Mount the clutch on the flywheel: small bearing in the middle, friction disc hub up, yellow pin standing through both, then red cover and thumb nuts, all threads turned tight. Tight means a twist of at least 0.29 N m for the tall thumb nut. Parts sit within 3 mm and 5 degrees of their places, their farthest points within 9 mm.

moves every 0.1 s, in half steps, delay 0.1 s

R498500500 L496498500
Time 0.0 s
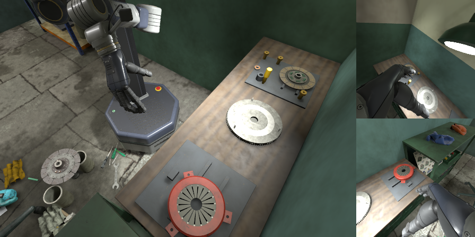C554 R472599347555582516486528405096t515488623i521606624m504606625r487607622l472604602e468588428 L550551419514561422408479467096t515512623i521394624m504394625r487393622l472396602e552557504

Lm500502500
Li498500500m500519499r500511501l500502501
Li496500500m500544485r500542494l502524507
L498498502i495500500m502555462r502564467l506554496
Lm502541456r503551448l507561468
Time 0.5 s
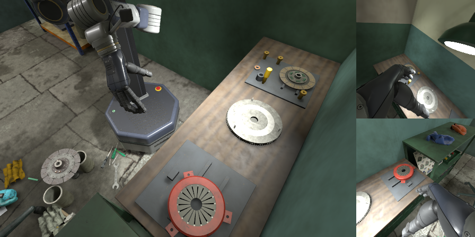C554 R472600347555582516486528405096t515488623i521606624m504606625r487607622l472604602e468588428 L550551419514561422408479467092t515512623i519394624m504416623r487409622l472402605e552557503

Li498500500m502518469l505539455
Lr501504479l501511465
Lm500501493l500499483
Lt500499500i500501500r500499495
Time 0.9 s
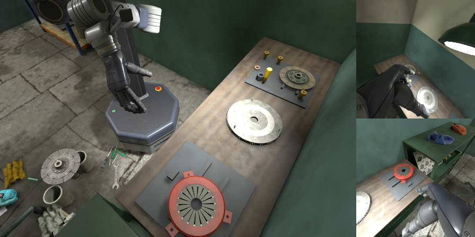C554 R472600347555582516486528405096t515488623i521606624m504606625r487607622l472604602e468588428 L550551419514561422408479467071t515512623i516395624m506456579r490460571l479462566e552557504

L500504502500500504500t500491501i500509501l501500497e495502514
L506512506498502512500t500487501i500512501e487510530
L512520510495504524500t500486499i499515495r500500499e480520545
L517528515493506534500t500488493i500514489e474532557
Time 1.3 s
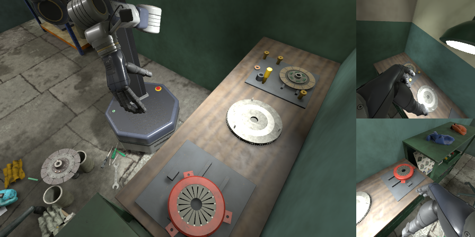C554 R472600347555582516486528405096t515488623i521606624m504606625r487607622l472604602e468588428 L551552420511561421409475468059t515504624i516403625m506457575r490459567l479461560e551558507

L521534517486508542500t500487486i501514483e468548559
L523536515478510547500t500489485i501511488e472576543
L524534511472510547500t501490489i500503494
R498498500 L524534507468508545500i500503498
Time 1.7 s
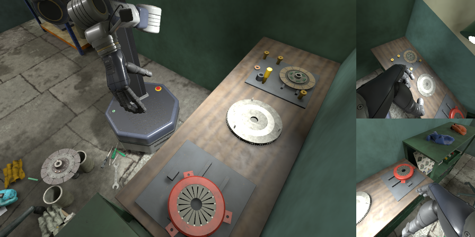C554 R472600347555582516486528405096t515488623i521606624m504606625r487607622l472604602e468588428 L555559423489552415419446477032t516487612i516423609m506457575r490460566l479461560e545568518

L522530503464504543500t500497498e480614487
L522526499461500541500t500498499i500502499e475612477
L524524495461498539500t500496499i500503499m500500498r500500498l500500498
L526524491461496539500t500499500i500501500m500500499r500500499l500500499
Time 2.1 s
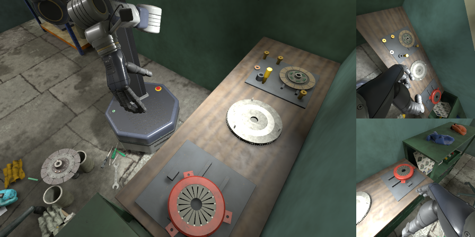C554 R472599347555582516486528405096t515488623i521606624m504606625r487607622l472604602e468588428 L560565423473521406441419499025t516481607i516425607m506457575r490460566l479461560e540592516

L526522489459492539500i500500501
L526522487459490537500m500500501r500500501l500500501
L529522485459488537500t500501500
L531524483461486537500
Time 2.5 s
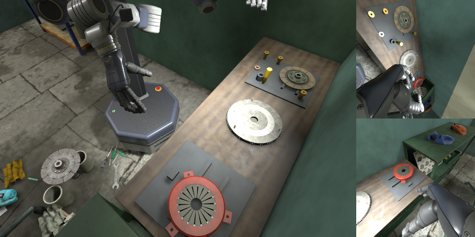C554 R472599347555582516486528405096t515488623i521606624m504606625r487607622l472604602e468588428 L567569420477483404466409524024t516480607i516426608m506457574r490460565l479461559e531611510

L531524481463484537500
L529526479463482539500
L527526479463482539500
L527526479465480539500
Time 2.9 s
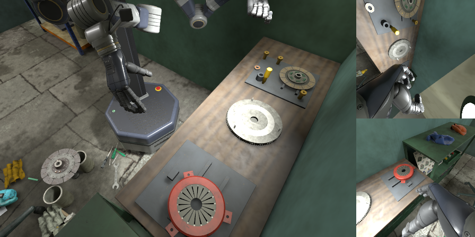C554 R472599347555582516486528405096t515488623i521606624m504606625r487607622l472604602e468588428 L575573416497452413488413548024t516480606i516426608m506457574r490460566l479461560e521626501

L525528479465480539500
L523528479465480541500
L521528481467480541500
L519526483467480541500
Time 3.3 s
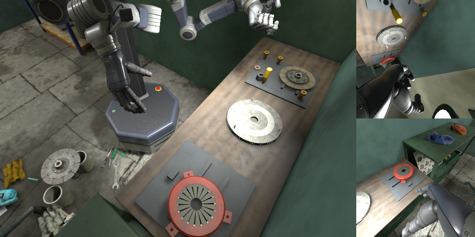C554 R472599347555582516486528405096t515488623i521606624m504606625r487607622l472604602e468588428 L582579412527433431503428570024t516480606i516426608m506457574r490460566l479461560e508635491

L515524485467480541500
L512524486467480539500
L512524492465480539500
L510524496465480539500
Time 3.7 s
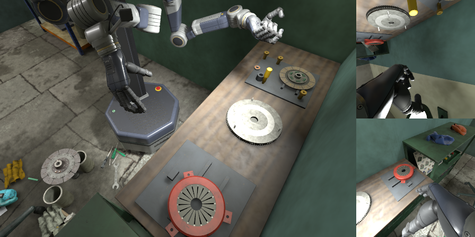C554 R472599347555582516486528405096t515488623i521606624m504606625r487607622l472604602e468588428 L588585410556431455510451587024t516480607i516426608m506457574r490460566l479461560e497639483

L508524502465478539500
L508522508465478539500
L507522514463478539500
L507524518463478537500
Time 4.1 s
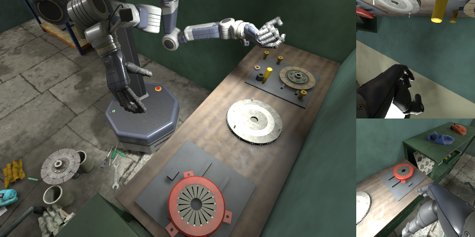C554 R472599347555582516486528405096t515488623i521606624m504606625r487607622l472604602e468588428 L591591411580443483505479598024t516480607i516426608m506457574r490460566l479461560e487641479

L505524520469482531500
L503518518475486523500
L503514518479486519500
L501514516483488519500
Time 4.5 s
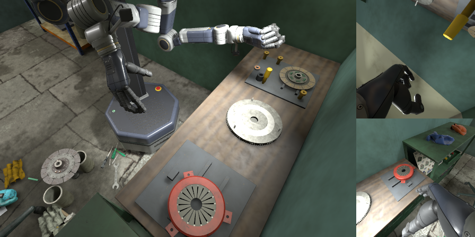C554 R472599347555582516486528405096t515488623i521606624m504606625r487607622l472604602e468588428 L593596416592462507494503600024t516480607i516426608m506457574r490460566l479461560e483641477

L503522522479486523500
L507532530473480533500
L507542536469476537500
L507548538467476539500
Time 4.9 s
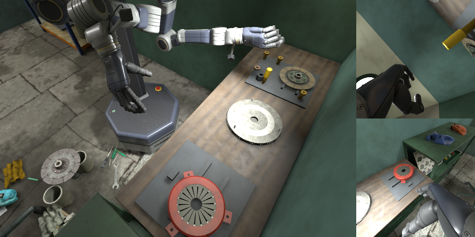C554 R472599347555582516486528405096t515488623i521606624m504606625r487607622l472604602e468588428 L595603422596483523480517596024t516480607i516426608m506457574r490460566l479461560e481641477

L509554540469476541500e518500509
L507560538472476543500e526500513
L505566540474478547500
L503568532476482549500
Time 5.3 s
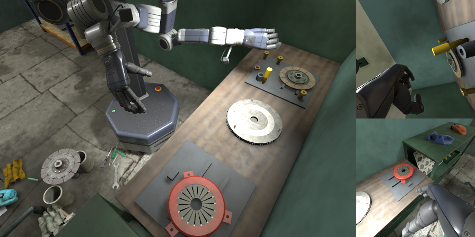C554 R472599347555582516486528405096t515488623i521606624m504606625r487607622l472604602e468588428 L597616431590519540456529585024t516480607i516426608m506457574r490460566l479461560e484641478

L501568528478484549500
L499566522480488551500
L495560514482494553500
L494552510484500555500
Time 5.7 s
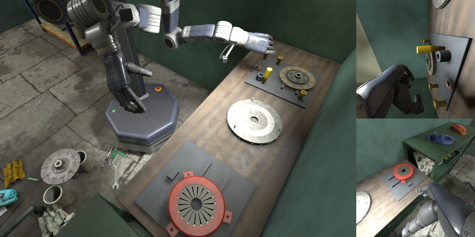C554 R472599347555582516486528405096t515488623i521606624m504606625r487607622l472604602e468588428 L597633437570557543437522574024t516480607i516426608m506457574r490460566l479461560e492640481

L492538504484508551500e563484524
L490522500486512544500
L490508498489514534500
L492498496489512524500
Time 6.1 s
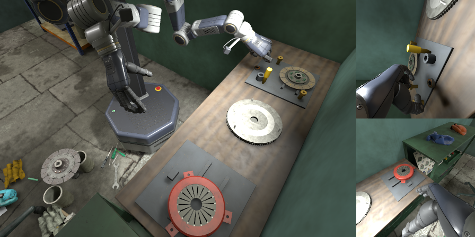C554 R472599347555582516486528405096t515488623i521606624m504606625r487607622l472604602e468588428 L595643438545583533434506575024t516480607i516426608m506457574r490460566l479461560e504637485

L494496498493508514500
hold
hold
hold
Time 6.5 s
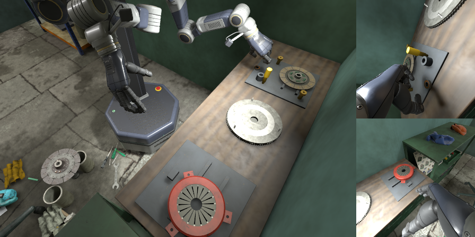C554 R472599347555582516486528405096t515488623i521606624m504606625r487607622l472604602e468588428 L593644437537589526439502579024t516480607i516426608m506457574r490460566l479461560e508636487

hold
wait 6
L496508498t500499499i500502499
L496520496t501496499i501505498m500500498r500500498l500500498
L496532494500502498500t500499500i500502500m501500500r499500500l501500500
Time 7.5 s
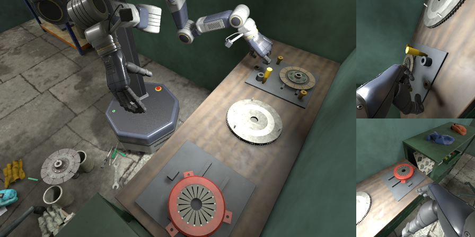C554 R472599347555582516486528405096t515488623i521606624m504606625r487607622l472604602e468588428 L593645436537589526439502579023t516480606i517427607m506457574r490460566l479461560e508636487

L498538494i500499501l500500501
L498536496m500500501r500500501l500500501
L498526498t500501500
L496518500
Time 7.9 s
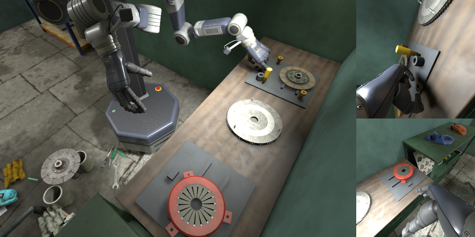C554 R472599347555582516486528405096t515488623i521606624m504606625r487607622l472604602e468588428 L593653435538589526439503580022t516479606i517427608m506457574r490460566l478461560e503638485

L498510502t501496500i500504500
L498504500t501495500i501505500
L498502500i501505500
Li501505500
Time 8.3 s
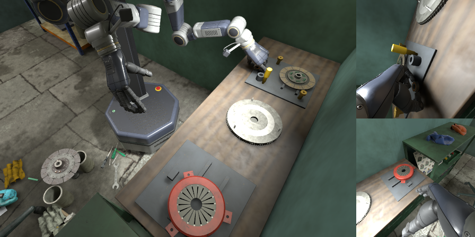C554 R472599347555582516486528405096t515488623i521606624m504606625r487607622l472604602e468588428 L593655435538589526440503580017t517476606i517431608m506456574r490460566l479461560e501638485

L498500502500502500500t500499500i500505500
Lt500498500i500505500
Lt500500501i500501500
Lt500499499i500502499m500500499r500500499
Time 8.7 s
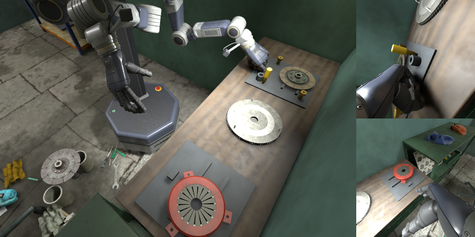C554 R472599347555582516486528405096t515488623i521606624m504606625r487607622l472604602e468588428 L593655435539589525440503580014t517474606i517434608m506457574r490460566l479461560e501638485

Lt500496498i501505498m500500497r500500497l500500497
L498500500t501493497i502507497l501500497
Lt501497499i501504499m500500497r500500497
Lt501496499i501505498m500500497r500500497l501499498
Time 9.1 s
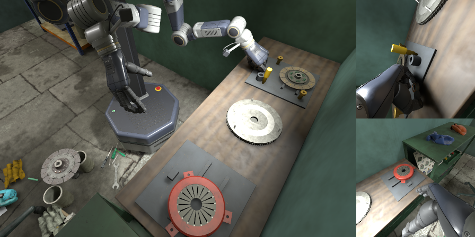C554 R472599347555582516486528405096t515488623i521606624m504606625r487607622l472604602e468588428 L593655435539589526440503580012t517473606i518435607m506456571r490460563l479461557e501638485

Lt500496498i500506497m500500497l501499498
L498498500t500495498i501507497m500500497r500500497l500500498
L498488500m500500497r500500497l500500498
L498474500t500496498i501506498m500500497l500500498
L498452500t499499499i500504499m500500497r500499497l500499498
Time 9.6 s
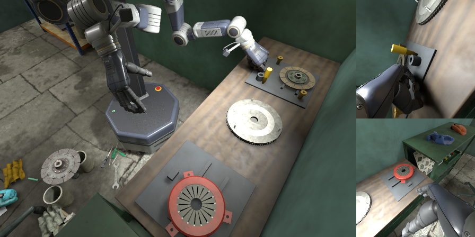C554 R472599347555582516486528405096t515488623i521606624m504606625r487607622l472604602e468588428 L593655435538589526440502580012t518473606i518434607m506456567r490460560l479460554e501638485

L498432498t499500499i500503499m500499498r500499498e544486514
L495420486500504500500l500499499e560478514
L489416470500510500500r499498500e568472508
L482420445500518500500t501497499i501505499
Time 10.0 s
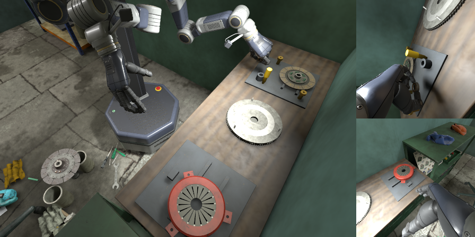C554 R472599347555582516486528405096t515488623i521606624m504606625r487607622l472604602e468588428 L593642434539589525441503581013t517473606i517435608m506456564r490459557l478459552e510635487

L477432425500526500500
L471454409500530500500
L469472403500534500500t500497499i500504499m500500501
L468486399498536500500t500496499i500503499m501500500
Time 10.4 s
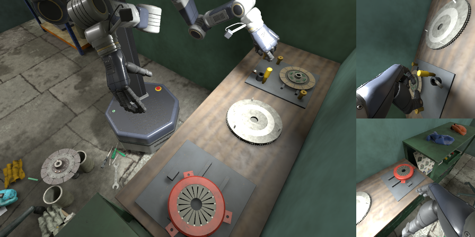C554 R472599347555582516486528405096t515488623i521606624m504606625r487607622l472604602e468588428 L588628418543589518456503590009t518471605i518439607m506455564r490458558l478459552e524628485

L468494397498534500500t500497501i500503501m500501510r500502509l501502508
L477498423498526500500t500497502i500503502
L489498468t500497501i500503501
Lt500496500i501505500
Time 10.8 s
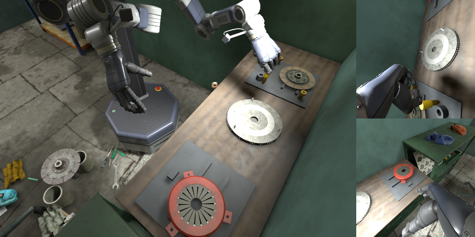C554 R472599347555582516486528405096t515488623i521606624m504606625r487607622l472604602e468588428 L583626397545589507479503598003t518467606i518442608m506457572r490460564l479461558e532624477

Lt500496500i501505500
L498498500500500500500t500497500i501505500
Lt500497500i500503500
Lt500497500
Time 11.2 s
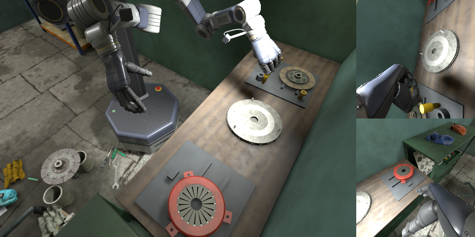C554 R472599347555582516486528405096t515488623i521606624m504606625r487607622l472604602e468588428 L583626397545589506480503598000t518463606i519448608m506457574r490459566l479461560e532624477

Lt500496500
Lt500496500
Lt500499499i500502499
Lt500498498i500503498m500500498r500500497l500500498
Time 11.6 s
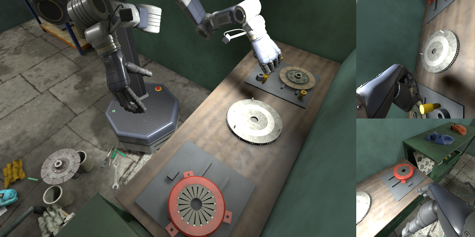C554 R472599347555582516486528405096t515488623i521606624m504606625r487607622l472604602e468588428 L583626396545589506480503598000t518460607i519448608m506457574r490459566l479461560e532624477

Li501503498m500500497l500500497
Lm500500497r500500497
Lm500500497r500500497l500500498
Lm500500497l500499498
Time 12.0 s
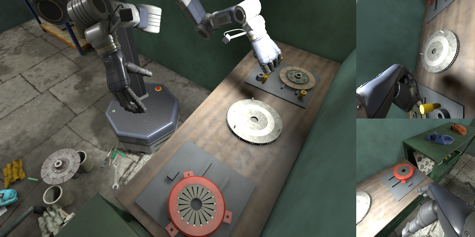C554 R472599347555582516486528405096t515488623i521606624m504606625r487607622l472604602e468588428 L583626396545589506480503598000t517460606i519449608m506456572r490460564l479461557e532624477

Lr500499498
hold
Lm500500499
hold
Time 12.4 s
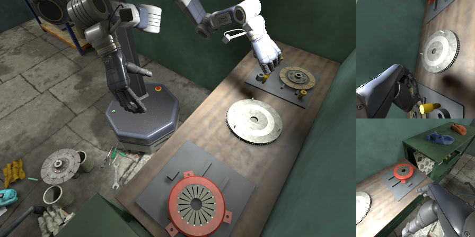C554 R472599347555582516486528405096t515488623i521606624m504606625r487607622l472604602e468588428 L583626396545589506480503598000t517460606i520449608m506456569r490459561l478460555e532624477

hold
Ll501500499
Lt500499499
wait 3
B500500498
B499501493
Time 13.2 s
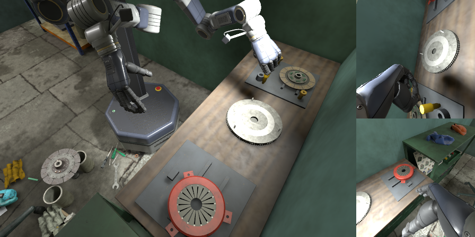C554 R472599347555582516486528405096t515488623i521606624m504606625r487607622l472604602e468588428 L583626396545589506480503598000t517461606i520449608m506456568r490459561l479460555e532624477

B498502485
B496503476
B495504468
B494506461
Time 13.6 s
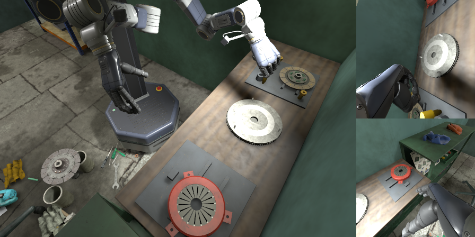C554 R467599347555582514482528406096t515488623i521606624m504606625r487607622l472604602e467588428 L580626391546589505484503599000t517461606i520449608m506456568r490459561l479460555e533624474

B494507454
B493507447
B492508441
B491509435
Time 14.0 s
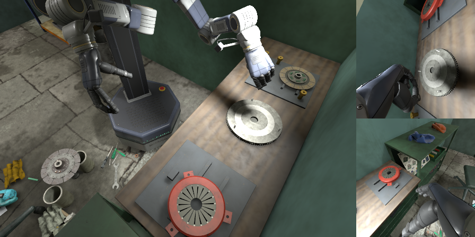C554 R452599346557582506469528409096t515488623i521606624m504606625r487607622l472604602e463588427 L570626375546589498498503600000t517461606i520449608m506456568r490459561l479460555e534624464

B490509431
B489510427
B489511423
B489511420
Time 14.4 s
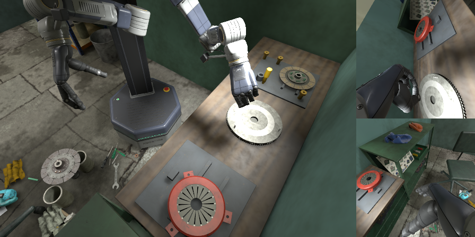C554 R429599350557582494451528418096t515488623i521606624m504606625r487607622l472604602e456588426 L550626354544589489518503598000t517461606i520449608m506456568r490459561l479460555e534624448

B489511419
B489512418
B489512417
B489511418
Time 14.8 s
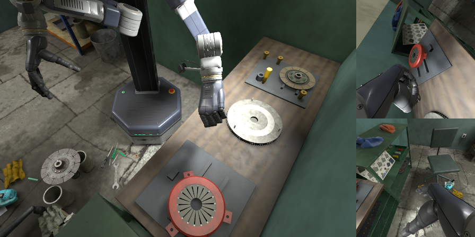C554 R403599360554582480432528432096t515488623i521606624m504606625r487607622l472604602e449588427 L522626334540589478542503591000t517461606i520449608m506456568r490459561l479460555e529624429

B489511420
B489511422
B489511425
B490510428
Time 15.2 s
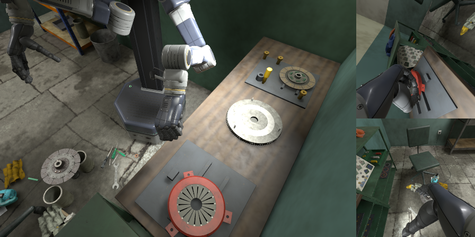C554 R381599376547582468418528451096t515488623i521606624m504606625r487607622l472604602e442588430 L490626322534589469563503578000t517461606i520449608m506456568r490459561l479460555e520624412

B491509433
B492508438
B492508444
B493507451
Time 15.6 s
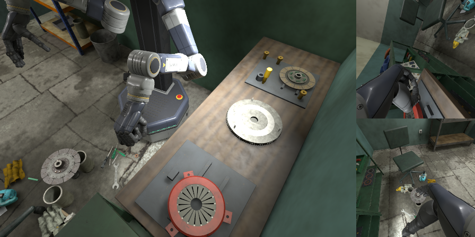C554 R366599393540582459409528469096t515488623i521606624m504606625r487607622l472604602e436588434 L461626318527589463577503563000t517461606i520449608m506456568r490459561l479460555e509624400

B494506458
B495504465
B496503472
B497503480
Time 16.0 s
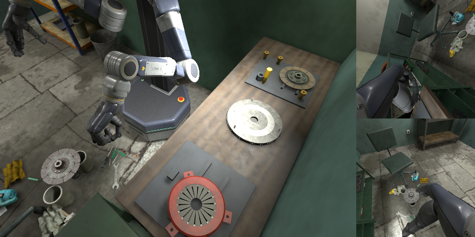C554 R359599406534582454406528481096t515488623i521606624m504606625r487607622l472604602e434588437 L443626319522589460585503552000t517461606i520449608m506456568r490459561l479460555e501624394

B498502488
hold
hold
hold
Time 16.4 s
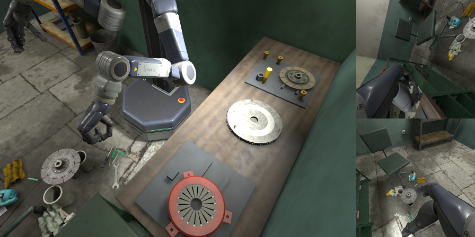C554 R357599410532582452405528485096t515488623i521606624m504606625r487607622l472604602e433588438 L437626319520589459587503549000t517461606i520449608m506456568r490459561l479460555e499624392

hold
hold
L498512512500506500500i500501499
L493530526500514500500t500505501i499493500m500500502r500500501l500500502
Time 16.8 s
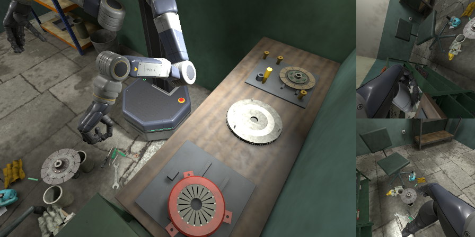C554 R357599410532582452405528485096t515488623i521606624m504606625r487607622l472604602e433588438 L437626320520589459587503548000t517461606i520449608m506456568r490459561l479460555e499624392

L486552542500522500500t500514501i498482501m500500505r500501503
L484568553500528500500t499518501i497478500m500500505r500502504
L482578561500534500500t499515501i497483500m500501503l500500502
L482582563500536500500t499509501m500500502r500500502
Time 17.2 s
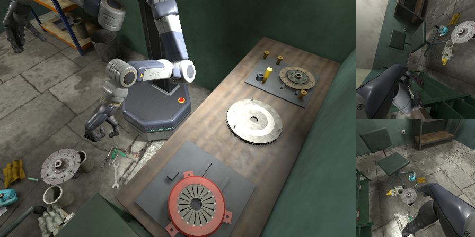C554 R357599410532582452405528485096t515488623i521606624m504606625r487607622l472604602e433588438 L434639329512589456595503532017t517475607i517430608m506457573r490460564l479460557e499630403

L482582563500536500500t500503499i500498500l500500502
L482582563500534500500t500501499r500499501
L482582563500534500500l500501501
L480582563500536500500
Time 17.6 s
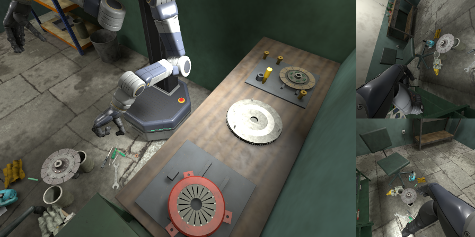C554 R357599410532582452405528485096t515488623i521606624m504606625r487607622l472604602e433588438 L429657342500589454600503506024t517480607i517426608m506457574r490460566l478460559e496638421

L480584563500536500500
L482582563500536500500
L482582563500536498500
L482582563500536498500
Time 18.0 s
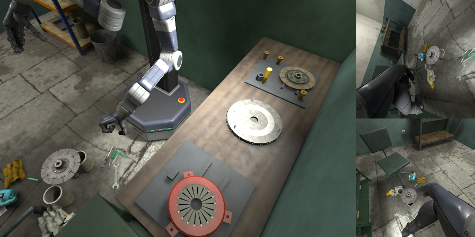C554 R357599410532582452405528485096t515488623i521606624m504606625r487607622l472604602e433588438 L425676356487589456598503479024t516481607i517426608m506457574r490460566l478461559e487641437

L482582561500536500500
L482582561500536500500
L482582563500536500500
L482582563500536500500
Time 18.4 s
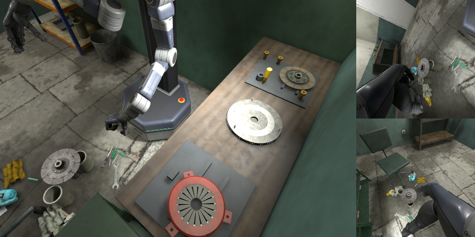C554 R357599410532582452405528485096t515488623i521606624m504606625r487607622l472604602e433588438 L420694369476589461589503454024t516481607i517426608m506457574r490460566l478461559e481641444

L484582561500534498500
L482582561500534498500
L480580561500536500500e540500453
L484574557500534500500e544498438
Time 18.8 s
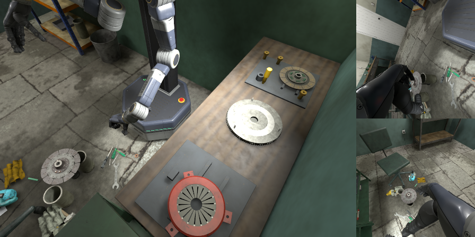C554 R357599410532582452405528485096t515488623i521606624m504606625r487607622l472604602e433588438 L415712383468589468574503432024t516481607i517426608m506457574r490460566l478461559e484641442

L490558546500524500500e532496441
L493538530500516500500
L495518516
hold
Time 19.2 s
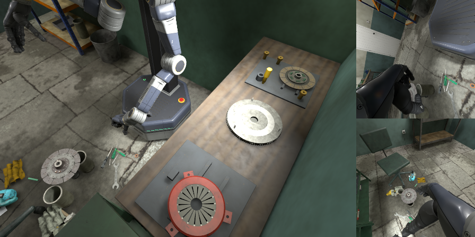C554 R357599410532582452405528485096t515488623i521606624m504606625r487607622l472604602e433588438 L412724392463589474561502421024t516481607i517426608m506457574r490460566l478461559e490640430

hold
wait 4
R500500502 L502500500
R500506502e500506500 L502506500e500506498
R500514502e500514500 L500512502e500514498
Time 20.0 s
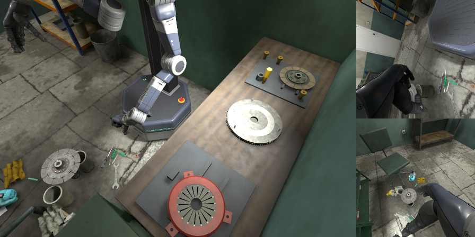C554 R357599410532582452405528485096t515488623i521606624m504606625r487607622l472604602e433588438 L412724392463589474561503421024t516481607i517426608m506457574r490460566l478461559e490640429

R500522502e498524500 L500520502e500524500
R500528502e498530498 L500528500e500530500
R500534502e498536498 L500534500e500538498
R500540502e500540500 L500540500e500540496
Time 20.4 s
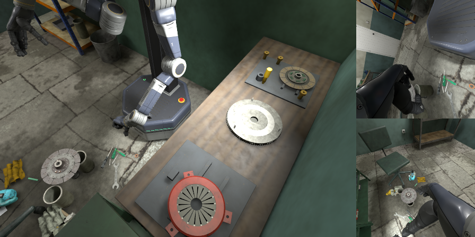C554 R357604410532582452405528485096t515488623i521606624m504606625r487607622l472604602e433592438 L412729392463589474561503421024t516481607i517426608m506457574r490460566l478461559e490645429

R500546502e502546502 L500546500e500540492
R502550502e502548504 L500550502e500540488
R502548502e502546502 L500546500e500540492
R500542504e500542500 L500542502e500540498
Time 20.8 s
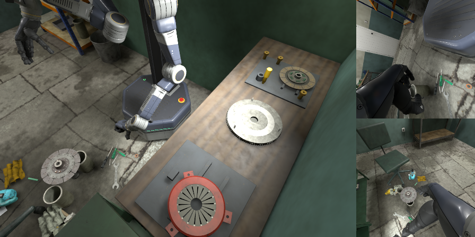C554 R357614410532582452405528485096t515488623i521606624m504606625r487607622l472604602e433602439 L412739392463589474561503421024t516481607i517426608m506457574r490460566l478461559e491653428

R498538504e498540498 L500538502e500540500
R500538502e498540500 L500538502e500540498
R500536502e498540500 L500536500e500540500
R500538502e500540500 L500538500e500540498
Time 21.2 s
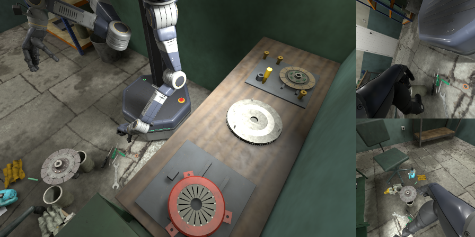C554 R357624410532582452405528485096t515488623i521606624m504606625r487607622l472604602e433611439 L412748392463589474561503421024t516481607i517426608m506457574r490460566l478461559e491662428

R500538502e500540500 L500538502e500540500
R500538502e500538500 L502538500e500540500
R500538502e500538498 L500536500e500540502
R500540502e500542500 L500540500e500540498
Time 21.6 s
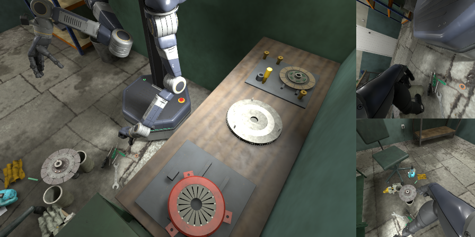C554 R357632410532582452405528485096t515488623i521606624m504606625r487607622l472604602e433620439 L412757392463589474561503421024t516481607i517426608m506457574r490460566l478461559e491671428

R500540502e500542500 L500540502e500540498
R500538502e500540500 L500538502e502540500
R500538502e500540498 L500536502e500540502
R500538502e500540500 L500536500e500540500
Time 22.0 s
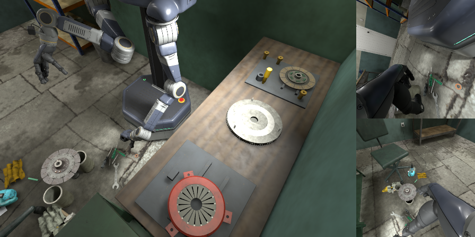C554 R357641410532582452405528485096t515488623i521606624m504606625r487607622l472604602e433629439 L412766392463589474561503421024t516481607i517426608m506457574r490460566l478461559e491680428

R500540502e500542500 L500540500e500540496
R500540502e500542500 L502542500e500540498
R500538502e500540500 L502538500e500540500
R500536502e500538498 L500536500e500540500
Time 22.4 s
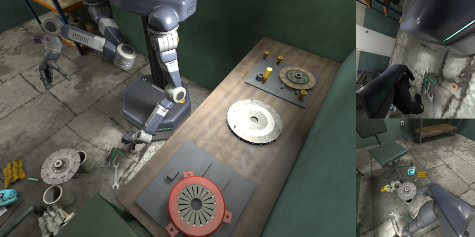C554 R357650410532582452405528485096t515488623i521606624m504606625r487607622l472604602e433638439 L412775392463589474561503421024t516481607i517426608m506457574r490460566l478461559e491689428

R500538502e500540500 L500538500e500540498
R500538500e500540500 L500538502e500540500
R500540500e500540500 L500538502e500540500
R500540502e500540500 L500540500e500540498
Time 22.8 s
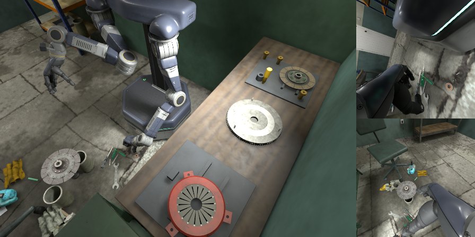C554 R357659410532582452405528485096t515488623i521606624m504606625r487607622l472604602e433646439 L412783392463589474561503421024t516481607i517426608m506457574r490460566l478461559e491697428

R500540502e500540500 L500540500e500540498
R500538502e500540500 L500538500e500540500
R502538502e500540500 L500538500e500540500
R500538502e500540500 L500538500e500540500
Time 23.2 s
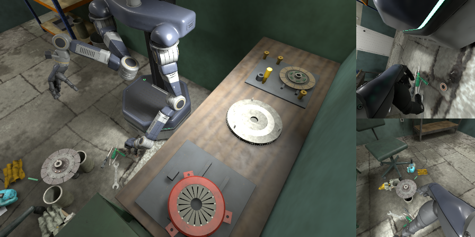C554 R357667410532582452405528485096t515488623i521606624m504606625r487607622l472604602e433655439 L412792392463589474561503421024t516481607i517426608m506457574r490460566l478461559e491706428

R500540502e500540500 L500538500e500540500
R500540502e500542500 L500540502e500540498
R500538502e500540500 L500538502e500540500
R500536502e498538498 L500536500e500540502
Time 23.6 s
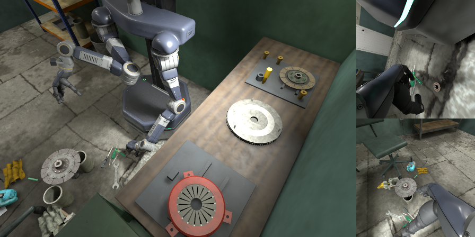C554 R357676410532582452405528485096t515488623i521606624m504606625r487607622l472604602e433664439 L412801392463589474561503421024t516481607i517426608m506457574r490460566l478461559e491715428

R500530500e498534496 L500530500e500542506
R500524500e498528496 L502524500e500538510
R500516502e498520498 L500516500e500524506
R500508502 L500508500e500510500
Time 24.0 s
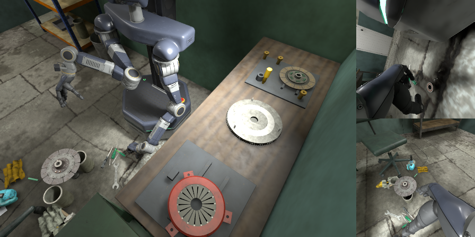C554 R357683410532582453405528485096t515488623i521606624m504606625r487607622l472604602e433671438 L412808392463589474561503421024t516481607i517426608m506457574r490460566l478461559e491724429

hold
hold
L504512502t500499500i500501500
L506524502500502500500t500498499i500503499m500500499l501500500
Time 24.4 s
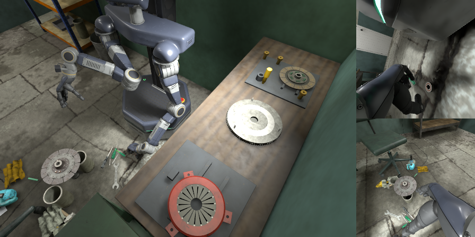C554 R357684410532582452405528485096t515488623i521606624m504606625r487607622l472604602e433672438 L412809392463589474561503421024t516481607i517426608m506457574r490460566l478461559e490725429

L508536500t500499500i500501500m499500500
L510542498t500498499i500502499m500500499
L508538500t500500501i500499500m500500501
L504528500498500502500
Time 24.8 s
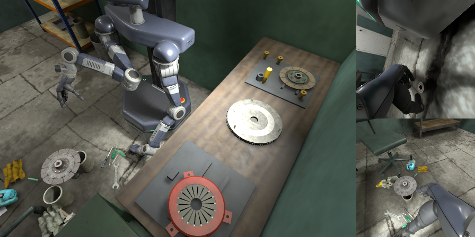C554 R357684410532582452405528485096t515488623i521606624m504606625r487607622l472604602e433673438 L414816392463589475561503420022t516479606i517428607m506457574r490460566l479461559e490724424

L500518498t500501500
L500512500
Lt500501501
hold
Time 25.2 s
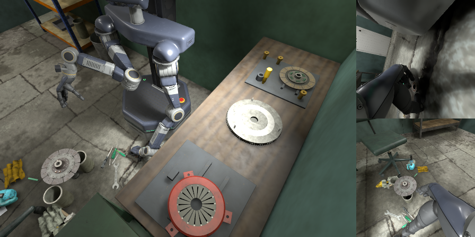C554 R357684410532582452405528485096t515488623i521606624m504606625r487607622l472604602e433672438 L414820392462589474561503420022t516479605i517427607m506457575r490460566l479461559e489724420

Li500500501
Lt501501502
hold
Lt501502503i500500502
hold
L502504502
L504504502t501497502i500503501
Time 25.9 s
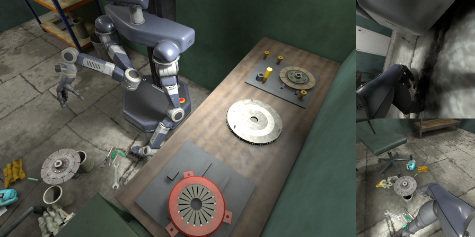C554 R357684410532582452405528485096t515488623i521606624m504606625r487607622l472604602e433673438 L414820392462589474561502421022t516479605i517427607m506457575r490460566l479461559e489724421

L504504502t501496501i500505501
hold
Lt501496500
Li501506500
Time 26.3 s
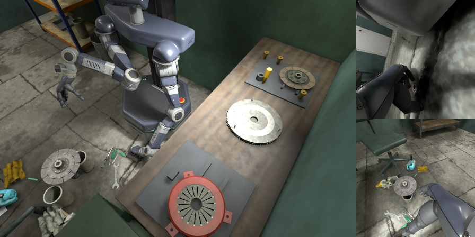C554 R357684410532582452405528485096t515488623i521606624m504606625r487607622l472604602e433673438 L414820392462589474561503421020t516477606i517428608m506457575r490460566l479461559e489724421

hold
Lt501503500
Li501506500
hold
hold
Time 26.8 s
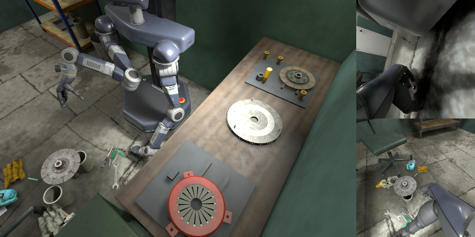C554 R357684410532582452405528485096t515488623i521606624m504606625r487607622l472604602e433673438 L414820392461589475561504420019t516477606i517430608m506457575r490460566l479461559e489724421

Li501506499
hold
Li500501499
Lt501497500i501503499m500500499r500500499
Lt501494499i501506498m500500497r500500497l500500498
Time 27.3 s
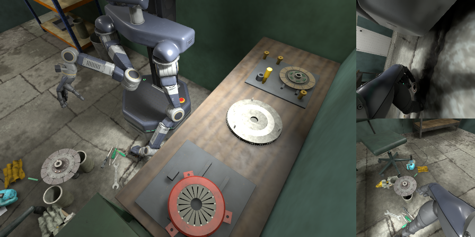C554 R357684410532582452405528485096t515488623i521606624m504606625r487607622l472604602e433673438 L414820392461589474561503421018t516477606i517432607m506457575r490460566l479461559e489724421

Lt501493499i501508498
Lt501494499i501507498m500500497r500500497l501500497
Lt502493499i501506498m500500497r500500497
Lm500500497l501499498
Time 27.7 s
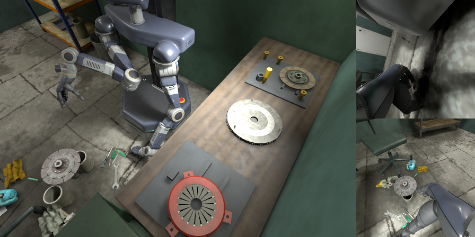C554 R357684410532582452405528485096t515488623i521606624m504606625r487607622l472604602e433673438 L415820392462589474561503421013t516474605i518435606m506457572r490460563l479461557e489724421

Li501507499m500500497r500500497l500500498
Li501508498m500500497l500500498
hold
Lm500500497r500499497l500499498
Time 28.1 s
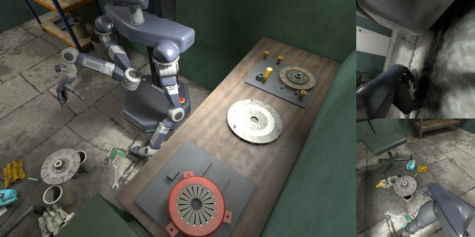C554 R357684410532582452405528485096t515488623i521606624m504606625r487607622l472604602e433673438 L415820392462589474561503420012t516473606i518434607m506456567r490460560l479460554e489724421

hold
Lm500500497l500499498
hold
Lm500499498r500499499l500499499
hold
L500500506
L500496506m500499500r499499499
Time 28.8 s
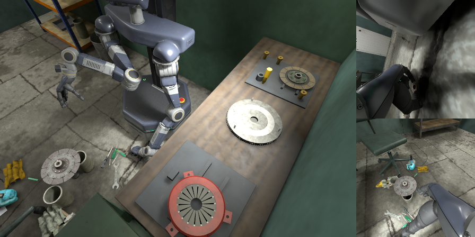C554 R357684410532582452405528485096t515488623i521606624m504606625r487607622l472604602e433673438 L415820392462589474561502420013t516473606i518434607m506456563r490458557l478459551e489724421

L500490504
L500486502t500496498i501507497
L500488500t500498498i501504498
L500490500t499499499m500500501r500499500
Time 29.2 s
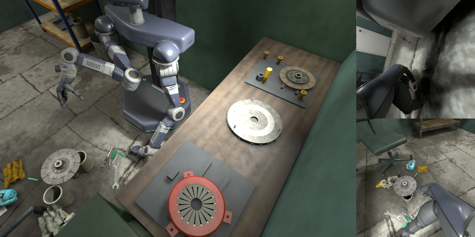C554 R357684410532582452405528485096t515488623i521606624m504606625r487607622l472604602e433673438 L415819392462589474561503420013t517473606i517435608m506455563r490458556l478458551e489724423

Li501504499r500500501l501500501
Lm500501502
Lr500500501
hold
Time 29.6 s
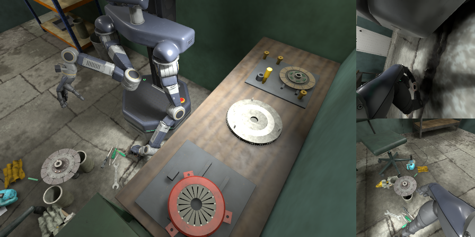C554 R357684410532582452405528485096t515488623i521606624m504606625r487607622l472604602e433673438 L415817392462589474560503420013t517473606i518435608m506455564r490458557l479458552e490724424

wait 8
L500498500
R500494502 L500494500e502494494
R500486502e500486500 L500486500e502486494
R500478502e500480500 L502478500e502480498
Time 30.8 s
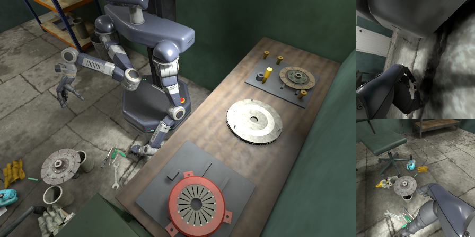C554 R357684410532582453405528485096t515488623i521606624m504606625r487607622l472604602e433672438 L415817392462589474560503420013t517473606i518435608m506456565r490458557l479458552e490724424

R500474500e500476500 L502472500e500474498
R500468500e500470500 L500468500e498468498
R500462502e500462500 L500462500e498462498
R500456502e500458500 L500456502e500460502
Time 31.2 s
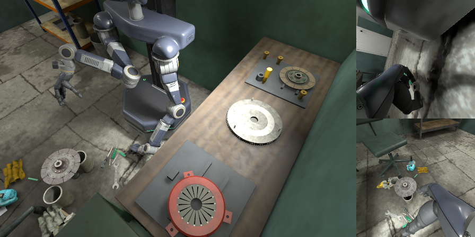C554 R357678410532582452405528485096t515488623i521606624m504606625r487607622l472604602e433667438 L415811392462589474561503420013t517473606i518435608m506456565r490458557l479458552e490718424

R500452502e498454498 L500450502e502460506
R500450502e498454496 L500448500e502460508
R500452502e498456498 L500450500e502460506
R500458502e500460500 L500456500e500460500
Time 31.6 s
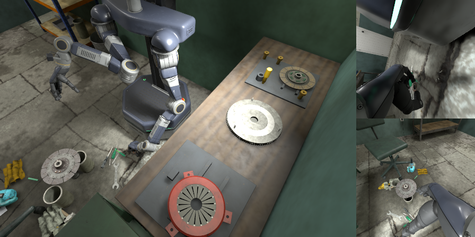C554 R357668410532582452405528485096t515488623i521606624m504606625r487607622l472604602e432657437 L415801392462589474560503420013t517473606i518435608m506456565r490458557l479458552e491709425

R500460502e500462500 L500460500e500460498
R500460502e500462500 L500460500e500460498
R500458502e500460500 L500458500e500460500
R500460500e500460500 L500460500e500460498
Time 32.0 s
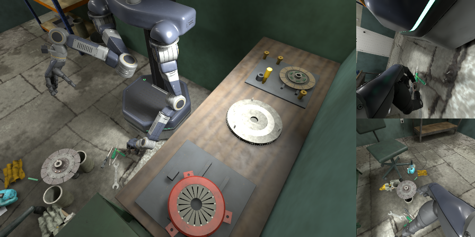C554 R357659410532582452405528485096t515488623i521606624m504606625r487607622l472604602e432648437 L415792392462589474561503420013t517473606i518435608m506456565r490458557l479458552e491701425

R500460500e500460500 L500458500e500460500
R500460502e500462500 L502458500e500460498
R500462502e500462502 L500460502e500458498
R500460502e500460500 L500458502e500458498
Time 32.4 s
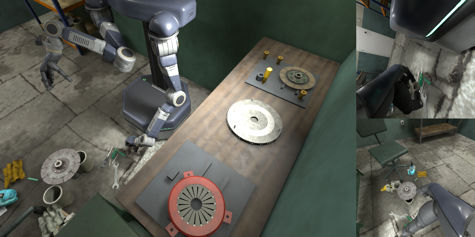C554 R357650410532582452405528485096t515488623i521606624m504606625r487607622l472604602e432639437 L415783392462589474561503420013t517473606i518435608m506456565r490458557l479458552e491692425

R500458502e500458500 L500458500e500458498
R500456502e500458500 L502456500e500460500
R500458502e500458500 L500456500e500460500
R502458502e500460500 L500458502e498460500
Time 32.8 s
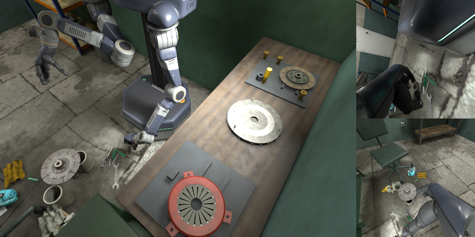C554 R357641410532582452405528485096t515488623i521606624m504606625r487607622l472604602e432630437 L415774392462589474561503420013t517473606i518435608m506456565r490458557l479458552e491683425

R500460502e500460500 L500460502e498458498
R500456502e498458500 L500456502e500458498
R500456502e500458500 L500456500e500458498
R500458502e500460500 L500458500e500458496
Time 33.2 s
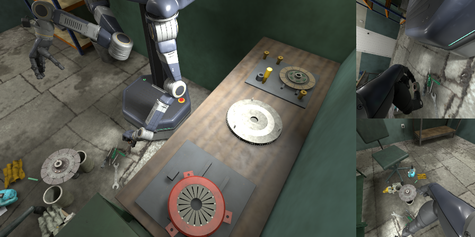C554 R357632410532582452405528485096t515488623i521606624m504606625r487607622l472604602e432621437 L415765392462589474560503420013t517473606i518435608m506456565r490458557l479458552e491674425

R500458502e500458500 L500456500e500458500
R500458502e500460500 L502458500e500458500
R500460502e500460500 L500460502e500458496
R500458502e500460500 L500458500e500458498
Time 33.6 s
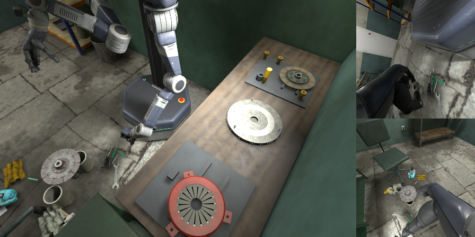C554 R357623410532582452405528485096t515488623i521606624m504606625r487607622l472604602e432612437 L415756392462589474561503420013t517473606i518435608m506456565r490458557l479458552e491665425

R500456502e500458500 L500454500e500458502
R500458502e500458500 L500458502e500458498
R500460502e500460500 L500458502e500458498
R500458502e500460500 L502458500e500458498
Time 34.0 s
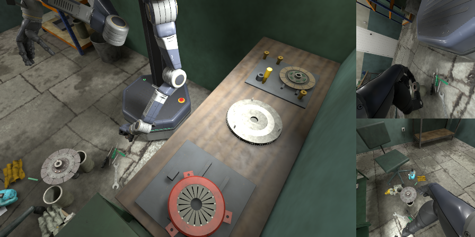C554 R357614410532582452405528485096t515488623i521606624m504606625r487607622l472604602e432602437 L415747392462589474561503420013t517473606i518435608m506456565r490458557l479458552e491655425

R500456502e500458500 L500456500e500458500
R500458502e500458500 L500456502e500458498
R500458502e500458500 L500456502e500458498
R500458502e500460500 L500458500e500458498
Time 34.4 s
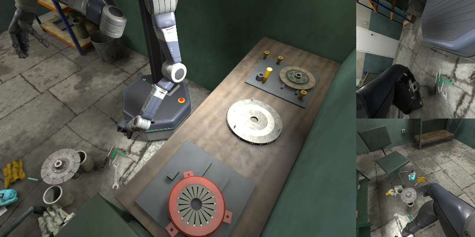C554 R357605410532582452405528485096t515488623i521606624m504606625r487607622l472604602e432593437 L415738392462589474560503420013t517473606i518435608m506456565r490458557l479458552e491646425

R500456502e498460500 L500458500e500460500
R500460502e500460500 L502460502e500460498
R500460504e500460500 L500458502e500458498
R502458504e500460500 L500458500e500458498
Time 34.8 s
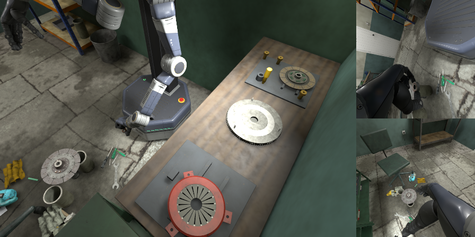C554 R357596410532582452405528485096t515488623i521606624m504606625r487607622l472604602e432584437 L415729392462589474561503420013t517473606i518435608m506456565r490458557l479458552e491637425

R500460502e500462500 L500460500e498460496
R500466502e502464502 L502466502e498458492
R500474502e502470504 L500472502e498460488
R500480502e502478502 L500478502e498472492
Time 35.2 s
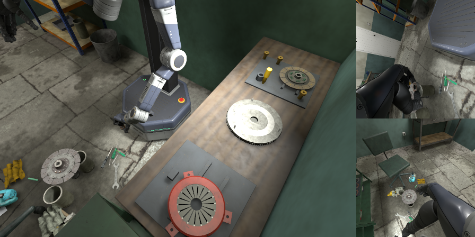C554 R357587410532582452405528485096t515488623i521606624m504606625r487607622l472604602e432576438 L415721392462589474561503420013t517473606i518435608m506456565r490458557l479458552e490628424

R500486502e500486500 L500486502e498486498
R500492502 L500492500
hold
hold
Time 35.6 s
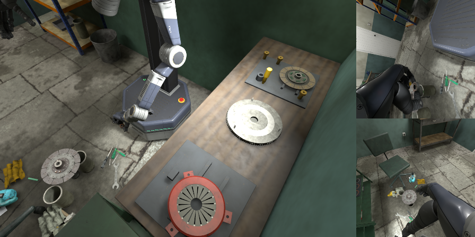C554 R357585410532582452405528485096t515488623i521606624m504606625r487607622l472604602e433573438 L415718392462589474561503420013t517473606i518435608m506456565r490458557l479458552e490624423

hold
L500492496500498500500
L502486488500494498500
L503478476500490498500
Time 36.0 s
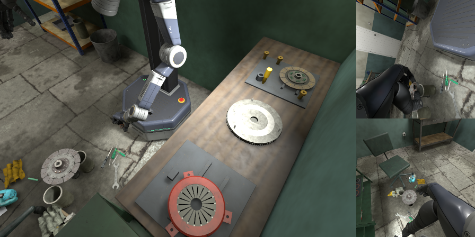C554 R357585410532582452405528485096t515488623i521606624m504606625r487607622l472604602e433573438 L415717391462589474562503421013t517473606i518435608m506456565r490458557l479458552e490624424

L501470466500484500500
L502460454500480500500
L504452446500476500500
L506444434500470500500
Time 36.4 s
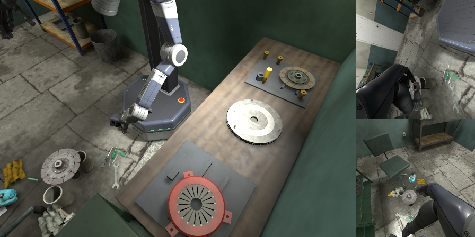C554 R357585410532582452405528485096t515488623i521606624m504606625r487607622l472604602e433573438 L416710382466589470571503430013t517473606i518435608m506456565r490458557l479458552e491625426

L507438426500468500500
L509434426498468500500
L515432430498466500500
L522430441500468500500e504500512
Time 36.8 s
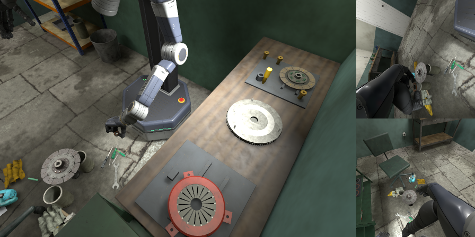C554 R357585410532582452405528485096t515488623i521606624m504606625r487607622l472604602e433573438 L418697366475589462586503448013t517473606i518435608m506456565r490458557l479458552e492625428

L530428449500470500500e501500516
L538426457500470500500
L545426468500472498500
R500498504 L555424476500472498500t499499499i501505497
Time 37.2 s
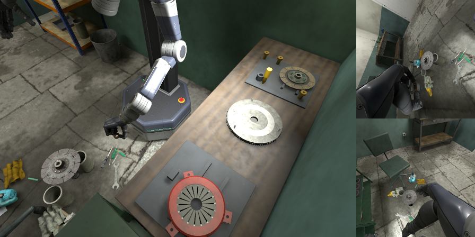C554 R357585410532582452405528485096t515488623i521606624m504606625r487607622l472604602e433573438 L426681355484589458595503470013t517473606i518435608m506456565r490458557l479458552e491625432

L561422480500474500500t499498499i501506497
L565422482500474500500t499497499m500500499r500500499
L565422484500474500500t499496498i501507497l500500499
L565422486500476500500t500495498m500499498
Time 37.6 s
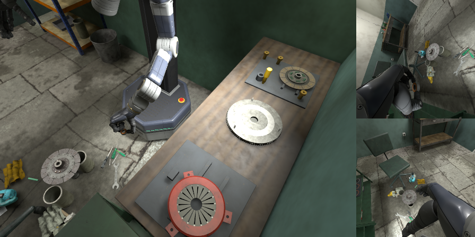C554 R357584410532582452405528485096t515488623i521606624m504606625r487607622l472604602e433573438 L440664350493589456599503489013t516473607i518435607m506456564r490458557l479458552e484626441

L563424486500476498500i501508496r500499499
L557432486500478498500
L550440488500480500500t500495497
L542450492500484500500
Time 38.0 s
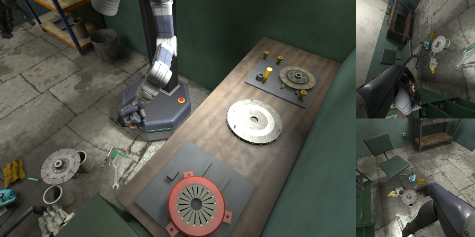C554 R357584410532582452405528485096t515488623i521606624m504606625r487607622l472604602e433573438 L453649347501589455600502507013t516473607i518435607m506455563r490457556l478458551e483626441

L532458493498488500500t499496498i501507497
L522470495498490500500t499499499i501505498
L514482499500494500500i501504498m500500501
L506490500m500501501r500501501l500500501
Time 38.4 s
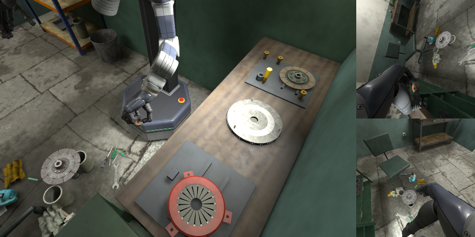C554 R357584410532582452405528485096t515488623i521606624m504606625r487607622l472604602e433572438 L460641346505589455599503516013t516473607i518435607m506455563r490457556l478458551e486626439

Lm500501502
L500498502
hold
hold
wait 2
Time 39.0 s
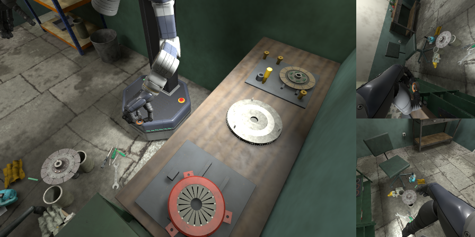C554 R357584410532582452405528485096t515488623i521606624m504606625r487607622l472604602e433572438 L460640345505589455599503516013t516473606i518435607m506456565r490458557l478458552e487626438

L498498504
hold
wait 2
B501500503
B505502510
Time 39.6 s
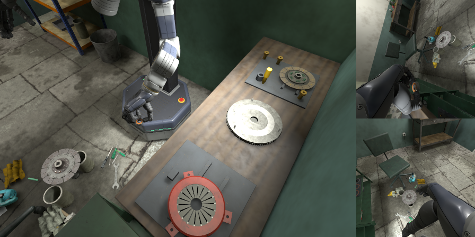C554 R357584410532582452405528485096t515488623i521606624m504606625r487607622l472604602e433572438 L460640346505589455599503516013t516473606i518435607m506456565r490458557l478458552e487626438

B510504521
B515507532
B519509543
B523511552
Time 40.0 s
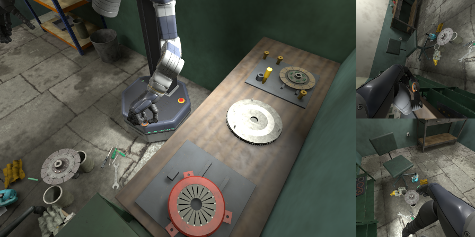C554 R360584401535582454406528479096t515488623i521606624m504606625r487607622l472604602e434572433 L467640343508589455598503522013t516473606i518435607m506456565r490458557l478458552e489626436

B527513560
B530514567
B532515572
B533516576
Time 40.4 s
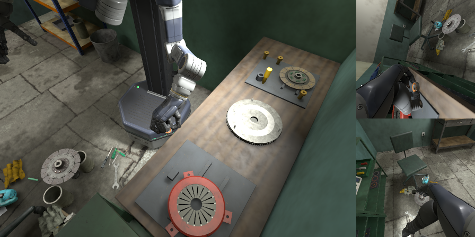C554 R374584374542582461411528463096t515488623i521606624m504606625r487607622l472604602e442572418 L490640335515589458592503539013t516473606i518435607m506456565r490458557l478458552e494626431

B534518578
B535518578
R502498502 B534517577
B533516575
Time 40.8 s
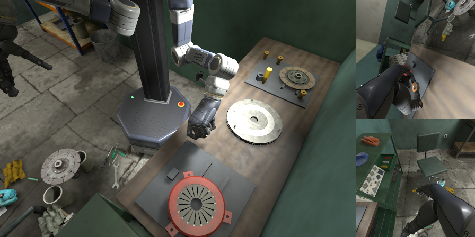C554 R400584342550582472422528443096t515488623i521606624m504606625r487607622l472604602e455572401 L522640331525589462581503559013t516473606i518435607m506456565r490458557l478458552e503626426

B531515570
B528514564
B525512557
B522510549
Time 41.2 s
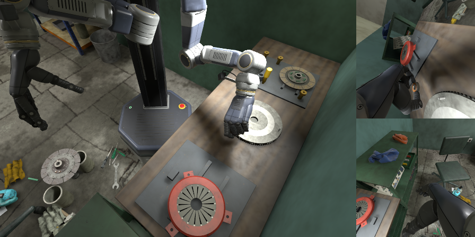C554 R430584319555582483436528428096t515488623i521606624m504606625r487607622l472604602e470572389 L550641335532589468566503575013t516473606i518435607m506456565r490458557l478458552e512626423

B517508538
B513505527
B508503517
hold
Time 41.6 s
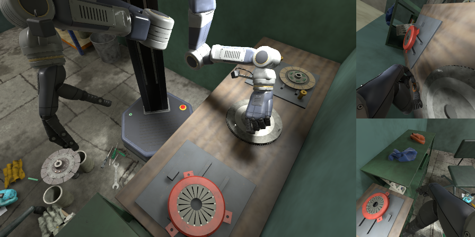C554 R448585309556582490445528421096t515488623i521606624m504606625r487607622l472604602e480572383 L566641339536589473557503582013t516473606i518435607m506456565r490458557l478458552e517626423

hold
hold
Lt501499499i500504499r500500501l501501501
hold
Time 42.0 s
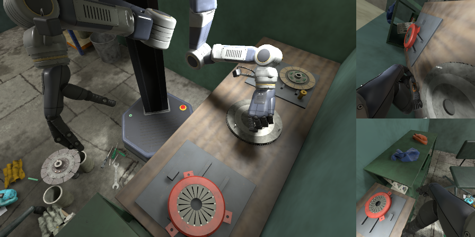C554 R450584309556582491446528420096t515488623i521606624m504606625r487607622l472604602e481572383 L567640340536589473555503583013t516473606i518435607m506456565r490458557l478458552e518626423

hold
hold
hold
hold
hold
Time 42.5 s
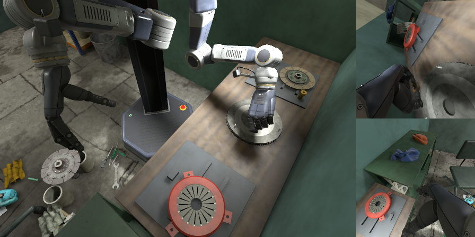C554 R450584308556582491446528420096t515488623i521606624m504606625r487607622l472604602e481572383 L568640340536589473555503583013t517473606i517435608m506456565r490458558l479459553e518626423

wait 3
L502504510
L503510522
L507518536
L510524546500502500500
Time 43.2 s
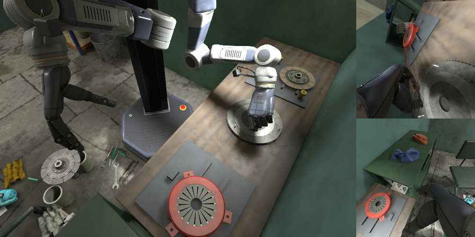C554 R450584308556582491446528420096t515488623i521606624m504606625r487607622l472604602e481572383 L568642343536589473555503583013t517473606i517435608m506456565r490458558l479459553e515626422

L514528553
L512526552e470498493
L509520540
L505514526500502498500
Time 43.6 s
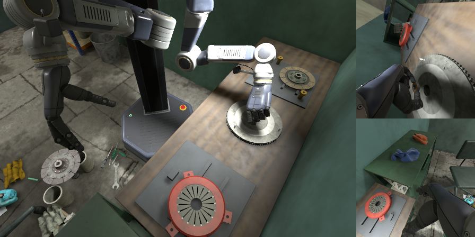C554 R450584308556582491446528420096t515488623i521606624m504606625r487607622l472604602e481572383 L571648354536589472556503583013t517473606i517435608m506456565r490458558l479459553e507625420

L505506516t499499499
L500500506
hold
hold
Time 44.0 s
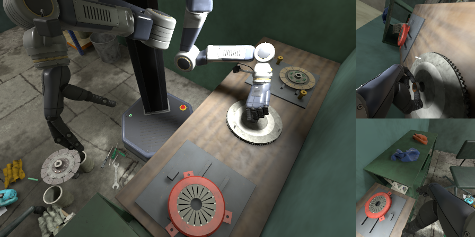C554 R450584308556582491446528420096t515488623i521606624m504606625r487607622l472604602e481572383 L572650356536589472557503582013t516473606i517435608m506456565r490458558l479459553e505625419

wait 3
L498502502
L498506502
L498510502
L498512502
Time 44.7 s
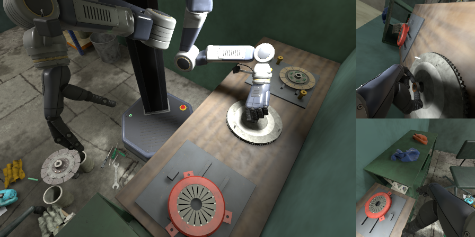C554 R450584308556582491446528420096t515488623i521606624m504606625r487607622l472604602e481572383 L572650356536589472557503582013t516473606i517435608m506456565r490458558l479459553e505625419

L498510502
L498508502
L498506502
L498504502
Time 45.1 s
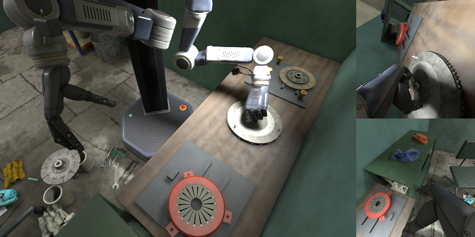C554 R450584308556582491446528420096t515488623i521606624m504606625r487607622l472604602e481572383 L572653356536589472557503582013t516473606i517435608m506456565r490458558l479459553e504625419

hold
hold
hold
hold
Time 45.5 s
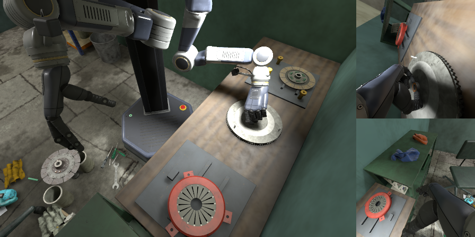C554 R450584308556582491446528420096t515488623i521606624m504606625r487607622l472604602e481572383 L572654357536589472557503582013t516473606i517435607m506456565r490458558l479459553e504625419

hold
hold
L500496500
L500494500
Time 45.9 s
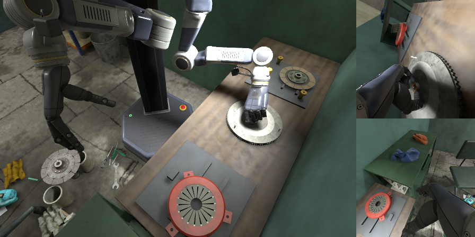C554 R450584308556582491446528420096t515488623i521606624m504606625r487607622l472604602e481573383 L572654357536589472557503582013t516473606i517435607m506456565r490458558l479459553e504625419

hold
L498498500
L498500500
L498502500
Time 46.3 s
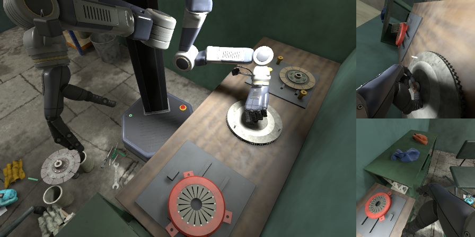C554 R450584308556582491446528420096t515488623i521606624m504606625r487607622l472604602e481572383 L572653356536589472557503582013t516473606i517435608m506456565r490458558l479459553e504625419

L498502500
hold
hold
Li501503499m500500501
Lt500500499i501502499
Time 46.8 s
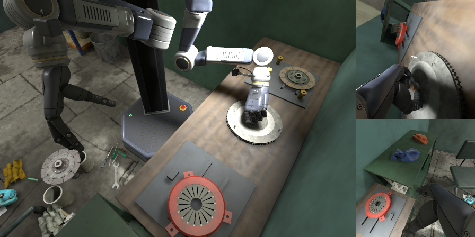C554 R450584308556582491446528420096t515488623i521606624m504606625r487607622l472604602e481572383 L572654356536589472557503582013t516473606i517435607m506456565r490458558l479459553e504625419

Lt500500499i500501500
Lt500501500i500499500m500500499
Lt499502500i499498500m500500499
Lt499503500i499497500
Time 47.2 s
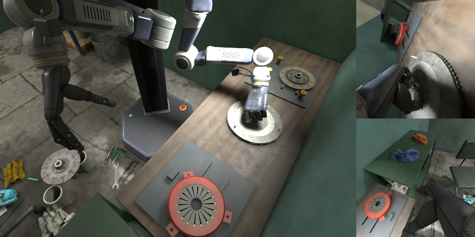C554 R450584308556582491446528420096t515488623i521606624m504606625r487607622l472604602e481573383 L572654356536589472557503582014t516474606i518434607m506456565r490458558l479459553e504625419

hold
Lt500500501
Lt501499500i500499500
hold
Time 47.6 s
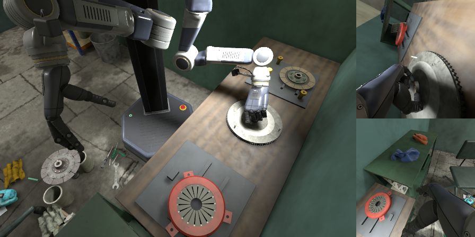C554 R450584308556582491446528420096t515488623i521606624m504606625r487607622l472604602e481573383 L572654356536589472557503582017t516476606i517432607m506456565r490458558l479459553e504625419

hold
Lt501500500i501504500m500501510r500502508l500502507
hold
Li500504500
Li500504500
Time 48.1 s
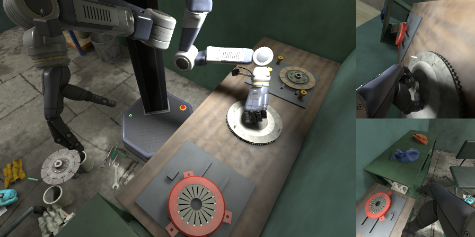C554 R450584308556582491446528420096t515488623i521606624m504606625r487607622l472604602e481572383 L572654356536589472557503582015t516476606i518435607m506457574r490460565l478461559e504625419

Li500502500
Lt501496499i501502499m500500499r500500499l501499499
Lt501492498i501506497m500500497r500500497l501500497
Lt501489497i501509496
L498500502i502510496m500500497r500500497l501500497
Lt501490496i502510495m500500497r500500497l501500497
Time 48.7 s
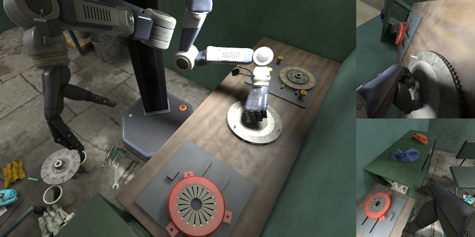C554 R450584308556582491446528420096t515488623i521606624m504606625r487607622l472604602e481572383 L572654356536589472557503582012t517473606i518436607m506457572r490460563l479461557e504625419

L498502500m500500497r500500497
Lm500500497r500500497l500500498
Li502509496m500500497r500500497l500500498
hold
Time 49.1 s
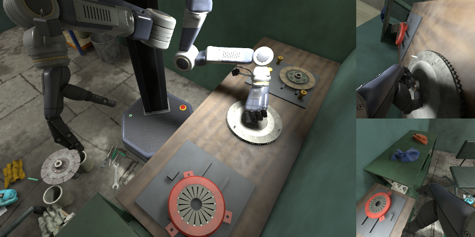C554 R450584309556582491446528420096t515488623i521606624m504606625r487607622l472604602e481572383 L572653356536589472557503582011t517472606i518436607m506457568r490460560l479461554e504625419

L496500500m500500497r500499498l500499498
L496496500
L498492500
L500486496i501510496m500499498r499499499l500499499
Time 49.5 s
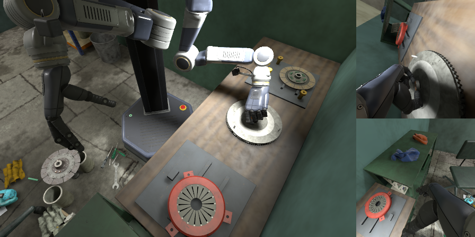C554 R450584308556582491446528420096t515488623i521606624m504606625r487607622l472604602e481573383 L572653356536589472557502582011t517472607i519436607m506457565r491459558l479460552e504625419

L504484490
L511486484t500489495i501513495l500499499
L517494483t501493498m500499499r500499499l500499499
L519500483t501494500i501505500
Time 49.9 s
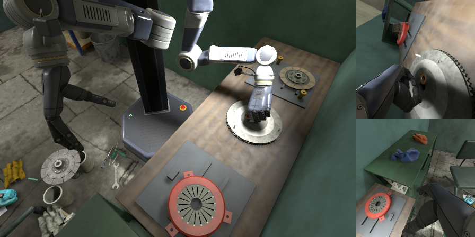C554 R450584308556582491446528420096t515488623i521606624m504606625r487607622l472604602e481572383 L574651354536589472557502582000t518463602i520447603m506456563r490459557l478459551e508626420

L514502487t499503504i499499505m500501511r500501509l501502509
Lt499502504i499500505
Lt499499503i499501503r500501508
Lt500496501l500500502
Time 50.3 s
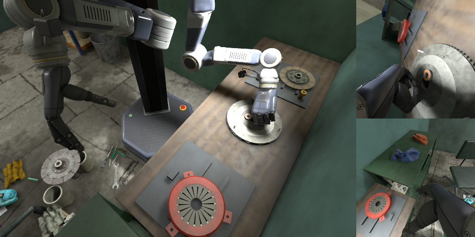C554 R450584308556582491446528420096t515488623i521606624m504606625r487607622l472604602e481572383 L577651351536589472557503582000t517463606i519448608m506457572r490460565l479461559e513626421

L496498502502500502500t500507500i499489499
L494496506504498504500t499516500i498480499
L488494510506496508500t499518501i497479500
L482490513508494512500t499512500i498487500
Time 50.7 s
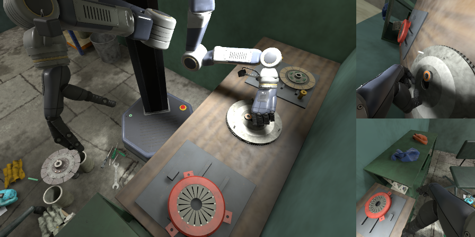C554 R450584308556582491446528420096t515488623i521606624m504606625r487607622l472604602e481572383 L576651352534590474556502583011t517471607i518434608m506457574r490460566l479461560e513626421

L477488515509494516500t500506500
L477488517511494516500t500503499
L477488517511494516500
L475488515511492518500
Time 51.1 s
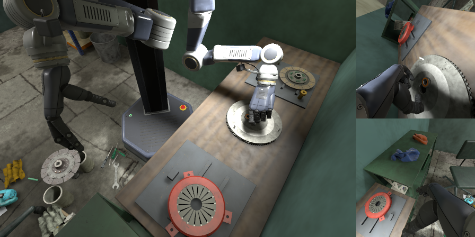C554 R450584308556582491446528420096t515488623i521606624m504606625r487607622l472604602e481572383 L571649355524595483552502586024t517480607i516426608m506457574r490460566l479461560e514626421

L480490513509494516500
L486492511508496510500
L492494508504498506500
hold
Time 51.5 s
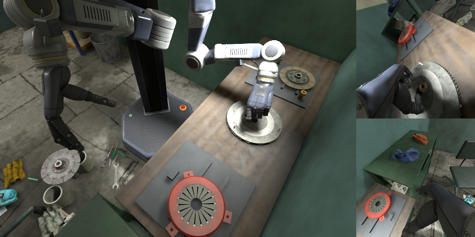C554 R450584308556582491446528420096t515488623i521606624m504606625r487607622l472604602e481572383 L567648358515598490548502588025t516481606i516426608m506457574r490460566l479461560e515626421

hold
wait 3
L494506504t500499500i500501500
L492516506t500497500i501504499m500500499r500500498l500500498
L492522506t500499500i500501500m500500501r500500501l501500500
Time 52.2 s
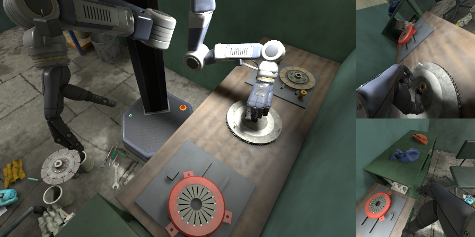C554 R450584308556582491446528420096t515488623i521606624m504606625r487607622l472604602e481572383 L566648358514598490548502588024t516481606i516426608m506457574r490460566l479461560e515626421

L494524504t500497499i500503499m500500499r500500499l500500499
L496520502t500501500i500501500m500500501r500500501l500500501
L498514502t500499500i500503499m500500499r500500499l500500499
Li500499501m500500501r500500501l500500501
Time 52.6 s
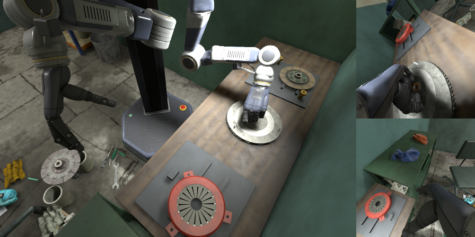C554 R450584308556582491446528420096t515488623i521606624m504606625r487607622l472604602e481572383 L565653359514598490548502588020t516478606i517429607m506457573r490460565l479461559e511626420

hold
hold
Lt501496500i501505500
L498500500
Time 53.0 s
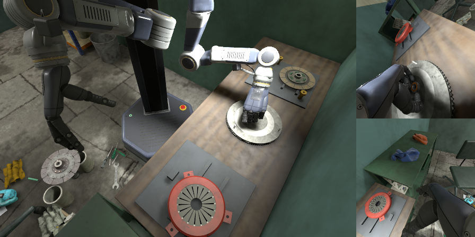C554 R450584308556582491446528420096t515488623i521606624m504606625r487607622l472604602e481572383 L565654359514598490548502588020t516478606i517428608m506457574r490460566l478461560e511626420

Lt501496500
L498500502t500497500i500505500
Lt500503500i500502500
L500500502t500501500m500500499r500500499l500500499
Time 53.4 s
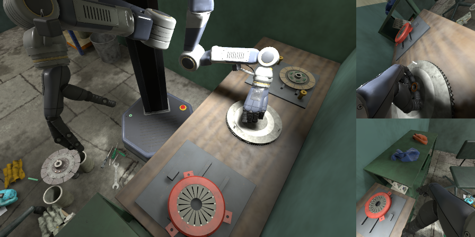C554 R450584308556582491446528420096t515488623i521606624m504606625r487607622l472604602e481572383 L565654359514598490548502588013t517474606i517434608m506457574r490460566l478461560e511626420

Lt500497499i500503499m500500497r500500497l501500497
Li500503499
Lt500495499i500505499m500500497r500500497l501499497
Li501505499m500500497r500500497l501500497
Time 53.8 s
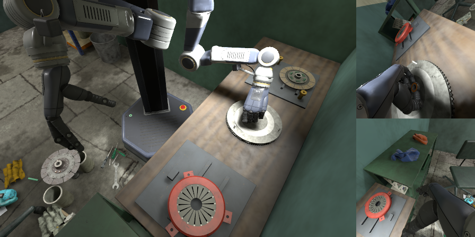C554 R450584308556582491446528420096t515488623i521606624m504606625r487607622l472604602e481573383 L565654359514598490548502588013t517474606i518435607m506457572r490460563l479461557e511626420

Lm500500497l500500498
Lm500500497r500500497l500500498
Lm500500497r500500497l500500498
hold
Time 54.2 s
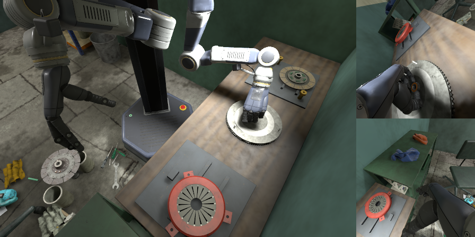C554 R450584308556582491446528420096t515488623i521606624m504606625r487607622l472604602e481572383 L565654359514598490548502588012t517473607i518435608m506456568r490460560l479460554e511626420

Lm500500497r500499498l500499498
hold
hold
Lm500499498r500499499l500499499
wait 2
L498498500m500499499r499499499l500499499
L500496500
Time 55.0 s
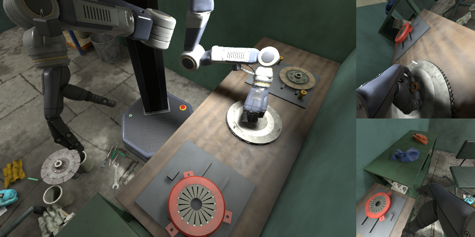C554 R450584308556582491446528420096t515488623i521606624m504606625r487607622l472604602e481572383 L565654359514598490548502588013t517473607i518435608m506455563r490458557l478459551e511626420

L504492498
L506492496
L510494496
L516496495500500500500
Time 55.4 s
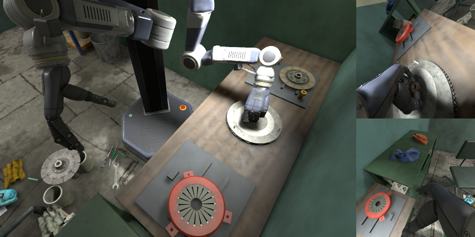C554 R450584308556582491446528420096t515488623i521606624m504606625r487607622l472604602e481572383 L566653359514598490548502588013t517473607i518435608m506455562r490458556l478458551e513626421

L516498493
L514500493
L510502496
L506504498
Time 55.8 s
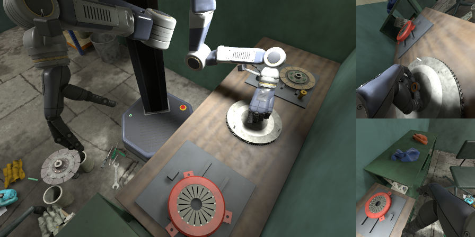C554 R450584308556582491446528420096t515488623i521606624m504606625r487607622l472604602e481572383 L570653357514598490548502588013t517473607i518435608m506455562r490458556l478458551e517626421

L500504500
L498502502
hold
hold
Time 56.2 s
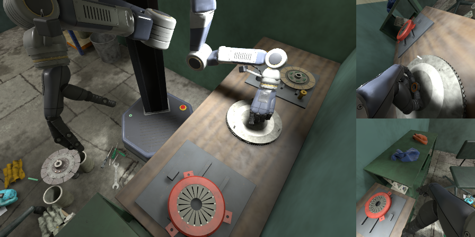C554 R450584308556582491446528420096t515488623i521606624m504606625r487607622l472604602e481572383 L571654357514598490548502588013t517473607i518435608m506455562r490458556l478458551e518626421

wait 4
Lm500500501r500499500
Lt500499499i500504499m500501502r500500501l501501501
Li500502499m500500501l500500501
Lt499500500i501500500m500500499r500501500l500499500
Lt500502500i500499500r500500499l500499499
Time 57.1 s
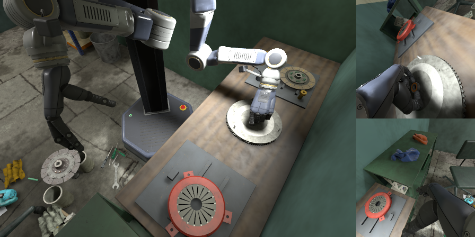C554 R450584308556582491446528420096t515488623i521606624m504606625r487607622l472604602e481573383 L571654357514598490548502588013t517473607i517435608m506455564r490458557l478458551e518626421

Lt500503500i500497500
Lt499504500i499497500
Lt500503500
Li500498500
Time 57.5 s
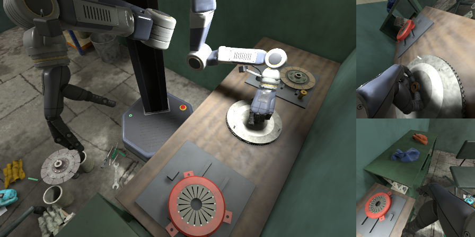C554 R450584308556582491446528420096t515488623i521606624m504606625r487607622l472604602e481573383 L571654357514598490548502588017t517476606i518432607m506455562r490458556l478457551e518626421

Lt500501500
Li500498501
hold
hold
Lt500499500
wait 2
L498486500
L498474500t501496500i500504501m500502512r500502510l501504509
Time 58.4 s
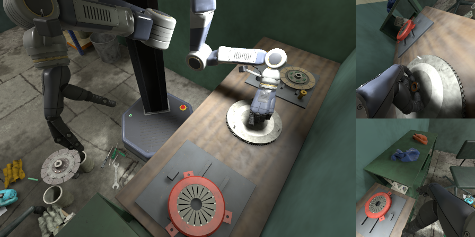C554 R450584308556582491446528420096t515488623i521606624m504606625r487607622l472604602e481572383 L571654357514598490548502588019t517477606i517430608m506455562r490458556l478457551e518626421

L498478500t501488500i501512500
L498490502i501512500
Lt500491500i500506499m500499503
Lt500500499i501502498
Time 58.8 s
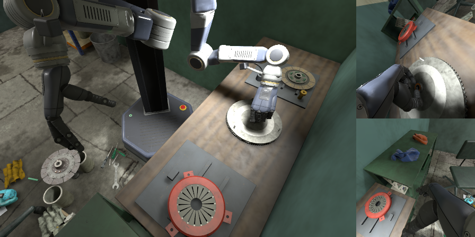C554 R450584308556582491446528420096t515488623i521606624m504606625r487607622l472604602e481572383 L571651357514598490548502588004t518468607i518439608m506457574r490460565l479461559e519626421

Lt501498497i502509495m500500498r500500498l500499498
Lt500502500i500502500m499500500r500500501l500499500
L500500500t500498501r500500501
Lt500495499i500502500m500499500r500499500l501500500
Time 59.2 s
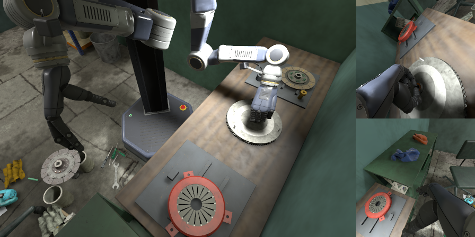C554 R450584308556582491446528420096t515488623i521606624m504606625r487607622l472604602e481572383 L571650357514598490548502588000t518465605i519446605m506457573r490460565l478461558e519626421

L498500500t501488494i502510495m500500497r500500497l501500498
L498502502t499500500i500498501m500500501r500501500l500500501
L498504502r500500501l500500501
L498504502m500500502
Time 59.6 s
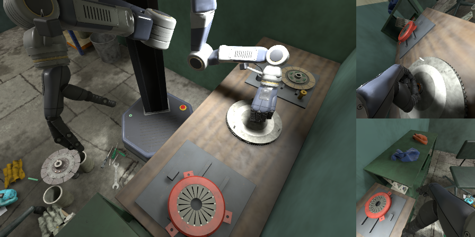C554 R450584308556582491446528420096t515488623i521606624m504606625r487607622l472604602e481572383 L571651357514598490548502588000t518460604i520448605m506457572r490460564l479461558e519626421

Lt500502501
L498502502
hold
Li499499500
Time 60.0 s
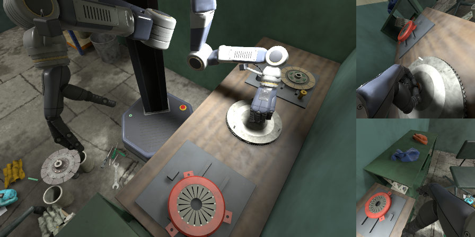C554 R450584308556582491446528420096t515488623i521606624m504606625r487607622l472604602e481572383 L571652357514598490548502588000t517464606i519443608m506457574r490460566l479461559e519626421

L500500500
hold
Li499499501
L498502502
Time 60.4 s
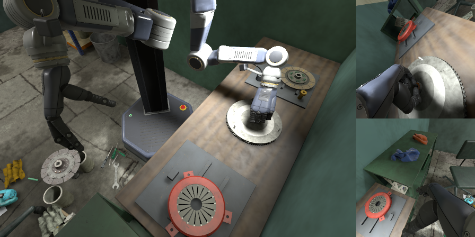C554 R450584308556582491446528420096t515488623i521606624m504606625r487607622l472604602e481572383 L571652357514598490548502588000t517464606i518443607m506457574r490460566l479461559e519626421

hold
L500504502
L502504500i499499502
L502506502
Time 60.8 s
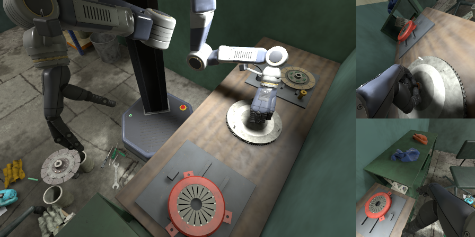C554 R450584308556582491446528420096t515488623i521606624m504606625r487607622l472604602e481572383 L571652357514598490548502588000t517464606i519443607m506457574r490460566l479461559e519626421

L502506502t500499500i500500501
Lt500497499i500503499m500500497r500500498l500500498
Lt501496498i501504498r500500497
Lm500500497l501500497
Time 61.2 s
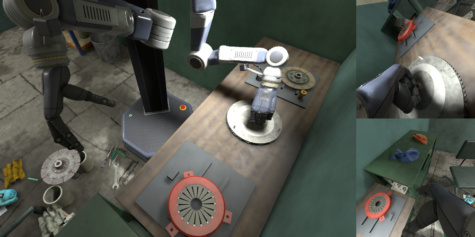C554 R450584308556582491446528420096t515488623i521606624m504606625r487607622l472604602e481573383 L571652357514598490548502588000t517463605i519443607m506457574r490460566l479461559e519626421

Lt500498500i500501500m500500497r500500497
Lt500501501i499499501m500500497r500500497l501499498
L498506502t500502502i499498502m500500497l500500498
L498510500r500499498l500499499
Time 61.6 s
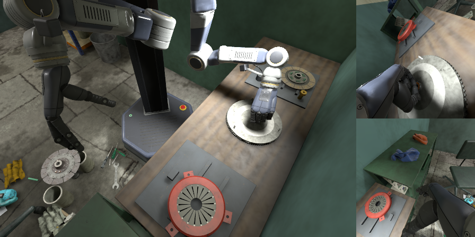C554 R450584308556582491446528420096t515488623i521606624m504606625r487607622l472604602e481573383 L571653357514598490548502588000t518460604i519446605m506456569r490460561l479460556e519626421

L498516500i499497502m500499500r500499500
L498520502t500502502m500500502r500500501l500500501
L498524502m500500503r500500502l500501502
L500528500t500503503r500500502
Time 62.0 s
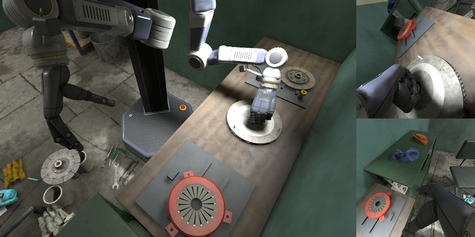C554 R450584309557582491447528420096t515488623i521606624m504606625r487607622l472604602e481572383 L571653357515598489548502588000t517459602i519445605m506456569r490459561l479460555e519626421

L500532500t501502503i500499502
L500534500t501500503i500501502m500500498r500500499l500500499
L504532502t500500503i500502502m500500497r500500497l501499498
Lm500500497
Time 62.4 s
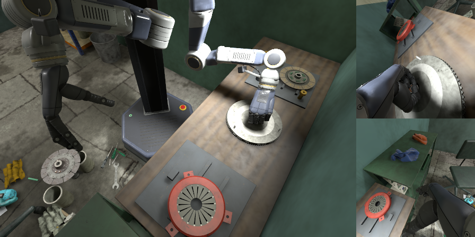C554 R449584309557582491447528420096t515488623i521606624m504606625r487607622l472604602e481573383 L570655357515598489548502588000t519458601i520446604m506456569r490459562l478460556e518626421

Lt500501503i500501502m500500497r500500497l501499498
Lm500500497r500500497l500500498
Li500500502m500500497l500500498
Lm500499498r499499498l500499498
Lt500502504
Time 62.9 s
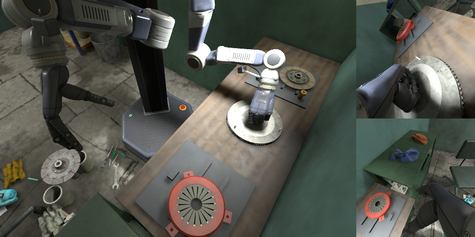C554 R449584309557582491447528420096t515488623i521606624m504606625r487607622l472604602e481573383 L570655357515598489548503588000t518458601i520446603m506456565r490459558l479460553e517626421

Lm500499499l500499499
Lr500499499
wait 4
L504524502
hold
hold
L504522502
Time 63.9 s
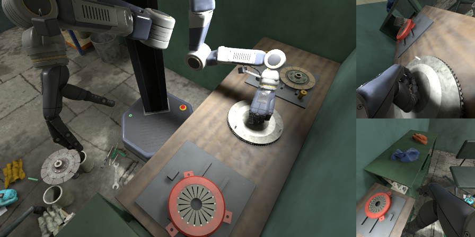C554 R449584309557582491447528420096t515488623i521606624m504606625r487607622l472604602e481573383 L571655356515598489548503588000t518457601i520446603m506455563r490458556l478458551e518626421

L504518502
L502510502
L502502502
L502492502
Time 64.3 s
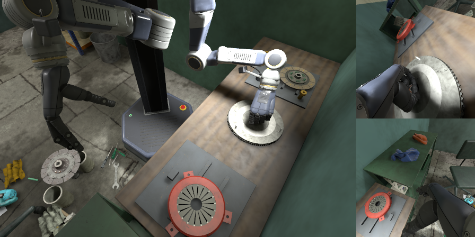C554 R450584308557582491446528420096t515488623i521606624m504606625r487607622l472604602e481573383 L571655356515598490548502588000t518457602i520446605m506455563r490458556l478458551e518626421

L502482502t500503503i500500502
L502470502t499505502i499497501m500501502r500500502l500500501
L500466502t499510503i498492501m500500506r500501504l501502503
L498472502t499512501i498489501m500502508r500502508l501502504
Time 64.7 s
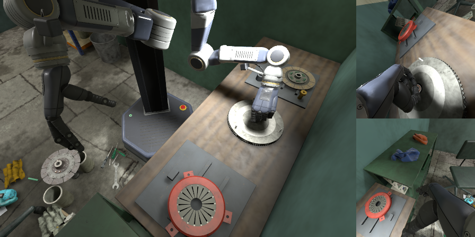C554 R450584308556582491446528420096t515488623i521606624m504606625r487607622l472604602e481572383 L572650356514598490548502588000t518461605i519444607m506456565r490458557l478458552e520626421

L498480502t500510501i499491501m500501507l501502506
Lt500505500m500500505l500501505
Lr500500502
Lr500500502
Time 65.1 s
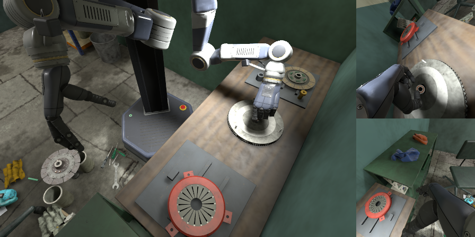C554 R450584308556582491446528420096t515488623i521606624m504606625r487607622l472604602e481572383 L572647357514598490548502588012t517472606i518434608m506457573r490460565l479461558e522626421

Lm500500501r500500501
hold
L498498500
hold
Lt513494503i499492503m499500505r500500501
Lt535477500i499466509m498489532r500500517l501502505
Lt546459489i503441502m497446551r496473548l497493529
Lt536446474i507441490m498403529r491422546l487458544
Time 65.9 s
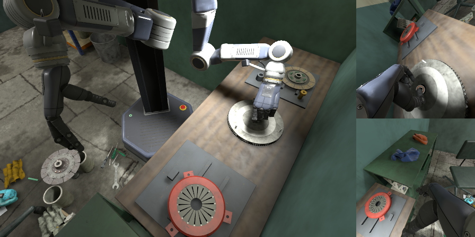C554 R450584308556582491446528420096t515488623i521606624m504606625r487607622l472604602e481572383 L572647356514598490548502588012t532466610i516422613m506457584r490461570l479462560e522626421

Lt508445467i508462484m500403494r493402516l479422523
Lt490460474i507485489r496423485l483428500
Lt489479485i504493494m501487491r501474487l493463489
Lt494496498i499506506m500507506r501496496l498490492
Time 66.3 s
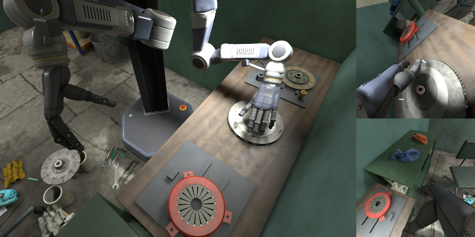C554 R450584308556582491446528420096t515488623i521606624m504606625r487607622l472604602e481572383 L572647356514598490548502588031t564403578i524363603m504352607r482367608l460393598e522626421

Lt498514510i492537524m499546521r501520511l500505503
Lt490530515i490569527m500588501r504569510l506535512
Lt478542510i495579514m502591464r506592476l516569496
Lt469544497i499552502m503557453r506572451l518567466
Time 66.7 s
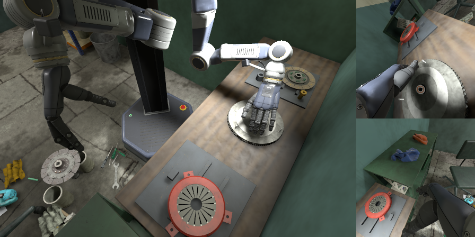C554 R450584308556582491446528420096t515488623i521606624m504606625r487607622l472604602e481572383 L572647356514598490548502588000t554410585i518395624m503400626r484389617l460395598e522626421

Lr503529454l506539459
Lt484517494i500504499r501504479l505510474
Lt494505498i500504499m500501494r500500493l503500491
L498500502t498503498i500503499m500500495l501500495
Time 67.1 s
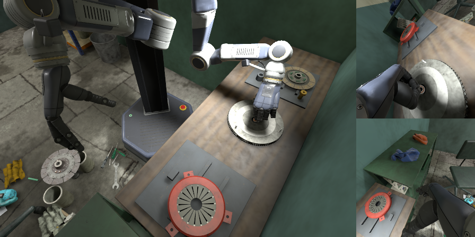C554 R450584308556582491446528420096t515488623i521606624m504606625r487607622l472604602e481572383 L572647356514598490548502588000t525453582i517447626m506456579r490460569l476461564e522626421

L498502504t498502499i500503499r500500499
L498506504t499501499i500502499
L502508502t499500500
L504510500
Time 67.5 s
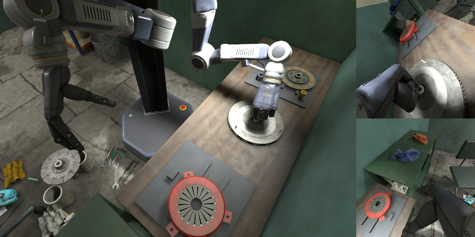C554 R450584308556582491446528420096t515488623i521606624m504606625r487607622l472604602e481572383 L572648357514598490548502588000t522456581i517453624m506456574r490460566l477461559e521626421

L508506498
L510500496
L514498495i500498501
L518498495
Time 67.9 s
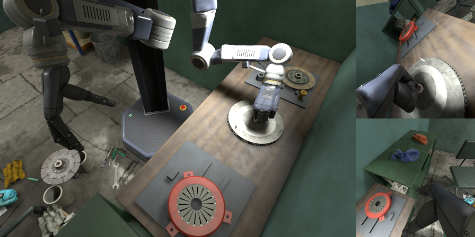C554 R450584309556582491446528420096t515488623i521606624m504606625r487607622l472604602e481572383 L572649356514599490548502588000t522456581i518455624m506456574r490460566l477461559e522625421

L516500495
L516500495i499496501
L516500495e522496507
L516500495i499496501
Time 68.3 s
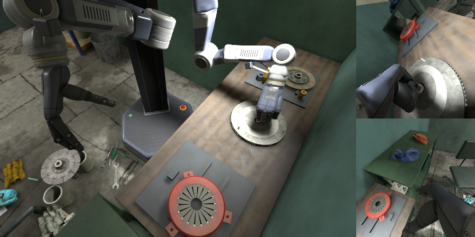C554 R450584308556582491446528420096t515488623i521606624m504606625r487607622l472604602e481572383 L575649355514599490548502588000t521456581i518454624m506456574r490460566l477461559e525625421

L516496495
L516490495i499495501
L512476496
L506464498i498495502
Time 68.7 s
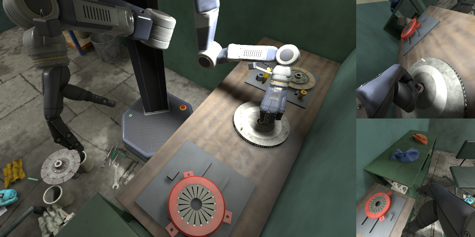C554 R450584308556582491446528420096t515488623i521606624m504606625r487607622l472604602e481572383 L578649354514599490548502588000t521456581i518454624m506456574r490460566l477461559e529624422

L502470500
Li500499500
Li500502499
hold
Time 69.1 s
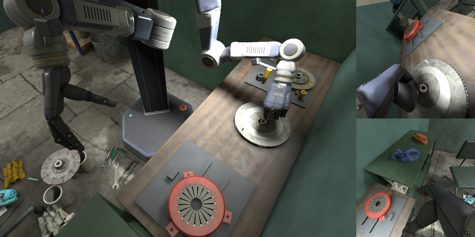C554 R450584308556582491446528420096t515488623i521606624m504606625r487607622l472604602e481572383 L579644354514598490548502588000t521456581i517451625m506456574r490460566l477461559e532624422

Li500503499
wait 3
Lt499500502i499497502
Lt499502517i498482504
Lt496519538i497462504
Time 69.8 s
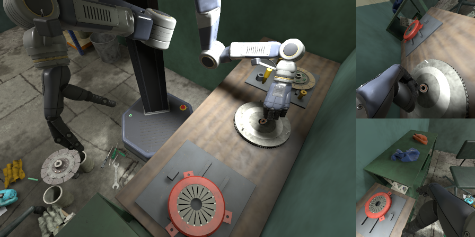C554 R450584308556582491446528420096t515488623i521606624m504606625r487607622l472604602e481572383 L579644354514598490548502588000t521456582i517451625m506456574r490460566l477461559e532624422

Lt495542540i498450499l501500500
Lt495552525i499455496
hold
Lt499519498
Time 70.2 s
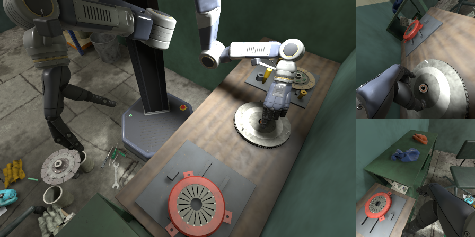C554 R450584308556582491446528420096t515488623i521606624m504606625r487607622l472604602e481572383 L579644354514598490548502588056t515500626i515402626m506456574r490460566l478461559e532624422

Lt500507498
Ll501500500
Lt500497501i500502501
Lt500486501i500510501
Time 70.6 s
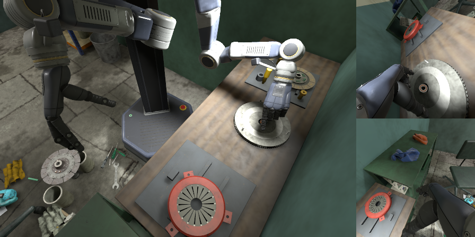C554 R450584308556582491446528420096t515488623i521606624m504606625r487607622l472604602e481572383 L579644354514598490548502588071t515512623i515395624m506456574r490460566l479461559e532624422

L498500500500498500500t500485500i500512501
L498504500500496500500i500513498
L500506500500496500500t500492494i500512490
L500508500500494500500t500489487i501514483
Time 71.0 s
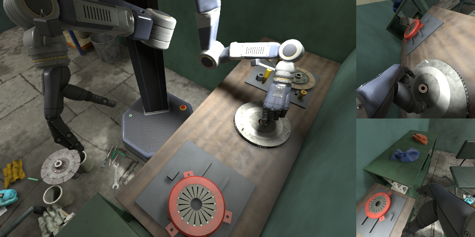C554 R450584308556582491446528420096t515488623i521606624m504606625r487607622l472604602e481572383 L579645354514599490546502589048t515496623i515411624m506456574r490460566l479461559e531624422

L500508500500494498500t501489484i502511485
L500508500500494498500t501491488i502509492
L498508500500494500500t500496494i500503498
L498508500500494500500t500497498i500504500
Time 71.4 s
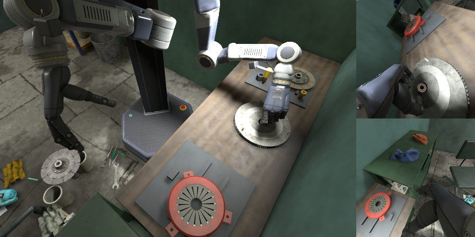C554 R450584308556582491446528420096t515488623i521606624m504606625r487607622l472604602e481572383 L579647353515598491542502591027t516483608i517426608m506456574r490460566l479461559e529624421

L500508500500494500500t500499499i500501500
L500506500500496500500t500497499i500503499m500500499r500500499l500500499
L498504500500496500500t500497500i500501500m499500500r500499500l500500501
Lt500498500i500502500m500500499r500500499l501500500
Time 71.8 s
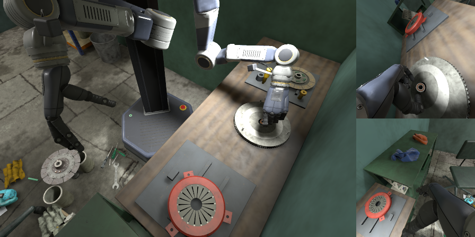C554 R450584308556582491446528420096t515488623i521606624m504606625r487607622l472604602e481572383 L580649353515599492539502592023t516480606i517428607m506456574r490460566l479461559e528625421

Lt500501500i500499500m500500501r500500501l500500501
Lt500501500i500501500r500501500
Lt501499500i500499500r500500501
Lr500499500
hold
L500500502
L500504502
L498508500r500501500
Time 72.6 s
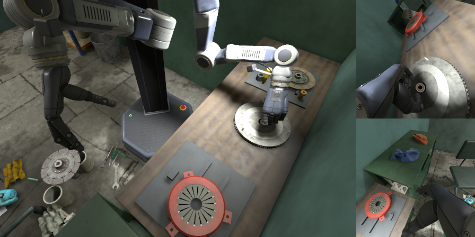C554 R450584308556582491446528420096t515488623i521606624m504606625r487607622l472604602e481572383 L579649353515599492538502592021t517478606i517428607m506456575r490459566l478461560e527625421

L498514500
L498516502
L498514502
L498512502
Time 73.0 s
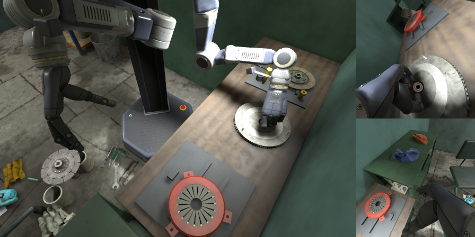C554 R450584308556582491446528420096t515488623i521606624m504606625r487607622l472604602e481572383 L579652353515599492538502592021t517478606i517428607m506456575r490460566l478461560e526625421

L498508502
L498504502
hold
hold
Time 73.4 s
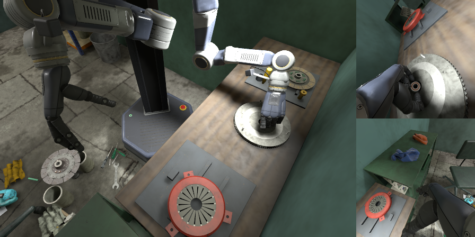C554 R450584308556582491446528420096t515488623i521606624m504606625r487607622l472604602e481572383 L579654353515599492538502592021t517478606i517428607m506456575r490460566l478461560e525625421

Lt500495500i500505500
hold
L498500500
Li500505500
Lt500503500
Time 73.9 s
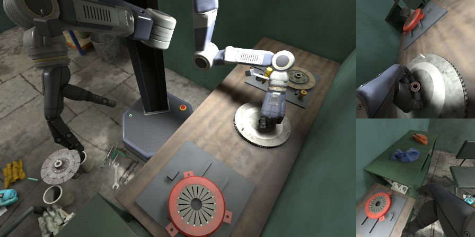C554 R450584308556582491446528420096t515488623i521606624m504606625r487607622l472604602e481572383 L579654353515599492538502592014t517474606i517432607m506456575r490460566l478461560e525625421

Li500500501
L500500502t500499499i500501499m500500499r500500499l501500499
Lt500495499i500503499m500500497r500500497l501500497
Lt500494498i501505498
Lm500500497r500500497l501500497
Lt501495498i501506498m500500497r500500497l501500497
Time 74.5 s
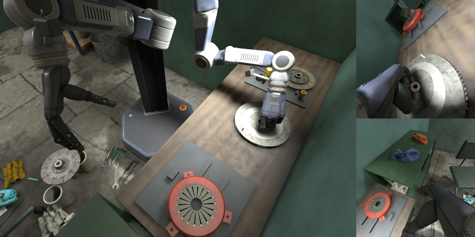C554 R450584308556582491446528420096t515488623i521606624m504606625r487607622l472604602e481572383 L579654353515599492538502592013t517474606i517434607m506456572r490460564l479461558e525625421

Lt501495499m500500497r500500497
Lm500500497r500500497l500500498
Lm500500497r500500497l500500498
hold
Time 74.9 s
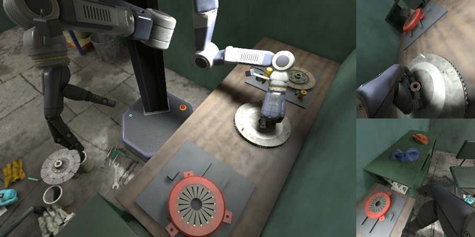C554 R450584308556582491446528420096t515488623i521606624m504606625r487607622l472604602e481572383 L579654353515599492538502592013t517473606i518434607m506456569r490461561l479461555e525625421

Lt500495498i501507498m500500497r500499498l500499498
hold
Lm500500497r500499498
hold
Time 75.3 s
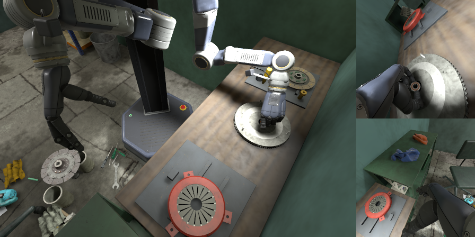C554 R450584308556582491446528420096t515488623i521606624m504606625r487607622l472604602e481572383 L579654353515599492538502592012t517473606i517434607m506456565r490460558l479460552e525625421

Lm500499498r499499499l500499499
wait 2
L498496502r500498499l500499499
L498494502
L500490500
L500486500
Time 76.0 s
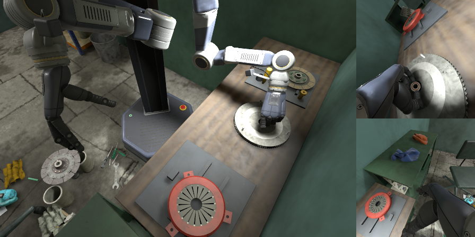C554 R450584308556582491446528420096t515488623i521606624m504606625r487607622l472604602e481572383 L579654353515599492538502592013t517473606i517434608m506455563r490458556l478458551e525625421

L500482500
L500482502t500494498i502508497
L500488502
Lt501495499
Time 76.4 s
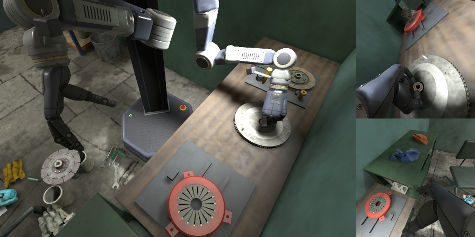C554 R450584308556582491446528420096t515488623i521606624m504606625r487607622l472604602e481572383 L580651353515598492538502592008t517470605i518438607m506455563r490457556l478458551e526625421

Lt501496499i500502500
Lt500501502i499500503m500501512r500503510l501503509
Lt499499502i499502503
Lt499498502i500503502
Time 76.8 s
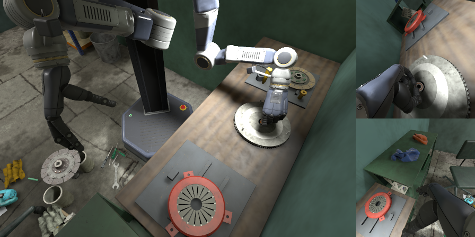C554 R450584308556582491446528420096t515488623i521606624m504606625r487607622l472604602e481572383 L580651353515599492538502592001t518465605i519443606m506456565r490458558l478459552e527625421

Lt500496500i501505500
Lt500496500i501505500
L498496500
L498490500t500498500
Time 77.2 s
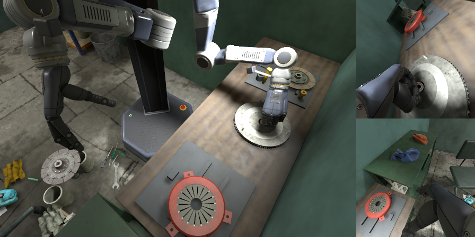C554 R450584308556582491446528420096t515488623i521606624m504606625r487607622l472604602e481572383 L580651353515599492538502592000t518462606i519447608m506456574r490460566l479461559e527625421

L494488504t500497500
L488490508t500496500i500501499
L488496508t500498500
Lt500498498i500504498m500500499
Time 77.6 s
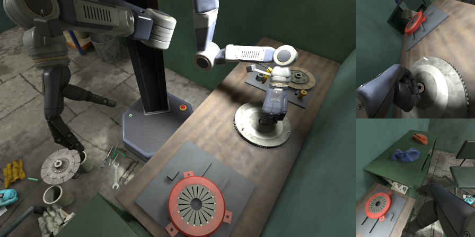C554 R450584308556582491446528420096t515488623i521606624m504606625r487607622l472604602e481572383 L579649354515599492538502592000t518460607i519448609m506456574r490460566l479461559e526625421

Lt500496497i501506497m500500497r500499498l500500498
L498498500t501494496i502507496r500500497l501500497
Lt500498499i500503498m500500497r500500497
Lm500500497r500500497l501499497
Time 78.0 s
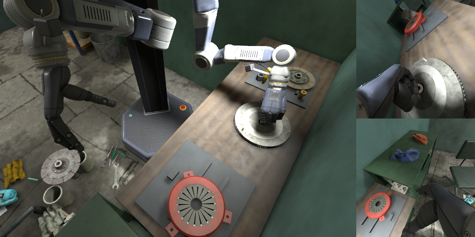C554 R450584308556582491446528420096t515488623i521606624m504606625r487607622l472604602e481572383 L578649354515599492538502592000t518460606i520449608m506456572r490460564l479461558e525625421

Lm500500497
L502502498t500499499i500502499m500500497r500499498l500499499
L508506494l500499499
L508508494m500500499
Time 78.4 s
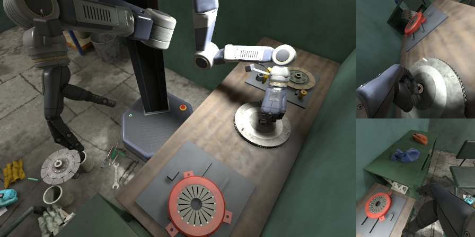C554 R450584308556582491446528420096t515488623i521606624m504606625r487607622l472604602e481572383 L578649354515599492538502592000t517460606i519449608m506456569r490460561l479460555e526625421

L506506498i501502499
L504502498
L504500498
L504500498t500496498i500504497
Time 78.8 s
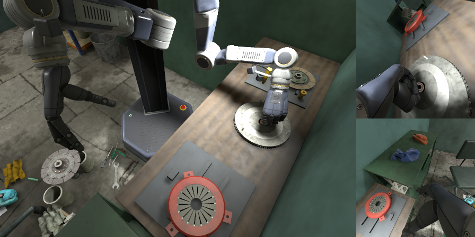C554 R450584308556582491446528420096t515488623i521606624m504606625r487607622l472604602e481572383 L580651353515599492538502592000t518461606i520449608m506456568r490459560l479459554e527625421

Lt500494497i500505496m500500498r500499498l500500499
L506502500i501506496m500500497l500500498
Lr500499497
L504502500i501506497m500499498l500499498
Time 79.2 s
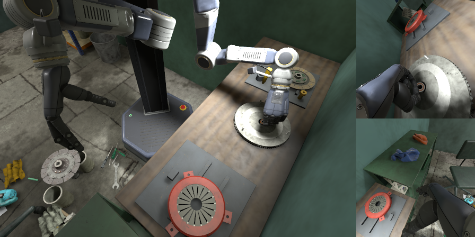C554 R450584308556582491446528420096t515488623i521606624m504606625r487607622l472604602e481572383 L580651352515599492538502592000t518460605i519449607m506456566r490458559l479459553e528625421

Lm500499498r499499498
hold
Ll500500499
Lr500499499
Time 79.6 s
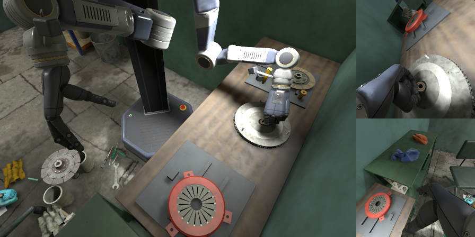C554 R450584308556582491446528420096t515488623i521606624m504606625r487607622l472604602e481572383 L581651352515598492538502592000t517460605i519449607m506455563r490457557l478458551e528625421

L502504500
L502506500
L502508500
L502510500
L502512500
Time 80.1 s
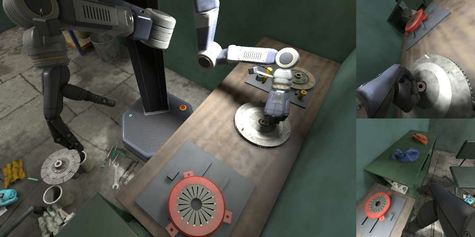C554 R450584309556582491446528420096t515488623i521606624m504606625r487607622l472604602e481572383 L581651352515598492538502592000t517460605i519449607m506455563r490457556l478459551e529625421

hold
hold
hold
hold
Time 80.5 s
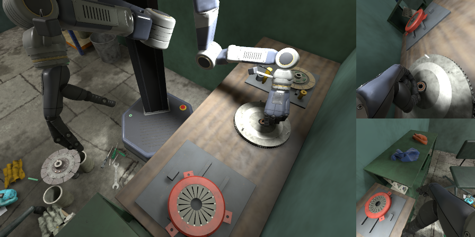C554 R450584309557582491446528420096t515488623i521606624m504606625r487607622l472604602e481572383 L581651352515598491538502592000t518461605i519449607m506455563r490457556l478459551e528625421

hold
L496506504
L492502506
L492502506
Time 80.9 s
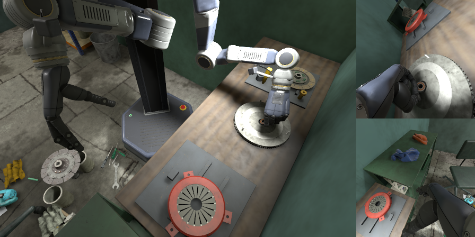C554 R450584308556582491446528420096t515488623i521606624m504606625r487607622l472604602e481573383 L581651352516598492538502592000t517461605i519449607m506455563r490457556l478459551e528625421

L494504504
L498506502
L504508500
L506510498
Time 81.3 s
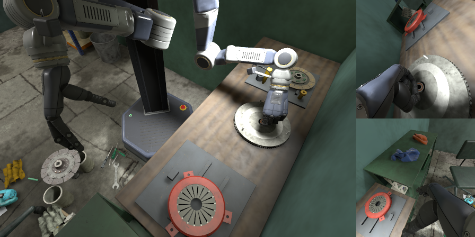C554 R450584309556582491446528420096t515488623i521606624m504606625r487607622l472604602e481572383 L580651352515598492538502592000t517460605i519450607m506455563r490457556l478459551e527625421

L508512498
L510512498
L510512498t501494499
hold
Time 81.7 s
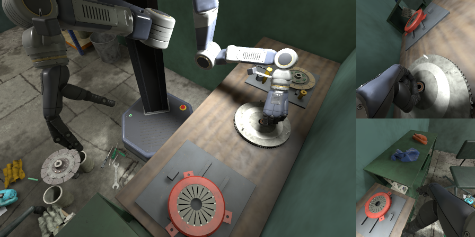C554 R449584309557582491447528420096t515488623i521606624m504606625r487607622l472604602e481572383 L581652352516598492538502592000t517460604i519450607m506455563r490457556l478459551e528625421

hold
L502510500
hold
hold
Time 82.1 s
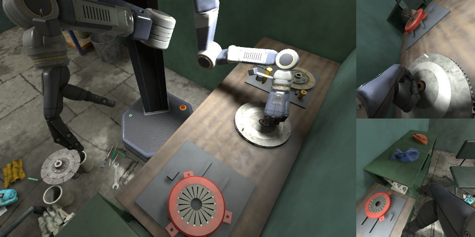C554 R450584308556582491446528420096t515488623i521606624m504606625r487607622l472604602e481572383 L581652352515598491538502592000t517460605i519450607m506455563r490457556l478459551e528625421

L502508500
L506508500
L508506498t500499501i500502500m500499499
L510506498i500501500m500500501r500501501l501500501
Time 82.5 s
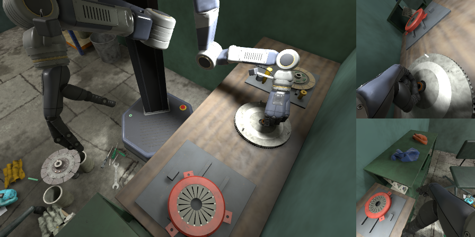C554 R450584308556582491446528420096t515488623i521606624m504606625r487607622l472604602e481573383 L582652352515599491538502592000t517460605i520450607m506455563r490457556l478459551e529624421

L510506498t500499500m500501503r500501502l501501502
L510506498m500501504r500501503l501501503
L510506498t501500500i501500500m500501503r500501503
L508506498m500500502l500500502
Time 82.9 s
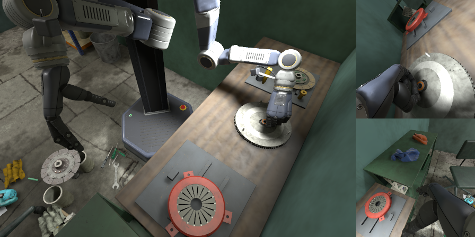C554 R450584308557582491446528420096t515488623i521606624m504606625r487607622l472604602e481572383 L583652351515599492538502592000t517460605i519450607m507456565r490458558l479459553e531624421

L506506500l500500501
Lt500500501m500500501
hold
Lt500501501
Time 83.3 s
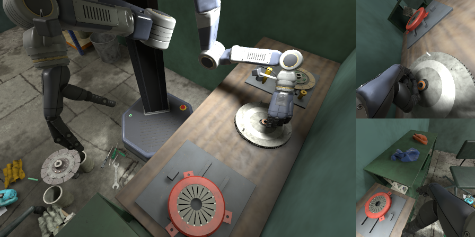C554 R450584308556582491446528420096t515488623i521606624m504606625r487607622l472604602e481572383 L584652351515599492538502592000t518460604i521449606m506456567r490458560l478460554e532624421

Li500500501
L500508502
hold
L498510502t501497499i500502500
L498512502t501494498i500504499m500500498r500500499l500500499
Li500504499m500500497r500499498l500499498
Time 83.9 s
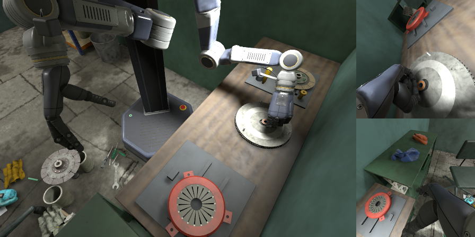C554 R450584308556582491446528420096t515488623i521606624m504606625r487607622l472604602e481572383 L584652351515598491538502592000t517461605i521450606m506456568r490458560l478460554e531624421

Lr500499497
Li500504499m500499498l501499498
Lm500499498r500499498
Ll500500499
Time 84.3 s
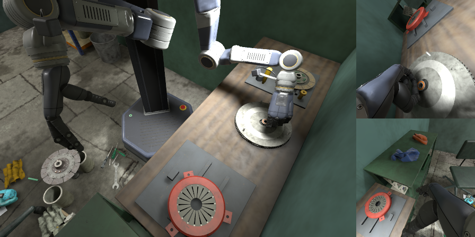C554 R450584309556582491446528420096t515488623i521606624m504606625r487607622l472604602e481572383 L584652351515598491538502592000t517460605i520450606m506455564r490457557l479458552e531624421

Lt501494499i500505499
L500512502
hold
L502512502
L504512500
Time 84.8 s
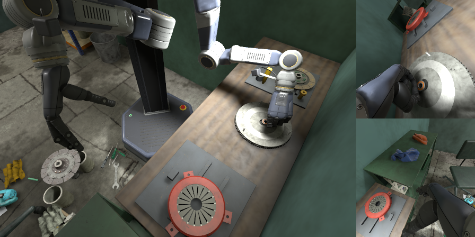C554 R450584309557582491446528420096t515488623i521606624m504606625r487607622l472604602e481572383 L584652351515598491538502592000t517460605i520450606m507455563r490457556l478459551e531624421

hold
L504512500
hold
hold
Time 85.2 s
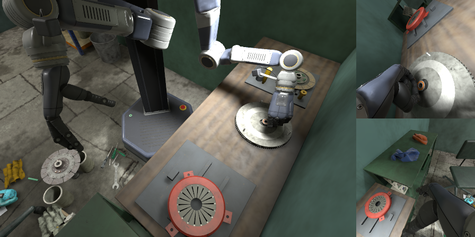C554 R450584309557582491446528420096t515488623i521606624m504606625r487607622l472604602e481572383 L584652351515598491538502592000t517460605i520450606m507455563r490457556l478459551e532624421

hold
hold
hold
L500508502t502488494i502510494m500500501l501500501
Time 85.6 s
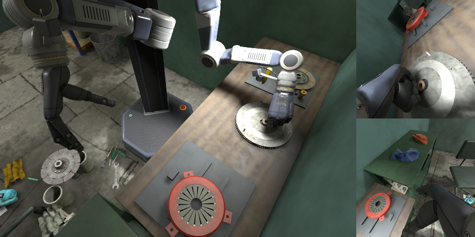C554 R450584308556582491446528420096t515488623i521606624m504606625r487607622l472604602e481572383 L585652351515598491538502592000t517460605i520450606m507455563r490457556l478459551e532624421

L498502502t504481488i504516488r500501501
L498498502t504478485i504519485r500501500l501500500
L498496502
L498492502t503487491i503510491m500500502r500500501l500500501
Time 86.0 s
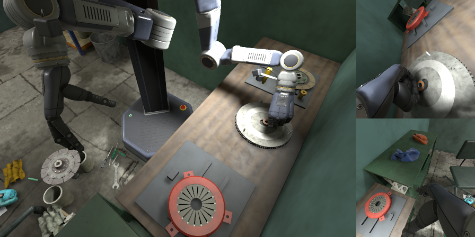C554 R450584308556582491446528420096t515488623i521606624m504606625r487607622l472604602e481572383 L585652351515599492538502592000t517459606i520450607m507455564r490458557l479459552e532624421

L498490502t501505499i499491499m500499504r500500504l501502503
L498492502t499518500i497478501m500501505r500502508l500501504
L496496502t499520502i497477502m500501508l500501503
L494498504t499516502l500501502
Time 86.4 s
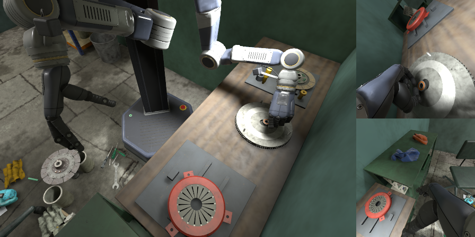C554 R450584308556582491446528420096t515488623i521606624m504606625r487607622l472604602e481572383 L585651351515598492538502592008t517469606i518436607m507456569r490459562l479460555e532624421

L492498506t500507500r500500502l500500502
L492498506i500499500m500500502l500500502
L492498504r500500501l500500502
L492498504
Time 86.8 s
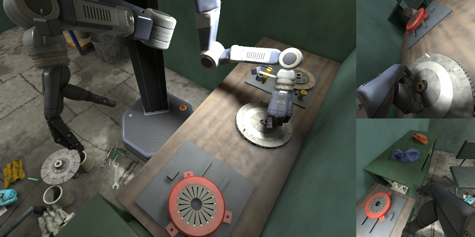C554 R450584308556582491446528420096t515488623i521606624m504606625r487607622l472604602e481572383 L583650351515599492538502592023t517480606i516426608m507456574r490460566l478460557e531624421

L492498506i500501499l500500502
L494498506i500501500
L494498506i500501500l501500501
L494498504t500499500
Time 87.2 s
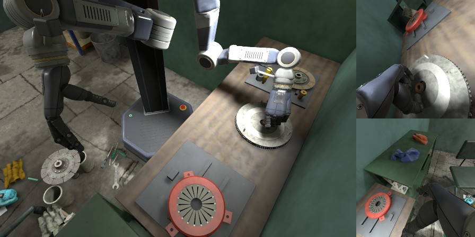C554 R450584308556582491446528420096t515488623i521606624m504606625r487607622l472604602e481572383 L582650352515599492538502592023t517480606i517427608m507456574r490460566l478461559e529624421

hold
L498498502
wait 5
L498500502t500499500i500502499m500500499
L498504502t500497500i500503499m500500497r500500497l500500498
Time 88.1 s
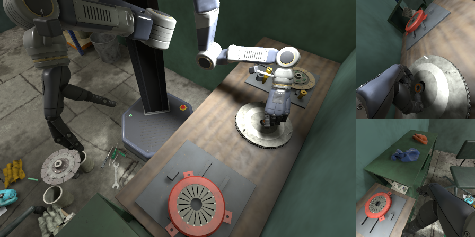C554 R450584308556582491446528420096t515488623i521606624m504606625r487607622l472604602e481572383 L581650353515599492538502592022t517479606i517427608m507456574r490460566l479461560e529625421

L498508502t500499500i500501499m499500500r499500500l500501500
L500510500i500500501m500500501r500500501l500500501
L500510500i500499501l500500501
L500510500
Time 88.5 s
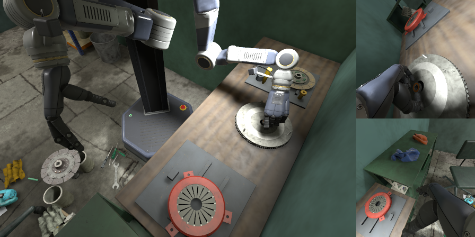C554 R450584308556582491446528420096t515488623i521606624m504606625r487607622l472604602e481572383 L582652353515599492538502592020t517477606i517429607m506456574r490460566l479461560e528625421

L498508502
L498504502
hold
hold
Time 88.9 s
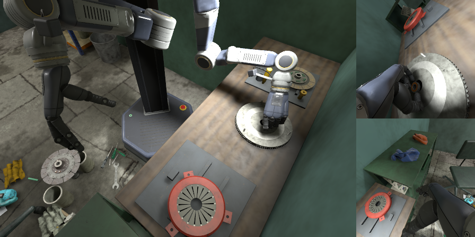C554 R450584308556582491446528420096t515488623i521606624m504606625r487607622l472604602e481572383 L582654353515599492538502592020t516478606i517428608m507456574r490460566l479461560e527625421

Lt500496501i500504500
Lt501496500i501505500
Lt501496500i501505500
Lt501497500i501505500
Lt500501500i499500500
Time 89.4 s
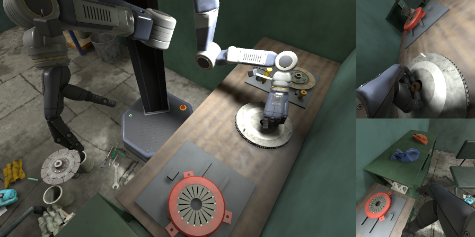C554 R450584308556582491446528420096t515488623i521606624m504606625r487607622l472604602e481572383 L582654353515599492538502592014t517474606i518433608m507456574r490460566l479461560e527625421

Lt500501499i500502499m500500499r500500499l500500499
Lt499499499m500500497r500500497l500500497
Lt500497499i501504499
Lm500500497r500500497
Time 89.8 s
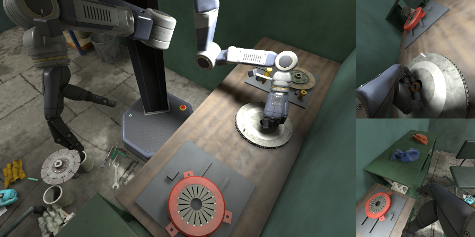C554 R450584308556582491446528420096t515488623i521606624m504606625r487607622l472604602e481572383 L582654353515599492538502592014t517474606i517434607m507456572r490460564l479461558e527625421

Lm500500497r500500497l501499498
Lm500500497l501499498
Li500504499m500500497r500499498l500499498
Lm500500497r500499498l500499498
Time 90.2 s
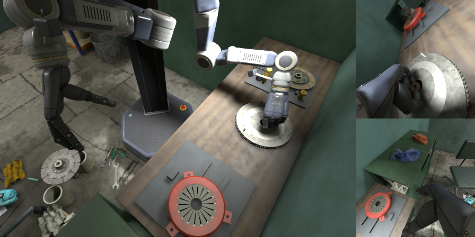C554 R450584308556582491446528420096t515488623i521606624m504606625r487607622l472604602e481572383 L582654353515599492538502592013t517473606i518434608m507456569r490460561l479460555e527625421

hold
hold
L500496500r499499499
L498494502i501503499m500500501r499499500
L490496504l500501501
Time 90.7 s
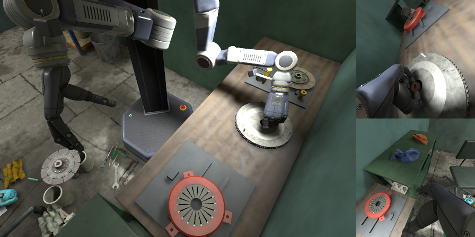C554 R450584308556582491446528420096t515488623i521606624m504606625r487607622l472604602e481572383 L582654353515599492538502592013t517473606i517434608m507456566r490459559l479459554e528625421

L486498503r500500501
L488500502m500500501
L494502502t500499500
Lm500500501r500500501
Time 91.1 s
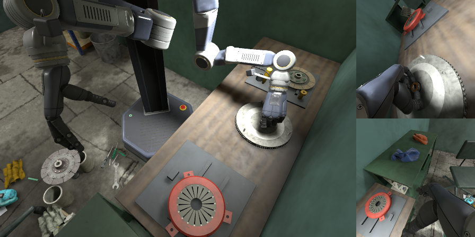C554 R450584308556582491446528420096t515488623i521606624m504606625r487607622l472604602e481572383 L580654353515599492538502592013t517473606i518434608m507456567r490458560l478460554e526625421

Li500503499l501500501
hold
Lm500500501
hold
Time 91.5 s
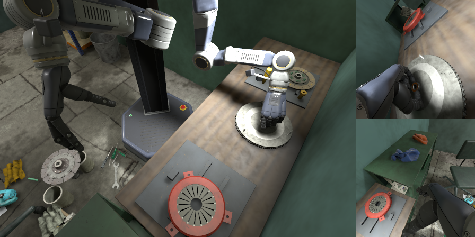C554 R450584308556582491446528420096t515488623i521606624m504606625r487607622l472604602e481572383 L580654353515599492538502592013t518473607i518434608m507456568r490459561l479460555e525625421

hold
L500498500
L502498500t499500499
hold
Li500502499
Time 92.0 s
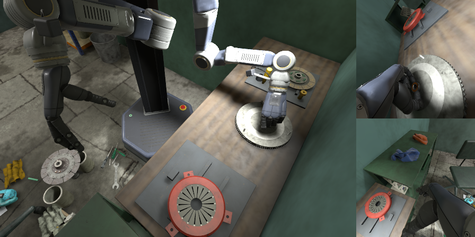C554 R450584308556582491446528420096t515488623i521606624m504606625r487607622l472604602e481572383 L580654353515599492538502592013t518474607i518435608m507456569r490459561l479460555e526625421

Lt500499500i500501500
Lt500500501i500499500
Lt500502500i500497500
Lt500504500i500496500
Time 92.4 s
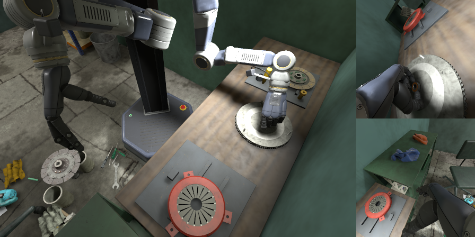C554 R450584308556582491446528420096t515488623i521606624m504606625r487607622l472604602e481572383 L580654353515599492538502592014t518474607i517434608m507456569r490459561l479460555e526625421

hold
Lt500501500m500500501r500500501l500500501
Lt499499500m500500502r500500502
Li499499500l500500501
Lr500501501
Lm500500502r500501501l500500501
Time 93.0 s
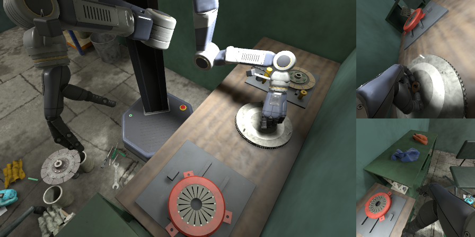C554 R450584308556582491446528420096t515488623i521606624m504606625r487607622l472604602e481572383 L580654353515599492538502592018t517477607i517430608m507456571r490459563l478460556e526625421

Lm500500502r500500502l500500502
Lr500500502
hold
Ll501501501
L498498502
L498494502
L498490502m500500501
L498482502500500506500
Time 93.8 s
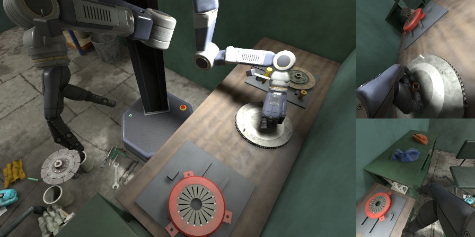C554 R450584308556582491446528420096t515488623i521606624m504606625r487607622l472604602e481572383 L580654353515599492538502592018t517476607i517430608m507456573r490459565l479461559e526625421

L498474504502500512500r500500501
L498472506503500516500
L496474506503502520500m500500501
L496480504501502518500
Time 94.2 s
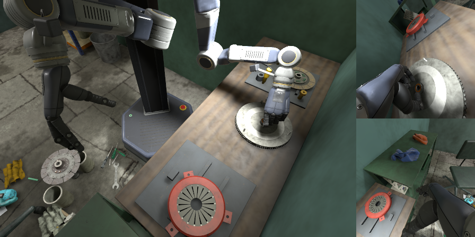C554 R450584308556582491446528420096t515488623i521606624m504606625r487607622l472604602e481572383 L580649354508599493538503592018t517476607i517430608m507456574r490459566l479461559e530624421

L498486504502500512500
hold
hold
hold
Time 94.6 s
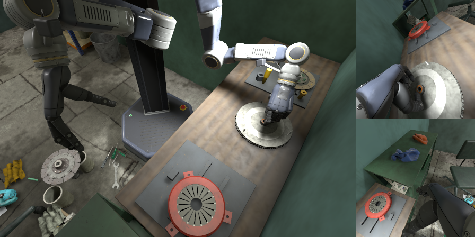C554 R450584308556582491446528420096t515488623i521606624m504606625r487607622l472604602e481572383 L579646354498600494538506592018t517476607i517430608m507456574r490459566l479461559e535623420

L498498500500500500500
Lt501502504i500497506m499500504
Lt501511513i501486515m499495523
Lt501524517i502473516m498478542
Lt498530512i504471509m498446544
Lt499525503i505483502m499449527
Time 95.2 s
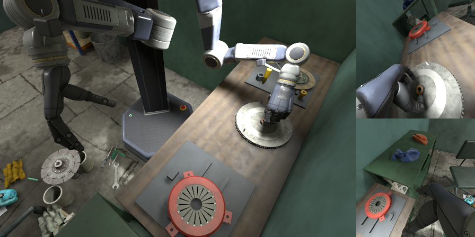C554 R450584308556582491446528420096t515488623i521606624m504606625r487607622l472604602e481572383 L579646354498600494538506592039t518487620i517414623m505452599r490459566l479461559e535623420

Lt498513499i505493499m502465508
Li504497500m503482500
hold
hold
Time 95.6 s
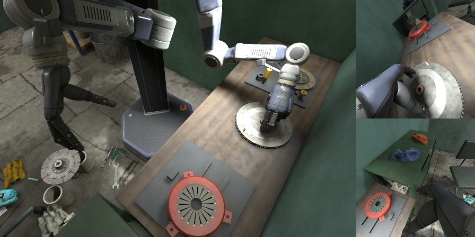C554 R450584308556582491446528420096t515488623i521606624m504606625r487607622l472604602e481572383 L579646354498600494538506592096t516512623i523395625m505399626r490459566l479461559e535623420

Lt499496501i500505501m500504500
Lt500491501i500506501m500504500
Li500504500m500504500
Lt500494500i500499499m500504500
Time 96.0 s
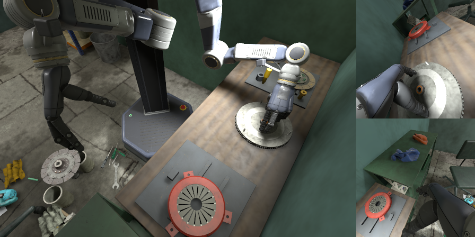C554 R450584308556582491446528420096t515488623i521606624m504606625r487607622l472604602e481572383 L579646354498600494538506592093t515508624i524401626m506398626r490459566l479461559e535623420

Lt500495500i500497498m500504500
Lt500495500i500496498m500504500
Lt500494500i500496498m500505500
Lt500494500i500491498
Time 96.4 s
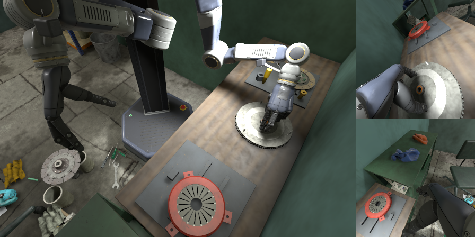C554 R450584308556582491446528420096t515488623i521606624m504606625r487607622l472604602e481572383 L579646354498600494538506592081t515500624i523405627m506402626r490459566l479461559e535623420

Lt500495500m500505500
Lt500495500m500505500
Lt500495500m500505500
Lt500495500m500505500
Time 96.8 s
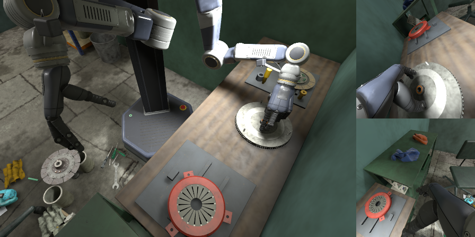C554 R450584308556582491446528420096t515488623i521606624m504606625r487607622l472604602e481572383 L579646354498600494538506592075t515493624i523399626m506408625r490459566l479461559e535623420

Lt500496500m500505500
Lt500496500m500505500
Lm500505500
Lt499497500m500505500
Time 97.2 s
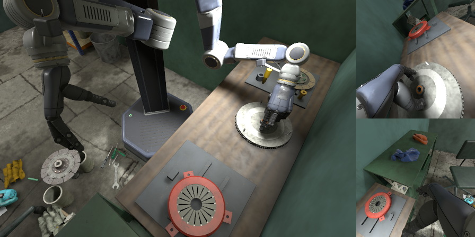C554 R450584308556582491446528420096t515488623i521606624m504606625r487607622l472604602e481572383 L579646354498600494538506592067t516488624i523398626m506414626r490459566l479461559e535623420

Lt499497500m500505500
Lm500505500
Lt500498500m500505500
Lt500498500m500505500
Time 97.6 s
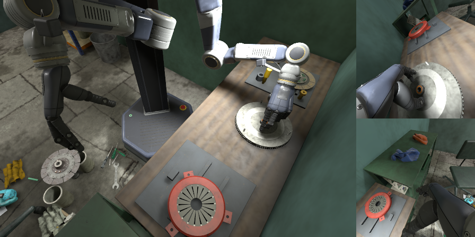C554 R450584308556582491446528420096t515488623i521606624m504606625r487607622l472604602e481572383 L579646354498600494538506592061t515485624i523398626m506420626r490459566l479461559e535623420

Lt500498500m500506500
Lt500498500m500506500
Lt500503500m500506500
Lm500506500
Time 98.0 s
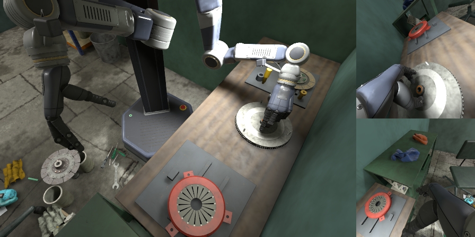C554 R450584308556582491446528420096t515488623i521606624m504606625r487607622l472604602e481572383 L579646354498600494538506592055t515483624i523398626m506427626r490459566l479461559e535623420

Lm500506500
Lm500506500
Lm500506500
Lm500506500
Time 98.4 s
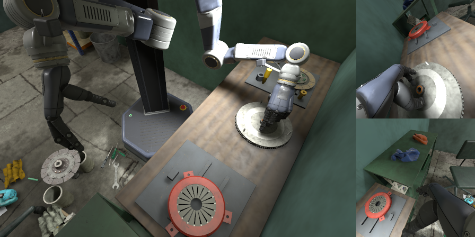C554 R450584308556582491446528420096t515488623i521606624m504606625r487607622l472604602e481572383 L579646354498600494538506592054t515486624i523398626m506435626r490459566l479461559e535623420

Lm500506499
Lm500506499
Lm500505500
Lm500504500
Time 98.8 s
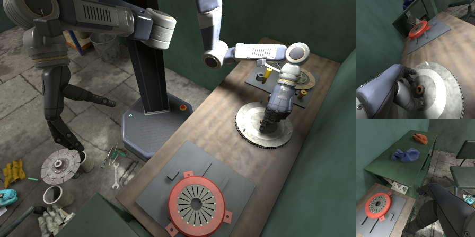C554 R450584308556582491446528420096t515488623i521606624m504606625r487607622l472604602e481572383 L579646354498600494538506592051t515486624i523398625m506442625r490459566l479461559e535623420

Lm500504500
Lt500499500m500501500
Lt501486498i500505501m500505497r500500499l500500499
Lt500495500i500503500m500503500r500501500l500500501
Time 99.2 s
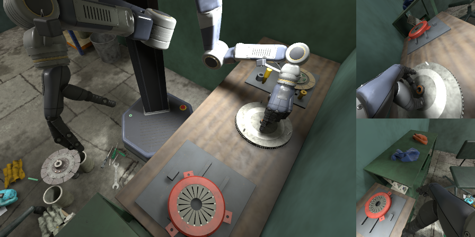C554 R450584308556582491446528420096t515488623i521606624m504606625r487607622l472604602e481572383 L579646354498600494538506592049t515486624i523398625m506447625r490459566l479461559e535623420

Lt500496500i501501499
Lt500499501i501497498r500500501l500500501
Li501496498
Lt500496500i500496498
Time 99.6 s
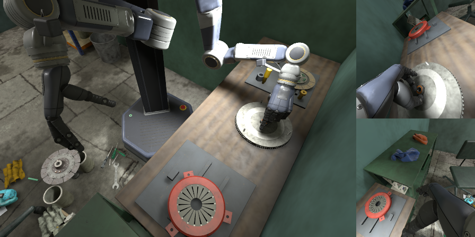C554 R450584308556582491446528420096t515488623i521606624m504606625r487607622l472604602e481572383 L579646354498600494538506592037t515479624i523405627m506450625r490460566l479461560e535623420

Lt500495500i500496498
Li500491498
Lt500496500
Lt500496500
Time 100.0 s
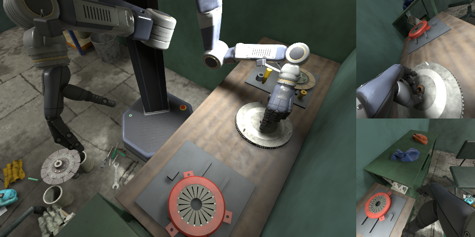C554 R450584308556582491446528420096t515488623i521606624m504606625r487607622l472604602e481572383 L579646354498600494538506592032t515474624i523404627m506450625r490460566l479461560e535623420

Lt500496500
Lt500496500
Lt500497500
Lt499497500
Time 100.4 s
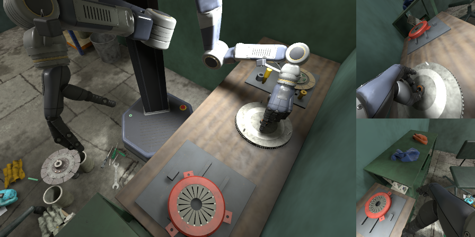C554 R450584308556582491446528420096t515488623i521606624m504606625r487607622l472604602e481572383 L579646354498600494538506592030t516469624i523398626m506450625r490460566l479461560e535623420

Lt499497500
Lt500497500
Lt500497500
Lt500497500
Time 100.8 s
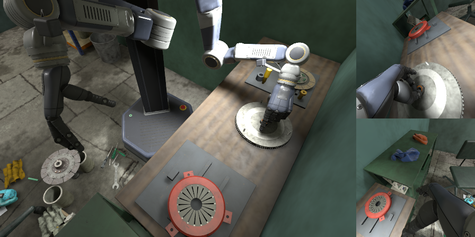C554 R450584308556582491446528420096t515488623i521606624m504606625r487607622l472604602e481572383 L579646354498600494538506592026t515465624i523398626m506450625r490460566l479461560e535623420

Lt500497500
Lt500497500
Lt500497500
Lt500497500
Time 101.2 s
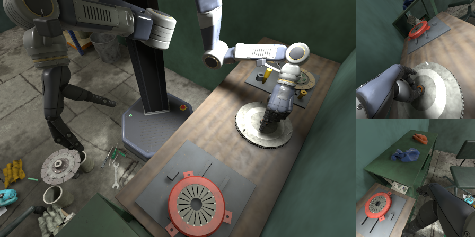C554 R450584308556582491446528420096t515488623i521606624m504606625r487607622l472604602e481572383 L579646354498600494538506592023t515462624i523398626m506450625r490460566l479461560e535623420

Lt500497500
Lt500496500
Lt501489496i500505501m499505497r500500499l500500499
Lt500498500i500499500m500501500
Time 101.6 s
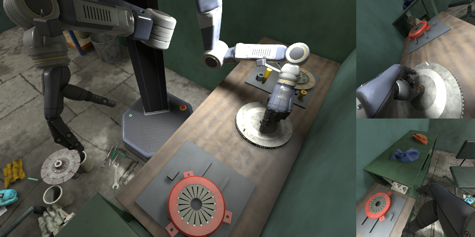C554 R450584308556582491446528420096t515488623i521606624m504606625r487607622l472604602e481572383 L579646354498600494538506592020t515459625i523398626m506449625r490460566l479461560e535623420

Lt499499500i500501499
hold
Lr500500501l500500501
Lm500500499
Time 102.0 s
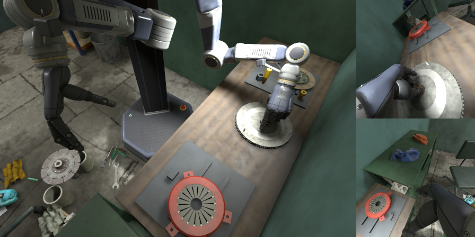C554 R450584308556582491446528420096t515488623i521606624m504606625r487607622l472604602e481572383 L579646354498600494538506592016t515458625i523404627m506449626r490460566l478461559e535623420

Li501496498
Lt500500499i501492498m500501499
Lt500496498i500494498m500503499r500500498l501500498
Lr500500497l501500497
Lt500493497i500501500m499504498
Lt499497499i500499500m499502499r500500497l501500497
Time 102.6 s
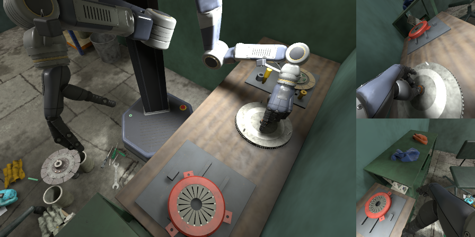C554 R450584308556582491446528420096t515488623i521606624m504606625r487607622l472604602e481572383 L579646354498600494538506592017t516457624i523399626m507449625r490460565l479461558e535623420

Lr500500497
Lt499498500m500502499l500499498
Lr500499498
hold
hold
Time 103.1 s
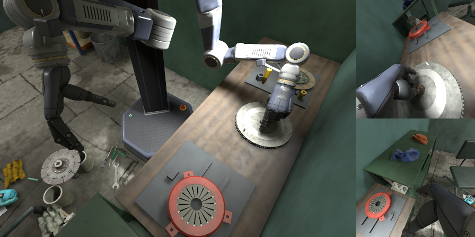C554 R450584308556582491446528420096t515488623i521606624m504606625r487607622l472604602e481572383 L579646354498600494538506592017t516456624i523398626m506449625r491459560l479460555e535623420

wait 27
L498488502t499506500i500501500m500494500r500501506l500501505
L498478502i500503500
L498482502t499506500
Li500503499
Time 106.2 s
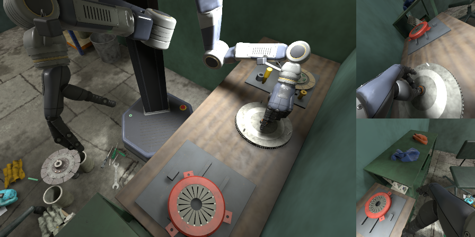C554 R450584308556582491446528420096t515488623i521606624m504606625r487607622l472604602e481572383 L579644354498600494538506592022t515460624i523400626m506445625r491460565l479461559e536623420

Li500503499
Li500504500
Li501506500
Li500506500
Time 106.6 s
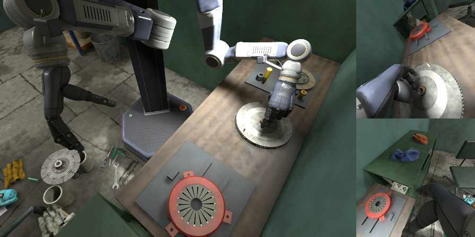C554 R450584308556582491446528420096t515488623i521606624m504606625r487607622l472604602e481572383 L579643354498600494538506592023t515463624i523405625m506443625r491460566l479461560e536623420

Li500505500
Li500506500
Li500506500
Lt500503500i500505500
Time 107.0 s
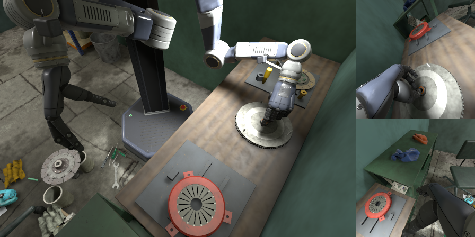C554 R450584308556582491446528420096t515488623i521606624m504606625r487607622l472604602e481572383 L579643354498600494538506592020t515463624i524413625m506443625r491460566l479461560e536623420

Li500505500
Li500505500
Lt500502500i500505500
Lt500502500i500505500
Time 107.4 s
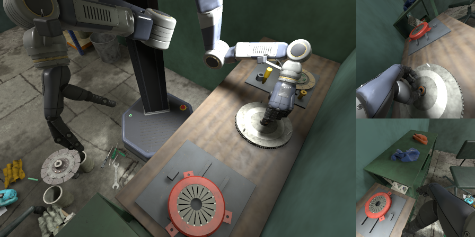C554 R450584308556582491446528420096t515488623i521606624m504606625r487607622l472604602e481572383 L579643354498600494538506592019t515466624i524419625m506443625r491460566l479461560e536623420

Li500505500
Lt500502500i500505500
Li500505500
Li500505500
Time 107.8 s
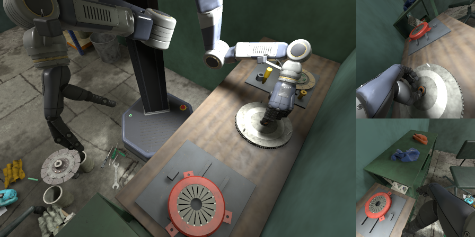C554 R450584308556582491446528420096t515488623i521606624m504606625r487607622l472604602e481572383 L579643354498600494538506592018t514468624i523425625m506443625r491460566l479461560e536623420

Lt501501500i500505500
Li500504500
Lt500501500i500504500
Lt500501500i500504500
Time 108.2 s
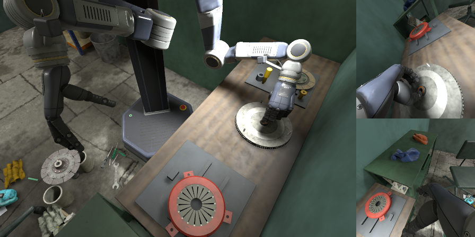C554 R450584308556582491446528420096t515488623i521606624m504606625r487607622l472604602e481572383 L579643354498600494538506592016t515469624i523431625m506443625r491460566l479461560e536623420

Li500504500
Li500505500
Lt500501500i500505500
Li500505500
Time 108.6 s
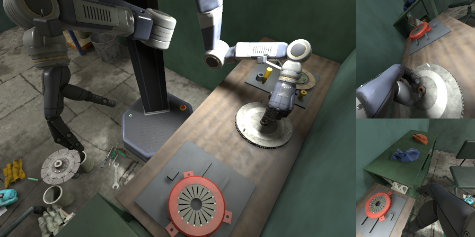C554 R450584308556582491446528420096t515488623i521606624m504606625r487607622l472604602e481572383 L579643354498600494538506592014t515470624i524436625m506443625r491460566l479461560e536623420

Li500505500
Li500505500
Lt501489497i499504498m500505497r499500499l500500499
Lt500498500i500502500m500501500r499500500l501500500
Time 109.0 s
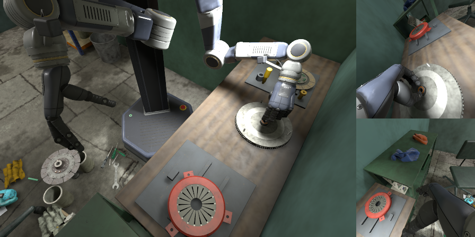C554 R450584308556582491446528420096t515488623i521606624m504606625r487607622l472604602e481572383 L579643354498600494538506592012t515470624i524443625m506443625r491460566l479461560e536623420

Lt500497501m500499501
Lt500500502
Lt500497501
Lt501490497i499505498m500505498r500499499l500500499
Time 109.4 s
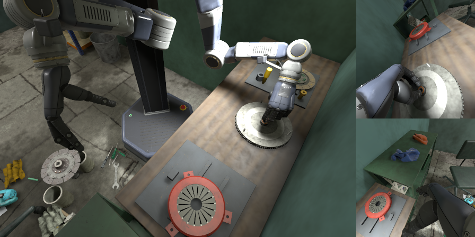C554 R450584308556582491446528420096t515488623i521606624m504606625r487607622l472604602e481572383 L579643354498600494538506592007t515465625i524444625m506444625r490460566l479461560e536623420

L498504500t500498500i501500500m501500500r500499500l499500500
L498510500i500499500m500499500l500499500
L498512502l500500501
L500512502l501500500
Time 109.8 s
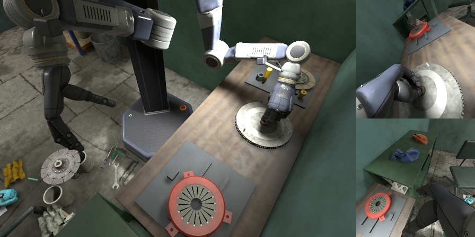C554 R450584308556582491446528420096t515488623i521606624m504606625r487607622l472604602e481572383 L579645354498600494538506592003t515462624i524444625m506444625r490459566l478461560e535623420

L500508502
hold
hold
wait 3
L500500500502500504500t500494500i500504500m500505500
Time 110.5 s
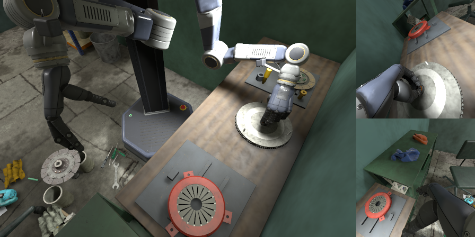C554 R450584308556582491446528420096t515488623i521606624m504606625r487607622l472604602e481572383 L579647354498600494538506592004t515463625i523444625m506444625r490459566l479461560e535623420

L502502500504500508500e522494505
L502502502502500506500i500504500m500505500
L500502502t500496499i500501500m500501500
L498504502t500492497i499503499m500503498r500500498l500500498
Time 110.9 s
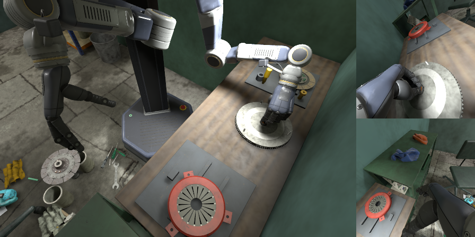C554 R450584308556582491446528420096t515488623i521606624m504606625r487607622l472604602e481572383 L579647354494600496538506592000t515458625i524447625m506448625r490459566l479461560e537622421

L498504500t500494498i500502499m500502499r500500497l500500497
L500504502t500494498m500502499
L500504502t501493498i499503499m500503499r500500497l501500497
Li499503499r500500497
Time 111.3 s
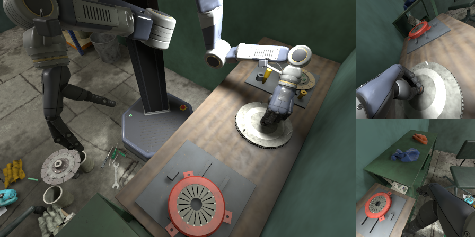C554 R450584308556582491446528420096t515488623i521606624m504606625r487607622l472604602e481572383 L579648354494600496538506592000t515457624i524448625m506448625r490459564l479461557e537622421

Ll501499498
Lr500500497l500499498
hold
Lr500499498l500499498
Lr500499498
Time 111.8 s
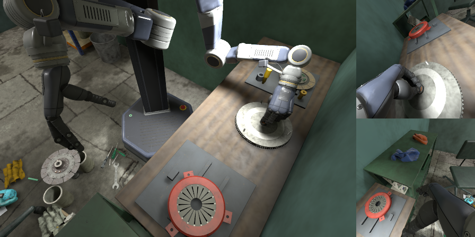C554 R450584308556582491446528420096t515488623i521606624m504606625r487607622l472604602e481573383 L579648354494600495538507592000t515456624i524448625m506449625r490459559l479460553e537622421

hold
L498508502r500499499
L498510502
L500512502
L500514502
hold
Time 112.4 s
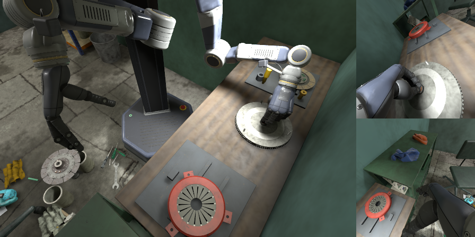C554 R450584309557582491446528420096t515488623i521606624m504606625r487607622l472604602e481572383 L579648354494600495538507592000t515456624i524448625m506449625r490458558l479459552e537622421

L498516502
hold
hold
hold
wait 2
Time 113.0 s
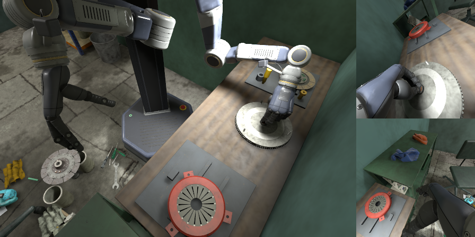C554 R450584309557582491446528420096t515488623i521606624m504606625r487607622l472604602e481573383 L579648354494600495538507592000t516456624i524448625m506449625r490458558l479459552e537622421

hold
L500518502
L500520502
L500522502
L500524502
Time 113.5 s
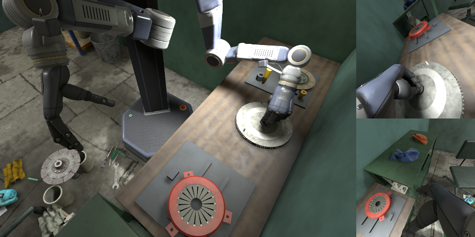C554 R450584309557582491447528420096t515488623i521606624m504606625r487607622l472604602e481573383 L579648354494600495538507592000t516456624i523448625m506449624r490458558l479459552e537622421

hold
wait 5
L500516502t501483493i498506498m499505498r500500501
L500510502t504469484i497512494m499511494l500500501
L500504502t506460475i495518491m498516490r500499500l500499500
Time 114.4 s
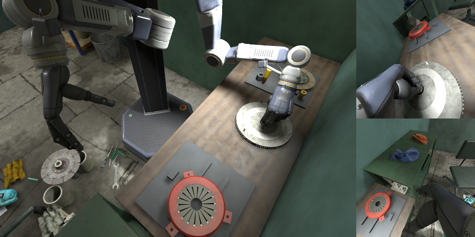C554 R450584309557582491446528420096t515488623i521606624m504606625r487607622l472604602e481573383 L579648354494600495538507592000t515457625i523449625m506451624r490458558l479459552e537623421

L500498504t506462476r500499499l500500499
L498492504t504475485i496513493m500508494r500500501l501500501
L498488502t501498498i498503498m500498500r500502503l501502503
L498490502t499516504i498494501m502487506r500504505l501502506
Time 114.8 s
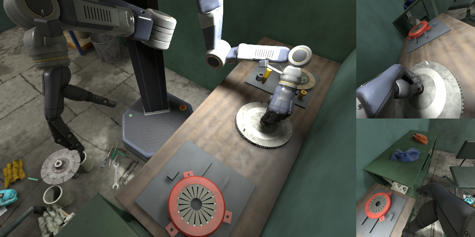C554 R450584308556582491446528420096t515488623i521606624m504606625r487607622l472604602e481573383 L579648354494600496538506592000t516445620i525451624m505458619r490457558l478459552e537623421

L498494502t498517504i498494501m501486506r500501506
Lr500500504l500500504
Lt498516504i500497501m500486507r500499503l500500502
hold
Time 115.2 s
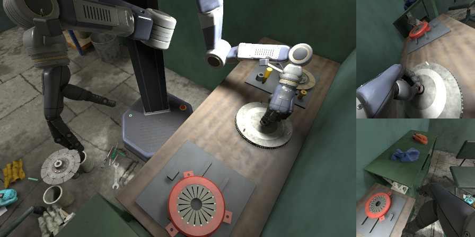C554 R450584308556582491446528420096t515488623i521606624m504606625r487607622l472604602e481572383 L579646354494600496538506592000t516448619i525445625m505457618r490460565l479461558e538622421

hold
L498500498t499503501
L498500496
Li499501500
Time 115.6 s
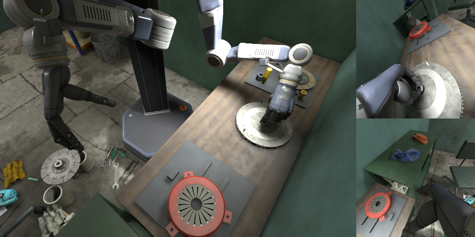C554 R450584308556582491446528420096t515488623i521606624m504606625r487607622l472604602e481572383 L579646354494600496538506592005t515463624i525443626m505443625r490460566l479461559e538622421

L500500500t500499501m501500500
hold
hold
hold
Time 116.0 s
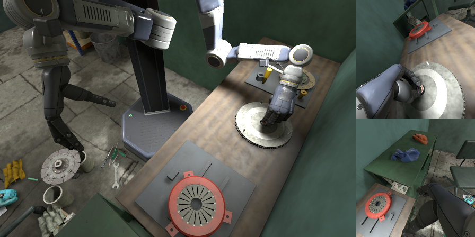C554 R450584308556582491446528420096t515488623i521606624m504606625r487607622l472604602e481572383 L580647354494600496538506592004t515463625i524444626m506443625r490460566l479461559e538622420

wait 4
L498500502
L496502502
hold
L498502500
hold
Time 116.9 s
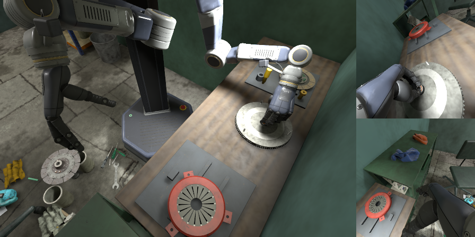C554 R450584308556582491446528420096t515488623i521606624m504606625r487607622l472604602e481572383 L579647354494600496538506592004t515463625i524444626m506443625r490460566l479461559e537622420

L498502502
hold
L498502502
L498502504
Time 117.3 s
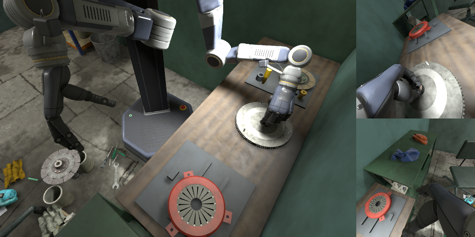C554 R450584308556582491446528420096t515488623i521606624m504606625r487607622l472604602e481572383 L579647354494600496538506592004t515463625i524444626m506444625r490460566l479461559e537622420

hold
hold
Lm500499501
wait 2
L498502504
hold
L498502506
Lm500499501
L498502506
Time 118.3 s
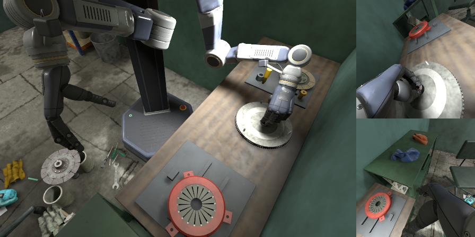C554 R450584308556582491446528420096t515488623i521606624m504606625r487607622l472604602e481572383 L579647354494600495538507592004t515463625i524444626m506443625r490460566l479461559e537623421

L498504506m500500501
L498504506
hold
Lm500502500
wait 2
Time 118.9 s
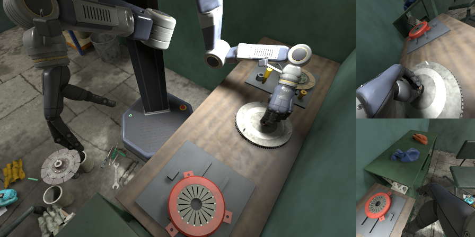C554 R450584308556582491446528420096t515488623i521606624m504606625r487607622l472604602e481572383 L579647355494600495538507592005t515463625i524444626m506442626r490460566l479461559e537623421

L498502502m500502500
L498500500m500502500
L498498500
L498494500t500503500i500497500m500499500
L498492502t500511499i500489499m500489499
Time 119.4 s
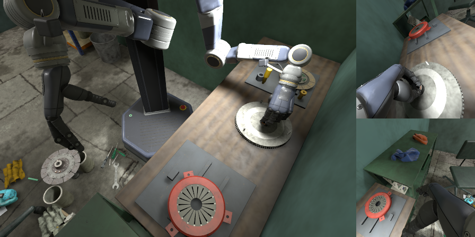C554 R450584308556582491446528420096t515488623i521606624m504606625r487607622l472604602e481573383 L579647354494600496538506592004t515463625i524444626m506444626r490460566l479461559e537623421

L498492500t500517499i500484499m500483499
L498496498504500498500i500486500
L498498496506500498500
L498498496504500498500
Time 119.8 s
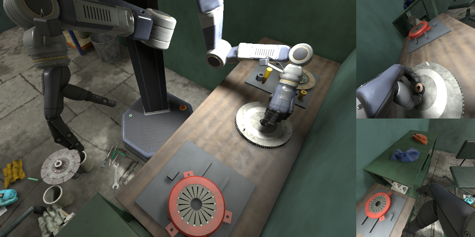C554 R450584308556582491446528420096t515488623i521606624m504606625r487607622l472604602e481572383 L579646354495600498538504592035t514478624i524428625m506428625r490460566l479461559e538622420

L498498496
hold
L498500498
L498500498
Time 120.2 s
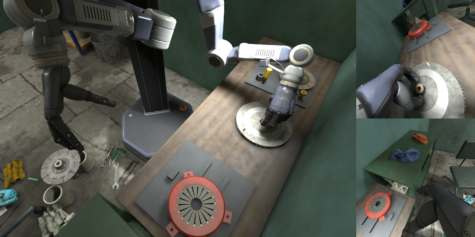C554 R450584308556582491446528420096t515488623i521606624m504606625r487607622l472604602e481572383 L579646353495600499538503593038t514480624i524427626m506427625r490460566l479461559e539622420

hold
L498498500
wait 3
L500500500
hold
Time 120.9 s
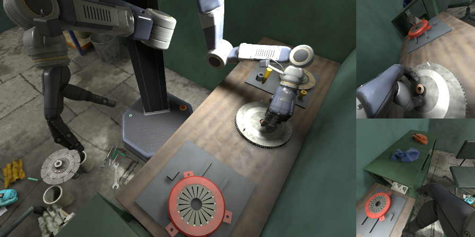C554 R450584308556582491446528420096t515488623i521606624m504606625r487607622l472604602e481572383 L579646353495600499538503593038t514480624i524427626m506427625r490460566l479461559e539622420

L498498502
hold
L498500502
L498504502490500494500
L496508504482500489500t501497501i500502500m500502501
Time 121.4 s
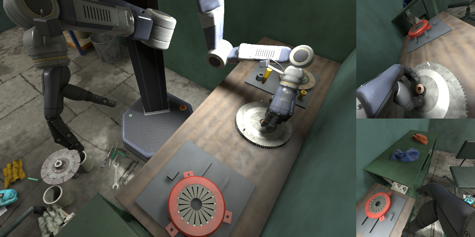C554 R450584308556582491446528420096t515488623i521606624m504606625r487607622l472604602e481572383 L579647352496600498538503592038t514480624i524427626m506427625r490460566l479461559e539622420

L496508504486500493500t501496500i500503500m500501500r500500499
L498508502t500498500i500502500m500502500r499500500
L500508500
Lr500500501
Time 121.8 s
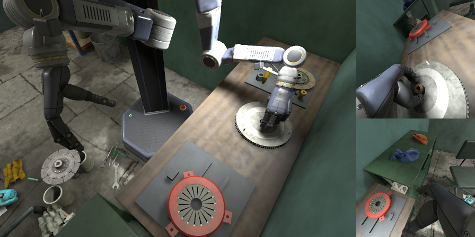C554 R450584308556582491446528420096t515488623i521606624m504606625r487607622l472604602e481572383 L579649353500600490538509592033t515477624i524429626m506428625r490460566l479461559e533624421

L498502500
Lt500497500i500505500m500505500
hold
Lt500496500i500506500m500505500
Lt500496500i500504500m500504500
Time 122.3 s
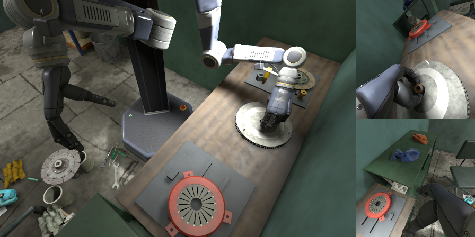C554 R450584309556582491446528420096t515488623i521606624m504606625r487607622l472604602e481572383 L579649352500600490538509592028t515476624i524433626m506433625r490460566l479461559e533624421

Li500501500
Lt500496500
Lm500499500
Lt501500500i500502500m500501500
Lt500496499i500504499m500503499r500500498l500500499
Li499505499m500504499r500500497l500500497
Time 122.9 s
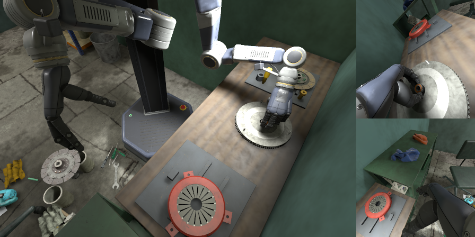C554 R450584308556582491446528420096t515488623i521606624m504606625r487607622l472604602e481573383 L579649352500600490538509592023t515473624i524435626m506435625r490460566l479461559e533624421

Lt500495499m500504499
Lr500500497
Lr500500497l501499498
Ll501499498
hold
Lr500499498l500499498
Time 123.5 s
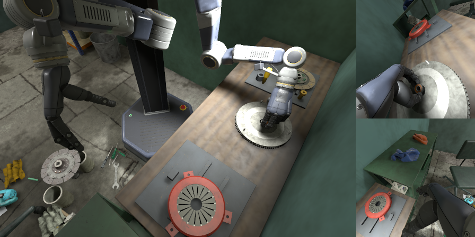C554 R450584308556582491446528420096t515488623i521606624m504606625r487607622l472604602e481572383 L579649352500600490538509592022t515473624i523436626m506436625r490460561l479460555e533624421

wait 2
L498498502
L498496502
L498494500506500500500
L500492498514500501500i500503499
L500492498518500501500
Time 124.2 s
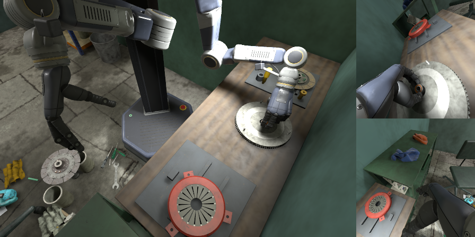C554 R450584308556582491446528420096t515488623i521606624m504606625r487607622l472604602e481573383 L579649352499600494538506592020t515471624i523436626m506437625r490459559l479459553e534623420

L500492498516500501500t500497500i500504499m500503499
L498494498516500501500r499499499
L498496496514500501500
L498498498508500500500t500502501i500498501m500497501r500503504l501502506
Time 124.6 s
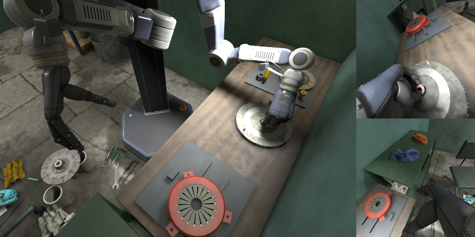C554 R450584308556582491446528420096t515488623i521606624m504606625r487607622l472604602e481572383 L579648352498600506538495592013t515468623i524439625m506440624r490458559l479459553e540622419

hold
Ll500501505
Li500499500r500500502
hold
hold
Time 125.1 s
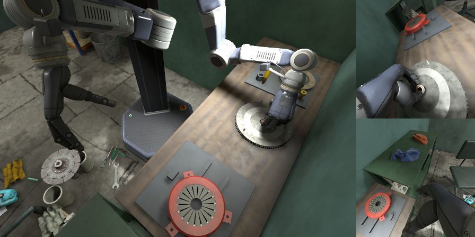C554 R450584308556582491446528420096t515488623i521606624m504606625r487607622l472604602e481572383 L579648352498600509538493592018t515470624i524437626m506437625r490461564l479461559e541621418

Lr500499501
L498496502498500500500r500499501
L498492504496500500500r500499501
L498490508492500498500r500499501
L498490512488500496500
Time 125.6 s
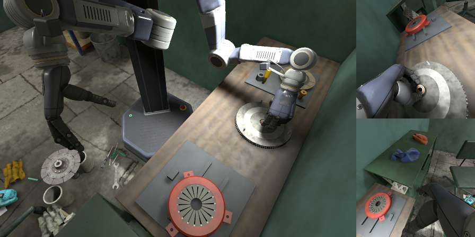C554 R450584308556582491446528420096t515488623i521606624m504606625r487607622l472604602e481572383 L579647352498600506538495592018t515470624i524436626m506437625r490460565l479461559e541621419

L498492512488500498500
L498498508
L498502504
L500504502
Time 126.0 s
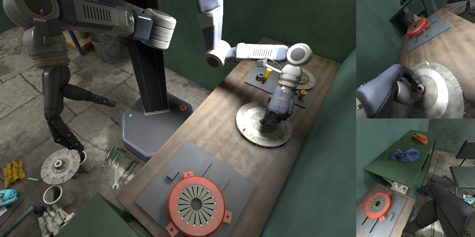C554 R450584308556582491446528420096t515488623i521606624m504606625r487607622l472604602e481572383 L579646353500600500538500592018t515470624i524436626m506437625r490460566l479461559e537623420

L500504502
L498504502
hold
L498500500
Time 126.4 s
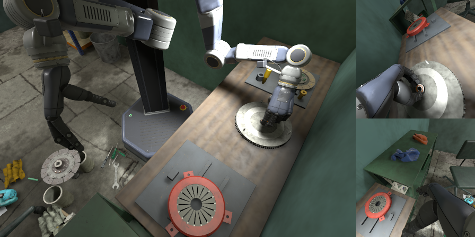C554 R450584308556582491446528420096t515488623i521606624m504606625r487607622l472604602e481572383 L579647354500600500538500593018t515470624i524436626m506437625r490460566l479461559e537623420

hold
hold
L498498502
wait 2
L498498502
L498498504
hold
L498500504
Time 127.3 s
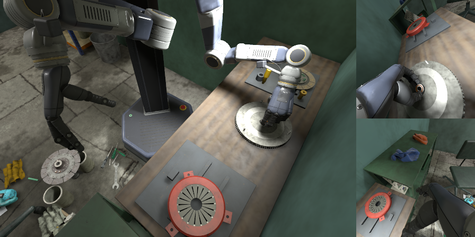C554 R450584308556582491446528420096t515488623i521606624m504606625r487607622l472604602e481572383 L579647354500600500538500592018t515470624i524436626m506436626r490460566l479461559e537623420

L498500504
hold
L500500504m500502499
hold
hold
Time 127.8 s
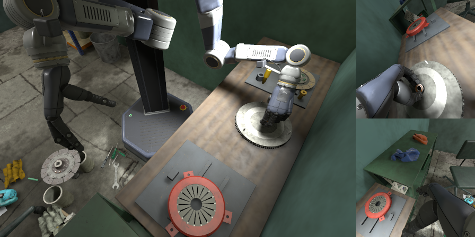C554 R450584308556582491446528420096t515488623i521606624m504606625r487607622l472604602e481572383 L579647354500600500538500592019t515470624i524436626m506435626r490460566l479461559e536623420

Lm500503499
Lm500504499
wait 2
Lm500505499
L498500502
L498502502
Lm500505498
L500504502
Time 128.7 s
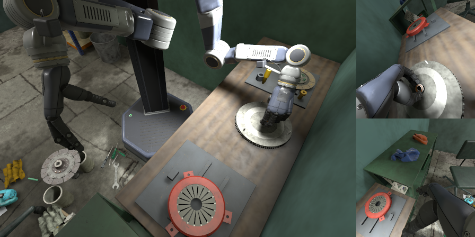C554 R450584308556582491446528420096t515488623i521606624m504606625r487607622l472604602e481572383 L579647354500600500538500592019t515470624i524436626m506435626r490460566l479461559e536623420

Lm500505498
hold
hold
Li500501500
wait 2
L498500504i500501499
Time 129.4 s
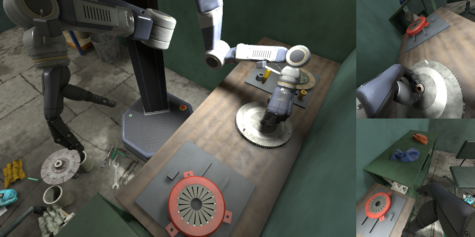C554 R450584308556582491446528420096t515488623i521606624m504606625r487607622l472604602e481572383 L579648354500600500538500592018t515470624i524437626m506436625r490460566l479461559e536623420

L498500506
hold
Lm500505499
L500500506
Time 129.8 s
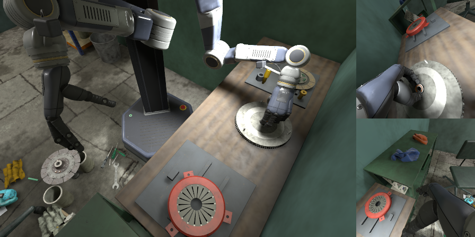C554 R450584308556582491446528420096t515488623i521606624m504606625r487607622l472604602e481572383 L579648354500600500538500592018t515470624i524437625m506436625r490460566l479461559e536623420

Li500500501
L498502506
hold
Lm500507498
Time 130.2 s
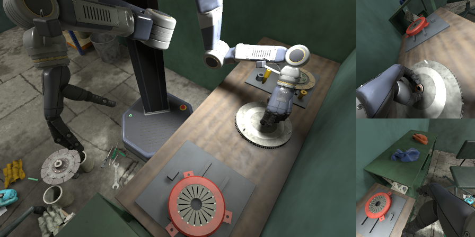C554 R450584308556582491446528420096t515488623i521606624m504606625r487607622l472604602e481572383 L579648354500600499538501592019t515470624i524437626m507434626r490460566l479461559e536623420

hold
Li500499499m500509497
hold
Lm499508497
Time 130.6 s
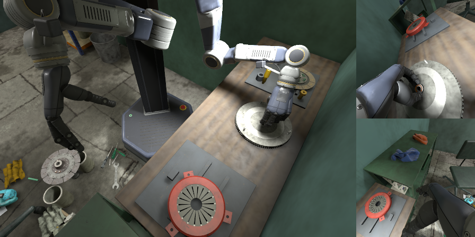C554 R450584308556582491446528420096t515488623i521606624m504606625r487607622l472604602e481573383 L579648354500600500538500592018t515470624i524437625m507436626r490460566l479461559e536623420

hold
Lm499508497
hold
hold
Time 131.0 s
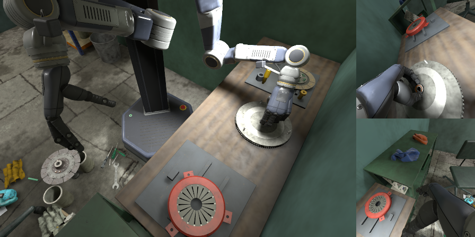C554 R450584308556582491446528420096t515488623i521606624m504606625r487607622l472604602e481572383 L579648354500600500538500592018t515470624i524436625m506437626r490460566l479461559e536623420

hold
Lm500507497
hold
hold
hold
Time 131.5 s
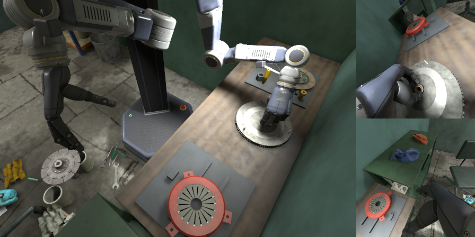C554 R450584308556582491446528420096t515488623i521606624m504606625r487607622l472604602e481572383 L579648354500600500538500592018t515470624i524436625m506437625r490460566l479461559e536623420

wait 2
L500494504
L500490502
L500488502m501505498
L500490502t500496500i500502501m500502500
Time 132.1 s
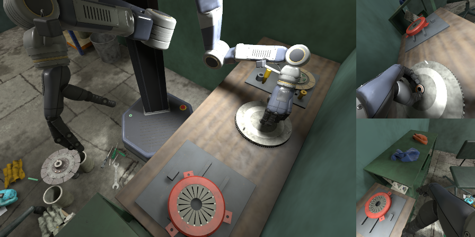C554 R450584308556582491446528420096t515488623i521606624m504606625r487607622l472604602e481572383 L579647355500600500538500592017t515470624i524436625m506438625r490460566l479461559e536623420

L500492502500500502500t500495500i500503501m500498501
Lt500495500i500504500m500495502
Lt500497499i500502499m500501500
Lt501488496i499506498m500507498r500500498l500500498
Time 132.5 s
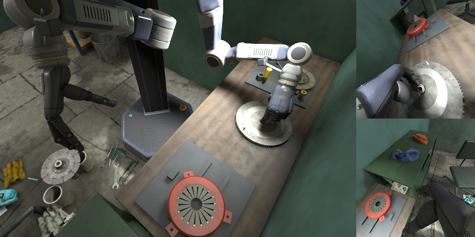C554 R450584308556582491446528420096t515488623i521606624m504606625r487607622l472604602e481572383 L579646355499600500538500592012t515466624i524439626m506439625r490460566l479461559e537623420

Lt500499500i500501500m500501500r499500500l500501500
Lt501492498i499504499m500502499r500500499l500500499
L500500502t501486495i499507498m499504498r500500497l500499498
L500502502t500501500i500499500m500501500r500500501l500500501
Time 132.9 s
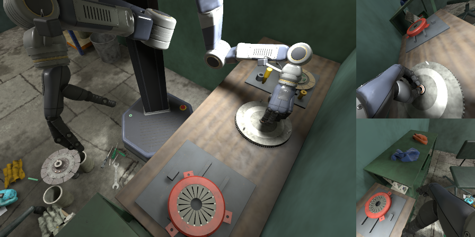C554 R450584308556582491446528420096t515488623i521606624m504606625r487607622l472604602e481572383 L579646355499600500538500592003t516460623i523442625m506442624r490460565l478461559e537623420

L498502500t500498499i500502500m500503500r500500499l501500500
L498502500t499510503i501498501m500498502r500500502l500500502
L498502502r500500502l500500501
L498502502r500500502l500500501
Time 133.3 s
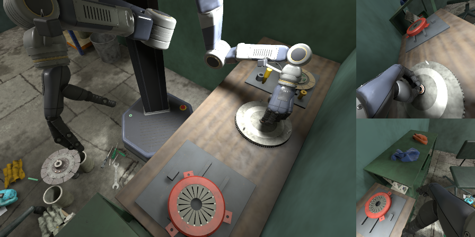C554 R450584308556582491446528420096t515488623i521606624m504606625r487607622l472604602e481572383 L579647355499600500538500592000t516457622i523444624m506445624r490460564l479461559e537623420

L498502502500500500500t500503501
Lm501498501
L498504500
hold
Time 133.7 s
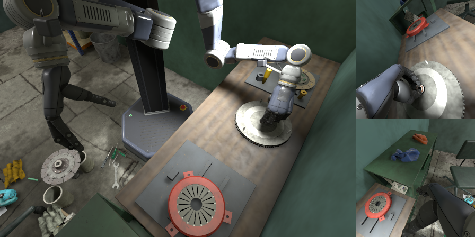C554 R450584308556582491446528420096t515488623i521606624m504606625r487607622l472604602e481572383 L579647355499600500538500592006t515464624i524443625m506444624r490460566l479461559e537623420

Lm500497502
Lm500496503
hold
Lm500495503
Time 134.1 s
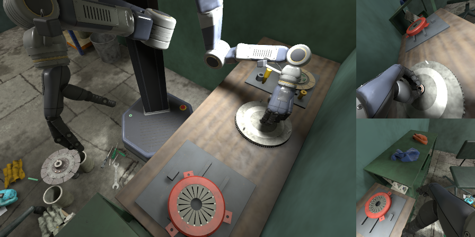C554 R450584308556582491446528420096t515488623i521606624m504606625r487607622l472604602e481572383 L579647355499600500538500592006t515464624i524443625m506444624r490460566l479461559e537623420

hold
Lm501494503
L498504502
Lm501493503
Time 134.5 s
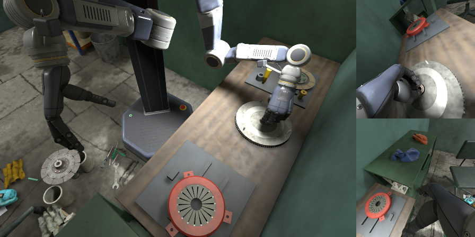C554 R450584308556582491446528420096t515488623i521606624m504606625r487607622l472604602e481573383 L579647355499600500538500592006t515464624i524443625m506444624r490460566l479461559e537623420

L498506504
L496508504
L496510504m501493503
Lm501493504
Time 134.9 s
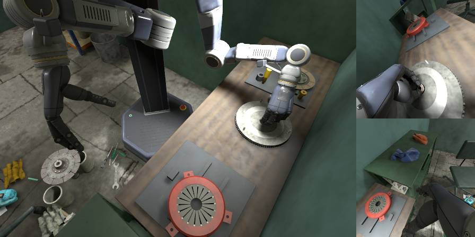C554 R450584308556582491446528420096t515488623i521606624m504606625r487607622l472604602e481572383 L580647355499600500538501593006t515464624i524443625m506443624r490460566l479461559e536623420

L496510504
Lm500492505
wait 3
Lm501491505
hold
hold
L498512502
L498514500
Lm501490505
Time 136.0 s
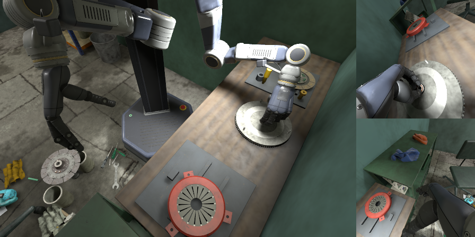C554 R450584309556582491446528420096t515488623i521606624m504606625r487607622l472604602e481573383 L580647355499600499538501592006t515464624i524443625m506443625r490460566l479461559e536623420

L498516500
L498516500
L498518500m501488506
hold
L500520500m502486507
Li500498501
Lm501485507
Lm501484507
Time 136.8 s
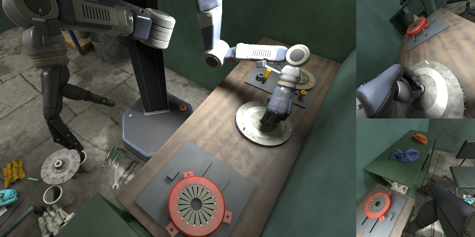C554 R450584309557582491447528420096t515488623i521606624m504606625r487607622l472604602e481573383 L579648355500600499538501592005t515464624i524444625m506445624r490460566l479461559e536623420

Li499497501m501483507
hold
Li500496502m501482508
L500518500504500502500m501481508
L500516500504500504500
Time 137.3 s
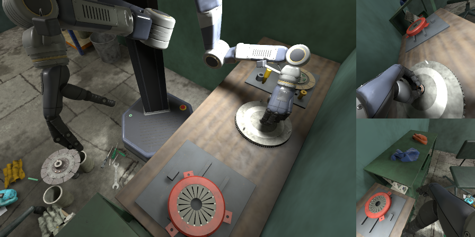C554 R450584309557582491447528420096t515488623i521606624m504606625r487607622l472604602e481573383 L579648355499600499538501592005t515464624i523443625m506445624r490460566l479461559e536623420

L498508500504500506500i500500499
L496502500i500501499m500499500
L496498500504500504500i500502499m500501499
Lm500503498
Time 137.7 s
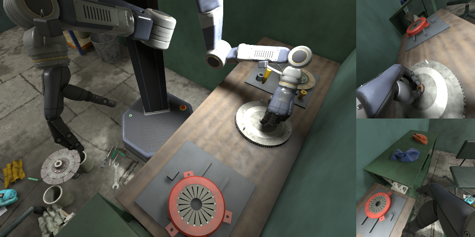C554 R450584308556582491446528420096t515488623i521606624m504606625r487607622l472604602e481573383 L580648354497600501538501593012t515464624i524441626m507433630r490460566l479461559e538622420

L498498498m500505497
Lm500507497
L498498498
Lm500504498
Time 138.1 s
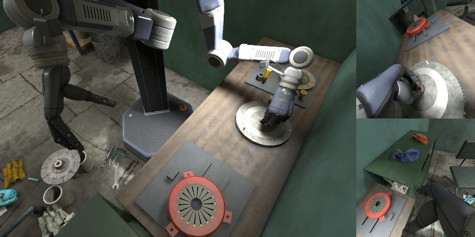C554 R450584308556582491446528420096t515488623i521606624m504606625r487607622l472604602e481572383 L580648354495600502538500593010t515465625i523442625m507438627r490460566l479461559e539622419

hold
Lt500497499
hold
Lt500496499
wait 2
L498494500t500496499
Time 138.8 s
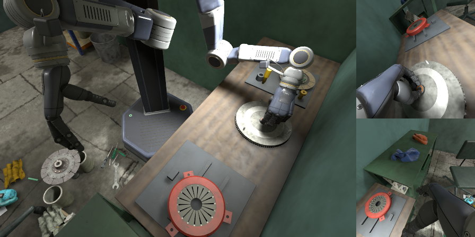C554 R450584308556582491446528420096t515488623i521606624m504606625r487607622l472604602e481572383 L580648354495600502538500593009t515466625i523442625m507442625r490460566l479461559e539622419

L498492500
L496492506498500498500t500496499
L496496512496500496500t500501500
L496500510498500496500
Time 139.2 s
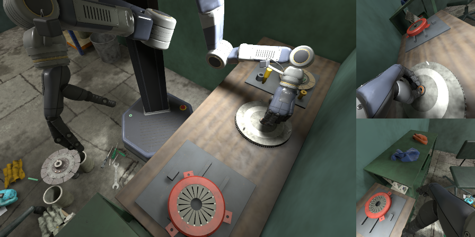C554 R450584308556582491446528420096t515488623i521606624m504606625r487607622l472604602e481572383 L579647354496600502538500592005t515462624i523442625m507442625r490460566l479461559e538622419

L498504504
L498504500
L498504500
hold
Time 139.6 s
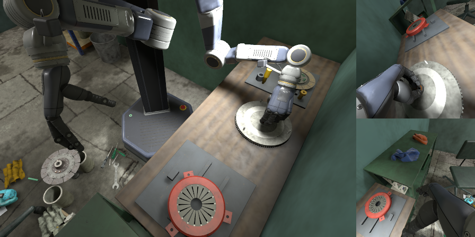C554 R450584308556582491446528420096t515488623i521606624m504606625r487607622l472604602e481572383 L579648355497600501538500593007t515464624i523442625m507442625r490460566l479461559e537623420

L500502500
hold
hold
hold
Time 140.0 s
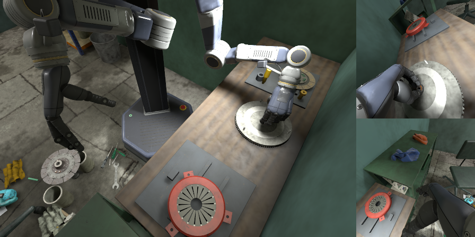C554 R450584308556582491446528420096t515488623i521606624m504606625r487607622l472604602e481572383 L579648355497600501538500592007t515464624i523443625m507442625r490460566l479461559e537623420

hold
hold
hold
L498502502
L498504502
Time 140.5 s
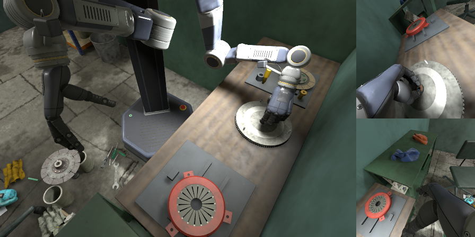C554 R450584308556582491446528420096t515488623i521606624m504606625r487607622l472604602e481572383 L579648355497600501538500592007t515464624i523443625m507442625r490460566l479461559e537623420

L498506502
L498508502i501499500
hold
L500510502
hold
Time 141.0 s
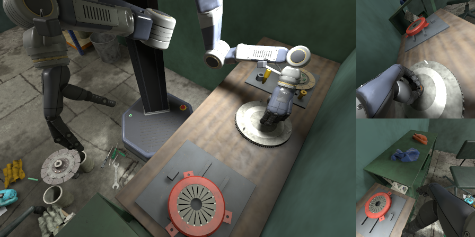C554 R450584309556582491446528420096t515488623i521606624m504606625r487607622l472604602e481572383 L579649355498600500538500592007t515465624i524443625m507442625r490460566l479461559e536623420

L498510502t500499501i500498501
Lm499500501
hold
hold
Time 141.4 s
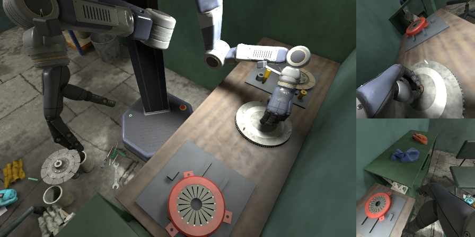C554 R450584309556582491446528420096t515488623i521606624m504606625r487607622l472604602e481573383 L579649355498600500538501592006t515464625i524443625m506443625r490460566l479461559e537623420

Lt500500499
Lm500499501
L498512502i500497501
L498516502m501498502
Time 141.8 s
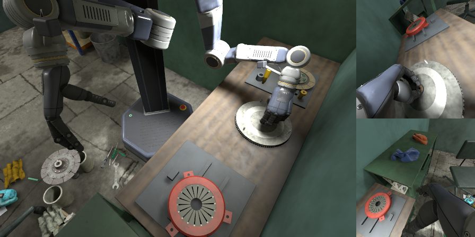C554 R450584309556582491446528420096t515488623i521606624m504606625r487607622l472604602e481573383 L579649355498600500538500592006t515465625i524443625m506443625r490460566l479461559e537623420

L500518504
L500520504t500499500m501497502
L500524502
L498526502i501497502m500496502
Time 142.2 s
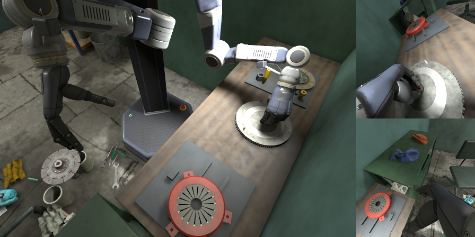C554 R450584309557582491447528420096t515488623i521606624m504606625r487607622l472604602e481572383 L579649355498600500538501592006t515465624i523443625m506444625r490460566l479461559e536623420

L498528504t500498500i501496502
L500530504
Lm500496502
hold
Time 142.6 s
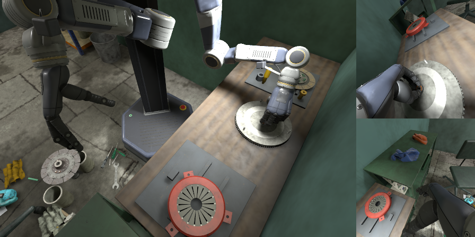C554 R449584309557582491447528420096t515488623i521606624m504606625r487607622l472604602e481573383 L579649355498600500538501592006t515464625i523443625m506443625r490460566l479461559e536623420

Li501495501m501496502
Lt501499499
Lm501496502
Lm500496502
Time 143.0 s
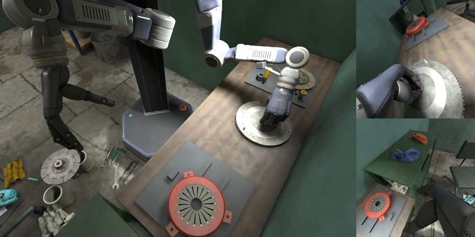C554 R449584309557582491447528420096t515488623i521606624m504606625r487607622l472604602e481573383 L579650355498600500538501592006t515464624i524443625m507442625r490460566l479461559e536623420

hold
L498526502m500495502
L498528502
L498530502i501495502
Lt500497500i500499501m500500501
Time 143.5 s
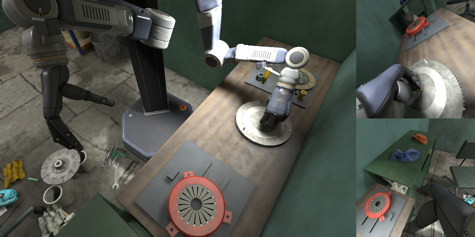C554 R449584309557582491447528420096t515488623i521606624m504606625r487607622l472604602e481572383 L579650355498600499538501593007t515465624i524443625m506442625r490460566l479461559e536623420

Lt501493498i499502499m500502499r500500498l500500498
Lt501490497i499504499m500504499r500500497l501500497
Lt501491497i499503499m500503499
L500530502r500500497l501499497
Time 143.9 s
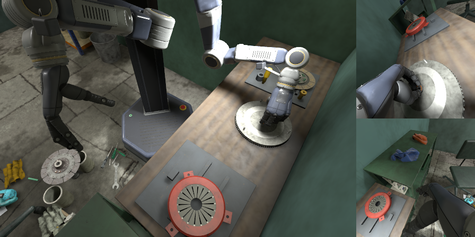C554 R449584309557582491447528420096t515488623i521606624m504606625r487607622l472604602e481573383 L579650355498600500538501593005t515465624i523443625m506445624r490460564l479461557e536623420

Lr500500497
Lt501492498l500500498
Lr500500497l500500498
L500524504
L500518504r500499497l500499498
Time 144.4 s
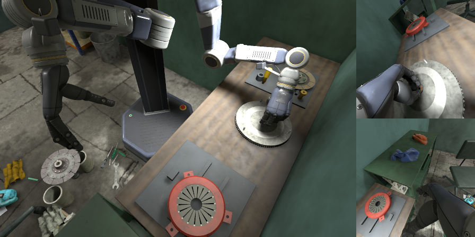C554 R449584309557582491447528420096t515488623i521606624m504606625r487607622l472604602e481573383 L579650355498600500538501593005t515465624i523444625m506446624r490460560l479460554e536623420

L498514502
L496510502502496500500t501494498i500502500l500499498
L492510504502492500500m500499500r499499499
L488508506500490500500t501498500i500499501m500498501r499498499
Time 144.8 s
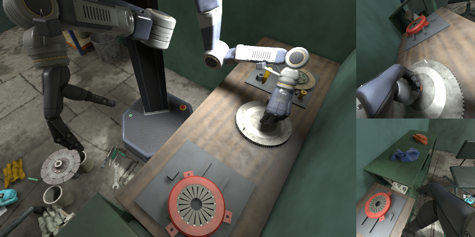C554 R450584308556582491446528420096t515488623i521606624m504606625r487607622l472604602e481573383 L579650355498600501536500593003t514464624i523445624m506446624r490459558l478459552e536623420

L484510505500486500500r500499501l500500502
L480510507502484500500t503498500r500500502l501501503
L476508507502482502500i501497501m500498501r500501503
L474508507502480504500t506502501i501495501m500497501r500501503l501501502
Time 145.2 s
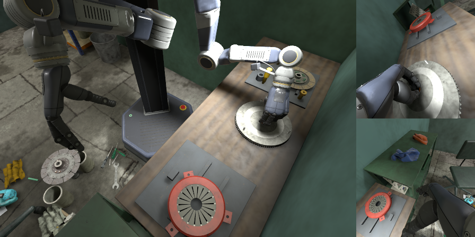C554 R450584308556582491446528420096t515488623i521606624m504606625r487607622l472604602e481572383 L577650356499600500526500597002t508463623i522447624m506445624r490458559l479459554e530624420

L472508507500480502500r500501503l500501503
L474510507500480502500t507502502i501497501r500501503l500501503
L478510507502478502500t505500500i501500500m500500501r500500503
L480510507502478502500t505497500i500502500m500502500r500500501
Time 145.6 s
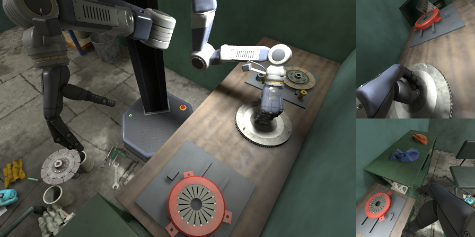C554 R450584309557582491446528420096t515488623i521606624m504606625r487607622l472604602e481572383 L573650357498600500511501599004t511462623i523443625m506443625r490460563l479461557e521626420

L480510507500482502500t504499500i500501500r500499499l500499499
L480510507500484502500
L484510505502486502500t502502500
L488510506502490502500t501503501m500501500
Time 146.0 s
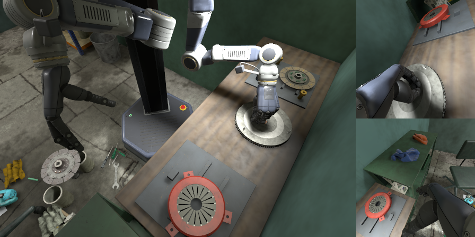C554 R450584308556582491446528420096t515488623i521606624m504606625r487607622l472604602e481572383 L570650357498600499497501600000t514459623i523445625m506443625r490459562l478460556e513626420

L490510506502494502500m500501500
Lr500501501l501501501
hold
hold
Lt501503501
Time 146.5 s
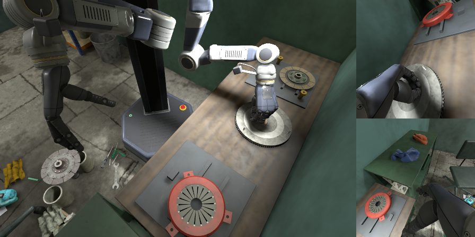C554 R450584308556582491446528420096t515488623i521606624m504606625r487607622l472604602e481572383 L569650357498600499494501600001t514460623i523445625m506443625r490460563l479461557e510626420

Lm500501500r500500501
hold
Ll500500501
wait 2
L496502504r500500501
L498494502i500498500
L500482500
L500472500t500502501i500498501m500499501r500500502l500500501
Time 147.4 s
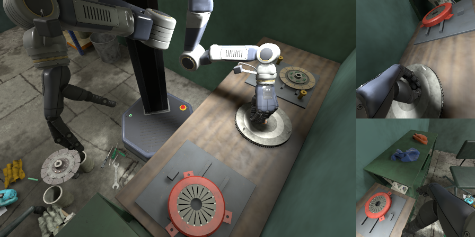C554 R450584308556582491446528420096t515488623i521606624m504606625r487607622l472604602e481573383 L569649357497600500494500600004t515463624i523444625m506443625r490460565l479461558e511626421

L500478500
Lt500501500m500499500r500500501
L498498502
hold
hold
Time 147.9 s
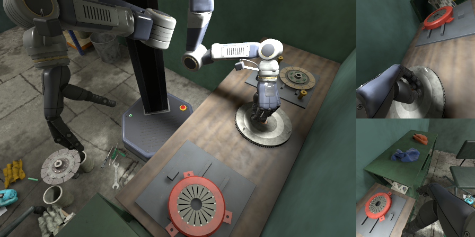C554 R450584308556582491446528420096t515488623i521606624m504606625r487607622l472604602e481572383 L569646357497600500494500600007t515464624i523442626m506442625r490460566l478461559e513626421

Lt500505501i501493501m500503498
Lt499519503i499477503m499513485
Lt500536502i498463501m499517466
Lt500541498i494462497m500510458
Lt501530496i495474495m501501466
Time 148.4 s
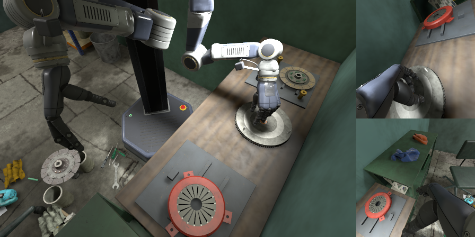C554 R450584308556582491446528420096t515488623i521606624m504606625r487607622l472604602e481572383 L569646357497600500494500600039t515489627i522413629m505458600r490460566l478461559e513626420

Lt500516496i494488496
hold
hold
hold
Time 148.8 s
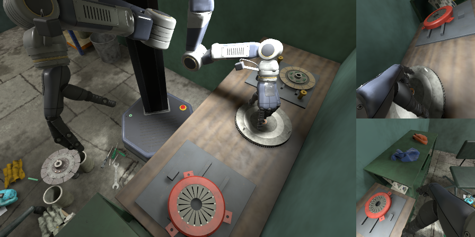C554 R450584308556582491446528420096t515488623i521606624m504606625r487607622l472604602e481572383 L569646357497600500494500600071t515512623i516395624m506457574r490460566l478461559e513626420

L498494502t500490502i499511502
L500488504500502498500t500484501i499518497
L504488508500504496500t500484498i500516496
L506490512500504494500t500489493i500513487
L507494516500506492500t500489487i501512486
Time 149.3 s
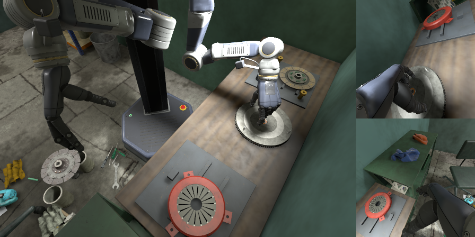C554 R450584308556582491446528420096t515488623i521606624m504606625r487607622l472604602e481572383 L570644358499600500495500600048t515498624i515412622m506457574r490460566l478461559e514626420

L509498520498508492500t501490485i502511488
L509500520498508492500t501488489i502510495
L509502520500506492500t501488494i501509499
L509502520500506490500t501490498i500505500
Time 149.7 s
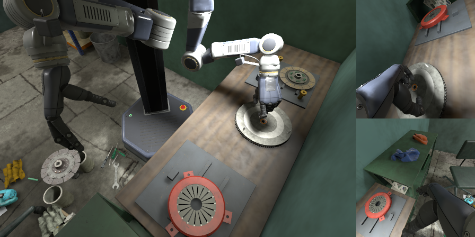C554 R450584308556582491446528420096t515488623i521606624m504606625r487607622l472604602e481572383 L572644362505600499500501600027t516484608i517426608m506457574r490460566l478461559e513626420

L509500518498508490500t500497499i500504500
L509500518498508492500
L511500520500506492500t500501500
L511500520500506492500t501497500
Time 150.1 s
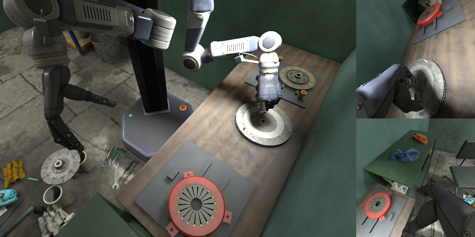C554 R450584308556582491446528420096t515488623i521606624m504606625r487607622l472604602e481572383 L575644366511599498505501600017t517476606i517433608m506457574r490460566l478461559e511626420

L509500520498508490500
L509502520498508490500t500499499i500502499
L509500520498508492500t500497499i501505498m500500498r500500498l501500499
L509500518498508492500t500499500i500502499m500499500r499500500l501500500
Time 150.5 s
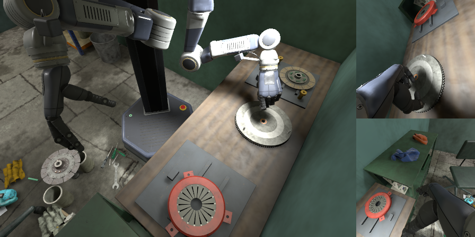C554 R450584308556582491446528420096t515488623i521606624m504606625r487607622l472604602e481572383 L578645370518598497511501599014t517474606i517433608m506457574r490460566l478461559e510626420

L511502520498506492500t500496499i500503499m500500499r500500499l500500499
L509502520498506492500t500500501i499497501m500500501r500500501l500500501
L509500520498508490500m500500501
L509500518498508490500
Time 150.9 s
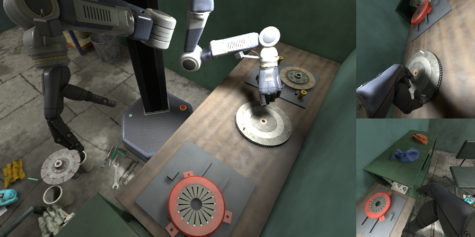C554 R450584308556582491446528420096t515488623i521606624m504606625r487607622l472604602e481572383 L580645374523597495516502599010t517471605i518436607m506457573r490460565l479461559e509626419

L509500518498506492500i500499500
L507500514498504494500
L504500510498504496500
hold
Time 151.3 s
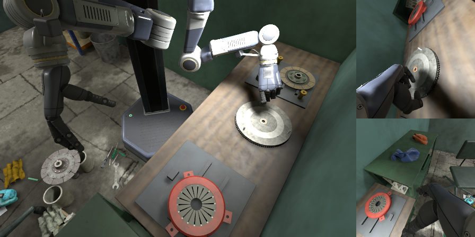C554 R450584308556582491446528420096t515488623i521606624m504606625r487607622l472604602e481572383 L583645377529595492521502598012t517472607i517433608m506456574r490460566l479461560e509626419

hold
hold
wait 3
L500502502t500499500
L500508502t501495498i501504498m500500499r500500499l500500499
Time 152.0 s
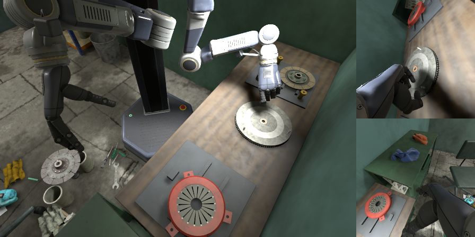C554 R450584308556582491446528420096t515488623i521606624m504606625r487607622l472604602e481572383 L583645378530595491522502598012t517472607i517433607m506456574r490460566l479461560e509626419

L498514502t500497500i500503500m500500501r499500500l501500500
L498518500t500496499i500503499m500500499r500500499l500500499
L498520500t501492497i501508497m500500497r500500497l500500498
L498520502t500501500i500501500m500499500r501500500l500500501
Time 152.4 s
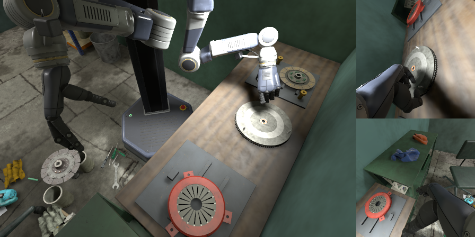C554 R450584308556582491446528420096t515488623i521606624m504606625r487607622l472604602e481572383 L583648378530595491522502598007t517469606i518436607m506457574r490460566l479461559e508626418

L500514502t501496498i501506498m500500499r500500499l500500499
L500508502t499504502i499498502m500500502r500500502l500500502
L498504500t500498500i500503500m500500501r499500500l501500500
Lt499503502i499497502m500500502r500500501l500500501
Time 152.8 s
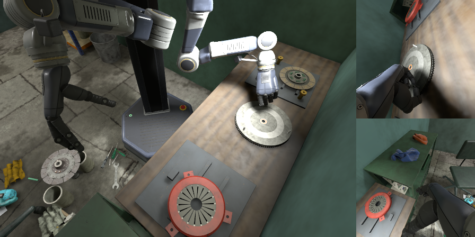C554 R450584308556582491446528420096t515488623i521606624m504606625r487607622l472604602e481572383 L583652378530595492522502598001t518465604i519441605m506457572r490460565l478461558e506625418

Lt500502501r500500501
Lt500498501i500503501
Lt500496501
Lt500496500
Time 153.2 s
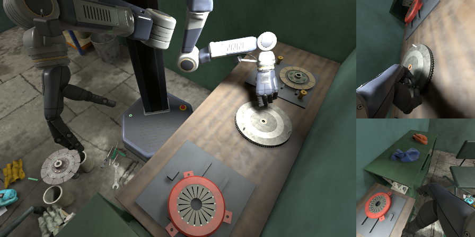C554 R450584308556582491446528420096t515488623i521606624m504606625r487607622l472604602e481572383 L583652378530595492522502598004t518467606i518439608m506457574r490460566l478461559e506625418

Lt500497500i501505500l501500500
Li501505500
Li501505500
Lt500500498i500502498
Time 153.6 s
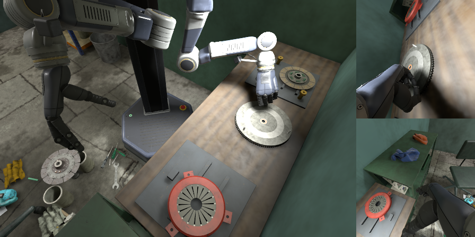C554 R450584308556582491446528420096t515488623i521606624m504606625r487607622l472604602e481572383 L583652378530595491522502598000t518463607i519445608m506457574r490460566l479461560e506625418

Lt501493494i501508494m500500497r500500497l500500498
Lt502486490i503513490
Lt502486491i503514490m500500497r500500497l501500497
Lt502485492i504515490m500500497r500500497l501499497
Lm500500497r500500497
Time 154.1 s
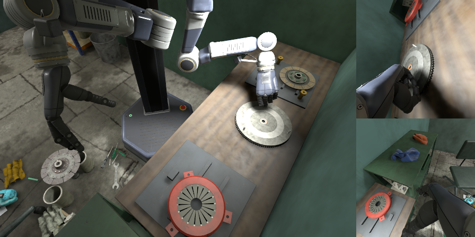C554 R450584308556582491446528420096t515488623i521606624m504606625r487607622l472604602e481573383 L583652378530595491522502598000t518462605i519446607m506456571r490460563l479461557e506625418

Lt501487493i503514491m500500497r500500497l500500498
Lt501492496i502510494m500500497r500500497l500500498
Lt501495498i502508496m500500497l500500498
Lt500494497i501509495m500500497r500499497l500499498
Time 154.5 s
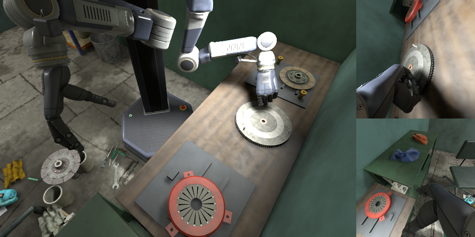C554 R450584308556582491446528420096t515488623i521606624m504606625r487607622l472604602e481572383 L583652378530595491522502598000t518462605i520446608m506456567r490460559l479460554e506625418

Lt500492496i500510494m500500497l500499498
L496498504t501490494i502512492
L494498506500502500500t501489493i502513491m500499498r499499499l500499499
L488498506500504502500t502487493i500514490l500499499
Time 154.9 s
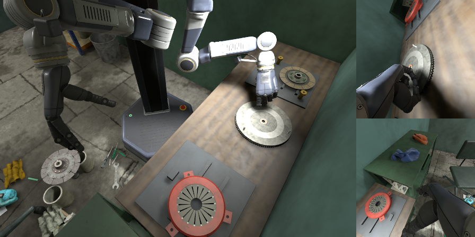C554 R450584308556582491446528420096t515488623i521606624m504606625r487607622l472604602e481572383 L583652378530595491522502597000t518462606i521446608m506456564r490459557l478459552e506625418

L486498507502504502500t503486491i503516488m500499499r500499499
L480498509502506504500r500498499
L476498509500508504500
L476498509500508504500
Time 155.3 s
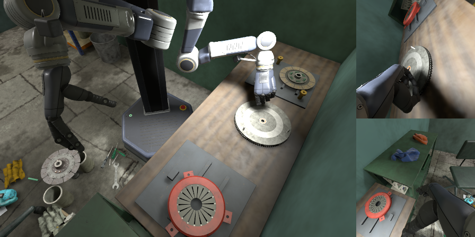C554 R450584308556582491446528420096t515488623i521606624m504606625r487607622l472604602e481572383 L581652379528596491526502597000t517462606i519446609m506455563r490457556l478458551e506625418

L474498509502506504500
L476498509502506504500
L476498509500506504500
L480498507500506502500
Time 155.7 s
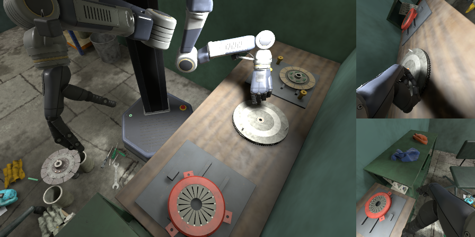C554 R450584308556582491446528420096t515488623i521606624m504606625r487607622l472604602e481572383 L577652380525596490530502595000t517462606i519445609m506455563r490457556l478458551e504625418

L484498505
hold
hold
hold
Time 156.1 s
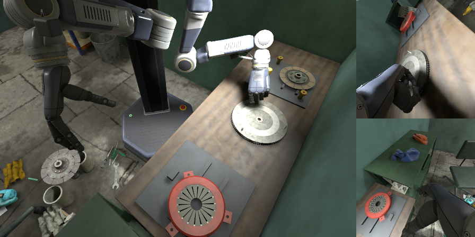C554 R450584308556582491446528420096t515488623i521606624m504606625r487607622l472604602e481572383 L575652380525596490532502595000t517462606i519446609m506455563r490457556l478458551e503625418

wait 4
Lt503486492i504517486
hold
Lt502490495i503513490
Lt502492496i503512491
L496498502t501496498i502509493
L494498502500502500500
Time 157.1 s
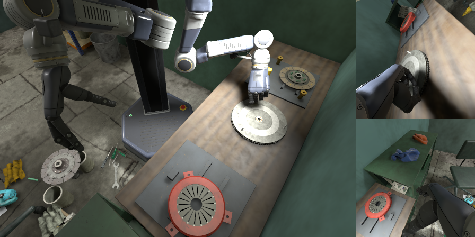C554 R450584308556582491446528420096t515488623i521606624m504606625r487607622l472604602e481573383 L575652380524596490532502595000t518462606i519446609m506455563r490457556l478458551e503625418

L492498504t501494498
L486498505500504502500t501492496i501511492
L480498505502506504500t502490495i501512491
L478498503502506502500t502487492i501509496
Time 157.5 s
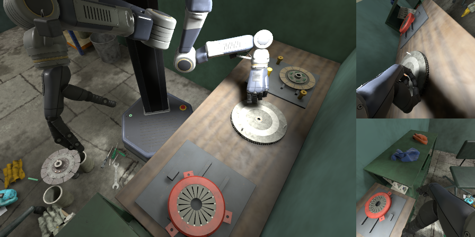C554 R450584308556582491446528420096t515488623i521606624m504606625r487607622l472604602e481572383 L574652381524597490533502594000t517462606i521451605m506455563r490457556l478458551e503625417

L480498503502506502500t502486492i501510495
L480498505500506502500t502485491i502512493
L482500505500506502500t502484491i503513492
L486500503500504502500i503514491
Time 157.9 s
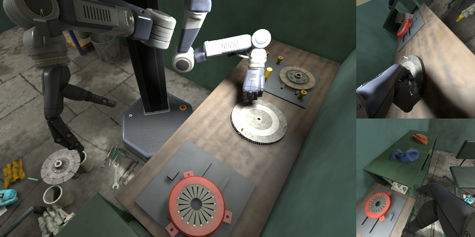C554 R450584308556582491446528420096t515488623i521606624m504606625r487607622l472604602e481572383 L569652381521597489538502593000t518460605i520450606m506455563r490457556l478458551e501624417

Lt503484490
Lt502487491i502511492m500499498r500499498l500499499
Lt502491495i502506496m500499497l500499498
Lt501497498i501502499r500499498
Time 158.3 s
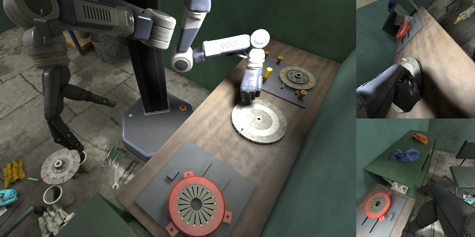C554 R450584308556582491446528420096t515488623i521606624m504606625r487607622l472604602e481573383 L567652382520597489539502592000t517460606i520451607m506455562r490457556l478458551e500624417

Lt500500499i500499500m500500501l500500499
Lm500501504r500501502l501501502
Li500499500m500501505r500502504l501502504
Lm500501505r500502505l501502504
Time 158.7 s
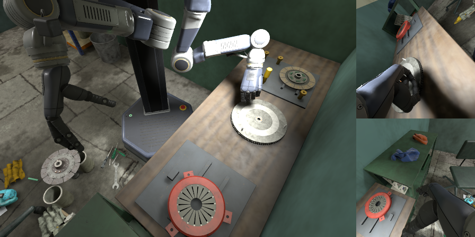C554 R450584308556582491446528420096t515488623i521606624m504606625r487607622l472604602e481573383 L568652382520597489539502592000t517461606i520449607m506455562r490456554l478458549e500624417

Ll501501503
Lt501497499i501502499m500501503r500501502l500501502
L498492502t502491495i502508495
L498482502t502486491i502512491m500500499r500500499l500500499
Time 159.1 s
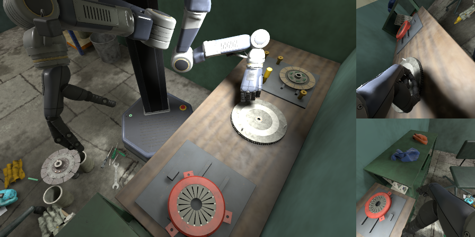C554 R450584308556582491446528420096t515488623i521606624m504606625r487607622l472604602e481572383 L568652382520597489539502592000t517461606i520449607m506456567r490458559l479460554e500624417

L504474500500498500500t502492495i502507496m500500497r500499497l501499498
L512474498500496502500t501497498i501502499
L524482495502494504500t500501500i500499501m500500497r500499497l500499498
L536492493502492504500m500499499r499499500l500499500
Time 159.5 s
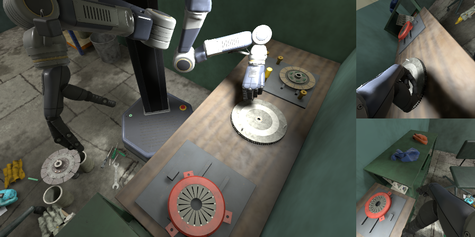C554 R450584308556582491446528420096t515488623i521606624m504606625r487607622l472604602e481572383 L569648382520597490538502592000t517460605i519449606m507456565r490458557l479459552e503625418

L538500495502490504500i500499500m500500501r499500501l500500501
L536504495502490504500t501499499i501501499m500500503r500501503l500501502
L524512497502494504500t502492495i502507495l501501502
L510520498t503486491i503512491m500500501r500500501
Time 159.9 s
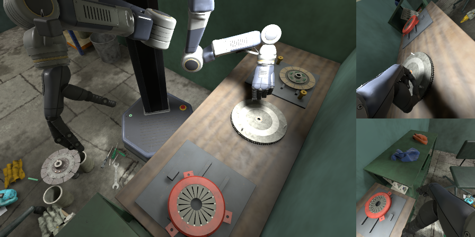C554 R450584308556582491446528420096t515488623i521606624m504606625r487607622l472604602e481572383 L577648380517598493532502595000t517461605i520448607m507456565r490458558l478459553e512626419

L502522500500498500500t502486491i501512491m500500498r500499498l500499499
L498520502t501490495i498507496m500500497l500499498
L496512502t502496498i501503499r500499497
L494504502t501501500i500499501m500500497l500499498
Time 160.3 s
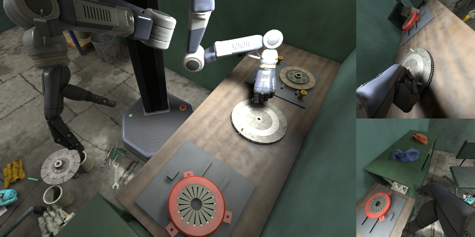C554 R450584308556582491446528420096t515488623i521606624m504606625r487607622l472604602e481572383 L578652380516599493530502595000t516459604i520449606m507456565r490458558l478459553e512626419

L488500504m500499499
L482498503i499498501m500500502r500500501l500500501
L478498503i500500499m500500504r500501503l501501503
L474498503t502493496i502507495l501502503
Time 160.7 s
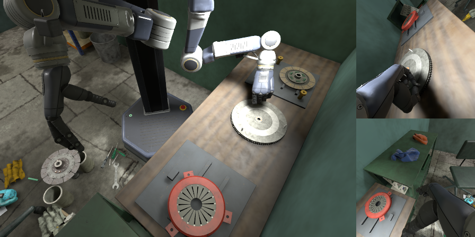C554 R450584308556582491446528420096t515488623i521606624m504606625r487607622l472604602e481572383 L577653380516598493530502595000t517461605i519448607m507455563r490457556l478458551e509626419

L472500505t502486492i503514490l501501501
L470500507t503486491i502516488m500500499r500500499l500500499
L474496507i500513491m500500498r500499498l500499498
L474498505t504486492i503514491m500500497
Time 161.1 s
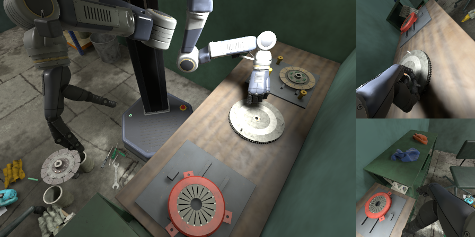C554 R450584308556582491446528420096t515488623i521606624m504606625r487607622l472604602e481572383 L573653380516598493530502595000t516458604i520449606m507456566r490458559l479459553e505625418

L478498505m500499498r499499498
L480498505l500499499
Li504515489
Lt505485491
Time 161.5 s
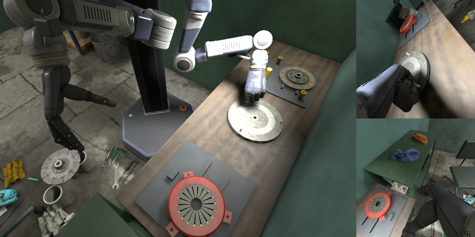C554 R450584308556582491446528420096t515488623i521606624m504606625r487607622l472604602e481572383 L570653381516598493530502595000t515458605i519450607m507455563r490457556l478458552e502625418

hold
L494500502
hold
hold
L498488502
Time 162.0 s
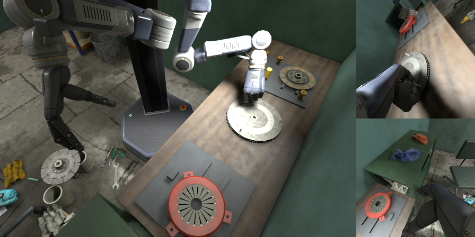C554 R450584308556582491446528420096t515488623i521606624m504606625r487607622l472604602e481572383 L569653381516599493530502595000t515458605i519450607m507455563r489457556l478458551e501625418

L502480500t504489494i503510492m500501501r500500501l501501501
L502474500t503502500i500495498m500500502r500502504l501502503
L500470502t501516502i498481500m500503507r501502508l501502505
L506456506500498498500t500519502i497479501m500501509r500501504l501502506
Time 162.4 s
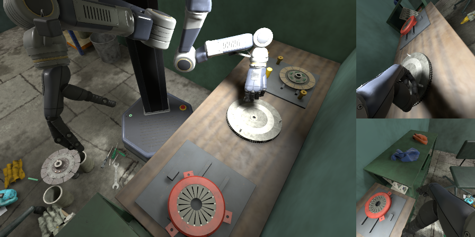C554 R450584308556582491446528420096t515488623i521606624m504606625r487607622l472604602e481573383 L569650381516599493530502595000t516458605i519449607m507455564r490458558l478459552e503625418

L516442509498496498500t500510502i499496502r500500502
L535436517498490496500t500504500i499497501m499499505r500500502l500501504
L555440530498484492500t500507500i499494500l500500502
L573454539498478490500t500508500r500500502
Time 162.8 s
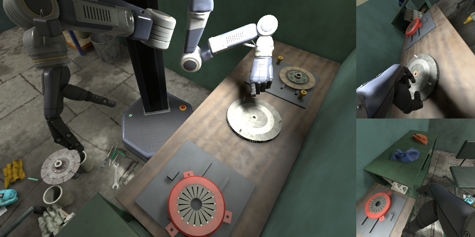C554 R450584308556582491446528420096t515488623i521606624m504606625r487607622l472604602e481573383 L574638383518598493526502596012t517473607i517435608m506457573r490459563l479461558e511626419

L583472543498476488500r500500502
L588486545497474486500t500502499
L590494545499474486500r500501501
L590498545500472488500
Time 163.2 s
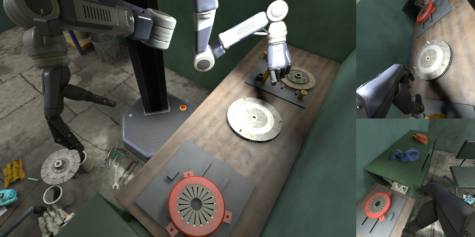C554 R450584308556582491446528420096t515488623i521606624m504606625r487607622l472604602e481572383 L592632392527596496509502600024t517481607i516426608m506456575r490459566l479461560e523625420

L590500547501472486500
L590500547501474486500
L588500547503474486500
L587508543503474486500
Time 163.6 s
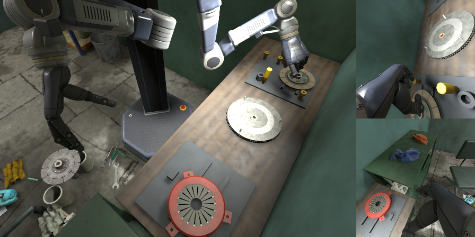C554 R450584308556582491446528420096t515488623i521606624m504606625r487607622l472604602e481572383 L612632402536593502489502599024t517481606i516426608m506456575r490460566l479461560e532624421

L581518541503476486500
L565530532502480488500
L545538524502486492500
L524536513502492494500
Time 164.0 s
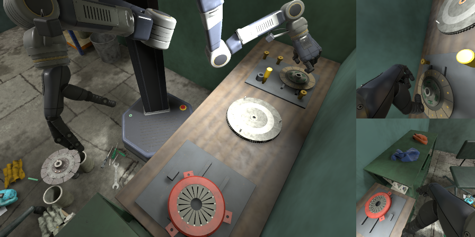C554 R450584308556582491446528420096t515488623i521606624m504606625r487607622l472604602e481572383 L630635411543590511472502596024t517481606i516426608m506456575r490460566l479461560e537622422

L508526506
L498514502
hold
L498500500
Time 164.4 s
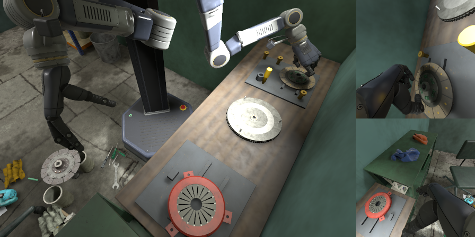C554 R450584308556582491446528420096t515488623i521606624m504606625r487607622l472604602e481572383 L634641413544589513469502595024t517481606i516426608m506456575r490460566l479461560e536623422

hold
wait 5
L498510502i501502499
L496522504498500500500t500497500i501505498m501500498r500500499l500500499
L496530504t499500500i500502499m501500500r500499500l501500500
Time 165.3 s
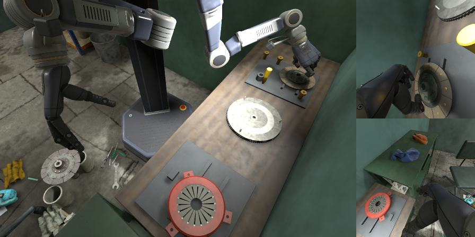C554 R450584308556582491446528420096t515488623i521606624m504606625r487607622l472604602e481572383 L634642413545589513469502595024t517481606i516426608m506456575r490460566l479461560e536623422

L496530502t500497500i500503499m500500498r500500499l500500499
L498524502t500500501i499497501m500500501r500500501l500500501
L498516500t501498500i500503501
Lt501496500i500504501
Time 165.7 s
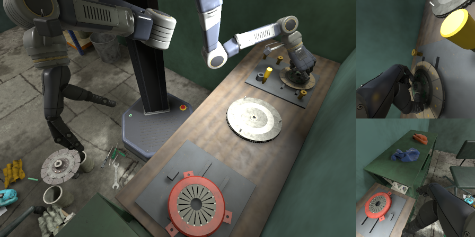C554 R450584308556582491446528420096t515488623i521606624m504606625r487607622l472604602e481572383 L633649414544589512469502595020t516479606i517429607m506456573r490460565l479461559e534624421

L498502500t501495500
Li501505500
Lt501497500i500501500
hold
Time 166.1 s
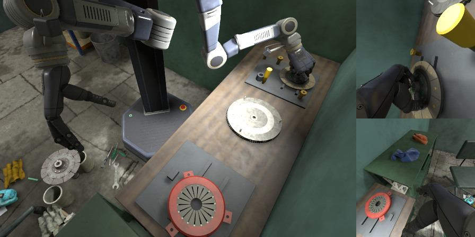C554 R450584308556582491446528420096t515488623i521606624m504606625r487607622l472604602e481572383 L633650413545589512469503595014t517474606i517433608m506456574r490460566l478461560e533624421

Lt500499499i500504499
Lt501490496i502513494m500500497r500500497l501500498
Lt502482492i504520489l501500497
Lt502480491i504519489m500500497r500500497
Lm500500497r500500497l501500497
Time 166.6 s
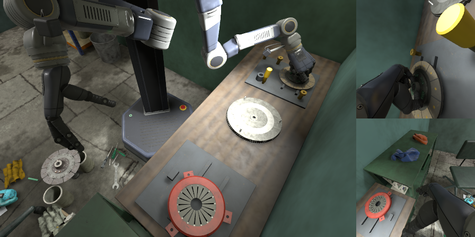C554 R450584308556582491446528420096t515488623i521606624m504606625r487607622l472604602e481572383 L633650413544589512469502595012t517473606i518436607m507456572r490460564l479461558e533624421

Lt503479490i504520488m500500497r500500497
Lm500500497r500500497l501500498
Lm500500497r500500497l500500498
L500494502
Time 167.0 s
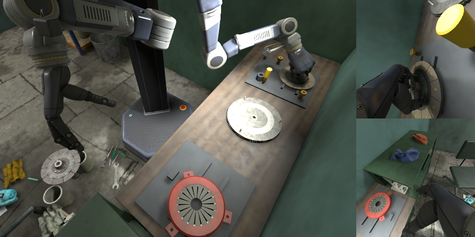C554 R450584308556582491446528420096t515488623i521606624m504606625r487607622l472604602e481572383 L633650413544589513469502595011t516472606i518435607m507456568r490460560l480461555e533624421

L500488502m500500497r500499497l500500498
L500480502
L498472502m500500497l500499498
L498470502
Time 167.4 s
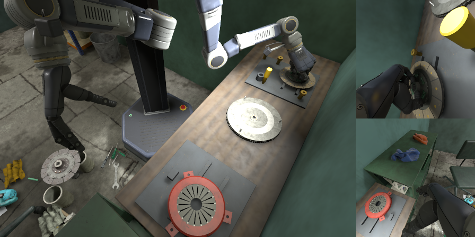C554 R450584308556582491446528420096t515488623i521606624m504606625r487607622l472604602e481572383 L633648413544589513469502595011t518472607i518436607m507456565r491459558l479461553e534624421

L498472500t501479488m500499498r499499499
L498482500
Lr499499499l500499499
hold
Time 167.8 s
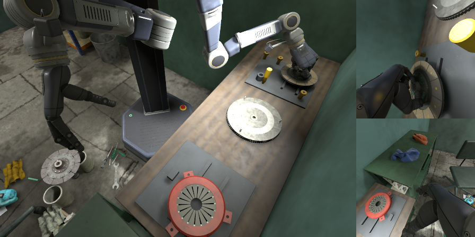C554 R450584308556582491446528420096t515488623i521606624m504606625r487607622l472604602e481572383 L633645413544589512469502595012t518472607i518436607m507455563r490459557l479460552e535623421

hold
Lr500498499l500499500
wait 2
L498484502
L496470500
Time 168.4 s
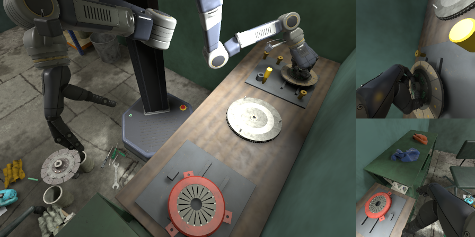C554 R450584308556582491446528420096t515488623i521606624m504606625r487607622l472604602e481572383 L633645413544589512469502595012t518472607i518436607m507455563r490457555l478458551e535623421

L492450498
L486436492500504500500
L471430479500512500500
L455432464500520500500
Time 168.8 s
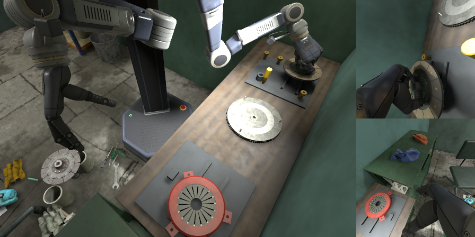C554 R450584308556582491446528420096t515488623i521606624m504606625r487607622l472604602e481572383 L631634412545589512471502596011t518472607i518436608m507455563r490457555l478458551e537623422

L440450450498528500500e492502504
L428468441498532500500e480506501
L422484437500534502500
L422492435500536502500
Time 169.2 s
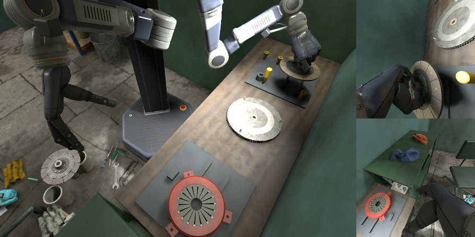C554 R450584308556582491446528420096t515488623i521606624m504606625r487607622l472604602e481572383 L618625400547588502491503600011t518472607i518436608m507455563r490457555l478458551e535623422

L422498435500536500500
L420498435498536500500
L420496435498534502500
L422496435500534502500
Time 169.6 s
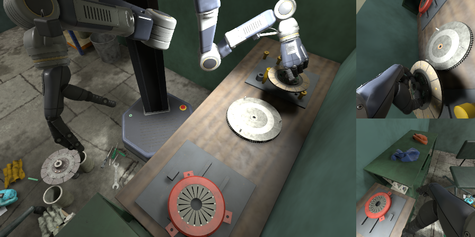C554 R450584308556582491446528420096t515488623i521606624m504606625r487607622l472604602e481572383 L602625385545588489518503598011t518472607i518436608m507455563r490457555l478458551e528625420

L422498437500536500500
L422500437500536500500
L424512439500534502500
L428526441500532502500
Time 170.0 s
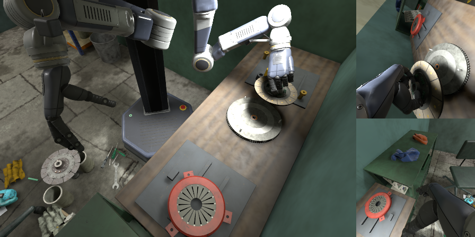C554 R450584308556582491446528420096t515488623i521606624m504606625r487607622l472604602e481572383 L585626370541589478543502590011t518472607i518436608m507455563r490457555l478458551e522626419

L440546452498526500500
L453564464498520500500
L471568479500512500500
L484560491500506500500
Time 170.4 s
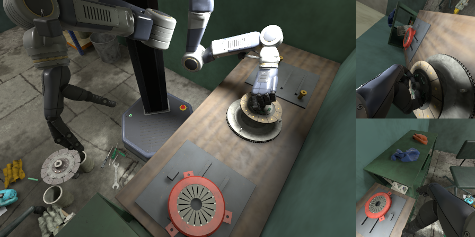C554 R450584308556582491446528420096t515488623i521606624m504606625r487607622l472604602e481572383 L574639360536589471559503581011t518472607i518436608m507455563r490457555l478458551e513626420

L492542498
L496524502t501479487i504520489
L498508504
hold
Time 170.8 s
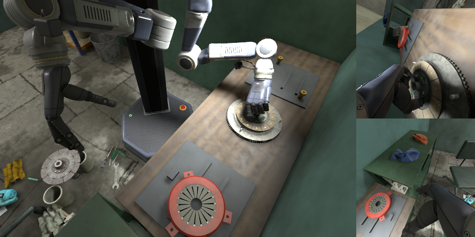C554 R450584308556582491446528420096t515488623i521606624m504606625r487607622l472604602e481572383 L572648359535589470560503580011t517472607i518435608m507455563r490457555l478458551e507625420

hold
hold
hold
hold
L498494500
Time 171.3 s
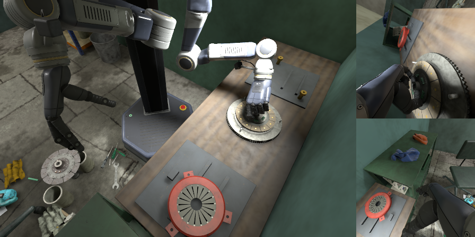C554 R450584308556582491446528420096t515488623i521606624m504606625r487607622l472604602e481572383 L572648359535589470560503580011t517471607i518435608m507455563r490457555l478458551e507625420

hold
L498494502
hold
hold
L498494502
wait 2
L498498502498500498500t501482488i503519489
L496502502t501483489i503518490
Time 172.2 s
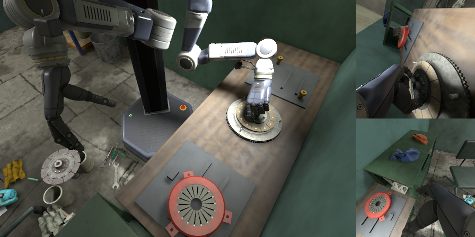C554 R450584308556582491446528420096t515488623i521606624m504606625r487607622l472604602e481572383 L573648359535589470560503580011t517471607i518435608m507455563r490457555l478458551e507625420

L496508502498500498500t501484490i503517491
L496510502496500498500t500485490
L496508502498500498500i497516491
L498504502t503486491
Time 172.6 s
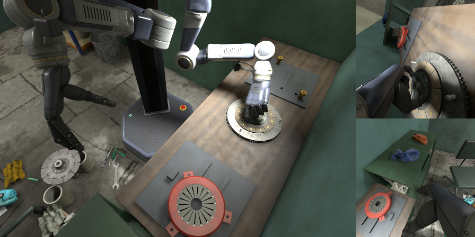C554 R450584308556582491446528420096t515488623i521606624m504606625r487607622l472604602e481572383 L572650359537587468560504580011t516471607i521435609m507455563r490457555l478458551e505625420

Li500516491
hold
hold
hold
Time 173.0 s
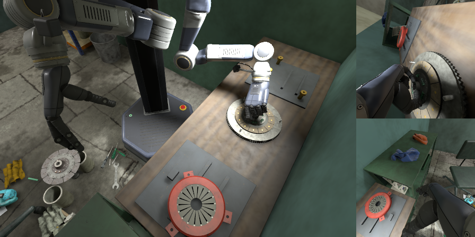C554 R450584308556582491446528420096t515488623i521606624m504606625r487607622l472604602e481573383 L572651359537587469560503580011t516471606i517434608m507455563r490457555l478458551e505625420

L498500500t502489494i503513494
L498498500498500500500t501496498i501505498
Lt500501500i500499500
Lt499502500i499498500
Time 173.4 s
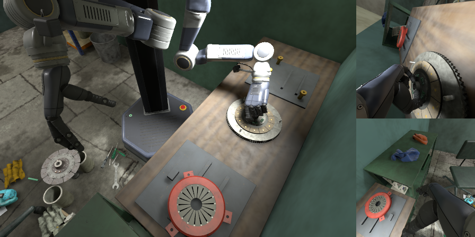C554 R450584308556582491446528420096t515488623i521606624m504606625r487607622l472604602e481573383 L572651359537587468560503580012t517471606i518434609m507455563r490457555l478458551e505625421

Lt499504500i499497500
Lt499504500i499496500
L498490502t499506500i499494499m500501505r500502504l501502503
L500476504t500504500m500501506l500501503
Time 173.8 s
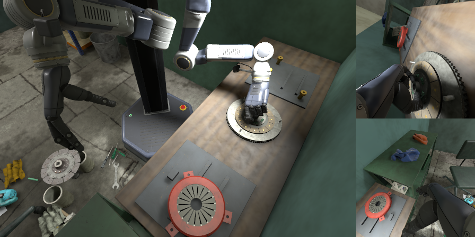C554 R450584308556582491446528420096t515488623i521606624m504606625r487607622l472604602e481573383 L572651359537587468560504580018t516476606i517430609m507455563r490457556l478458551e504625421

L502456508500498500500m500500506r500502507l501502505
L505442518500494500500t501502500i500498500m500500506r500500504l500501503
L515438537502486502500i500499500m500500505r500500502l500500502
L524444555502478502500m500500504r500500502l500500502
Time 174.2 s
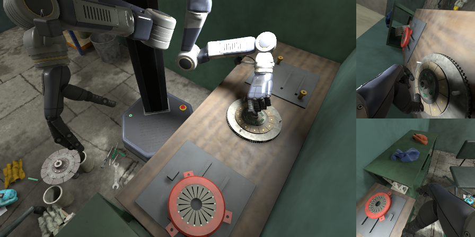C554 R450584308556582491446528420096t515488623i521606624m504606625r487607622l472604602e481573383 L573641361538587470557503582024t516480606i516426608m507456571r490459562l478460556e507625420

L533458573502470504500r500500502
L537472585502466504500
L539482589504464504500r500500502l501500501
L541486592504464504500l501500501
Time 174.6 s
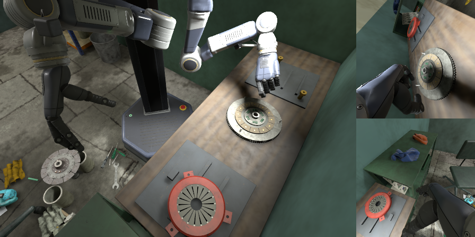C554 R450584308556582491446528420096t515488623i521606624m504606625r487607622l472604602e481573383 L581633378542589480537504593025t517480606i516425608m507456574r490459564l478460558e509626419

L541488592502464504500
L539490589502464506500r500501501l500500501
L537490583502466506500l500501501
L531490573502470504500
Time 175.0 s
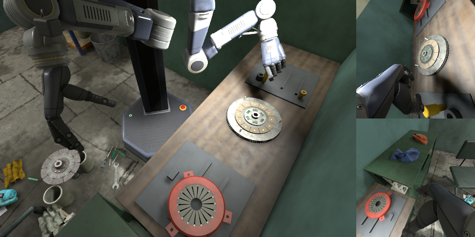C554 R450584308556582491446528420096t515488623i521606624m504606625r487607622l472604602e481572383 L590631398541591492511503599025t517480606i516425608m507456574r490459566l479460559e513626418

L522492553502478502500
L513494534502486500500
L505496518500494500500
hold
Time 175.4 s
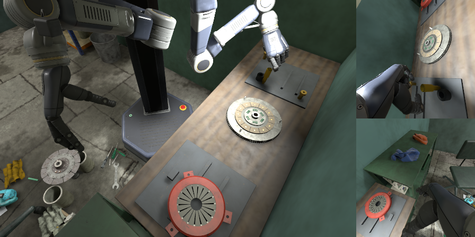C554 R450584308556582491446528420096t515488623i521606624m504606625r487607622l472604602e481572383 L594629409541591499496503600025t517480606i516425608m507456574r490460566l478461560e518626418

hold
hold
hold
hold
L498500500
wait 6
L498512502i500501500
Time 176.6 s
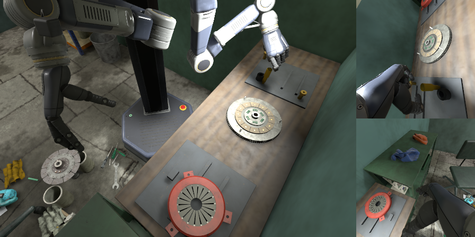C554 R450584308556582491446528420096t515488623i521606624m504606625r487607622l472604602e481572383 L595629409541591499496503600025t517480606i516425608m507456574r490460566l478461560e519626418

L498526502t500498500i501504499m500500499r500500499l501499499
L498536502i500504500m500500501r500499500l501500500
L498536502i500502500r500500499
L498526500t500496499i500504499m500500498r500500498l500500499
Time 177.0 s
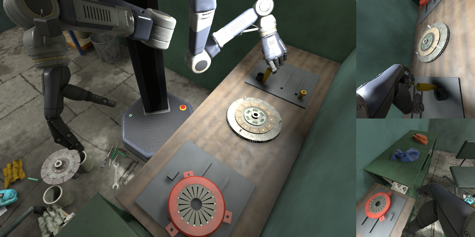C554 R450584308556582491446528420096t515488623i521606624m504606625r487607622l472604602e481572383 L595634409540591499496503600022t517479606i517429607m507456573r490460566l479461559e515626417

L498516500t500496500i500505500m500501500r500501500l500500501
L498508502i501505500r500500501l500500501
Lt501497501i501504501l500500501
L498500502i501505500m500500501
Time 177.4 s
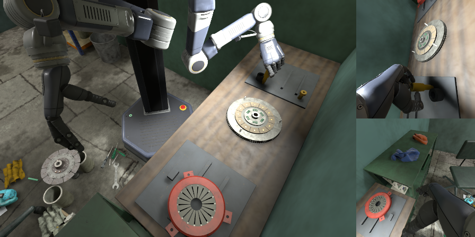C554 R450584308556582491446528420096t515488623i521606624m504606625r487607622l472604602e481572383 L595639409540591499496503600015t517475606i517433607m507457574r490460566l479461560e513626417

Lt500497500i500505500
Lt500497500i500505500
Li499500500
Lt500498499i500502499m500499499r500500499l500500499
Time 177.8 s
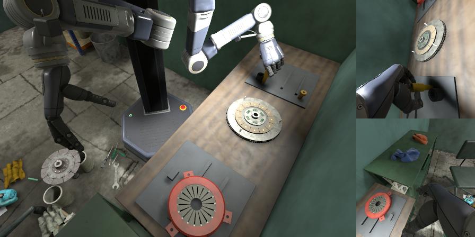C554 R450584308556582491446528420096t515488623i521606624m504606625r487607622l472604602e481572383 L595639409541591499496503600010t517473607i518438608m507457574r490460566l479461560e512626417

Lt500495497i501505497m500500497r500500497l501500497
Lt501494497i502508496
Lm500500497r500500497
Lt501493497i502510496m500500497r500500497l501500497
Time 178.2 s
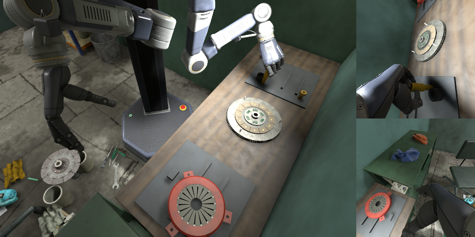C554 R450584308556582491446528420096t515488623i521606624m504606625r487607622l472604602e481573383 L595639409540591499496503600008t517471606i518438608m507457572r490460564l479461558e512626417

Lm500500497
L498496502m500500497r500500497
L498488502m500500497r500500497l500500498
L498478500
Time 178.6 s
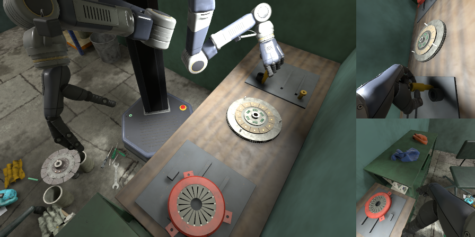C554 R450584308556582491446528420096t515488623i521606624m504606625r487607622l472604602e481572383 L594639409540591499496503600008t518470607i519438608m507457568r490460561l480461555e513626417

L494468492502502500500m500500497r500499497l500499498
L489462480502506500500
L479464459500512500500
L470472439498518500500m500499498r499499499l500499499
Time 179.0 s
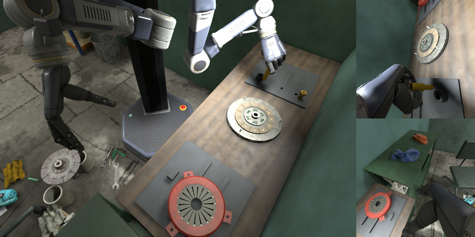C554 R450584308556582491446528420096t515488623i521606624m504606625r487607622l472604602e481572383 L593633407540591499498502600008t518470607i519438609m507457565r491460557l479460552e515626417

L463482425500522500500
L459492414500524500500
L457496410498526500500m500499499r500498499l500499499
L455496410498526500500
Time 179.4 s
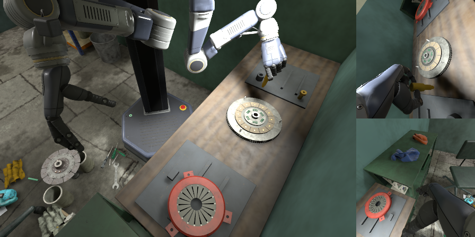C554 R450584308556582491446528420096t515488623i521606624m504606625r487607622l472604602e481572383 L586629390540591493514502599008t518470607i519438609m507456563r490459557l479459552e513626418

L455494410500526500500
L457496412500526500500
L463498423498522500500
L468502437498518500500
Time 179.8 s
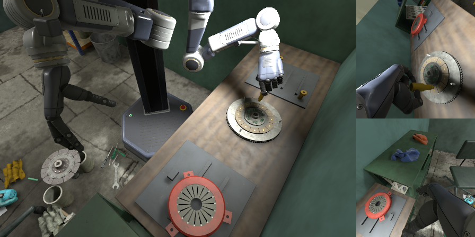C554 R450584308556582491446528420096t515488623i521606624m504606625r487607622l472604602e481573383 L577628370538592485533502594009t518470607i519438609m507455563r490457556l478458551e513626419

L478502457498512500500
L487502476498508500500
L494502490
hold
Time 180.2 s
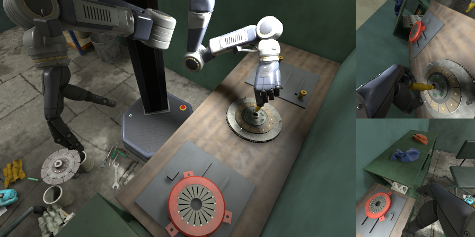C554 R450584308556582491446528420096t515488623i521606624m504606625r487607622l472604602e481573383 L572629359536592481542502591009t518470607i519438609m507455563r490457556l478458551e514626419

hold
hold
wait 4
Lt499494497i501510494
L500498502
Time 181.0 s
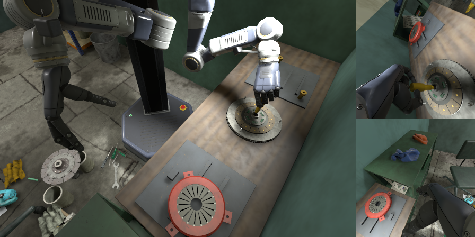C554 R450584308556582491446528420096t515488623i521606624m504606625r487607622l472604602e481572383 L572629359536591481542503591009t518470607i519438609m507455563r490457556l478458551e514626419

hold
L498498502
hold
hold
L498502502500500498500
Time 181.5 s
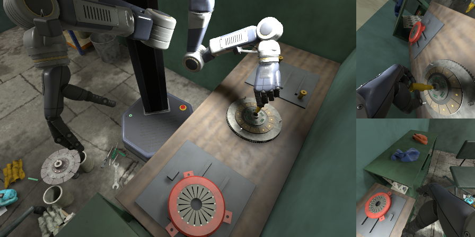C554 R450584308556582491446528420096t515488623i521606624m504606625r487607622l472604602e481572383 L572629359536591481542503591009t517470607i518438608m507455563r490457556l478458551e514626419

L496506502498500496500
L494510502
L496512502498500496500
L498514502
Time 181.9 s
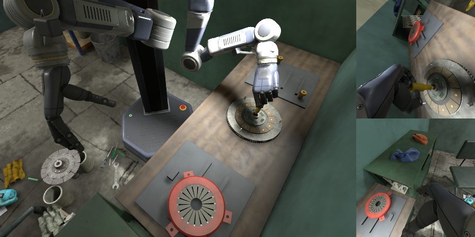C554 R450584308556582491446528420096t515488623i521606624m504606625r487607622l472604602e481572383 L572631359537591480542503591009t517470607i518438608m507455563r490457556l478458551e511626420

L498516502
L498516502
L498514502
L498514502
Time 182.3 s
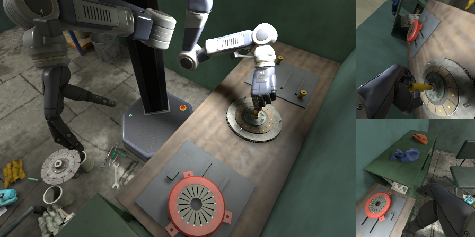C554 R450584308556582491446528420096t515488623i521606624m504606625r487607622l472604602e481572383 L572635359538590480543502590009t517470607i518438608m507455563r490457556l478458551e508626421

L498514502
L498514502
L498512502
L498508502
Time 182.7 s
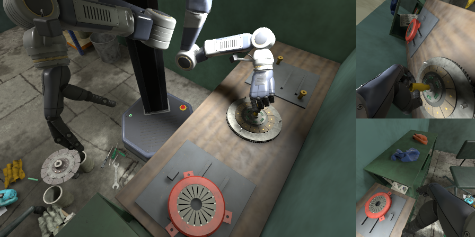C554 R450584308556582491446528420096t515488623i521606624m504606625r487607622l472604602e481573383 L572638359538590480543502590009t517470607i518438608m507455563r490457556l478458551e506625421

L498506500
hold
hold
hold
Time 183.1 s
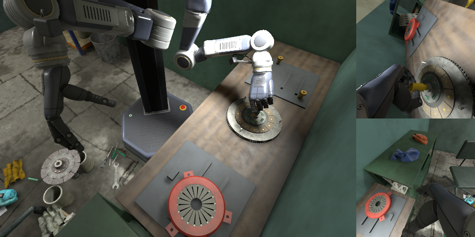C554 R450584308556582491446528420096t515488623i521606624m504606625r487607622l472604602e481573383 L572640359538590480543502590009t517470607i518438608m507455563r490457556l478458551e505625422

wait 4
L500498500
hold
L498500500
hold
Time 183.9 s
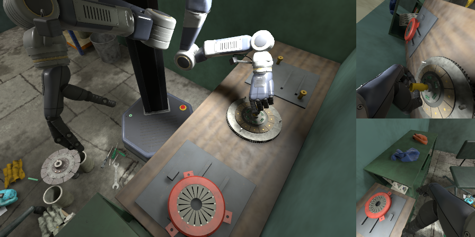C554 R450584308556582491446528420096t515488623i521606624m504606625r487607622l472604602e481572383 L572640359538590480543502590009t517470607i518438608m507455563r490457556l478458551e505625421

hold
hold
Lt500497499i502508496
Lt500499499i501505497
L498498502t500499500i500502499
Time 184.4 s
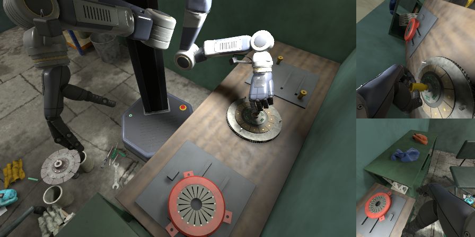C554 R450584308556582491446528420096t515488623i521606624m504606625r487607622l472604602e481572383 L572640359538590480543502590009t517470607i518438608m507455563r490457556l478458551e505625422

L498496502t500501500i499499500
Lt500502500i500498500
L500498500t500504501i500497500
Lt500504500i500496500
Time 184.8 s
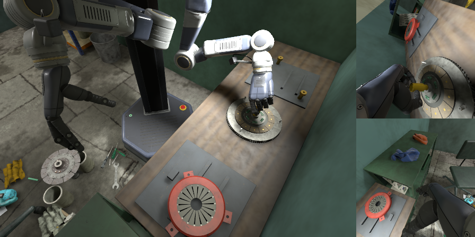C554 R450584308556582491446528420096t515488623i521606624m504606625r487607622l472604602e481573383 L572639359538590480543502590011t517472607i518436608m507455563r490457556l478458551e505625422

Lt499505500i499493500m500501505r500502504l500502504
L498490502t500503499i499495500m500502507r500501504l500501503
L498482502t500501499m500501508r500502507l501502506
L498470502m500500506
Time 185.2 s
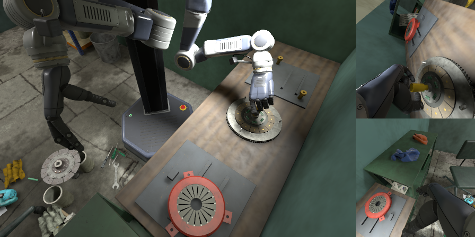C554 R450584308556582491446528420096t515488623i521606624m504606625r487607622l472604602e481572383 L572639359538590480543502590019t517477607i517430608m507456567r490459559l478460553e506625421

L498462502i500500499m500500505r500500504l500500503
L500466500r500500502l500500502
L498476500r500500502l500500502
L498486502
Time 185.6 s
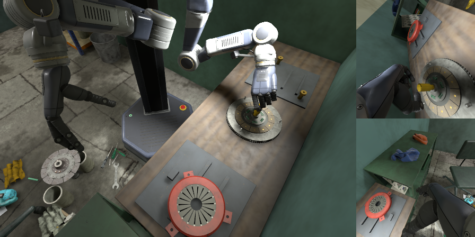C554 R450584308556582491446528420096t515488623i521606624m504606625r487607622l472604602e481572383 L572632359538590480543502590018t517477607i517430607m507457574r490459564l478460558e510626420

hold
Lr500500501
hold
Li500500501
Lt500502504i500496506m499500504
Lt501511513i501485515m498495523
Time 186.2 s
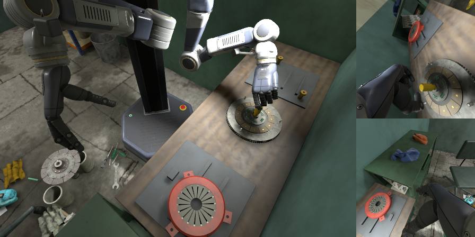C554 R450584308556582491446528420096t515488623i521606624m504606625r487607622l472604602e481572383 L572631359538590480543502590018t517477606i517429608m507457574r490459566l478461559e511626420

Lt502524517i503474516m498472544
Lt498531512i503474510m501448544
Lt498524504i502483502m503447527
Lt497512499i502493499m501466508
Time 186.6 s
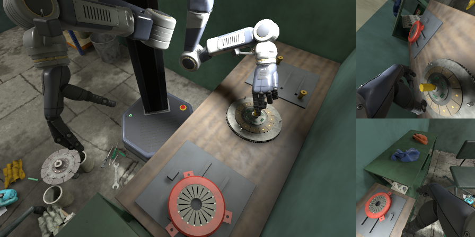C554 R450584308556582491446528420096t515488623i521606624m504606625r487607622l472604602e481572383 L572631359538590480543502590066t518499624i519402625m506433618r490459566l478461559e511626420

Lt499505499i502497499m500482500
Li503498499
Li503499500
hold
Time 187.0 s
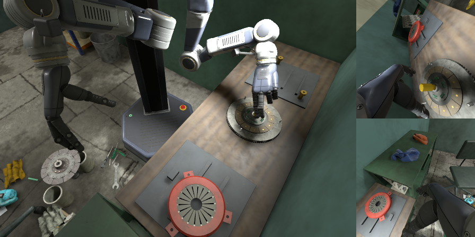C554 R450584308556582491446528420096t515488623i521606624m504606625r487607622l472604602e481572383 L572631359538590480543502590096t515512623i522395624m506395625r490459566l478461559e511626420

Rr500497501
Ri501500500m501500500r500476499l501488505
Ri502500500m502500500r501442481l505457504
Ri502500500r502440455l507437481
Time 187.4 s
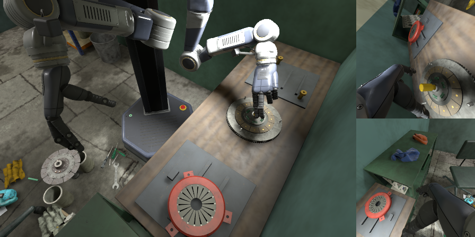C554 R450584308556582491446528420096t515488623i521606624m504606625r487600623l472602604e481572383 L572631359538590480543502590096t515513623i524394624m506394625r490459566l478461559e511626420

Rr502462451l505450456
Rr501489467l503478458
Rr501499488l501498477
Rl500501491
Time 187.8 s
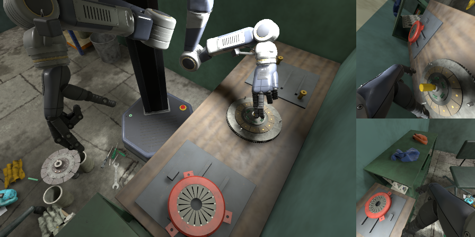C554 R450584308556582491446528420096t515488623i523606624m506606625r489540573l478538569e481572383 L572631359538590480543502590096t515513623i524394624m506394625r490459566l478461559e511626420

R500502500t500505501i501491501m500494500r500501495l500501495 L498496498500498500500t500489501i500506501m500506500
R504508496502504500500t500512501i501485501m500488500 L494490494500494500500t500483501i500512501m500512500
R512516492506508502500t500512501i500486500m500488500r500500497 L489484486504490500500t500485501i500513500m500512500
R525530485512514502500t500513500i500489500m500488500 L481482473508482502500t500487500i500511500m500512500
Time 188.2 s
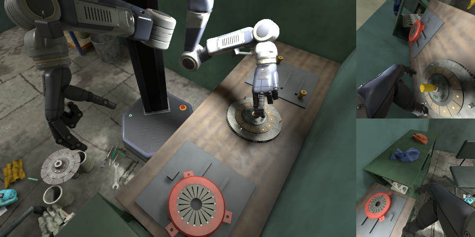C554 R451585308556582491446528421090t515493624i524596626m506600625r490540567l478539559e481573384 L572630358539590481541502591087t515503624i524401626m506400625r490459566l478461559e511626420

R533542475516520503500t500512500i500489500m500488500 L477484461510474502500t500493500i500511500m500512500
R539550471520522503500t500512500i500494500m500488500 L474488455512470502500t500494500i500506500m500512500
R541552469520524503500t500506500i500495500m501495500 L472492453514468503500t500495500i500505500m500505500
R541554469520524501500t500504500m501496500 L470496451514466505500t500499500i500501500
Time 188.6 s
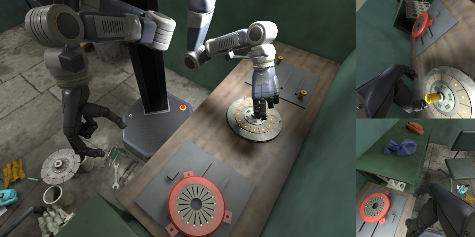C554 R458594303553584493435536433060t515509624i524582625m506585625r490540566l478539559e481576386 L567627351539592494524496597060t515491624i524415625m506415625r490459566l478461559e515626420

R541554467520524499500t500504500i500496500 L472498451512464506500t500489499i499506500m500504499r500500499l501500499e555496472
R541554467520522499500t500499500i500499500m500499500 L472498451512464506500t499500500i500501500m500501500r500501500l501500500
R541554469520522497500t500504500i500498500m500497500 L474498453512464506500t500488499i500506499m500507499r500500499l500500499
R541554469520522495500t499500500i500501500m500499500 L472498451510466508500t500503501i501500500m500500501r500500501l500500501
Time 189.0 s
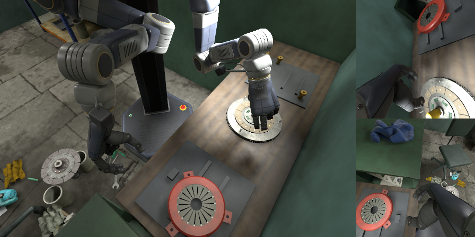C554 R467606296552585497425544451052t515513624i524579625m507581625r490540566l478539559e480576383 L561627341534593514499486599049t515484624i523419625m506419625r490460566l479461559e527625413

R541554469518522495500t500501500e491486460 L472498453510466510500t500503500
R541554467518522493500t500499500e490482456 L474498455510464510500i500498500
R541554469518522491500 L476498455508464510500
R539554469516522491500 L476498453508466510500t500501500
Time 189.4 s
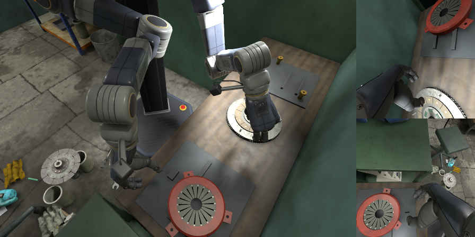C554 R477618289555583501420553472051t515514624i524580625m507580625r490540566l478539559e478573374 L555627331522593529474477594051t515486624i524420625m506420626r490460566l479461560e536621400

R539552469514520489500 L474496455508466510500
R535548473514518489500 L474498455508466510500
R531542479512514490500 L476498457506466512500
R523530485506510492500 L476498457506464512500
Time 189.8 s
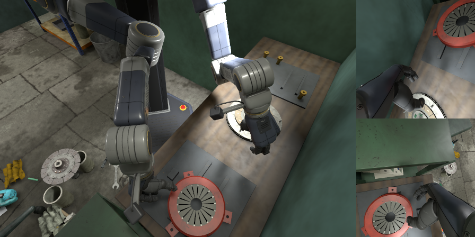C554 R486630282562579503422562491052t515514624i524580625m507580625r490540566l478539559e473572363 L550627321506592539453468583053t515487624i524419625m506419626r490460566l479461560e539615386

R512516492502506496500 L476498457504464512500
R502506498502504498500 L477498459504466512500
L477498459504466512500
L475500459502466512500
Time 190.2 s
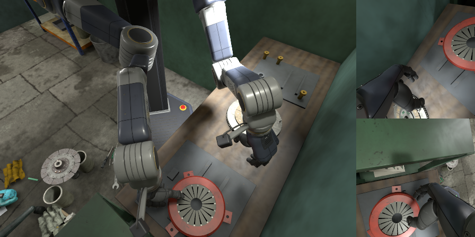C554 R490635280564577502423564498052t515513624i524580625m507580625r490540566l478539559e470572358 L544627311486590541437460566053t515487624i524419625m506419626r490460566l479461560e537608375

L475500461500466512500
L477498461500464512500
L477498461500464512500
L477500461499466514500
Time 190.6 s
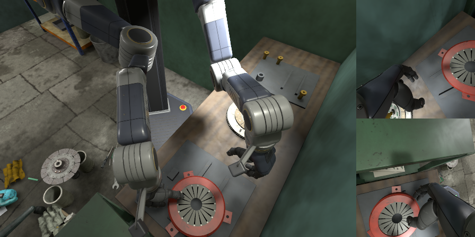C554 R490635280564576502424565498052t515513624i524580625m507580625r490540566l478539559e470572358 L539627302467587536426452547053t515487624i524419625m506419626r490460566l479461560e534602367

L477500461499466514500
L475498463498466512500
L475500463498466512500
L477506465498464512500
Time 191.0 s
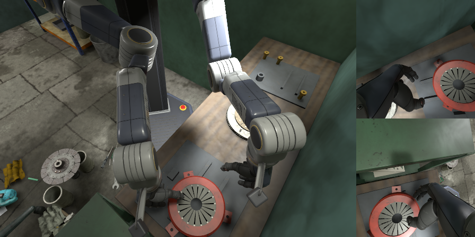C554 R490635280564576502424564498052t515513624i524580625m507580625r490540566l478539559e470572358 L533627293450583525421445527053t515487624i524419625m506419626r490460566l479461560e530597360

L477512465496464510500
L477522467496468510500
L479528471496472510500
L485528481496480506500
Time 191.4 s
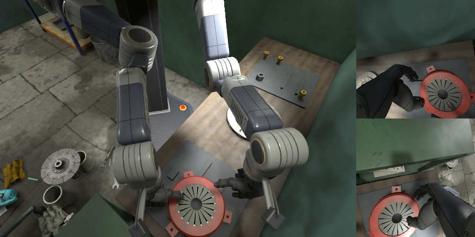C554 R490635280564576502424564498052t515513624i524580625m507580625r490540566l478539559e470572358 L528630284439579509422438508053t515487624i524419625m506419626r490460566l479461560e527593357

R500498502 L490520490498486504500
L494510498
hold
hold
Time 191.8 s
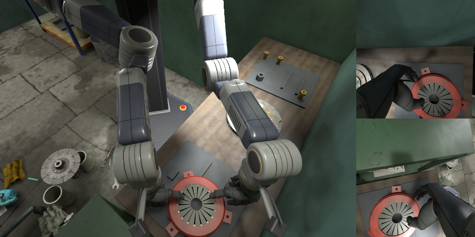C554 R490635280564576502424564498052t515513624i524580625m507580625r490540566l478539559e470572358 L526635280435576501424435500053t515487624i524419625m506419626r490460566l479461560e526593357

hold
hold
hold
R496498502
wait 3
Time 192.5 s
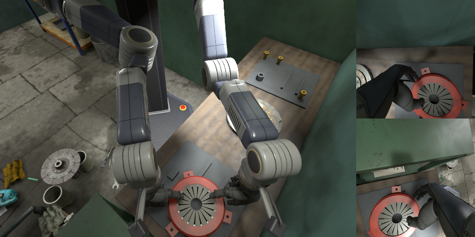C554 R490635280564576502424565498052t515513624i524580625m507580625r490540566l478539559e470572358 L526635280435576501424435500053t515487624i524419625m506419626r490460566l479461560e526593357

Re494508498
Re486526497
Re480536495
Re476538493
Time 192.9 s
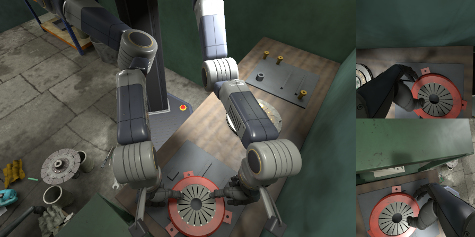C554 R490634280564577502423564498052t515513624i524580625m507580625r490540566l478539559e469574358 L526635280435576501424435500053t515487624i524419625m506419626r490460566l479461560e526593357

Re476534493
Re474532491
Re470532489
Re470530489
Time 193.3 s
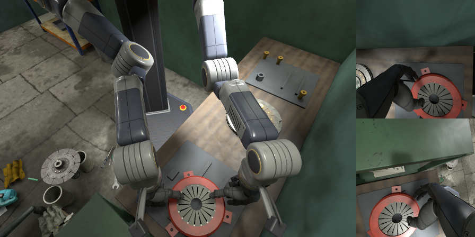C554 R490635280564577502423564498052t515513624i524580625m507580625r490540566l478539559e465582358 L526635280435576501424435500053t515487624i524419625m506419626r490460566l479461560e526593357

Re470526487
Re468522487
Re467520485
Re467518485
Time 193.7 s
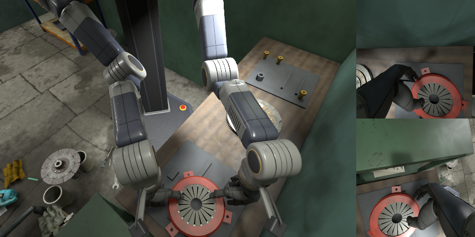C554 R490634280564577502423564498052t515513624i524580625m507580625r490540566l478539559e458588355 L526635280435576501424435500053t515487624i524419625m506419626r490460566l479461560e526593357

Re467516483
Re467512483
Re473508485
hold
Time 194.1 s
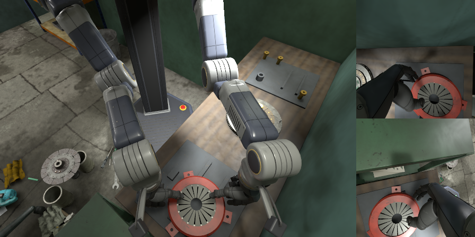C554 R490635280564577502423564498052t515513624i524580625m507580625r490540566l478539559e451592352 L526635280435576501424435500053t515487624i524419625m506419626r490460566l479461560e526593357

hold
hold
R500506502 L500506502
R500516502 L500516500
R500528502498498500500 L500528500498500500500
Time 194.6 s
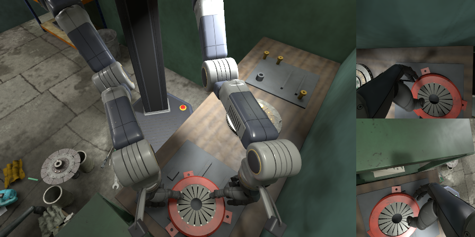C554 R490635280564576502424565498052t515513624i524580625m507580625r490540566l478539559e450593352 L526635280435576501424435500053t515487624i524419625m506419626r490460566l479461560e526593357

R502538500 L500536500
R502538502 L498536502
R502530502500500498500t500501500i500499500m500499500 L496530502t500498500i500501500m500501499
R504520502 L492520502t500499500
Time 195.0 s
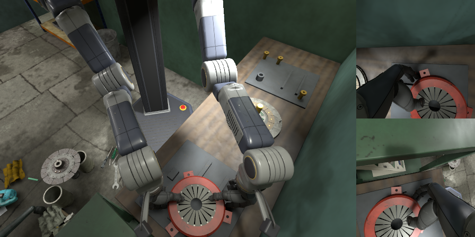C554 R490643280564576502424564497052t515513624i524580625m507580625r490540566l478539559e449595352 L526643280435576501424435501053t515487624i524419625m506419626r490460566l479461560e526595358

R508510502500500498500 L490512502500500502500
R512504502500500496500t500505500i500498500m500497500r500500499 L488504502500500504500t500495500i500503500m500502500r500500499l500500499
R512500502t500501500i500499500m500499500r500501500 L488500502t500498500i500502500l500501500
R506498502t500505500i500497500m500497500r500500499 L492498504t500493499i500503500m500503500l500500499
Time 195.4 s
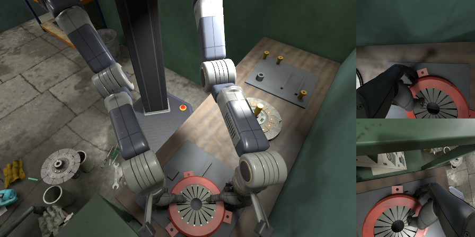C554 R492646280566575503425566497049t515515624i524579625m507579625r490540566l478539559e449595352 L524646280434575501425434501049t515485624i524421625m506421625r490460566l479461560e525595358

Rt500499500i500499500m500501500r500500501 L496498504t500501500i500500501m500500501l500500501
hold
Rt500501500m500499500 Lt500501500
R500498502t500506499i500497499m500496499r500500499 L498498502t500495500i500503499m500503499l500500499
Rt501514498i499493499m499492498r500500497l501500498 Lt501488499i499506499m500506499r500500498l501500497
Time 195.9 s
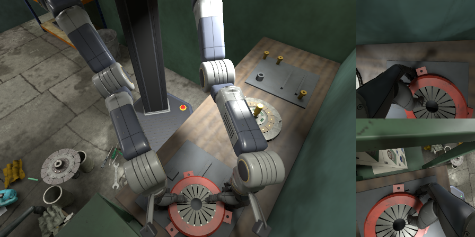C554 R493646280566575503425566497047t515516624i524579625m507578625r490540566l478539559e449594352 L523646280434575501425434501047t515483624i524421626m506422626r490460566l478461560e525596358

R498500502t502524494i499487498m499488497 L500498502t502477495i499512498m500511497r500500497
Rt503534489i498481497m499483495r500500497l501500497 L502498502t503467489i498518496m500516495l501500497
R494500502t504537485i498479495m500482494r500500497 Lt504462485i498521495m500517494r500500497l501500497
Rt504539484i498477495m500481493r500500497l500500498 L504500502t504464485r500500497
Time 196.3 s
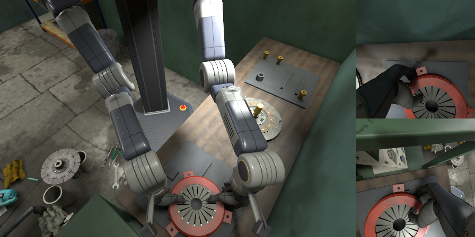C554 R493646280567574503426567497035t515524624i524576625m506572624r490540564l479539557e449594352 L523646280433575501425433501035t515477624i524424625m506428625r490460563l479461557e525595358

R492500502t505540483r500500497l500500498 L506500502t505460483i498523494m499518493l500500498
Rr500500497l500500498 Lr500500497l500500498
Rt504538484i498480495m499484494l500501498 L506500502l500500498
Rt504535487i498482496m499486495r500501497l500501498 Lt504463485i498519495m499515494r500499497l500499498
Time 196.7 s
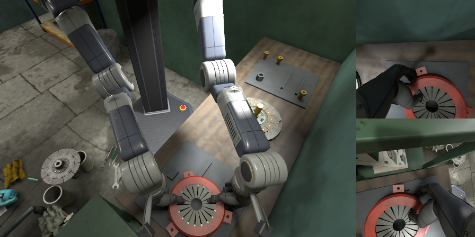C554 R493646280568573503427569498032t515524624i524573625m507570624r490540560l479540554e449595352 L523646280432573501427432501033t515476624i523427625m506430624r491460560l479461554e525595358

Rt503531489i498484497m499488496l500501498 Lt504466487i499517496m499512495
Rt503529490i499485497m499489496l500501498 Lt503469489i499516497m500511496l500499499
Rt503526491i499487497m499490496r499501499 Lt503470490i499515497m500510497r499499499l500499499
Rt503524493m499491497l500501499 Lt503472491i498514498m500509497
Rt502523493i499488498m500492497r500501499 Lt503473491i498513497r499499499l500499499
R492498502t502525493r500502499 Lt503474492m500509497r500499499
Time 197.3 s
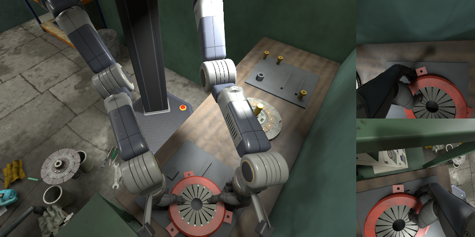C554 R493646280568573503427568497033t515523624i524573625m506570625r490541557l478542551e449595352 L523646280432573501427432500033t515477624i524427625m506430625r490458557l478459551e525595358

R492496502m500491497 L502496502t502475492i499513497m500508497r500498499
R492492502t503527491i498487497 L502492502t503474492
R494484502t503528491m499490496 L504484502t503473492m499509497
R494476502498500506500i498486497 L504476502t503471491i499514497m499510496
R492468502t503529490i499484496m499488495 L504468502498500494500t503471490i499516496m499512495
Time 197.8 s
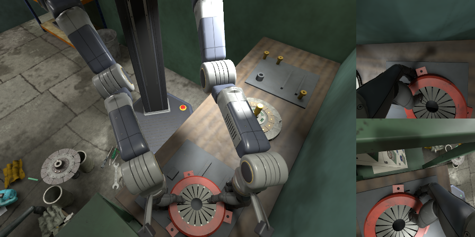C554 R493646280567574503426568498033t515524624i523575625m506571625r490543556l478542551e449595353 L523646280432573501427432500034t515476624i524425625m506429625r490457556l478458551e525595358

R492464502t503530490i499482496m500487495 L504464502
R492466502t503531489 L504464502
R492470500 L504468500
R492474500t502530490 L506474498
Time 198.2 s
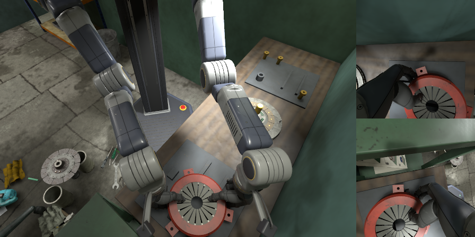C554 R493641280567574503426567497033t515524624i524575625m506571625r490543556l478542551e450595353 L523641280432574501426432500033t516476624i524425625m506429625r490457556l478458551e525595358

R492480500 L506478500
Rt502528490i498483496
R492486502t502527491i498484496m499488495
hold
Rt502526492m500489496
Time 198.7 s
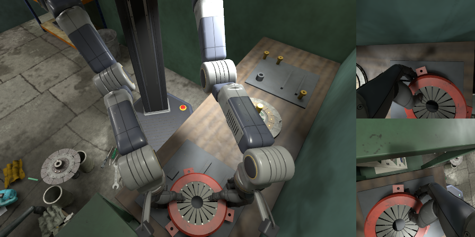C554 R493640280567574503426568498033t515524624i524575625m506571625r490543556l478542551e450594353 L523640280432573501427432500033t515476624i524425625m506429625r490457556l478458551e525595358

hold
Ri499484497
hold
R496484504 L508484504
R500482510 L512482510
R507478518 L519478519
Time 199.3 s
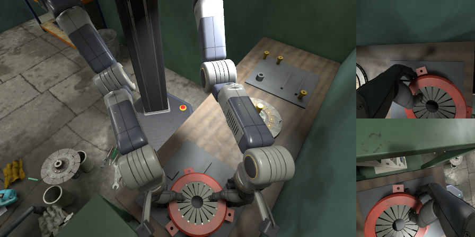C554 R493640280567574503426567498033t516524624i524575625m507571626r490543556l478542551e450594353 L523640281432573501426432500033t515476624i524425625m506429625r490457556l478458551e525595358

R513476526 L525474527
R519472535t501525492 L531470535496500494500
R523470539 L535468541
R526468543498498504500 L538466543e521518523
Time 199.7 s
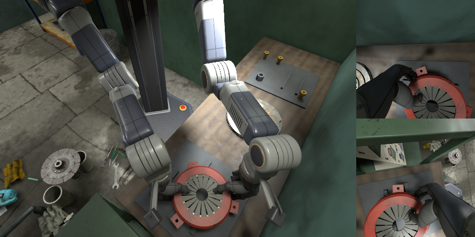C554 R497637286567574503426567497034t515524624i524575625m507571626r490543556l478542551e452596356 L527637286432574501426432500033t516476624i524425625m506429625r490457556l478458551e526599362

R526466543 L538466543e523514521
R526468543 L538468543496500494500
R524468543496500504500 L538466543
R524468543 L536466543
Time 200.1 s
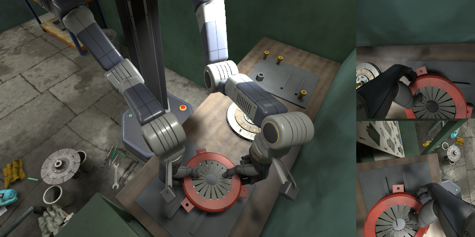C554 R504633295567574503426567497033t515524624i524575625m507571626r490543556l478542551e455598361 L535633295432574500426432501033t515476624i524425625m506429625r490457556l478458551e530604367

R523468541 L537466539e527506517
R517474533 L531468529496498492500e565498524
R509478522 L521478523498498494500e581492531
R505482518 L517484523e561490522
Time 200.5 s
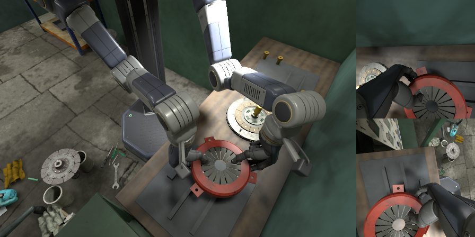C554 R511628303568574502426568496034t515524624i524575625m507571626r490543556l478542551e458599366 L541628303433574499426433501033t515475624i524426625m506429625r490457556l478458551e537606372

R503482518 L517480519e543490516
R505480520 L519478519e543488518
R513474528498498504500 L527474529e559482528
R523472539t502524492 L537470541496500494500e571478541
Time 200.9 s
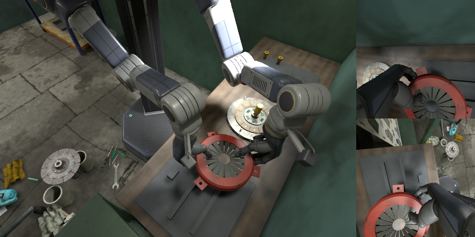C554 R513627307568574502426568496034t515524624i524575625m507571626r490543556l478542551e459599368 L544627307433574499426433500033t515476624i524425625m506429625r490457556l478458551e548605378

R530472547 L542472550e568478546
R532476551 L544476554e560480548
R532480553 L544480556e552484550
R534482555 L546482558e546486552
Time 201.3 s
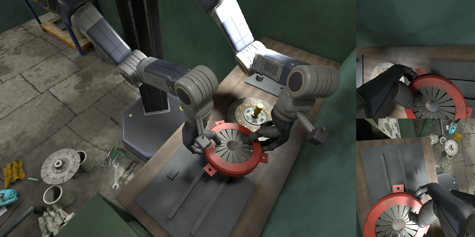C554 R521623316568574503426568495033t515524624i524575625m507571626r490543556l478542551e462598372 L551623317433574498426433501033t515476624i524425625m506429625r490457556l478458551e561602388

R538486559498498504500 L550486560e540486555
R540488561 L552488562498498494500e540482561
R540490561 L552488562e540476565
R538488561 L552488562e540472565
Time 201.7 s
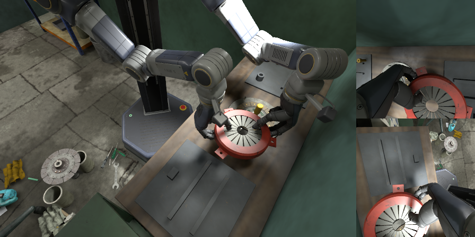C554 R530623328567574503426567495033t515524624i524575625m507571626r490543556l478542551e465598378 L561623329433574498426433501033t515476624i524425625m506429625r490457556l478458551e569600401

R538488561 L552488562e538468567
R540490561 L552488562e534464569
R540488559 L552488564e530460569
R538488559498498504500 L552490564e527456571
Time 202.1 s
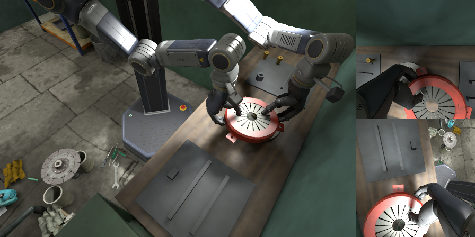C554 R540623341567574503426568495033t515524624i524575625m507570626r490543556l478542551e469597384 L571622342433574497426433501033t515475624i524426625m506429625r490457556l478458551e576595416

R538490559 L550490562e524452569
R536490557 L550488560500498492500e520450565
R530488551 L544488554e514454555
R525488541 L536488543e506470542
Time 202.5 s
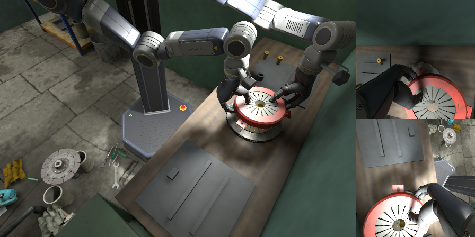C554 R550623354567574503426567494033t515524624i524575626m507570626r490543556l478542551e473593389 L580623355433574497426433500033t515475624i524426625m506429625r490457556l478458551e580587431

R515488529 L527488529498500494500
R505488518 L519490519
R498490510 L512490510
R494490504
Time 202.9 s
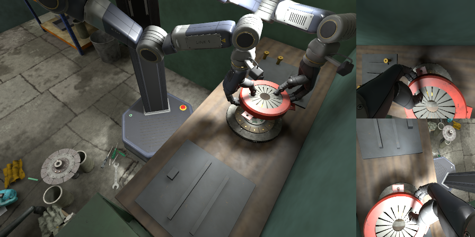C554 R555623360567574503426568494033t515524624i524575625m507571626r490543556l478542551e475591392 L586622361433574497426433500033t515476624i524425625m506429625r490457556l478458551e580584438

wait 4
Ri498484496m499488494
hold
hold
R492492502t503527491i498483496 L504492502t502471490i498517497m500513495
R492498502t503528491m500487494 L504498502
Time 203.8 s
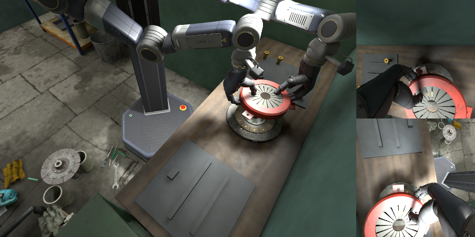C554 R556623361568574503427568494033t515524624i524575625m506570625r490543556l478542551e475591392 L586622362433574497426433500033t515475624i524425625m506429625r490457556l478458551e580584438

R492504502t503529491 L504506502500500494500
R492510502500500504500i498482496 L506512502
R492518502 L506516502t501472491
R492522502500498506500 L506520502
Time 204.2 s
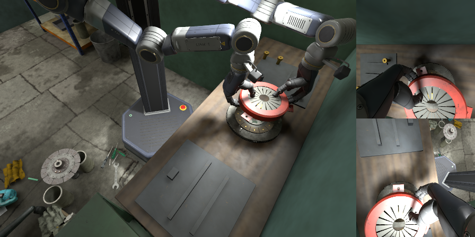C554 R556626361568573503427568494033t515525624i523575625m507570625r490543556l478542551e474592392 L586626362432574498426432500033t515475624i524425625m506429625r490457556l478458551e579585438

R492526502t503527491i499483496m499488495 L504526502500500494500t501473491i498517496m500512495
R492530500 L504530502
R492532500t503526492 L504530502e494506504
R492530500 L506528502e496504504
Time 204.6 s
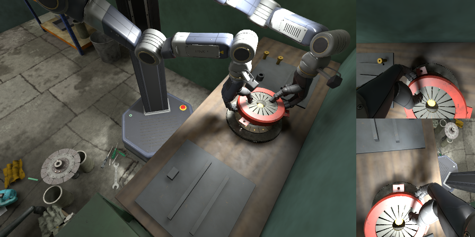C554 R556634361567574504427568494033t515525624i524574625m507570625r490543556l478542551e473594392 L586634362432573498427432499033t515475624i524425625m507429625r490457556l478458551e577588438

R492526500 L506524502
R492520500 L504518502
R492510500 L504508502
R492502500 L504500500
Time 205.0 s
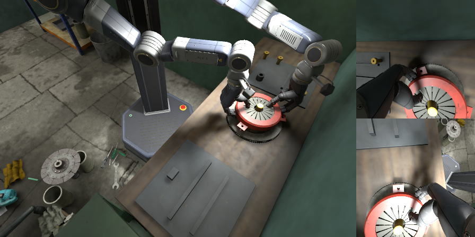C554 R556641361567574504427568494033t515524624i524574625m506570625r490543556l478542551e472595392 L586641362432573498427432499033t515475624i524425625m507429625r490457556l478458551e576591438

Rt502525492i498484497 L504494500
hold
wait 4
R492492502 L504490502
R492492500500500504500 L504492502498500492500
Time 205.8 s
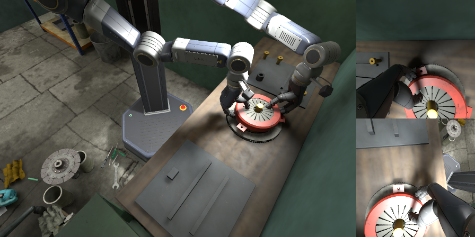C554 R556642361568574504427568494033t515524624i523575625m506570625r490543556l478542551e471596392 L586642362432573498427432499033t515476624i524425625m507429625r490457556l478458551e575591438

R492494500
R492496500498500504500 L506492500
R494498500 L506496500
R492500500 L504498500498500492500t503473491
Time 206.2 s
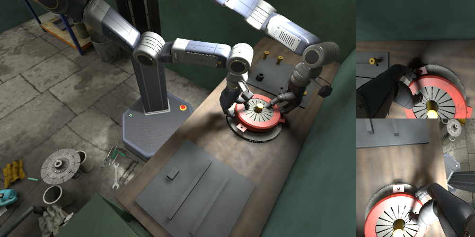C554 R556643361568573504427568494033t515524624i523575625m506570625r490543556l478542551e471596392 L586643362433574498426433499033t515476624i524425625m507429625r490457556l478458551e575592438

R492498500 L504496500
L504494500
R494494500
R494494500
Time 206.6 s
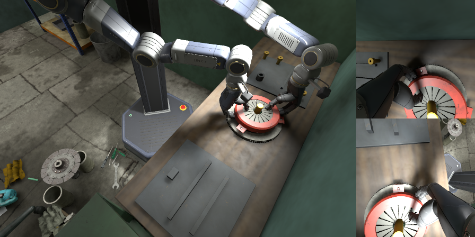C554 R556644361568573504427568494033t515524624i523574625m506570625r490543556l478542551e471596392 L586644362433574498426433499033t515476624i524425625m507429625r490457556l478458551e575592438

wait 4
Lt503472491i499516497m499513495
hold
hold
R492494500500500506500t502523493i499486497m499489495 L506492500498500490500t503474492i499514497m499512495
R490494500500500510500t502516496i500490498m500492497 L508492500498500488500t502479494i499512498m499510496
R488494500497500514500t501506499i500497500m500497499 L510494500499500484500t502483496i499509499m500507497
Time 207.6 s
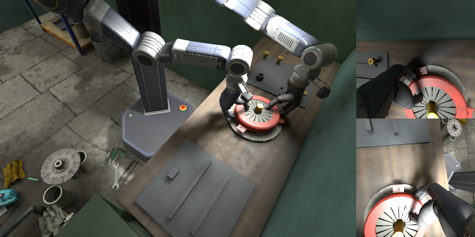C554 R556644361567574504426568494033t514524624i523574625m506570625r490543556l478542551e471596392 L586644362434575498425434499034t515476624i524426625m506429625r490457556l478458551e575592438

R486496499497500516500t500501500i500500501m500499500 L510494502499500482500t501488498i499506500m500505498
R486498499497500514500i499500500 L510496502499500484500t501495499i500502500m500502499
R488502500m500499499 L510500502t500497500i500500499m500501500
R488506502500500510500t502506499i500498499m500496498r500497510l501497508 L508504502500498488500i500499500
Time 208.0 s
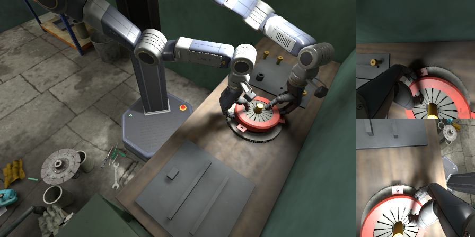C554 R555645361563578503423563493038t513519624i523573625m506572626r490543556l478542551e473593391 L587645362438578498422438500038t514481624i524427625m506428626r490457556l478458551e574592439

R488506502500500512500t503511499i501497500m500494498r500498508l501497507 L508504502500498488500t502493500i500501500m500503499r500503510l501502508
R490508502499500514500t504516498i500496500m500493497r500499503l501499503 L508506502501500484500t503487498i500503500m500504498r500503508l501502507
R488510500499500518500t504518497r500500497l501501498 L508508502501500480500t504482497i499504499m500506497r500501503l500501503
R488512500499500522500t504516498i500499500m500495498r500500497 L508508502501498478500t504483497i499505499m500503498r500500497l500500498e500496508
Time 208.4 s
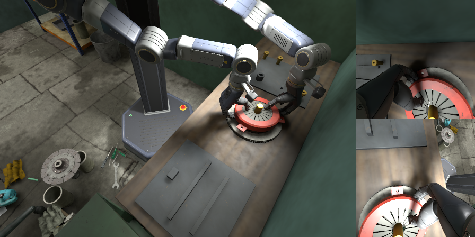C554 R555645361560580503420560493038t513517624i523570625m506570626r490541562l479539556e474590390 L588645362442581497419442500040t514484624i524427626m506430626r490460563l479461557e574593439

R486512501497500526500t502511499m500497499l500500499 L508506500501500476500t502487499i499505499m500504498r500500498l501500498
R482504501497500522500t501504500i500501500m500499500r500500501l500500501 L506494500501500480500t500496500i500502500m500503499r500500501l501500501
R480492501t500501500m500502501 L502484500t499506500i501498500m500500501r500500502l500500502
R480474501500500504500t500499500i500501500m500504500 L504468500500500500500t499509500i501496500m500497501r500500502
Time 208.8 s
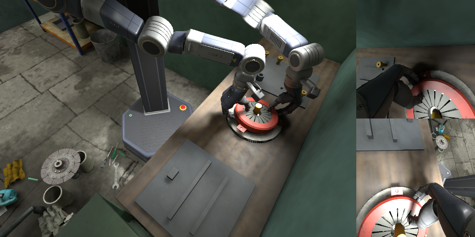C554 R554646361552585503415552493040t513515625i523572625m506568626r490541561l479540555e479581387 L590646362452588498412452499032t515477624i524430625m506431625r490459562l479460556e574592440

R478456501500500496500t500502500i500499500m500502499r500500501 L502454502500500508500i500495500m500493500r500500502l500500502
R484450501500500492500t500499500i500501500m500501499l500500501 L500456502500500510500t500501500r500500502
R490470504500500496500t501501500i500503500m500505499r500500502l500500502 L502470500500500508500t501498500r500500502l500500502
R498486502t501502500r500500502l500499502 L502486500r500500502
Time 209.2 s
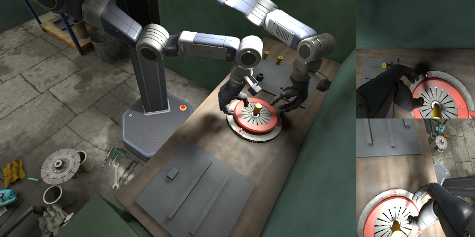C554 R551638360555584503417555493042t513516625i523572625m507572626r490541562l479540556e476588390 L590638362447585498415447499045t514484624i524424625m506425625r490459564l479461558e576589440

R498496500500500500500i500502500m500503499r500500502l500500502
Rr500500502
R496498502t501501500r500500502l500500501 L498496502
hold
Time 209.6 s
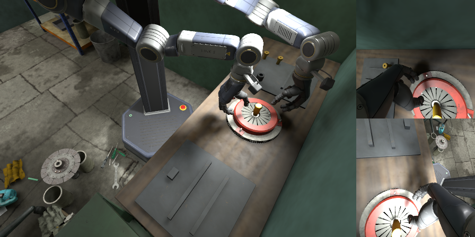C554 R551637360555583503417555493043t514518625i523575625m507576625r490541565l478540559e475589390 L591637362446584498416446499043t515482624i524424625m506424625r490459566l478460559e576589439

hold
R504500502500500496500t500505500i500496500m500496500l501500501
R508500502500500494500t500506500i500490500m500489500
R512500502500500492500i500495500
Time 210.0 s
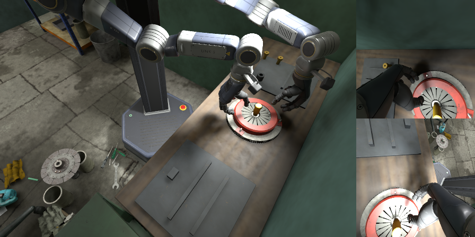C554 R552637360556583503418556493038t515520625i523573625m507574625r490540566l479539559e475589390 L591637362446584498416446499043t515482624i524424625m506424625r490459566l478460559e576588439

R516500503500500490500t500505500i500495500m500495500
R518502503500500488500t500505500i500497500m500498500
R518502503501500486500t500501500i500499500
R518502503500500488500t501507498i500497499m500496499r500500499l500500499
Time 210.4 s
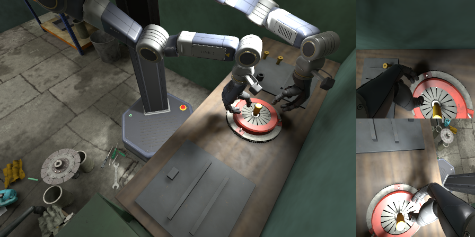C554 R556638361562578504422562493025t515526625i524566625m507566625r490541566l479539560e475589390 L591637362446584498416446499043t515482624i524424625m506424625r490459566l478460559e576588439

R518500501500500488500t500501500i501500500m499500500r500499500l500499500
R514500501t500501500i500499500m500501500
R508500500500500496500r500500501
R506498500
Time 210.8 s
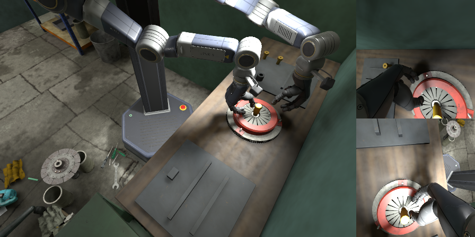C554 R560638361568574504427568494022t515528624i524565625m506565625r490540566l479538560e475590390 L591637362446584498416446499043t515482624i524424625m506424625r490459566l478460559e577588439

R504498500l500501500
R504498500
R504498500
R504498500
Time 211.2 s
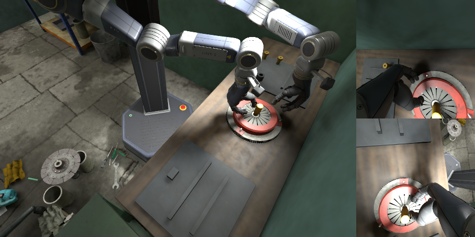C554 R562638361568573504427568494022t515528624i524565625m506566625r490540566l479539560e476588390 L591637362446584498416446499043t515482624i524424625m506424625r490459566l478460559e576588439

R502498500
hold
hold
R494498502
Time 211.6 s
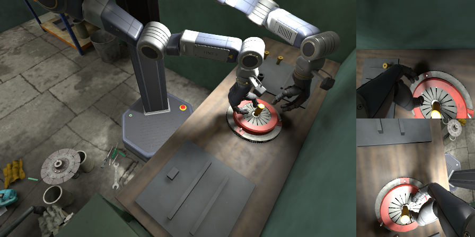C554 R563638360568573504427568494022t515528624i524565625m506566625r490540566l479539560e477586389 L591637362446584498416446499043t515482624i524424625m506424625r490459566l478460559e576588439

R490498502
R488500504
R488500504
hold
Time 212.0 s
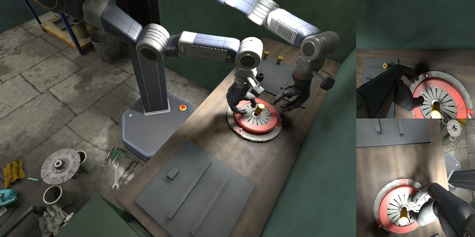C554 R561638361568573504427568494022t515528624i524565625m506566625r490540566l479539560e476588390 L591637362446584498416446499043t515482624i524424625m506424625r490459566l478460559e576588439

hold
R498498502
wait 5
Le494512498
Le478540487
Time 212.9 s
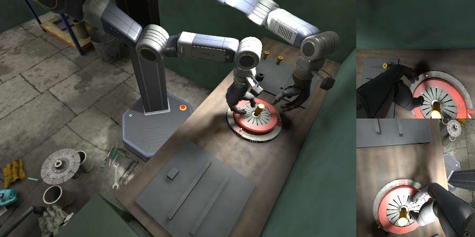C554 R561638361568573504427568494022t515528624i524565625m506566625r490540566l479539560e475589390 L591637362446584498416446499043t515482624i524424625m506424625r490459566l478460559e576588439

Le465560477
Le459564471
Le457558466
Le459552465
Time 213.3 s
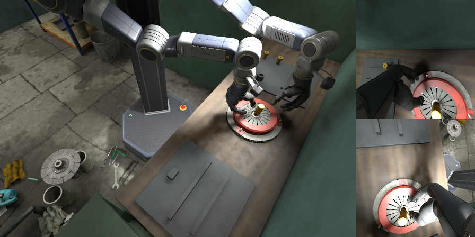C554 R561638361568573504427568494022t515528624i524565625m506566625r490540566l479539560e475589390 L591637362446584497416446499043t515482624i524424625m506424625r490459566l478460559e570599435

Le459546463
Le461540461
R498498502 Le461534459
Le463530459
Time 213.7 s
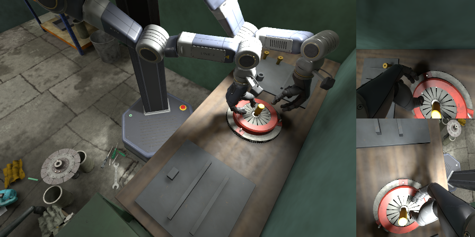C554 R561638361568573504427568494022t515528624i524565625m506566625r490540566l479539560e475589390 L591637362446584497416446499043t515482624i524424625m506424625r490459566l478460559e561609427

Le465526461
Le467522461
Le469518461
Le477512469
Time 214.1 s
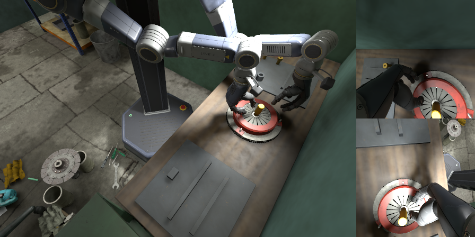C554 R561638361568573504427568494022t515528624i524565625m506566625r490540566l479539560e475589390 L591637362446584497416446499043t515482624i524424625m506424625r490459566l478460559e553615418

hold
hold
hold
hold
Lt500504501i499494501m500507497
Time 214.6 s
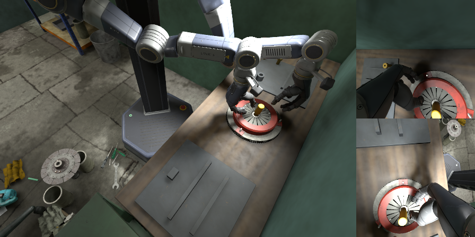C554 R561638361568573504427568494022t515528624i524565625m506566625r490540566l479539560e475589390 L591637362446584498416446499043t515482624i524424625m506424625r490459566l478460559e550617414

Lt500514502i496484502m499522484
Lt500523500i495476500m499531464
Lt500524498i494477497m500524457
Lt501517497i495487496m501511471
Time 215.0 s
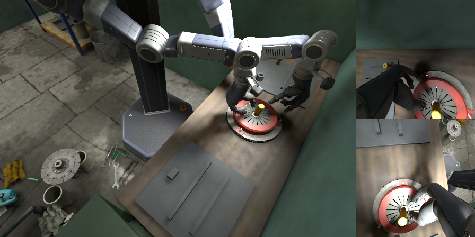C554 R561638361568573504427568494022t515528624i524565625m506566625r490540566l479539560e475589390 L591637362446584498416446499057t515500625i520403627m505452599r490459566l478460559e550617414

Lm501502485
Lt500503499i498498499m501500493
hold
hold
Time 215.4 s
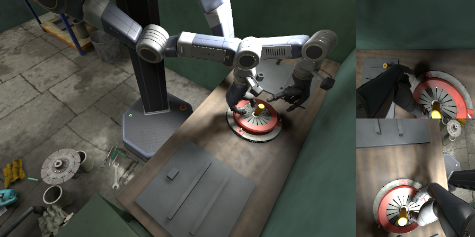C554 R561638361568573504427568494022t515528624i524565625m506566625r490540566l479539560e475589390 L591637362446584498416446499071t515512623i515394623m506457575r490459566l478460559e550617414

R492492498 L502500504500506498500t500489502i500513502
R484482491498498502500 L508500508502512496500t500484501i500518498
R467476479496496506500 L514498512506520492500t500484497i500516496
R449470466494494512500 L521498515507528486500t500488492i500513486
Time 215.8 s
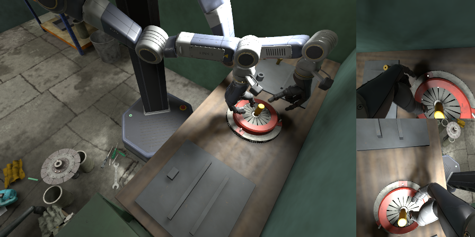C554 R558636359567574504426567492022t515528624i524565625m506566625r490540566l479539560e475590390 L592637363448585502415448503051t515500624i515410624m507457574r490459566l478460559e551617415

R432470454489492516500 L525500517507532484500t501488484i501512485
R422470443487490516500 L525500521509532484500t501491486i501510489
R416472441487490518500 L525500521509534484500t500493491i500503495
R414472441485490517500 L527500521507534482500t500496496i500502499
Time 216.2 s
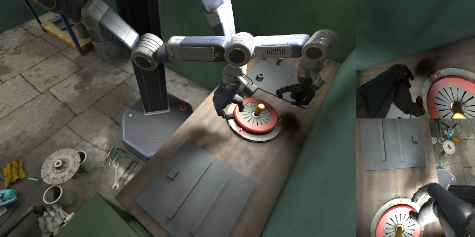C554 R543630348558581502420558483022t515528624i524565625m506566625r490540566l479539560e471595387 L599638368460590519412457521030t516485609i516424608m507457574r490459566l478460559e552616417

R414472441483490517500 L527500521505534482500t500497499
R414474441483488517500 L525500521505534482500t500497499i501505499m500500499
R414474441483488517500 L525500521503534480500t500499500i500501500m500499500
R414474441483488515500e471522481 L527500521503534480500
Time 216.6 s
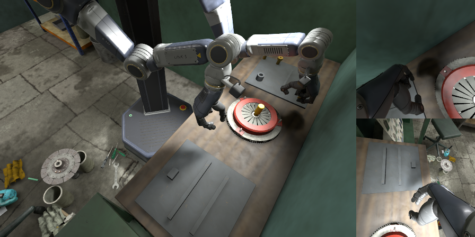C554 R524624334548588496416545469022t515528624i524565625m507566625r490540566l479539560e465601382 L606638373479593531416467542024t516481607i517427607m507457574r490459566l478460559e551617421

R416472441482488513500e476522493 L527500521503534480500m500500501
R416474441482488513500e474522495 L527500521501532480500i500499500
R414474441480486513500 L527500523499532480500t500499500
R414474441480486513500 L527500523499534480500
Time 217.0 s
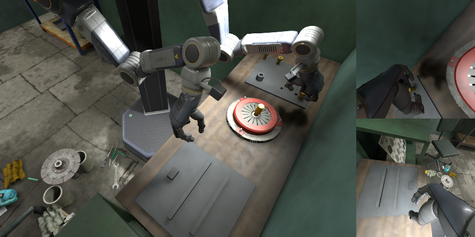C554 R506619321539591489416531456022t515528624i524565625m507566625r490540566l479539560e458606379 L613638377501594534425478562025t516481607i516426607m507456574r490459566l478460559e546619425

R414474443480486513500 L527500521497534480500e460514501
R414474443478486511500 L527500521497534480500e456516488
R414476443478484509500 L527500523497532480500e458514486
R414476443478484509500 L529500525495532480500e464512487
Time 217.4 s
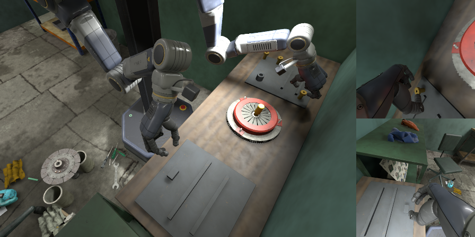C554 R487613307533592478419516443022t515528624i524565625m507566625r490540566l479539560e449611375 L620639381523593529441490580024t516480607i516426607m507457574r490459566l478460559e538622426

R420476447480486507500 L527502523493532482500e472508489
R430480453482488507500 L523502521495528484500e482506493
R447486468486490505500 L517500515494520488500e490504496
R465490481490494502500 L512498510496512492500e494502496
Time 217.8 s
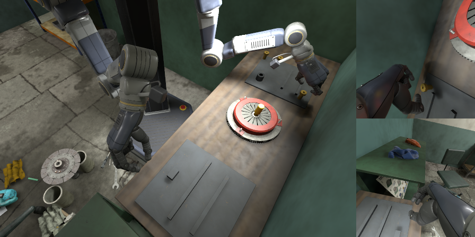C554 R471609296531590469425503433022t515528624i524565625m507566625r490540566l479539560e439615374 L626639385540590518458500591024t516480607i516426607m507457574r490459566l478460559e532624424

R482494491
R494498498498500500500 L500498502500502498500
hold
hold
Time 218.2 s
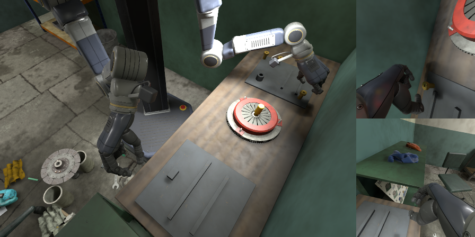C554 R468608294531589467427500432022t515528624i524565625m507566625r490540566l479539560e436616374 L628639386543589516462502593024t516480607i516426607m507457574r490459566l478460559e532624423

hold
hold
hold
L496498500
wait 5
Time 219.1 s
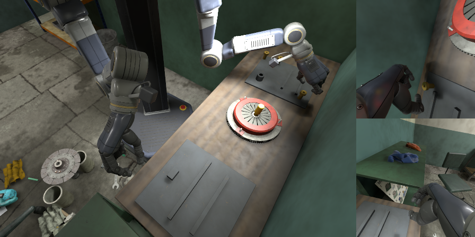C554 R468608294531589466427500432022t515528624i524565625m507566625r490540566l479539560e436617374 L628639386543589516462502592024t516480607i516426607m507457574r490459566l478460559e531624423

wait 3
L498512500i500501500
L500526500t500497499i500503499m500500499r500500499
L498534502498498500500t500500499i500501500m499500500r500501500
L498534502t500497499i500503499m500500499r500500499
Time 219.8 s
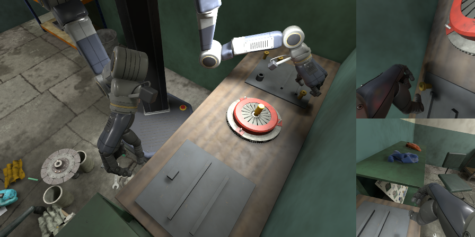C554 R468608294531589466427500432022t515528624i524565625m507566625r490540566l479539560e436617374 L628643386543589516462502592022t516479606i517427607m507457574r490459565l478460559e530624423

L498526502t500499501i500501501m500500501r500500501
L498516502t500500501i500501500m500500499
L500506500t501497499i501504499m500500498r500500499l501500499
L500502500t501496499i501505500m500499500r500500501l501500501
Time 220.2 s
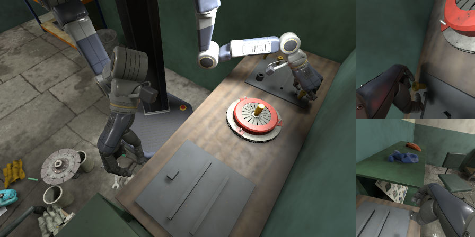C554 R468608294531589466427500432022t515528624i524565625m507566625r490540566l479539560e436617374 L628648386543589515461503592021t516478607i517429607m506457574r490460566l478460559e528625422

Lt501496500m500500501
L498498502t500497501i500504501r500500501
Li500504501
Lt500498500i500505500
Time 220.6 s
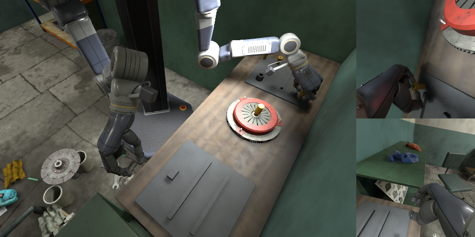C554 R468608294531589466427500432022t515528624i524565625m507566625r490540566l479539560e436617374 L628649386543589515461503592013t517474607i518434608m506456574r490460566l479461560e528625422

Lt501497500i501505500
Lt500499500i500501500
Lt500498499i500503499m500500499r500500499l500500499
Lt501495497i501505497m500500497r500500497l500500497
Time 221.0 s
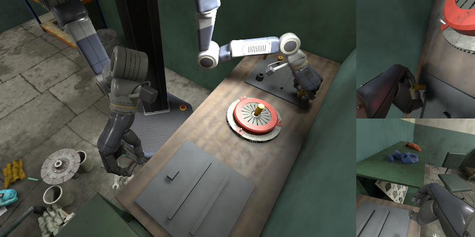C554 R468608294531589466427500432022t515528624i524565625m507566625r490540566l479539560e436617374 L628649386543589515461503592011t517473607i518437608m506457574r490460566l479461560e528625422

Lt501493497i502507496
Lm500500497r500500497l501500497
Lt500493497i501509496m500500497r500500497l501500498
L494488502500502500500i501509497m500500497r500500497l501500498
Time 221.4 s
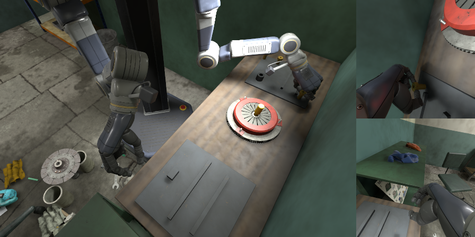C554 R468608294531589466427500432022t515528624i524565625m507566625r490540566l479539560e436617374 L628649386543589516461503592009t518471606i519438607m506456571r490460563l479460557e528625422

L488476502500506500500m500500497r500500497l500500498
L476458501500512498500m500500497r500500497l500500498
L464446499500520500500
L450444498500528500500m500500497r500499497l500499498
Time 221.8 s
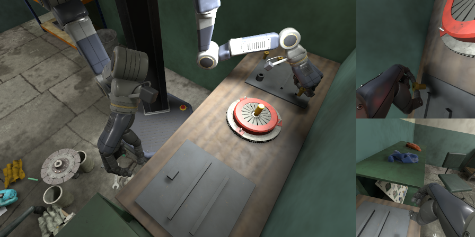C554 R468608294531589466427500432022t515528624i524565625m507566625r490540566l479539560e436617374 L624642386545589513468503595008t518471607i518437608m506456567r490460559l479460554e527625422

L440448500500532500500
L436464500500534500500e484504487
L434480500500536502500m500499498r499499499l500499499e479504485
L432492498500536502500
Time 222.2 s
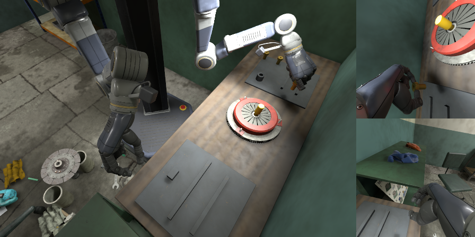C554 R468608294531589466427500432022t515528624i524565625m507566625r490540566l479539560e436617374 L612633385547588502491503600008t518470607i518437608m506456564r490459557l479459552e525625421

L434498500500536502500
L434500500500536500500r500499499l500499499
L434498498500536500500
L434498498500536502500
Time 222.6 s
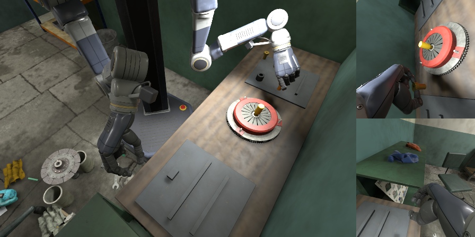C554 R468608294531589466427500432022t515528624i524565625m507566625r490540566l479539560e436616374 L598633384546588489518502598009t518470607i518437608m506455563r490458556l478458551e519626420

L434498500500536502500
L434500500500536502500
L434500498500536502500
L434504498500536500500
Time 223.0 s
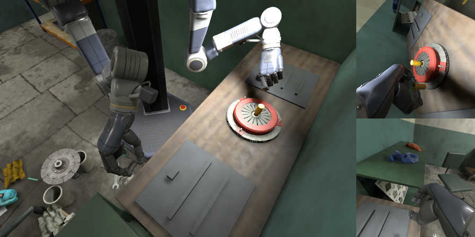C554 R468608294531589466427500432022t515528624i524565625m507566625r490540566l479539560e436616374 L583633383541589478544503590009t518470607i518437608m506455563r490458556l478458551e514626419

L436508500500536500500
L442518500500532502500
L452524498500524502500
L468524499500516500500
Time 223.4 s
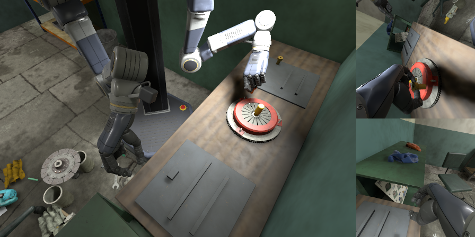C554 R468608294531589466427500432022t515528624i524565625m507566625r490540566l479539560e436616374 L570636382534589468565503576009t518470607i518437608m506455563r490458556l478458551e508625418

L482520501500510500500
L490510502
L496502502500502502500
hold
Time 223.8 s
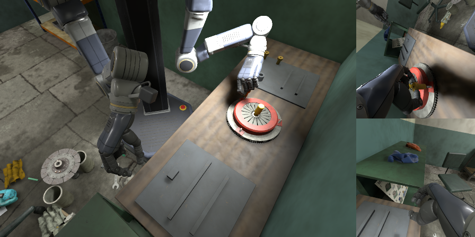C554 R468608294531589466427500432022t515528624i524565625m507566625r490540566l479539560e436616374 L566640381532589466569503572009t518470607i518437608m506455563r490458556l478458551e504625417

L500498502500500500500
hold
hold
hold
hold
hold
L500498502
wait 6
L498504500498500498500
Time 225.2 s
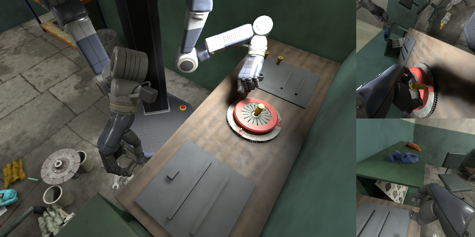C554 R468608294531589466427500432022t515528624i524565625m507566625r490540566l479539560e436616374 L567640381531589466569503572009t518470607i518437608m506455563r490458556l478458551e505625417

L498508500
L498512502498500498500
L498516502
L498518500
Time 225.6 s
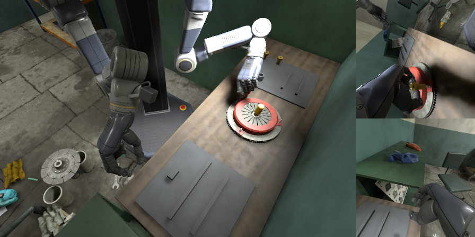C554 R468608294531589466427500432022t515528624i524565625m507566625r490540566l479539560e436616374 L567642381532588465570503572009t518470607i518437608m506455563r490458556l478458551e503625417

L498516500
L500512500
L500508502
hold
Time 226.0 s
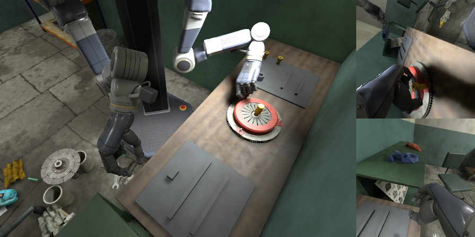C554 R468608294531589466427500432022t515528624i524565625m507566625r490540566l479539560e436616374 L567645381532588465570503572009t518470606i518437608m506455563r490458556l478458551e501625417

hold
hold
hold
Le498500512
hold
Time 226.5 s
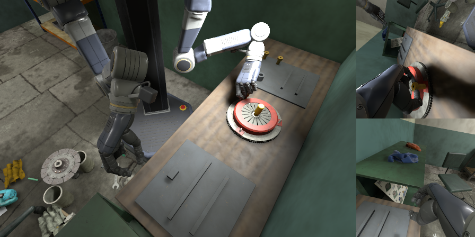C554 R468608294531589466427500432022t515528624i524565625m507566625r490540566l479539560e436616374 L567645381533588465570503572009t517470606i518437608m506455563r490458556l478458551e501624417

Le499500516
hold
Le499500516
hold
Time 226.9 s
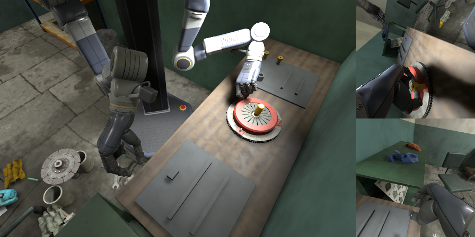C554 R468608294531589466427500432022t515528624i524565625m507566625r490540566l479539560e436616374 L567645381532588465570503572009t517470606i518437608m506455563r490458556l478458551e501624419

Le499500516
hold
Le499500518
hold
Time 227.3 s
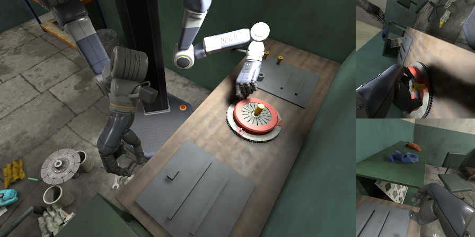C554 R468608294531589466427500432022t515528624i524565625m507566625r490540566l479539560e436616374 L567645381532588465570503572009t517470606i518437608m506455563r490458556l478458551e502624422

Le499498522
Le499498528
L498502500e501498528
Le501498526
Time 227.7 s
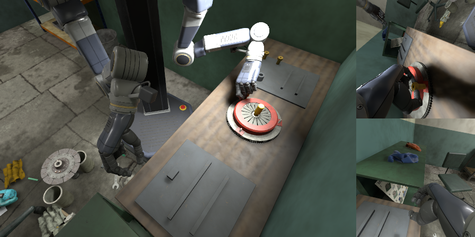C554 R468608294531589466427500432022t515528624i524565625m507566625r490540566l479539560e436616374 L567645381532588465570503572009t517470606i518437608m506455563r490458556l478458551e502624427

Le503496530
Le503494536
Le505492540
Le506490546
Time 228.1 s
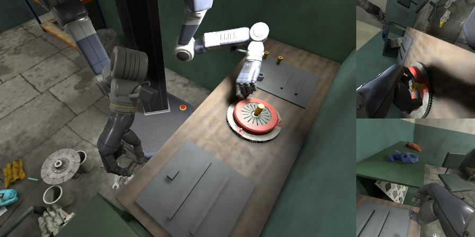C554 R468608294531589466427500432022t515528624i524565625m507566625r490540566l479539560e436617374 L567645381532588465570503572009t517470606i518437608m506455563r490458556l478458551e503623433

Le510488554
Le514484561
Le518478565
Le522472567
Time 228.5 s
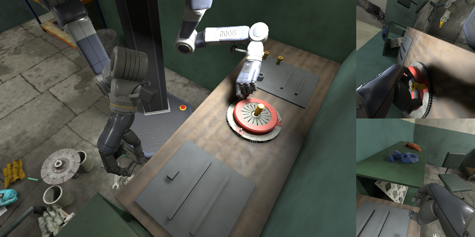C554 R468608294531589466427500432022t515528624i524565625m507566625r490540566l479539560e436617374 L567645381532588465570503572009t517470606i518437608m506455563r490458556l478458551e505621443

Le526468569
Le530464569
L498502502500508500500e540466561
L498502502500522500500e551478538
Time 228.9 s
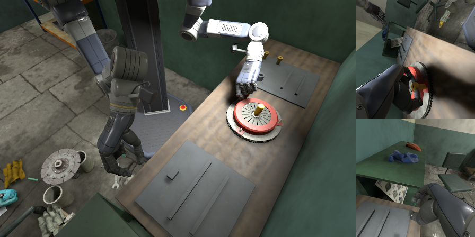C554 R468608294531589466427500432022t515528624i524565625m507566625r490540566l479539560e436616374 L567645381532588465570503571009t517470606i518437608m506455563r490458556l478458551e510614458

L498502500500534500500
L500502500498538500500
L498502500498538500500
L498502502500538500500t500494498i501510495r500499500
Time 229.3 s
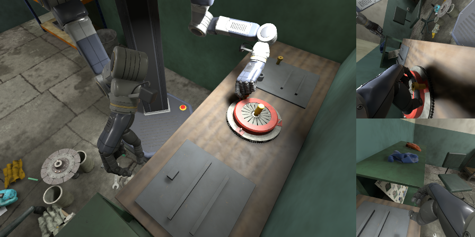C554 R468608294531589466427500432022t515528624i524565625m507566625r490540566l479539560e436617374 L566645381523588458585503552009t518470606i518437608m506455563r490458556l478458551e522611462

L498502500500530500500t500497499i501505498
L498500500t501500500i501500500r500501500
Lt500502500i500499500r500501500
Lt500503501i500498500
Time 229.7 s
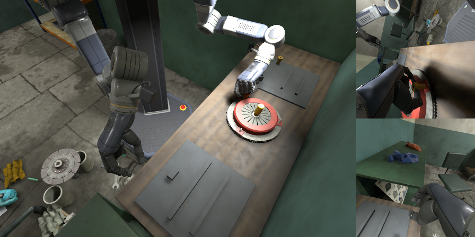C554 R468608294531589466427500432022t515528624i524565625m507566625r490540566l479539560e436617374 L566645381515588454593503538010t518471606i518436608m506455563r490458556l478458551e530610462

Lt499505501i499497500
Lt500504500i500497500
Lt499502499i499496500m500500501r500500501l500500501
Lt500499499i500498499m500501505r500500503l500502503
Lm500502507r500501503l501502505
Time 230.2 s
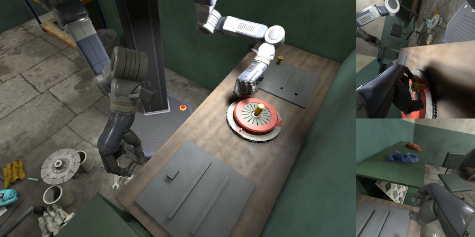C554 R468608294531589466427500432022t515528624i524565625m507566625r490540566l479539560e436617374 L566646381515588455593503538016t518476607i518432608m506455563r490458556l478458551e530610462

Lt500499500m500501507r500501507l500501503
Lm500500506l501502503
L504498500506500500500m500499504l501502503
L514496497514502503500r500500502
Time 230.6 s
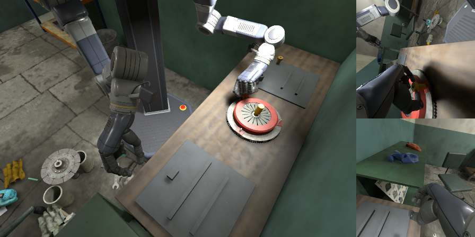C554 R468608294531589466427500432022t515528624i524565625m507566625r490540566l479539560e436617374 L566646381515588454593503538015t517474606i518432607m506457571r490459563l478460555e530610462

L514496503514500505500m500500502r500500502l500500502
L501498514506496502500m500500501
L497498524502494498500i499502500l500500501
L501498530500494498500l500500501
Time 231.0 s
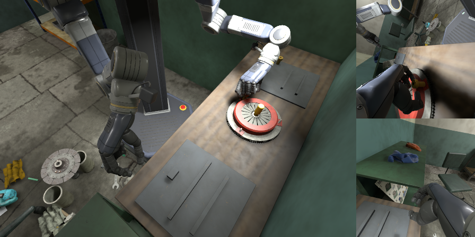C554 R468608293531589466427500432022t515528624i524565625m507566625r490540566l479539560e436617374 L568645381513591462592503538016t517474606i517429608m506457574r490459566l479461558e535609462

L495500518500494500500i500505499
L476500491500494500500
L473500473500494500500i501507498
L491498470500494500500i500502499
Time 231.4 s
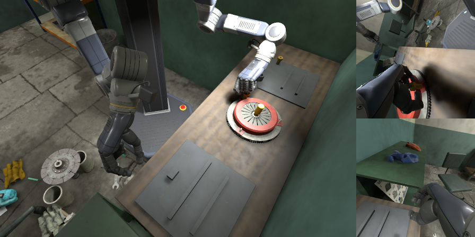C554 R468608294531589466427500432022t515528624i524565625m507566625r490540566l479539560e436617374 L566645384516591463591502542015t517474606i517432608m506456574r490459566l479461559e531609463

L501498474500494500500i500499500
L495500472498494500500
L501498486498496500500
L516498513500496500500t499498499i500499500
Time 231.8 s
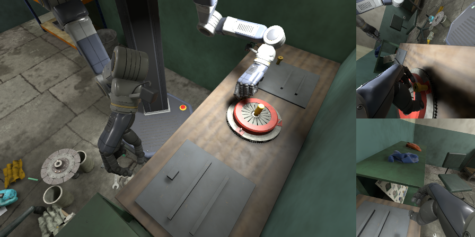C554 R468608294531589466427500432022t515528624i524565625m507566625r490540566l479539560e437617374 L566646378518591464588502547016t518476607i517433607m506456574r490459566l479461559e531611460

L521498531500494500500t500498499
L505498532498494500500
L493500530500494500500t501500500
L499500532500494500500t500501500
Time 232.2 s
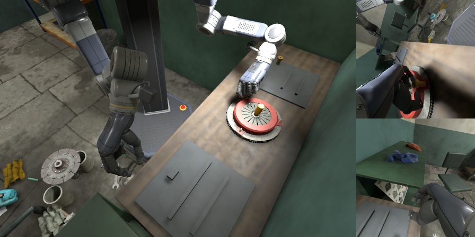C554 R468608294531589466427500432022t515528624i524565625m507566625r490540566l479539560e436617374 L568645382519591464587502550016t517474606i517429608m506456574r490459566l479461559e530610462

L495500516500494500500i500504499
L478500487500494500500i501506498
L477500469500494500500i501506498
L493498470500494500500i500502499
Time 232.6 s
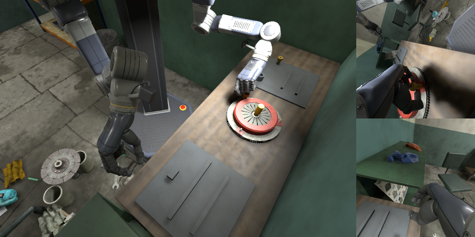C554 R468608294531589466427500432022t515528624i524565625m507566625r490540566l479539560e436617374 L566646384520591465584502554016t517475606i517431608m506456574r490459566l479461559e525610463

L505498474t500499500i500499500
L501498472500496500500i500499501
L503498486500494500500i500499501
L515498515498494500500t500497499
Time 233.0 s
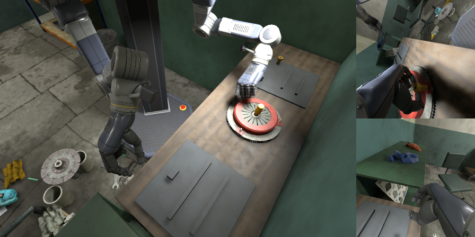C554 R468608294531589466427500432022t515528624i524565625m507566625r490540566l479539560e437617374 L566646378521592466582502558017t517476607i517432607m506456574r490459566l479461559e527612460

L517498535498494498500
L501498534500494498500t500499500
L489498528500494500500
L495500530500494500500t500501500
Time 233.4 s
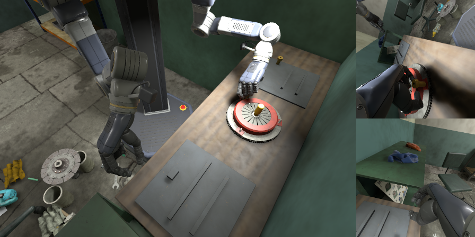C554 R468608294531589466427500432022t515528624i524565625m507566625r490540566l479539560e436617374 L568645382523591466579502561015t517474606i517429609m506456574r490459566l479461559e524611462

L493498516500496500500i500504498
L481500485502494500500
L481500467500494500500i501506497
L497498468500494500500i500502499
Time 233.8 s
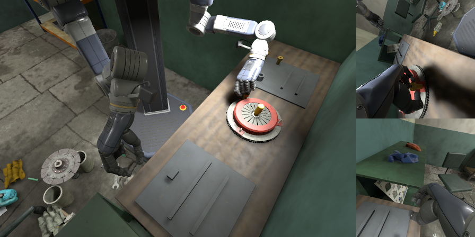C554 R468608294531589466427500432022t515528624i524565625m507566625r490540566l479539560e436617374 L566646384525591468576502565015t517474606i517431608m506456574r490459566l479461559e519611463

L509498474500494500500i500499500
L503498472498496500500t499498500i500499501
L505498486498496500500i500499501
L513498516500496500500t499497499
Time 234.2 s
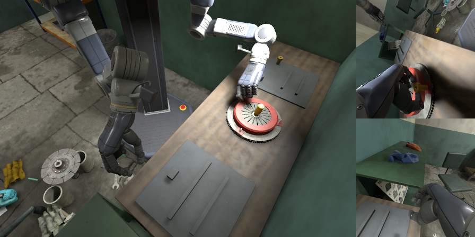C554 R468608294531589466427500432022t515528624i524565625m507566625r490540566l479539560e437617374 L567645378526591469573502568017t518476607i517432607m506456574r490459566l479461559e521613459

L511498536500494500500
L497498534500494500500t500499500
L487498528500494500500
L491500530500494500500t500501500
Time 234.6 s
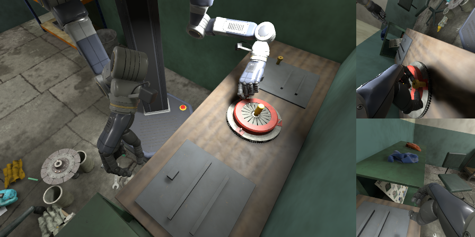C554 R468608294531589466427500432022t515528624i524565625m507566625r490540566l479539560e436617374 L568645382527591470571503571015t517474606i517430609m506456574r490459566l479461559e518612461

L492500514500494500500
L483500483502494498500i500506498
L487500466500494498500i500506498
L503498468500496500500i500501499
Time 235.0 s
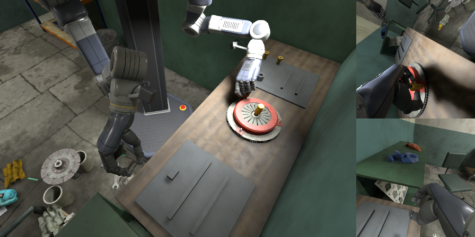C554 R468608294531589466427500432022t515528624i524565625m507566625r490540566l479539560e436617374 L565645384529591472567502574015t517474606i517431608m506456574r490459566l479461559e514612462

L511498476500496500500i500499500
L507498472498494500500
L504500488498494500500t499498500
L511498520500496500500t500497499
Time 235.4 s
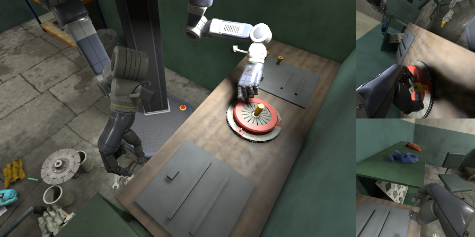C554 R468608294531589466427500432022t515528624i524565625m507566625r490540566l479539560e437617374 L567645378530591473564502577017t517476607i517432607m506456574r490459566l479461559e516614459

L509498538500494500500
L493498534500494500500
L483498525500494500500t500501500
L487500528500494500500
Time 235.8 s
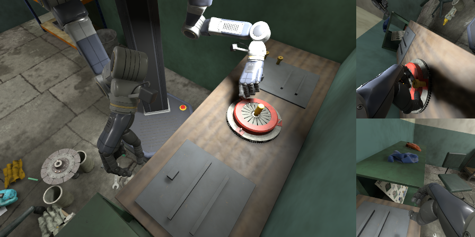C554 R468608294531589466427500432022t515528624i524565625m507566625r490540566l479539560e436617374 L568645383531591474561502579015t517473606i517430608m506456574r490459566l479461559e513613461

L490500514500494500500i500504499
L485500481
L491500464500494500500i501506498
L507498468500494500500i500502499
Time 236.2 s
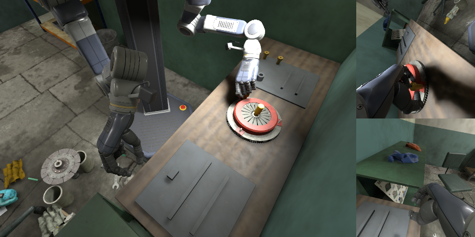C554 R468608294531589466427500432022t515528624i524565625m507566625r490540566l479539560e436617374 L565645384532591475558502582016t517475606i517431608m506456574r490459566l479461559e509611462

L515498479500494500500i500499500
L511498474
L503498476498496500500t499497500
L497498484t499497499
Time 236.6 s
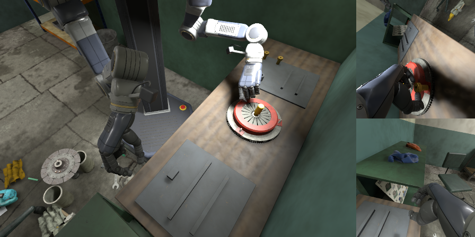C554 R468608294531589466427500432022t515528624i524565625m507566625r490540566l479539560e437617374 L568645378533592477554502584017t517476607i517432607m506456574r490459566l479461559e512614458

hold
hold
L496498500t502497498
Lt502496498
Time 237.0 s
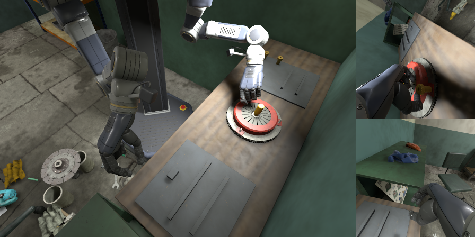C554 R468608294531589466427500432022t515528624i524565625m507566625r490540566l479539560e436617374 L568646376533591477553502585016t515476607i517432607m506456574r490459566l479461559e512615457

L499498514t503496498
L507496536500496500500
L502498544502494500500t503497499
L487498534500494500500t502500500
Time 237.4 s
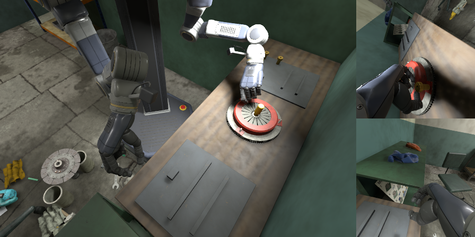C554 R468608293531589466427500432022t515528624i524565625m507566625r490540566l479539560e436617374 L569646379533591477552502585013t517473605i517432607m506456574r490459566l479461559e511614458

L479498523500494500500t500502501
L485500527500494500500t499502501
L490500512500494498500i501504499
L489500480500494498500t499501501
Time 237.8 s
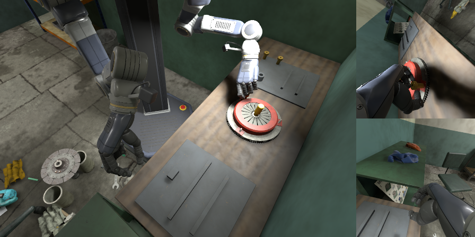C554 R468608293531589466427500432022t515528624i524565625m507566625r490540566l479539560e436617374 L566645385534592478548503588016t518473606i516427609m506456574r490459566l479461559e505610463

L495500464500494500500i501506498
L511498470500496500500i500501500
L519498479500496500500
L515500477500494500500t499498499i500499501
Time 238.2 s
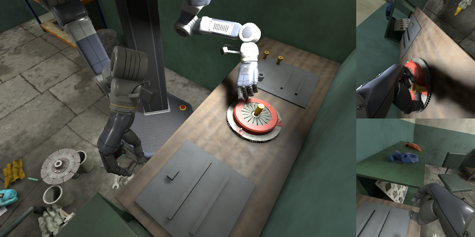C554 R468608294531589466427500432022t515528624i524565625m507566625r490540566l479539560e436617374 L566645380536591481544502590016t518476607i518433607m506456574r490459566l479461559e506612460

L508500490500494500500t499498499
L505498524498496500500t499497498
L497498540498494500500
L485498531500494500500
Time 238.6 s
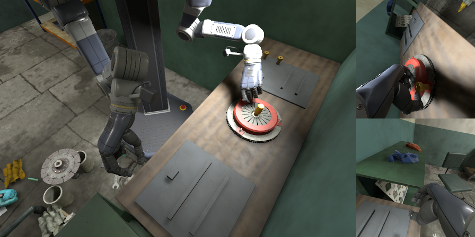C554 R468608293531589467427500432022t515528624i524565625m507566625r490540566l479539560e436617374 L569646380536591482541502591015t517475606i518432608m506456574r490459566l479461559e506614459

L479498521500494500500t501500500
L481500523500494500500t501501501
L488500510500494500500i500503498
L491500478502494500500i500505497
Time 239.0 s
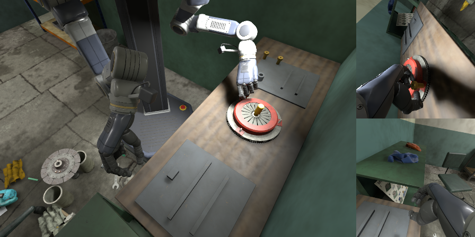C554 R468608293531589466427500432022t515528624i524565625m507566625r490540566l479539560e436617374 L566645385537591483536503593016t517474606i517428609m506456574r490459566l479461559e500609463

L501500462500494500500i500505497
L515498473500496500500i500502500
L521498483500496500500i500500501
L517498479500494500500
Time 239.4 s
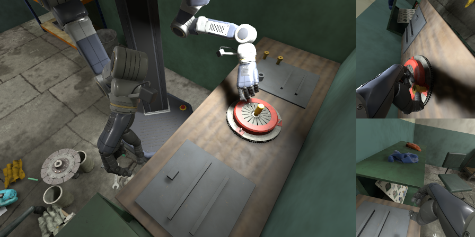C554 R468608294531589466427500432022t515528624i524565625m507566625r490540566l479539560e436617374 L566645380537592485532502595017t518477607i517433607m506456574r490459566l479461559e502612460

L510498492498494500500t499497499
L503498524498496500500t499497498
L493498540500494500500t500497498
L481498529500494498500
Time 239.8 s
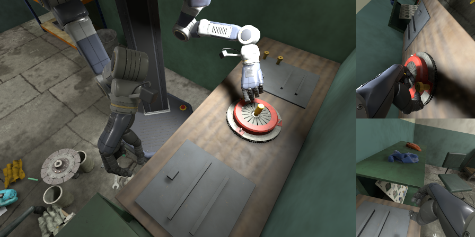C554 R468608293531589467427500432022t515528624i524565625m507566625r490540566l479539560e436617374 L570646380538592487529502596015t517474606i517432608m506456574r490459566l479461559e503613459

L475498517500494498500t500500501
L477500521500494500500t500501501
L486500507500494500500
L495500478500494500500i501505498
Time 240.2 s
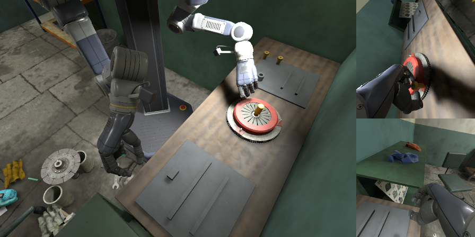C554 R468608293531589466427500432022t515528624i524565625m507566625r490540566l479539560e436617374 L565645385539591488524502597016t517474606i517428609m506456574r490459566l479461559e496607464

L507500464500494500500
L519500475500496500500
L523498485500496500500i500499500
L521498481500494500500
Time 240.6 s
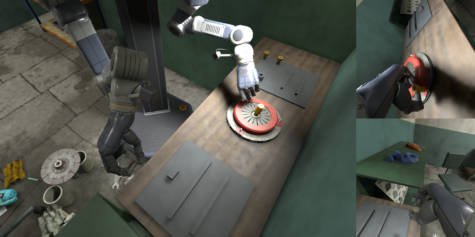C554 R468608294531589466427500432022t515528624i524565625m507566625r490540566l479539560e436617374 L567645381539591490520502598017t518477607i517433607m506456574r490459566l479461559e498611460

L512498494500494500500t499497499
L501498526498494500500t500496498
L489498540498494500500
L477498525500494500500t501499499
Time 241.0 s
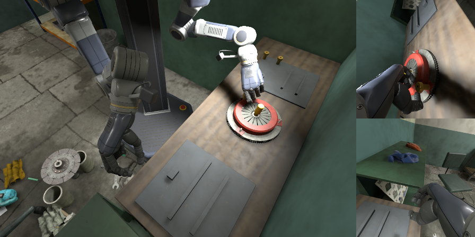C554 R468608293531589467427500432022t515528624i524565625m507566625r490540566l479539560e436617374 L570645381539592492516502599015t517474606i517432607m506456574r490459566l479461559e499612458

L474500513500494500500t500501500
L475500517500496500500t500501501
L484500507502496500500i501504499
L497500478502494500500i501506499
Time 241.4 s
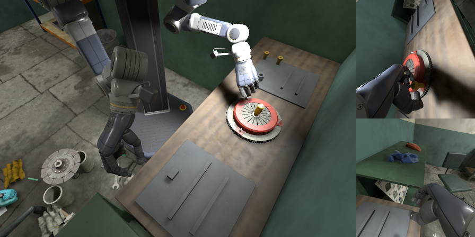C554 R468608293531589466427500432022t515528624i524565625m507566625r490540566l479539560e436617374 L565645385540591493511503599017t517474606i517427609m506456574r490459566l479461559e493606464

L509500464500494500500i501507498
L521500477500494500500i500502500
L524498487i500499500
L525498483498496498500
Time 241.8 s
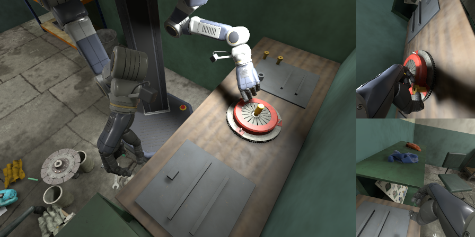C554 R468608294531589466427500432022t515528624i524565625m507566625r490540566l479539560e436617374 L567645381540592496507501600016t518477607i518434607m506456574r490459566l479461559e495611459

L514500491498494498500t496497499
L496502510502498500500t494496499
L489502520t495498499i500505500
L493502516
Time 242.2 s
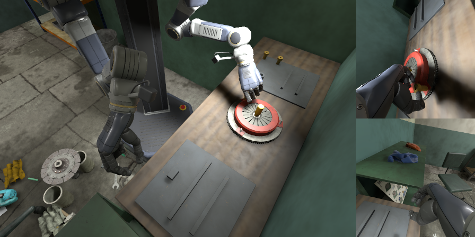C554 R468608294531589466427500432022t515528624i524565625m507566625r490540566l479539560e436617374 L568645381540592498504501600016t519475607i518432608m506456574r490459566l479461559e496612458

Lt500501500i500505500
L498500504t500498499i500502499
Lt501490497i501509496m500500498r500500498l500499499
Lt502482493i503516491m500500497r500500497l501500497
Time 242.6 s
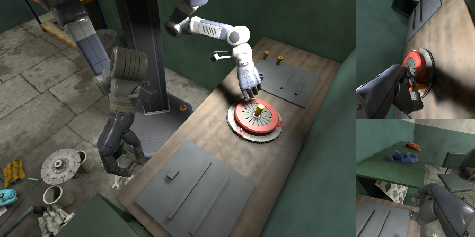C554 R468608293531589466427500432022t515528624i524565625m507566625r490540566l479539560e436617374 L567646382540592498504500600014t517475606i517435608m506456574r490459566l479461559e495610459

Lt503479490i505521486m500500497l501499497
Lm500500497r500500497
Lt503479490i505523486m500500497r500500497l501500498
Lt503480490m500500497l500500498
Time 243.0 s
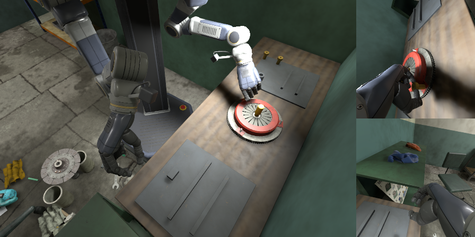C554 R468608294531589466427500432022t515528624i524565625m507566625r490540566l479539560e436617374 L567646382540592498504500600008t517469605i517435608m506456571r490459563l479460556e495610459

Lm500500497r500500497l500500498
L500502504500508500500i505523485m500500497l500500498
L500502504500522500500
L500502504500532500500m500500497r500499497l500499498
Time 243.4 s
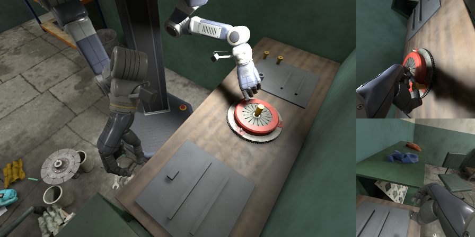C554 R468608294531589466427500432022t515528624i524565625m507566625r490540566l479539560e436617374 L567646382540592497507500600008t517469606i517435609m506456567r490460559l479460554e495610460

L498502504500536500500
L498502502500538500500
L496502502500538500500t500481490i506524483m500499498r499499499l500499499
L496504502500538500500
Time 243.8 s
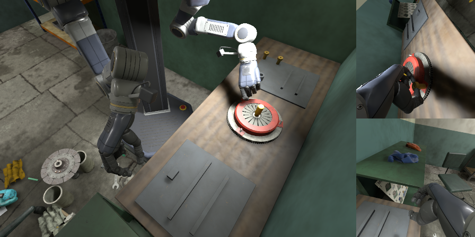C554 R468608294531589466427500432022t515528624i524565625m507566625r490540566l479539560e436617374 L568645382539591487531500595007t520468605i517435609m506456564r491459557l479459552e501612460

L496502502500540500500e533514483
L496502502500540500500
L496502502500538500500
L494502500500538502500t498482491r500499499
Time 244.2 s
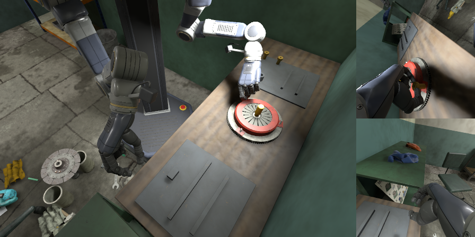C554 R468608294531589466427500432022t515528624i524565625m507566625r490540566l479539560e436616374 L568645382534591477555500584008t521468605i517435609m506455562r490458556l478459551e508614457

L494502500500540502500
L496504500500540500500
L496504500500540500500
L494504500500540500500
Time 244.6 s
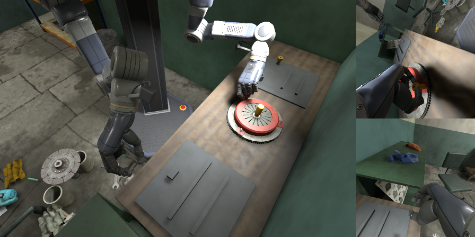C554 R468608294531589466427500432022t515528624i524565625m507566625r490540566l479539560e436616374 L568645382527591469575500566008t522468605i517435609m506455562r490457556l478459551e518616455

L494504500500540500500
L494504500500540500500
L494504500500540500500t495481491i505524482
L494504500500540500500
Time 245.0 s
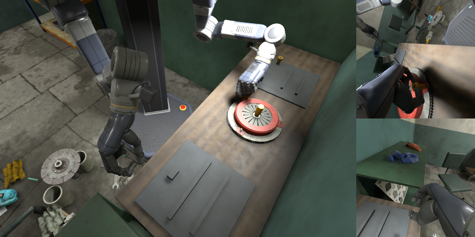C554 R468608294531589466427500432022t515528624i524565625m507566625r490540566l479539560e436616374 L567645381518591463590500543008t523468604i517436609m506455562r490457556l478459551e529614456

L494502500500540502500e566470512
L494502498500532502500e558470514
L496502496498516500500
hold
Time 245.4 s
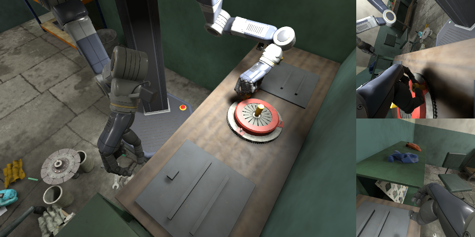C554 R468608294531589466427500432022t515528624i524565625m507566625r490540566l479539560e436616374 L567645382507592461598500519007t522468604i518436609m506455562r490457556l478459551e541609459

hold
Lt495486494i503519487
Lt498495498i501507496
Lt500501500i500499500
Lt500502500i500498500
Lt500504501i500496500
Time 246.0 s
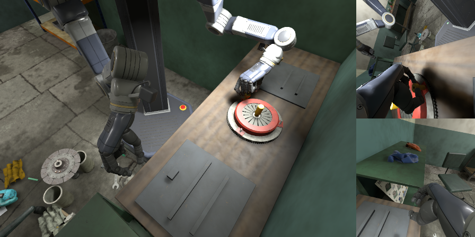C554 R468608294531589466427500432022t515528624i524565625m507566625r490540566l479539560e436616374 L567645382507591460598500518007t523468604i518436609m506455562r490457556l478459551e541608459

L496500496500500500500t499505501i500495500
L496500498500486500500
L498500502500472500500t498502500m500501502r500501502l500501502
L498498502500464500500t497500501i499500499m500501506r500501504l500501503
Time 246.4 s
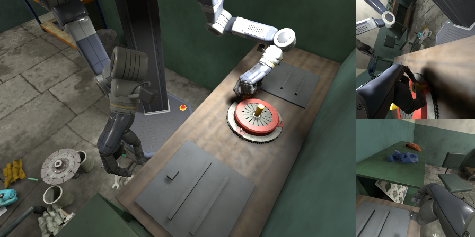C554 R468608293531589466427500432022t515528624i524565625m507566625r490540566l479539560e436617374 L567646381508592461598500521015t522474605i518431609m506455562r490457556l478459551e540609458

L498498500500462500500t496500501m500500507
L498498500500464500500m500500506r500501506l501501505
L498498502500464500500m500500506r500500504
L498498502500462500500t499500500r500500504l500500503
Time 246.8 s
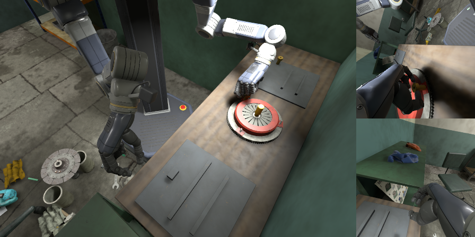C554 R468608294531589466427500432022t515528624i524565625m507566625r490540566l479539560e436617374 L567646381518592464588501547015t519474606i518431608m506456569r490459560l478460555e529612459

L498498500500462498500m500500503r500500502l500500502
L498498500500464498500r500500502
L498498500500464500500
L498498502500464500500r500501501l501500501
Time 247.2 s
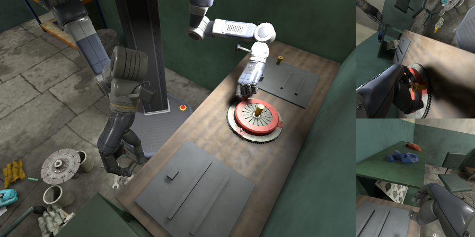C554 R468608294531589466427500432022t515528624i524565625m507566625r490540566l479539560e436616374 L567646381528591471571500570015t518474606i517431608m506456574r490459564l478460558e517614458

L498498502500466500500t500496501i500505500r500501501
L498500502500480500500
L498500502498494500500t500496500i501506499
Lt500502500i501506500
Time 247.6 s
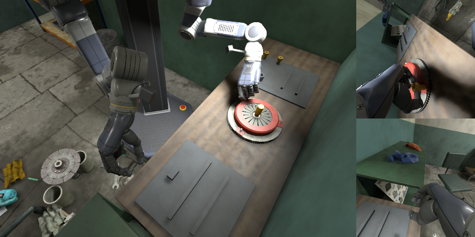C554 R468608294531589466427500432022t515528624i524565625m507566625r490540566l479539560e436616374 L567646381534592478554500584011t518472607i517435608m506456574r490460566l479460559e509614459

L498500502500500500500t500499499i501503499
Lt501491496i502510495m500500498r500500498l500500498
L500500502500502500500t502482492i503516490m500500497r500500497
L500500502500516500500t502478489i504520486m500500497l500500497
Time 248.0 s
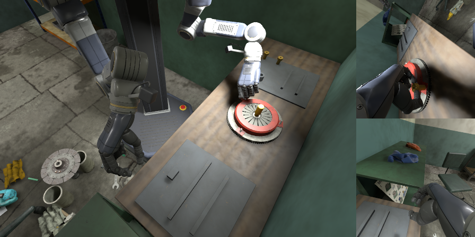C554 R468608294531589466427500432022t515528624i524565625m507566625r490540566l479539560e436616374 L567646381534591478553500585009t518471606i518437608m506456573r490460565l479460559e509613459

L498500502500528500500i504521486m500500497r500500497
L498500502500534500500t502476488i504523485m500500497r500500497l501499498
L498500500500536500500t502477488i506524484m500500497l501499498
L498502500500536500500m500500497r500500497l501499498
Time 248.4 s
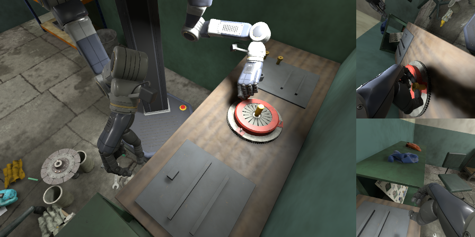C554 R468608294531589466427500432022t515528624i524565625m507566625r490540566l479539560e436616374 L567646381530591473566500575008t520470606i517437609m506456569r490460562l479460556e514614458

L496502500500538500500
L496502502500538500500t499478489i506524482m500500497r500499497l500500498
L496502500500534500500
L496502500500522500500t497478489m500500497l500500498
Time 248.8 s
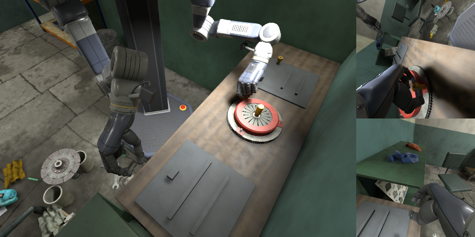C554 R468608294531589466427500432022t515528624i524565625m507566625r490540566l479539560e436616374 L567645381522591466584500555008t522470606i517437610m506456566r490460559l479459554e524614458

hold
Li506524481m500499498r499499499l500499499
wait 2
Lr500499499l500500499
hold
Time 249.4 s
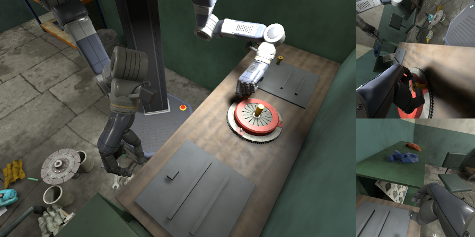C554 R468608294531589466427500432022t515528624i524565625m507566625r490540566l479539560e436616374 L567645381519592465588500548008t523469605i517437610m506455562r490458556l478458551e528613458

hold
L496504500500518500500t495479489i506525480
L496504500498532500500
L496502500498526502500
hold
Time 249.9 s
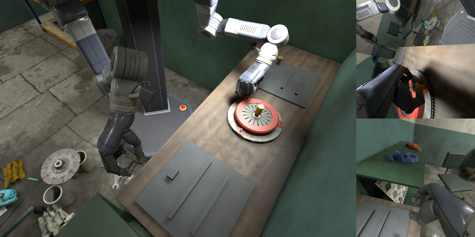C554 R468608294531589466427500432022t515528624i524565625m507566625r490540566l479539560e436616374 L567645381515591462593500536008t523469605i517437610m506455562r490457556l478459551e532612458

L494502498500504500500t493479490r500499500
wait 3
Lt497489496i503515491
Lt500500501i500501500
Lt500502500i500498500
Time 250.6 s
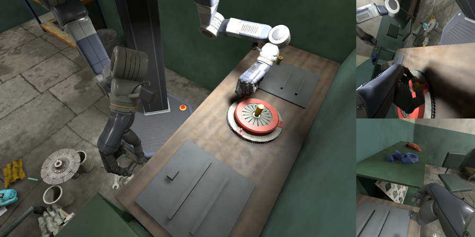C554 R468608294531589466427500432022t515528624i524565625m507566625r490540566l479539560e436617374 L567645381514591462594500535008t524469605i517437610m506455562r490457556l478459551e534612458

L496500500t500503501i500497500
L496500500t499504500i499496500
Lt498508501i499491499m500501503r500501502l500501501
Lt495507501i499494498m500501507r500502506l501502505
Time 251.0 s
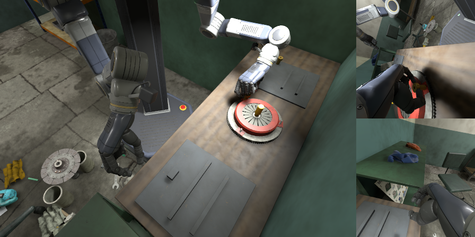C554 R468608294531589466427500432022t515528624i524565625m507566625r490540566l479539560e436617374 L567646381513591462594500534013t524472606i517434610m506455562r490457556l478459551e534612458

Lt495503500m500501509r500501504l500501504
Li500500499r500503504l501502504
L500498502t498499500m500500505r500502504l501501504
L502490504500498500500
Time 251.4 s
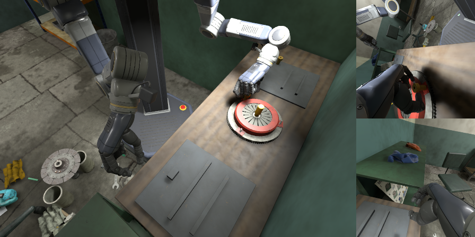C554 R468608294531589466427500432022t515528624i524565625m507566625r490540566l479539560e436617374 L567646381513591462594501534021t518478606i517428608m506457571r490459561l478460555e534612458

L504480508500496500500t499503500i500497499l500499503
L513472520500488500500t499503500r500500502l500500501
L525468531498480500500l500500501
L536474543498472500500r500499501
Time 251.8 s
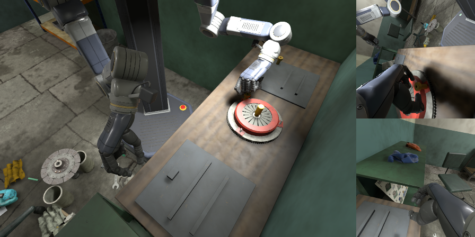C554 R468608294531589466427500432022t515528624i524565625m507566625r490540566l479539560e436617374 L568642383515592463593501538023t517480606i517426607m506457574r490460565l479461559e534611459

L546484552500466500500
L550492556498462500500
L550498558498462498500
L548500556498462498500
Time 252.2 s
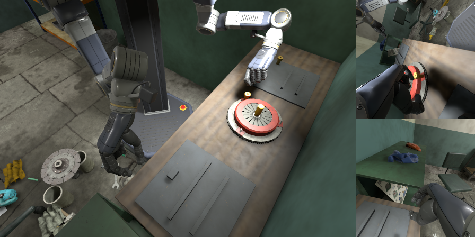C554 R468608294531589466427500432022t515528624i524565625m507566625r490540566l479539560e436617374 L578638393523591466581501559025t517481606i517425607m506457574r490460566l479461559e529610462

L548500558500462500500
L550498556500464500500
L550498558500464498500
L548498558498462498500
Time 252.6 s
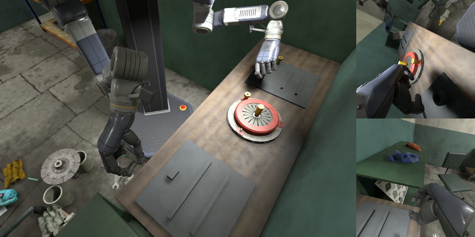C554 R468608294531589466427500432022t515528624i524565625m507566625r490540566l479539560e436616374 L590638406532591473561502579025t517481606i517425607m506457574r490460566l479461559e524610464

L548498558498462498500
L548498556500462498500
L550500556500462498500
L550500558500462498500
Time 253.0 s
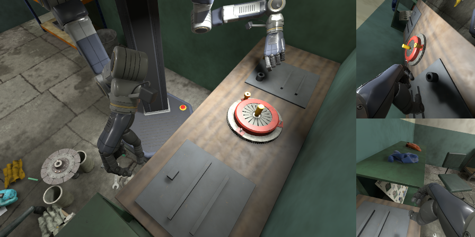C554 R468608294531589466427500432022t515528624i524565625m507566625r490540566l479539560e436616374 L601638419539590483536502593025t517481606i517425607m506457574r490460566l479461559e522609465

L548498558500462498500
L548498556498462498500e502502496
L548498556498464498500e506502496
L544500552500466498500
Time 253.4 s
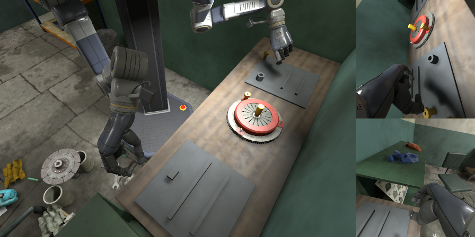C554 R468608294531589466427500432022t515528624i524565625m507566625r490540566l479539560e436616374 L612638432543590494508503600025t517481606i517425607m506457574r490460566l479461559e522609465

L538500545500470498500
L529502533500478498500
L517502521500486498500
L508500512502492498500
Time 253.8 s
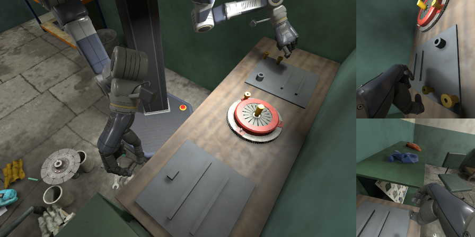C554 R468608294531589466427500432022t515528624i524565625m507566625r490540566l479539560e436616374 L621639441544590503486503599025t517481606i517425607m506457574r490460566l479461559e524608465

hold
L498498500
hold
hold
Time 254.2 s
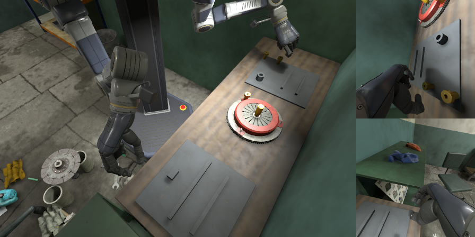C554 R468608294531589466427500432022t515528624i524565625m507566625r490540566l479539560e436616374 L622639443545589506483502598025t517481606i517425607m506457574r490460566l479461559e524608465

hold
L498512502i500501500
L496526502t500497500i500503500m500500499r500500499l500500499
L496536500t499500500i500501500m500500501r500500501l500500501
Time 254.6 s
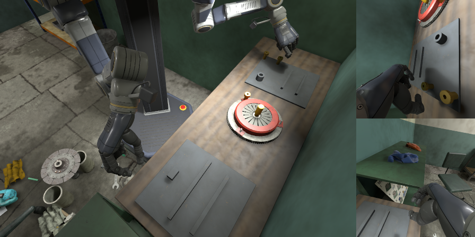C554 R468608294531589466427500432022t515528624i524565625m507566625r490540566l479539560e436616374 L622641443545589506483502598024t517481606i517426607m506457574r490460566l479461559e524609465

L496536500t500497499i500503499m500500499r500500499l500500499
L498528502t500499500i500502500m500500501r500500501l500500501
L498516502t500499500r499500500l501500500
L498508500t500497500i500504500m500500498r500500498l501499499
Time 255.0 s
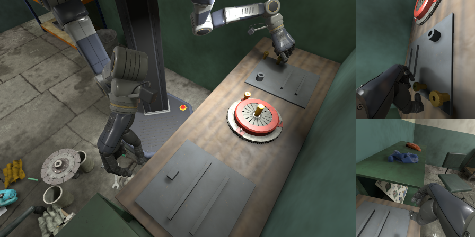C554 R468608294531589466427500432022t515528624i524565625m507566625r490540566l479539560e436616374 L622648443545589506483502598020t516478606i517429607m506457574r490460566l478461559e523611463

Lt501496500i501504500m500500501r500500501l501500500
Lt501496500i501504500m500500501r500500501
Lt501497500i501504501l500500501
Lt500498500i500504501
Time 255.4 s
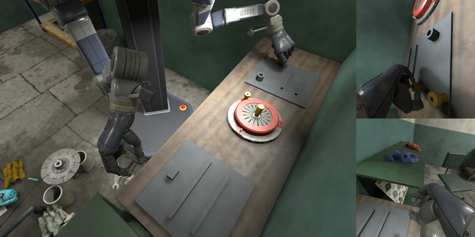C554 R468608294531589466427500432022t515528624i524565625m507566625r490540566l479539560e436616374 L622649443545589506483502598014t517474606i518433607m506457574r490460566l479461559e522611462

Lt500498500i500504500
Lt500497500i500505500
Lt500497500i500505500
Lt500500499i500501499
Lt501497498i501503497m500500498r500500498l500500498
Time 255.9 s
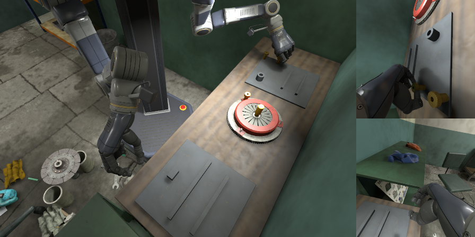C554 R468608294531589466427500432022t515528624i524565625m507566625r490540566l479539560e436616374 L622649443545589506483502598010t517472607i518438608m506457575r490460566l479461560e522611462

Lt501493497i501506496m500500497r500500497
Lm500500497l501500497
Lt500493498i501508497m500500497r500500497
L498490502t500496499i501506498m500500497r500500497l501499497
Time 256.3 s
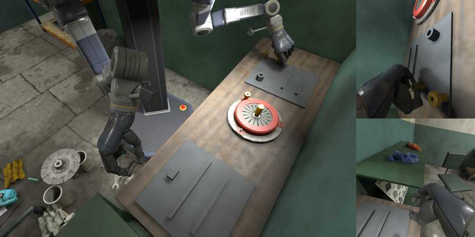C554 R468608294531589466427500432022t515528624i524565625m507566625r490540566l479539560e436616374 L622649443545589506483502598009t518471606i518437607m507457572r490460564l479461558e522611462

L498476500t500498499i501505499m500500497
L498456500m500500497r500500497l500500498
L494442494m500500497l500500498
L485432481498504500500t499497498i501505497m500500497r500499498e504492510
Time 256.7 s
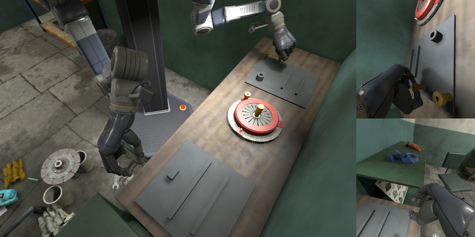C554 R468608294531589466427500432022t515528624i524565625m507566625r490540566l479539560e436616374 L622644443545589506483502598009t518471607i518437608m507456568r490460561l479460555e523610464

L473428465498508500500t499496498i501506497m500500497r500499498l500499498
L460440445500512500500i501507497r500499498
L451458428500514500500t500495497i501508496m500499498r500499498l500499498
L445478420500516500500t500494497
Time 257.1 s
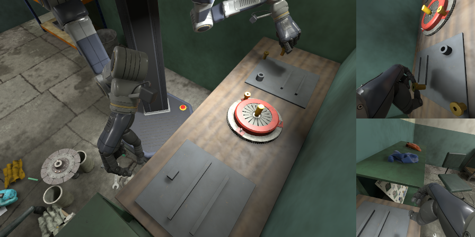C554 R468608294531589466427500432022t515528624i524565625m507566625r490540566l479539560e436617374 L617630435545589503488503599009t517470607i518437608m507456565r490459558l479459552e522608466

L441490418500518500500i501509496r500499499l500499499
L441496418498518500500i502509496m500499499
L441498416498518500500r499499499e483524465
L441498416500516500500e485524463
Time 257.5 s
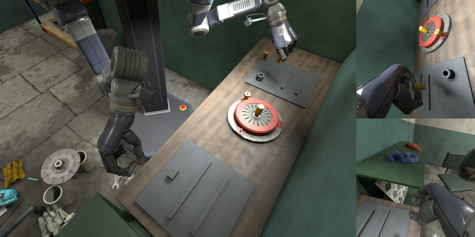C554 R468608294531589466427500432022t515528624i524565625m507566625r490540566l479539560e436617374 L604627417545589497501503600009t518470607i518437608m507455563r490458557l478458551e518612461

L441498416500516500500e487520468
L441498418498518502500e491516472
L441498418498518502500
L441498416500518500500
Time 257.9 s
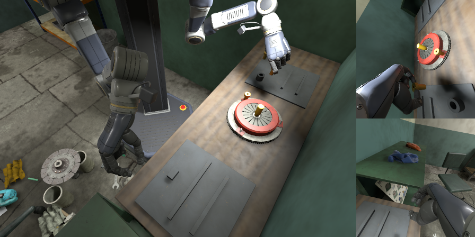C554 R468608294531589466427500432022t515528624i524565625m507566625r490540566l479539560e436617374 L592627398544589491513503599009t518470607i518437608m507455563r490458556l478458551e515617454

L439498416500518500500
L439498416498518500500
L441498416498518500500
L441498416500516500500
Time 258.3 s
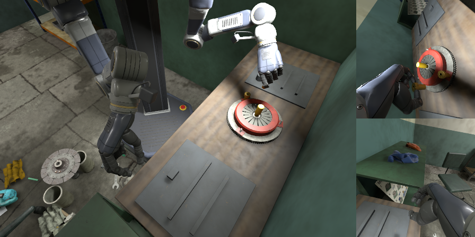C554 R468608294531589466427500432022t515528624i524565625m507566625r490540566l479539560e436616374 L579627379543589486526503596009t518470607i518437608m507455563r490458556l478458551e515619449

L441498418500516500500
L441498418500518500500
L441502418498518500500
L445516424498516500500
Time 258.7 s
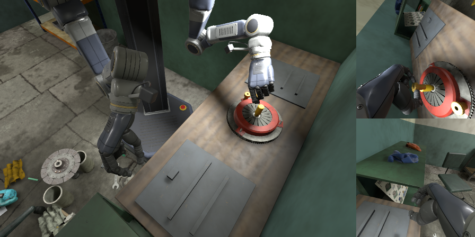C554 R468608294531589466427500432022t515528624i524565625m507566625r490540566l479539560e436617374 L567627360541589481539502592009t518470607i518437608m507455563r490458556l478458551e518622441

L452528434500514500500
L464540451500510500500
L475546467498506500500
L488540488498504500500
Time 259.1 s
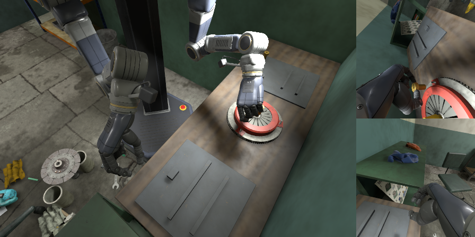C554 R468608293531589466427500432022t515528624i524565625m507566625r490540566l479539560e436617374 L557633345539589477548502588009t518470607i518437608m507455563r490458556l478458551e519624435

L496528498
L498512502
hold
hold
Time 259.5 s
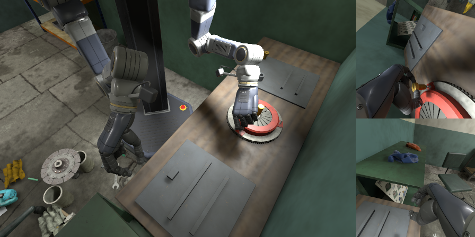C554 R468608294531589466427500432022t515528624i524565625m507566625r490540566l479539560e436617374 L555640342538589475549503587009t518470607i518437608m507455563r490458556l478458551e521622440

hold
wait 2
L498504502
L498508502
L498512502
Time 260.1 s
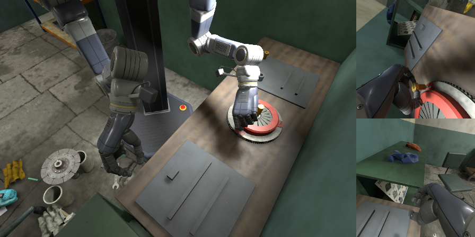C554 R468608294531589466427500432022t515528624i524565625m507566625r490540566l479539560e436617374 L555641343538589475549503587009t518470607i518437608m507455563r490458556l478458551e521622441

L496514502
L496516502
L498516502
L500512502
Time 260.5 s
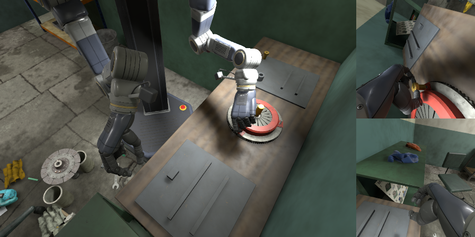C554 R468608294531589466427500432022t515528624i524565625m507566625r490540566l479539560e436617374 L555644343538589475549503587009t517470607i518437608m507455563r490458556l478458551e522621443

L500506502
hold
L498504502
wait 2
L500504502502516500500
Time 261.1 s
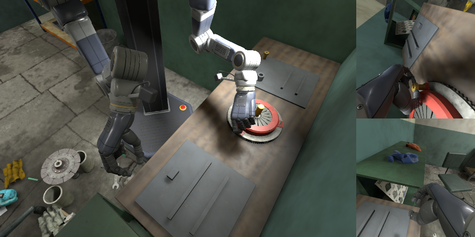C554 R468608294531589466427500432022t515528624i524565625m507566625r490540566l479539560e436617374 L555645342538589475549503587009t517470607i518437608m507455563r490458556l478458551e522621444

L500502502502530500500
L500502502500538500500e501510470
L500502502500540500500
L500502502500538500500
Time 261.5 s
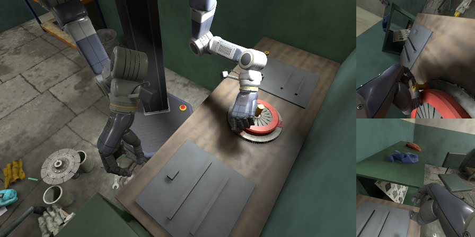C554 R468608294531589466427500432022t515528624i524565625m507566625r490540566l479539560e436617374 L555645342533589469564503577009t517470606i518437608m507455563r490458556l478458551e522622440

L498502502500534500500t501495498i501507497
L498502502500522500500t500498499i500502499
L498500502t500501500i500499500
Lt500502500i500498500
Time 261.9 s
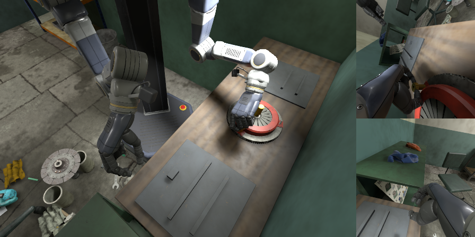C554 R468608294531589466427500432022t515528624i524565625m507566625r490540566l479539560e436616374 L555645342525589462580503560009t518470606i518437608m507455563r490458556l478458551e522624432

Lt500504501i500497500
Lt500505501i500496500
Lt500503500m500500501
Lt499501499i499498499m500501505r500502503l500500503
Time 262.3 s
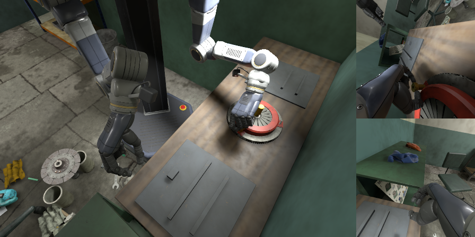C554 R468608294531589466427500432022t515528624i524565625m507566625r490540566l479539560e436617374 L555645342525589462580503560015t518474607i518433609m507455563r490458556l478458551e523624432

Lm500501506r500502506l501502505
Lt500499500m500500506r500501504l501503505
Lm500500506r500500502l501502504
Lm500501505r500500502l500500503
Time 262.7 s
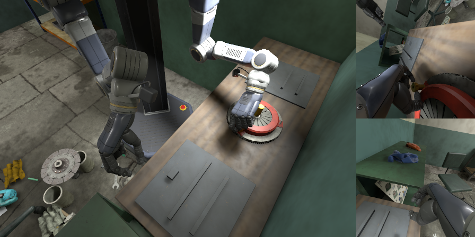C554 R468608294531589466427500432022t515528624i524565625m507566625r490540566l479539560e436617374 L555645342525589462580503560016t517475606i517431608m507456569r490460561l478460555e523624432

Ll500500502e525494517
Lr500500502l500500502e551484538
Lm500500501r500500502e562476544
Lr500500502e563472542
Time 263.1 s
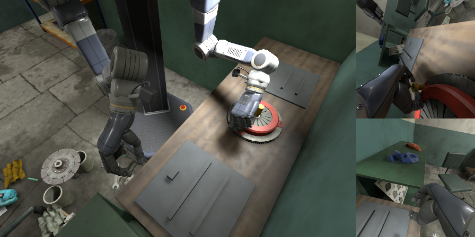C554 R468608294531589466427500432022t515528624i524565625m507566625r490540566l479539560e436617374 L555645342525589462580503560015t517474607i517431608m507457573r490459563l478461558e528623436

Lr500500502l501500501e563468538
Le565464534
Le565460530
Le563456526
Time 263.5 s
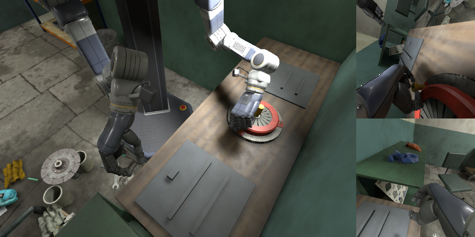C554 R468608294531589466427500432022t515528624i524565625m507566625r490540566l479539560e436617374 L555645342525589462580503560015t517474607i517431608m507456574r490460565l479461560e542616445

Le553458518
hold
hold
hold
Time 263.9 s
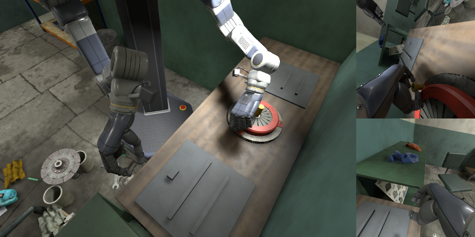C554 R468608294531589466427500432022t515528624i524565625m507566625r490540566l479539560e436616374 L555645342525589462580503560015t517474607i517431608m507456574r490459565l479461560e552608449

L510498500504500502500
L518498501508500504500
L506498508506498502500
L491498520502494500500i500501500
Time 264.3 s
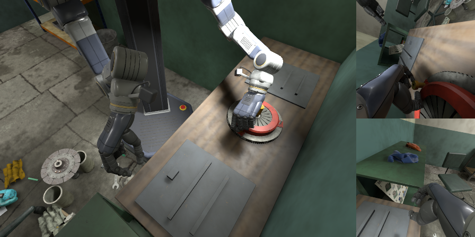C554 R468608294531589466427500432022t515528624i524565625m507566625r490540566l479539560e436617374 L556645342523591465580503560015t517474607i517431608m507456574r490459565l479461560e554608448

L491498528500494500500
L495498526500494500500i501504499
L488498500500494498500
L479500471500492498500i501506498
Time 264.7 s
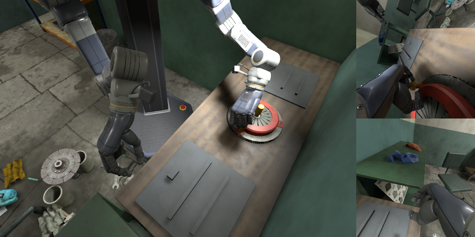C554 R468608294531589466427500432022t515528624i524565625m507566625r490540566l479539560e436617374 L555645346524591466578503563017t517474607i517428609m507456574r490459565l479461560e551608452

L487500466500492500500i500503499
L505498474500494500500i500499500
L507498476500494500500
L501498476498494500500t498498499
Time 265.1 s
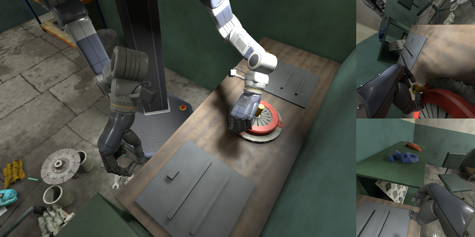C554 R468608294531589466427500432022t515528624i524565625m507566625r490540566l479539560e436617374 L554645341526591468574502567016t519476607i517433607m507456574r490459565l479461560e551610447

L506498502498494500500t498497498
L513498530500494500500
L505496538500492500500
L489498530500492500500t501500500
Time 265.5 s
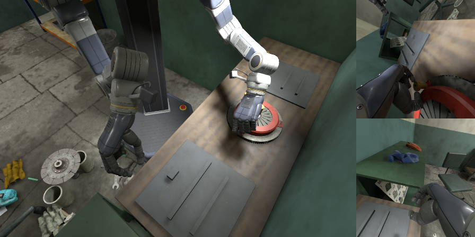C554 R468608293531589467427500432022t515528624i524565625m507566625r490540566l479539560e436617374 L557645341528591470571502570015t516474606i518432607m507456574r490459565l479461560e550610448

L487500528500494500500
L491498524500494500500i500503499
L488498498500494500500i500505499
L483500469500494500500
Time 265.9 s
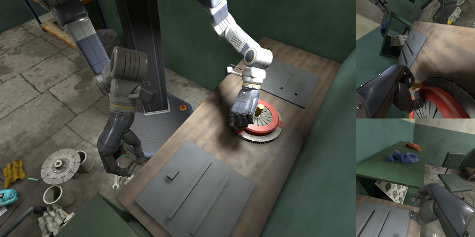C554 R468608293531589466427500432022t515528624i524565625m507566625r490540566l479539560e436617374 L555645346529591471567502574017t517474606i517428609m507456574r490459565l479461560e546610453

L493500464500492500500i500503499
L509498474500492500500i500500499
L511498476500494500500i500499500
L505498478500494500500t498498500
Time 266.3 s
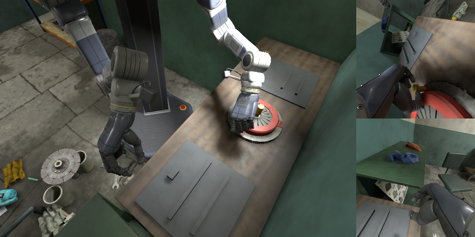C554 R468608294531589466427500432022t515528624i524565625m507566625r490540566l479539560e436617374 L554645341531591473563502578016t519476607i517433607m507456574r490459565l479461560e545613447

L506498504498494500500t498498500
L509498532498494500500t498497499
L499498538500494498500
L485498527500492498500t500500499
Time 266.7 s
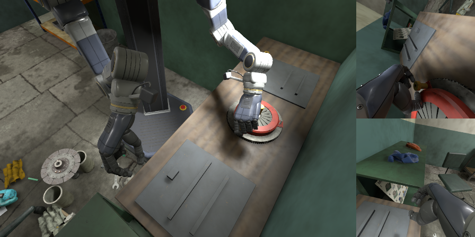C554 R468608293531589467427500432022t515528624i524565625m507566625r490540566l479539560e436617374 L557645342532591474559503581015t517474607i517432608m507456574r490459565l479461560e544613448

L483498525500492500500t501501500
L489500524500494500500
L488500496502494500500i501504498
L489500468502494500500i501506498
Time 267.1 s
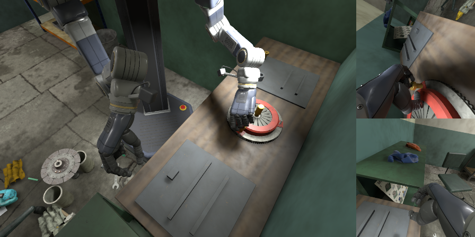C554 R468608293531589466427500432022t515528624i524565625m507566625r490540566l479539560e436617374 L554645346533591475555503584017t517474606i517428609m507456574r490459565l479461560e540612454

L499500464500494500500
L515498477500492500500i499500500
L517498479498492500500
L511498480498494500500t499497500i500498501
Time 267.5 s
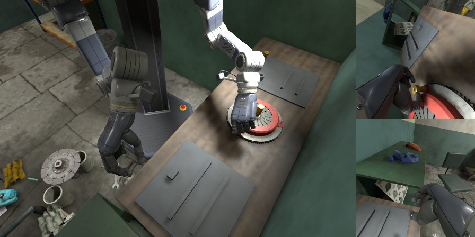C554 R468608294531589466427500432022t515528624i524565625m507566625r490540566l479539560e436617374 L555645341534591478550502586017t518477607i517433607m507456574r490459565l479461560e538617446

L506498506500494500500t499497499
L505498534500494500500
L495498538500494498500t500497499
L481498527500494498500t500500499
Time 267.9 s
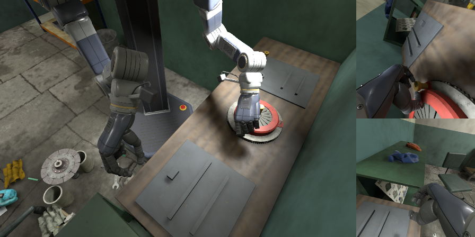C554 R468608293531589467427500432022t515528624i524565625m507566625r490540566l479539560e436617374 L557645342535591479546502589015t517474607i517432608m507456574r490459565l479461560e537616447

L477500523500492500500t500501500i500503499
L483500521500492500500i500504498
L490500494500494500500i500505498
L495500466500494500500i501506497
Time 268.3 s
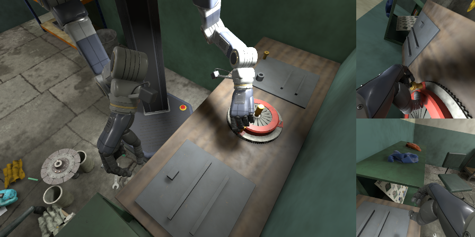C554 R468608293531589466427500432022t515528624i524565625m507566625r490540566l479539560e436617374 L553645346537591481541502591017t517474606i516428609m507456574r490459565l479461560e535614453

L505498464500494500500
L517498479500492500500i500500501
L519498483500492500500i500499501
L515498483500494500500t499497500
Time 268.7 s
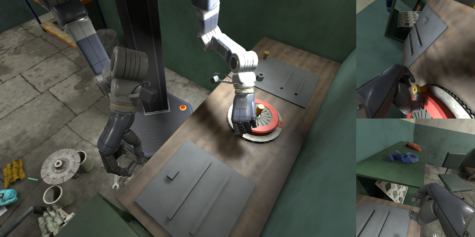C554 R468608294531589466427500432022t515528624i524565625m507566625r490540566l479539560e436617374 L555645341538591483536502593017t518477607i517433607m507456574r490459565l479461560e531619445

L508498508500494500500t499497499i500499500
L501498536498494500500t500496499
L489498538498494498500t500497499
L477498523500494500500t500500499
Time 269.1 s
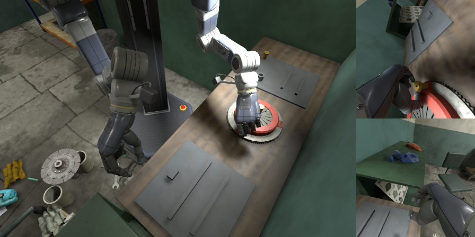C554 R468608293531589467427500432022t515528624i524565625m507566625r490540566l479539560e436617374 L557645343538591485532502595015t517474607i517432608m507456574r490459565l479461560e531619446

L475500519502494500500t500501500
L481500519502492500500i501505498
L490500494500492500500
L499500466500494500500i501507497
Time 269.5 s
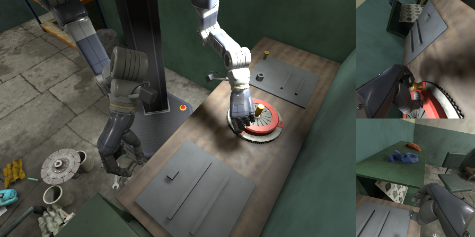C554 R468608293531589466427500432022t515528624i524565625m507566625r490540566l479539560e436617374 L553645346539591487527502596017t517474606i517427609m507456574r490459565l479461560e531616452

L511498466500494500500i500504499
L521500483500494500500i500500501
L523498485500494498500
L517498481500494500500i500498501
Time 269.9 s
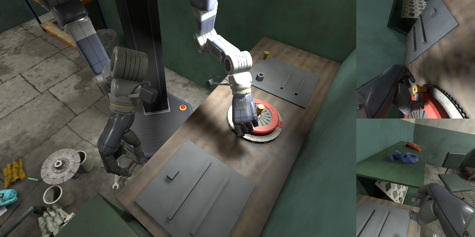C554 R468608294531589466427500432022t515528624i524565625m507566625r490540566l479539560e436617374 L555645341540591489522502598016t518476607i517434607m507456574r490459566l479461560e527621443

L507498482t499498499
Lt500497499
hold
L494498500t501497498
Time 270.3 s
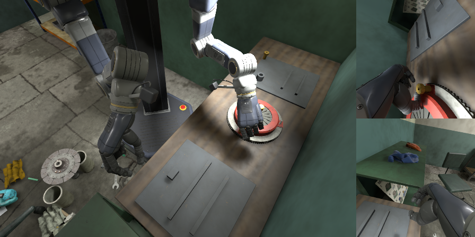C554 R468608294531589466427500432022t515528624i524565625m507566625r490540566l479539560e436617374 L559645339540591491519502598016t516476607i517432608m507456574r490459566l479461560e523623438

hold
L494498504
L493496524500496498500t502497498
L490496544500494498500
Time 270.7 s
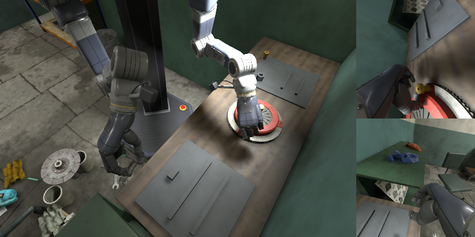C554 R468608294531589466427500432022t515528624i524565625m507566625r490540566l479539560e436617374 L558645339540591490519502598016t515475606i517432608m507456574r490459566l479461560e524623438

L481496537498492500500t503498499
L473498519500492500500t501501501
L473500515500494500500t500502501
L477500515500494500500t499502501i500504498
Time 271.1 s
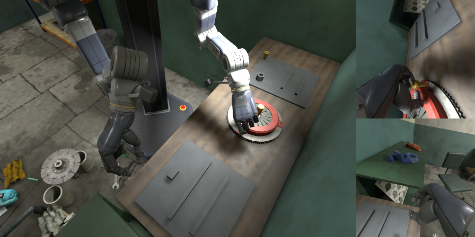C554 R468608294531589466427500432022t515528624i524565625m507566625r490540566l479539560e436617374 L555645345541591492514502599015t518472605i517428609m507456574r490459566l479461560e528619448

L492500494500494500500i500505498
L505500466502494500500i501507497
L515500469500494500500
L523498485500492500500i500501500
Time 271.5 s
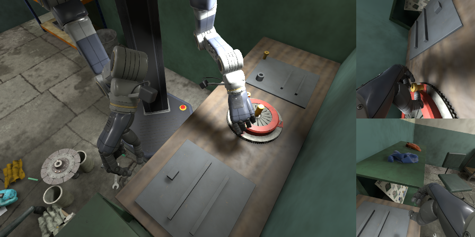C554 R468608294531589466427500432022t515528624i524565625m507566625r490540566l479539560e436617374 L553645343541591494509502600015t517475606i517432607m507456574r490459566l479461560e526620444

L526498489500492500500i500498501
L520498489500494500500t499497500
L504500510498494500500
L489498536498494500500t499496499
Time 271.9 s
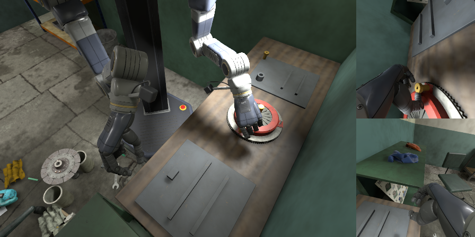C554 R468608294531589466427500432022t515528624i524565625m507566625r490540566l479539560e436617374 L558645341541591497504502600017t517476607i517432608m507456574r490459566l479461560e522623438

L479498533500494498500t500497499
L473498515500492498500t500500499
L472500511500492500500t500501500i500503499
L478500513500494500500i500505498
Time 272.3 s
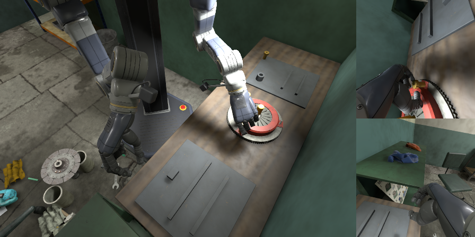C554 R468608294531589466427500432022t515528624i524565625m507566625r490540566l479539560e436617374 L555645345542591498499503600015t517473606i517428609m507456574r490459566l479461560e525620446

L492500492502494500500
L511500468502494500500i501507497
L521498471500494500500i501505499
L524498489500492500500i500500501
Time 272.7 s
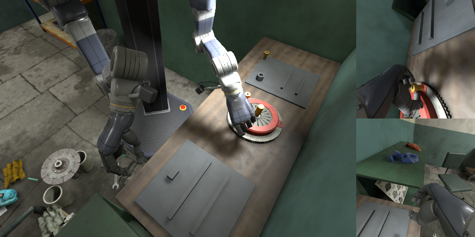C554 R468608294531589466427500432022t515528624i524565625m507566625r490540566l479539560e436617374 L553645343542591501494502600015t517474606i517433607m507456574r490459566l479461560e523622442

L526498493498492500500
L522500491498494500500
L504500510500494500500i500499500e512496510
L485498533500494500500t500497499e530484543
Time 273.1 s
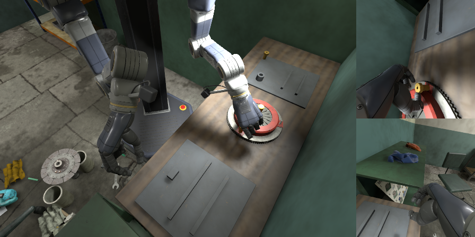C554 R468608294531589466427500432022t515528624i524565625m507566625r490540566l479539560e436617374 L559645341541591503489502599016t517476607i517433608m507456574r490459566l479461560e520623437

L475496529500494500500t501498499
L472498511500492500500t501500500
L470500507500492500500
L472500509500494500500t500501500i501505498
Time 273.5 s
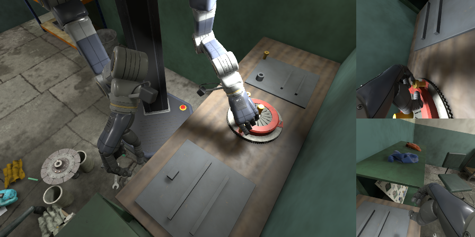C554 R468608294531589466427500432022t515528624i524565625m507566625r490540566l479539560e436617374 L555645345541591505483502599016t517473606i517428609m507456574r490459566l479461560e524621442

L492500490500494500500i501506498
L515500471500494500500i501508497
L525498477500494500500
L526498495500494500500i500499500
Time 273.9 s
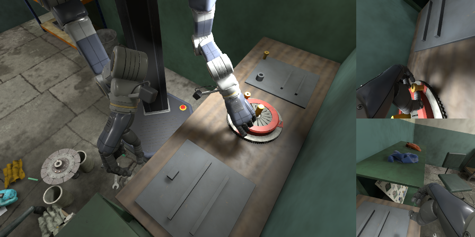C554 R468608294531589466427500432022t515528624i524565625m507566625r490540566l479539560e436617374 L553645343540591507479502598015t517474606i517433607m507456574r490459566l479461560e522623438

L528498497500494498500
L524498495500492498500
L502498512498492500500t499497499
L481500531500494500500
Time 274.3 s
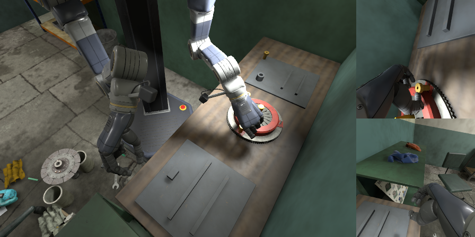C554 R468608294531589466427500432022t515528624i524565625m507566625r490540566l479539560e436617374 L559645342541591509473502596017t517476607i517432607m507456574r490459566l479461560e519624434

L471500523500494500500
L470498505500494500500
L468498503500494500500t500501500
L470500505500494500500i501505499
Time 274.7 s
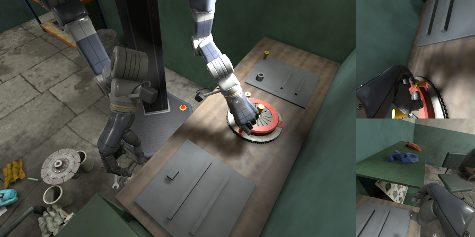C554 R468608294531589466427500432022t515528624i524565625m507566625r490540566l479539560e436617374 L555645345540591511469502595016t517474606i516428609m507456574r490459566l479461560e522623439

L490500488500494500500i501507498
L517498471500494500500i501509497
L529498481500494500500
L526500499500494500500i500499500
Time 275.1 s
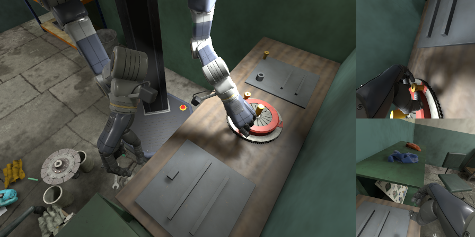C554 R468608294531589466427500432022t515528624i524565625m507566625r490540566l479539560e436617374 L554645343539591513464502593015t517475606i517433607m507456574r490459566l479461560e520624434

L528498503500494500500t500498500
L526498497500494500500
L506502506502494498500t496496500
L485504515t495498499i500504500
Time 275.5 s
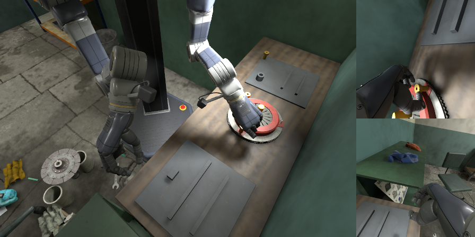C554 R467608294531589466427500432022t515528624i524565625m507566625r490540566l479539560e436617374 L558645342538591515460502592018t522477607i517432607m507456574r490459566l479461560e517625430

L483504515502500502500
L490500508i501504501
Lt500497499i500503499
L496500504t501490497i502510495m500500498r500500498l500500498
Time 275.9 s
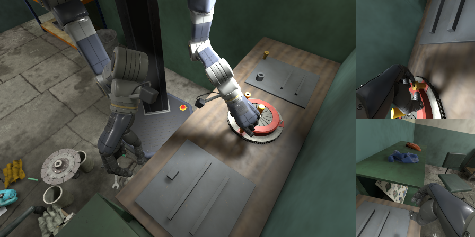C554 R468608293531589466427500432022t515528624i524565625m507566625r490540566l479539560e436617374 L556645344538591516459501591015t517475606i517433608m507456574r490459566l479461560e519624432

Lt502482493i503517490m500500497r500500497l500500497
Lt503479491i505522487m500500497l501500497
Lm500500497r500500497l501499497
Li505522487m500500497r500500497
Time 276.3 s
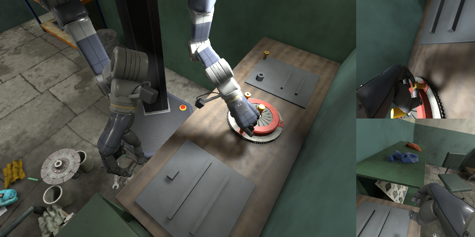C554 R468608293531589466427500432022t515528624i524565625m507566625r490540566l479539560e436617374 L556646344537591517459500591008t517468604i517434607m507456571r490460563l479461557e519624432

Lm500500497l500500498
Lt502483491i505523486m500500497r500499497l500500498
L498500502500502498500m500500497l500500498
L498500504500516498500
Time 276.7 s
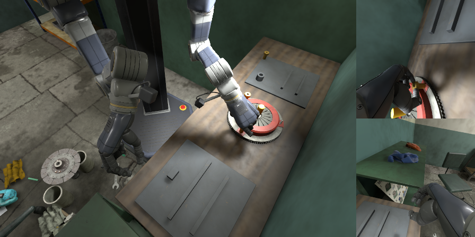C554 R468608294531589466427500432022t515528624i524565625m507566625r490540566l479539560e436617374 L555645344537591517459500591007t517467605i517434608m507456567r490459559l479460554e519624432

L498500504500532500500m500500497r500499498l500499498
L498502502500538500500
L498502502500540500500e521490533
L496502500500540500500m500499498r500499499l500499499
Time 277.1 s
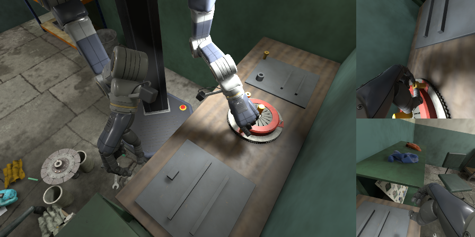C554 R468608294531589466427500432022t515528624i524565625m507566625r490540566l479539560e436617374 L556645344541591509479500598007t519467604i517434609m507456564r490458557l478459552e521623437

L496502500498542500500
L496502500498542500500
L496502500500542500500
L496502500500542500500
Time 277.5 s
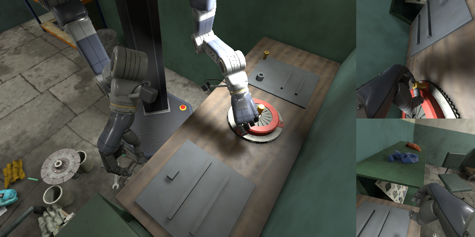C554 R468608294531589466427500432022t515528624i524565625m507566625r490540566l479539560e436617374 L556645344542591496508500600007t521467604i517434609m507455562r490457556l478458551e524621443

L496502500500542502500
L494502498500542500500
L494502498500542500500
L494502500500542500500e524496499
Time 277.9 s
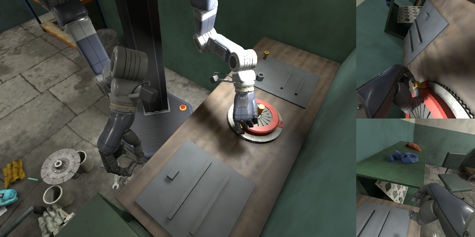C554 R468608294531589466427500432022t515528624i524565625m507566625r490540566l479539560e436617374 L556645343539591485536500593008t522467604i517434609m507455562r490457556l478458551e527620444

L494502500498542500500
L494502500498542500500
L494502500500542502500t496483493i505523484
L494504500500544502500
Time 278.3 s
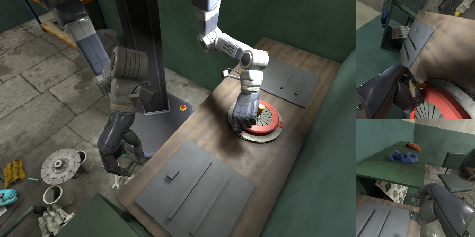C554 R468608294531589466427500432022t515528624i524565625m507566625r490540566l479539560e436617374 L556645343533591475561500580008t522467604i517434609m507455562r490457556l478458551e532619444

L496504498500544500500
L496504498500542500500
L496504498500542500500
L496502498500542500500
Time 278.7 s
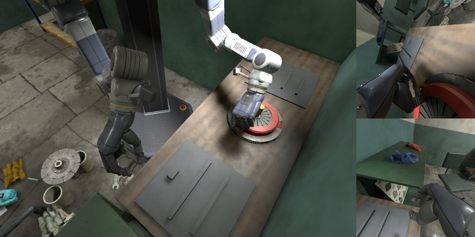C554 R468608294531589466427500432022t515528624i524565625m507566625r490540566l479539560e436617374 L555645343524591467581500559008t523467604i517434609m507455562r490457556l478458551e541617442

L496502500498542500500t494483493i505523483
L496502500498542500500
L496502500500542500500
L496502500500544500500
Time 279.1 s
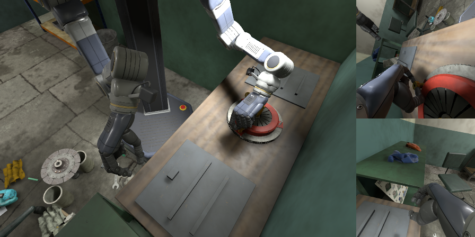C554 R468608294531589466427500432022t515528624i524565625m507566625r490540566l479539560e436617374 L555645342514591461594500533007t524467603i517434609m507455562r490457556l478458551e552613439

L496502498498540500500
L496502498498526500500t491485494i505524482
L496502498
L496502498500506500500
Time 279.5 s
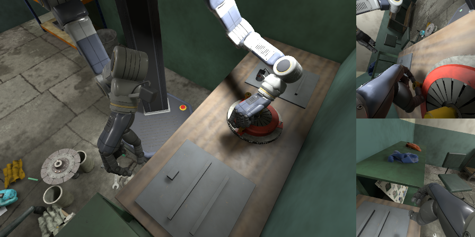C554 R468608294531589466427500432022t515528624i524565625m507566625r490540566l479539560e436617374 L555645342505591459599500513007t524466603i517434609m507455562r490457556l478458551e560609435

hold
hold
Lt496488495i504519487
Lt497496499i501508497
Lt500501500i500499500
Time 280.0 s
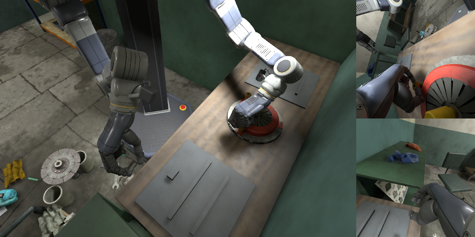C554 R468608294531589466427500432022t515528624i524565625m507566625r490540566l479539560e436617374 L555645342505591459599500512007t524466603i517434609m507455562r490457556l478458551e560608435

Lt500502500i500498500
Lt499504502i500497499
L498500500500498500500
L498500500500486500500t499502501i500498500m500500501
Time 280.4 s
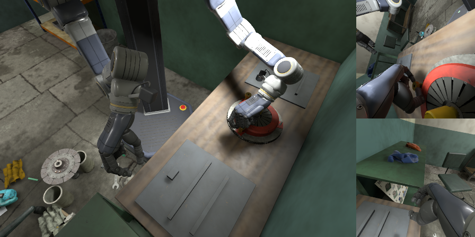C554 R468608294531589466427500432022t515528624i524565625m507566625r490540566l479539560e436617374 L554645342505591459599500512011t524469604i517431609m507455562r490457556l478458551e561608435

L498500502498472500500t497503501i500500499m500501505r500502504l500500503
L498498502498464500500t495503501i500501499m500502507r500501504l501502505
L498496500500464500500t495503501m500502508r500501507l501503504
L498498500500464500500t496502501m500500506r500501505l501502504
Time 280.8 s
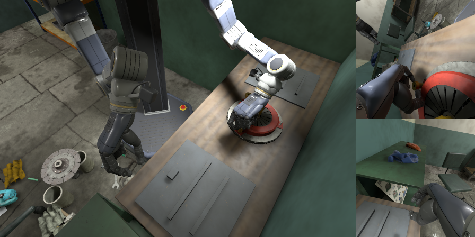C554 R468608294531589466427500432022t515528624i524565625m507566625r490540566l479539560e436617374 L555645342513591460595501532014t520473605i517431608m507457568r490459560l478459555e555611438

L498498500500462500500i500501500m500499504r500501505l500501504e448524512
L498498502500462500500m500499503r500500502l500500503
L498498502500462500500r500500502
L498498500500462498500
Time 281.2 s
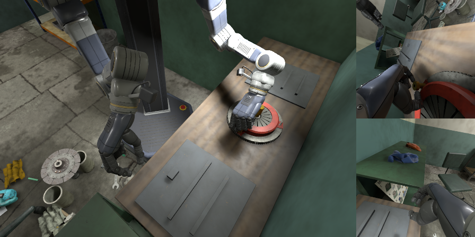C554 R468608294531589466427500432022t515528624i524565625m507566625r490540566l479539560e436617374 L555645342523591466582501558015t518474606i517432608m507456574r490460565l478461559e544616441

L498498500500464498500
L498498502500464500500
L498498502500468500500t500496500i501505500
L498500502500480500500t500495500
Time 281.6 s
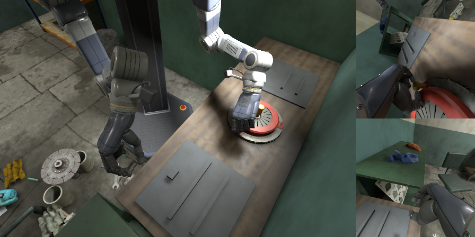C554 R468608294531589466427500432022t515528624i524565625m507566625r490540566l479539560e436617374 L555645342532591474563501578015t517474606i517432608m507456574r490460566l478461559e534619442

Li501505500
L500500502i500499499
Lt500499498i501505497m500500499r500500499
Lt501490495i502514493m500500497r500500497l501500498
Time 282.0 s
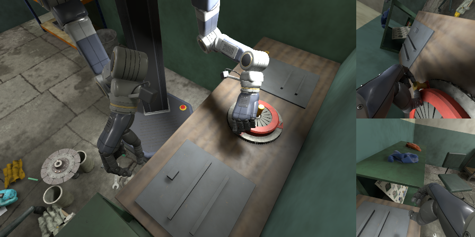C554 R468608294531589466427500432022t515528624i524565625m507566625r490540566l479539560e436617374 L555645342533591476558500581009t517470606i518434608m507456574r490460566l478461559e531620443

L498500502500502500500t502482490i504521488
L500500502500514500500t502480490i504521487m500500497r500500497l501500497
L500500504500528500500t503479489i505522487m500500497r500500497
L498500504500536500500m500500497r500500497l501500498
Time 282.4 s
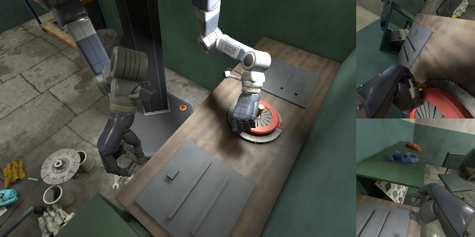C554 R468608294531589466427500432022t515528624i524565625m507566625r490540566l479539560e436617374 L556646342531591473564501577007t519469605i518436608m507456571r490460563l479461557e532620442

L498500504500536500500t501480490i505523486m500500497r500500497l500500498
L498502504500536500500m500500497r500500497l500500498
L498502504500538498500
L498502502500538498500t499481490i506524484m500500497r500499497l500499498
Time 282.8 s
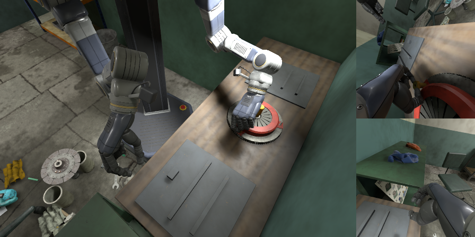C554 R468608294531589466427500432022t515528624i524565625m507566625r490540566l479539560e436617374 L555645342524591466581501559007t521468605i517435609m507456567r490460559l479461554e541618441

L498502502500534500500
L496502504500522500500
L496502504500510500500t497482491i506525483m500499498r499499499l500499499
hold
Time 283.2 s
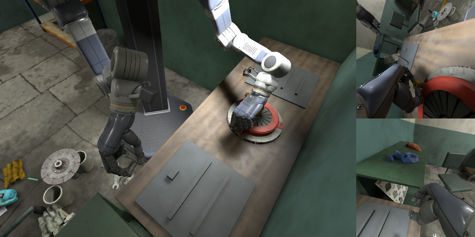C554 R468608293531589466427500432022t515528624i524565625m507566625r490540566l479539560e436617374 L555645341518591462590500543006t523467605i517435609m507456564r491459557l479460552e549614440

hold
Lt496482490i506524482r500499499l500499499
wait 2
L496502506500520500500
L496502506500532500500t495482491r500499500
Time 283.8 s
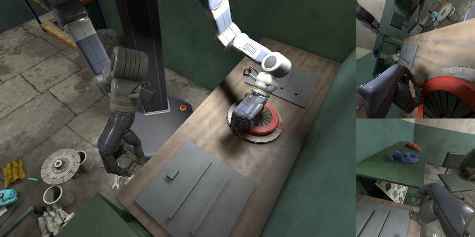C554 R468608294531589466427500432022t515528624i524565625m507566625r490540566l479539560e436617374 L555645341517591462591500542007t523467605i517435609m507455563r490458556l478458551e549614439

L496502504500526500500
L498502504
hold
hold
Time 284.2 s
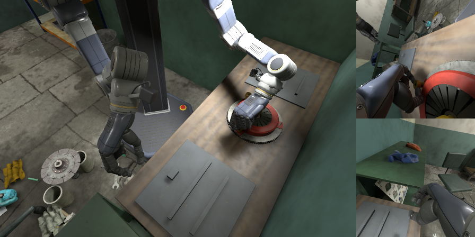C554 R468608294531589466427500432022t515528624i524565625m507566625r490540566l479539560e436617374 L555645341512591460596501529007t523467605i517435609m507455563r490457556l478458551e554612438

hold
Lt494482491i506525481
hold
hold
L498500502t497491496i503514492
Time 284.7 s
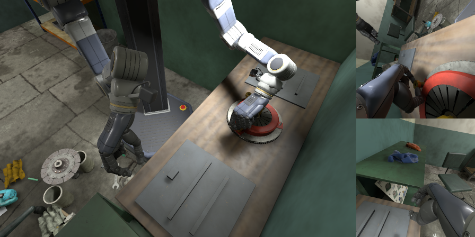C554 R468608294531589466427500432022t515528624i524565625m507566625r490540566l479539560e436617374 L555645341512591460596501529007t523467605i517436609m507455563r490457556l478458551e554612438

Lt501500500i500501500
Lt500502500i500499500
Lt500503501i500497500
Lt499504501i500496499
Lt497508502i499493499m500501503r500501502l500501501
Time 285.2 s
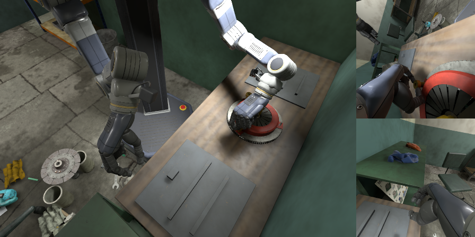C554 R468608294531589466427500432022t515528624i524565625m507566625r490540566l479539560e436617374 L555645341511591460596501529009t524469605i517434610m507455563r490457556l478458551e555612438

L500498502500500500500t496507501i500494498m500500506r500500504l500500503
Lt495505501i500498499m500500506r500501504l500501504
Lt496502500m500500506r500503504l501503504
L498496502m500501505r500503504l501502505
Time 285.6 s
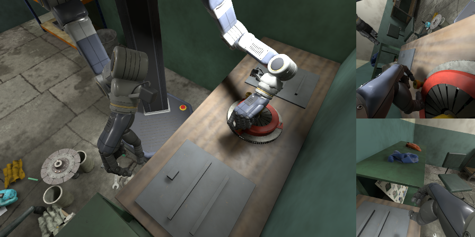C554 R468608294531589466427500432022t515528624i524565625m507566625r490540566l479539560e436617374 L555645342511591460596501528020t520477607i517427608m507456568r490457559l478459554e555611438

L498488502m500501504r500502504
L498478502r500500502
L500460508500498500500r500500502l500500502
L505442516500494500500t499503500i499497500m500500501
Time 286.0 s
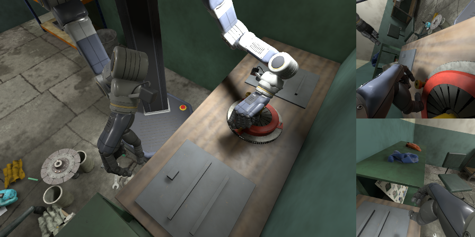C554 R468608294531589466427500432022t515528624i524565625m507566625r490540566l479539560e436617374 L555643342511591460596501528020t517477607i517428608m507457573r490460564l479461558e556611438

L517440535500486500500r500500502e493496524
L524448555500478500500
L531466573500470500500
L537482583500464500500
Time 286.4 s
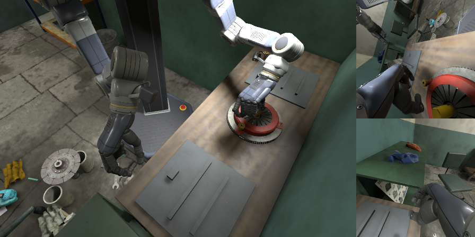C554 R468608294531589466427500432022t515528624i524565625m507566625r490540566l479539560e436616374 L559631349515591461593501538024t516480607i516425608m507457574r490460566l478461560e554610443

L541492588500464500500
L541498590500464500500
L541500592500462500500
L541500590500462500500
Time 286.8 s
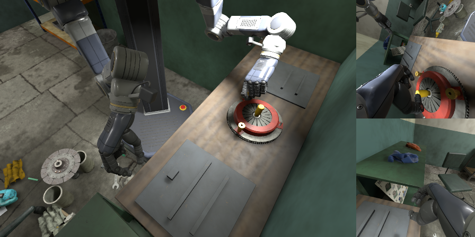C554 R468608294531589466427500432022t515528624i524565625m507566625r490540566l479539560e436616374 L568629368525591466579501561024t516480607i516425608m507457574r490460566l478461560e538612455

L541500590500464500500
L541498590500464500500e440504512
L543498592500462500500
L541500590500462500500
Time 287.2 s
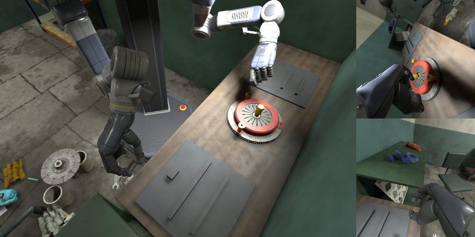C554 R468608294531589466427500432022t515528624i524565625m507566625r490540566l479539560e436616374 L577629388533590474559502581024t516480607i516425608m507457574r490460566l478461560e522613459

L541500590500464500500
L541498590500464500500
L541498590500462500500
L541500590500462498500
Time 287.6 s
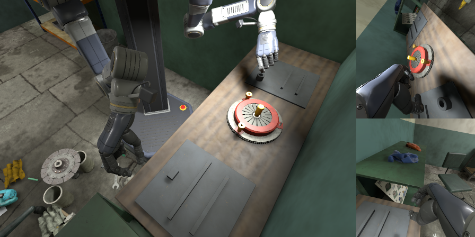C554 R468608294531589466427500432022t515528624i524565625m507566625r490540566l479539560e436617374 L586629407539590483534503594024t516480607i516425608m507457574r490460566l478461560e513613461

L541500590500462498500
L541498590500464500500
L541498590500464500500e498494506
L541500590500464498500e500496504
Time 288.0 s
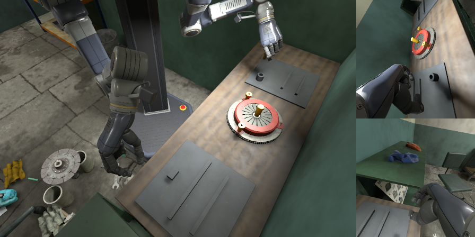C554 R468608294531589466427500432022t515528624i524565625m507566625r490540566l479539560e436617374 L596629427542590494506503600024t516480607i516425608m507457574r490460566l478461560e510611462

L539506587502462498500e500498506
L537516581502466498500e502498504
L530526565500472498500
L520536549500480500500
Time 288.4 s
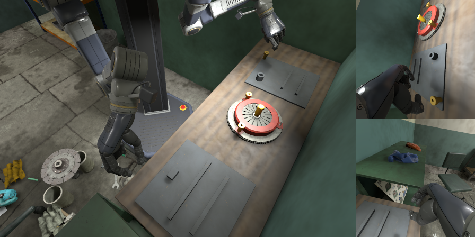C554 R468608294531589466427500432022t515528624i524565625m507566625r490540566l479539560e436617374 L605631447543590506480503598024t516480607i516425608m507457574r490460566l478461560e510610464

L511534528500488500500
L504526510
L500512502
L498502500
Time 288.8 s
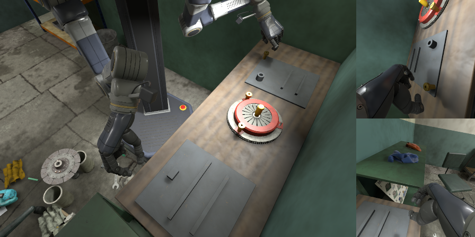C554 R468608294531589466427500432022t515528624i524565625m507566625r490540566l479539560e436616374 L608638454542590510470503595024t516480607i516425608m507457574r490460566l478461560e510611462

hold
hold
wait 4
L498508502i500502499
L498516502500498498500t500497499i501504498m500500499r500499499l501500499
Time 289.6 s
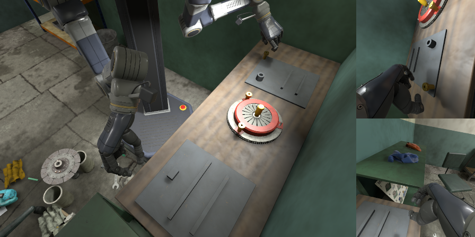C554 R468608294531589466427500432022t515528624i524565625m507566625r490540566l479539560e436616374 L608639454542590510470503595024t516480607i516425608m507457574r490460566l478461560e510612462

L500526500t500500499i500501500m499500500r500499500l501500500
L500532500t500497499i500503499m500500499r500499499l500500499
L498530502t500499501i500501501m500500501r500500501l500500501
L498524502t500500501i500502500m500499500r499500500l500500499
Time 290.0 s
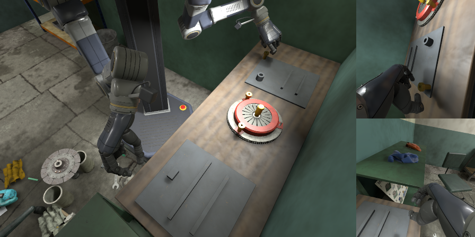C554 R468608294531589466427500432022t515528624i524565625m507566625r490540566l479539560e436616374 L608644454543590511469503595021t516479606i517428607m506457574r490460566l479461559e509613459

L498516502502500500500t501496499i501505499m500500498r500500498l500500498
L498508502t500499500i500501500m500499500r500501500l501500500
L498502500t500496499i500503499m500500499r500500499l500500499
L498502500t500497501i500504501m500500502r500500502l500500501
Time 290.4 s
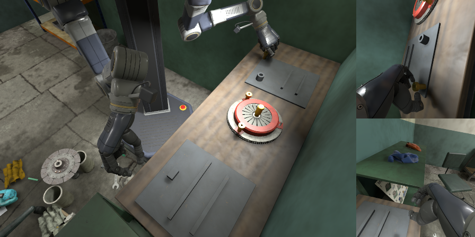C554 R468608294531589466427500432022t515528624i524565625m507566625r490540566l479539560e436616374 L608648454542590512469502595017t517476606i517432607m506456573r490460565l479461558e508614458

Ll500500501
Lt501497501i500504501m500500501r500500501
Lt501497500i501505500
Lt501497500i501505500
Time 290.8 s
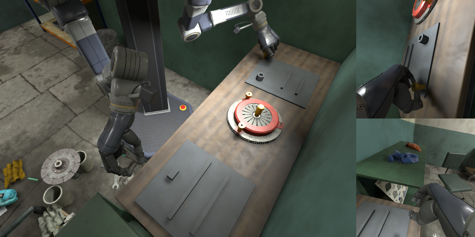C554 R468608294531589466427500432022t515528624i524565625m507566625r490540566l479539560e436616374 L608649454542590512469502595012t517473607i518435608m506457574r490460566l479461559e508614458

Lt500500499i500501499
Lt500497498i500503498m500500498r500500498l500500499
Lt501494497i501506497m500500497r500500497l501500497
Lt500493497i501507497m500500497r500500497
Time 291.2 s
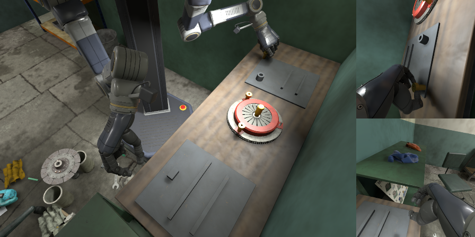C554 R468608294531589466427500432022t515528624i524565625m507566625r490540566l479539560e436616374 L608649454542590512469502595010t517472606i518437608m506456574r490460566l479461559e508614458

Lt500493497i501509496m500500497r500500497l501499497
Lt500493497m500500497r500500497l501500497
L498496500m500500497r500500497
L498486494m500500497r500500497l500500498
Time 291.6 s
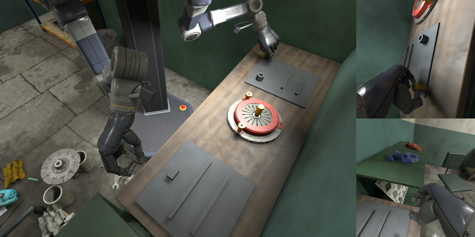C554 R468608294531589466427500432022t515528624i524565625m507566625r490540566l479539560e436616374 L608649454542590512469502595009t518471606i518437608m506456569r490460561l479461555e508614458

L497474484500502500500
L493456462500506500500m500500497r500499497l500499498
L490442440500508500500e504502498
L487442419498510500500m500500497l500499498e508506492
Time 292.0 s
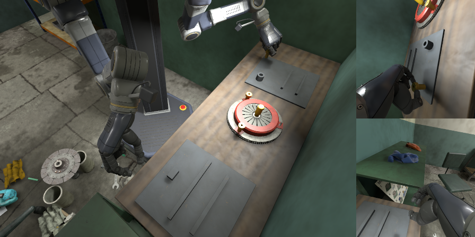C554 R468608294531589466427500432022t515528624i524565625m507566625r490540566l479539560e436616374 L607642448543590511472502596009t518470607i518437608m506456566r491460558l479460553e508614458

L485454405498512500500
L484470397500514500500m500499498r499499499l500499499
L484484393500514500500
L484492393498514500500e513516474
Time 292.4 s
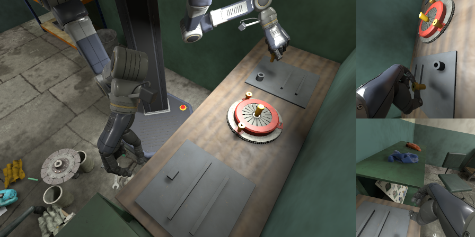C554 R468608294531589466427500432022t515528624i524565625m507566625r490540566l479539560e436617374 L605633426543590507481502598009t518470607i518437608m506456563r490459557l479459551e510615457

L484496393498514500500i502509496r500498499e517516473
L484498393500514500500e521512477
L484498393500514500500e527510479
L484498393500514500500
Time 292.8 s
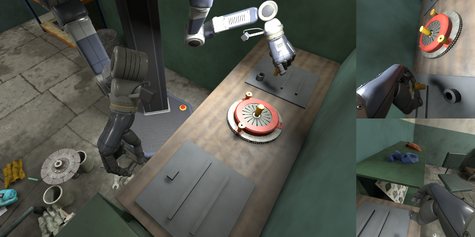C554 R468608294531589466427500432022t515528624i524565625m507566625r490540566l479539560e436616374 L602633402544590502491502600009t518470607i518437608m506455563r490457556l478459551e514618451

L484498393498514500500
L484498391498514498500
L482498393498514498500
L484500393500514500500
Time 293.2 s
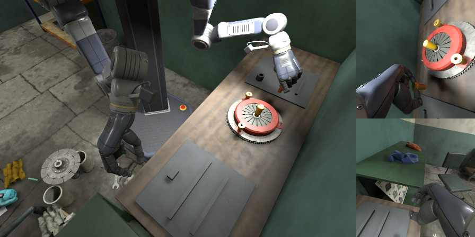C554 R468608294531589466427500432022t515528624i524565625m507566625r490540566l479539560e436616374 L599633378544590497502502600009t518470607i518437608m506455563r490457556l478459551e524619448

L486504395500512500500e565496474
L485514405498512498500e551498470
L487524419498510498500e539498473
L492524446498508500500e525498481
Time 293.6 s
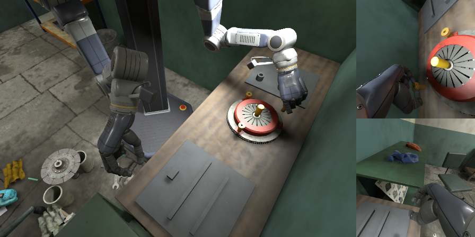C554 R468608294531589466427500432022t515528624i524565625m507566625r490540566l479539560e436617374 L595636356543590493511502599009t518470607i518437608m506455563r490457556l478459551e537618443

L495520470
L498512488
hold
hold
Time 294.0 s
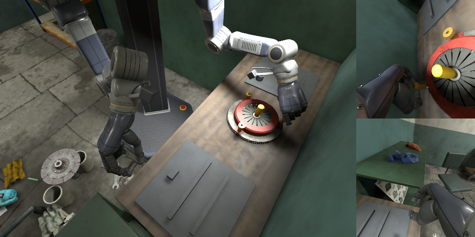C554 R468608294531589466427500432022t515528624i524565625m507566625r490540566l479539560e436617374 L595640349543590492513503599009t518470607i518437608m506455563r490457556l478459551e540618440

hold
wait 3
L498502504
L500506504
L500512504
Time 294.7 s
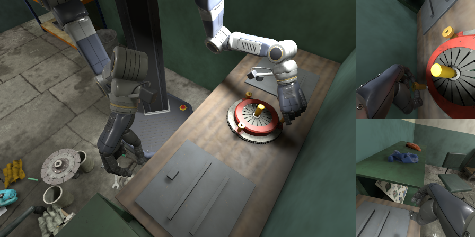C554 R468608294531589466427500432022t515528624i524565625m507566625r490540566l479539560e436617374 L595640350543590492513503599009t518470607i518437608m506455563r490457556l478459551e540618440

L498516502
L498516502
L500516502
L500512502
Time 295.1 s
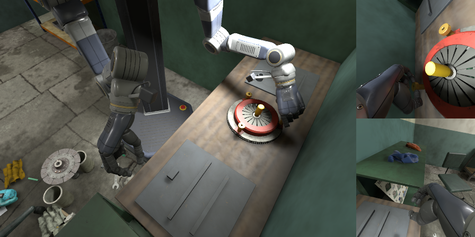C554 R468608294531589466427500432022t515528624i524565625m507566625r490540566l479539560e436617374 L595644350543590491513503599009t518470607i518437608m506455563r490457556l478459551e538619440

L498506502
hold
hold
L498502504502516500500
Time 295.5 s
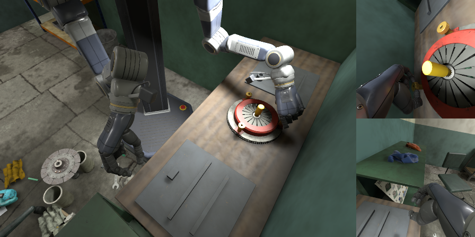C554 R468608294531589466427500432022t515528624i524565625m507566625r490540566l479539560e436617374 L595645350543590491513503599009t518470606i518437608m506455563r490457556l478459551e537619440

L498502504502532500500
L500502504500538500500e541478518
L500500504500538500500
L498502504500538500500
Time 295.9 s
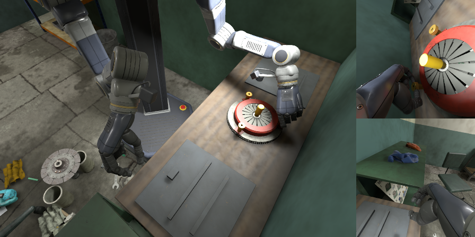C554 R468608294531589466427500432022t515528624i524565625m507566625r490540566l479539560e436617374 L595645349540590483534503594009t517470606i518437608m506455563r490457556l478459551e543616443

L498502502500536500500t500496499i501508497
L500500502500522500500t500499499i500503499
L500498502t500501500i500499500
L500498502500502500500t500502500i500498500
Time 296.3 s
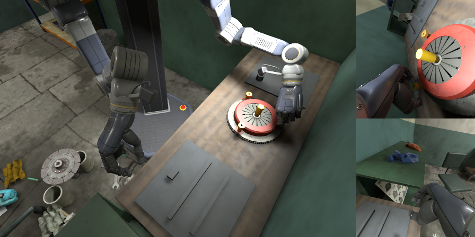C554 R468608294531589466427500432022t515528624i524565625m507566625r490540566l479539560e436617374 L595645349536590475552503585009t518470606i518436608m506455563r490457556l478459551e550612445

Lt500504500i500497500
L498498502t500504500i500497500
Lt500502500
hold
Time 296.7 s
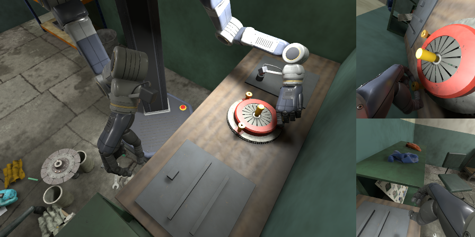C554 R468608294531589466427500432022t515528624i524565625m507566625r490540566l479539560e436617374 L595645349536590475553503585015t518474606i518433608m506455563r490457556l478459551e551611445

Lm500501505r500502504l500500503
Lm500502507r500501503l500501503
Lm500501509r500502507l501502506
L500498502i499500499l500501503
L508498504500500498500m500499504r500500504l500500503
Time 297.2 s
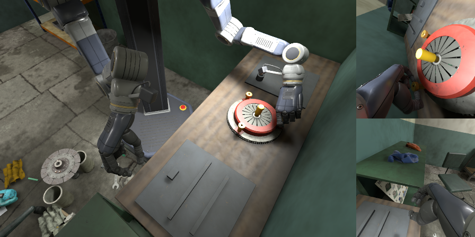C554 R468608294531589466427500432022t515528624i524565625m507566625r490540566l479539560e436617374 L595645349536590475553503585014t518474606i518432608m506457570r490459560l478460555e551611445

L512498506500500496500r500500502l500500502
L500498508500498498500r500500502
L486498513500496498500i500501500m500500501
L483498523500496500500l500500501
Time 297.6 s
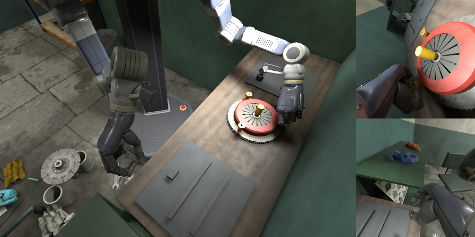C554 R468608294531589466427500432022t515528624i524565625m507566625r490540566l479539560e436617374 L596645350537590475553502585016t518474606i517430608m506456573r490459564l478460558e551611445

L487498524500496500500
L488498496500494500500i501504499
L489498466500494500500i501506498
L501498464500496500500r500500501
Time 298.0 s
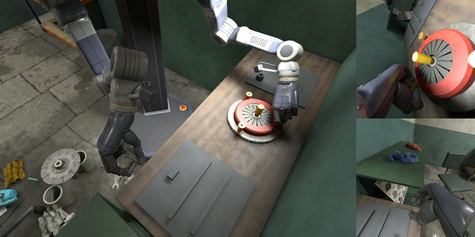C554 R468608294531589466427500432022t515528624i524565625m507566625r490540566l479539560e436617374 L593645352538589477549502587016t518474606i517430608m506456574r490459565l478460559e546613447

L515498479500496500500i499500500
L515498479498496500500t499498500i500499501
L509498478498496500500t498498500e511500482
L504500504500496500500t498497499
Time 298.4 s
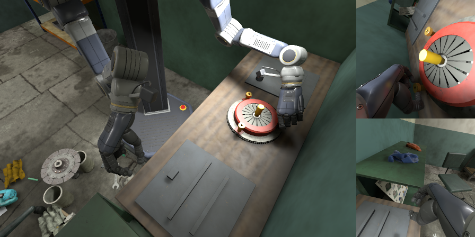C554 R468608294531589466427500432022t515528624i524565625m507566625r490540566l479539560e436617374 L596645347539589478546502589017t518476607i517433608m506456574r490459566l478460559e551612443

L501500534500496500500
L493496538500494500500
L481496525t501500500
L479498521500496500500t501501500i500501499
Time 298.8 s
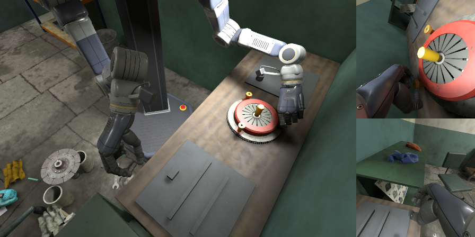C554 R468608293531589466427500432022t515528624i524565625m507566625r490540566l479539560e436617374 L596645350539590479543502590015t516473606i517431609m506456574r490459566l478460559e547613445

L485498521500496500500i500503498
L488498494500494500500
L493498466i501505497
L505498464500496500500i500503499
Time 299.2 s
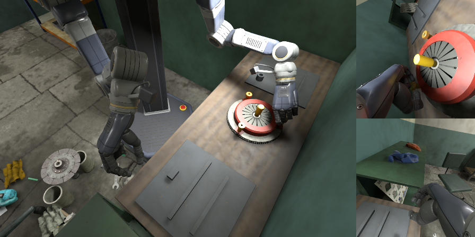C554 R468608294531589466427500432022t515528624i524565625m507566625r490540566l479539560e436617374 L593645352540590481540502592016t517474606i517431608m506456574r490459566l478460559e542615446

L519500479500494498500i500500501
L517500479i500499501
L511498478500496500500t499498500
L504498506500496500500t499497499e492506498
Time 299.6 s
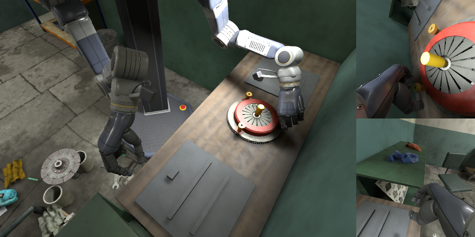C554 R468608294531589466427500432022t515528624i524565625m507566625r490540566l479539560e436616374 L596645347541589483536501593017t518476607i517432608m506456574r490459566l478460559e548614443

L499498536498496500500
L489498538498494500500
L479496523500494500500
L477500519502496500500t500501500
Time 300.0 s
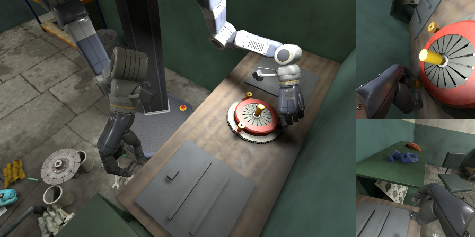C554 R468608293531589466427500432022t515528624i524565625m507566625r490540566l479539560e436617374 L596645350542589483533502594015t517474606i517430608m506456574r490459566l478460559e543616444

L483500519500496500500
L490498494500496500500i500504498
L497498464500496500500
L509498464500496500500
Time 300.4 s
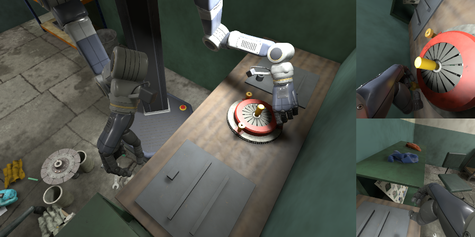C554 R468608294531589466427500432022t515528624i524565625m507566625r490540566l479539560e436617374 L593645352542589485530502595016t517474606i517430608m506456574r490459566l478460559e538617444

L519500481500494500500i500500501
L519500483
L513498480500496500500t499498500
L504498506500496500500t499497499
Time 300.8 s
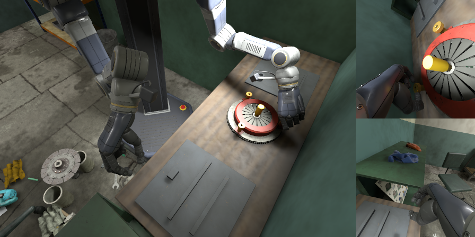C554 R468608294531589466427500432022t515528624i524565625m507566625r490540566l479539560e436617374 L596645347543589487526502596017t517476607i517432608m506456574r490459566l478460559e545616441

L495498536498496500500e462512511
L485498537498494500500t501497499
L477496521500494498500t501500500
L475498517502496500500i500501499
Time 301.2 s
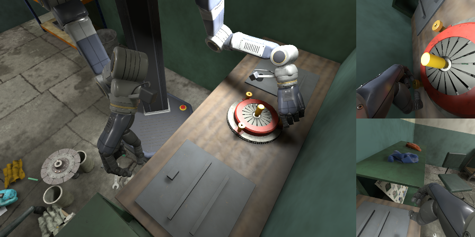C554 R468608293531589466427500432022t515528624i524565625m507566625r490540566l479539560e436617374 L596645351543589487523503597015t516474606i517431609m506456574r490459566l478460559e539618442

L481500517502496500500
L492500492500496500500i501504498
L501498466500494500500
L513498466
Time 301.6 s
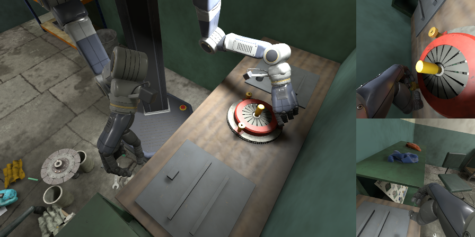C554 R468608294531589466427500432022t515528624i524565625m507566625r490540566l479539560e436617374 L592645352543589490520502598015t517474606i517430608m506456574r490459566l478460559e534620441

L521498483500496500500i499500500
L521500485498494500500i500499501
L517498483i500499500
L504498506500496500500t499497499e490504498
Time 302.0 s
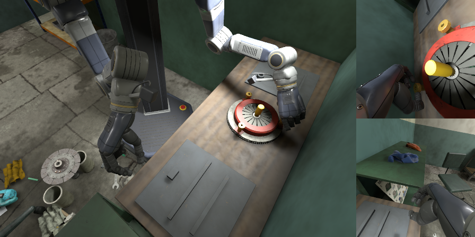C554 R468608294531589466427500432022t515528624i524565625m507566625r490540566l479539560e436616374 L597645347544590492515502599017t518476607i517432608m506456574r490459566l478460559e541618439

L491498536500496500500e456514506
L481498535500496498500e448518504
L473498519500494498500e456516496
L473500515t500501500e458512494
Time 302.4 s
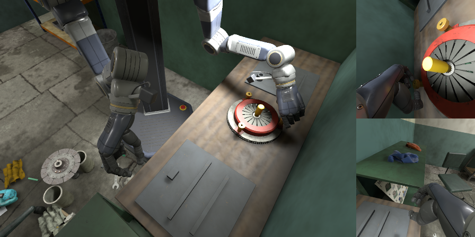C554 R468608293531589466427500432022t515528624i524565625m507566625r490540566l479539560e436617374 L596645351544589493513502599015t517474606i517430608m506456574r490459566l478460559e535620439

L479498515500496500500i500503499
L492498492500494500500
L505498466i501506499
L517498469500496500500i500503500
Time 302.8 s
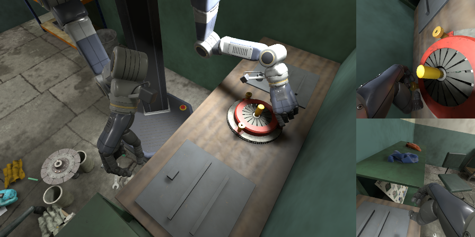C554 R468608294531589466427500432022t515528624i524565625m507566625r490540566l479539560e436616374 L592645352545589494509502600016t517474606i517431608m506456574r490459566l478460559e529622437

L525498485500494500500i500500501
L522500487i500499500
L519498481498496500500t499497500
L509498484t499497499
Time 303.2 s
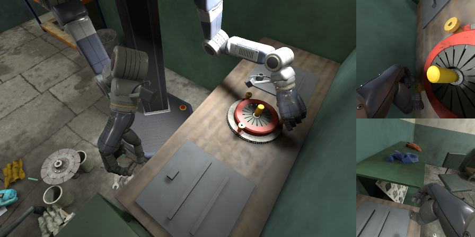C554 R468608294531589466427500432022t515528624i524565625m507566625r490540566l479539560e436616374 L597645348545589497505501600017t517477607i517433608m506456574r490459566l478460559e538620437

hold
L494498498t501496498
hold
Lt502496498
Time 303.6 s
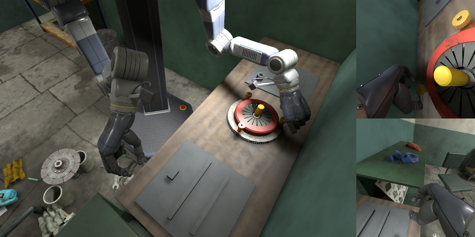C554 R468608294531589466427500432022t515528624i524565625m507566625r490540566l479539560e436616374 L599645345545589497504502600016t515476607i517432608m506456574r490459566l478460559e540619436

L492498506
L487498530500498500500t503496498
L480498543500496500500e440518502
L473496531500494500500
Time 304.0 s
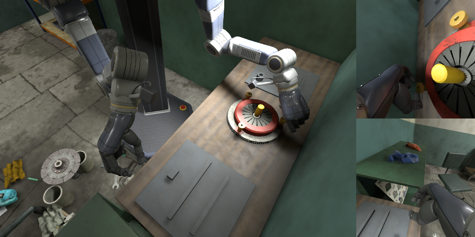C554 R468608293531589466427500432022t515528624i524565625m507566625r490540566l479539560e436617374 L598646348545589497504502600014t516473606i517432608m506456574r490459566l478460559e538620437

L472498513500494500500t500501501
L472500513502496500500t499502501
L480500511500496500500
L496500488500496500500i501505498e518498501
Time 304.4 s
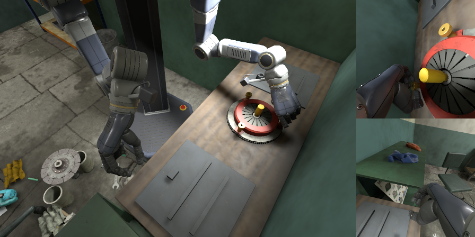C554 R468608293531589466427500432022t515528624i524565625m507566625r490540566l479539560e436617374 L593645352545589498500502600015t518473606i517428609m506456574r490459566l478460559e525623434

L511498466500496500500t500501500e566488510
L521498473500496500500e562486506
L526498489500494500500i500499500e538490501
L524500489
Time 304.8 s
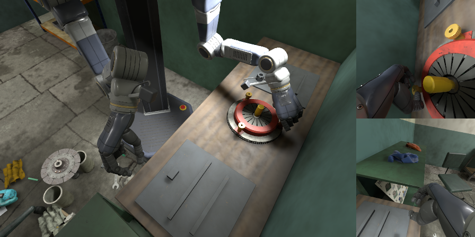C554 R468608294531589466427500432022t515528624i524565625m507566625r490540566l479539560e436617374 L594645348545590500497501600016t518476606i518433607m506456574r490459566l478460559e532622435

L518500489498496500500t498498500
L500500512498496500500t499497499
L483498535500496500500
L473496529500494500500t500498499
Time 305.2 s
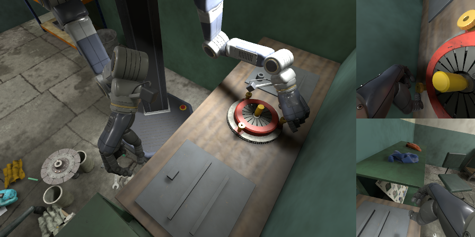C554 R468608294531589466427500432022t515528624i524565625m507566625r490540566l479539560e436617374 L598646348544590501493502600016t516475607i517432607m506456574r490459566l478460559e535621435

L470498513500494500500t501500500
L470502511502496500500t500501500i500502500e437514470
L475502515502496500500e410516439
L488504506i500505499e394510384
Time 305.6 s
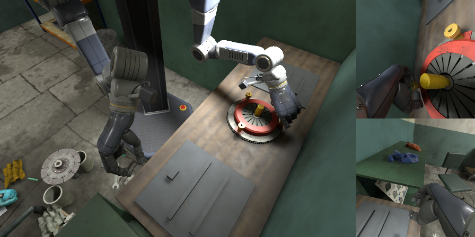C554 R468608293531589466427500432022t515528624i524565625m507566625r490540566l479539560e436617374 L592645352544590503490502599017t517474606i517428609m506456574r490459566l478460559e522624431

L504498488500496500500i501507498
L515492475
L513494474500498498500
L517498483500498500500i500499500
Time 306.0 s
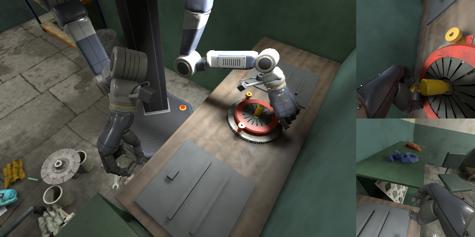C554 R468608293531589466427500432022t515528624i524565625m507566625r490540566l479539560e436617374 L592645350544590504487502599015t517475606i517434607m506456574r490459566l478460559e506624407

L522498497500496500500
L524498495498494498500i500498501
L522500487t499497499
L506500500500496500500t499497499i500499500
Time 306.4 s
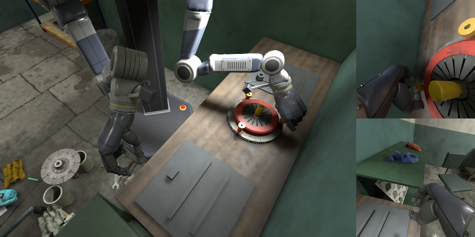C554 R468608294531589466427500432022t515528624i524565625m507566625r490540566l479539560e436617374 L597645349545589506484501599017t518476607i517433607m506456574r490459566l478460559e506623398

L485500527500496502500t500496499e493510538
L471498531500496500500e490514562
L469496515500494500500t501499500
L470498505500494500500t501501500e492506544
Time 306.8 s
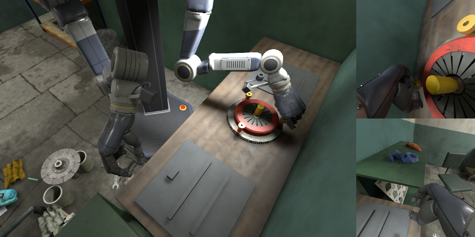C554 R468608293531589466427500432022t515528624i524565625m507566625r490540566l479539560e436617374 L596645352544589507481502598014t517473606i517431608m506456574r490459566l478460559e505624403

L472500511500496500500i500503499e490504542
L488498502500496500500t500501500i500504499
L507500484500496500500
L517500473500496500500i501504499
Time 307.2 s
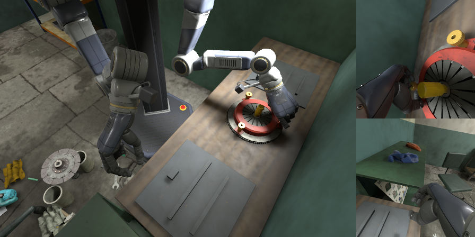C554 R468608294531589466427500432022t515528624i524565625m507566625r490540566l479539560e436617374 L591645352544589508478502598016t518474606i517430608m506456574r490459566l478460559e504625410

L521498479500496500500i500501499
L524496495500496500500i500499500
L526498497498496498500
L526500491498496498500t497498499
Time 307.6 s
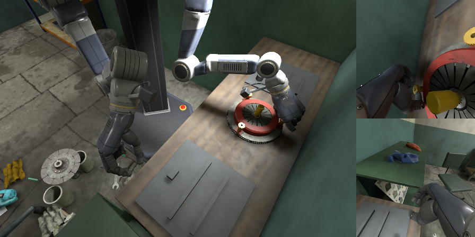C554 R468608294531589466427500432022t515528624i524565625m507566625r490540566l479539560e436617374 L595645349543590510474501597016t520476607i517433607m506456574r490459566l478460559e504623399

L508500504498496500500
L485500527500496500500t495496498
L475500527500496500500e492512560
L472496509500496500500t499499500e490506542
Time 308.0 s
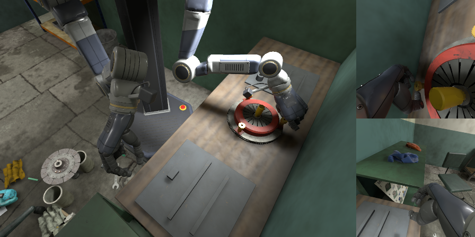C554 R468608293531589467427500432022t515528624i524565625m507566625r490540566l479539560e436617374 L597646351543589512471501596015t517475606i517432608m506456574r490459566l478460559e504623401

L470498503500494500500t501501500e485502523
L468500507i501505498e479500519
L482500493500498502500t501501500i501508497e488498496
L507500476502496500500i502510496e500492458
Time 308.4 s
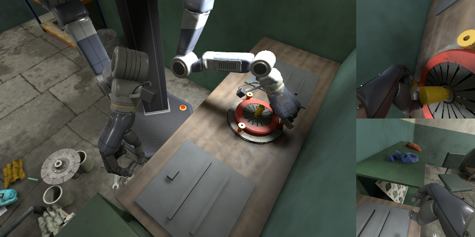C554 R468608293531589466427500432022t515528624i524565625m507566625r490540566l479539560e436617374 L592645352543589512468502595019t517474606i516425610m506456574r490459566l478460559e501624408

L525498475i501508497
L528496491500496500500i500502500
L526498503498496500500i500498501
L526498499498496498500t499498500
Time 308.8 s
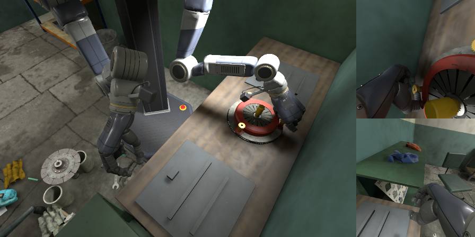C554 R468608294531589466427500432022t515528624i524565625m507566625r490540566l479539560e436617374 L595645348542590515465501594015t518476606i518435606m506456574r490459566l478460559e502622398

L516500499500490498500t497498500
L492502508500482500500t494497500
L479502515500476500500t493497500
L486500513502472500500
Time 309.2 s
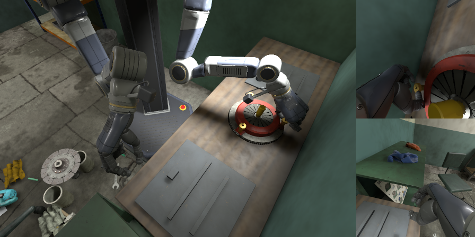C554 R468608294531589466427500432022t515528624i524565625m507566625r490540566l479539560e436617374 L597645349541589518457501590016t519475606i518432607m506456574r490459566l478460559e501621396

L494498506502472500500t501500500
L496498502502472500500
L498500502502478500500t502496500i499500500e481480463
L498500504500488500500
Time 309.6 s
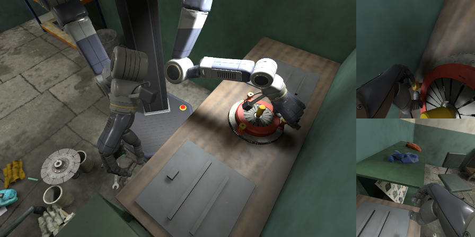C554 R468608293531589466427500432022t515528624i524565625m507566625r490540566l479539560e436617374 L595645351536589527440500580015t517474607i518431607m506456574r490459566l478460559e496619392

hold
L500500504500500500500t500498500
Li500500501
Lt500501500i500500501
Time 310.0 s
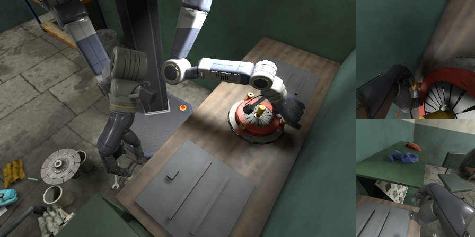C554 R468608294531589466427500432022t515528624i524565625m507566625r490540566l479539560e436617374 L594646351534589529435500576011t517470607i517430607m506456574r490459566l478460559e494617390

Lt500499498i501505498m500500499r500500499
Lt501491495i502513495m500500497r500500497l501500498
Lt502482490i503520490
Lt502482491i504521489m500500497r500500497l501499497
Lt502482491i504521489m500500497r500500497
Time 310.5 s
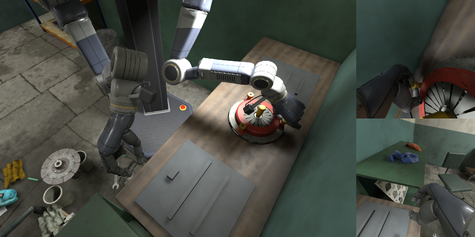C554 R468608293531589466427500432022t515528624i524565625m507566625r490540566l479539560e436617374 L595646351534589529435500576007t517466604i517432607m506456572r490459564l479460558e495617389

L498498506500508500500m500500497r500500497l500500498
L498500504500524500500i503522488m500500497r500500497l500500498
L496502502500536502500m500500497r500500497l500500498
L496504502500540502500t501483489m500500497l500499498
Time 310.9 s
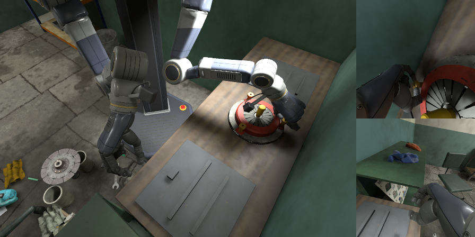C554 R468608294531589466427500432022t515528624i524565625m507566625r490540566l479539560e436617374 L595645351537589526441501581006t519465605i522432607m506456568r490459561l479460555e496619392

L496502502500540500500m500500497r500499497l500499498
L496502502502542500500
L496502502502542502500t500484490i503523486m500499498l500499498
L496502500500542502500t499484491m500499498r499499499
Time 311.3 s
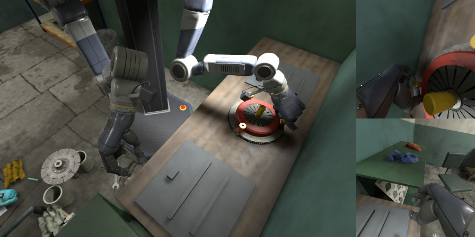C554 R468608294531589466427500432022t515528624i524565625m507566625r490540566l479539560e436617374 L595645351543589515465500594006t521465604i519431608m507456565r490459557l478459552e502623401

L496502500500544500500
L496502500500544500500
L494502500500542500500
L494502500498542500500
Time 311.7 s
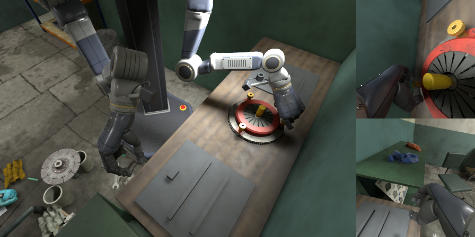C554 R468608294531589466427500432022t515528624i524565625m507566625r490540566l479539560e436617374 L596645350545589503494500600006t522465604i517431608m507455563r490458556l478458551e507623401

L496502498498544500500e523492463
L496502498500544500500
L494502498500542500500t496485493i505523485r500499499
L494502498500542500500
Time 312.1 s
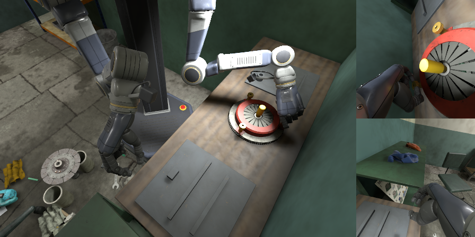C554 R468608294531589466427500432022t515528624i524565625m507566625r490540566l479539560e436617374 L596645350544589490522500597006t523465603i517432609m507455563r490458556l478458551e512622394

L494502498500544500500
L494502498500544500500
L496502498500544500500
L496502498500544500500
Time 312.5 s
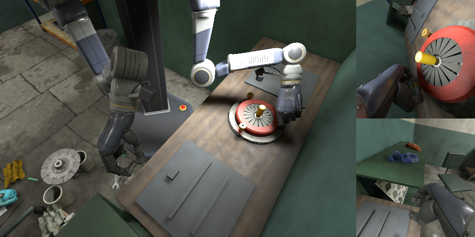C554 R468608294531589466427500432022t515528624i524565625m507566625r490540566l479539560e436617374 L595645350539589478549500587006t523465603i517433609m507455563r490457556l478458551e520620389

L498502498500542500500
L500500496498542500500
L500500494498542500500
L500500494498540500500e541480483
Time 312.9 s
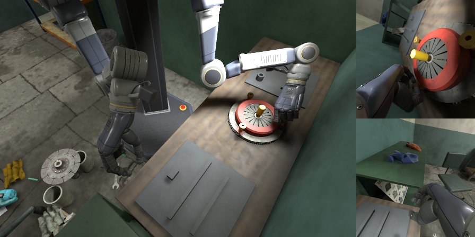C554 R468608294531589466427500432022t515528624i524565625m507566625r490540566l479539560e436617374 L594646350531590468573500569004t521464603i518435607m507455563r490457556l478458551e529617385

L502500492498538500500
L502498492498534500500t495486494e538494509
L500498494500532498500e540510545
L500500494498522498500t499483491i504519489e532510547
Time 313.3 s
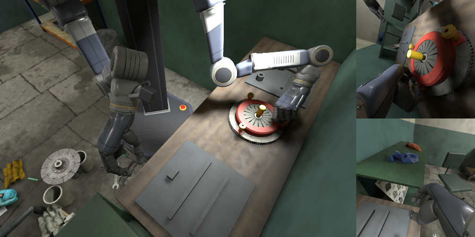C554 R468608294531589466427500432022t515528624i524565625m507566625r490540566l479539560e436617374 L594646349520590461588500547001t522462603i519437606m507455563r490457556l478458551e537614385

Lt500484490i501509499
L494496494498504500500t501484491
Li502511497
Lt498505504i499497505m500501508r500502508l501502506
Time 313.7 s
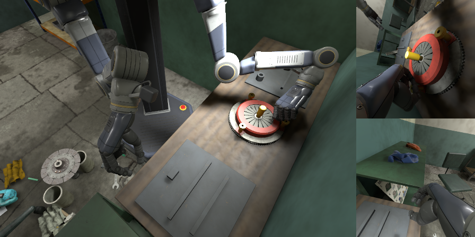C554 R468608294531589466427500432022t515528624i524565625m507566625r490540566l479539560e436616374 L594646349517590459592500538000t520457602i520447603m507455563r490457556l478458551e541616391

Lt498516504i498486505
Lt498516504i498485504m500501507
L498498494t498514502i497484503
Lt499506500i498489502m500500504r500500502l500500502
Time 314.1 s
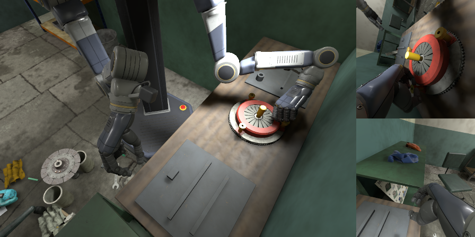C554 R468608294531589466427500432022t515528624i524565625m507566625r490540566l479539560e436616374 L594646349517590459593500538006t518469606i519439606m507456570r490459563l479460557e541616391

Li499498501r500500502
Li500501500
L498498502500490500500i500503500r500500501l500501501
L500500502500476500500
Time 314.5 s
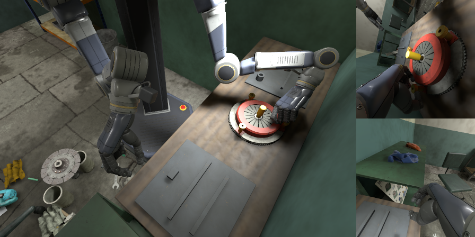C554 R468608294531589466427500432022t515528624i524565625m507566625r490540566l479539560e436616374 L594646348517590459593500537016t517474606i517430608m507456574r490459565l478460558e541616390

L498500500500466500500
L498498500500464500500
L498498500500464500500
L498498500498462498500
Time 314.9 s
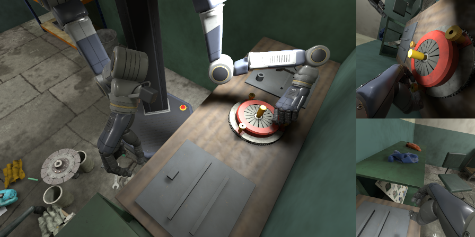C554 R468608294531589466427500432022t515528624i524565625m507566625r490540566l479539560e436616374 L595646348525590464582500557015t517475606i517432608m507456574r490459566l478461559e535618392

L498498500498462498500
L498498502500462500500
L498498500500464500500
L500498500500464500500
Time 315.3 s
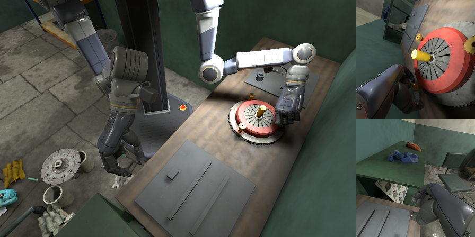C554 R468608294531589466427500432022t515528624i524565625m507566625r490540566l479539560e436616374 L595646349535590472563500578016t517475606i517431608m507456574r490459566l478461559e527622396

L500498500500462500500i500501499
L500498502500462498500i500501499
L500498502500474498500t500496500
L502500504t500495500i500501500
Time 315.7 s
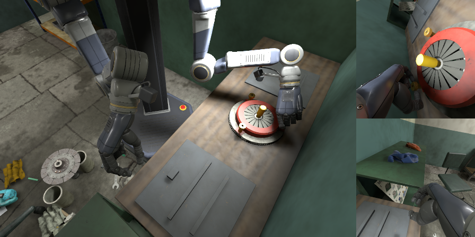C554 R468608294531589466427500432022t515528624i524565625m507566625r490540566l479539560e436616374 L595646349541590483539500592016t517475606i517431608m507456574r490459566l478461559e520624402

L502500504498498500500
Li500501500
L502500502500500500500i500501500
Lt500503500
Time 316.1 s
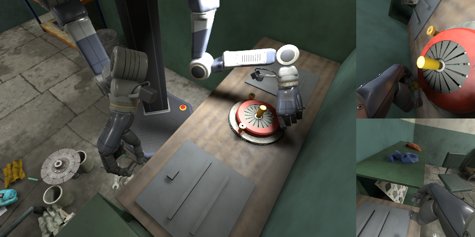C554 R468608294531589466427500432022t515528624i524565625m507566625r490540566l479539560e436616374 L595645349542589484534500594012t517470606i517430608m507456574r490459566l478461559e519624404

L502502502500510500500t501498498i501507497m500500499r500500499l501500499
L500502504500524500500t501489494i502515493m500500497r500500497l501499498
L500500504500532500500t502480490i504522489l501500497
L502498506500536500500t502483492i504521488m500500497r500500497l501500497
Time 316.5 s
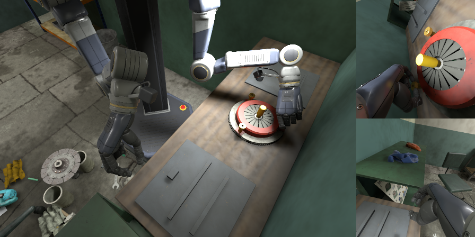C554 R468608293531589466427500432022t515528624i524565625m507566625r490540566l479539560e436616374 L595646348540589480544500590007t518466604i517432607m507456572r490459564l479460558e521624402

L500498506500538500500t502483492i505523487m500500497r500500497l500500498
L498500506502538500500t500484492m500500497l500500498
L498502504502536500500t500484491i499523486m500500497r500500497l500500498
L502498502500536500500t500485492m500500497l500499498
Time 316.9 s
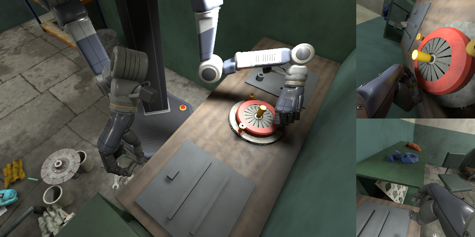C554 R468608294531589466427500432022t515528624i524565625m507566625r490540566l479539560e436617374 L595646349534590471566500575004t520463603i517432608m507456569r490460561l479461555e527622397

L502498502498528500500m500500497r500499497l500499498
Lt499485492i504524485m500500497l500499498
L502498500500504500500
Lt499485491m500499498r500499498l500499499
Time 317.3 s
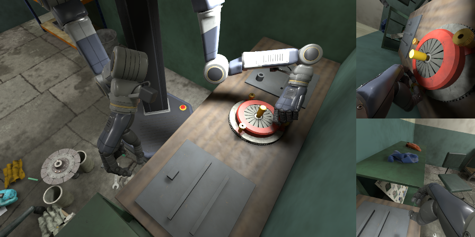C554 R468608294531589466427500432022t515528624i524565625m507566625r490540566l479539560e436616374 L594646349529589466576500565001t520462603i518434608m507456565r490459558l478459552e532620394

hold
hold
L504498498498516498500
L504498498498528498500
L504498498500522500500
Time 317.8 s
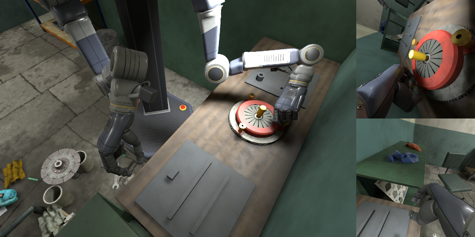C554 R468608294531589466427500432022t515528624i524565625m507566625r490540566l479539560e436616374 L594646349527590465579500561002t520462603i517435609m507455563r490458556l478459551e534619394

hold
hold
Lt498486493i505523484m500500499r500499499l500500499
hold
hold
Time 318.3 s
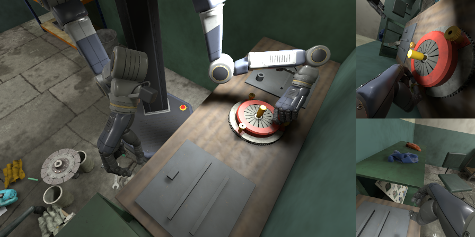C554 R468608294531589466427500432022t515528624i524565625m507566625r490540566l479539560e436616374 L594646348524590463585500553001t521461603i518435609m507455563r490458556l478458551e537618392

L502498500
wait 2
L502498500498516500500
L502498500498530500500
L506496498498522498500t500488494i503517490
L504498498i502514494
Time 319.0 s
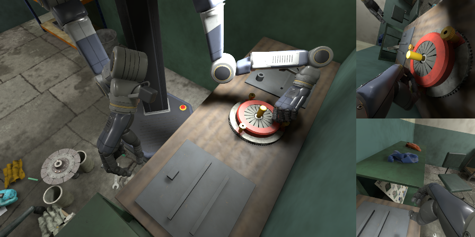C554 R468608294531589466427500432022t515528624i524565625m507566625r490540566l479539560e436616374 L594646348519590460590500544000t520456600i520444603m507455563r490457555l478459550e539617392

hold
Lt497504505i499501504m500501512r500503511l501502509
Lt497502504i499501503
Lt498513504i498493503
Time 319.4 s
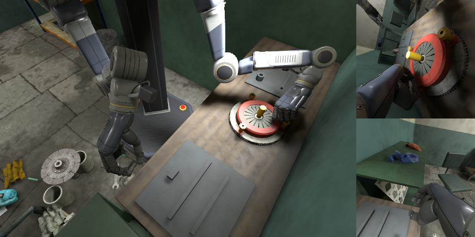C554 R468608294531589466427500432022t515528624i524565625m507566625r490540566l479539560e436616374 L594645349518589459591500541000t520455602i519445605m507456565r490458557l478459552e540616392

Lt498516502i497484502m499500502r500500502l500500502
L502500494t498518503i497482502m500500501
Lt499511502i498484502
Lt500505500i500498500
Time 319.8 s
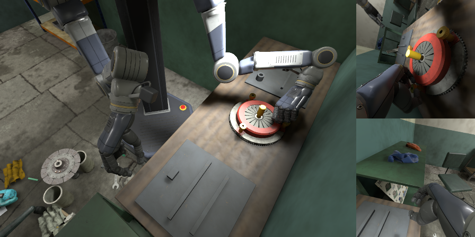C554 R468608294531589466427500432022t515528624i524565625m507566625r490540566l479539560e436616374 L595646348518589459591500541011t517470606i517432608m506457574r490460566l478461559e541616391

Li501504499
L498496504500498500500t500500499
L498498502500484500500i500503500
L496500500500472500500
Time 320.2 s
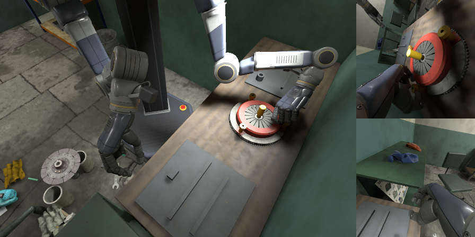C554 R468608294531589466427500432022t515528624i524565625m507566625r490540566l479539560e436616374 L595645348518589459591500542016t517475606i517430607m507457575r490460566l478461559e541616391

L496500502500466500500
L498498502500464500500
L498498500500464500500
L496498500500464498500
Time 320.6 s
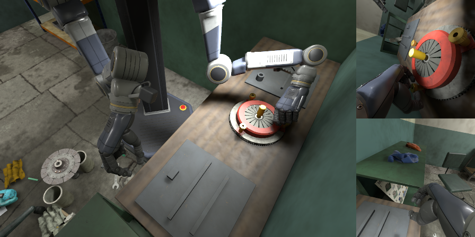C554 R468608294531589466427500432022t515528624i524565625m507566625r490540566l479539560e436616374 L595646348527590465578500562015t517475606i517432608m507457575r490460566l478461559e534619394

L496498500500464498500
L498498500500466500500
L498498500498466500500
L498498500498464500500
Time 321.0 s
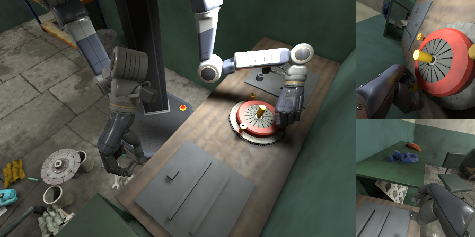C554 R468608294531589466427500432022t515528624i524565625m507566625r490540566l479539560e436616374 L595646348536590474559500581015t517475606i517432608m507457575r490460566l478461559e526622398

L498496502500464500500
L498498502500468498500t500496501
L500500502500482498500t500496500
hold
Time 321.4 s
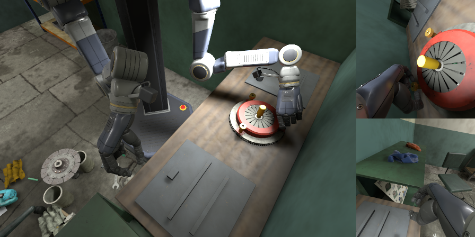C554 R468608294531589466427500432022t515528624i524565625m507566625r490540566l479539560e436616374 L595645348541590484536500593015t517474606i517431608m507457575r490460566l478461559e520624404

Lt500498500
hold
L500500504t500498500
L500500504500504500500
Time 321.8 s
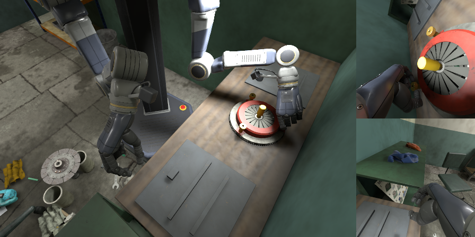C554 R468608294531589466427500432022t515528624i524565625m507566625r490540566l479539560e436616374 L595646348542589485534500594012t517470607i517430608m507457575r490460566l478461559e519624404

L500500504500516500500t500498500
L500500502500528500500i500501499e521492469
L500498502500534500500t500501499i501504498m500500499
L498498502500536500500t501493496i502511495m500500497r500499498l501500498
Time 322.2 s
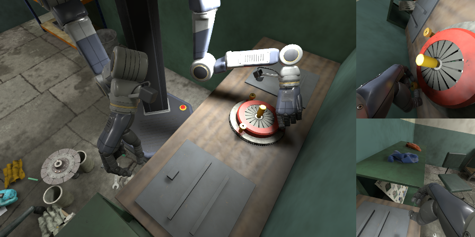C554 R468608294531589466427500432022t515528624i524565625m507566625r490540566l479539560e436617374 L595646349540589480544500590010t517469607i517430608m507457575r490460566l478461559e521624401

L498498502500536500500t502485492i503518492r500500497
L498498502500534500500t502481490i504521489m500500497l501500497
L500496502500534500500t502484492m500500497r500500497
L502498502500532500500t502483491i504519490m500500497r500500497l500500498
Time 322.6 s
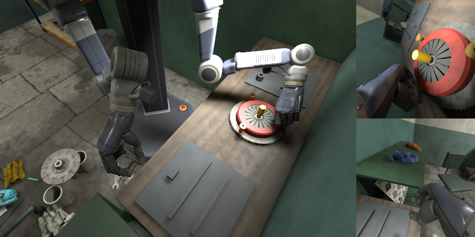C554 R468608294531589466427500432022t515528624i524565625m507566625r490540566l479539560e436617374 L594646348534589470566500575003t518464604i518435606m507457572r491460563l479461557e528621396

L502498500500518500500t501488494i501513495m500500497l500500498
Lt501488494m500500497r500500497l500500498
L500498498t498508505i499498506m499500506r499500505l500500505
Lt498504504i499500505
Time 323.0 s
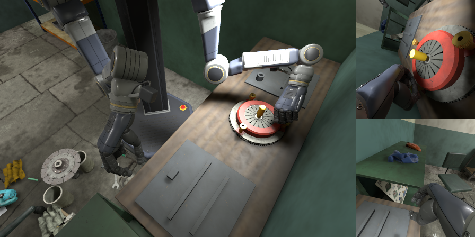C554 R468608294531589466427500432022t515528624i524565625m507566625r490540566l479539560e436617374 L594645348529590466577500564000t519456602i520445603m507456568r491460560l479461554e532620394

Lt498501503i499501504
Li500502503l500500501
L504502496500502500500t499497501i500503502
L504502494500512500500t500496498i501503499m500500499
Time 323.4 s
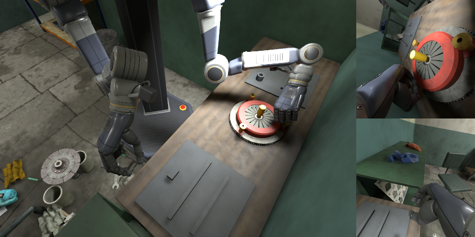C554 R468608294531589466427500432022t515528624i524565625m507566625r490540566l479539560e436616374 L594645349528590466577500564000t518459606i519446607m506457574r490460566l479461560e532620394

L504502494500522500500t501487492i502512493m500500497r500499498l500500497
L504502494498526500500t503479485i504518486r500500497l501500497
L502500494498528498500t503479485i504519486m500500497
L500500494500528498500m500500497r500500497l501499497
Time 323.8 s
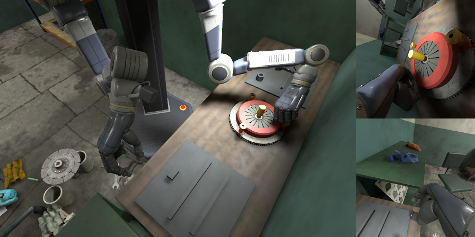C554 R468608294531589466427500432022t515528624i524565625m507566625r490540566l479539560e436617374 L594645349523590462585501553000t519458605i520448606m506457572r490460564l479461557e537618392

L500500494500524500500m500500497r500500497
L500500494500514500500m500500497
Lm500500497r500499497l500500498
Lm500500497l500500498
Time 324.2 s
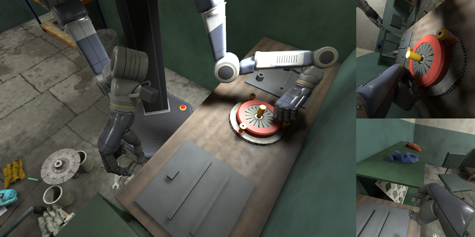C554 R468608294531589466427500432022t515528624i524565625m507566625r490540566l479539560e436616374 L594645349517590459592501538000t519458605i519448606m506457568r490460561l479460555e541616391

Lm500500497r500499497
Li504517487l500500498
Lt501488492i502509493m500500501r500500501l500500501
Lt499504499i499494499m500500505r500501504l500500503
Lt498513500i498485502l500501504
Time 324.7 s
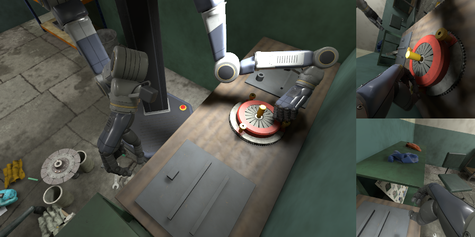C554 R468608294531589466427500432022t515528624i524565625m507566625r490540566l479539560e436617374 L594645349517590459593500538000t519458605i520448606m506457566r490459558l478460553e541616391

L498498494t498516502i498485502m500502505l501502504
Lt498515503i498487502m500501504r500500502l501502503
L500498498500498500500t497512503i499495501m500499504r500500502
L498498500500484500500t499504501r500500502l500500502
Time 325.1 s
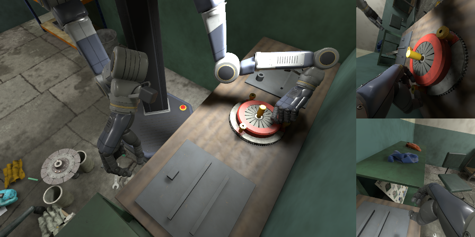C554 R468608293531589466427500432022t515528624i524565625m507566625r490540566l479539560e436617374 L594646348517589459593500538013t518473606i517432607m506458572r490460563l479462558e541616391

L498498502500470500500t500501500i500501500r500500502
L496500502500464500500t500498500r500500502l500499501
L498498500500462500500r500500502
L498498500500462498500t500499500
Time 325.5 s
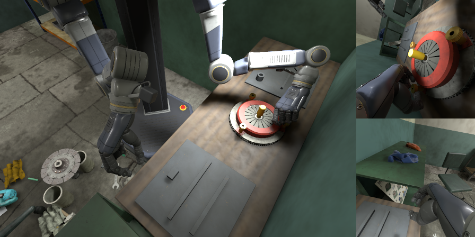C554 R468608294531589466427500432022t515528624i524565625m507566625r490540566l479539560e436617374 L594646348525590463582500557016t517475607i517432608m506456574r490460565l478461559e536618392

L498498502500462498500
L498498502500464500500
L498498502498464500500
L498498502498462500500
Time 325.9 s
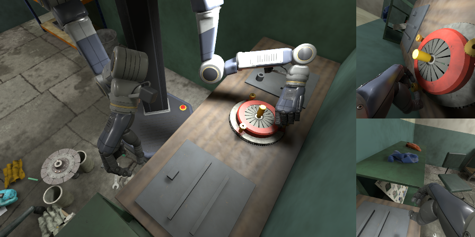C554 R468608294531589466427500432022t515528624i524565625m507566625r490540566l479539560e436617374 L595645348534590472563500578015t517474607i517432608m506456574r490460566l478461559e528621396

L498498502500462500500
L498498500500464498500
L500498502500468498500t501495500
L502500504500480500500
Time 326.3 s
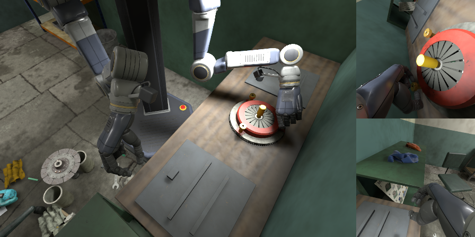C554 R468608294531589466427500432022t515528624i524565625m507566625r490540566l479539560e436617374 L595645348541589483539500592016t517474607i517431608m506456574r490460566l478461559e521624402

Li500501500
Li500501500
hold
Lt500499500i500501500
L502500504500504500500t500501499i500503499
L502500504500516500500t500493496i501511496m500500498r500499498l500499498e511494476
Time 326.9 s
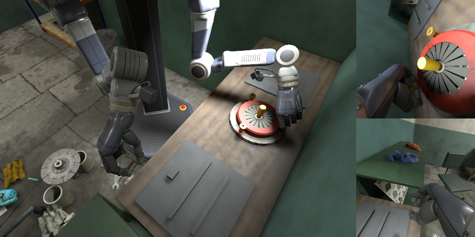C554 R468608294531589466427500432022t515528624i524565625m507566625r490540566l479539560e436617374 L595645349542590485534500594011t518469607i517430608m506456574r490460566l478461559e519624404

L502500502500528500500t501485492i503518491m500500497r500500497l501500497
L502500504500534500500t502481490i504523488m500500497r500500497l501499497
L502498506500536500500t502485492m500500497r500500497l501499498
L502500506500538500500t501484492i502522488m500500497r500500497l501499498
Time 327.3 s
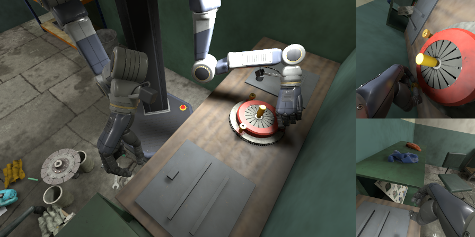C554 R468608293531589466427500432022t515528624i524565625m507566625r490540566l479539560e436616374 L595645348539589478549500587005t519464604i519433607m506456571r490460563l479461557e523623399

L498498500498538500500t502485492i498511496m500500497r500500497l500500498
L498496498500538500500t502487494i499510497m500500497r500500497l500500498
L498498496500534500500t499510505i496495506m500500503r500500502l500501502
L498498496t499504504i497500505m500500507r500500506l500501506
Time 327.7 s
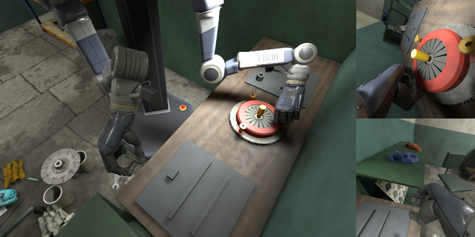C554 R468608294531589466427500432022t515528624i524565625m507566625r490540566l479539560e436616374 L595646349532590469570500571000t518457602i522446603m506456568r490460560l479460554e530620395

Lt499503504
Li499501504l500500503
Lt500496500i500501503m500500501
L500500500500500500500t501493496i500503499m500500499r500500499l500500499
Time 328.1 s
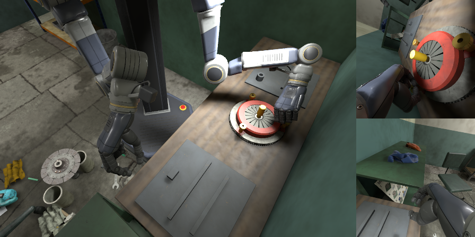C554 R468608294531589466427500432022t515528624i524565625m507566625r490540566l479539560e436616374 L594645349529590466576500566000t517462607i519448605m506456574r490460566l479461560e532620394

Lt502484489i502510493m500500497r500500497l500500497
Lt504476482i504518486l501500497
Lt503478485m500500497r500500497
Lt503480485m500500497r500500497l501499498
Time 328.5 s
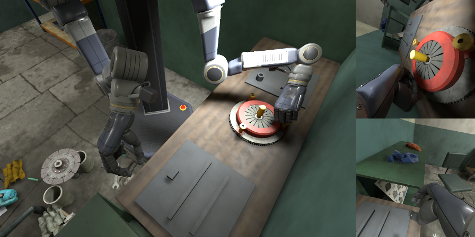C554 R468608293531589466427500432022t515528624i524565625m507566625r490540566l479539560e436616374 L594645349529590467575500566000t518459605i520449606m506456572r490460563l479461557e532620394

L500500498m500500497l501500498
L502502494500504498500t503479485i504519486m500500497r500500497l500500498
L504502492500506498500m500500497r500500497l500500498
L504502492m500500497l500500498
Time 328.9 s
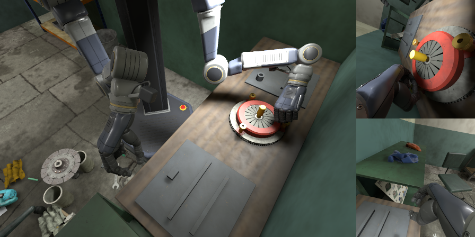C554 R468608294531589466427500432022t515528624i524565625m507566625r490540566l479539560e436616374 L594646349529590467576500565000t518458605i520449606m506456568r491460560l479461555e532620394

Lm500500497r499499498l500499498
Lm500500497l500499498
Lr500499499
L504502492498506500500m500499498r500499499l500499499
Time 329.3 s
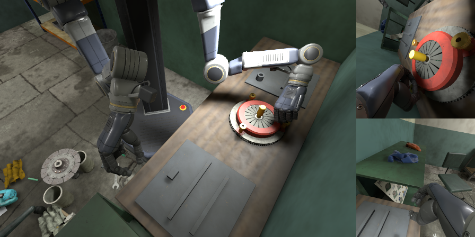C554 R468608294531589466427500432022t515528624i524565625m507566625r490540566l479539560e436616374 L594646349529590466577500564000t518458605i520449606m506456564r490459557l479459552e532620394

L504502492498516500500
L504502492498526500500r500499499l500499499
L504502494500530500500r500499499
L502502494500530498500r500499499
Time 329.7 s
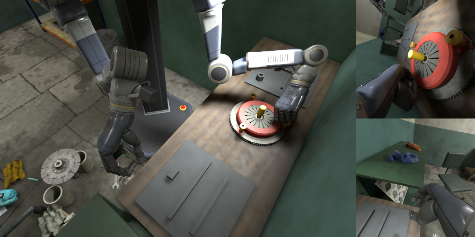C554 R468608294531589466427500432022t515528624i524565625m507566625r490540566l479539560e436616374 L594646348524590462584501554000t518458605i520449606m506455563r490458556l478458551e535618392

L502500496500530498500r499499499
L500500496500524500500
L500500496500514500500
hold
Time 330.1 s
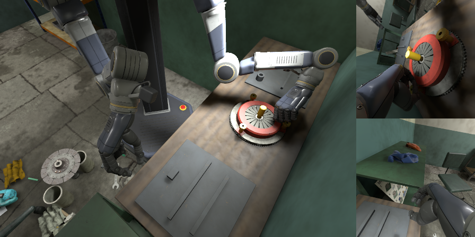C554 R468608294531589466427500432022t515528624i524565625m507566625r490540566l479539560e436616374 L594646348517590459592500538000t518458605i520449606m506455563r490457556l478458551e541616391

Lt503480485i504518486m500500499r500499500
L500500498498502500500t502485489i503514490m500499498r500499498l500499498
Lt502489492i503510493m500499497
Lt501494495i502506496r500499498
Lt500497497i501503498
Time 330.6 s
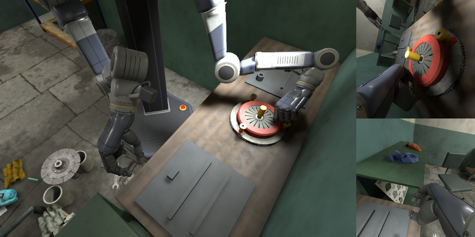C554 R468608294531589466427500432022t515528624i524565625m507566625r490540566l479539560e436616374 L594646348517589459593500537000t518458605i519449606m506454561r490457554l478457549e541616391

L498496498t500504500i500495500m500502504r500501503l501502503
Lt499513501i497486502m500502510r500503508l501503507
Lt499516501i498481502r500503508l501502507
Lt499516503i498486502m500500506l500501505
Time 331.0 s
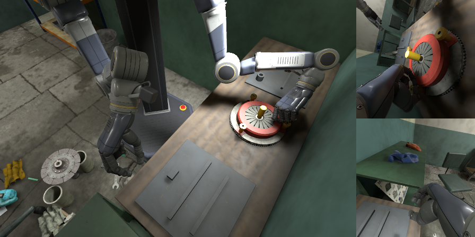C554 R468608294531589466427500432022t515528624i524565625m507566625r490540566l479539560e436617374 L594646348517589458593500537000t518462605i520444606m507456564r490458557l478459552e541615391

Lt499508501i497493501m500500506
L498498502500494500500t500502500i498499500r500500502l500500502
L498498502500480500500r500500502
L498500502500470500500r500500502l501500502
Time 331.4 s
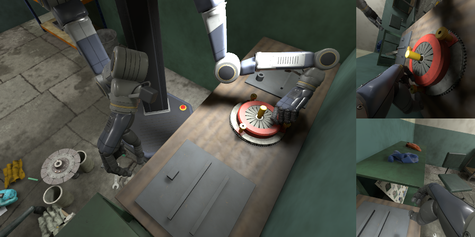C554 R468608294531589466427500432022t515528624i524565625m507566625r490540566l479539560e436617374 L595646347517589459592500538018t517477607i517430608m507456573r490460562l478460557e541616391

L498500502500464500500i500501500r500500502
L498498502500462500500t500499500r500500502
L498498502500462500500l500501501
L500498502500462500500t500499500i500501499
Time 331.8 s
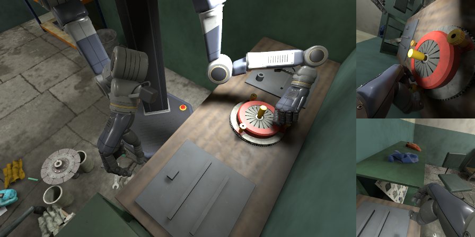C554 R468608294531589466427500432022t515528624i524565625m507566625r490540566l479539560e436617374 L595646348527590465580500561017t517476606i517431608m506456574r490460565l479460559e534619393

L500498502500464500500i500501500
L498498502500464498500
L500498502498462498500
L502498500498462500500
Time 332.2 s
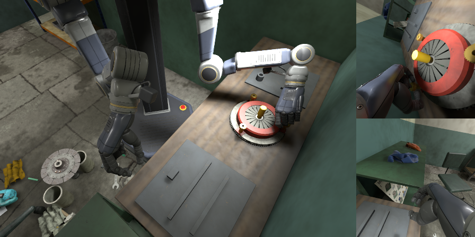C554 R468608294531589466427500432022t515528624i524565625m507566625r490540566l479539560e436617374 L595646348536590474560500580016t517475606i517431608m506456574r490460566l478461560e526622397

L504498500500462500500
L506498502500468498500t500496500i499501500
L508500504500482498500i499500500
Lt500496500
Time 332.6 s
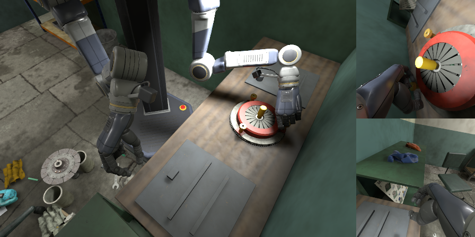C554 R468608294531589466427500432022t515528624i524565625m507566625r490540566l479539560e436616374 L594646349541590484538500593015t517474606i518431608m506456574r490460566l478461560e520624403

hold
Li499500500
Lt500499500
L506500502498504500500t500499499i500504499
L506498502498518500500t501492496i501512496m500500497r500500497l501499498
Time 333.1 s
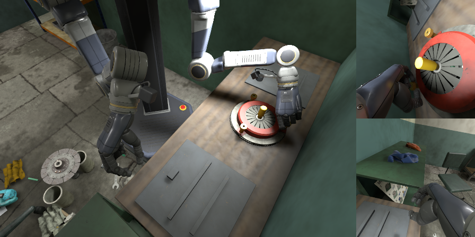C554 R468608294531589466427500432022t515528624i524565625m507566625r490540566l479539560e436616374 L595646349542590485535500594012t517470606i518430607m506456574r490460566l478461560e519624404

L506498502500530500500t502484492i503519492
L506498502500534498500t502482491i504521489m500500497r500500497l501499497
L506498506500534498500i504519490m500500497r500500497l501500498e531486467
L500498504500536500500t501491497i501510497m500500497r500500497l500500498
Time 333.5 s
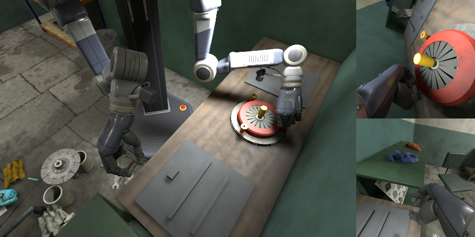C554 R468608293531589467427500432022t515528624i524565625m507566625r490540566l479539560e436616374 L595646348538589477552500586000t519457600i520444602m507456571r490460563l479460557e524623399

L498498502500536500500t501495499i501507499m500500497r500500497l500500498
L500498500500536500500t499508506i499499505m500500505r500500505l500501504
L500498500500530502500t499505505i499501504
L498498502500516500500t499501504i499501503
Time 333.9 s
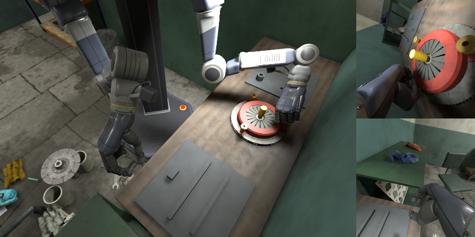C554 R468608294531589466427500432022t515528624i524565625m507566625r490540566l479539560e436616374 L595646348531589467572500569000t519457602i520445605m507456569r490460561l479460556e531620394

Li500503502
Lt500499499i500501500
Lt501490493i502509494m500500498r500500498l500499498
Lt503481487i504517488m500500497r500500497l501500497
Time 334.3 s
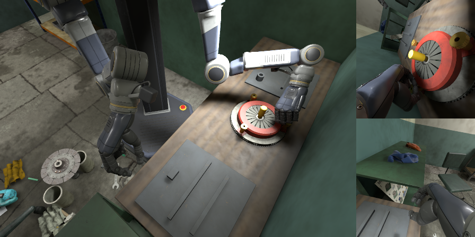C554 R468608294531589466427500432022t515528624i524565625m507566625r490540566l479539560e436616374 L595646348529589465577500564000t518459606i519447607m507456574r490460566l479461560e533619393

L500498500t504478485i505519486m500500497l501500497
L500498500500504500500m500500497r500500497l501500497
L500498500500514500500m500500497r500500497
L500498498500524500500t504479484i505519486m500500497r500500497l500500498
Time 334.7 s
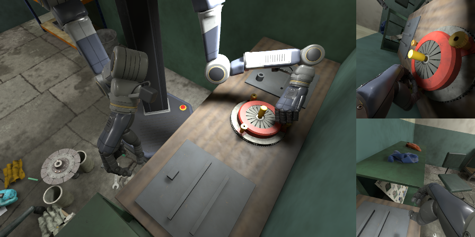C554 R468608294531589466427500432022t515528624i524565625m507566625r490540566l479539560e436616374 L595646348528589465579500562000t518457606i519448607m507456570r490460562l479461556e533619393

L498498498500528500500m500500497r500500497l500500498
L498498498500528500500m500500497l500500498
L498498498500528500500m500500497r500499497l500499498
L498498498500524500500i505519485m500500497l500499498
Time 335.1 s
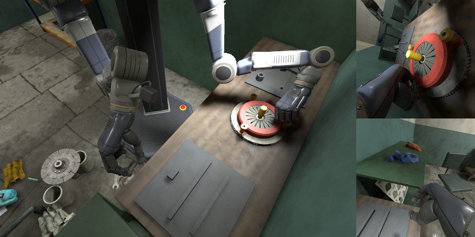C554 R468608294531589466427500432022t515528624i524565625m507566625r490540566l479539560e436616374 L595646348520589460589500545000t518457606i519448607m507456566r490460559l479461554e539617391

hold
L498498498500504500500m500499498r499499499l500499499
Lr499499499l500499499
Lt503482486i504516488m500499498r500499498l500499498
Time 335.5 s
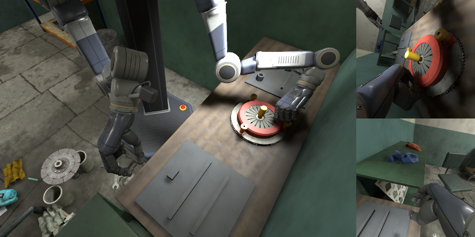C554 R468608294531589466427500432022t515528624i524565625m507566625r490540566l479539560e436616374 L595646348516590459593500537000t518457606i519448607m507456563r490459557l478459552e542615391

Lt502485488i503513490l500500499
Lt501495494i502503495m500501503r500500502l500501501
Lt499511499i499489500m500502508r500501507l501502506
Lt499519501i498481502m500503509r500501506
L498496500t499516501i497483503m499501508
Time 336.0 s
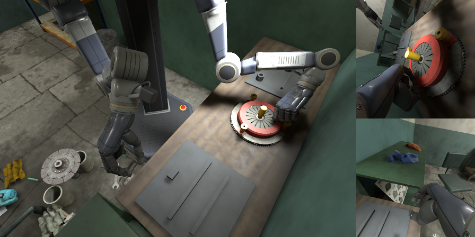C554 R468608294531589466427500432022t515528624i524565625m507566625r490540566l479539560e436616374 L595646348516590458593500537000t518461604i520443606m507457567r490459560l479460554e542615391

Lt499512502i498491501m499499505r500500502l500500502
L498498502500494500500t499504501i499498500r500500502l500500502
L498500502500482500500t500501501
L498500502500470500500i500501500m500500501r500500502l500500502
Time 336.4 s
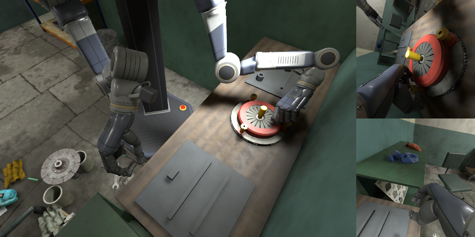C554 R468608294531589466427500432022t515528624i524565625m507566625r490540566l479539560e436616374 L595646348518590459592500540018t517476606i517430608m506457574r490459563l479461558e541615391

L498498502500464500500t500499500r500500502
L498498502500462500500
L498498502500462500500t500499500
L498498500500462498500t500499500i500501500
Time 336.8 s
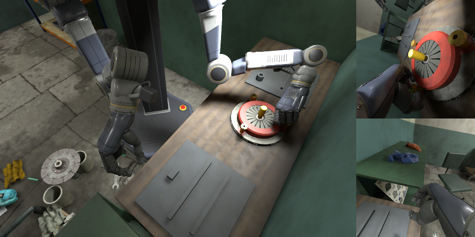C554 R468608294531589466427500432022t515528624i524565625m507566625r490540566l479539560e436616374 L595646348528590466577500563017t517476606i517431608m506457574r490459565l478461559e535619393

L498498502500462498500
L498498502498462500500
L498498502498464500500
L498498500500464500500
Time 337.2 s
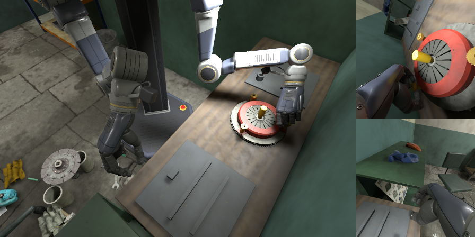C554 R468608294531589466427500432022t515528624i524565625m507566625r490540566l479539560e436616374 L596646349537590475556500583016t517475606i517431608m506457574r490459566l478461559e526622397

L500498502500464500500
L502498502500470498500t500496500e473508517
L502500502500482498500
L504500502i499500500
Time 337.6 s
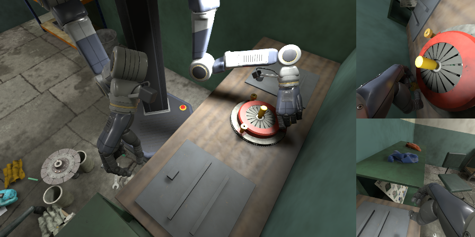C554 R468608294531589466427500432022t515528624i524565625m507566625r490540566l479539560e436616374 L595646349542590484536500593014t517473606i518431607m506457574r490459566l478461559e520624402

Lt500498500
Lt500498500
hold
L506500502500506500500t500499499i500504499m500500499
L506500502500518500500t501492496i501511496m500500497r500500498l501500498
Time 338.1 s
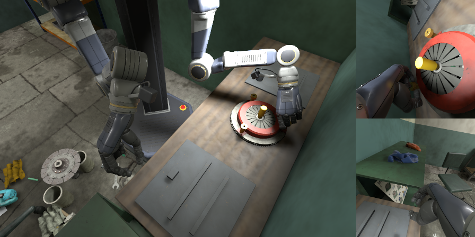C554 R468608294531589466427500432022t515528624i524565625m507566625r490540566l479539560e436617374 L595646349542590484535500594011t517470606i517430607m506457574r490459566l478461559e519624403

L506498502500530500500t502484491i503519491r500500497
L504498504500534500500t503482490i504521489m500500497l501500497
L506498508500534498500t502487494i504520490m500500497r500500497
L504496506498536500500t501492498i502512496m500500497r500500497l500500498
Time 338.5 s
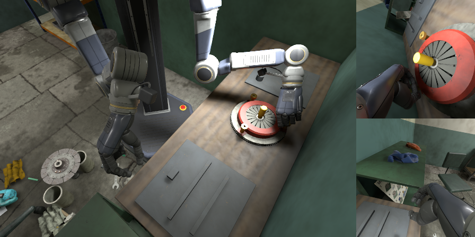C554 R468608293531589467427500432022t515528624i524565625m507566625r490540566l479539560e436617374 L595646348538590476554500584000t519456599i519444601m506457571r490459563l479461557e524623398

L500498502500536500500t501493499i502509498m500500497l500500498
L500500500500536500500t499508506i499499505m500500505r500500505l500500504
L498498500500530500500t498505505i498501504
L498496502500516500500t498501504i497501503
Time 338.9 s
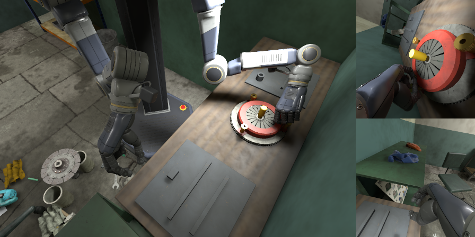C554 R468608294531589466427500432022t515528624i524565625m507566625r490540566l479539560e436617374 L596646348530589467574500567000t519459604i521445606m506457571r491460563l479461557e531620394

Lt499497501i499503501
Lt500497499i500503499
Lt502489493i502512493m500500498r500500498l500500498
Lt503481486i504519486m500500497r500500497
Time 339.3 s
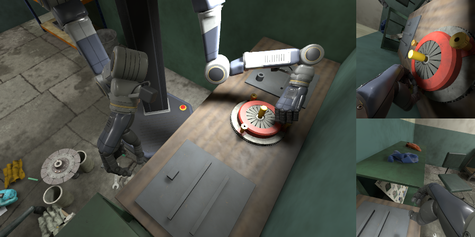C554 R468608294531589466427500432022t515528624i524565625m507566625r490540566l479539560e436617374 L595646349528590466577500564000t518459606i519446608m506457574r490459566l479461560e533619393

Lt504478483i505520484m500500497l501500497
L500498500500504500500i504519485m500500497r500500497
L500498498500516500500m500500497r499500497l501500497
L500498498500524500500m500500497
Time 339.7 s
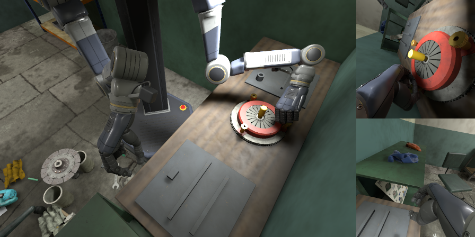C554 R468608294531589466427500432022t515528624i524565625m507566625r490540566l479539560e436617374 L595646349527590465579500562000t518458606i519448607m506457570r491460562l479461556e533619393

L500498498498528500500m500500497r500500497l500500498
L498498498498528500500m500500497l500500498
L498498498500528500500m500500497r500499497l500500498
L498498498500524500500m500500497r500499497l500499498
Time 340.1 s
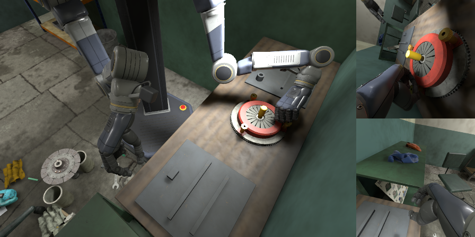C554 R468608294531589466427500432022t515528624i524565625m507566625r490540566l479539560e436617374 L595646349520589460589501545000t518458606i519448607m506457566r490460559l479461554e539617391

L498498498500514500500m500499498
Lm500499498r500499498l500499499
Lm500499499l500499499
Lt503482486i504516488m500499498r499499498l500499498
Lt502485488i503513490l500500499
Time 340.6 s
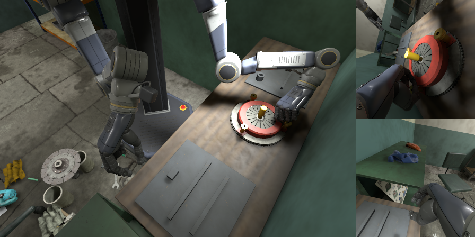C554 R468608294531589466427500432022t515528624i524565625m507566625r490540566l479539560e436617374 L595646349516590458593501537000t518458606i519448607m506455562r490458556l478459551e542615391

L498496498t501495494i501503495m500500502r500501502l500501501
Lt499511499i499488500m500501508r500501504l501502506
Lt499519501i498481502r500501509
Lt499516501r500501507
Lt499512502m500500506
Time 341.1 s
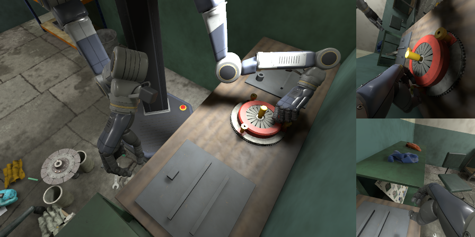C554 R468608293531589466427500432022t515528624i524565625m507566625r490540566l479539560e436617374 L595646348516589458593500537010t517470605i518435607m506456569r490459562l479461556e542615390

L498498502500494500500t500503501i500498500r500500502l500500502
L498500502500480500500r500500502
L498500502500468498500t500499500i500501500l500500502
L496498500500464498500l500500502
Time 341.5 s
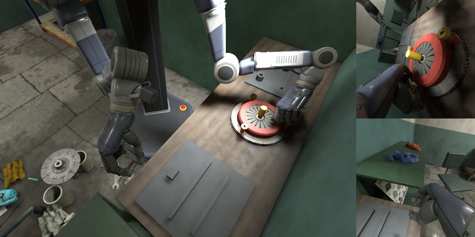C554 R468608294531589466427500432022t515528624i524565625m507566625r490540566l479539560e436617374 L595646348520590460589500546018t517476606i518430608m506456574r490460566l478461558e540616391

L498498500500464500500
L498498502500462500500t500499500i500501500
L498498502500462500500
L498498502500464500500
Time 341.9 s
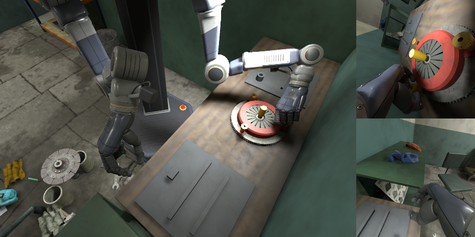C554 R468608294531589466427500432022t515528624i524565625m507566625r490540566l479539560e436617374 L595646349531590468573500569017t517475606i517431608m506456574r490460566l478461560e533620394

L498498502498464500500
L498498502498462500500
L498498500500462498500
L500498502500464498500
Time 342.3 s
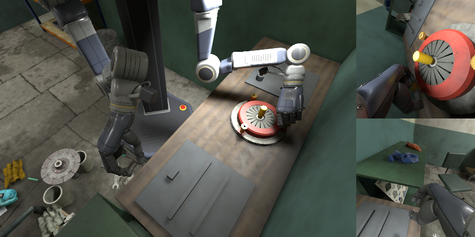C554 R468608294531589466427500432022t515528624i524565625m507566625r490540566l479539560e436617374 L596646349538590477551500586016t517475606i518431608m506456574r490460566l478461560e525623398

L502498502500470500500t500496500
L504500502500484500500
L504500502t500496500
hold
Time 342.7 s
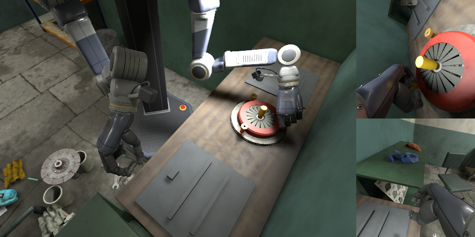C554 R468608294531589466427500432022t515528624i524565625m507566625r490540566l479539560e436617374 L595646349541590484535500594013t517472606i518431608m506456574r490460566l478461560e520624403

Lt500498500i499500500
hold
L504500502500504498500t500499499i500505499m500500499r500500499l501500499
L506500502500518498500t501492496i501512496m500500497r500500497l501500498
L506498502500530500500t502484492i503520491l501500497
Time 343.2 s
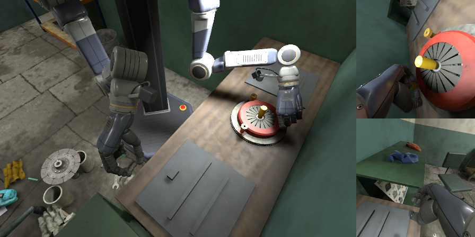C554 R468608294531589466427500432022t515528624i524565625m507566625r490540566l479539560e436617374 L595646349542589483538500592010t517469606i518431607m506456574r490460566l479461559e520624403

L504498504500534500500t502482491i504522488m500500497r500500497e531488463
L506498508500534500500t502487494i504521489m500500497r500500497l501500497
L506496508498534500500t501492497i503514493m500500497r500500497
L502498504500536500500t501493498i502510497m500500497r500500497l500500498
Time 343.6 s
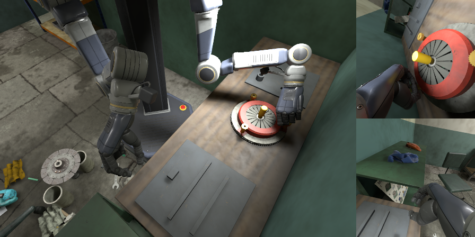C554 R468608294531589466427500432022t515528624i524565625m507566625r490540566l479539560e436617374 L596646349536589473559500580000t519456600i519444602m506456570r490460562l479461556e525622397

L500500502500536500500t499511506i499496505m500500503r500500502l500500502
L500498500500532500500t499505505i500500504m500500506r500500506l500500505
L500498500500518500500t499503504i500501503l500500505
Li500502502
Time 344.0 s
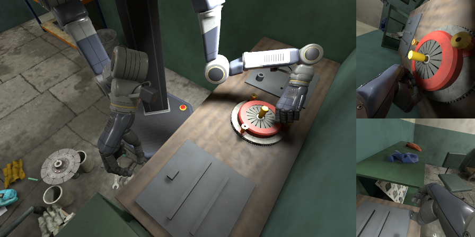C554 R468608294531589466427500432022t515528624i524565625m507566625r490540566l479539560e436617374 L596646349529589466576500565000t518462606i519445606m506456573r490460565l479461558e533620393

Lt500496500i500503501
L500498500t500498499i500501500
Lt501489493i501509494m500500498r500499498l500500498
Lt503481487i504517488m500500497r500500497
L498498500500506500500t503479484i502519485m500500497l501500497
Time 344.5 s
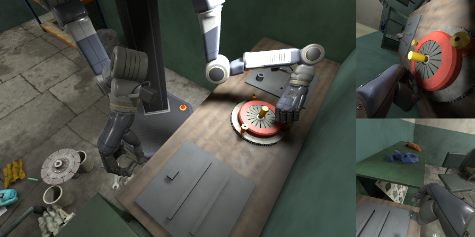C554 R468608294531589466427500432022t515528624i524565625m507566625r490540566l479539560e436617374 L596646349529589466577500564000t518459606i521448607m506456574r490460566l479461559e533619393

L498498500500516500500t503480485i500516488m500500497r500500497l501499497
L498496498498524500500t504479485i503518486m500500497r500500497
L498496498498528500500m500500497r500500497l500500498
L498496498500530500500m500500497r500500497l500500498
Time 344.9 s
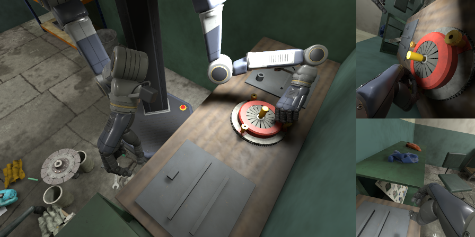C554 R468608294531589466427500432022t515528624i524565625m507566625r490540566l479539560e436617374 L596646349525589463583500556000t516457605i520449607m506456570r490460562l479460556e536618392

L498496498500530500500i504519485m500500497r500500497l500500498
L498496498500524500500t504482487i503516488m500500497l500499498
L498496498500514500500t504486490i503512491m500500497r500499497l500499498
Lt503491494i502508495m500500497l500499498
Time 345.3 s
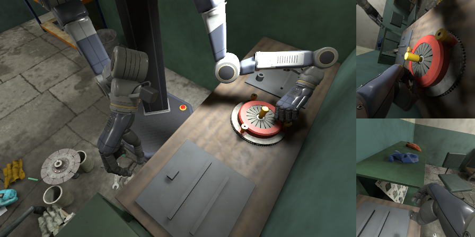C554 R468608294531589466427500432022t515528624i524565625m507566625r490540566l479539560e436617374 L595646349517590459592501539000t516457605i520449607m507456566r491460559l479460553e542616391

Lt502496497i501503498m500500497r499499497l500499498
Lt501501499i500499500m500499497r499499497l500499498
Lt501502499i500497500m500500499r500500499l500500499
Lt500507500i499492501m500501503r500501502l501501502
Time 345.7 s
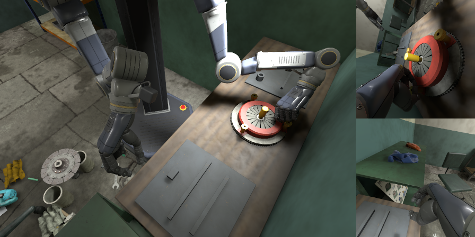C554 R468608294531589466427500432022t515528624i524565625m507566625r490540566l479539560e436617374 L595646348516590458593501537000t517459606i520448607m507456562r490459556l478458551e542615391

Lt499513501i498486501m500501509r500500505l501501504
Lt499515501i498485501m500501507r500500509l500501506
Lt500511501m500500506l500501504
Lm500500506
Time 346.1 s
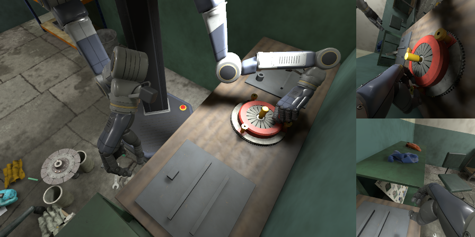C554 R468608294531589466427500432022t515528624i524565625m507566625r490540566l479539560e436617374 L595646348516590458593500537010t517470606i518435608m507457569r490460560l479459554e542615390

L498498502500494498500i500499500r500500502l500500502
L498498502500480498500r500500502l500500502
L498498502500470500500t500499500i500501500
L498498500500464500500l500500501
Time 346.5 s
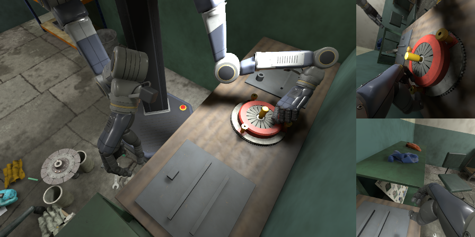C554 R468608294531589466427500432022t515528624i524565625m507566625r490540566l479539560e436617374 L595646348519589460590500543017t517476606i517430608m507457574r490460565l478460558e540616391

L498498500500462500500l500500501
L498498502500462500500
L498498502498464500500l501501501
L498498502498464500500
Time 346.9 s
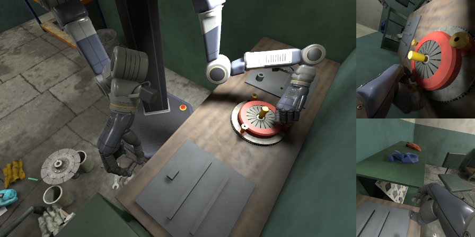C554 R468608294531589466427500432022t515528624i524565625m507566625r490540566l479539560e436617374 L596646349529590467575500566016t517475606i517431608m507457575r490460566l478460559e533620394

L498498502500462500500
L498498502500462498500
L500498502500464498500i500501500
L502498502500464500500
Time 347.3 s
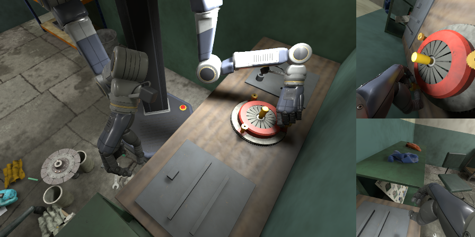C554 R468608294531589466427500432022t515528624i524565625m507566625r490540566l479539560e436617374 L596646349537590476554500584015t517475606i517431608m507457575r490460566l479461559e525623398

L504498500500468500500t500495500i500505500
L506498502498482498500
Li500505500
L510500504i500505500
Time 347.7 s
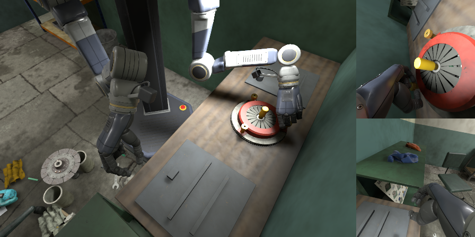C554 R468608294531589466427500432022t515528624i524565625m507566625r490540566l479539560e436617374 L595646349541590484536500593012t517471606i518432608m507457575r490460566l479461559e520624403

Li500506500
Lt501499500
L508500504502504500500t500498500i500506499
L508502504502518500500t500498500i500506499
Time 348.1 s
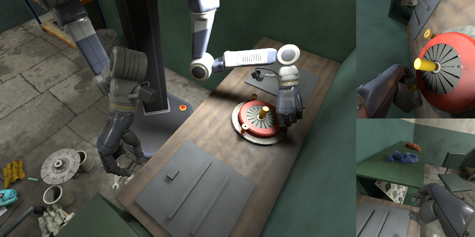C554 R468608293531589466427500432022t515528624i524565625m507566625r490540566l479539560e436617374 L595646349542589484535501594009t517469606i518434609m507457575r490460566l479461559e519624403

L506502504500530500500t500498500i500507499
L506500506498534500500t500498500
L506498506500534500500t500498500i501506499
L504498504500534500500t500498500i501507499
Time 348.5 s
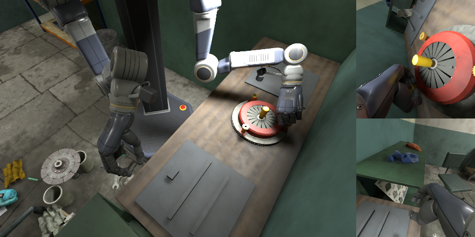C554 R468608294531589466427500432022t515528624i524565625m507566625r490540566l479539560e436617374 L596646349538589476552500585005t517467606i518437609m507457575r490460566l479461559e524623399

L504500502500536500500t500501499i500503498
L502498502500538500500t501494496i501508495m500500498r500500498l500500499
L500498502500530500500t502485492i503514491m500500497r500500497l500500497
L498498500500516500500t503479487i504519487m500500497
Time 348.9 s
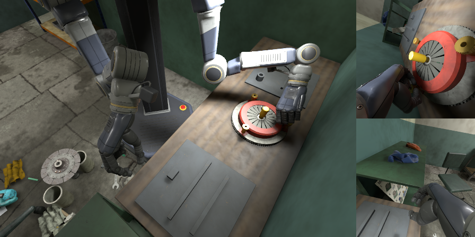C554 R468608294531589466427500432022t515528624i524565625m507566625r490540566l479539560e436617374 L596646349531590468572500569000t518465605i519443607m507457574r490460566l479461559e532620395

Lt502483490i503515491m500500497r500500497l501500497
Lt499501503i499500504m499500502r500500502l500500503
Lt499500503i499501503l500500503
Lt499498502
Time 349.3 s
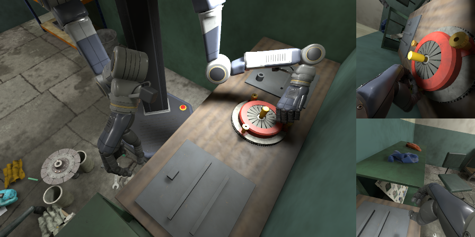C554 R468608294531589466427500432022t515528624i524565625m507566625r490540566l479539560e436617374 L596646349528590466577500564000t518459604i520449605m507457571r491460563l479461557e534619394

Lt500499500i500500499m500499501
L498498502500506498500t501493496i501507496m500499499r500500498l500500499
L498498502500516500500t502486491i503513492m500500497r500500497l500500497
L500498502500524500500t503481486i504518487m500500497l501500497
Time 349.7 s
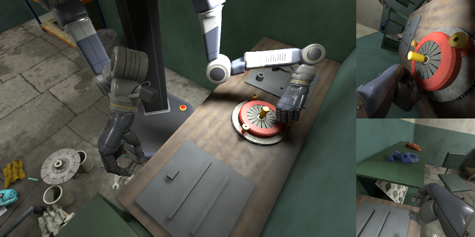C554 R468608294531589466427500432022t515528624i524565625m507566625r490540566l479539560e436617374 L596646349528589465578500563000t517459606i519448607m506457573r490460565l479461559e534619394

L500498500500528500500t504479484i505519485m500500497r500500497
L498498500500528500500t504478484i505519485m500500497r500500497l501499498
L498498500500528500500m500500497l501500498
L498498500500522500500t504479484m500500497r499500497l500500498
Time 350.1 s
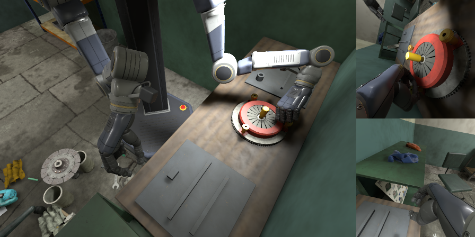C554 R468608294531589466427500432022t515528624i524565625m507566625r490540566l479539560e436617374 L596646349521590461589500547000t517459606i519449607m506457569r491460562l479461556e540617392

L498498500500512500500t503482486i504516487m500500497l500500498
Lt502486490i503513491m500500497r500499497l500500498
Lt501491493i502508494m500500497r500499497l500499498
Lt501496496i501504497m500500497l500499498
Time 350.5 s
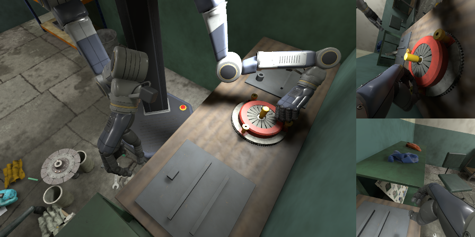C554 R468608294531589466427500432022t515528624i524565625m507566625r490540566l479539560e436617374 L596646349516590459593500537000t517459606i519449607m506457565r490460559l479460553e543615391

Lt501498497i501501498l500500499
L498496500t500505500i500494500m500500502r500501502l500500502
Lt499513501i498484502m500500506r500501504l501501505
Lt499515501i498481502m500500511r500501508l500501504
Lt499514502i498487501
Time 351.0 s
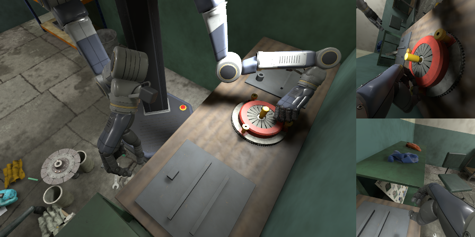C554 R468608294531589466427500432022t515528624i524565625m507566625r490540566l479539560e436617374 L596646349516590459593500537000t518464605i519443607m506457565r490460559l479460554e543615391

Lt500507500l500500502
L498498502500494500500t500502500r500500502
L498498502500480500500i500501500r500499501
L498500502500468500500t500499500r500499501l500500502
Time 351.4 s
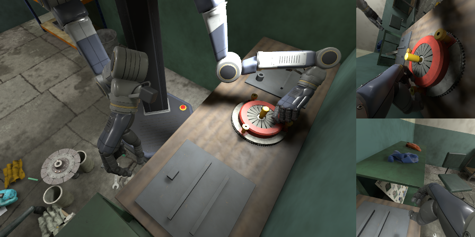C554 R468608294531589466427500432022t515528624i524565625m507566625r490540566l479539560e436617374 L596646349517590459592500538018t517477606i517430608m506457574r490460565l478461557e542616391

L498500502500464500500
L498498502498464498500t500499500
L500498502498462498500
L500498502500462500500t500499500i500501500l501500501
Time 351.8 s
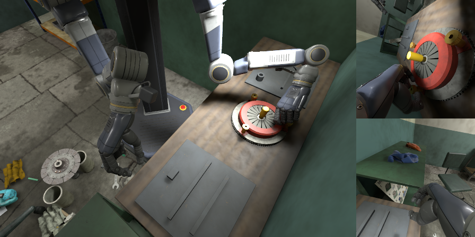C554 R468608294531589466427500432022t515528624i524565625m507566625r490540566l479539560e436617374 L596646349527589464580500560017t517476606i517431608m506457574r490460566l478461559e535619394

L498496502500464500500
L498498502500464500500
L498498502500462500500
L498498502500462500500
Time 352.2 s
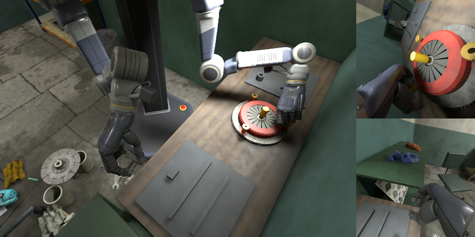C554 R468608294531589466427500432022t515528624i524565625m507566625r490540566l479539560e436617374 L597646350536590473560500580016t517475606i517432608m506457574r490460566l479461560e528622397

L498498500500464498500
L502498500500470498500t500496500i500505500
L504498502498484500500
Lt500496500i500505500
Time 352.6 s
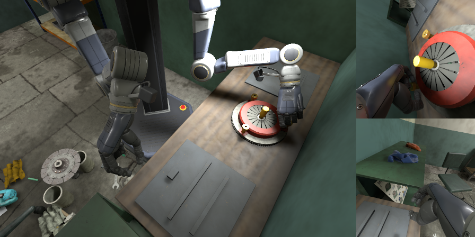C554 R468608294531589466427500432022t515528624i524565625m507566625r490540566l479539560e436617374 L596646350541590484537500593015t517474606i518432608m506457574r490460566l479461560e521624403

L506500504500498498500t500497500i500506500
hold
Lt500498500
L508502506500504500500t500498500i500506499
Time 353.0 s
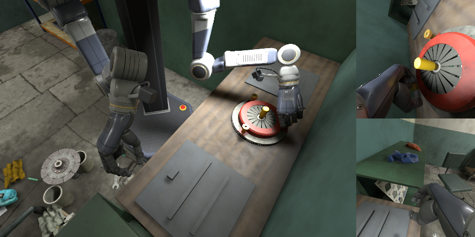C554 R468608293531589466427500432022t515528624i524565625m507566625r490540566l479539560e436617374 L596645349542589484535500594009t517470606i518434609m506457574r490460566l479461560e520624404

L508502506500518500500t500498500i500507499
L508500506500530500500t500498500
L508500504500534500500t500498500i501507499
L508500504500534500500t500498500i501507498
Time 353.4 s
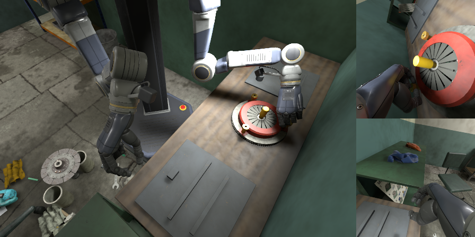C554 R468608293531589466427500432022t515528624i524565625m507566625r490540566l479539560e436617374 L596645349539590479546500589006t517467606i517435609m506457574r490460566l479461560e523624401

L506500506500534498500i501505498e535484469
L506500506500536498500t500498500i500502498
L504500504500536500500
L502498502500530500500t501499498i501505498l500500499
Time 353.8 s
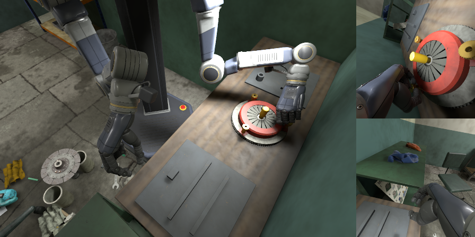C554 R468608294531589466427500432022t515528624i524565625m507566625r490540566l479539560e436616374 L596646350533589470567500574003t517465606i518439608m506457574r490460566l479461560e530621395

L500498502500518500500t501492494i502512494m500500498r500500497l500500498
Lt503484490i504518489m500500497l500500497
Lt503481488i504518488m500500497r500500497
Lt499506504i499497505m500500502r500500502l500500502
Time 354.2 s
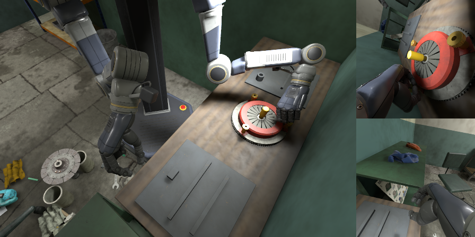C554 R468608294531589466427500432022t515528624i524565625m507566625r490540566l479539560e436617374 L597646350529589465577500564000t518459602i520448603m506457572r490460564l479461558e534619394

L498498500t499502504i499500505
Lt499500503i499501504
Lt500497501i500502501
Lt500496500
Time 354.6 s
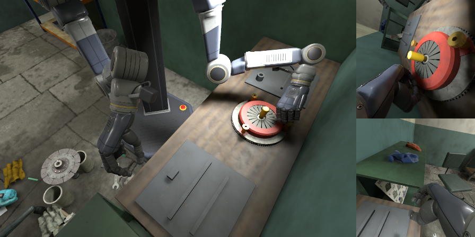C554 R468608294531589466427500432022t515528624i524565625m507566625r490540566l479539560e436617374 L596646349528589465577500564000t517461606i519447608m506457574r490460566l479461560e534619393

L500498502500510500500t501493496i502507495m500500499r500500499l500500499
L500498502500520500500i502507496m500500497r500500497l501500497
L498498500500526500500t500499499i500503498
L498498500500528500500m500500497r500500497l501500497
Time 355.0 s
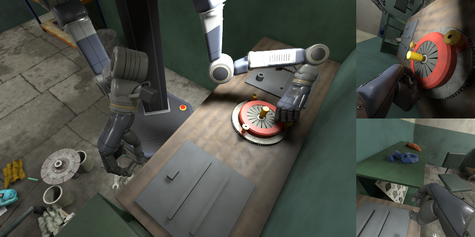C554 R468608294531589466427500432022t515528624i524565625m507566625r490540566l479539560e436617374 L596646349525589463583500556000t518458606i521449608m507457572r490460564l479461558e536618393

L498498502500528500500m500500497r500500497l500500498
L498498502500526500500i500502499m500500497l500499498
L498498502500518500500m500499498r499499498
hold
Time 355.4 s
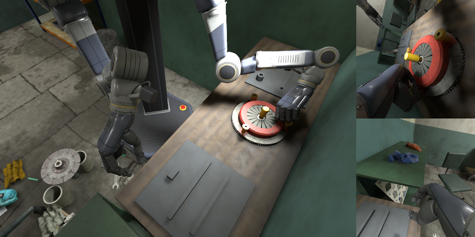C554 R468608294531589466427500432022t515528624i524565625m507566625r490540566l479539560e436617374 L596646349517589459592500538000t517460606i519448608m507457568r490460561l479460555e542616391

hold
L498498500t500499499
hold
Li500501499
L498498500
Lt501499499
hold
L498498500
hold
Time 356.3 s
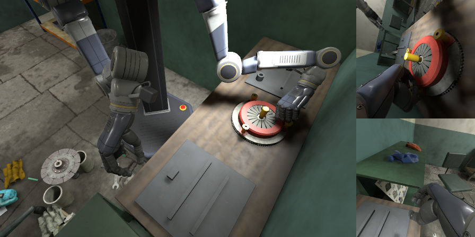C554 R468608294531589466427500432022t515528624i524565625m507566625r490540566l479539560e436617374 L596646349516590459593500537000t518460606i519448608m507456568r490459560l479460555e543615391

Lm500500501r500500501
Lt500504500i500495500m500500502r500500502l500500502
L498496500t499511502i498486500m500499503r500502503l500500503
Lt500513502i498483500m500499503r500502503l500500503
Lt499511500m500500502r500501503
L498498502m500501504l500500501
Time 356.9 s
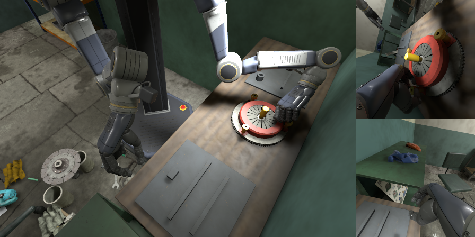C554 R468608294531589466427500432022t515528624i524565625m507566625r490540566l479539560e436617374 L596646349516590459593500537008t517469607i518436608m507455571r490461563l478460557e543615391

L498498502500496500500t500502499i500499500l500501501
L498500502500482500500r500499501
L498500502500468500500i500501500r500499501
L498498502500464500500l501500501
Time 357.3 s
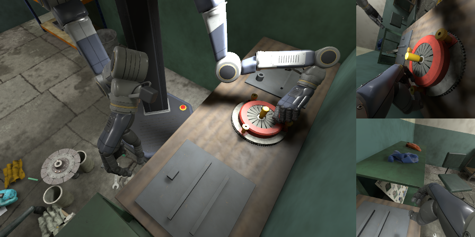C554 R468608294531589466427500432022t515528624i524565625m507566625r490540566l479539560e436617374 L596646349519590460591500543016t517475606i517431608m507456574r490461565l478461559e541616391

L498498502500464498500
L500498502500462498500
L500498502498462500500
L498498502498462500500
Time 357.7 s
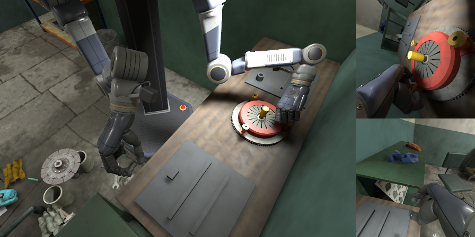C554 R468608294531589466427500432022t515528624i524565625m507566625r490540566l479539560e436617374 L597646349530590467575500566015t517475606i517432608m507456574r490460566l479461560e534619394

L498498502500462500500
L498498502500464500500
L500498502500464500500
L500498500500464498500
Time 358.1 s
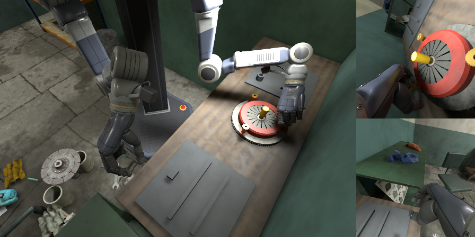C554 R468608294531589466427500432022t515528624i524565625m507566625r490540566l479539560e436617374 L597646350537590476554500584016t517475606i517431608m507456574r490460566l479461560e526622398

L502498500500468498500t500495500
L506498502
hold
hold
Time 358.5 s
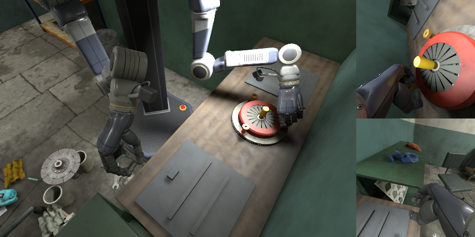C554 R468608294531589466427500432022t515528624i524565625m507566625r490540566l479539560e436616374 L596646350541590484536500593012t517471606i518431607m507456574r490460566l479461560e520624403

Li499500500
Lt500499501i499500501
L506498502498502500500t501499499i500504499m500500499r500500499l500500499
L506498502498516500500t501491496i501512496m500500497r500500497l500500498
L508498502500530498500t502483491i503519491l500500497
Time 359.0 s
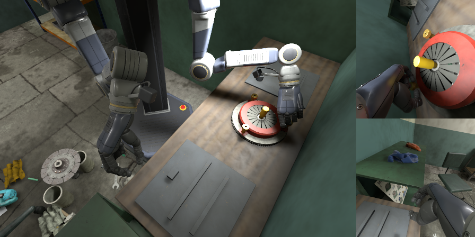C554 R468608294531589466427500432022t515528624i524565625m507566625r490540566l479539560e436616374 L596646350541590483538500592010t518468606i518431607m507456574r490460566l479461559e521624403

L506498504500534498500t502481490i504521489m500500497r500500497
L504498504500536500500t502486493i503515493m500500497r500500497l501499498
L500498502500536502500i502510498m500500497r500500497l501499498
L498498500500534500500t501493497i501507499m500500497r500500497l501499498
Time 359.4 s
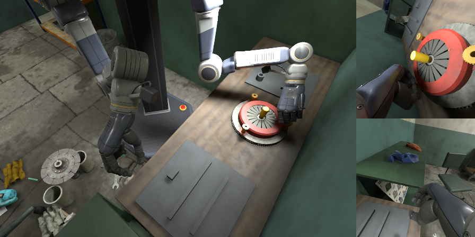C554 R468608294531589466427500432022t515528624i524565625m507566625r490540566l479539560e436616374 L597646350536589473560500580000t518457602i519445602m507456570r490460562l479460556e527622398

L498498500500534500500t499506504i499500505m499500505r500500505l500501504
L498498502500530500500t499502503i499500504
L498498502500516500500t499500503i499501504
Lt500497501i501503501m500500502
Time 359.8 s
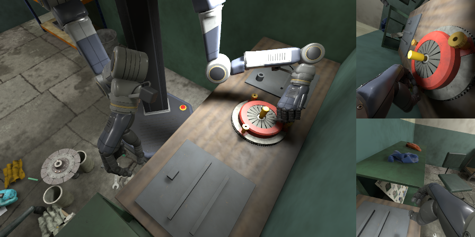C554 R468608294531589466427500432022t515528624i524565625m507566625r490540566l479539560e436617374 L597646350529589466577500564000t518460606i519445607m506456573r490460566l479461559e534619395

Lt501494497i501506497m500500499r500500499
L500498500500500500500t502485490i503515490m500500497r500500497l500500497
Lt502486491l501500497
Lt502491495i502509495m500500497r500500497
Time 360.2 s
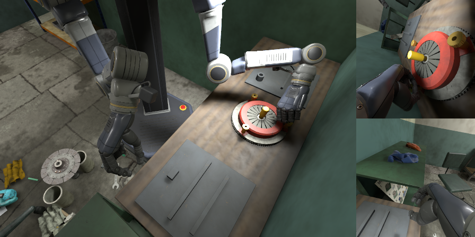C554 R468608294531589466427500432022t515528624i524565625m507566625r490540566l479539560e436617374 L597646350528589465577500564000t517458606i519447608m506456572r490460564l479461558e535619394

L498498502500504500500t501496497i501504497m500500497r500500497l501499497
L498498502500514500500t500499499i500502499m500500497r500500497
L500498500500524500500m500500497r500500497l500500498
L500498500500528500500m500500497r500499498l500499498
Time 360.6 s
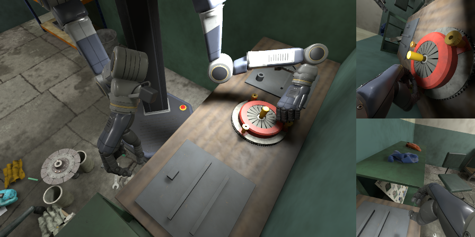C554 R468608294531589466427500432022t515528624i524565625m507566625r490540566l479539560e436617374 L597646350526589464581500558000t517459606i519447608m506456568r490460561l479460555e536619394

L498498502500528500500m500500499l500500499
L498498502500528500500l500499500
L498498502500522500500m500500501r500499501l500500501
L498498502500512500500i501501499m500500501
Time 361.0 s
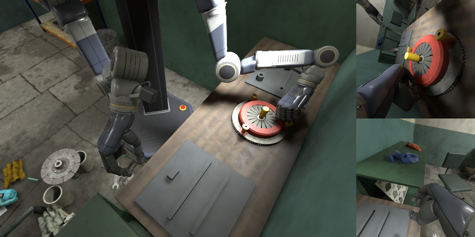C554 R468608294531589466427500432022t515528624i524565625m507566625r490540566l479539560e436617374 L597646349518589459592500540000t517459606i519447608m506456567r490459559l479459554e542616392

hold
hold
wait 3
L498498500t500500499i500500499m500500501l500501501
L498496500t500508502i499492500m500500503r499500502l500500502
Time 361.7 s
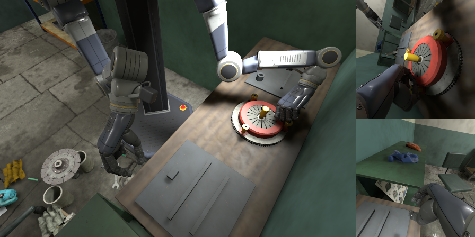C554 R468608294531589466427500432022t515528624i524565625m507566625r490540566l479539560e436617374 L596646349516590458593500537000t517459606i520447608m506456568r490459560l479459554e543615392

Lt499516501i498484500m500500506r500502504l500500502
Lt499517501i497483500m500500506l500500502
Lt500512501r500501503l500500502
Lt500506500r500500502
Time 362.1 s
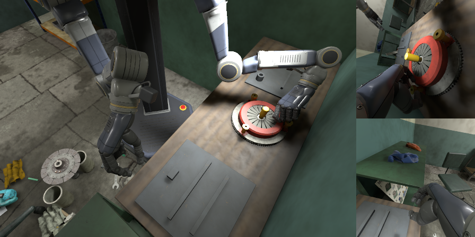C554 R468608294531589466427500432022t515528624i524565625m507566625r490540566l479539560e436617374 L596645349516590458593500537015t516474607i517431608m506457574r490460564l478460557e543615392

Lt500502499i500499500
Lt500500499l500500501
Li500501500l501501502
hold
L502498494500492500500
L505498486500484500500
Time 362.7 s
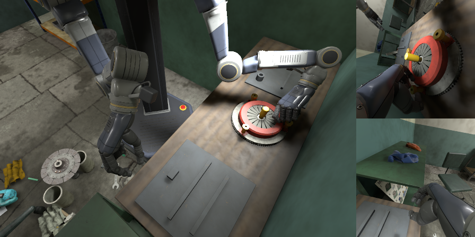C554 R468608294531589466427500432022t515528624i524565625m507566625r490540566l479539560e436617374 L596645349516590458593500537019t517477607i517429608m506456575r490460566l479461560e543615392

L505498484500476500500
L505498484500470498500
L502498490500468498500
L500498498498466500500
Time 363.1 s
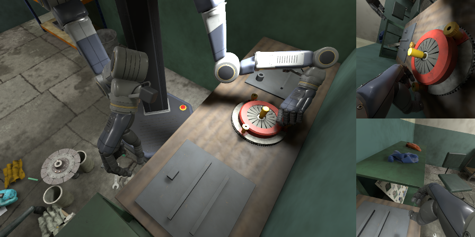C554 R468608294531589466427500432022t515528624i524565625m507566625r490540566l479539560e436617374 L598646346523590462585500552019t517477607i517429608m506456575r490460566l479461560e540616391

L498498502498466500500
L498498502500466500500
L498498500500466500500
L498498500500466498500
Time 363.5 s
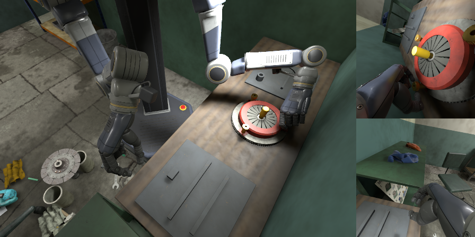C554 R468608294531589466427500432022t515528624i524565625m507566625r490540566l479539560e436617374 L599645346532590469569500572019t517477607i517429608m506456575r490460566l479461560e533619394

L498498502500466498500
L498498502500466500500
L498498502498466500500
L498498500498468500500
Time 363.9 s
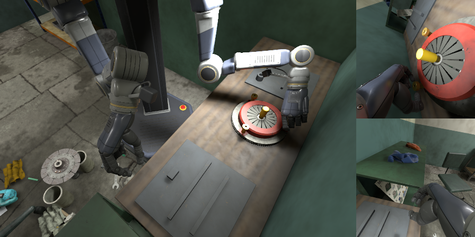C554 R468608294531589466427500432022t515528624i524565625m507566625r490540566l479539560e436617374 L599645346539590479548500588019t517477607i517429608m506456575r490460566l479461560e526622398

L498498500500472500500
L498498502500478498500
L498498502500488498500
hold
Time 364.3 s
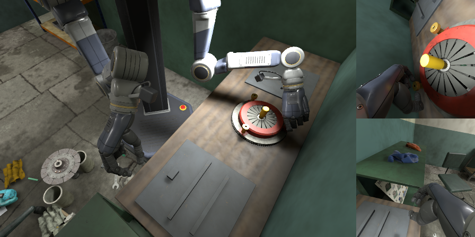C554 R468608294531589466427500432022t515528624i524565625m507566625r490540566l479539560e436616374 L599645346543589487529500596019t517477607i517429608m506456575r490460566l479461560e521624402

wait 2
Lt500497499i500503499m500500499l500500499
Lt500499500i500501500l500501500
Lt500497499i500503499l500500499
Lt500500501i500500501l500500501
Lm500500501
Lt500501500
hold
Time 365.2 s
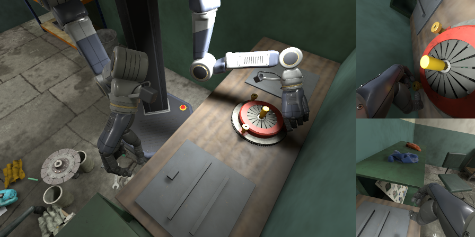C554 R468608294531589466427500432022t515528624i524565625m507566625r490540566l479539560e436616374 L599645347543589488527500596017t517476606i517431608m506456575r490460566l479461560e521624402

hold
Ll500500499
L500498502
hold
hold
L498498502
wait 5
L496502500t500499500i500502499m500500499
L496504500t501495499i501506498m500500498r500499499l500500499
L496502500t501495500i501505500m500500499r500499500l501500500
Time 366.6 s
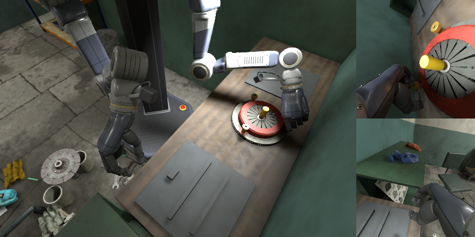C554 R468608294531589466427500432022t515528624i524565625m507566625r490540566l479539560e436616374 L599646347543589488527500596016t517475606i517432608m506456574r490460566l479461559e521624403

Li500504501m500500501l500500501
Li500498501r500500501l500500501
Lt500501500i500502499
Lt500493497i502510495m500500498r500500499l500500498
Lt501484492i503519490m500500497r500500497
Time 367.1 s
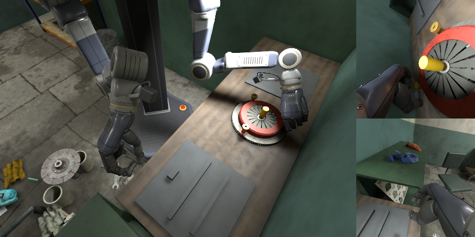C554 R468608294531589466427500432022t515528624i524565625m507566625r490540566l479539560e436616374 L599646346543589488527500596010t518471606i518435608m506457574r490460566l479461560e520624403

Lt502480490i504521487m500500497l501500497
Lm500500497r500500497
Lt502482492i504519490m500500497r500500497l501499497
Lt501483492m500500497
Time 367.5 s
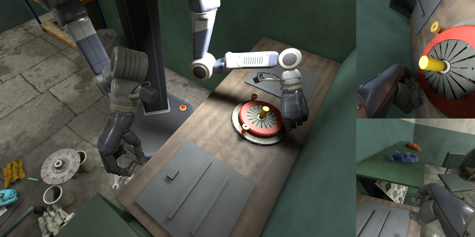C554 R468608294531589466427500432022t515528624i524565625m507566625r490540566l479539560e436616374 L599646346543589488527500596008t518469606i519436608m506456570r490460562l479461557e520624403

Lt502481490i504521487m500500497r500500497l500500498
L500500502500502500500t502479488i505523485m500500497l500500498
L500500502500516500500m500500497r499500497l500500498
L500500502500530500500m500500497l500499498
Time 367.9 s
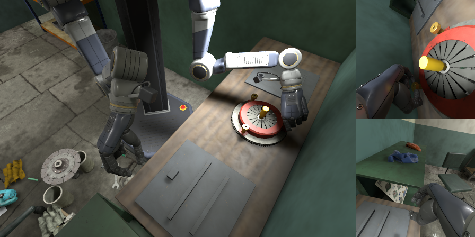C554 R468608294531589466427500432022t515528624i524565625m507566625r490540566l479539560e436616374 L599646346543589487529500596008t518469606i518436608m506456566r491460559l479460554e521624403

L500500502500536500500r500499498l500499498
L498500502500538500500t501480489m500499498
L498500502500538500500
L498500502500536500500i506524483m500499499r499499499l500499499
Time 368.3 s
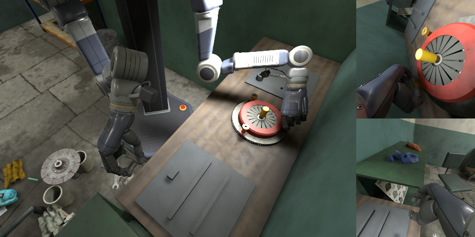C554 R468608294531589466427500432022t515528624i524565625m507566625r490540566l479539560e436616374 L599646346539589476553500585008t521468605i517435609m506456564r490459557l478459552e526622398

L496500502500524502500e521490479
hold
L496500502500504500500t498481490r500498499
hold
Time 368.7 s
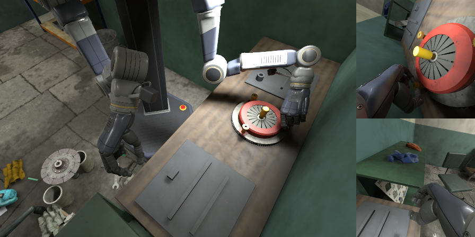C554 R468608294531589466427500432022t515528624i524565625m507566625r490540566l479539560e436617374 L599646346535589471563500577008t521468605i517435609m506455563r490458556l478458551e531620394

hold
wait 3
L496500502500516500500
L496500502500530500500
L496500502500524502500t497481491i506525482
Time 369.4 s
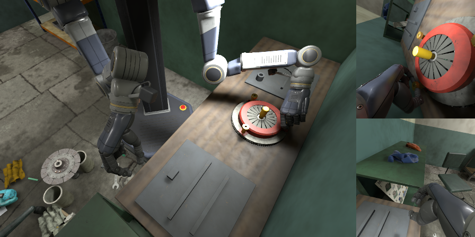C554 R468608294531589466427500432022t515528624i524565625m507566625r490540566l479539560e436617374 L599646346534589470567500574008t522468605i517435609m506455563r490457556l478458551e532620394

hold
hold
hold
hold
Lt497481490i506524481
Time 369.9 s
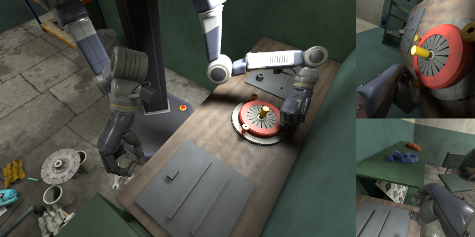C554 R468608294531589466427500432022t515528624i524565625m507566625r490540566l479539560e436617374 L599646346530589467574500568008t521468606i517436609m506455563r490457556l478458551e535619393

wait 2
Lt498490496i503514492
Lt500500501i500501500
Lt500502500i500499500
Lt500503500i500497500
L498500502t500505501i500496499
Lt499505501i500495499m500501503r500501502l500501501
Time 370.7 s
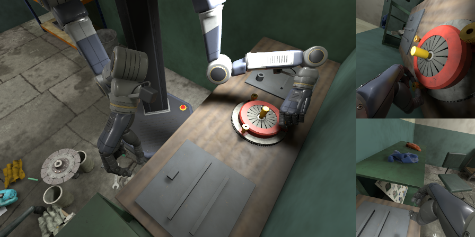C554 R468608294531589466427500432022t515528624i524565625m507566625r490540566l479539560e436617374 L598646346530590467574500567010t521470606i517434610m506455563r490457556l478458551e535619393

Lt498503500i500498499m500500506r500504504l501503503
Lt497501500i500500499m500500506r500501505l500501504
Lm500500506r500501503l500501503
Lt498501500m500501505r500500506l501501506
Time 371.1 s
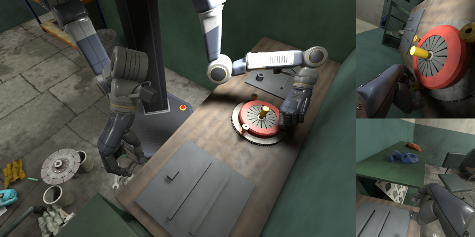C554 R468608294531589466427500432022t515528624i524565625m507566625r490540566l479539560e436617374 L598646346530590467574500567016t519474606i517430608m506456568r490459559l478460553e535619393

Lm500501504
Lr500501504
Lr500500502
Lm500500501
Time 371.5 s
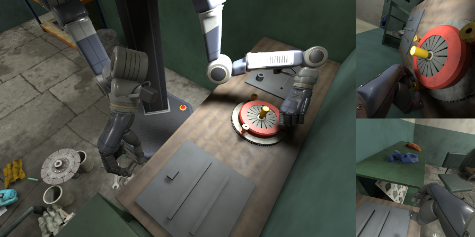C554 R468608294531589466427500432022t515528624i524565625m507566625r490540566l479539560e436617374 L598646346530590467574500567016t517475606i517431608m506457574r490460566l479461559e535619393

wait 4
L498498502500484500500t500499500i500501499
L498498502500470500500
L496498500500464498500i500501500
L498498500500462498500
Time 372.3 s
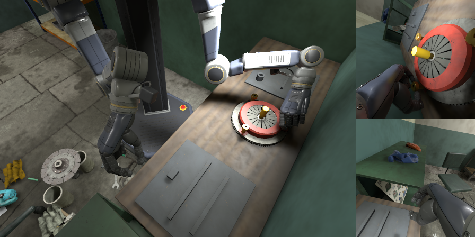C554 R468608294531589466427500432022t515528624i524565625m507566625r490540566l479539560e436617374 L598646346533590470566500575015t517475606i517431607m506457574r490460566l479461559e532620394

L498498502500462500500
L498498502500464500500
L498500502500464500500
L498500502498462500500
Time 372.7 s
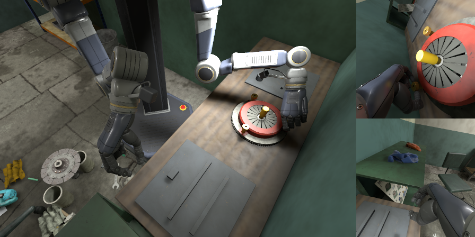C554 R468608294531589466427500432022t515528624i524565625m507566625r490540566l479539560e436617374 L599646346540590481543500590015t517474606i517432608m506457574r490460566l479461559e524623399

L498498500500462498500
L498498500500466498500t500497500i500504500
L498498502500480500500t500496500i501505500
Lt500496500i501505500
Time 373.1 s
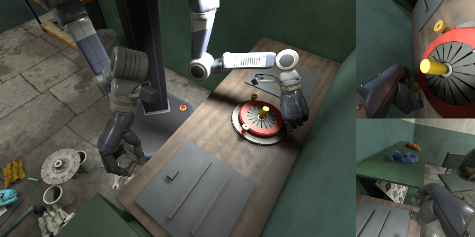C554 R468608294531589466427500432022t515528624i524565625m507566625r490540566l479539560e436617374 L599646347544589493517500599014t517474606i517433608m506457574r490460566l479461559e518625404

Lt500497500i500500499
hold
Lt500502500i500502499
L500500502498502500500t501495497i502511496m500500498r500500499l500499499
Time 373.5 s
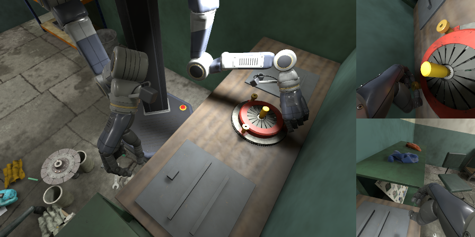C554 R468608294531589466427500432022t515528624i524565625m507566625r490540566l479539560e436617374 L599646347544590494514500599009t517470606i517433608m506457574r490460566l479461559e518625405

L500500502500516500500t502485493i504519491m500500497r500500497l500500498
L500498502500530500500t503479489i505523486m500500497l501500497
L500498502500536500500m500500497r500500497l501500497
L498500502500538500500t500479489i502523485m500500497r500500497
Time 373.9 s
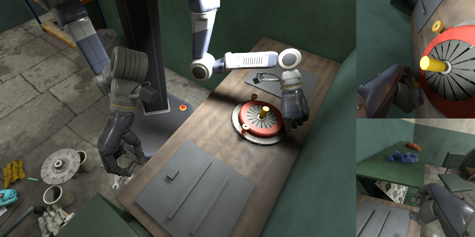C554 R468608294531589466427500432022t515528624i524565625m507566625r490540566l479539560e436617374 L599646346543590488528500596008t520469605i519435608m506457571r490460563l479461557e520624403

L500498502500538498500m500500497r500500497l500500498
L500498500500538500500i505524484m500500497r500500497l500500498
L500500498500538500500t499481490i506525483m500500497l500499498
L498500498498540500500m500500497r500499497l500499498
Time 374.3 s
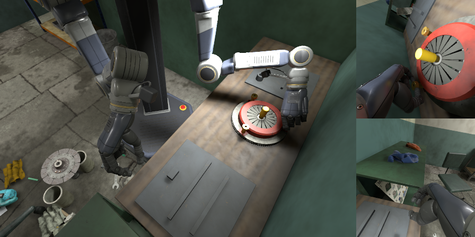C554 R468608294531589466427500432022t515528624i524565625m507566625r490540566l479539560e436617374 L599646346538590477553499585007t522467605i517435610m506457567r490460560l479461554e526622397

L498500498498540500500
L498500498500540502500t496481491i506525482m500499497l500499498
L498500498500538500500t495481491r500499498
L498500496498536500500
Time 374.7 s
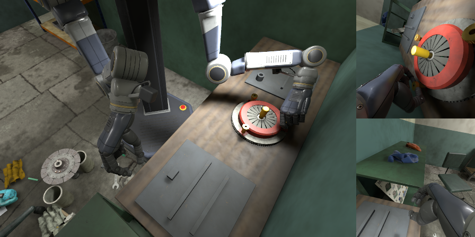C554 R468608294531589466427500432022t515528624i524565625m507566625r490540566l479539560e436617374 L599646346530590467574500567007t524468604i517435610m506456564r490459557l479459552e534619393

L498500498498524500500
Lt493482492i506525481m500499499r499499499l500499499
L498500498500504500500
hold
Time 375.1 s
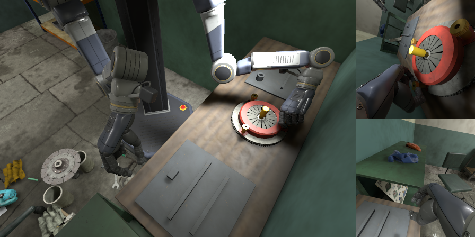C554 R468608294531589466427500432022t515528624i524565625m507566625r490540566l479539560e436617374 L599646346526589463582500557007t525467604i517435610m506455563r490458556l478459551e539617392

Lt492482492i506526480r500499500
hold
Lt497486494i505521486
Lt497495498i501508496
Lt500501500i500499500r500501500
Lt499502501i500498500
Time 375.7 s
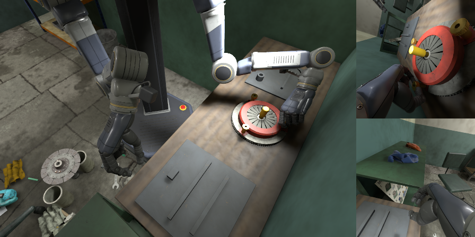C554 R468608294531589466427500432022t515528624i524565625m507566625r490540566l479539560e436617374 L599646345526589463582500557008t526468604i517435610m506455562r490457556l478458550e539617392

Lt499504501i500497500
L498500500t499505502i499496500
Lt496506501i499495499m500501505r500501504l501502502
Lt494504501i500497498m500501506l501502505
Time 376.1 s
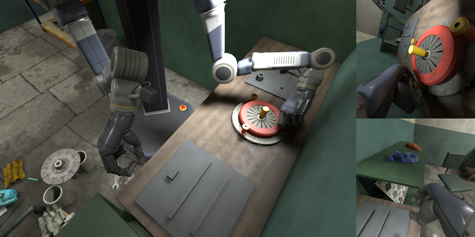C554 R468608294531589466427500432022t515528624i524565625m507566625r490540566l479539560e436617374 L599646345525589463583500556015t525472605i517431610m506455562r490458556l478458551e539617392

Lt494503501i500499498m500500506r500501507l500501504
Li500501499m500500506r500501505l500501506
Lt497501500i500501499m500500505r500501505
Lm500501505r500500502l501501504
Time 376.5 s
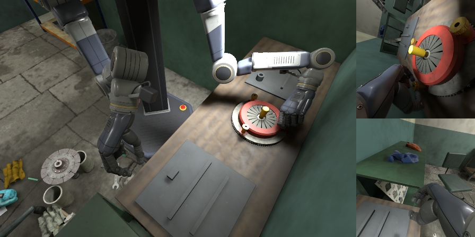C554 R468608294531589466427500432022t515528624i524565625m507566625r490540566l479539560e436617374 L599646345525589463583500556019t518476606i517429608m506456571r490460563l478461557e539617392

Lt499500500r500500502
hold
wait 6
L498488500
L496476500t500501500i500499500
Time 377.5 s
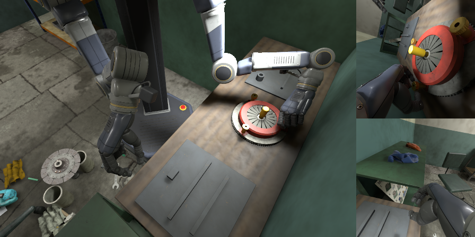C554 R468608294531589466427500432022t515528624i524565625m507566625r490540566l479539560e436617374 L599646345525589463583500556018t517477606i517430608m506456574r490460566l479461560e539617392

L492456500500498500500e501492486
L486444499500492500500e495494484
L472442499500484500500
L458452498502476502500
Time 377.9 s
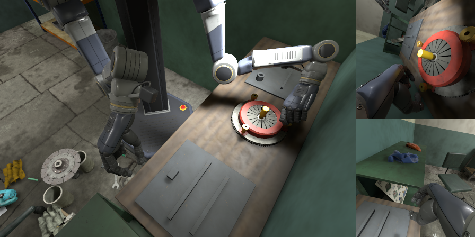C554 R468608294531589466427500432022t515528624i524565625m507566625r490540566l479539560e436616374 L597638345526589464581500558020t517477606i517429608m506456574r490460566l479461560e539616390

L448470496502470502500
L442486496500466500500
L438494496500464500500
L438496496500462500500
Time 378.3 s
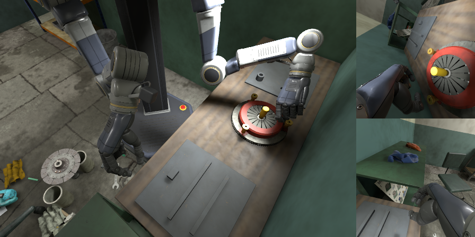C554 R468608294531589466427500432022t515528624i524565625m507566625r490540566l479539560e436617374 L587631344533590471567500575020t517477606i517429608m506456574r490460566l479461560e528620393

L438498496500462502500
L438500498500462502500
L438500496500464500500
L438502496500464500500
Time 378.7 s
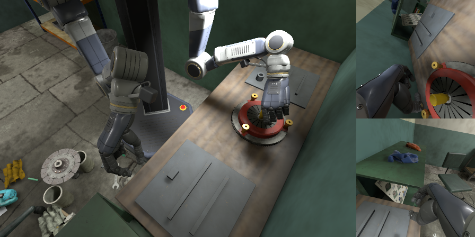C554 R468608294531589466427500432022t515528624i524565625m507566625r490540566l479539560e436616374 L574631343539590482543500590020t517477606i517429608m506456574r490460566l479461560e515625408

L442514496500466502500
L446528496498468502500
L458540498498474500500
L472546499500484500500
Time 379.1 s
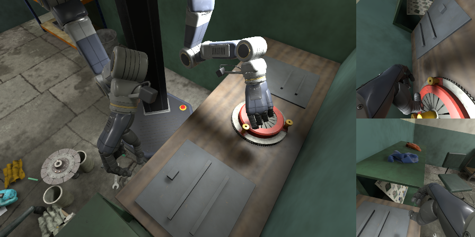C554 R468608294531589466427500432022t515528624i524565625m507566625r490540566l479539560e436616374 L562634343542590492518500598020t517477606i517429608m506456574r490460566l479461560e512625426

L484540499500492502500
L494530502
L498514502
L498504502
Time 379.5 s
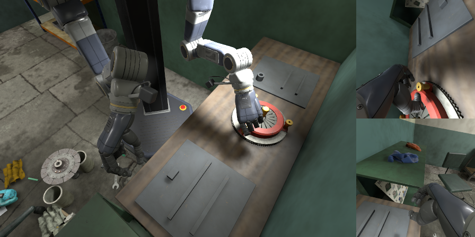C554 R468608294531589466427500432022t515528624i524565625m507566625r490540566l479539560e436616374 L558643342542591496510500599020t517477606i517429608m506456574r490460566l479461560e512624435

hold
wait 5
L500504502t500498500i500502500
L500510502t500493498i501507498m500500498r500500498l500499498
L500512502t500498499i500502499m500500499r499500500l500499500
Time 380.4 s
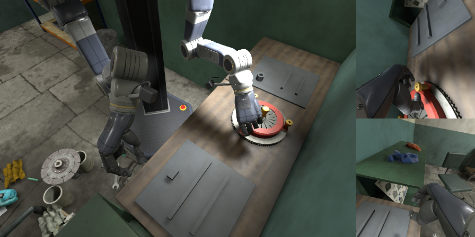C554 R468608294531589466427500432022t515528624i524565625m507566625r490540566l479539560e436616374 L558644342542591496511500599019t517477606i517429608m506456574r490460566l479461560e512624435

L498510502t501492498i501507497m500500498r500500498l500500499
L498508502t500502501i500500501m500500501r500500501l500500501
Lt500497499i500505499m500500499r500500499l500500499
Lt500504501i499497502m500500502r500500502l500500501
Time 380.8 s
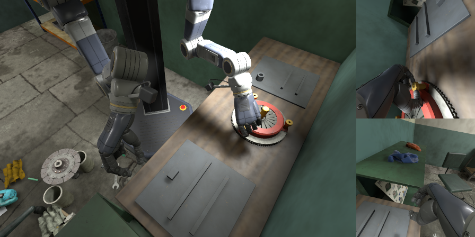C554 R468608294531589466427500432022t515528624i524565625m507566625r490540566l479539560e436616374 L558646342542591495511500599010t517471605i518435606m506456573r490460565l479461559e512623436

Lt500499501i499498502r500500501
Lt501497501
Lt500496501
Lt500496500i500500499
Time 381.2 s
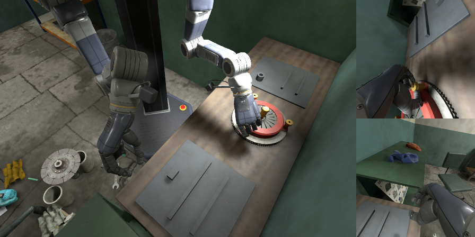C554 R468608294531589466427500432022t515528624i524565625m507566625r490540566l479539560e436616374 L558646343542591496511500599011t517471606i517432608m506457574r490460566l478461560e512623436

Lt500498499i501505498
Lt501489495i502513494m500500497r500500498l501500498
Lt502481490i504520490r500500497
Lt503479488i504520488m500500497l501500497
L498498502t503478488i505521488m500500497r500500497
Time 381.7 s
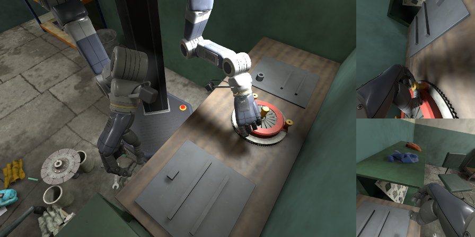C554 R468608294531589466427500432022t515528624i524565625m507566625r490540566l479539560e436616374 L558646343542591496511500599008t517469606i518435607m506456572r490460564l479461558e512623437

Lt503478487m500500497r500500497l501500498
Lm500500497l500500498
Lm500500497r500500497l500500498
L498500500500502500500
L500500500500514500500i505522487m500500497r500499497l500499498
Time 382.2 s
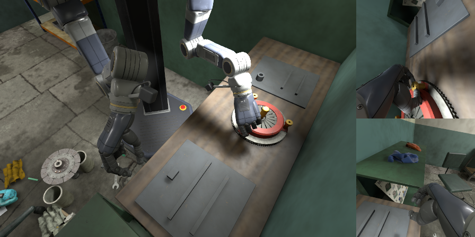C554 R468608294531589466427500432022t515528624i524565625m507566625r490540566l479539560e436616374 L558646343542591496511500599007t517468606i517435608m506456568r490460560l479461555e512623437

L500500500500528500500
L500500500500536500500m500500497r500499498l500499498
L498500500500538500500
L498500500500538500500
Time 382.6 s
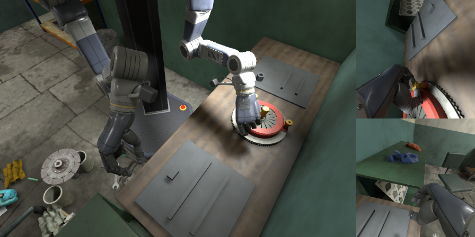C554 R468608294531589466427500432022t515528624i524565625m507566625r490540566l479539560e436616374 L558646343541591489527500596007t520467606i517435608m506456565r490459558l479460553e511624435

L498502500500538500500t499479488i505522485m500499499r499499499l500499499
L498502498498540500500
L498500498498538500500
L496500498500524500500t496480490i505523484r500498499
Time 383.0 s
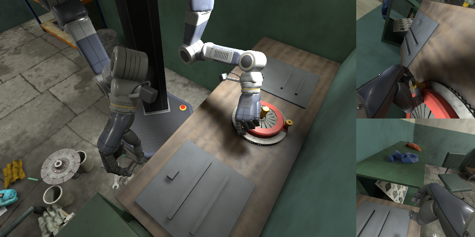C554 R468608294531589466427500432022t515528624i524565625m507566625r490540566l479539560e436616374 L559646342536590478552500585007t523467605i517434609m506456563r490458556l478459551e511625428

hold
hold
hold
hold
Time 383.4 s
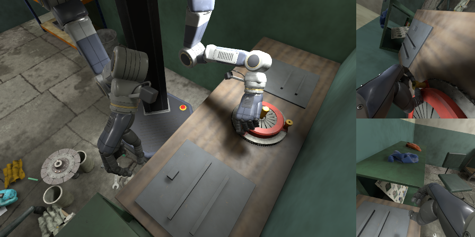C554 R468608294531589466427500432022t515528624i524565625m507566625r490540566l479539560e436616374 L559646342534590475560500580007t521467606i517435609m506455563r490457556l478458551e511625425

hold
L494500500500518500500
L494500500500534500500
L494500498500540502500
L494500500500538502500
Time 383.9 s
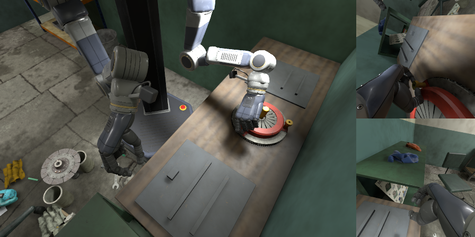C554 R468608294531589466427500432022t515528624i524565625m507566625r490540566l479539560e436616374 L559646341530590470571499570007t522467605i517435609m506455563r490457556l478458551e511626421

L494500500500526500500t495481490i505523483
hold
hold
hold
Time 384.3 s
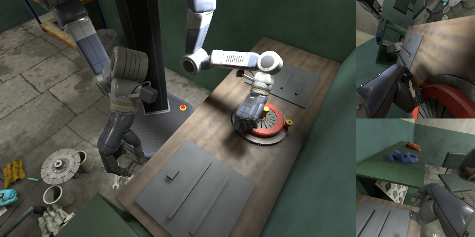C554 R468608294531589466427500432022t515528624i524565625m507566625r490540566l479539560e436616374 L559646341526591467580499560007t523467605i517435609m506455563r490457556l478458551e513626414

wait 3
Lt497490496i503513492
Lt500499500i500501500
Lt500502500i500499500
Lt500503501i500497500
Lt499504500i500496499
Lt497507500i499494499m500501503r500501502l500501501
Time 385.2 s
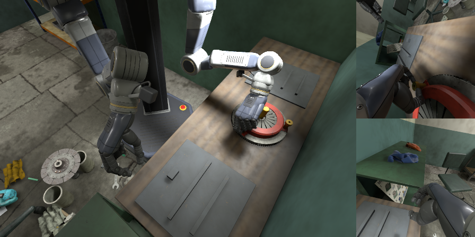C554 R468608294531589466427500432022t515528624i524565625m507566625r490540566l479539560e436616374 L558646341526591466580500560010t524470605i517434609m506455563r490457556l478458551e513626414

Lt495508501i499496499m500501506r500504504l500501503
Lt495504501i500498499r500501505
Lm500500506r500501503l501502506
Lt498500500i500501500m500500506r500499505l501500503
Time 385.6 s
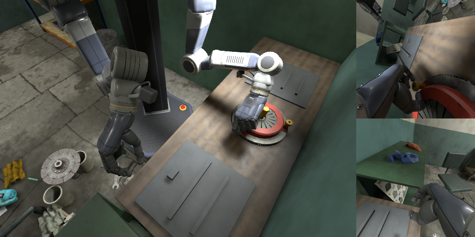C554 R468608294531589466427500432022t515528624i524565625m507566625r490540566l479539560e436616374 L558646341525591466581500559020t519477606i517428608m506457568r490460559l478459553e513626414

Ll500499503
Ll500500502
Lr500500502l501501503
hold
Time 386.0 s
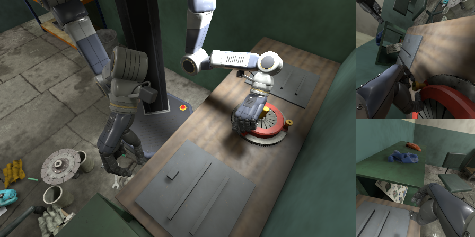C554 R468608294531589466427500432022t515528624i524565625m507566625r490540566l479539560e436616374 L558646341525591466581500559019t517477606i517429608m506457574r490459564l478460558e513626414

Lr500501501
Lr500501501
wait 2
L500488504498498500500
L502476506498496500500
L503460514500488500500
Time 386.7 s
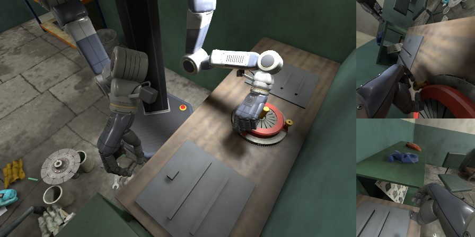C554 R468608294531589466427500432022t515528624i524565625m507566625r490540566l479539560e436616374 L558645341526590466580500560019t517477606i517429608m506457574r490460566l479461560e513626414

L507446520500480500500
L509444528500472500500
L511450532500466500500
L513468534500464500500
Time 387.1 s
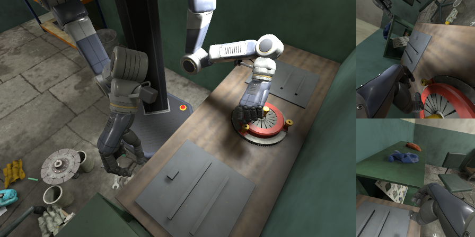C554 R468608294531589466427500432022t515528624i524565625m507566625r490540566l479539560e436616374 L560634346531590471569500573019t517477606i517429608m506457574r490460566l479461560e513626414

L515484535500464500500
L515494537500464500500
L513498536500464500500
L513498536500464500500
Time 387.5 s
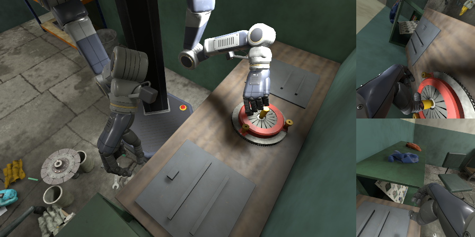C554 R468608294531589466427500432022t515528624i524565625m507566625r490540566l479539560e436616374 L564631354538590480546500589019t517477606i517429608m506457574r490460566l479461560e511625423

L515498535500464500500
L513498534500464500500
L513498536500464498500e492486556
L515500537500462498500
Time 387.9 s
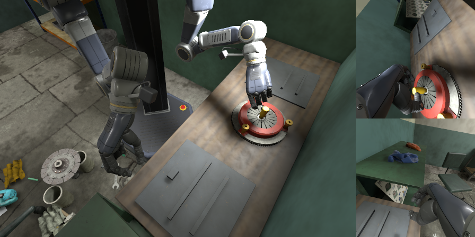C554 R468608294531589466427500432022t515528624i524565625m507566625r490540566l479539560e436616374 L567631362541591491520500598019t517477606i517429608m506457574r490460566l479461560e508624434

L515500537500464500500
L515500537500464500500
L513502534500464500500
L513514534500462500500
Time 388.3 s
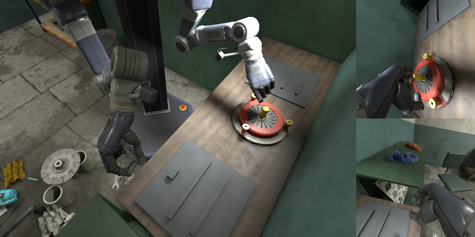C554 R468608294531589466427500432022t515528624i524565625m507566625r490540566l479539560e436616374 L571631370542591503493500600019t517477606i517429608m506457574r490460566l479461560e505621443

L513528536500464500500
L513542534500468498500
L511548528500472498500
L507540520500478500500
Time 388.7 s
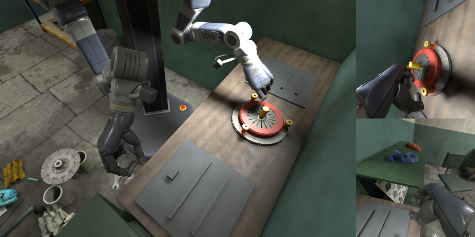C554 R468608294531589466427500432022t515528624i524565625m507566625r490540566l479539560e436616374 L574638378540590514467500595019t517477606i517429608m506457574r490460566l479461560e501617451

L503526514500486500500
L500514508
hold
hold
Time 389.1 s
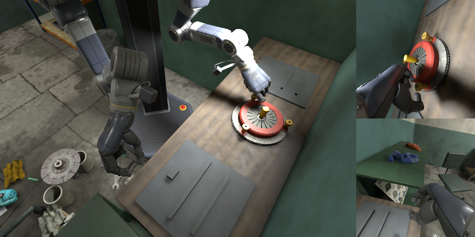C554 R468608294531589466427500432022t515528624i524565625m507566625r490540566l479539560e436616374 L574643380539590517459500591019t517477606i517429608m506457574r490460566l479461560e498614454

L500498500
hold
hold
L500504502t500497500i500503499
L500510502i501504498r500500499l500500499
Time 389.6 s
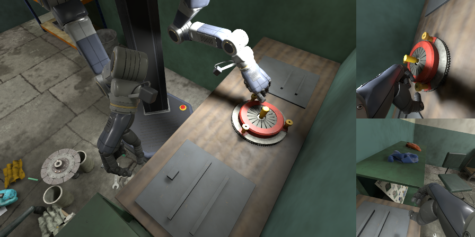C554 R468608294531589466427500432022t515528624i524565625m507566625r490540566l479539560e436616374 L574643380539590517459500591019t517477606i517429608m506457574r490460566l479461560e499615454

L500512502i500502500r499500500l500500499
L502512500t500497499i501503499r500500499
Lt500499500i500499501r500500501l500500501
Lt500498499i500503499m500500499r500500499l500500499
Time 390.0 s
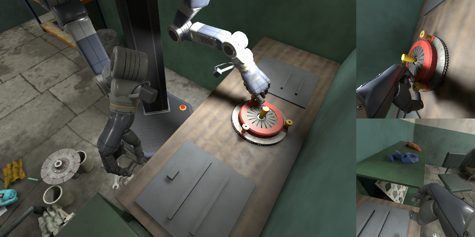C554 R468608294531589466427500432022t515528624i524565625m507566625r490540566l479539560e436616374 L575646380539590517459500591014t517474606i517432607m506457574r490460566l479461559e498614454

Lt500498501i500503501m500500501r500500501l500500501
L498500502t500496501i500504501
Lt500501501i500504501m500500501l500500501
Lt500501500i500501500
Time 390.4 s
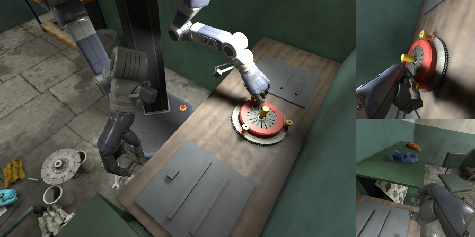C554 R468608294531589466427500432022t515528624i524565625m507566625r490540566l479539560e436616374 L575646380539590517460500591010t517472606i518435608m506457574r490460566l479461560e498614455

Lt501492497i502508496m500500498r500500498l501500498
Lt502482492i503516491m500500497r500500497l501500497
Lt503477488i505521487m500500497
Lm500500497r500500497l501500497
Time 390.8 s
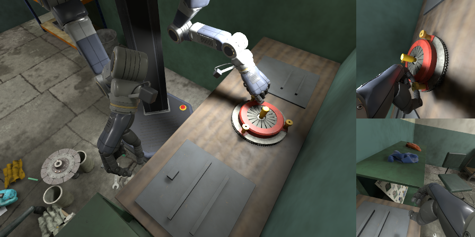C554 R468608294531589466427500432022t515528624i524565625m507566625r490540566l479539560e436616374 L575646380539590517459500591008t517470606i518437607m507457572r490460564l479461558e498614455

Lt503477488i505522487m500500497r500500497
Lm500500497l501500498
L500500502500502500500i505522486m500500497r500500497l500500498
L500500502500514500500
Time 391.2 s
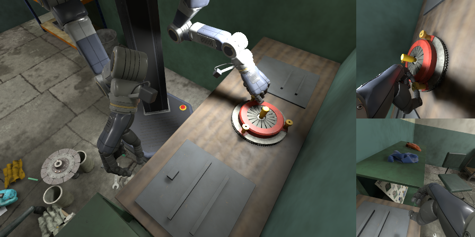C554 R468608294531589466427500432022t515528624i524565625m507566625r490540566l479539560e436616374 L575646380539590517460500592008t517470607i518437608m507457568r490460561l479461555e498614455

L500500502500528500500m500500497r500499497l500500498
L500502502500536500500
L500502502500538500500m500500497r500499498l500499498
L500502500500538500500
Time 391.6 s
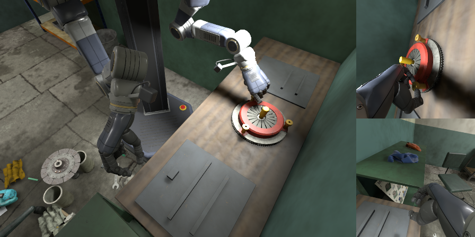C554 R468608294531589466427500432022t515528624i524565625m507566625r490540566l479539560e436616374 L575646380542590509479500598007t520469606i517436609m507457565r490459558l479461553e500613458

L500502500500538500500
L500502500500538500500t499479488i505523484m500499499r499499499l500499499
L500502500500536500500
L500502500498524500500
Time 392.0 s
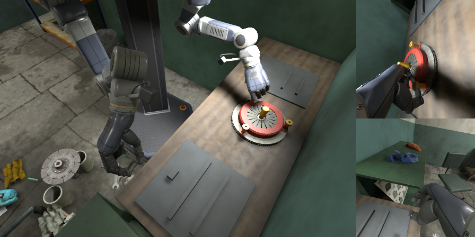C554 R468608294531589466427500432022t515528624i524565625m507566625r490540566l479539560e436616374 L575646380543590498506500600008t521469606i517436609m507456563r490459557l478459552e507611462

Lm500499499r500498499l500499499
hold
hold
Lt497480490i506524483
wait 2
L500502500500518500500
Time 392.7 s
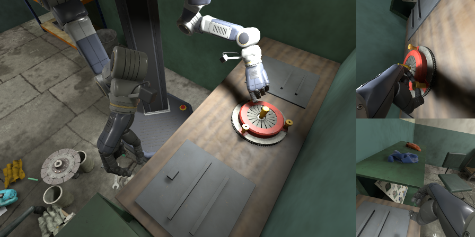C554 R468608294531589466427500432022t515528624i524565625m507566625r490540566l479539560e436616374 L575646380542590494513500599008t522469605i517436609m507455562r490457556l478458551e509610464

L500502498500534500500
L500502498500538500500
L500502498500536500500t496480490i506524482
L498500498500524500500
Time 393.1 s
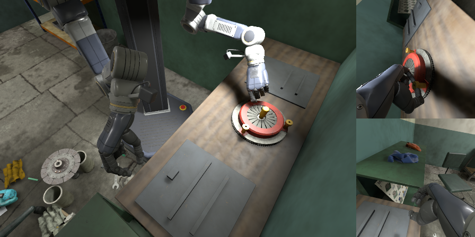C554 R468608294531589466427500432022t515528624i524565625m507566625r490540566l479539560e436616374 L576646379541590487530500595008t522469605i517436609m507455562r490457556l478458551e514609465

hold
hold
L498500500
Lt494480490
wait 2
Lt497490496i503514492
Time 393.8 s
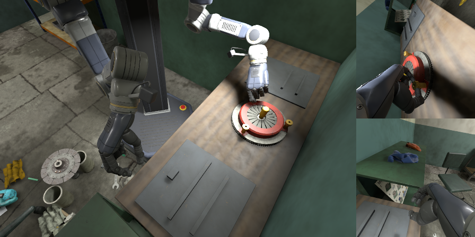C554 R468608294531589466427500432022t515528624i524565625m507566625r490540566l479539560e436616374 L576646379539590484539499592008t522469605i517436609m507455562r490457556l478458551e518609466

Lt501500500i500501500
Lt500502500i500499500
Lt500503501i500497500
Lt499504500i500496499
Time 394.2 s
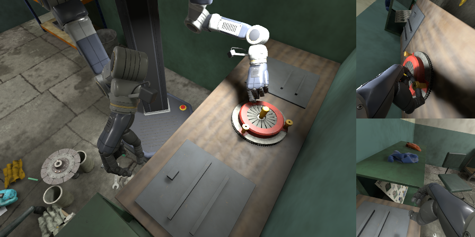C554 R468608294531589466427500432022t515528624i524565625m507566625r490540566l479539560e436616374 L576646379539590483540500592010t523470605i517435609m507455562r490457556l478458551e518609466

Lt497507501i499492499m500501503r500501502l500501501
Lt496506500i499495499m500501506r500500504l501502505
Lt496503500r500501504l500501504
Lt497501500m500500506r500503504l501502504
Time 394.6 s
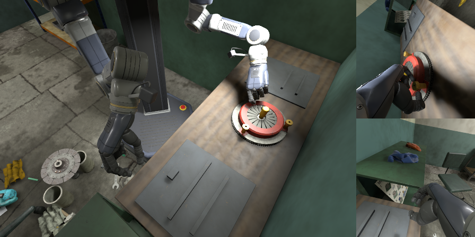C554 R468608294531589466427500432022t515528624i524565625m507566625r490540566l479539560e436616374 L576646379539590483540500592020t520477606i517428608m507456566r490457559l478460553e518609466

Lm500500506r500503504l501501504
Lr500500503l501501504
Lm500500503r500499503
Lr500500502l500500502
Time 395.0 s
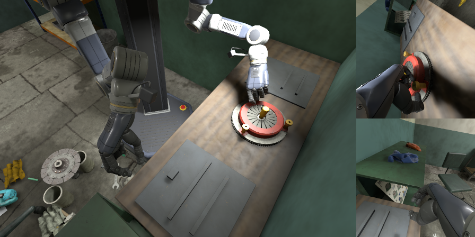C554 R468608294531589466427500432022t515528624i524565625m507566625r490540566l479539560e436616374 L576646379539590483540500592020t517477606i517429608m507456573r490459563l479461558e518609466

Lr500500502
hold
Lr500500501
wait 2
Rt500491500i500509500m500508500 L496492502
Rt500484500i500517500m500516500 L492488506t499504500i500496499
Rt500485500 L480488513t498511506i499488507
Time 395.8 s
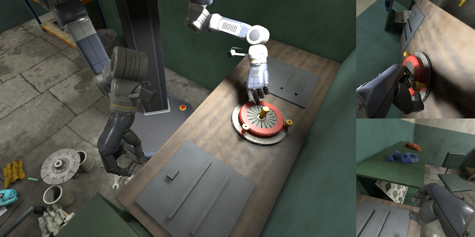C554 R468608294531589466427500432025t515527624i524566625m507567625r490540566l479539560e436616374 L575646379539590483540500592020t517477606i517429608m507456574r490460566l479461560e518609466

Ri500509500 L465492523t498513509i499490507
L449504534i499492507
L436518542t499504504
L439528540t499501501
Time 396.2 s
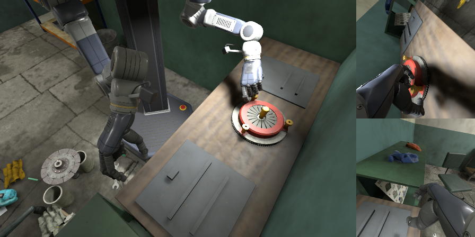C554 R468608294531589466427500432054t515512624i524582625m507582625r490540566l479539560e436616374 L569645384540590483540500592038t515490614i515417615m507456574r490460566l479461560e510604471

L449532534
L465528523
L480520513t501500500
L492510508
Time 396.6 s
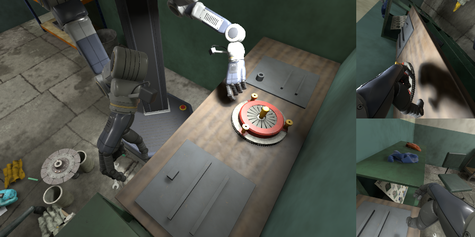C554 R468608294531589466427500432055t515512624i524582625m507582625r490540566l479539560e436616374 L558651390540590483540500592040t514491615i515416616m507456574r490460566l479461560e499595477

hold
hold
hold
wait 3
L498486500500504500500
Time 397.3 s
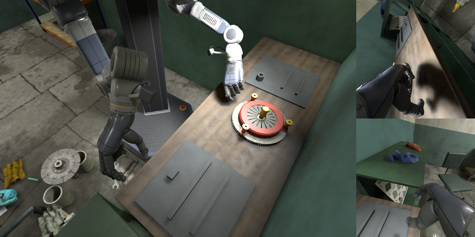C554 R468608294531589466427500432055t515512624i524582625m507582625r490540566l479539560e436616374 L557653391539590483540500592040t516491615i515416616m507456574r490460566l479461560e498594477

L498470500500508500500
L500448502500514500500
L500430502500518500500e520502505
L498422500500520500500e518514495
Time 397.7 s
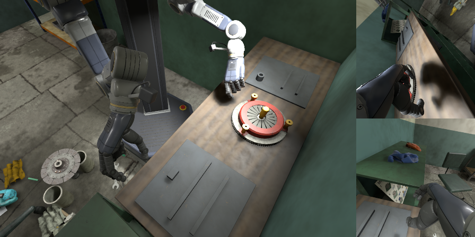C554 R468608294531589466427500432055t515512624i524582625m507582625r490540566l479539560e436616374 L557646391538590481546500589040t516491615i515416616m507456574r490460566l479461560e500593478

L498420500500522500500e532512497
L500420500500522500500e544512498
L500426502500520500500e542524488
L500442502500514500500e536522487
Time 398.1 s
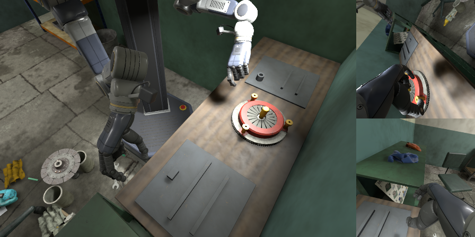C554 R468608294531589466427500432055t515512624i524582625m507582625r490540566l479539560e436616374 L556629391535590475559500581040t516491615i515416616m507456574r490460566l479461560e507595478

L498462500500508502500
L498482500500504500500
L500494502500502500500
L500498502
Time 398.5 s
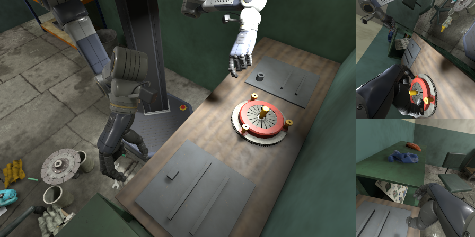C554 R468608294531589466427500432055t515512624i524582625m507582625r490540566l479539560e436616374 L556620391532591472565500576040t516491615i515416616m507456574r490460566l479461560e513598476

hold
hold
hold
hold
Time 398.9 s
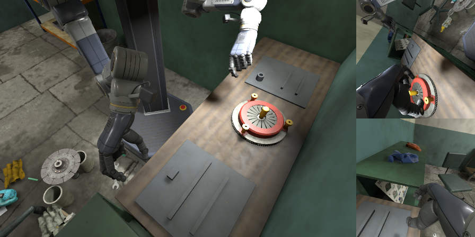C554 R468608294531589466427500432055t515512624i524582625m507582625r490540566l479539560e436616374 L556620391532591472566500576040t516491615i515416616m507456574r490460566l479461560e514598477

hold
hold
hold
hold
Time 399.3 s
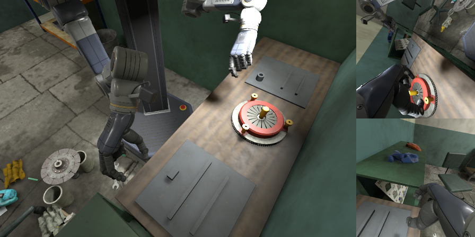C554 R468608294531589466427500432055t515512624i524582625m507582625r490540566l479539560e436616374 L556620391532591472565500576040t516491615i515416616m507456574r490460566l479461560e513598477

done
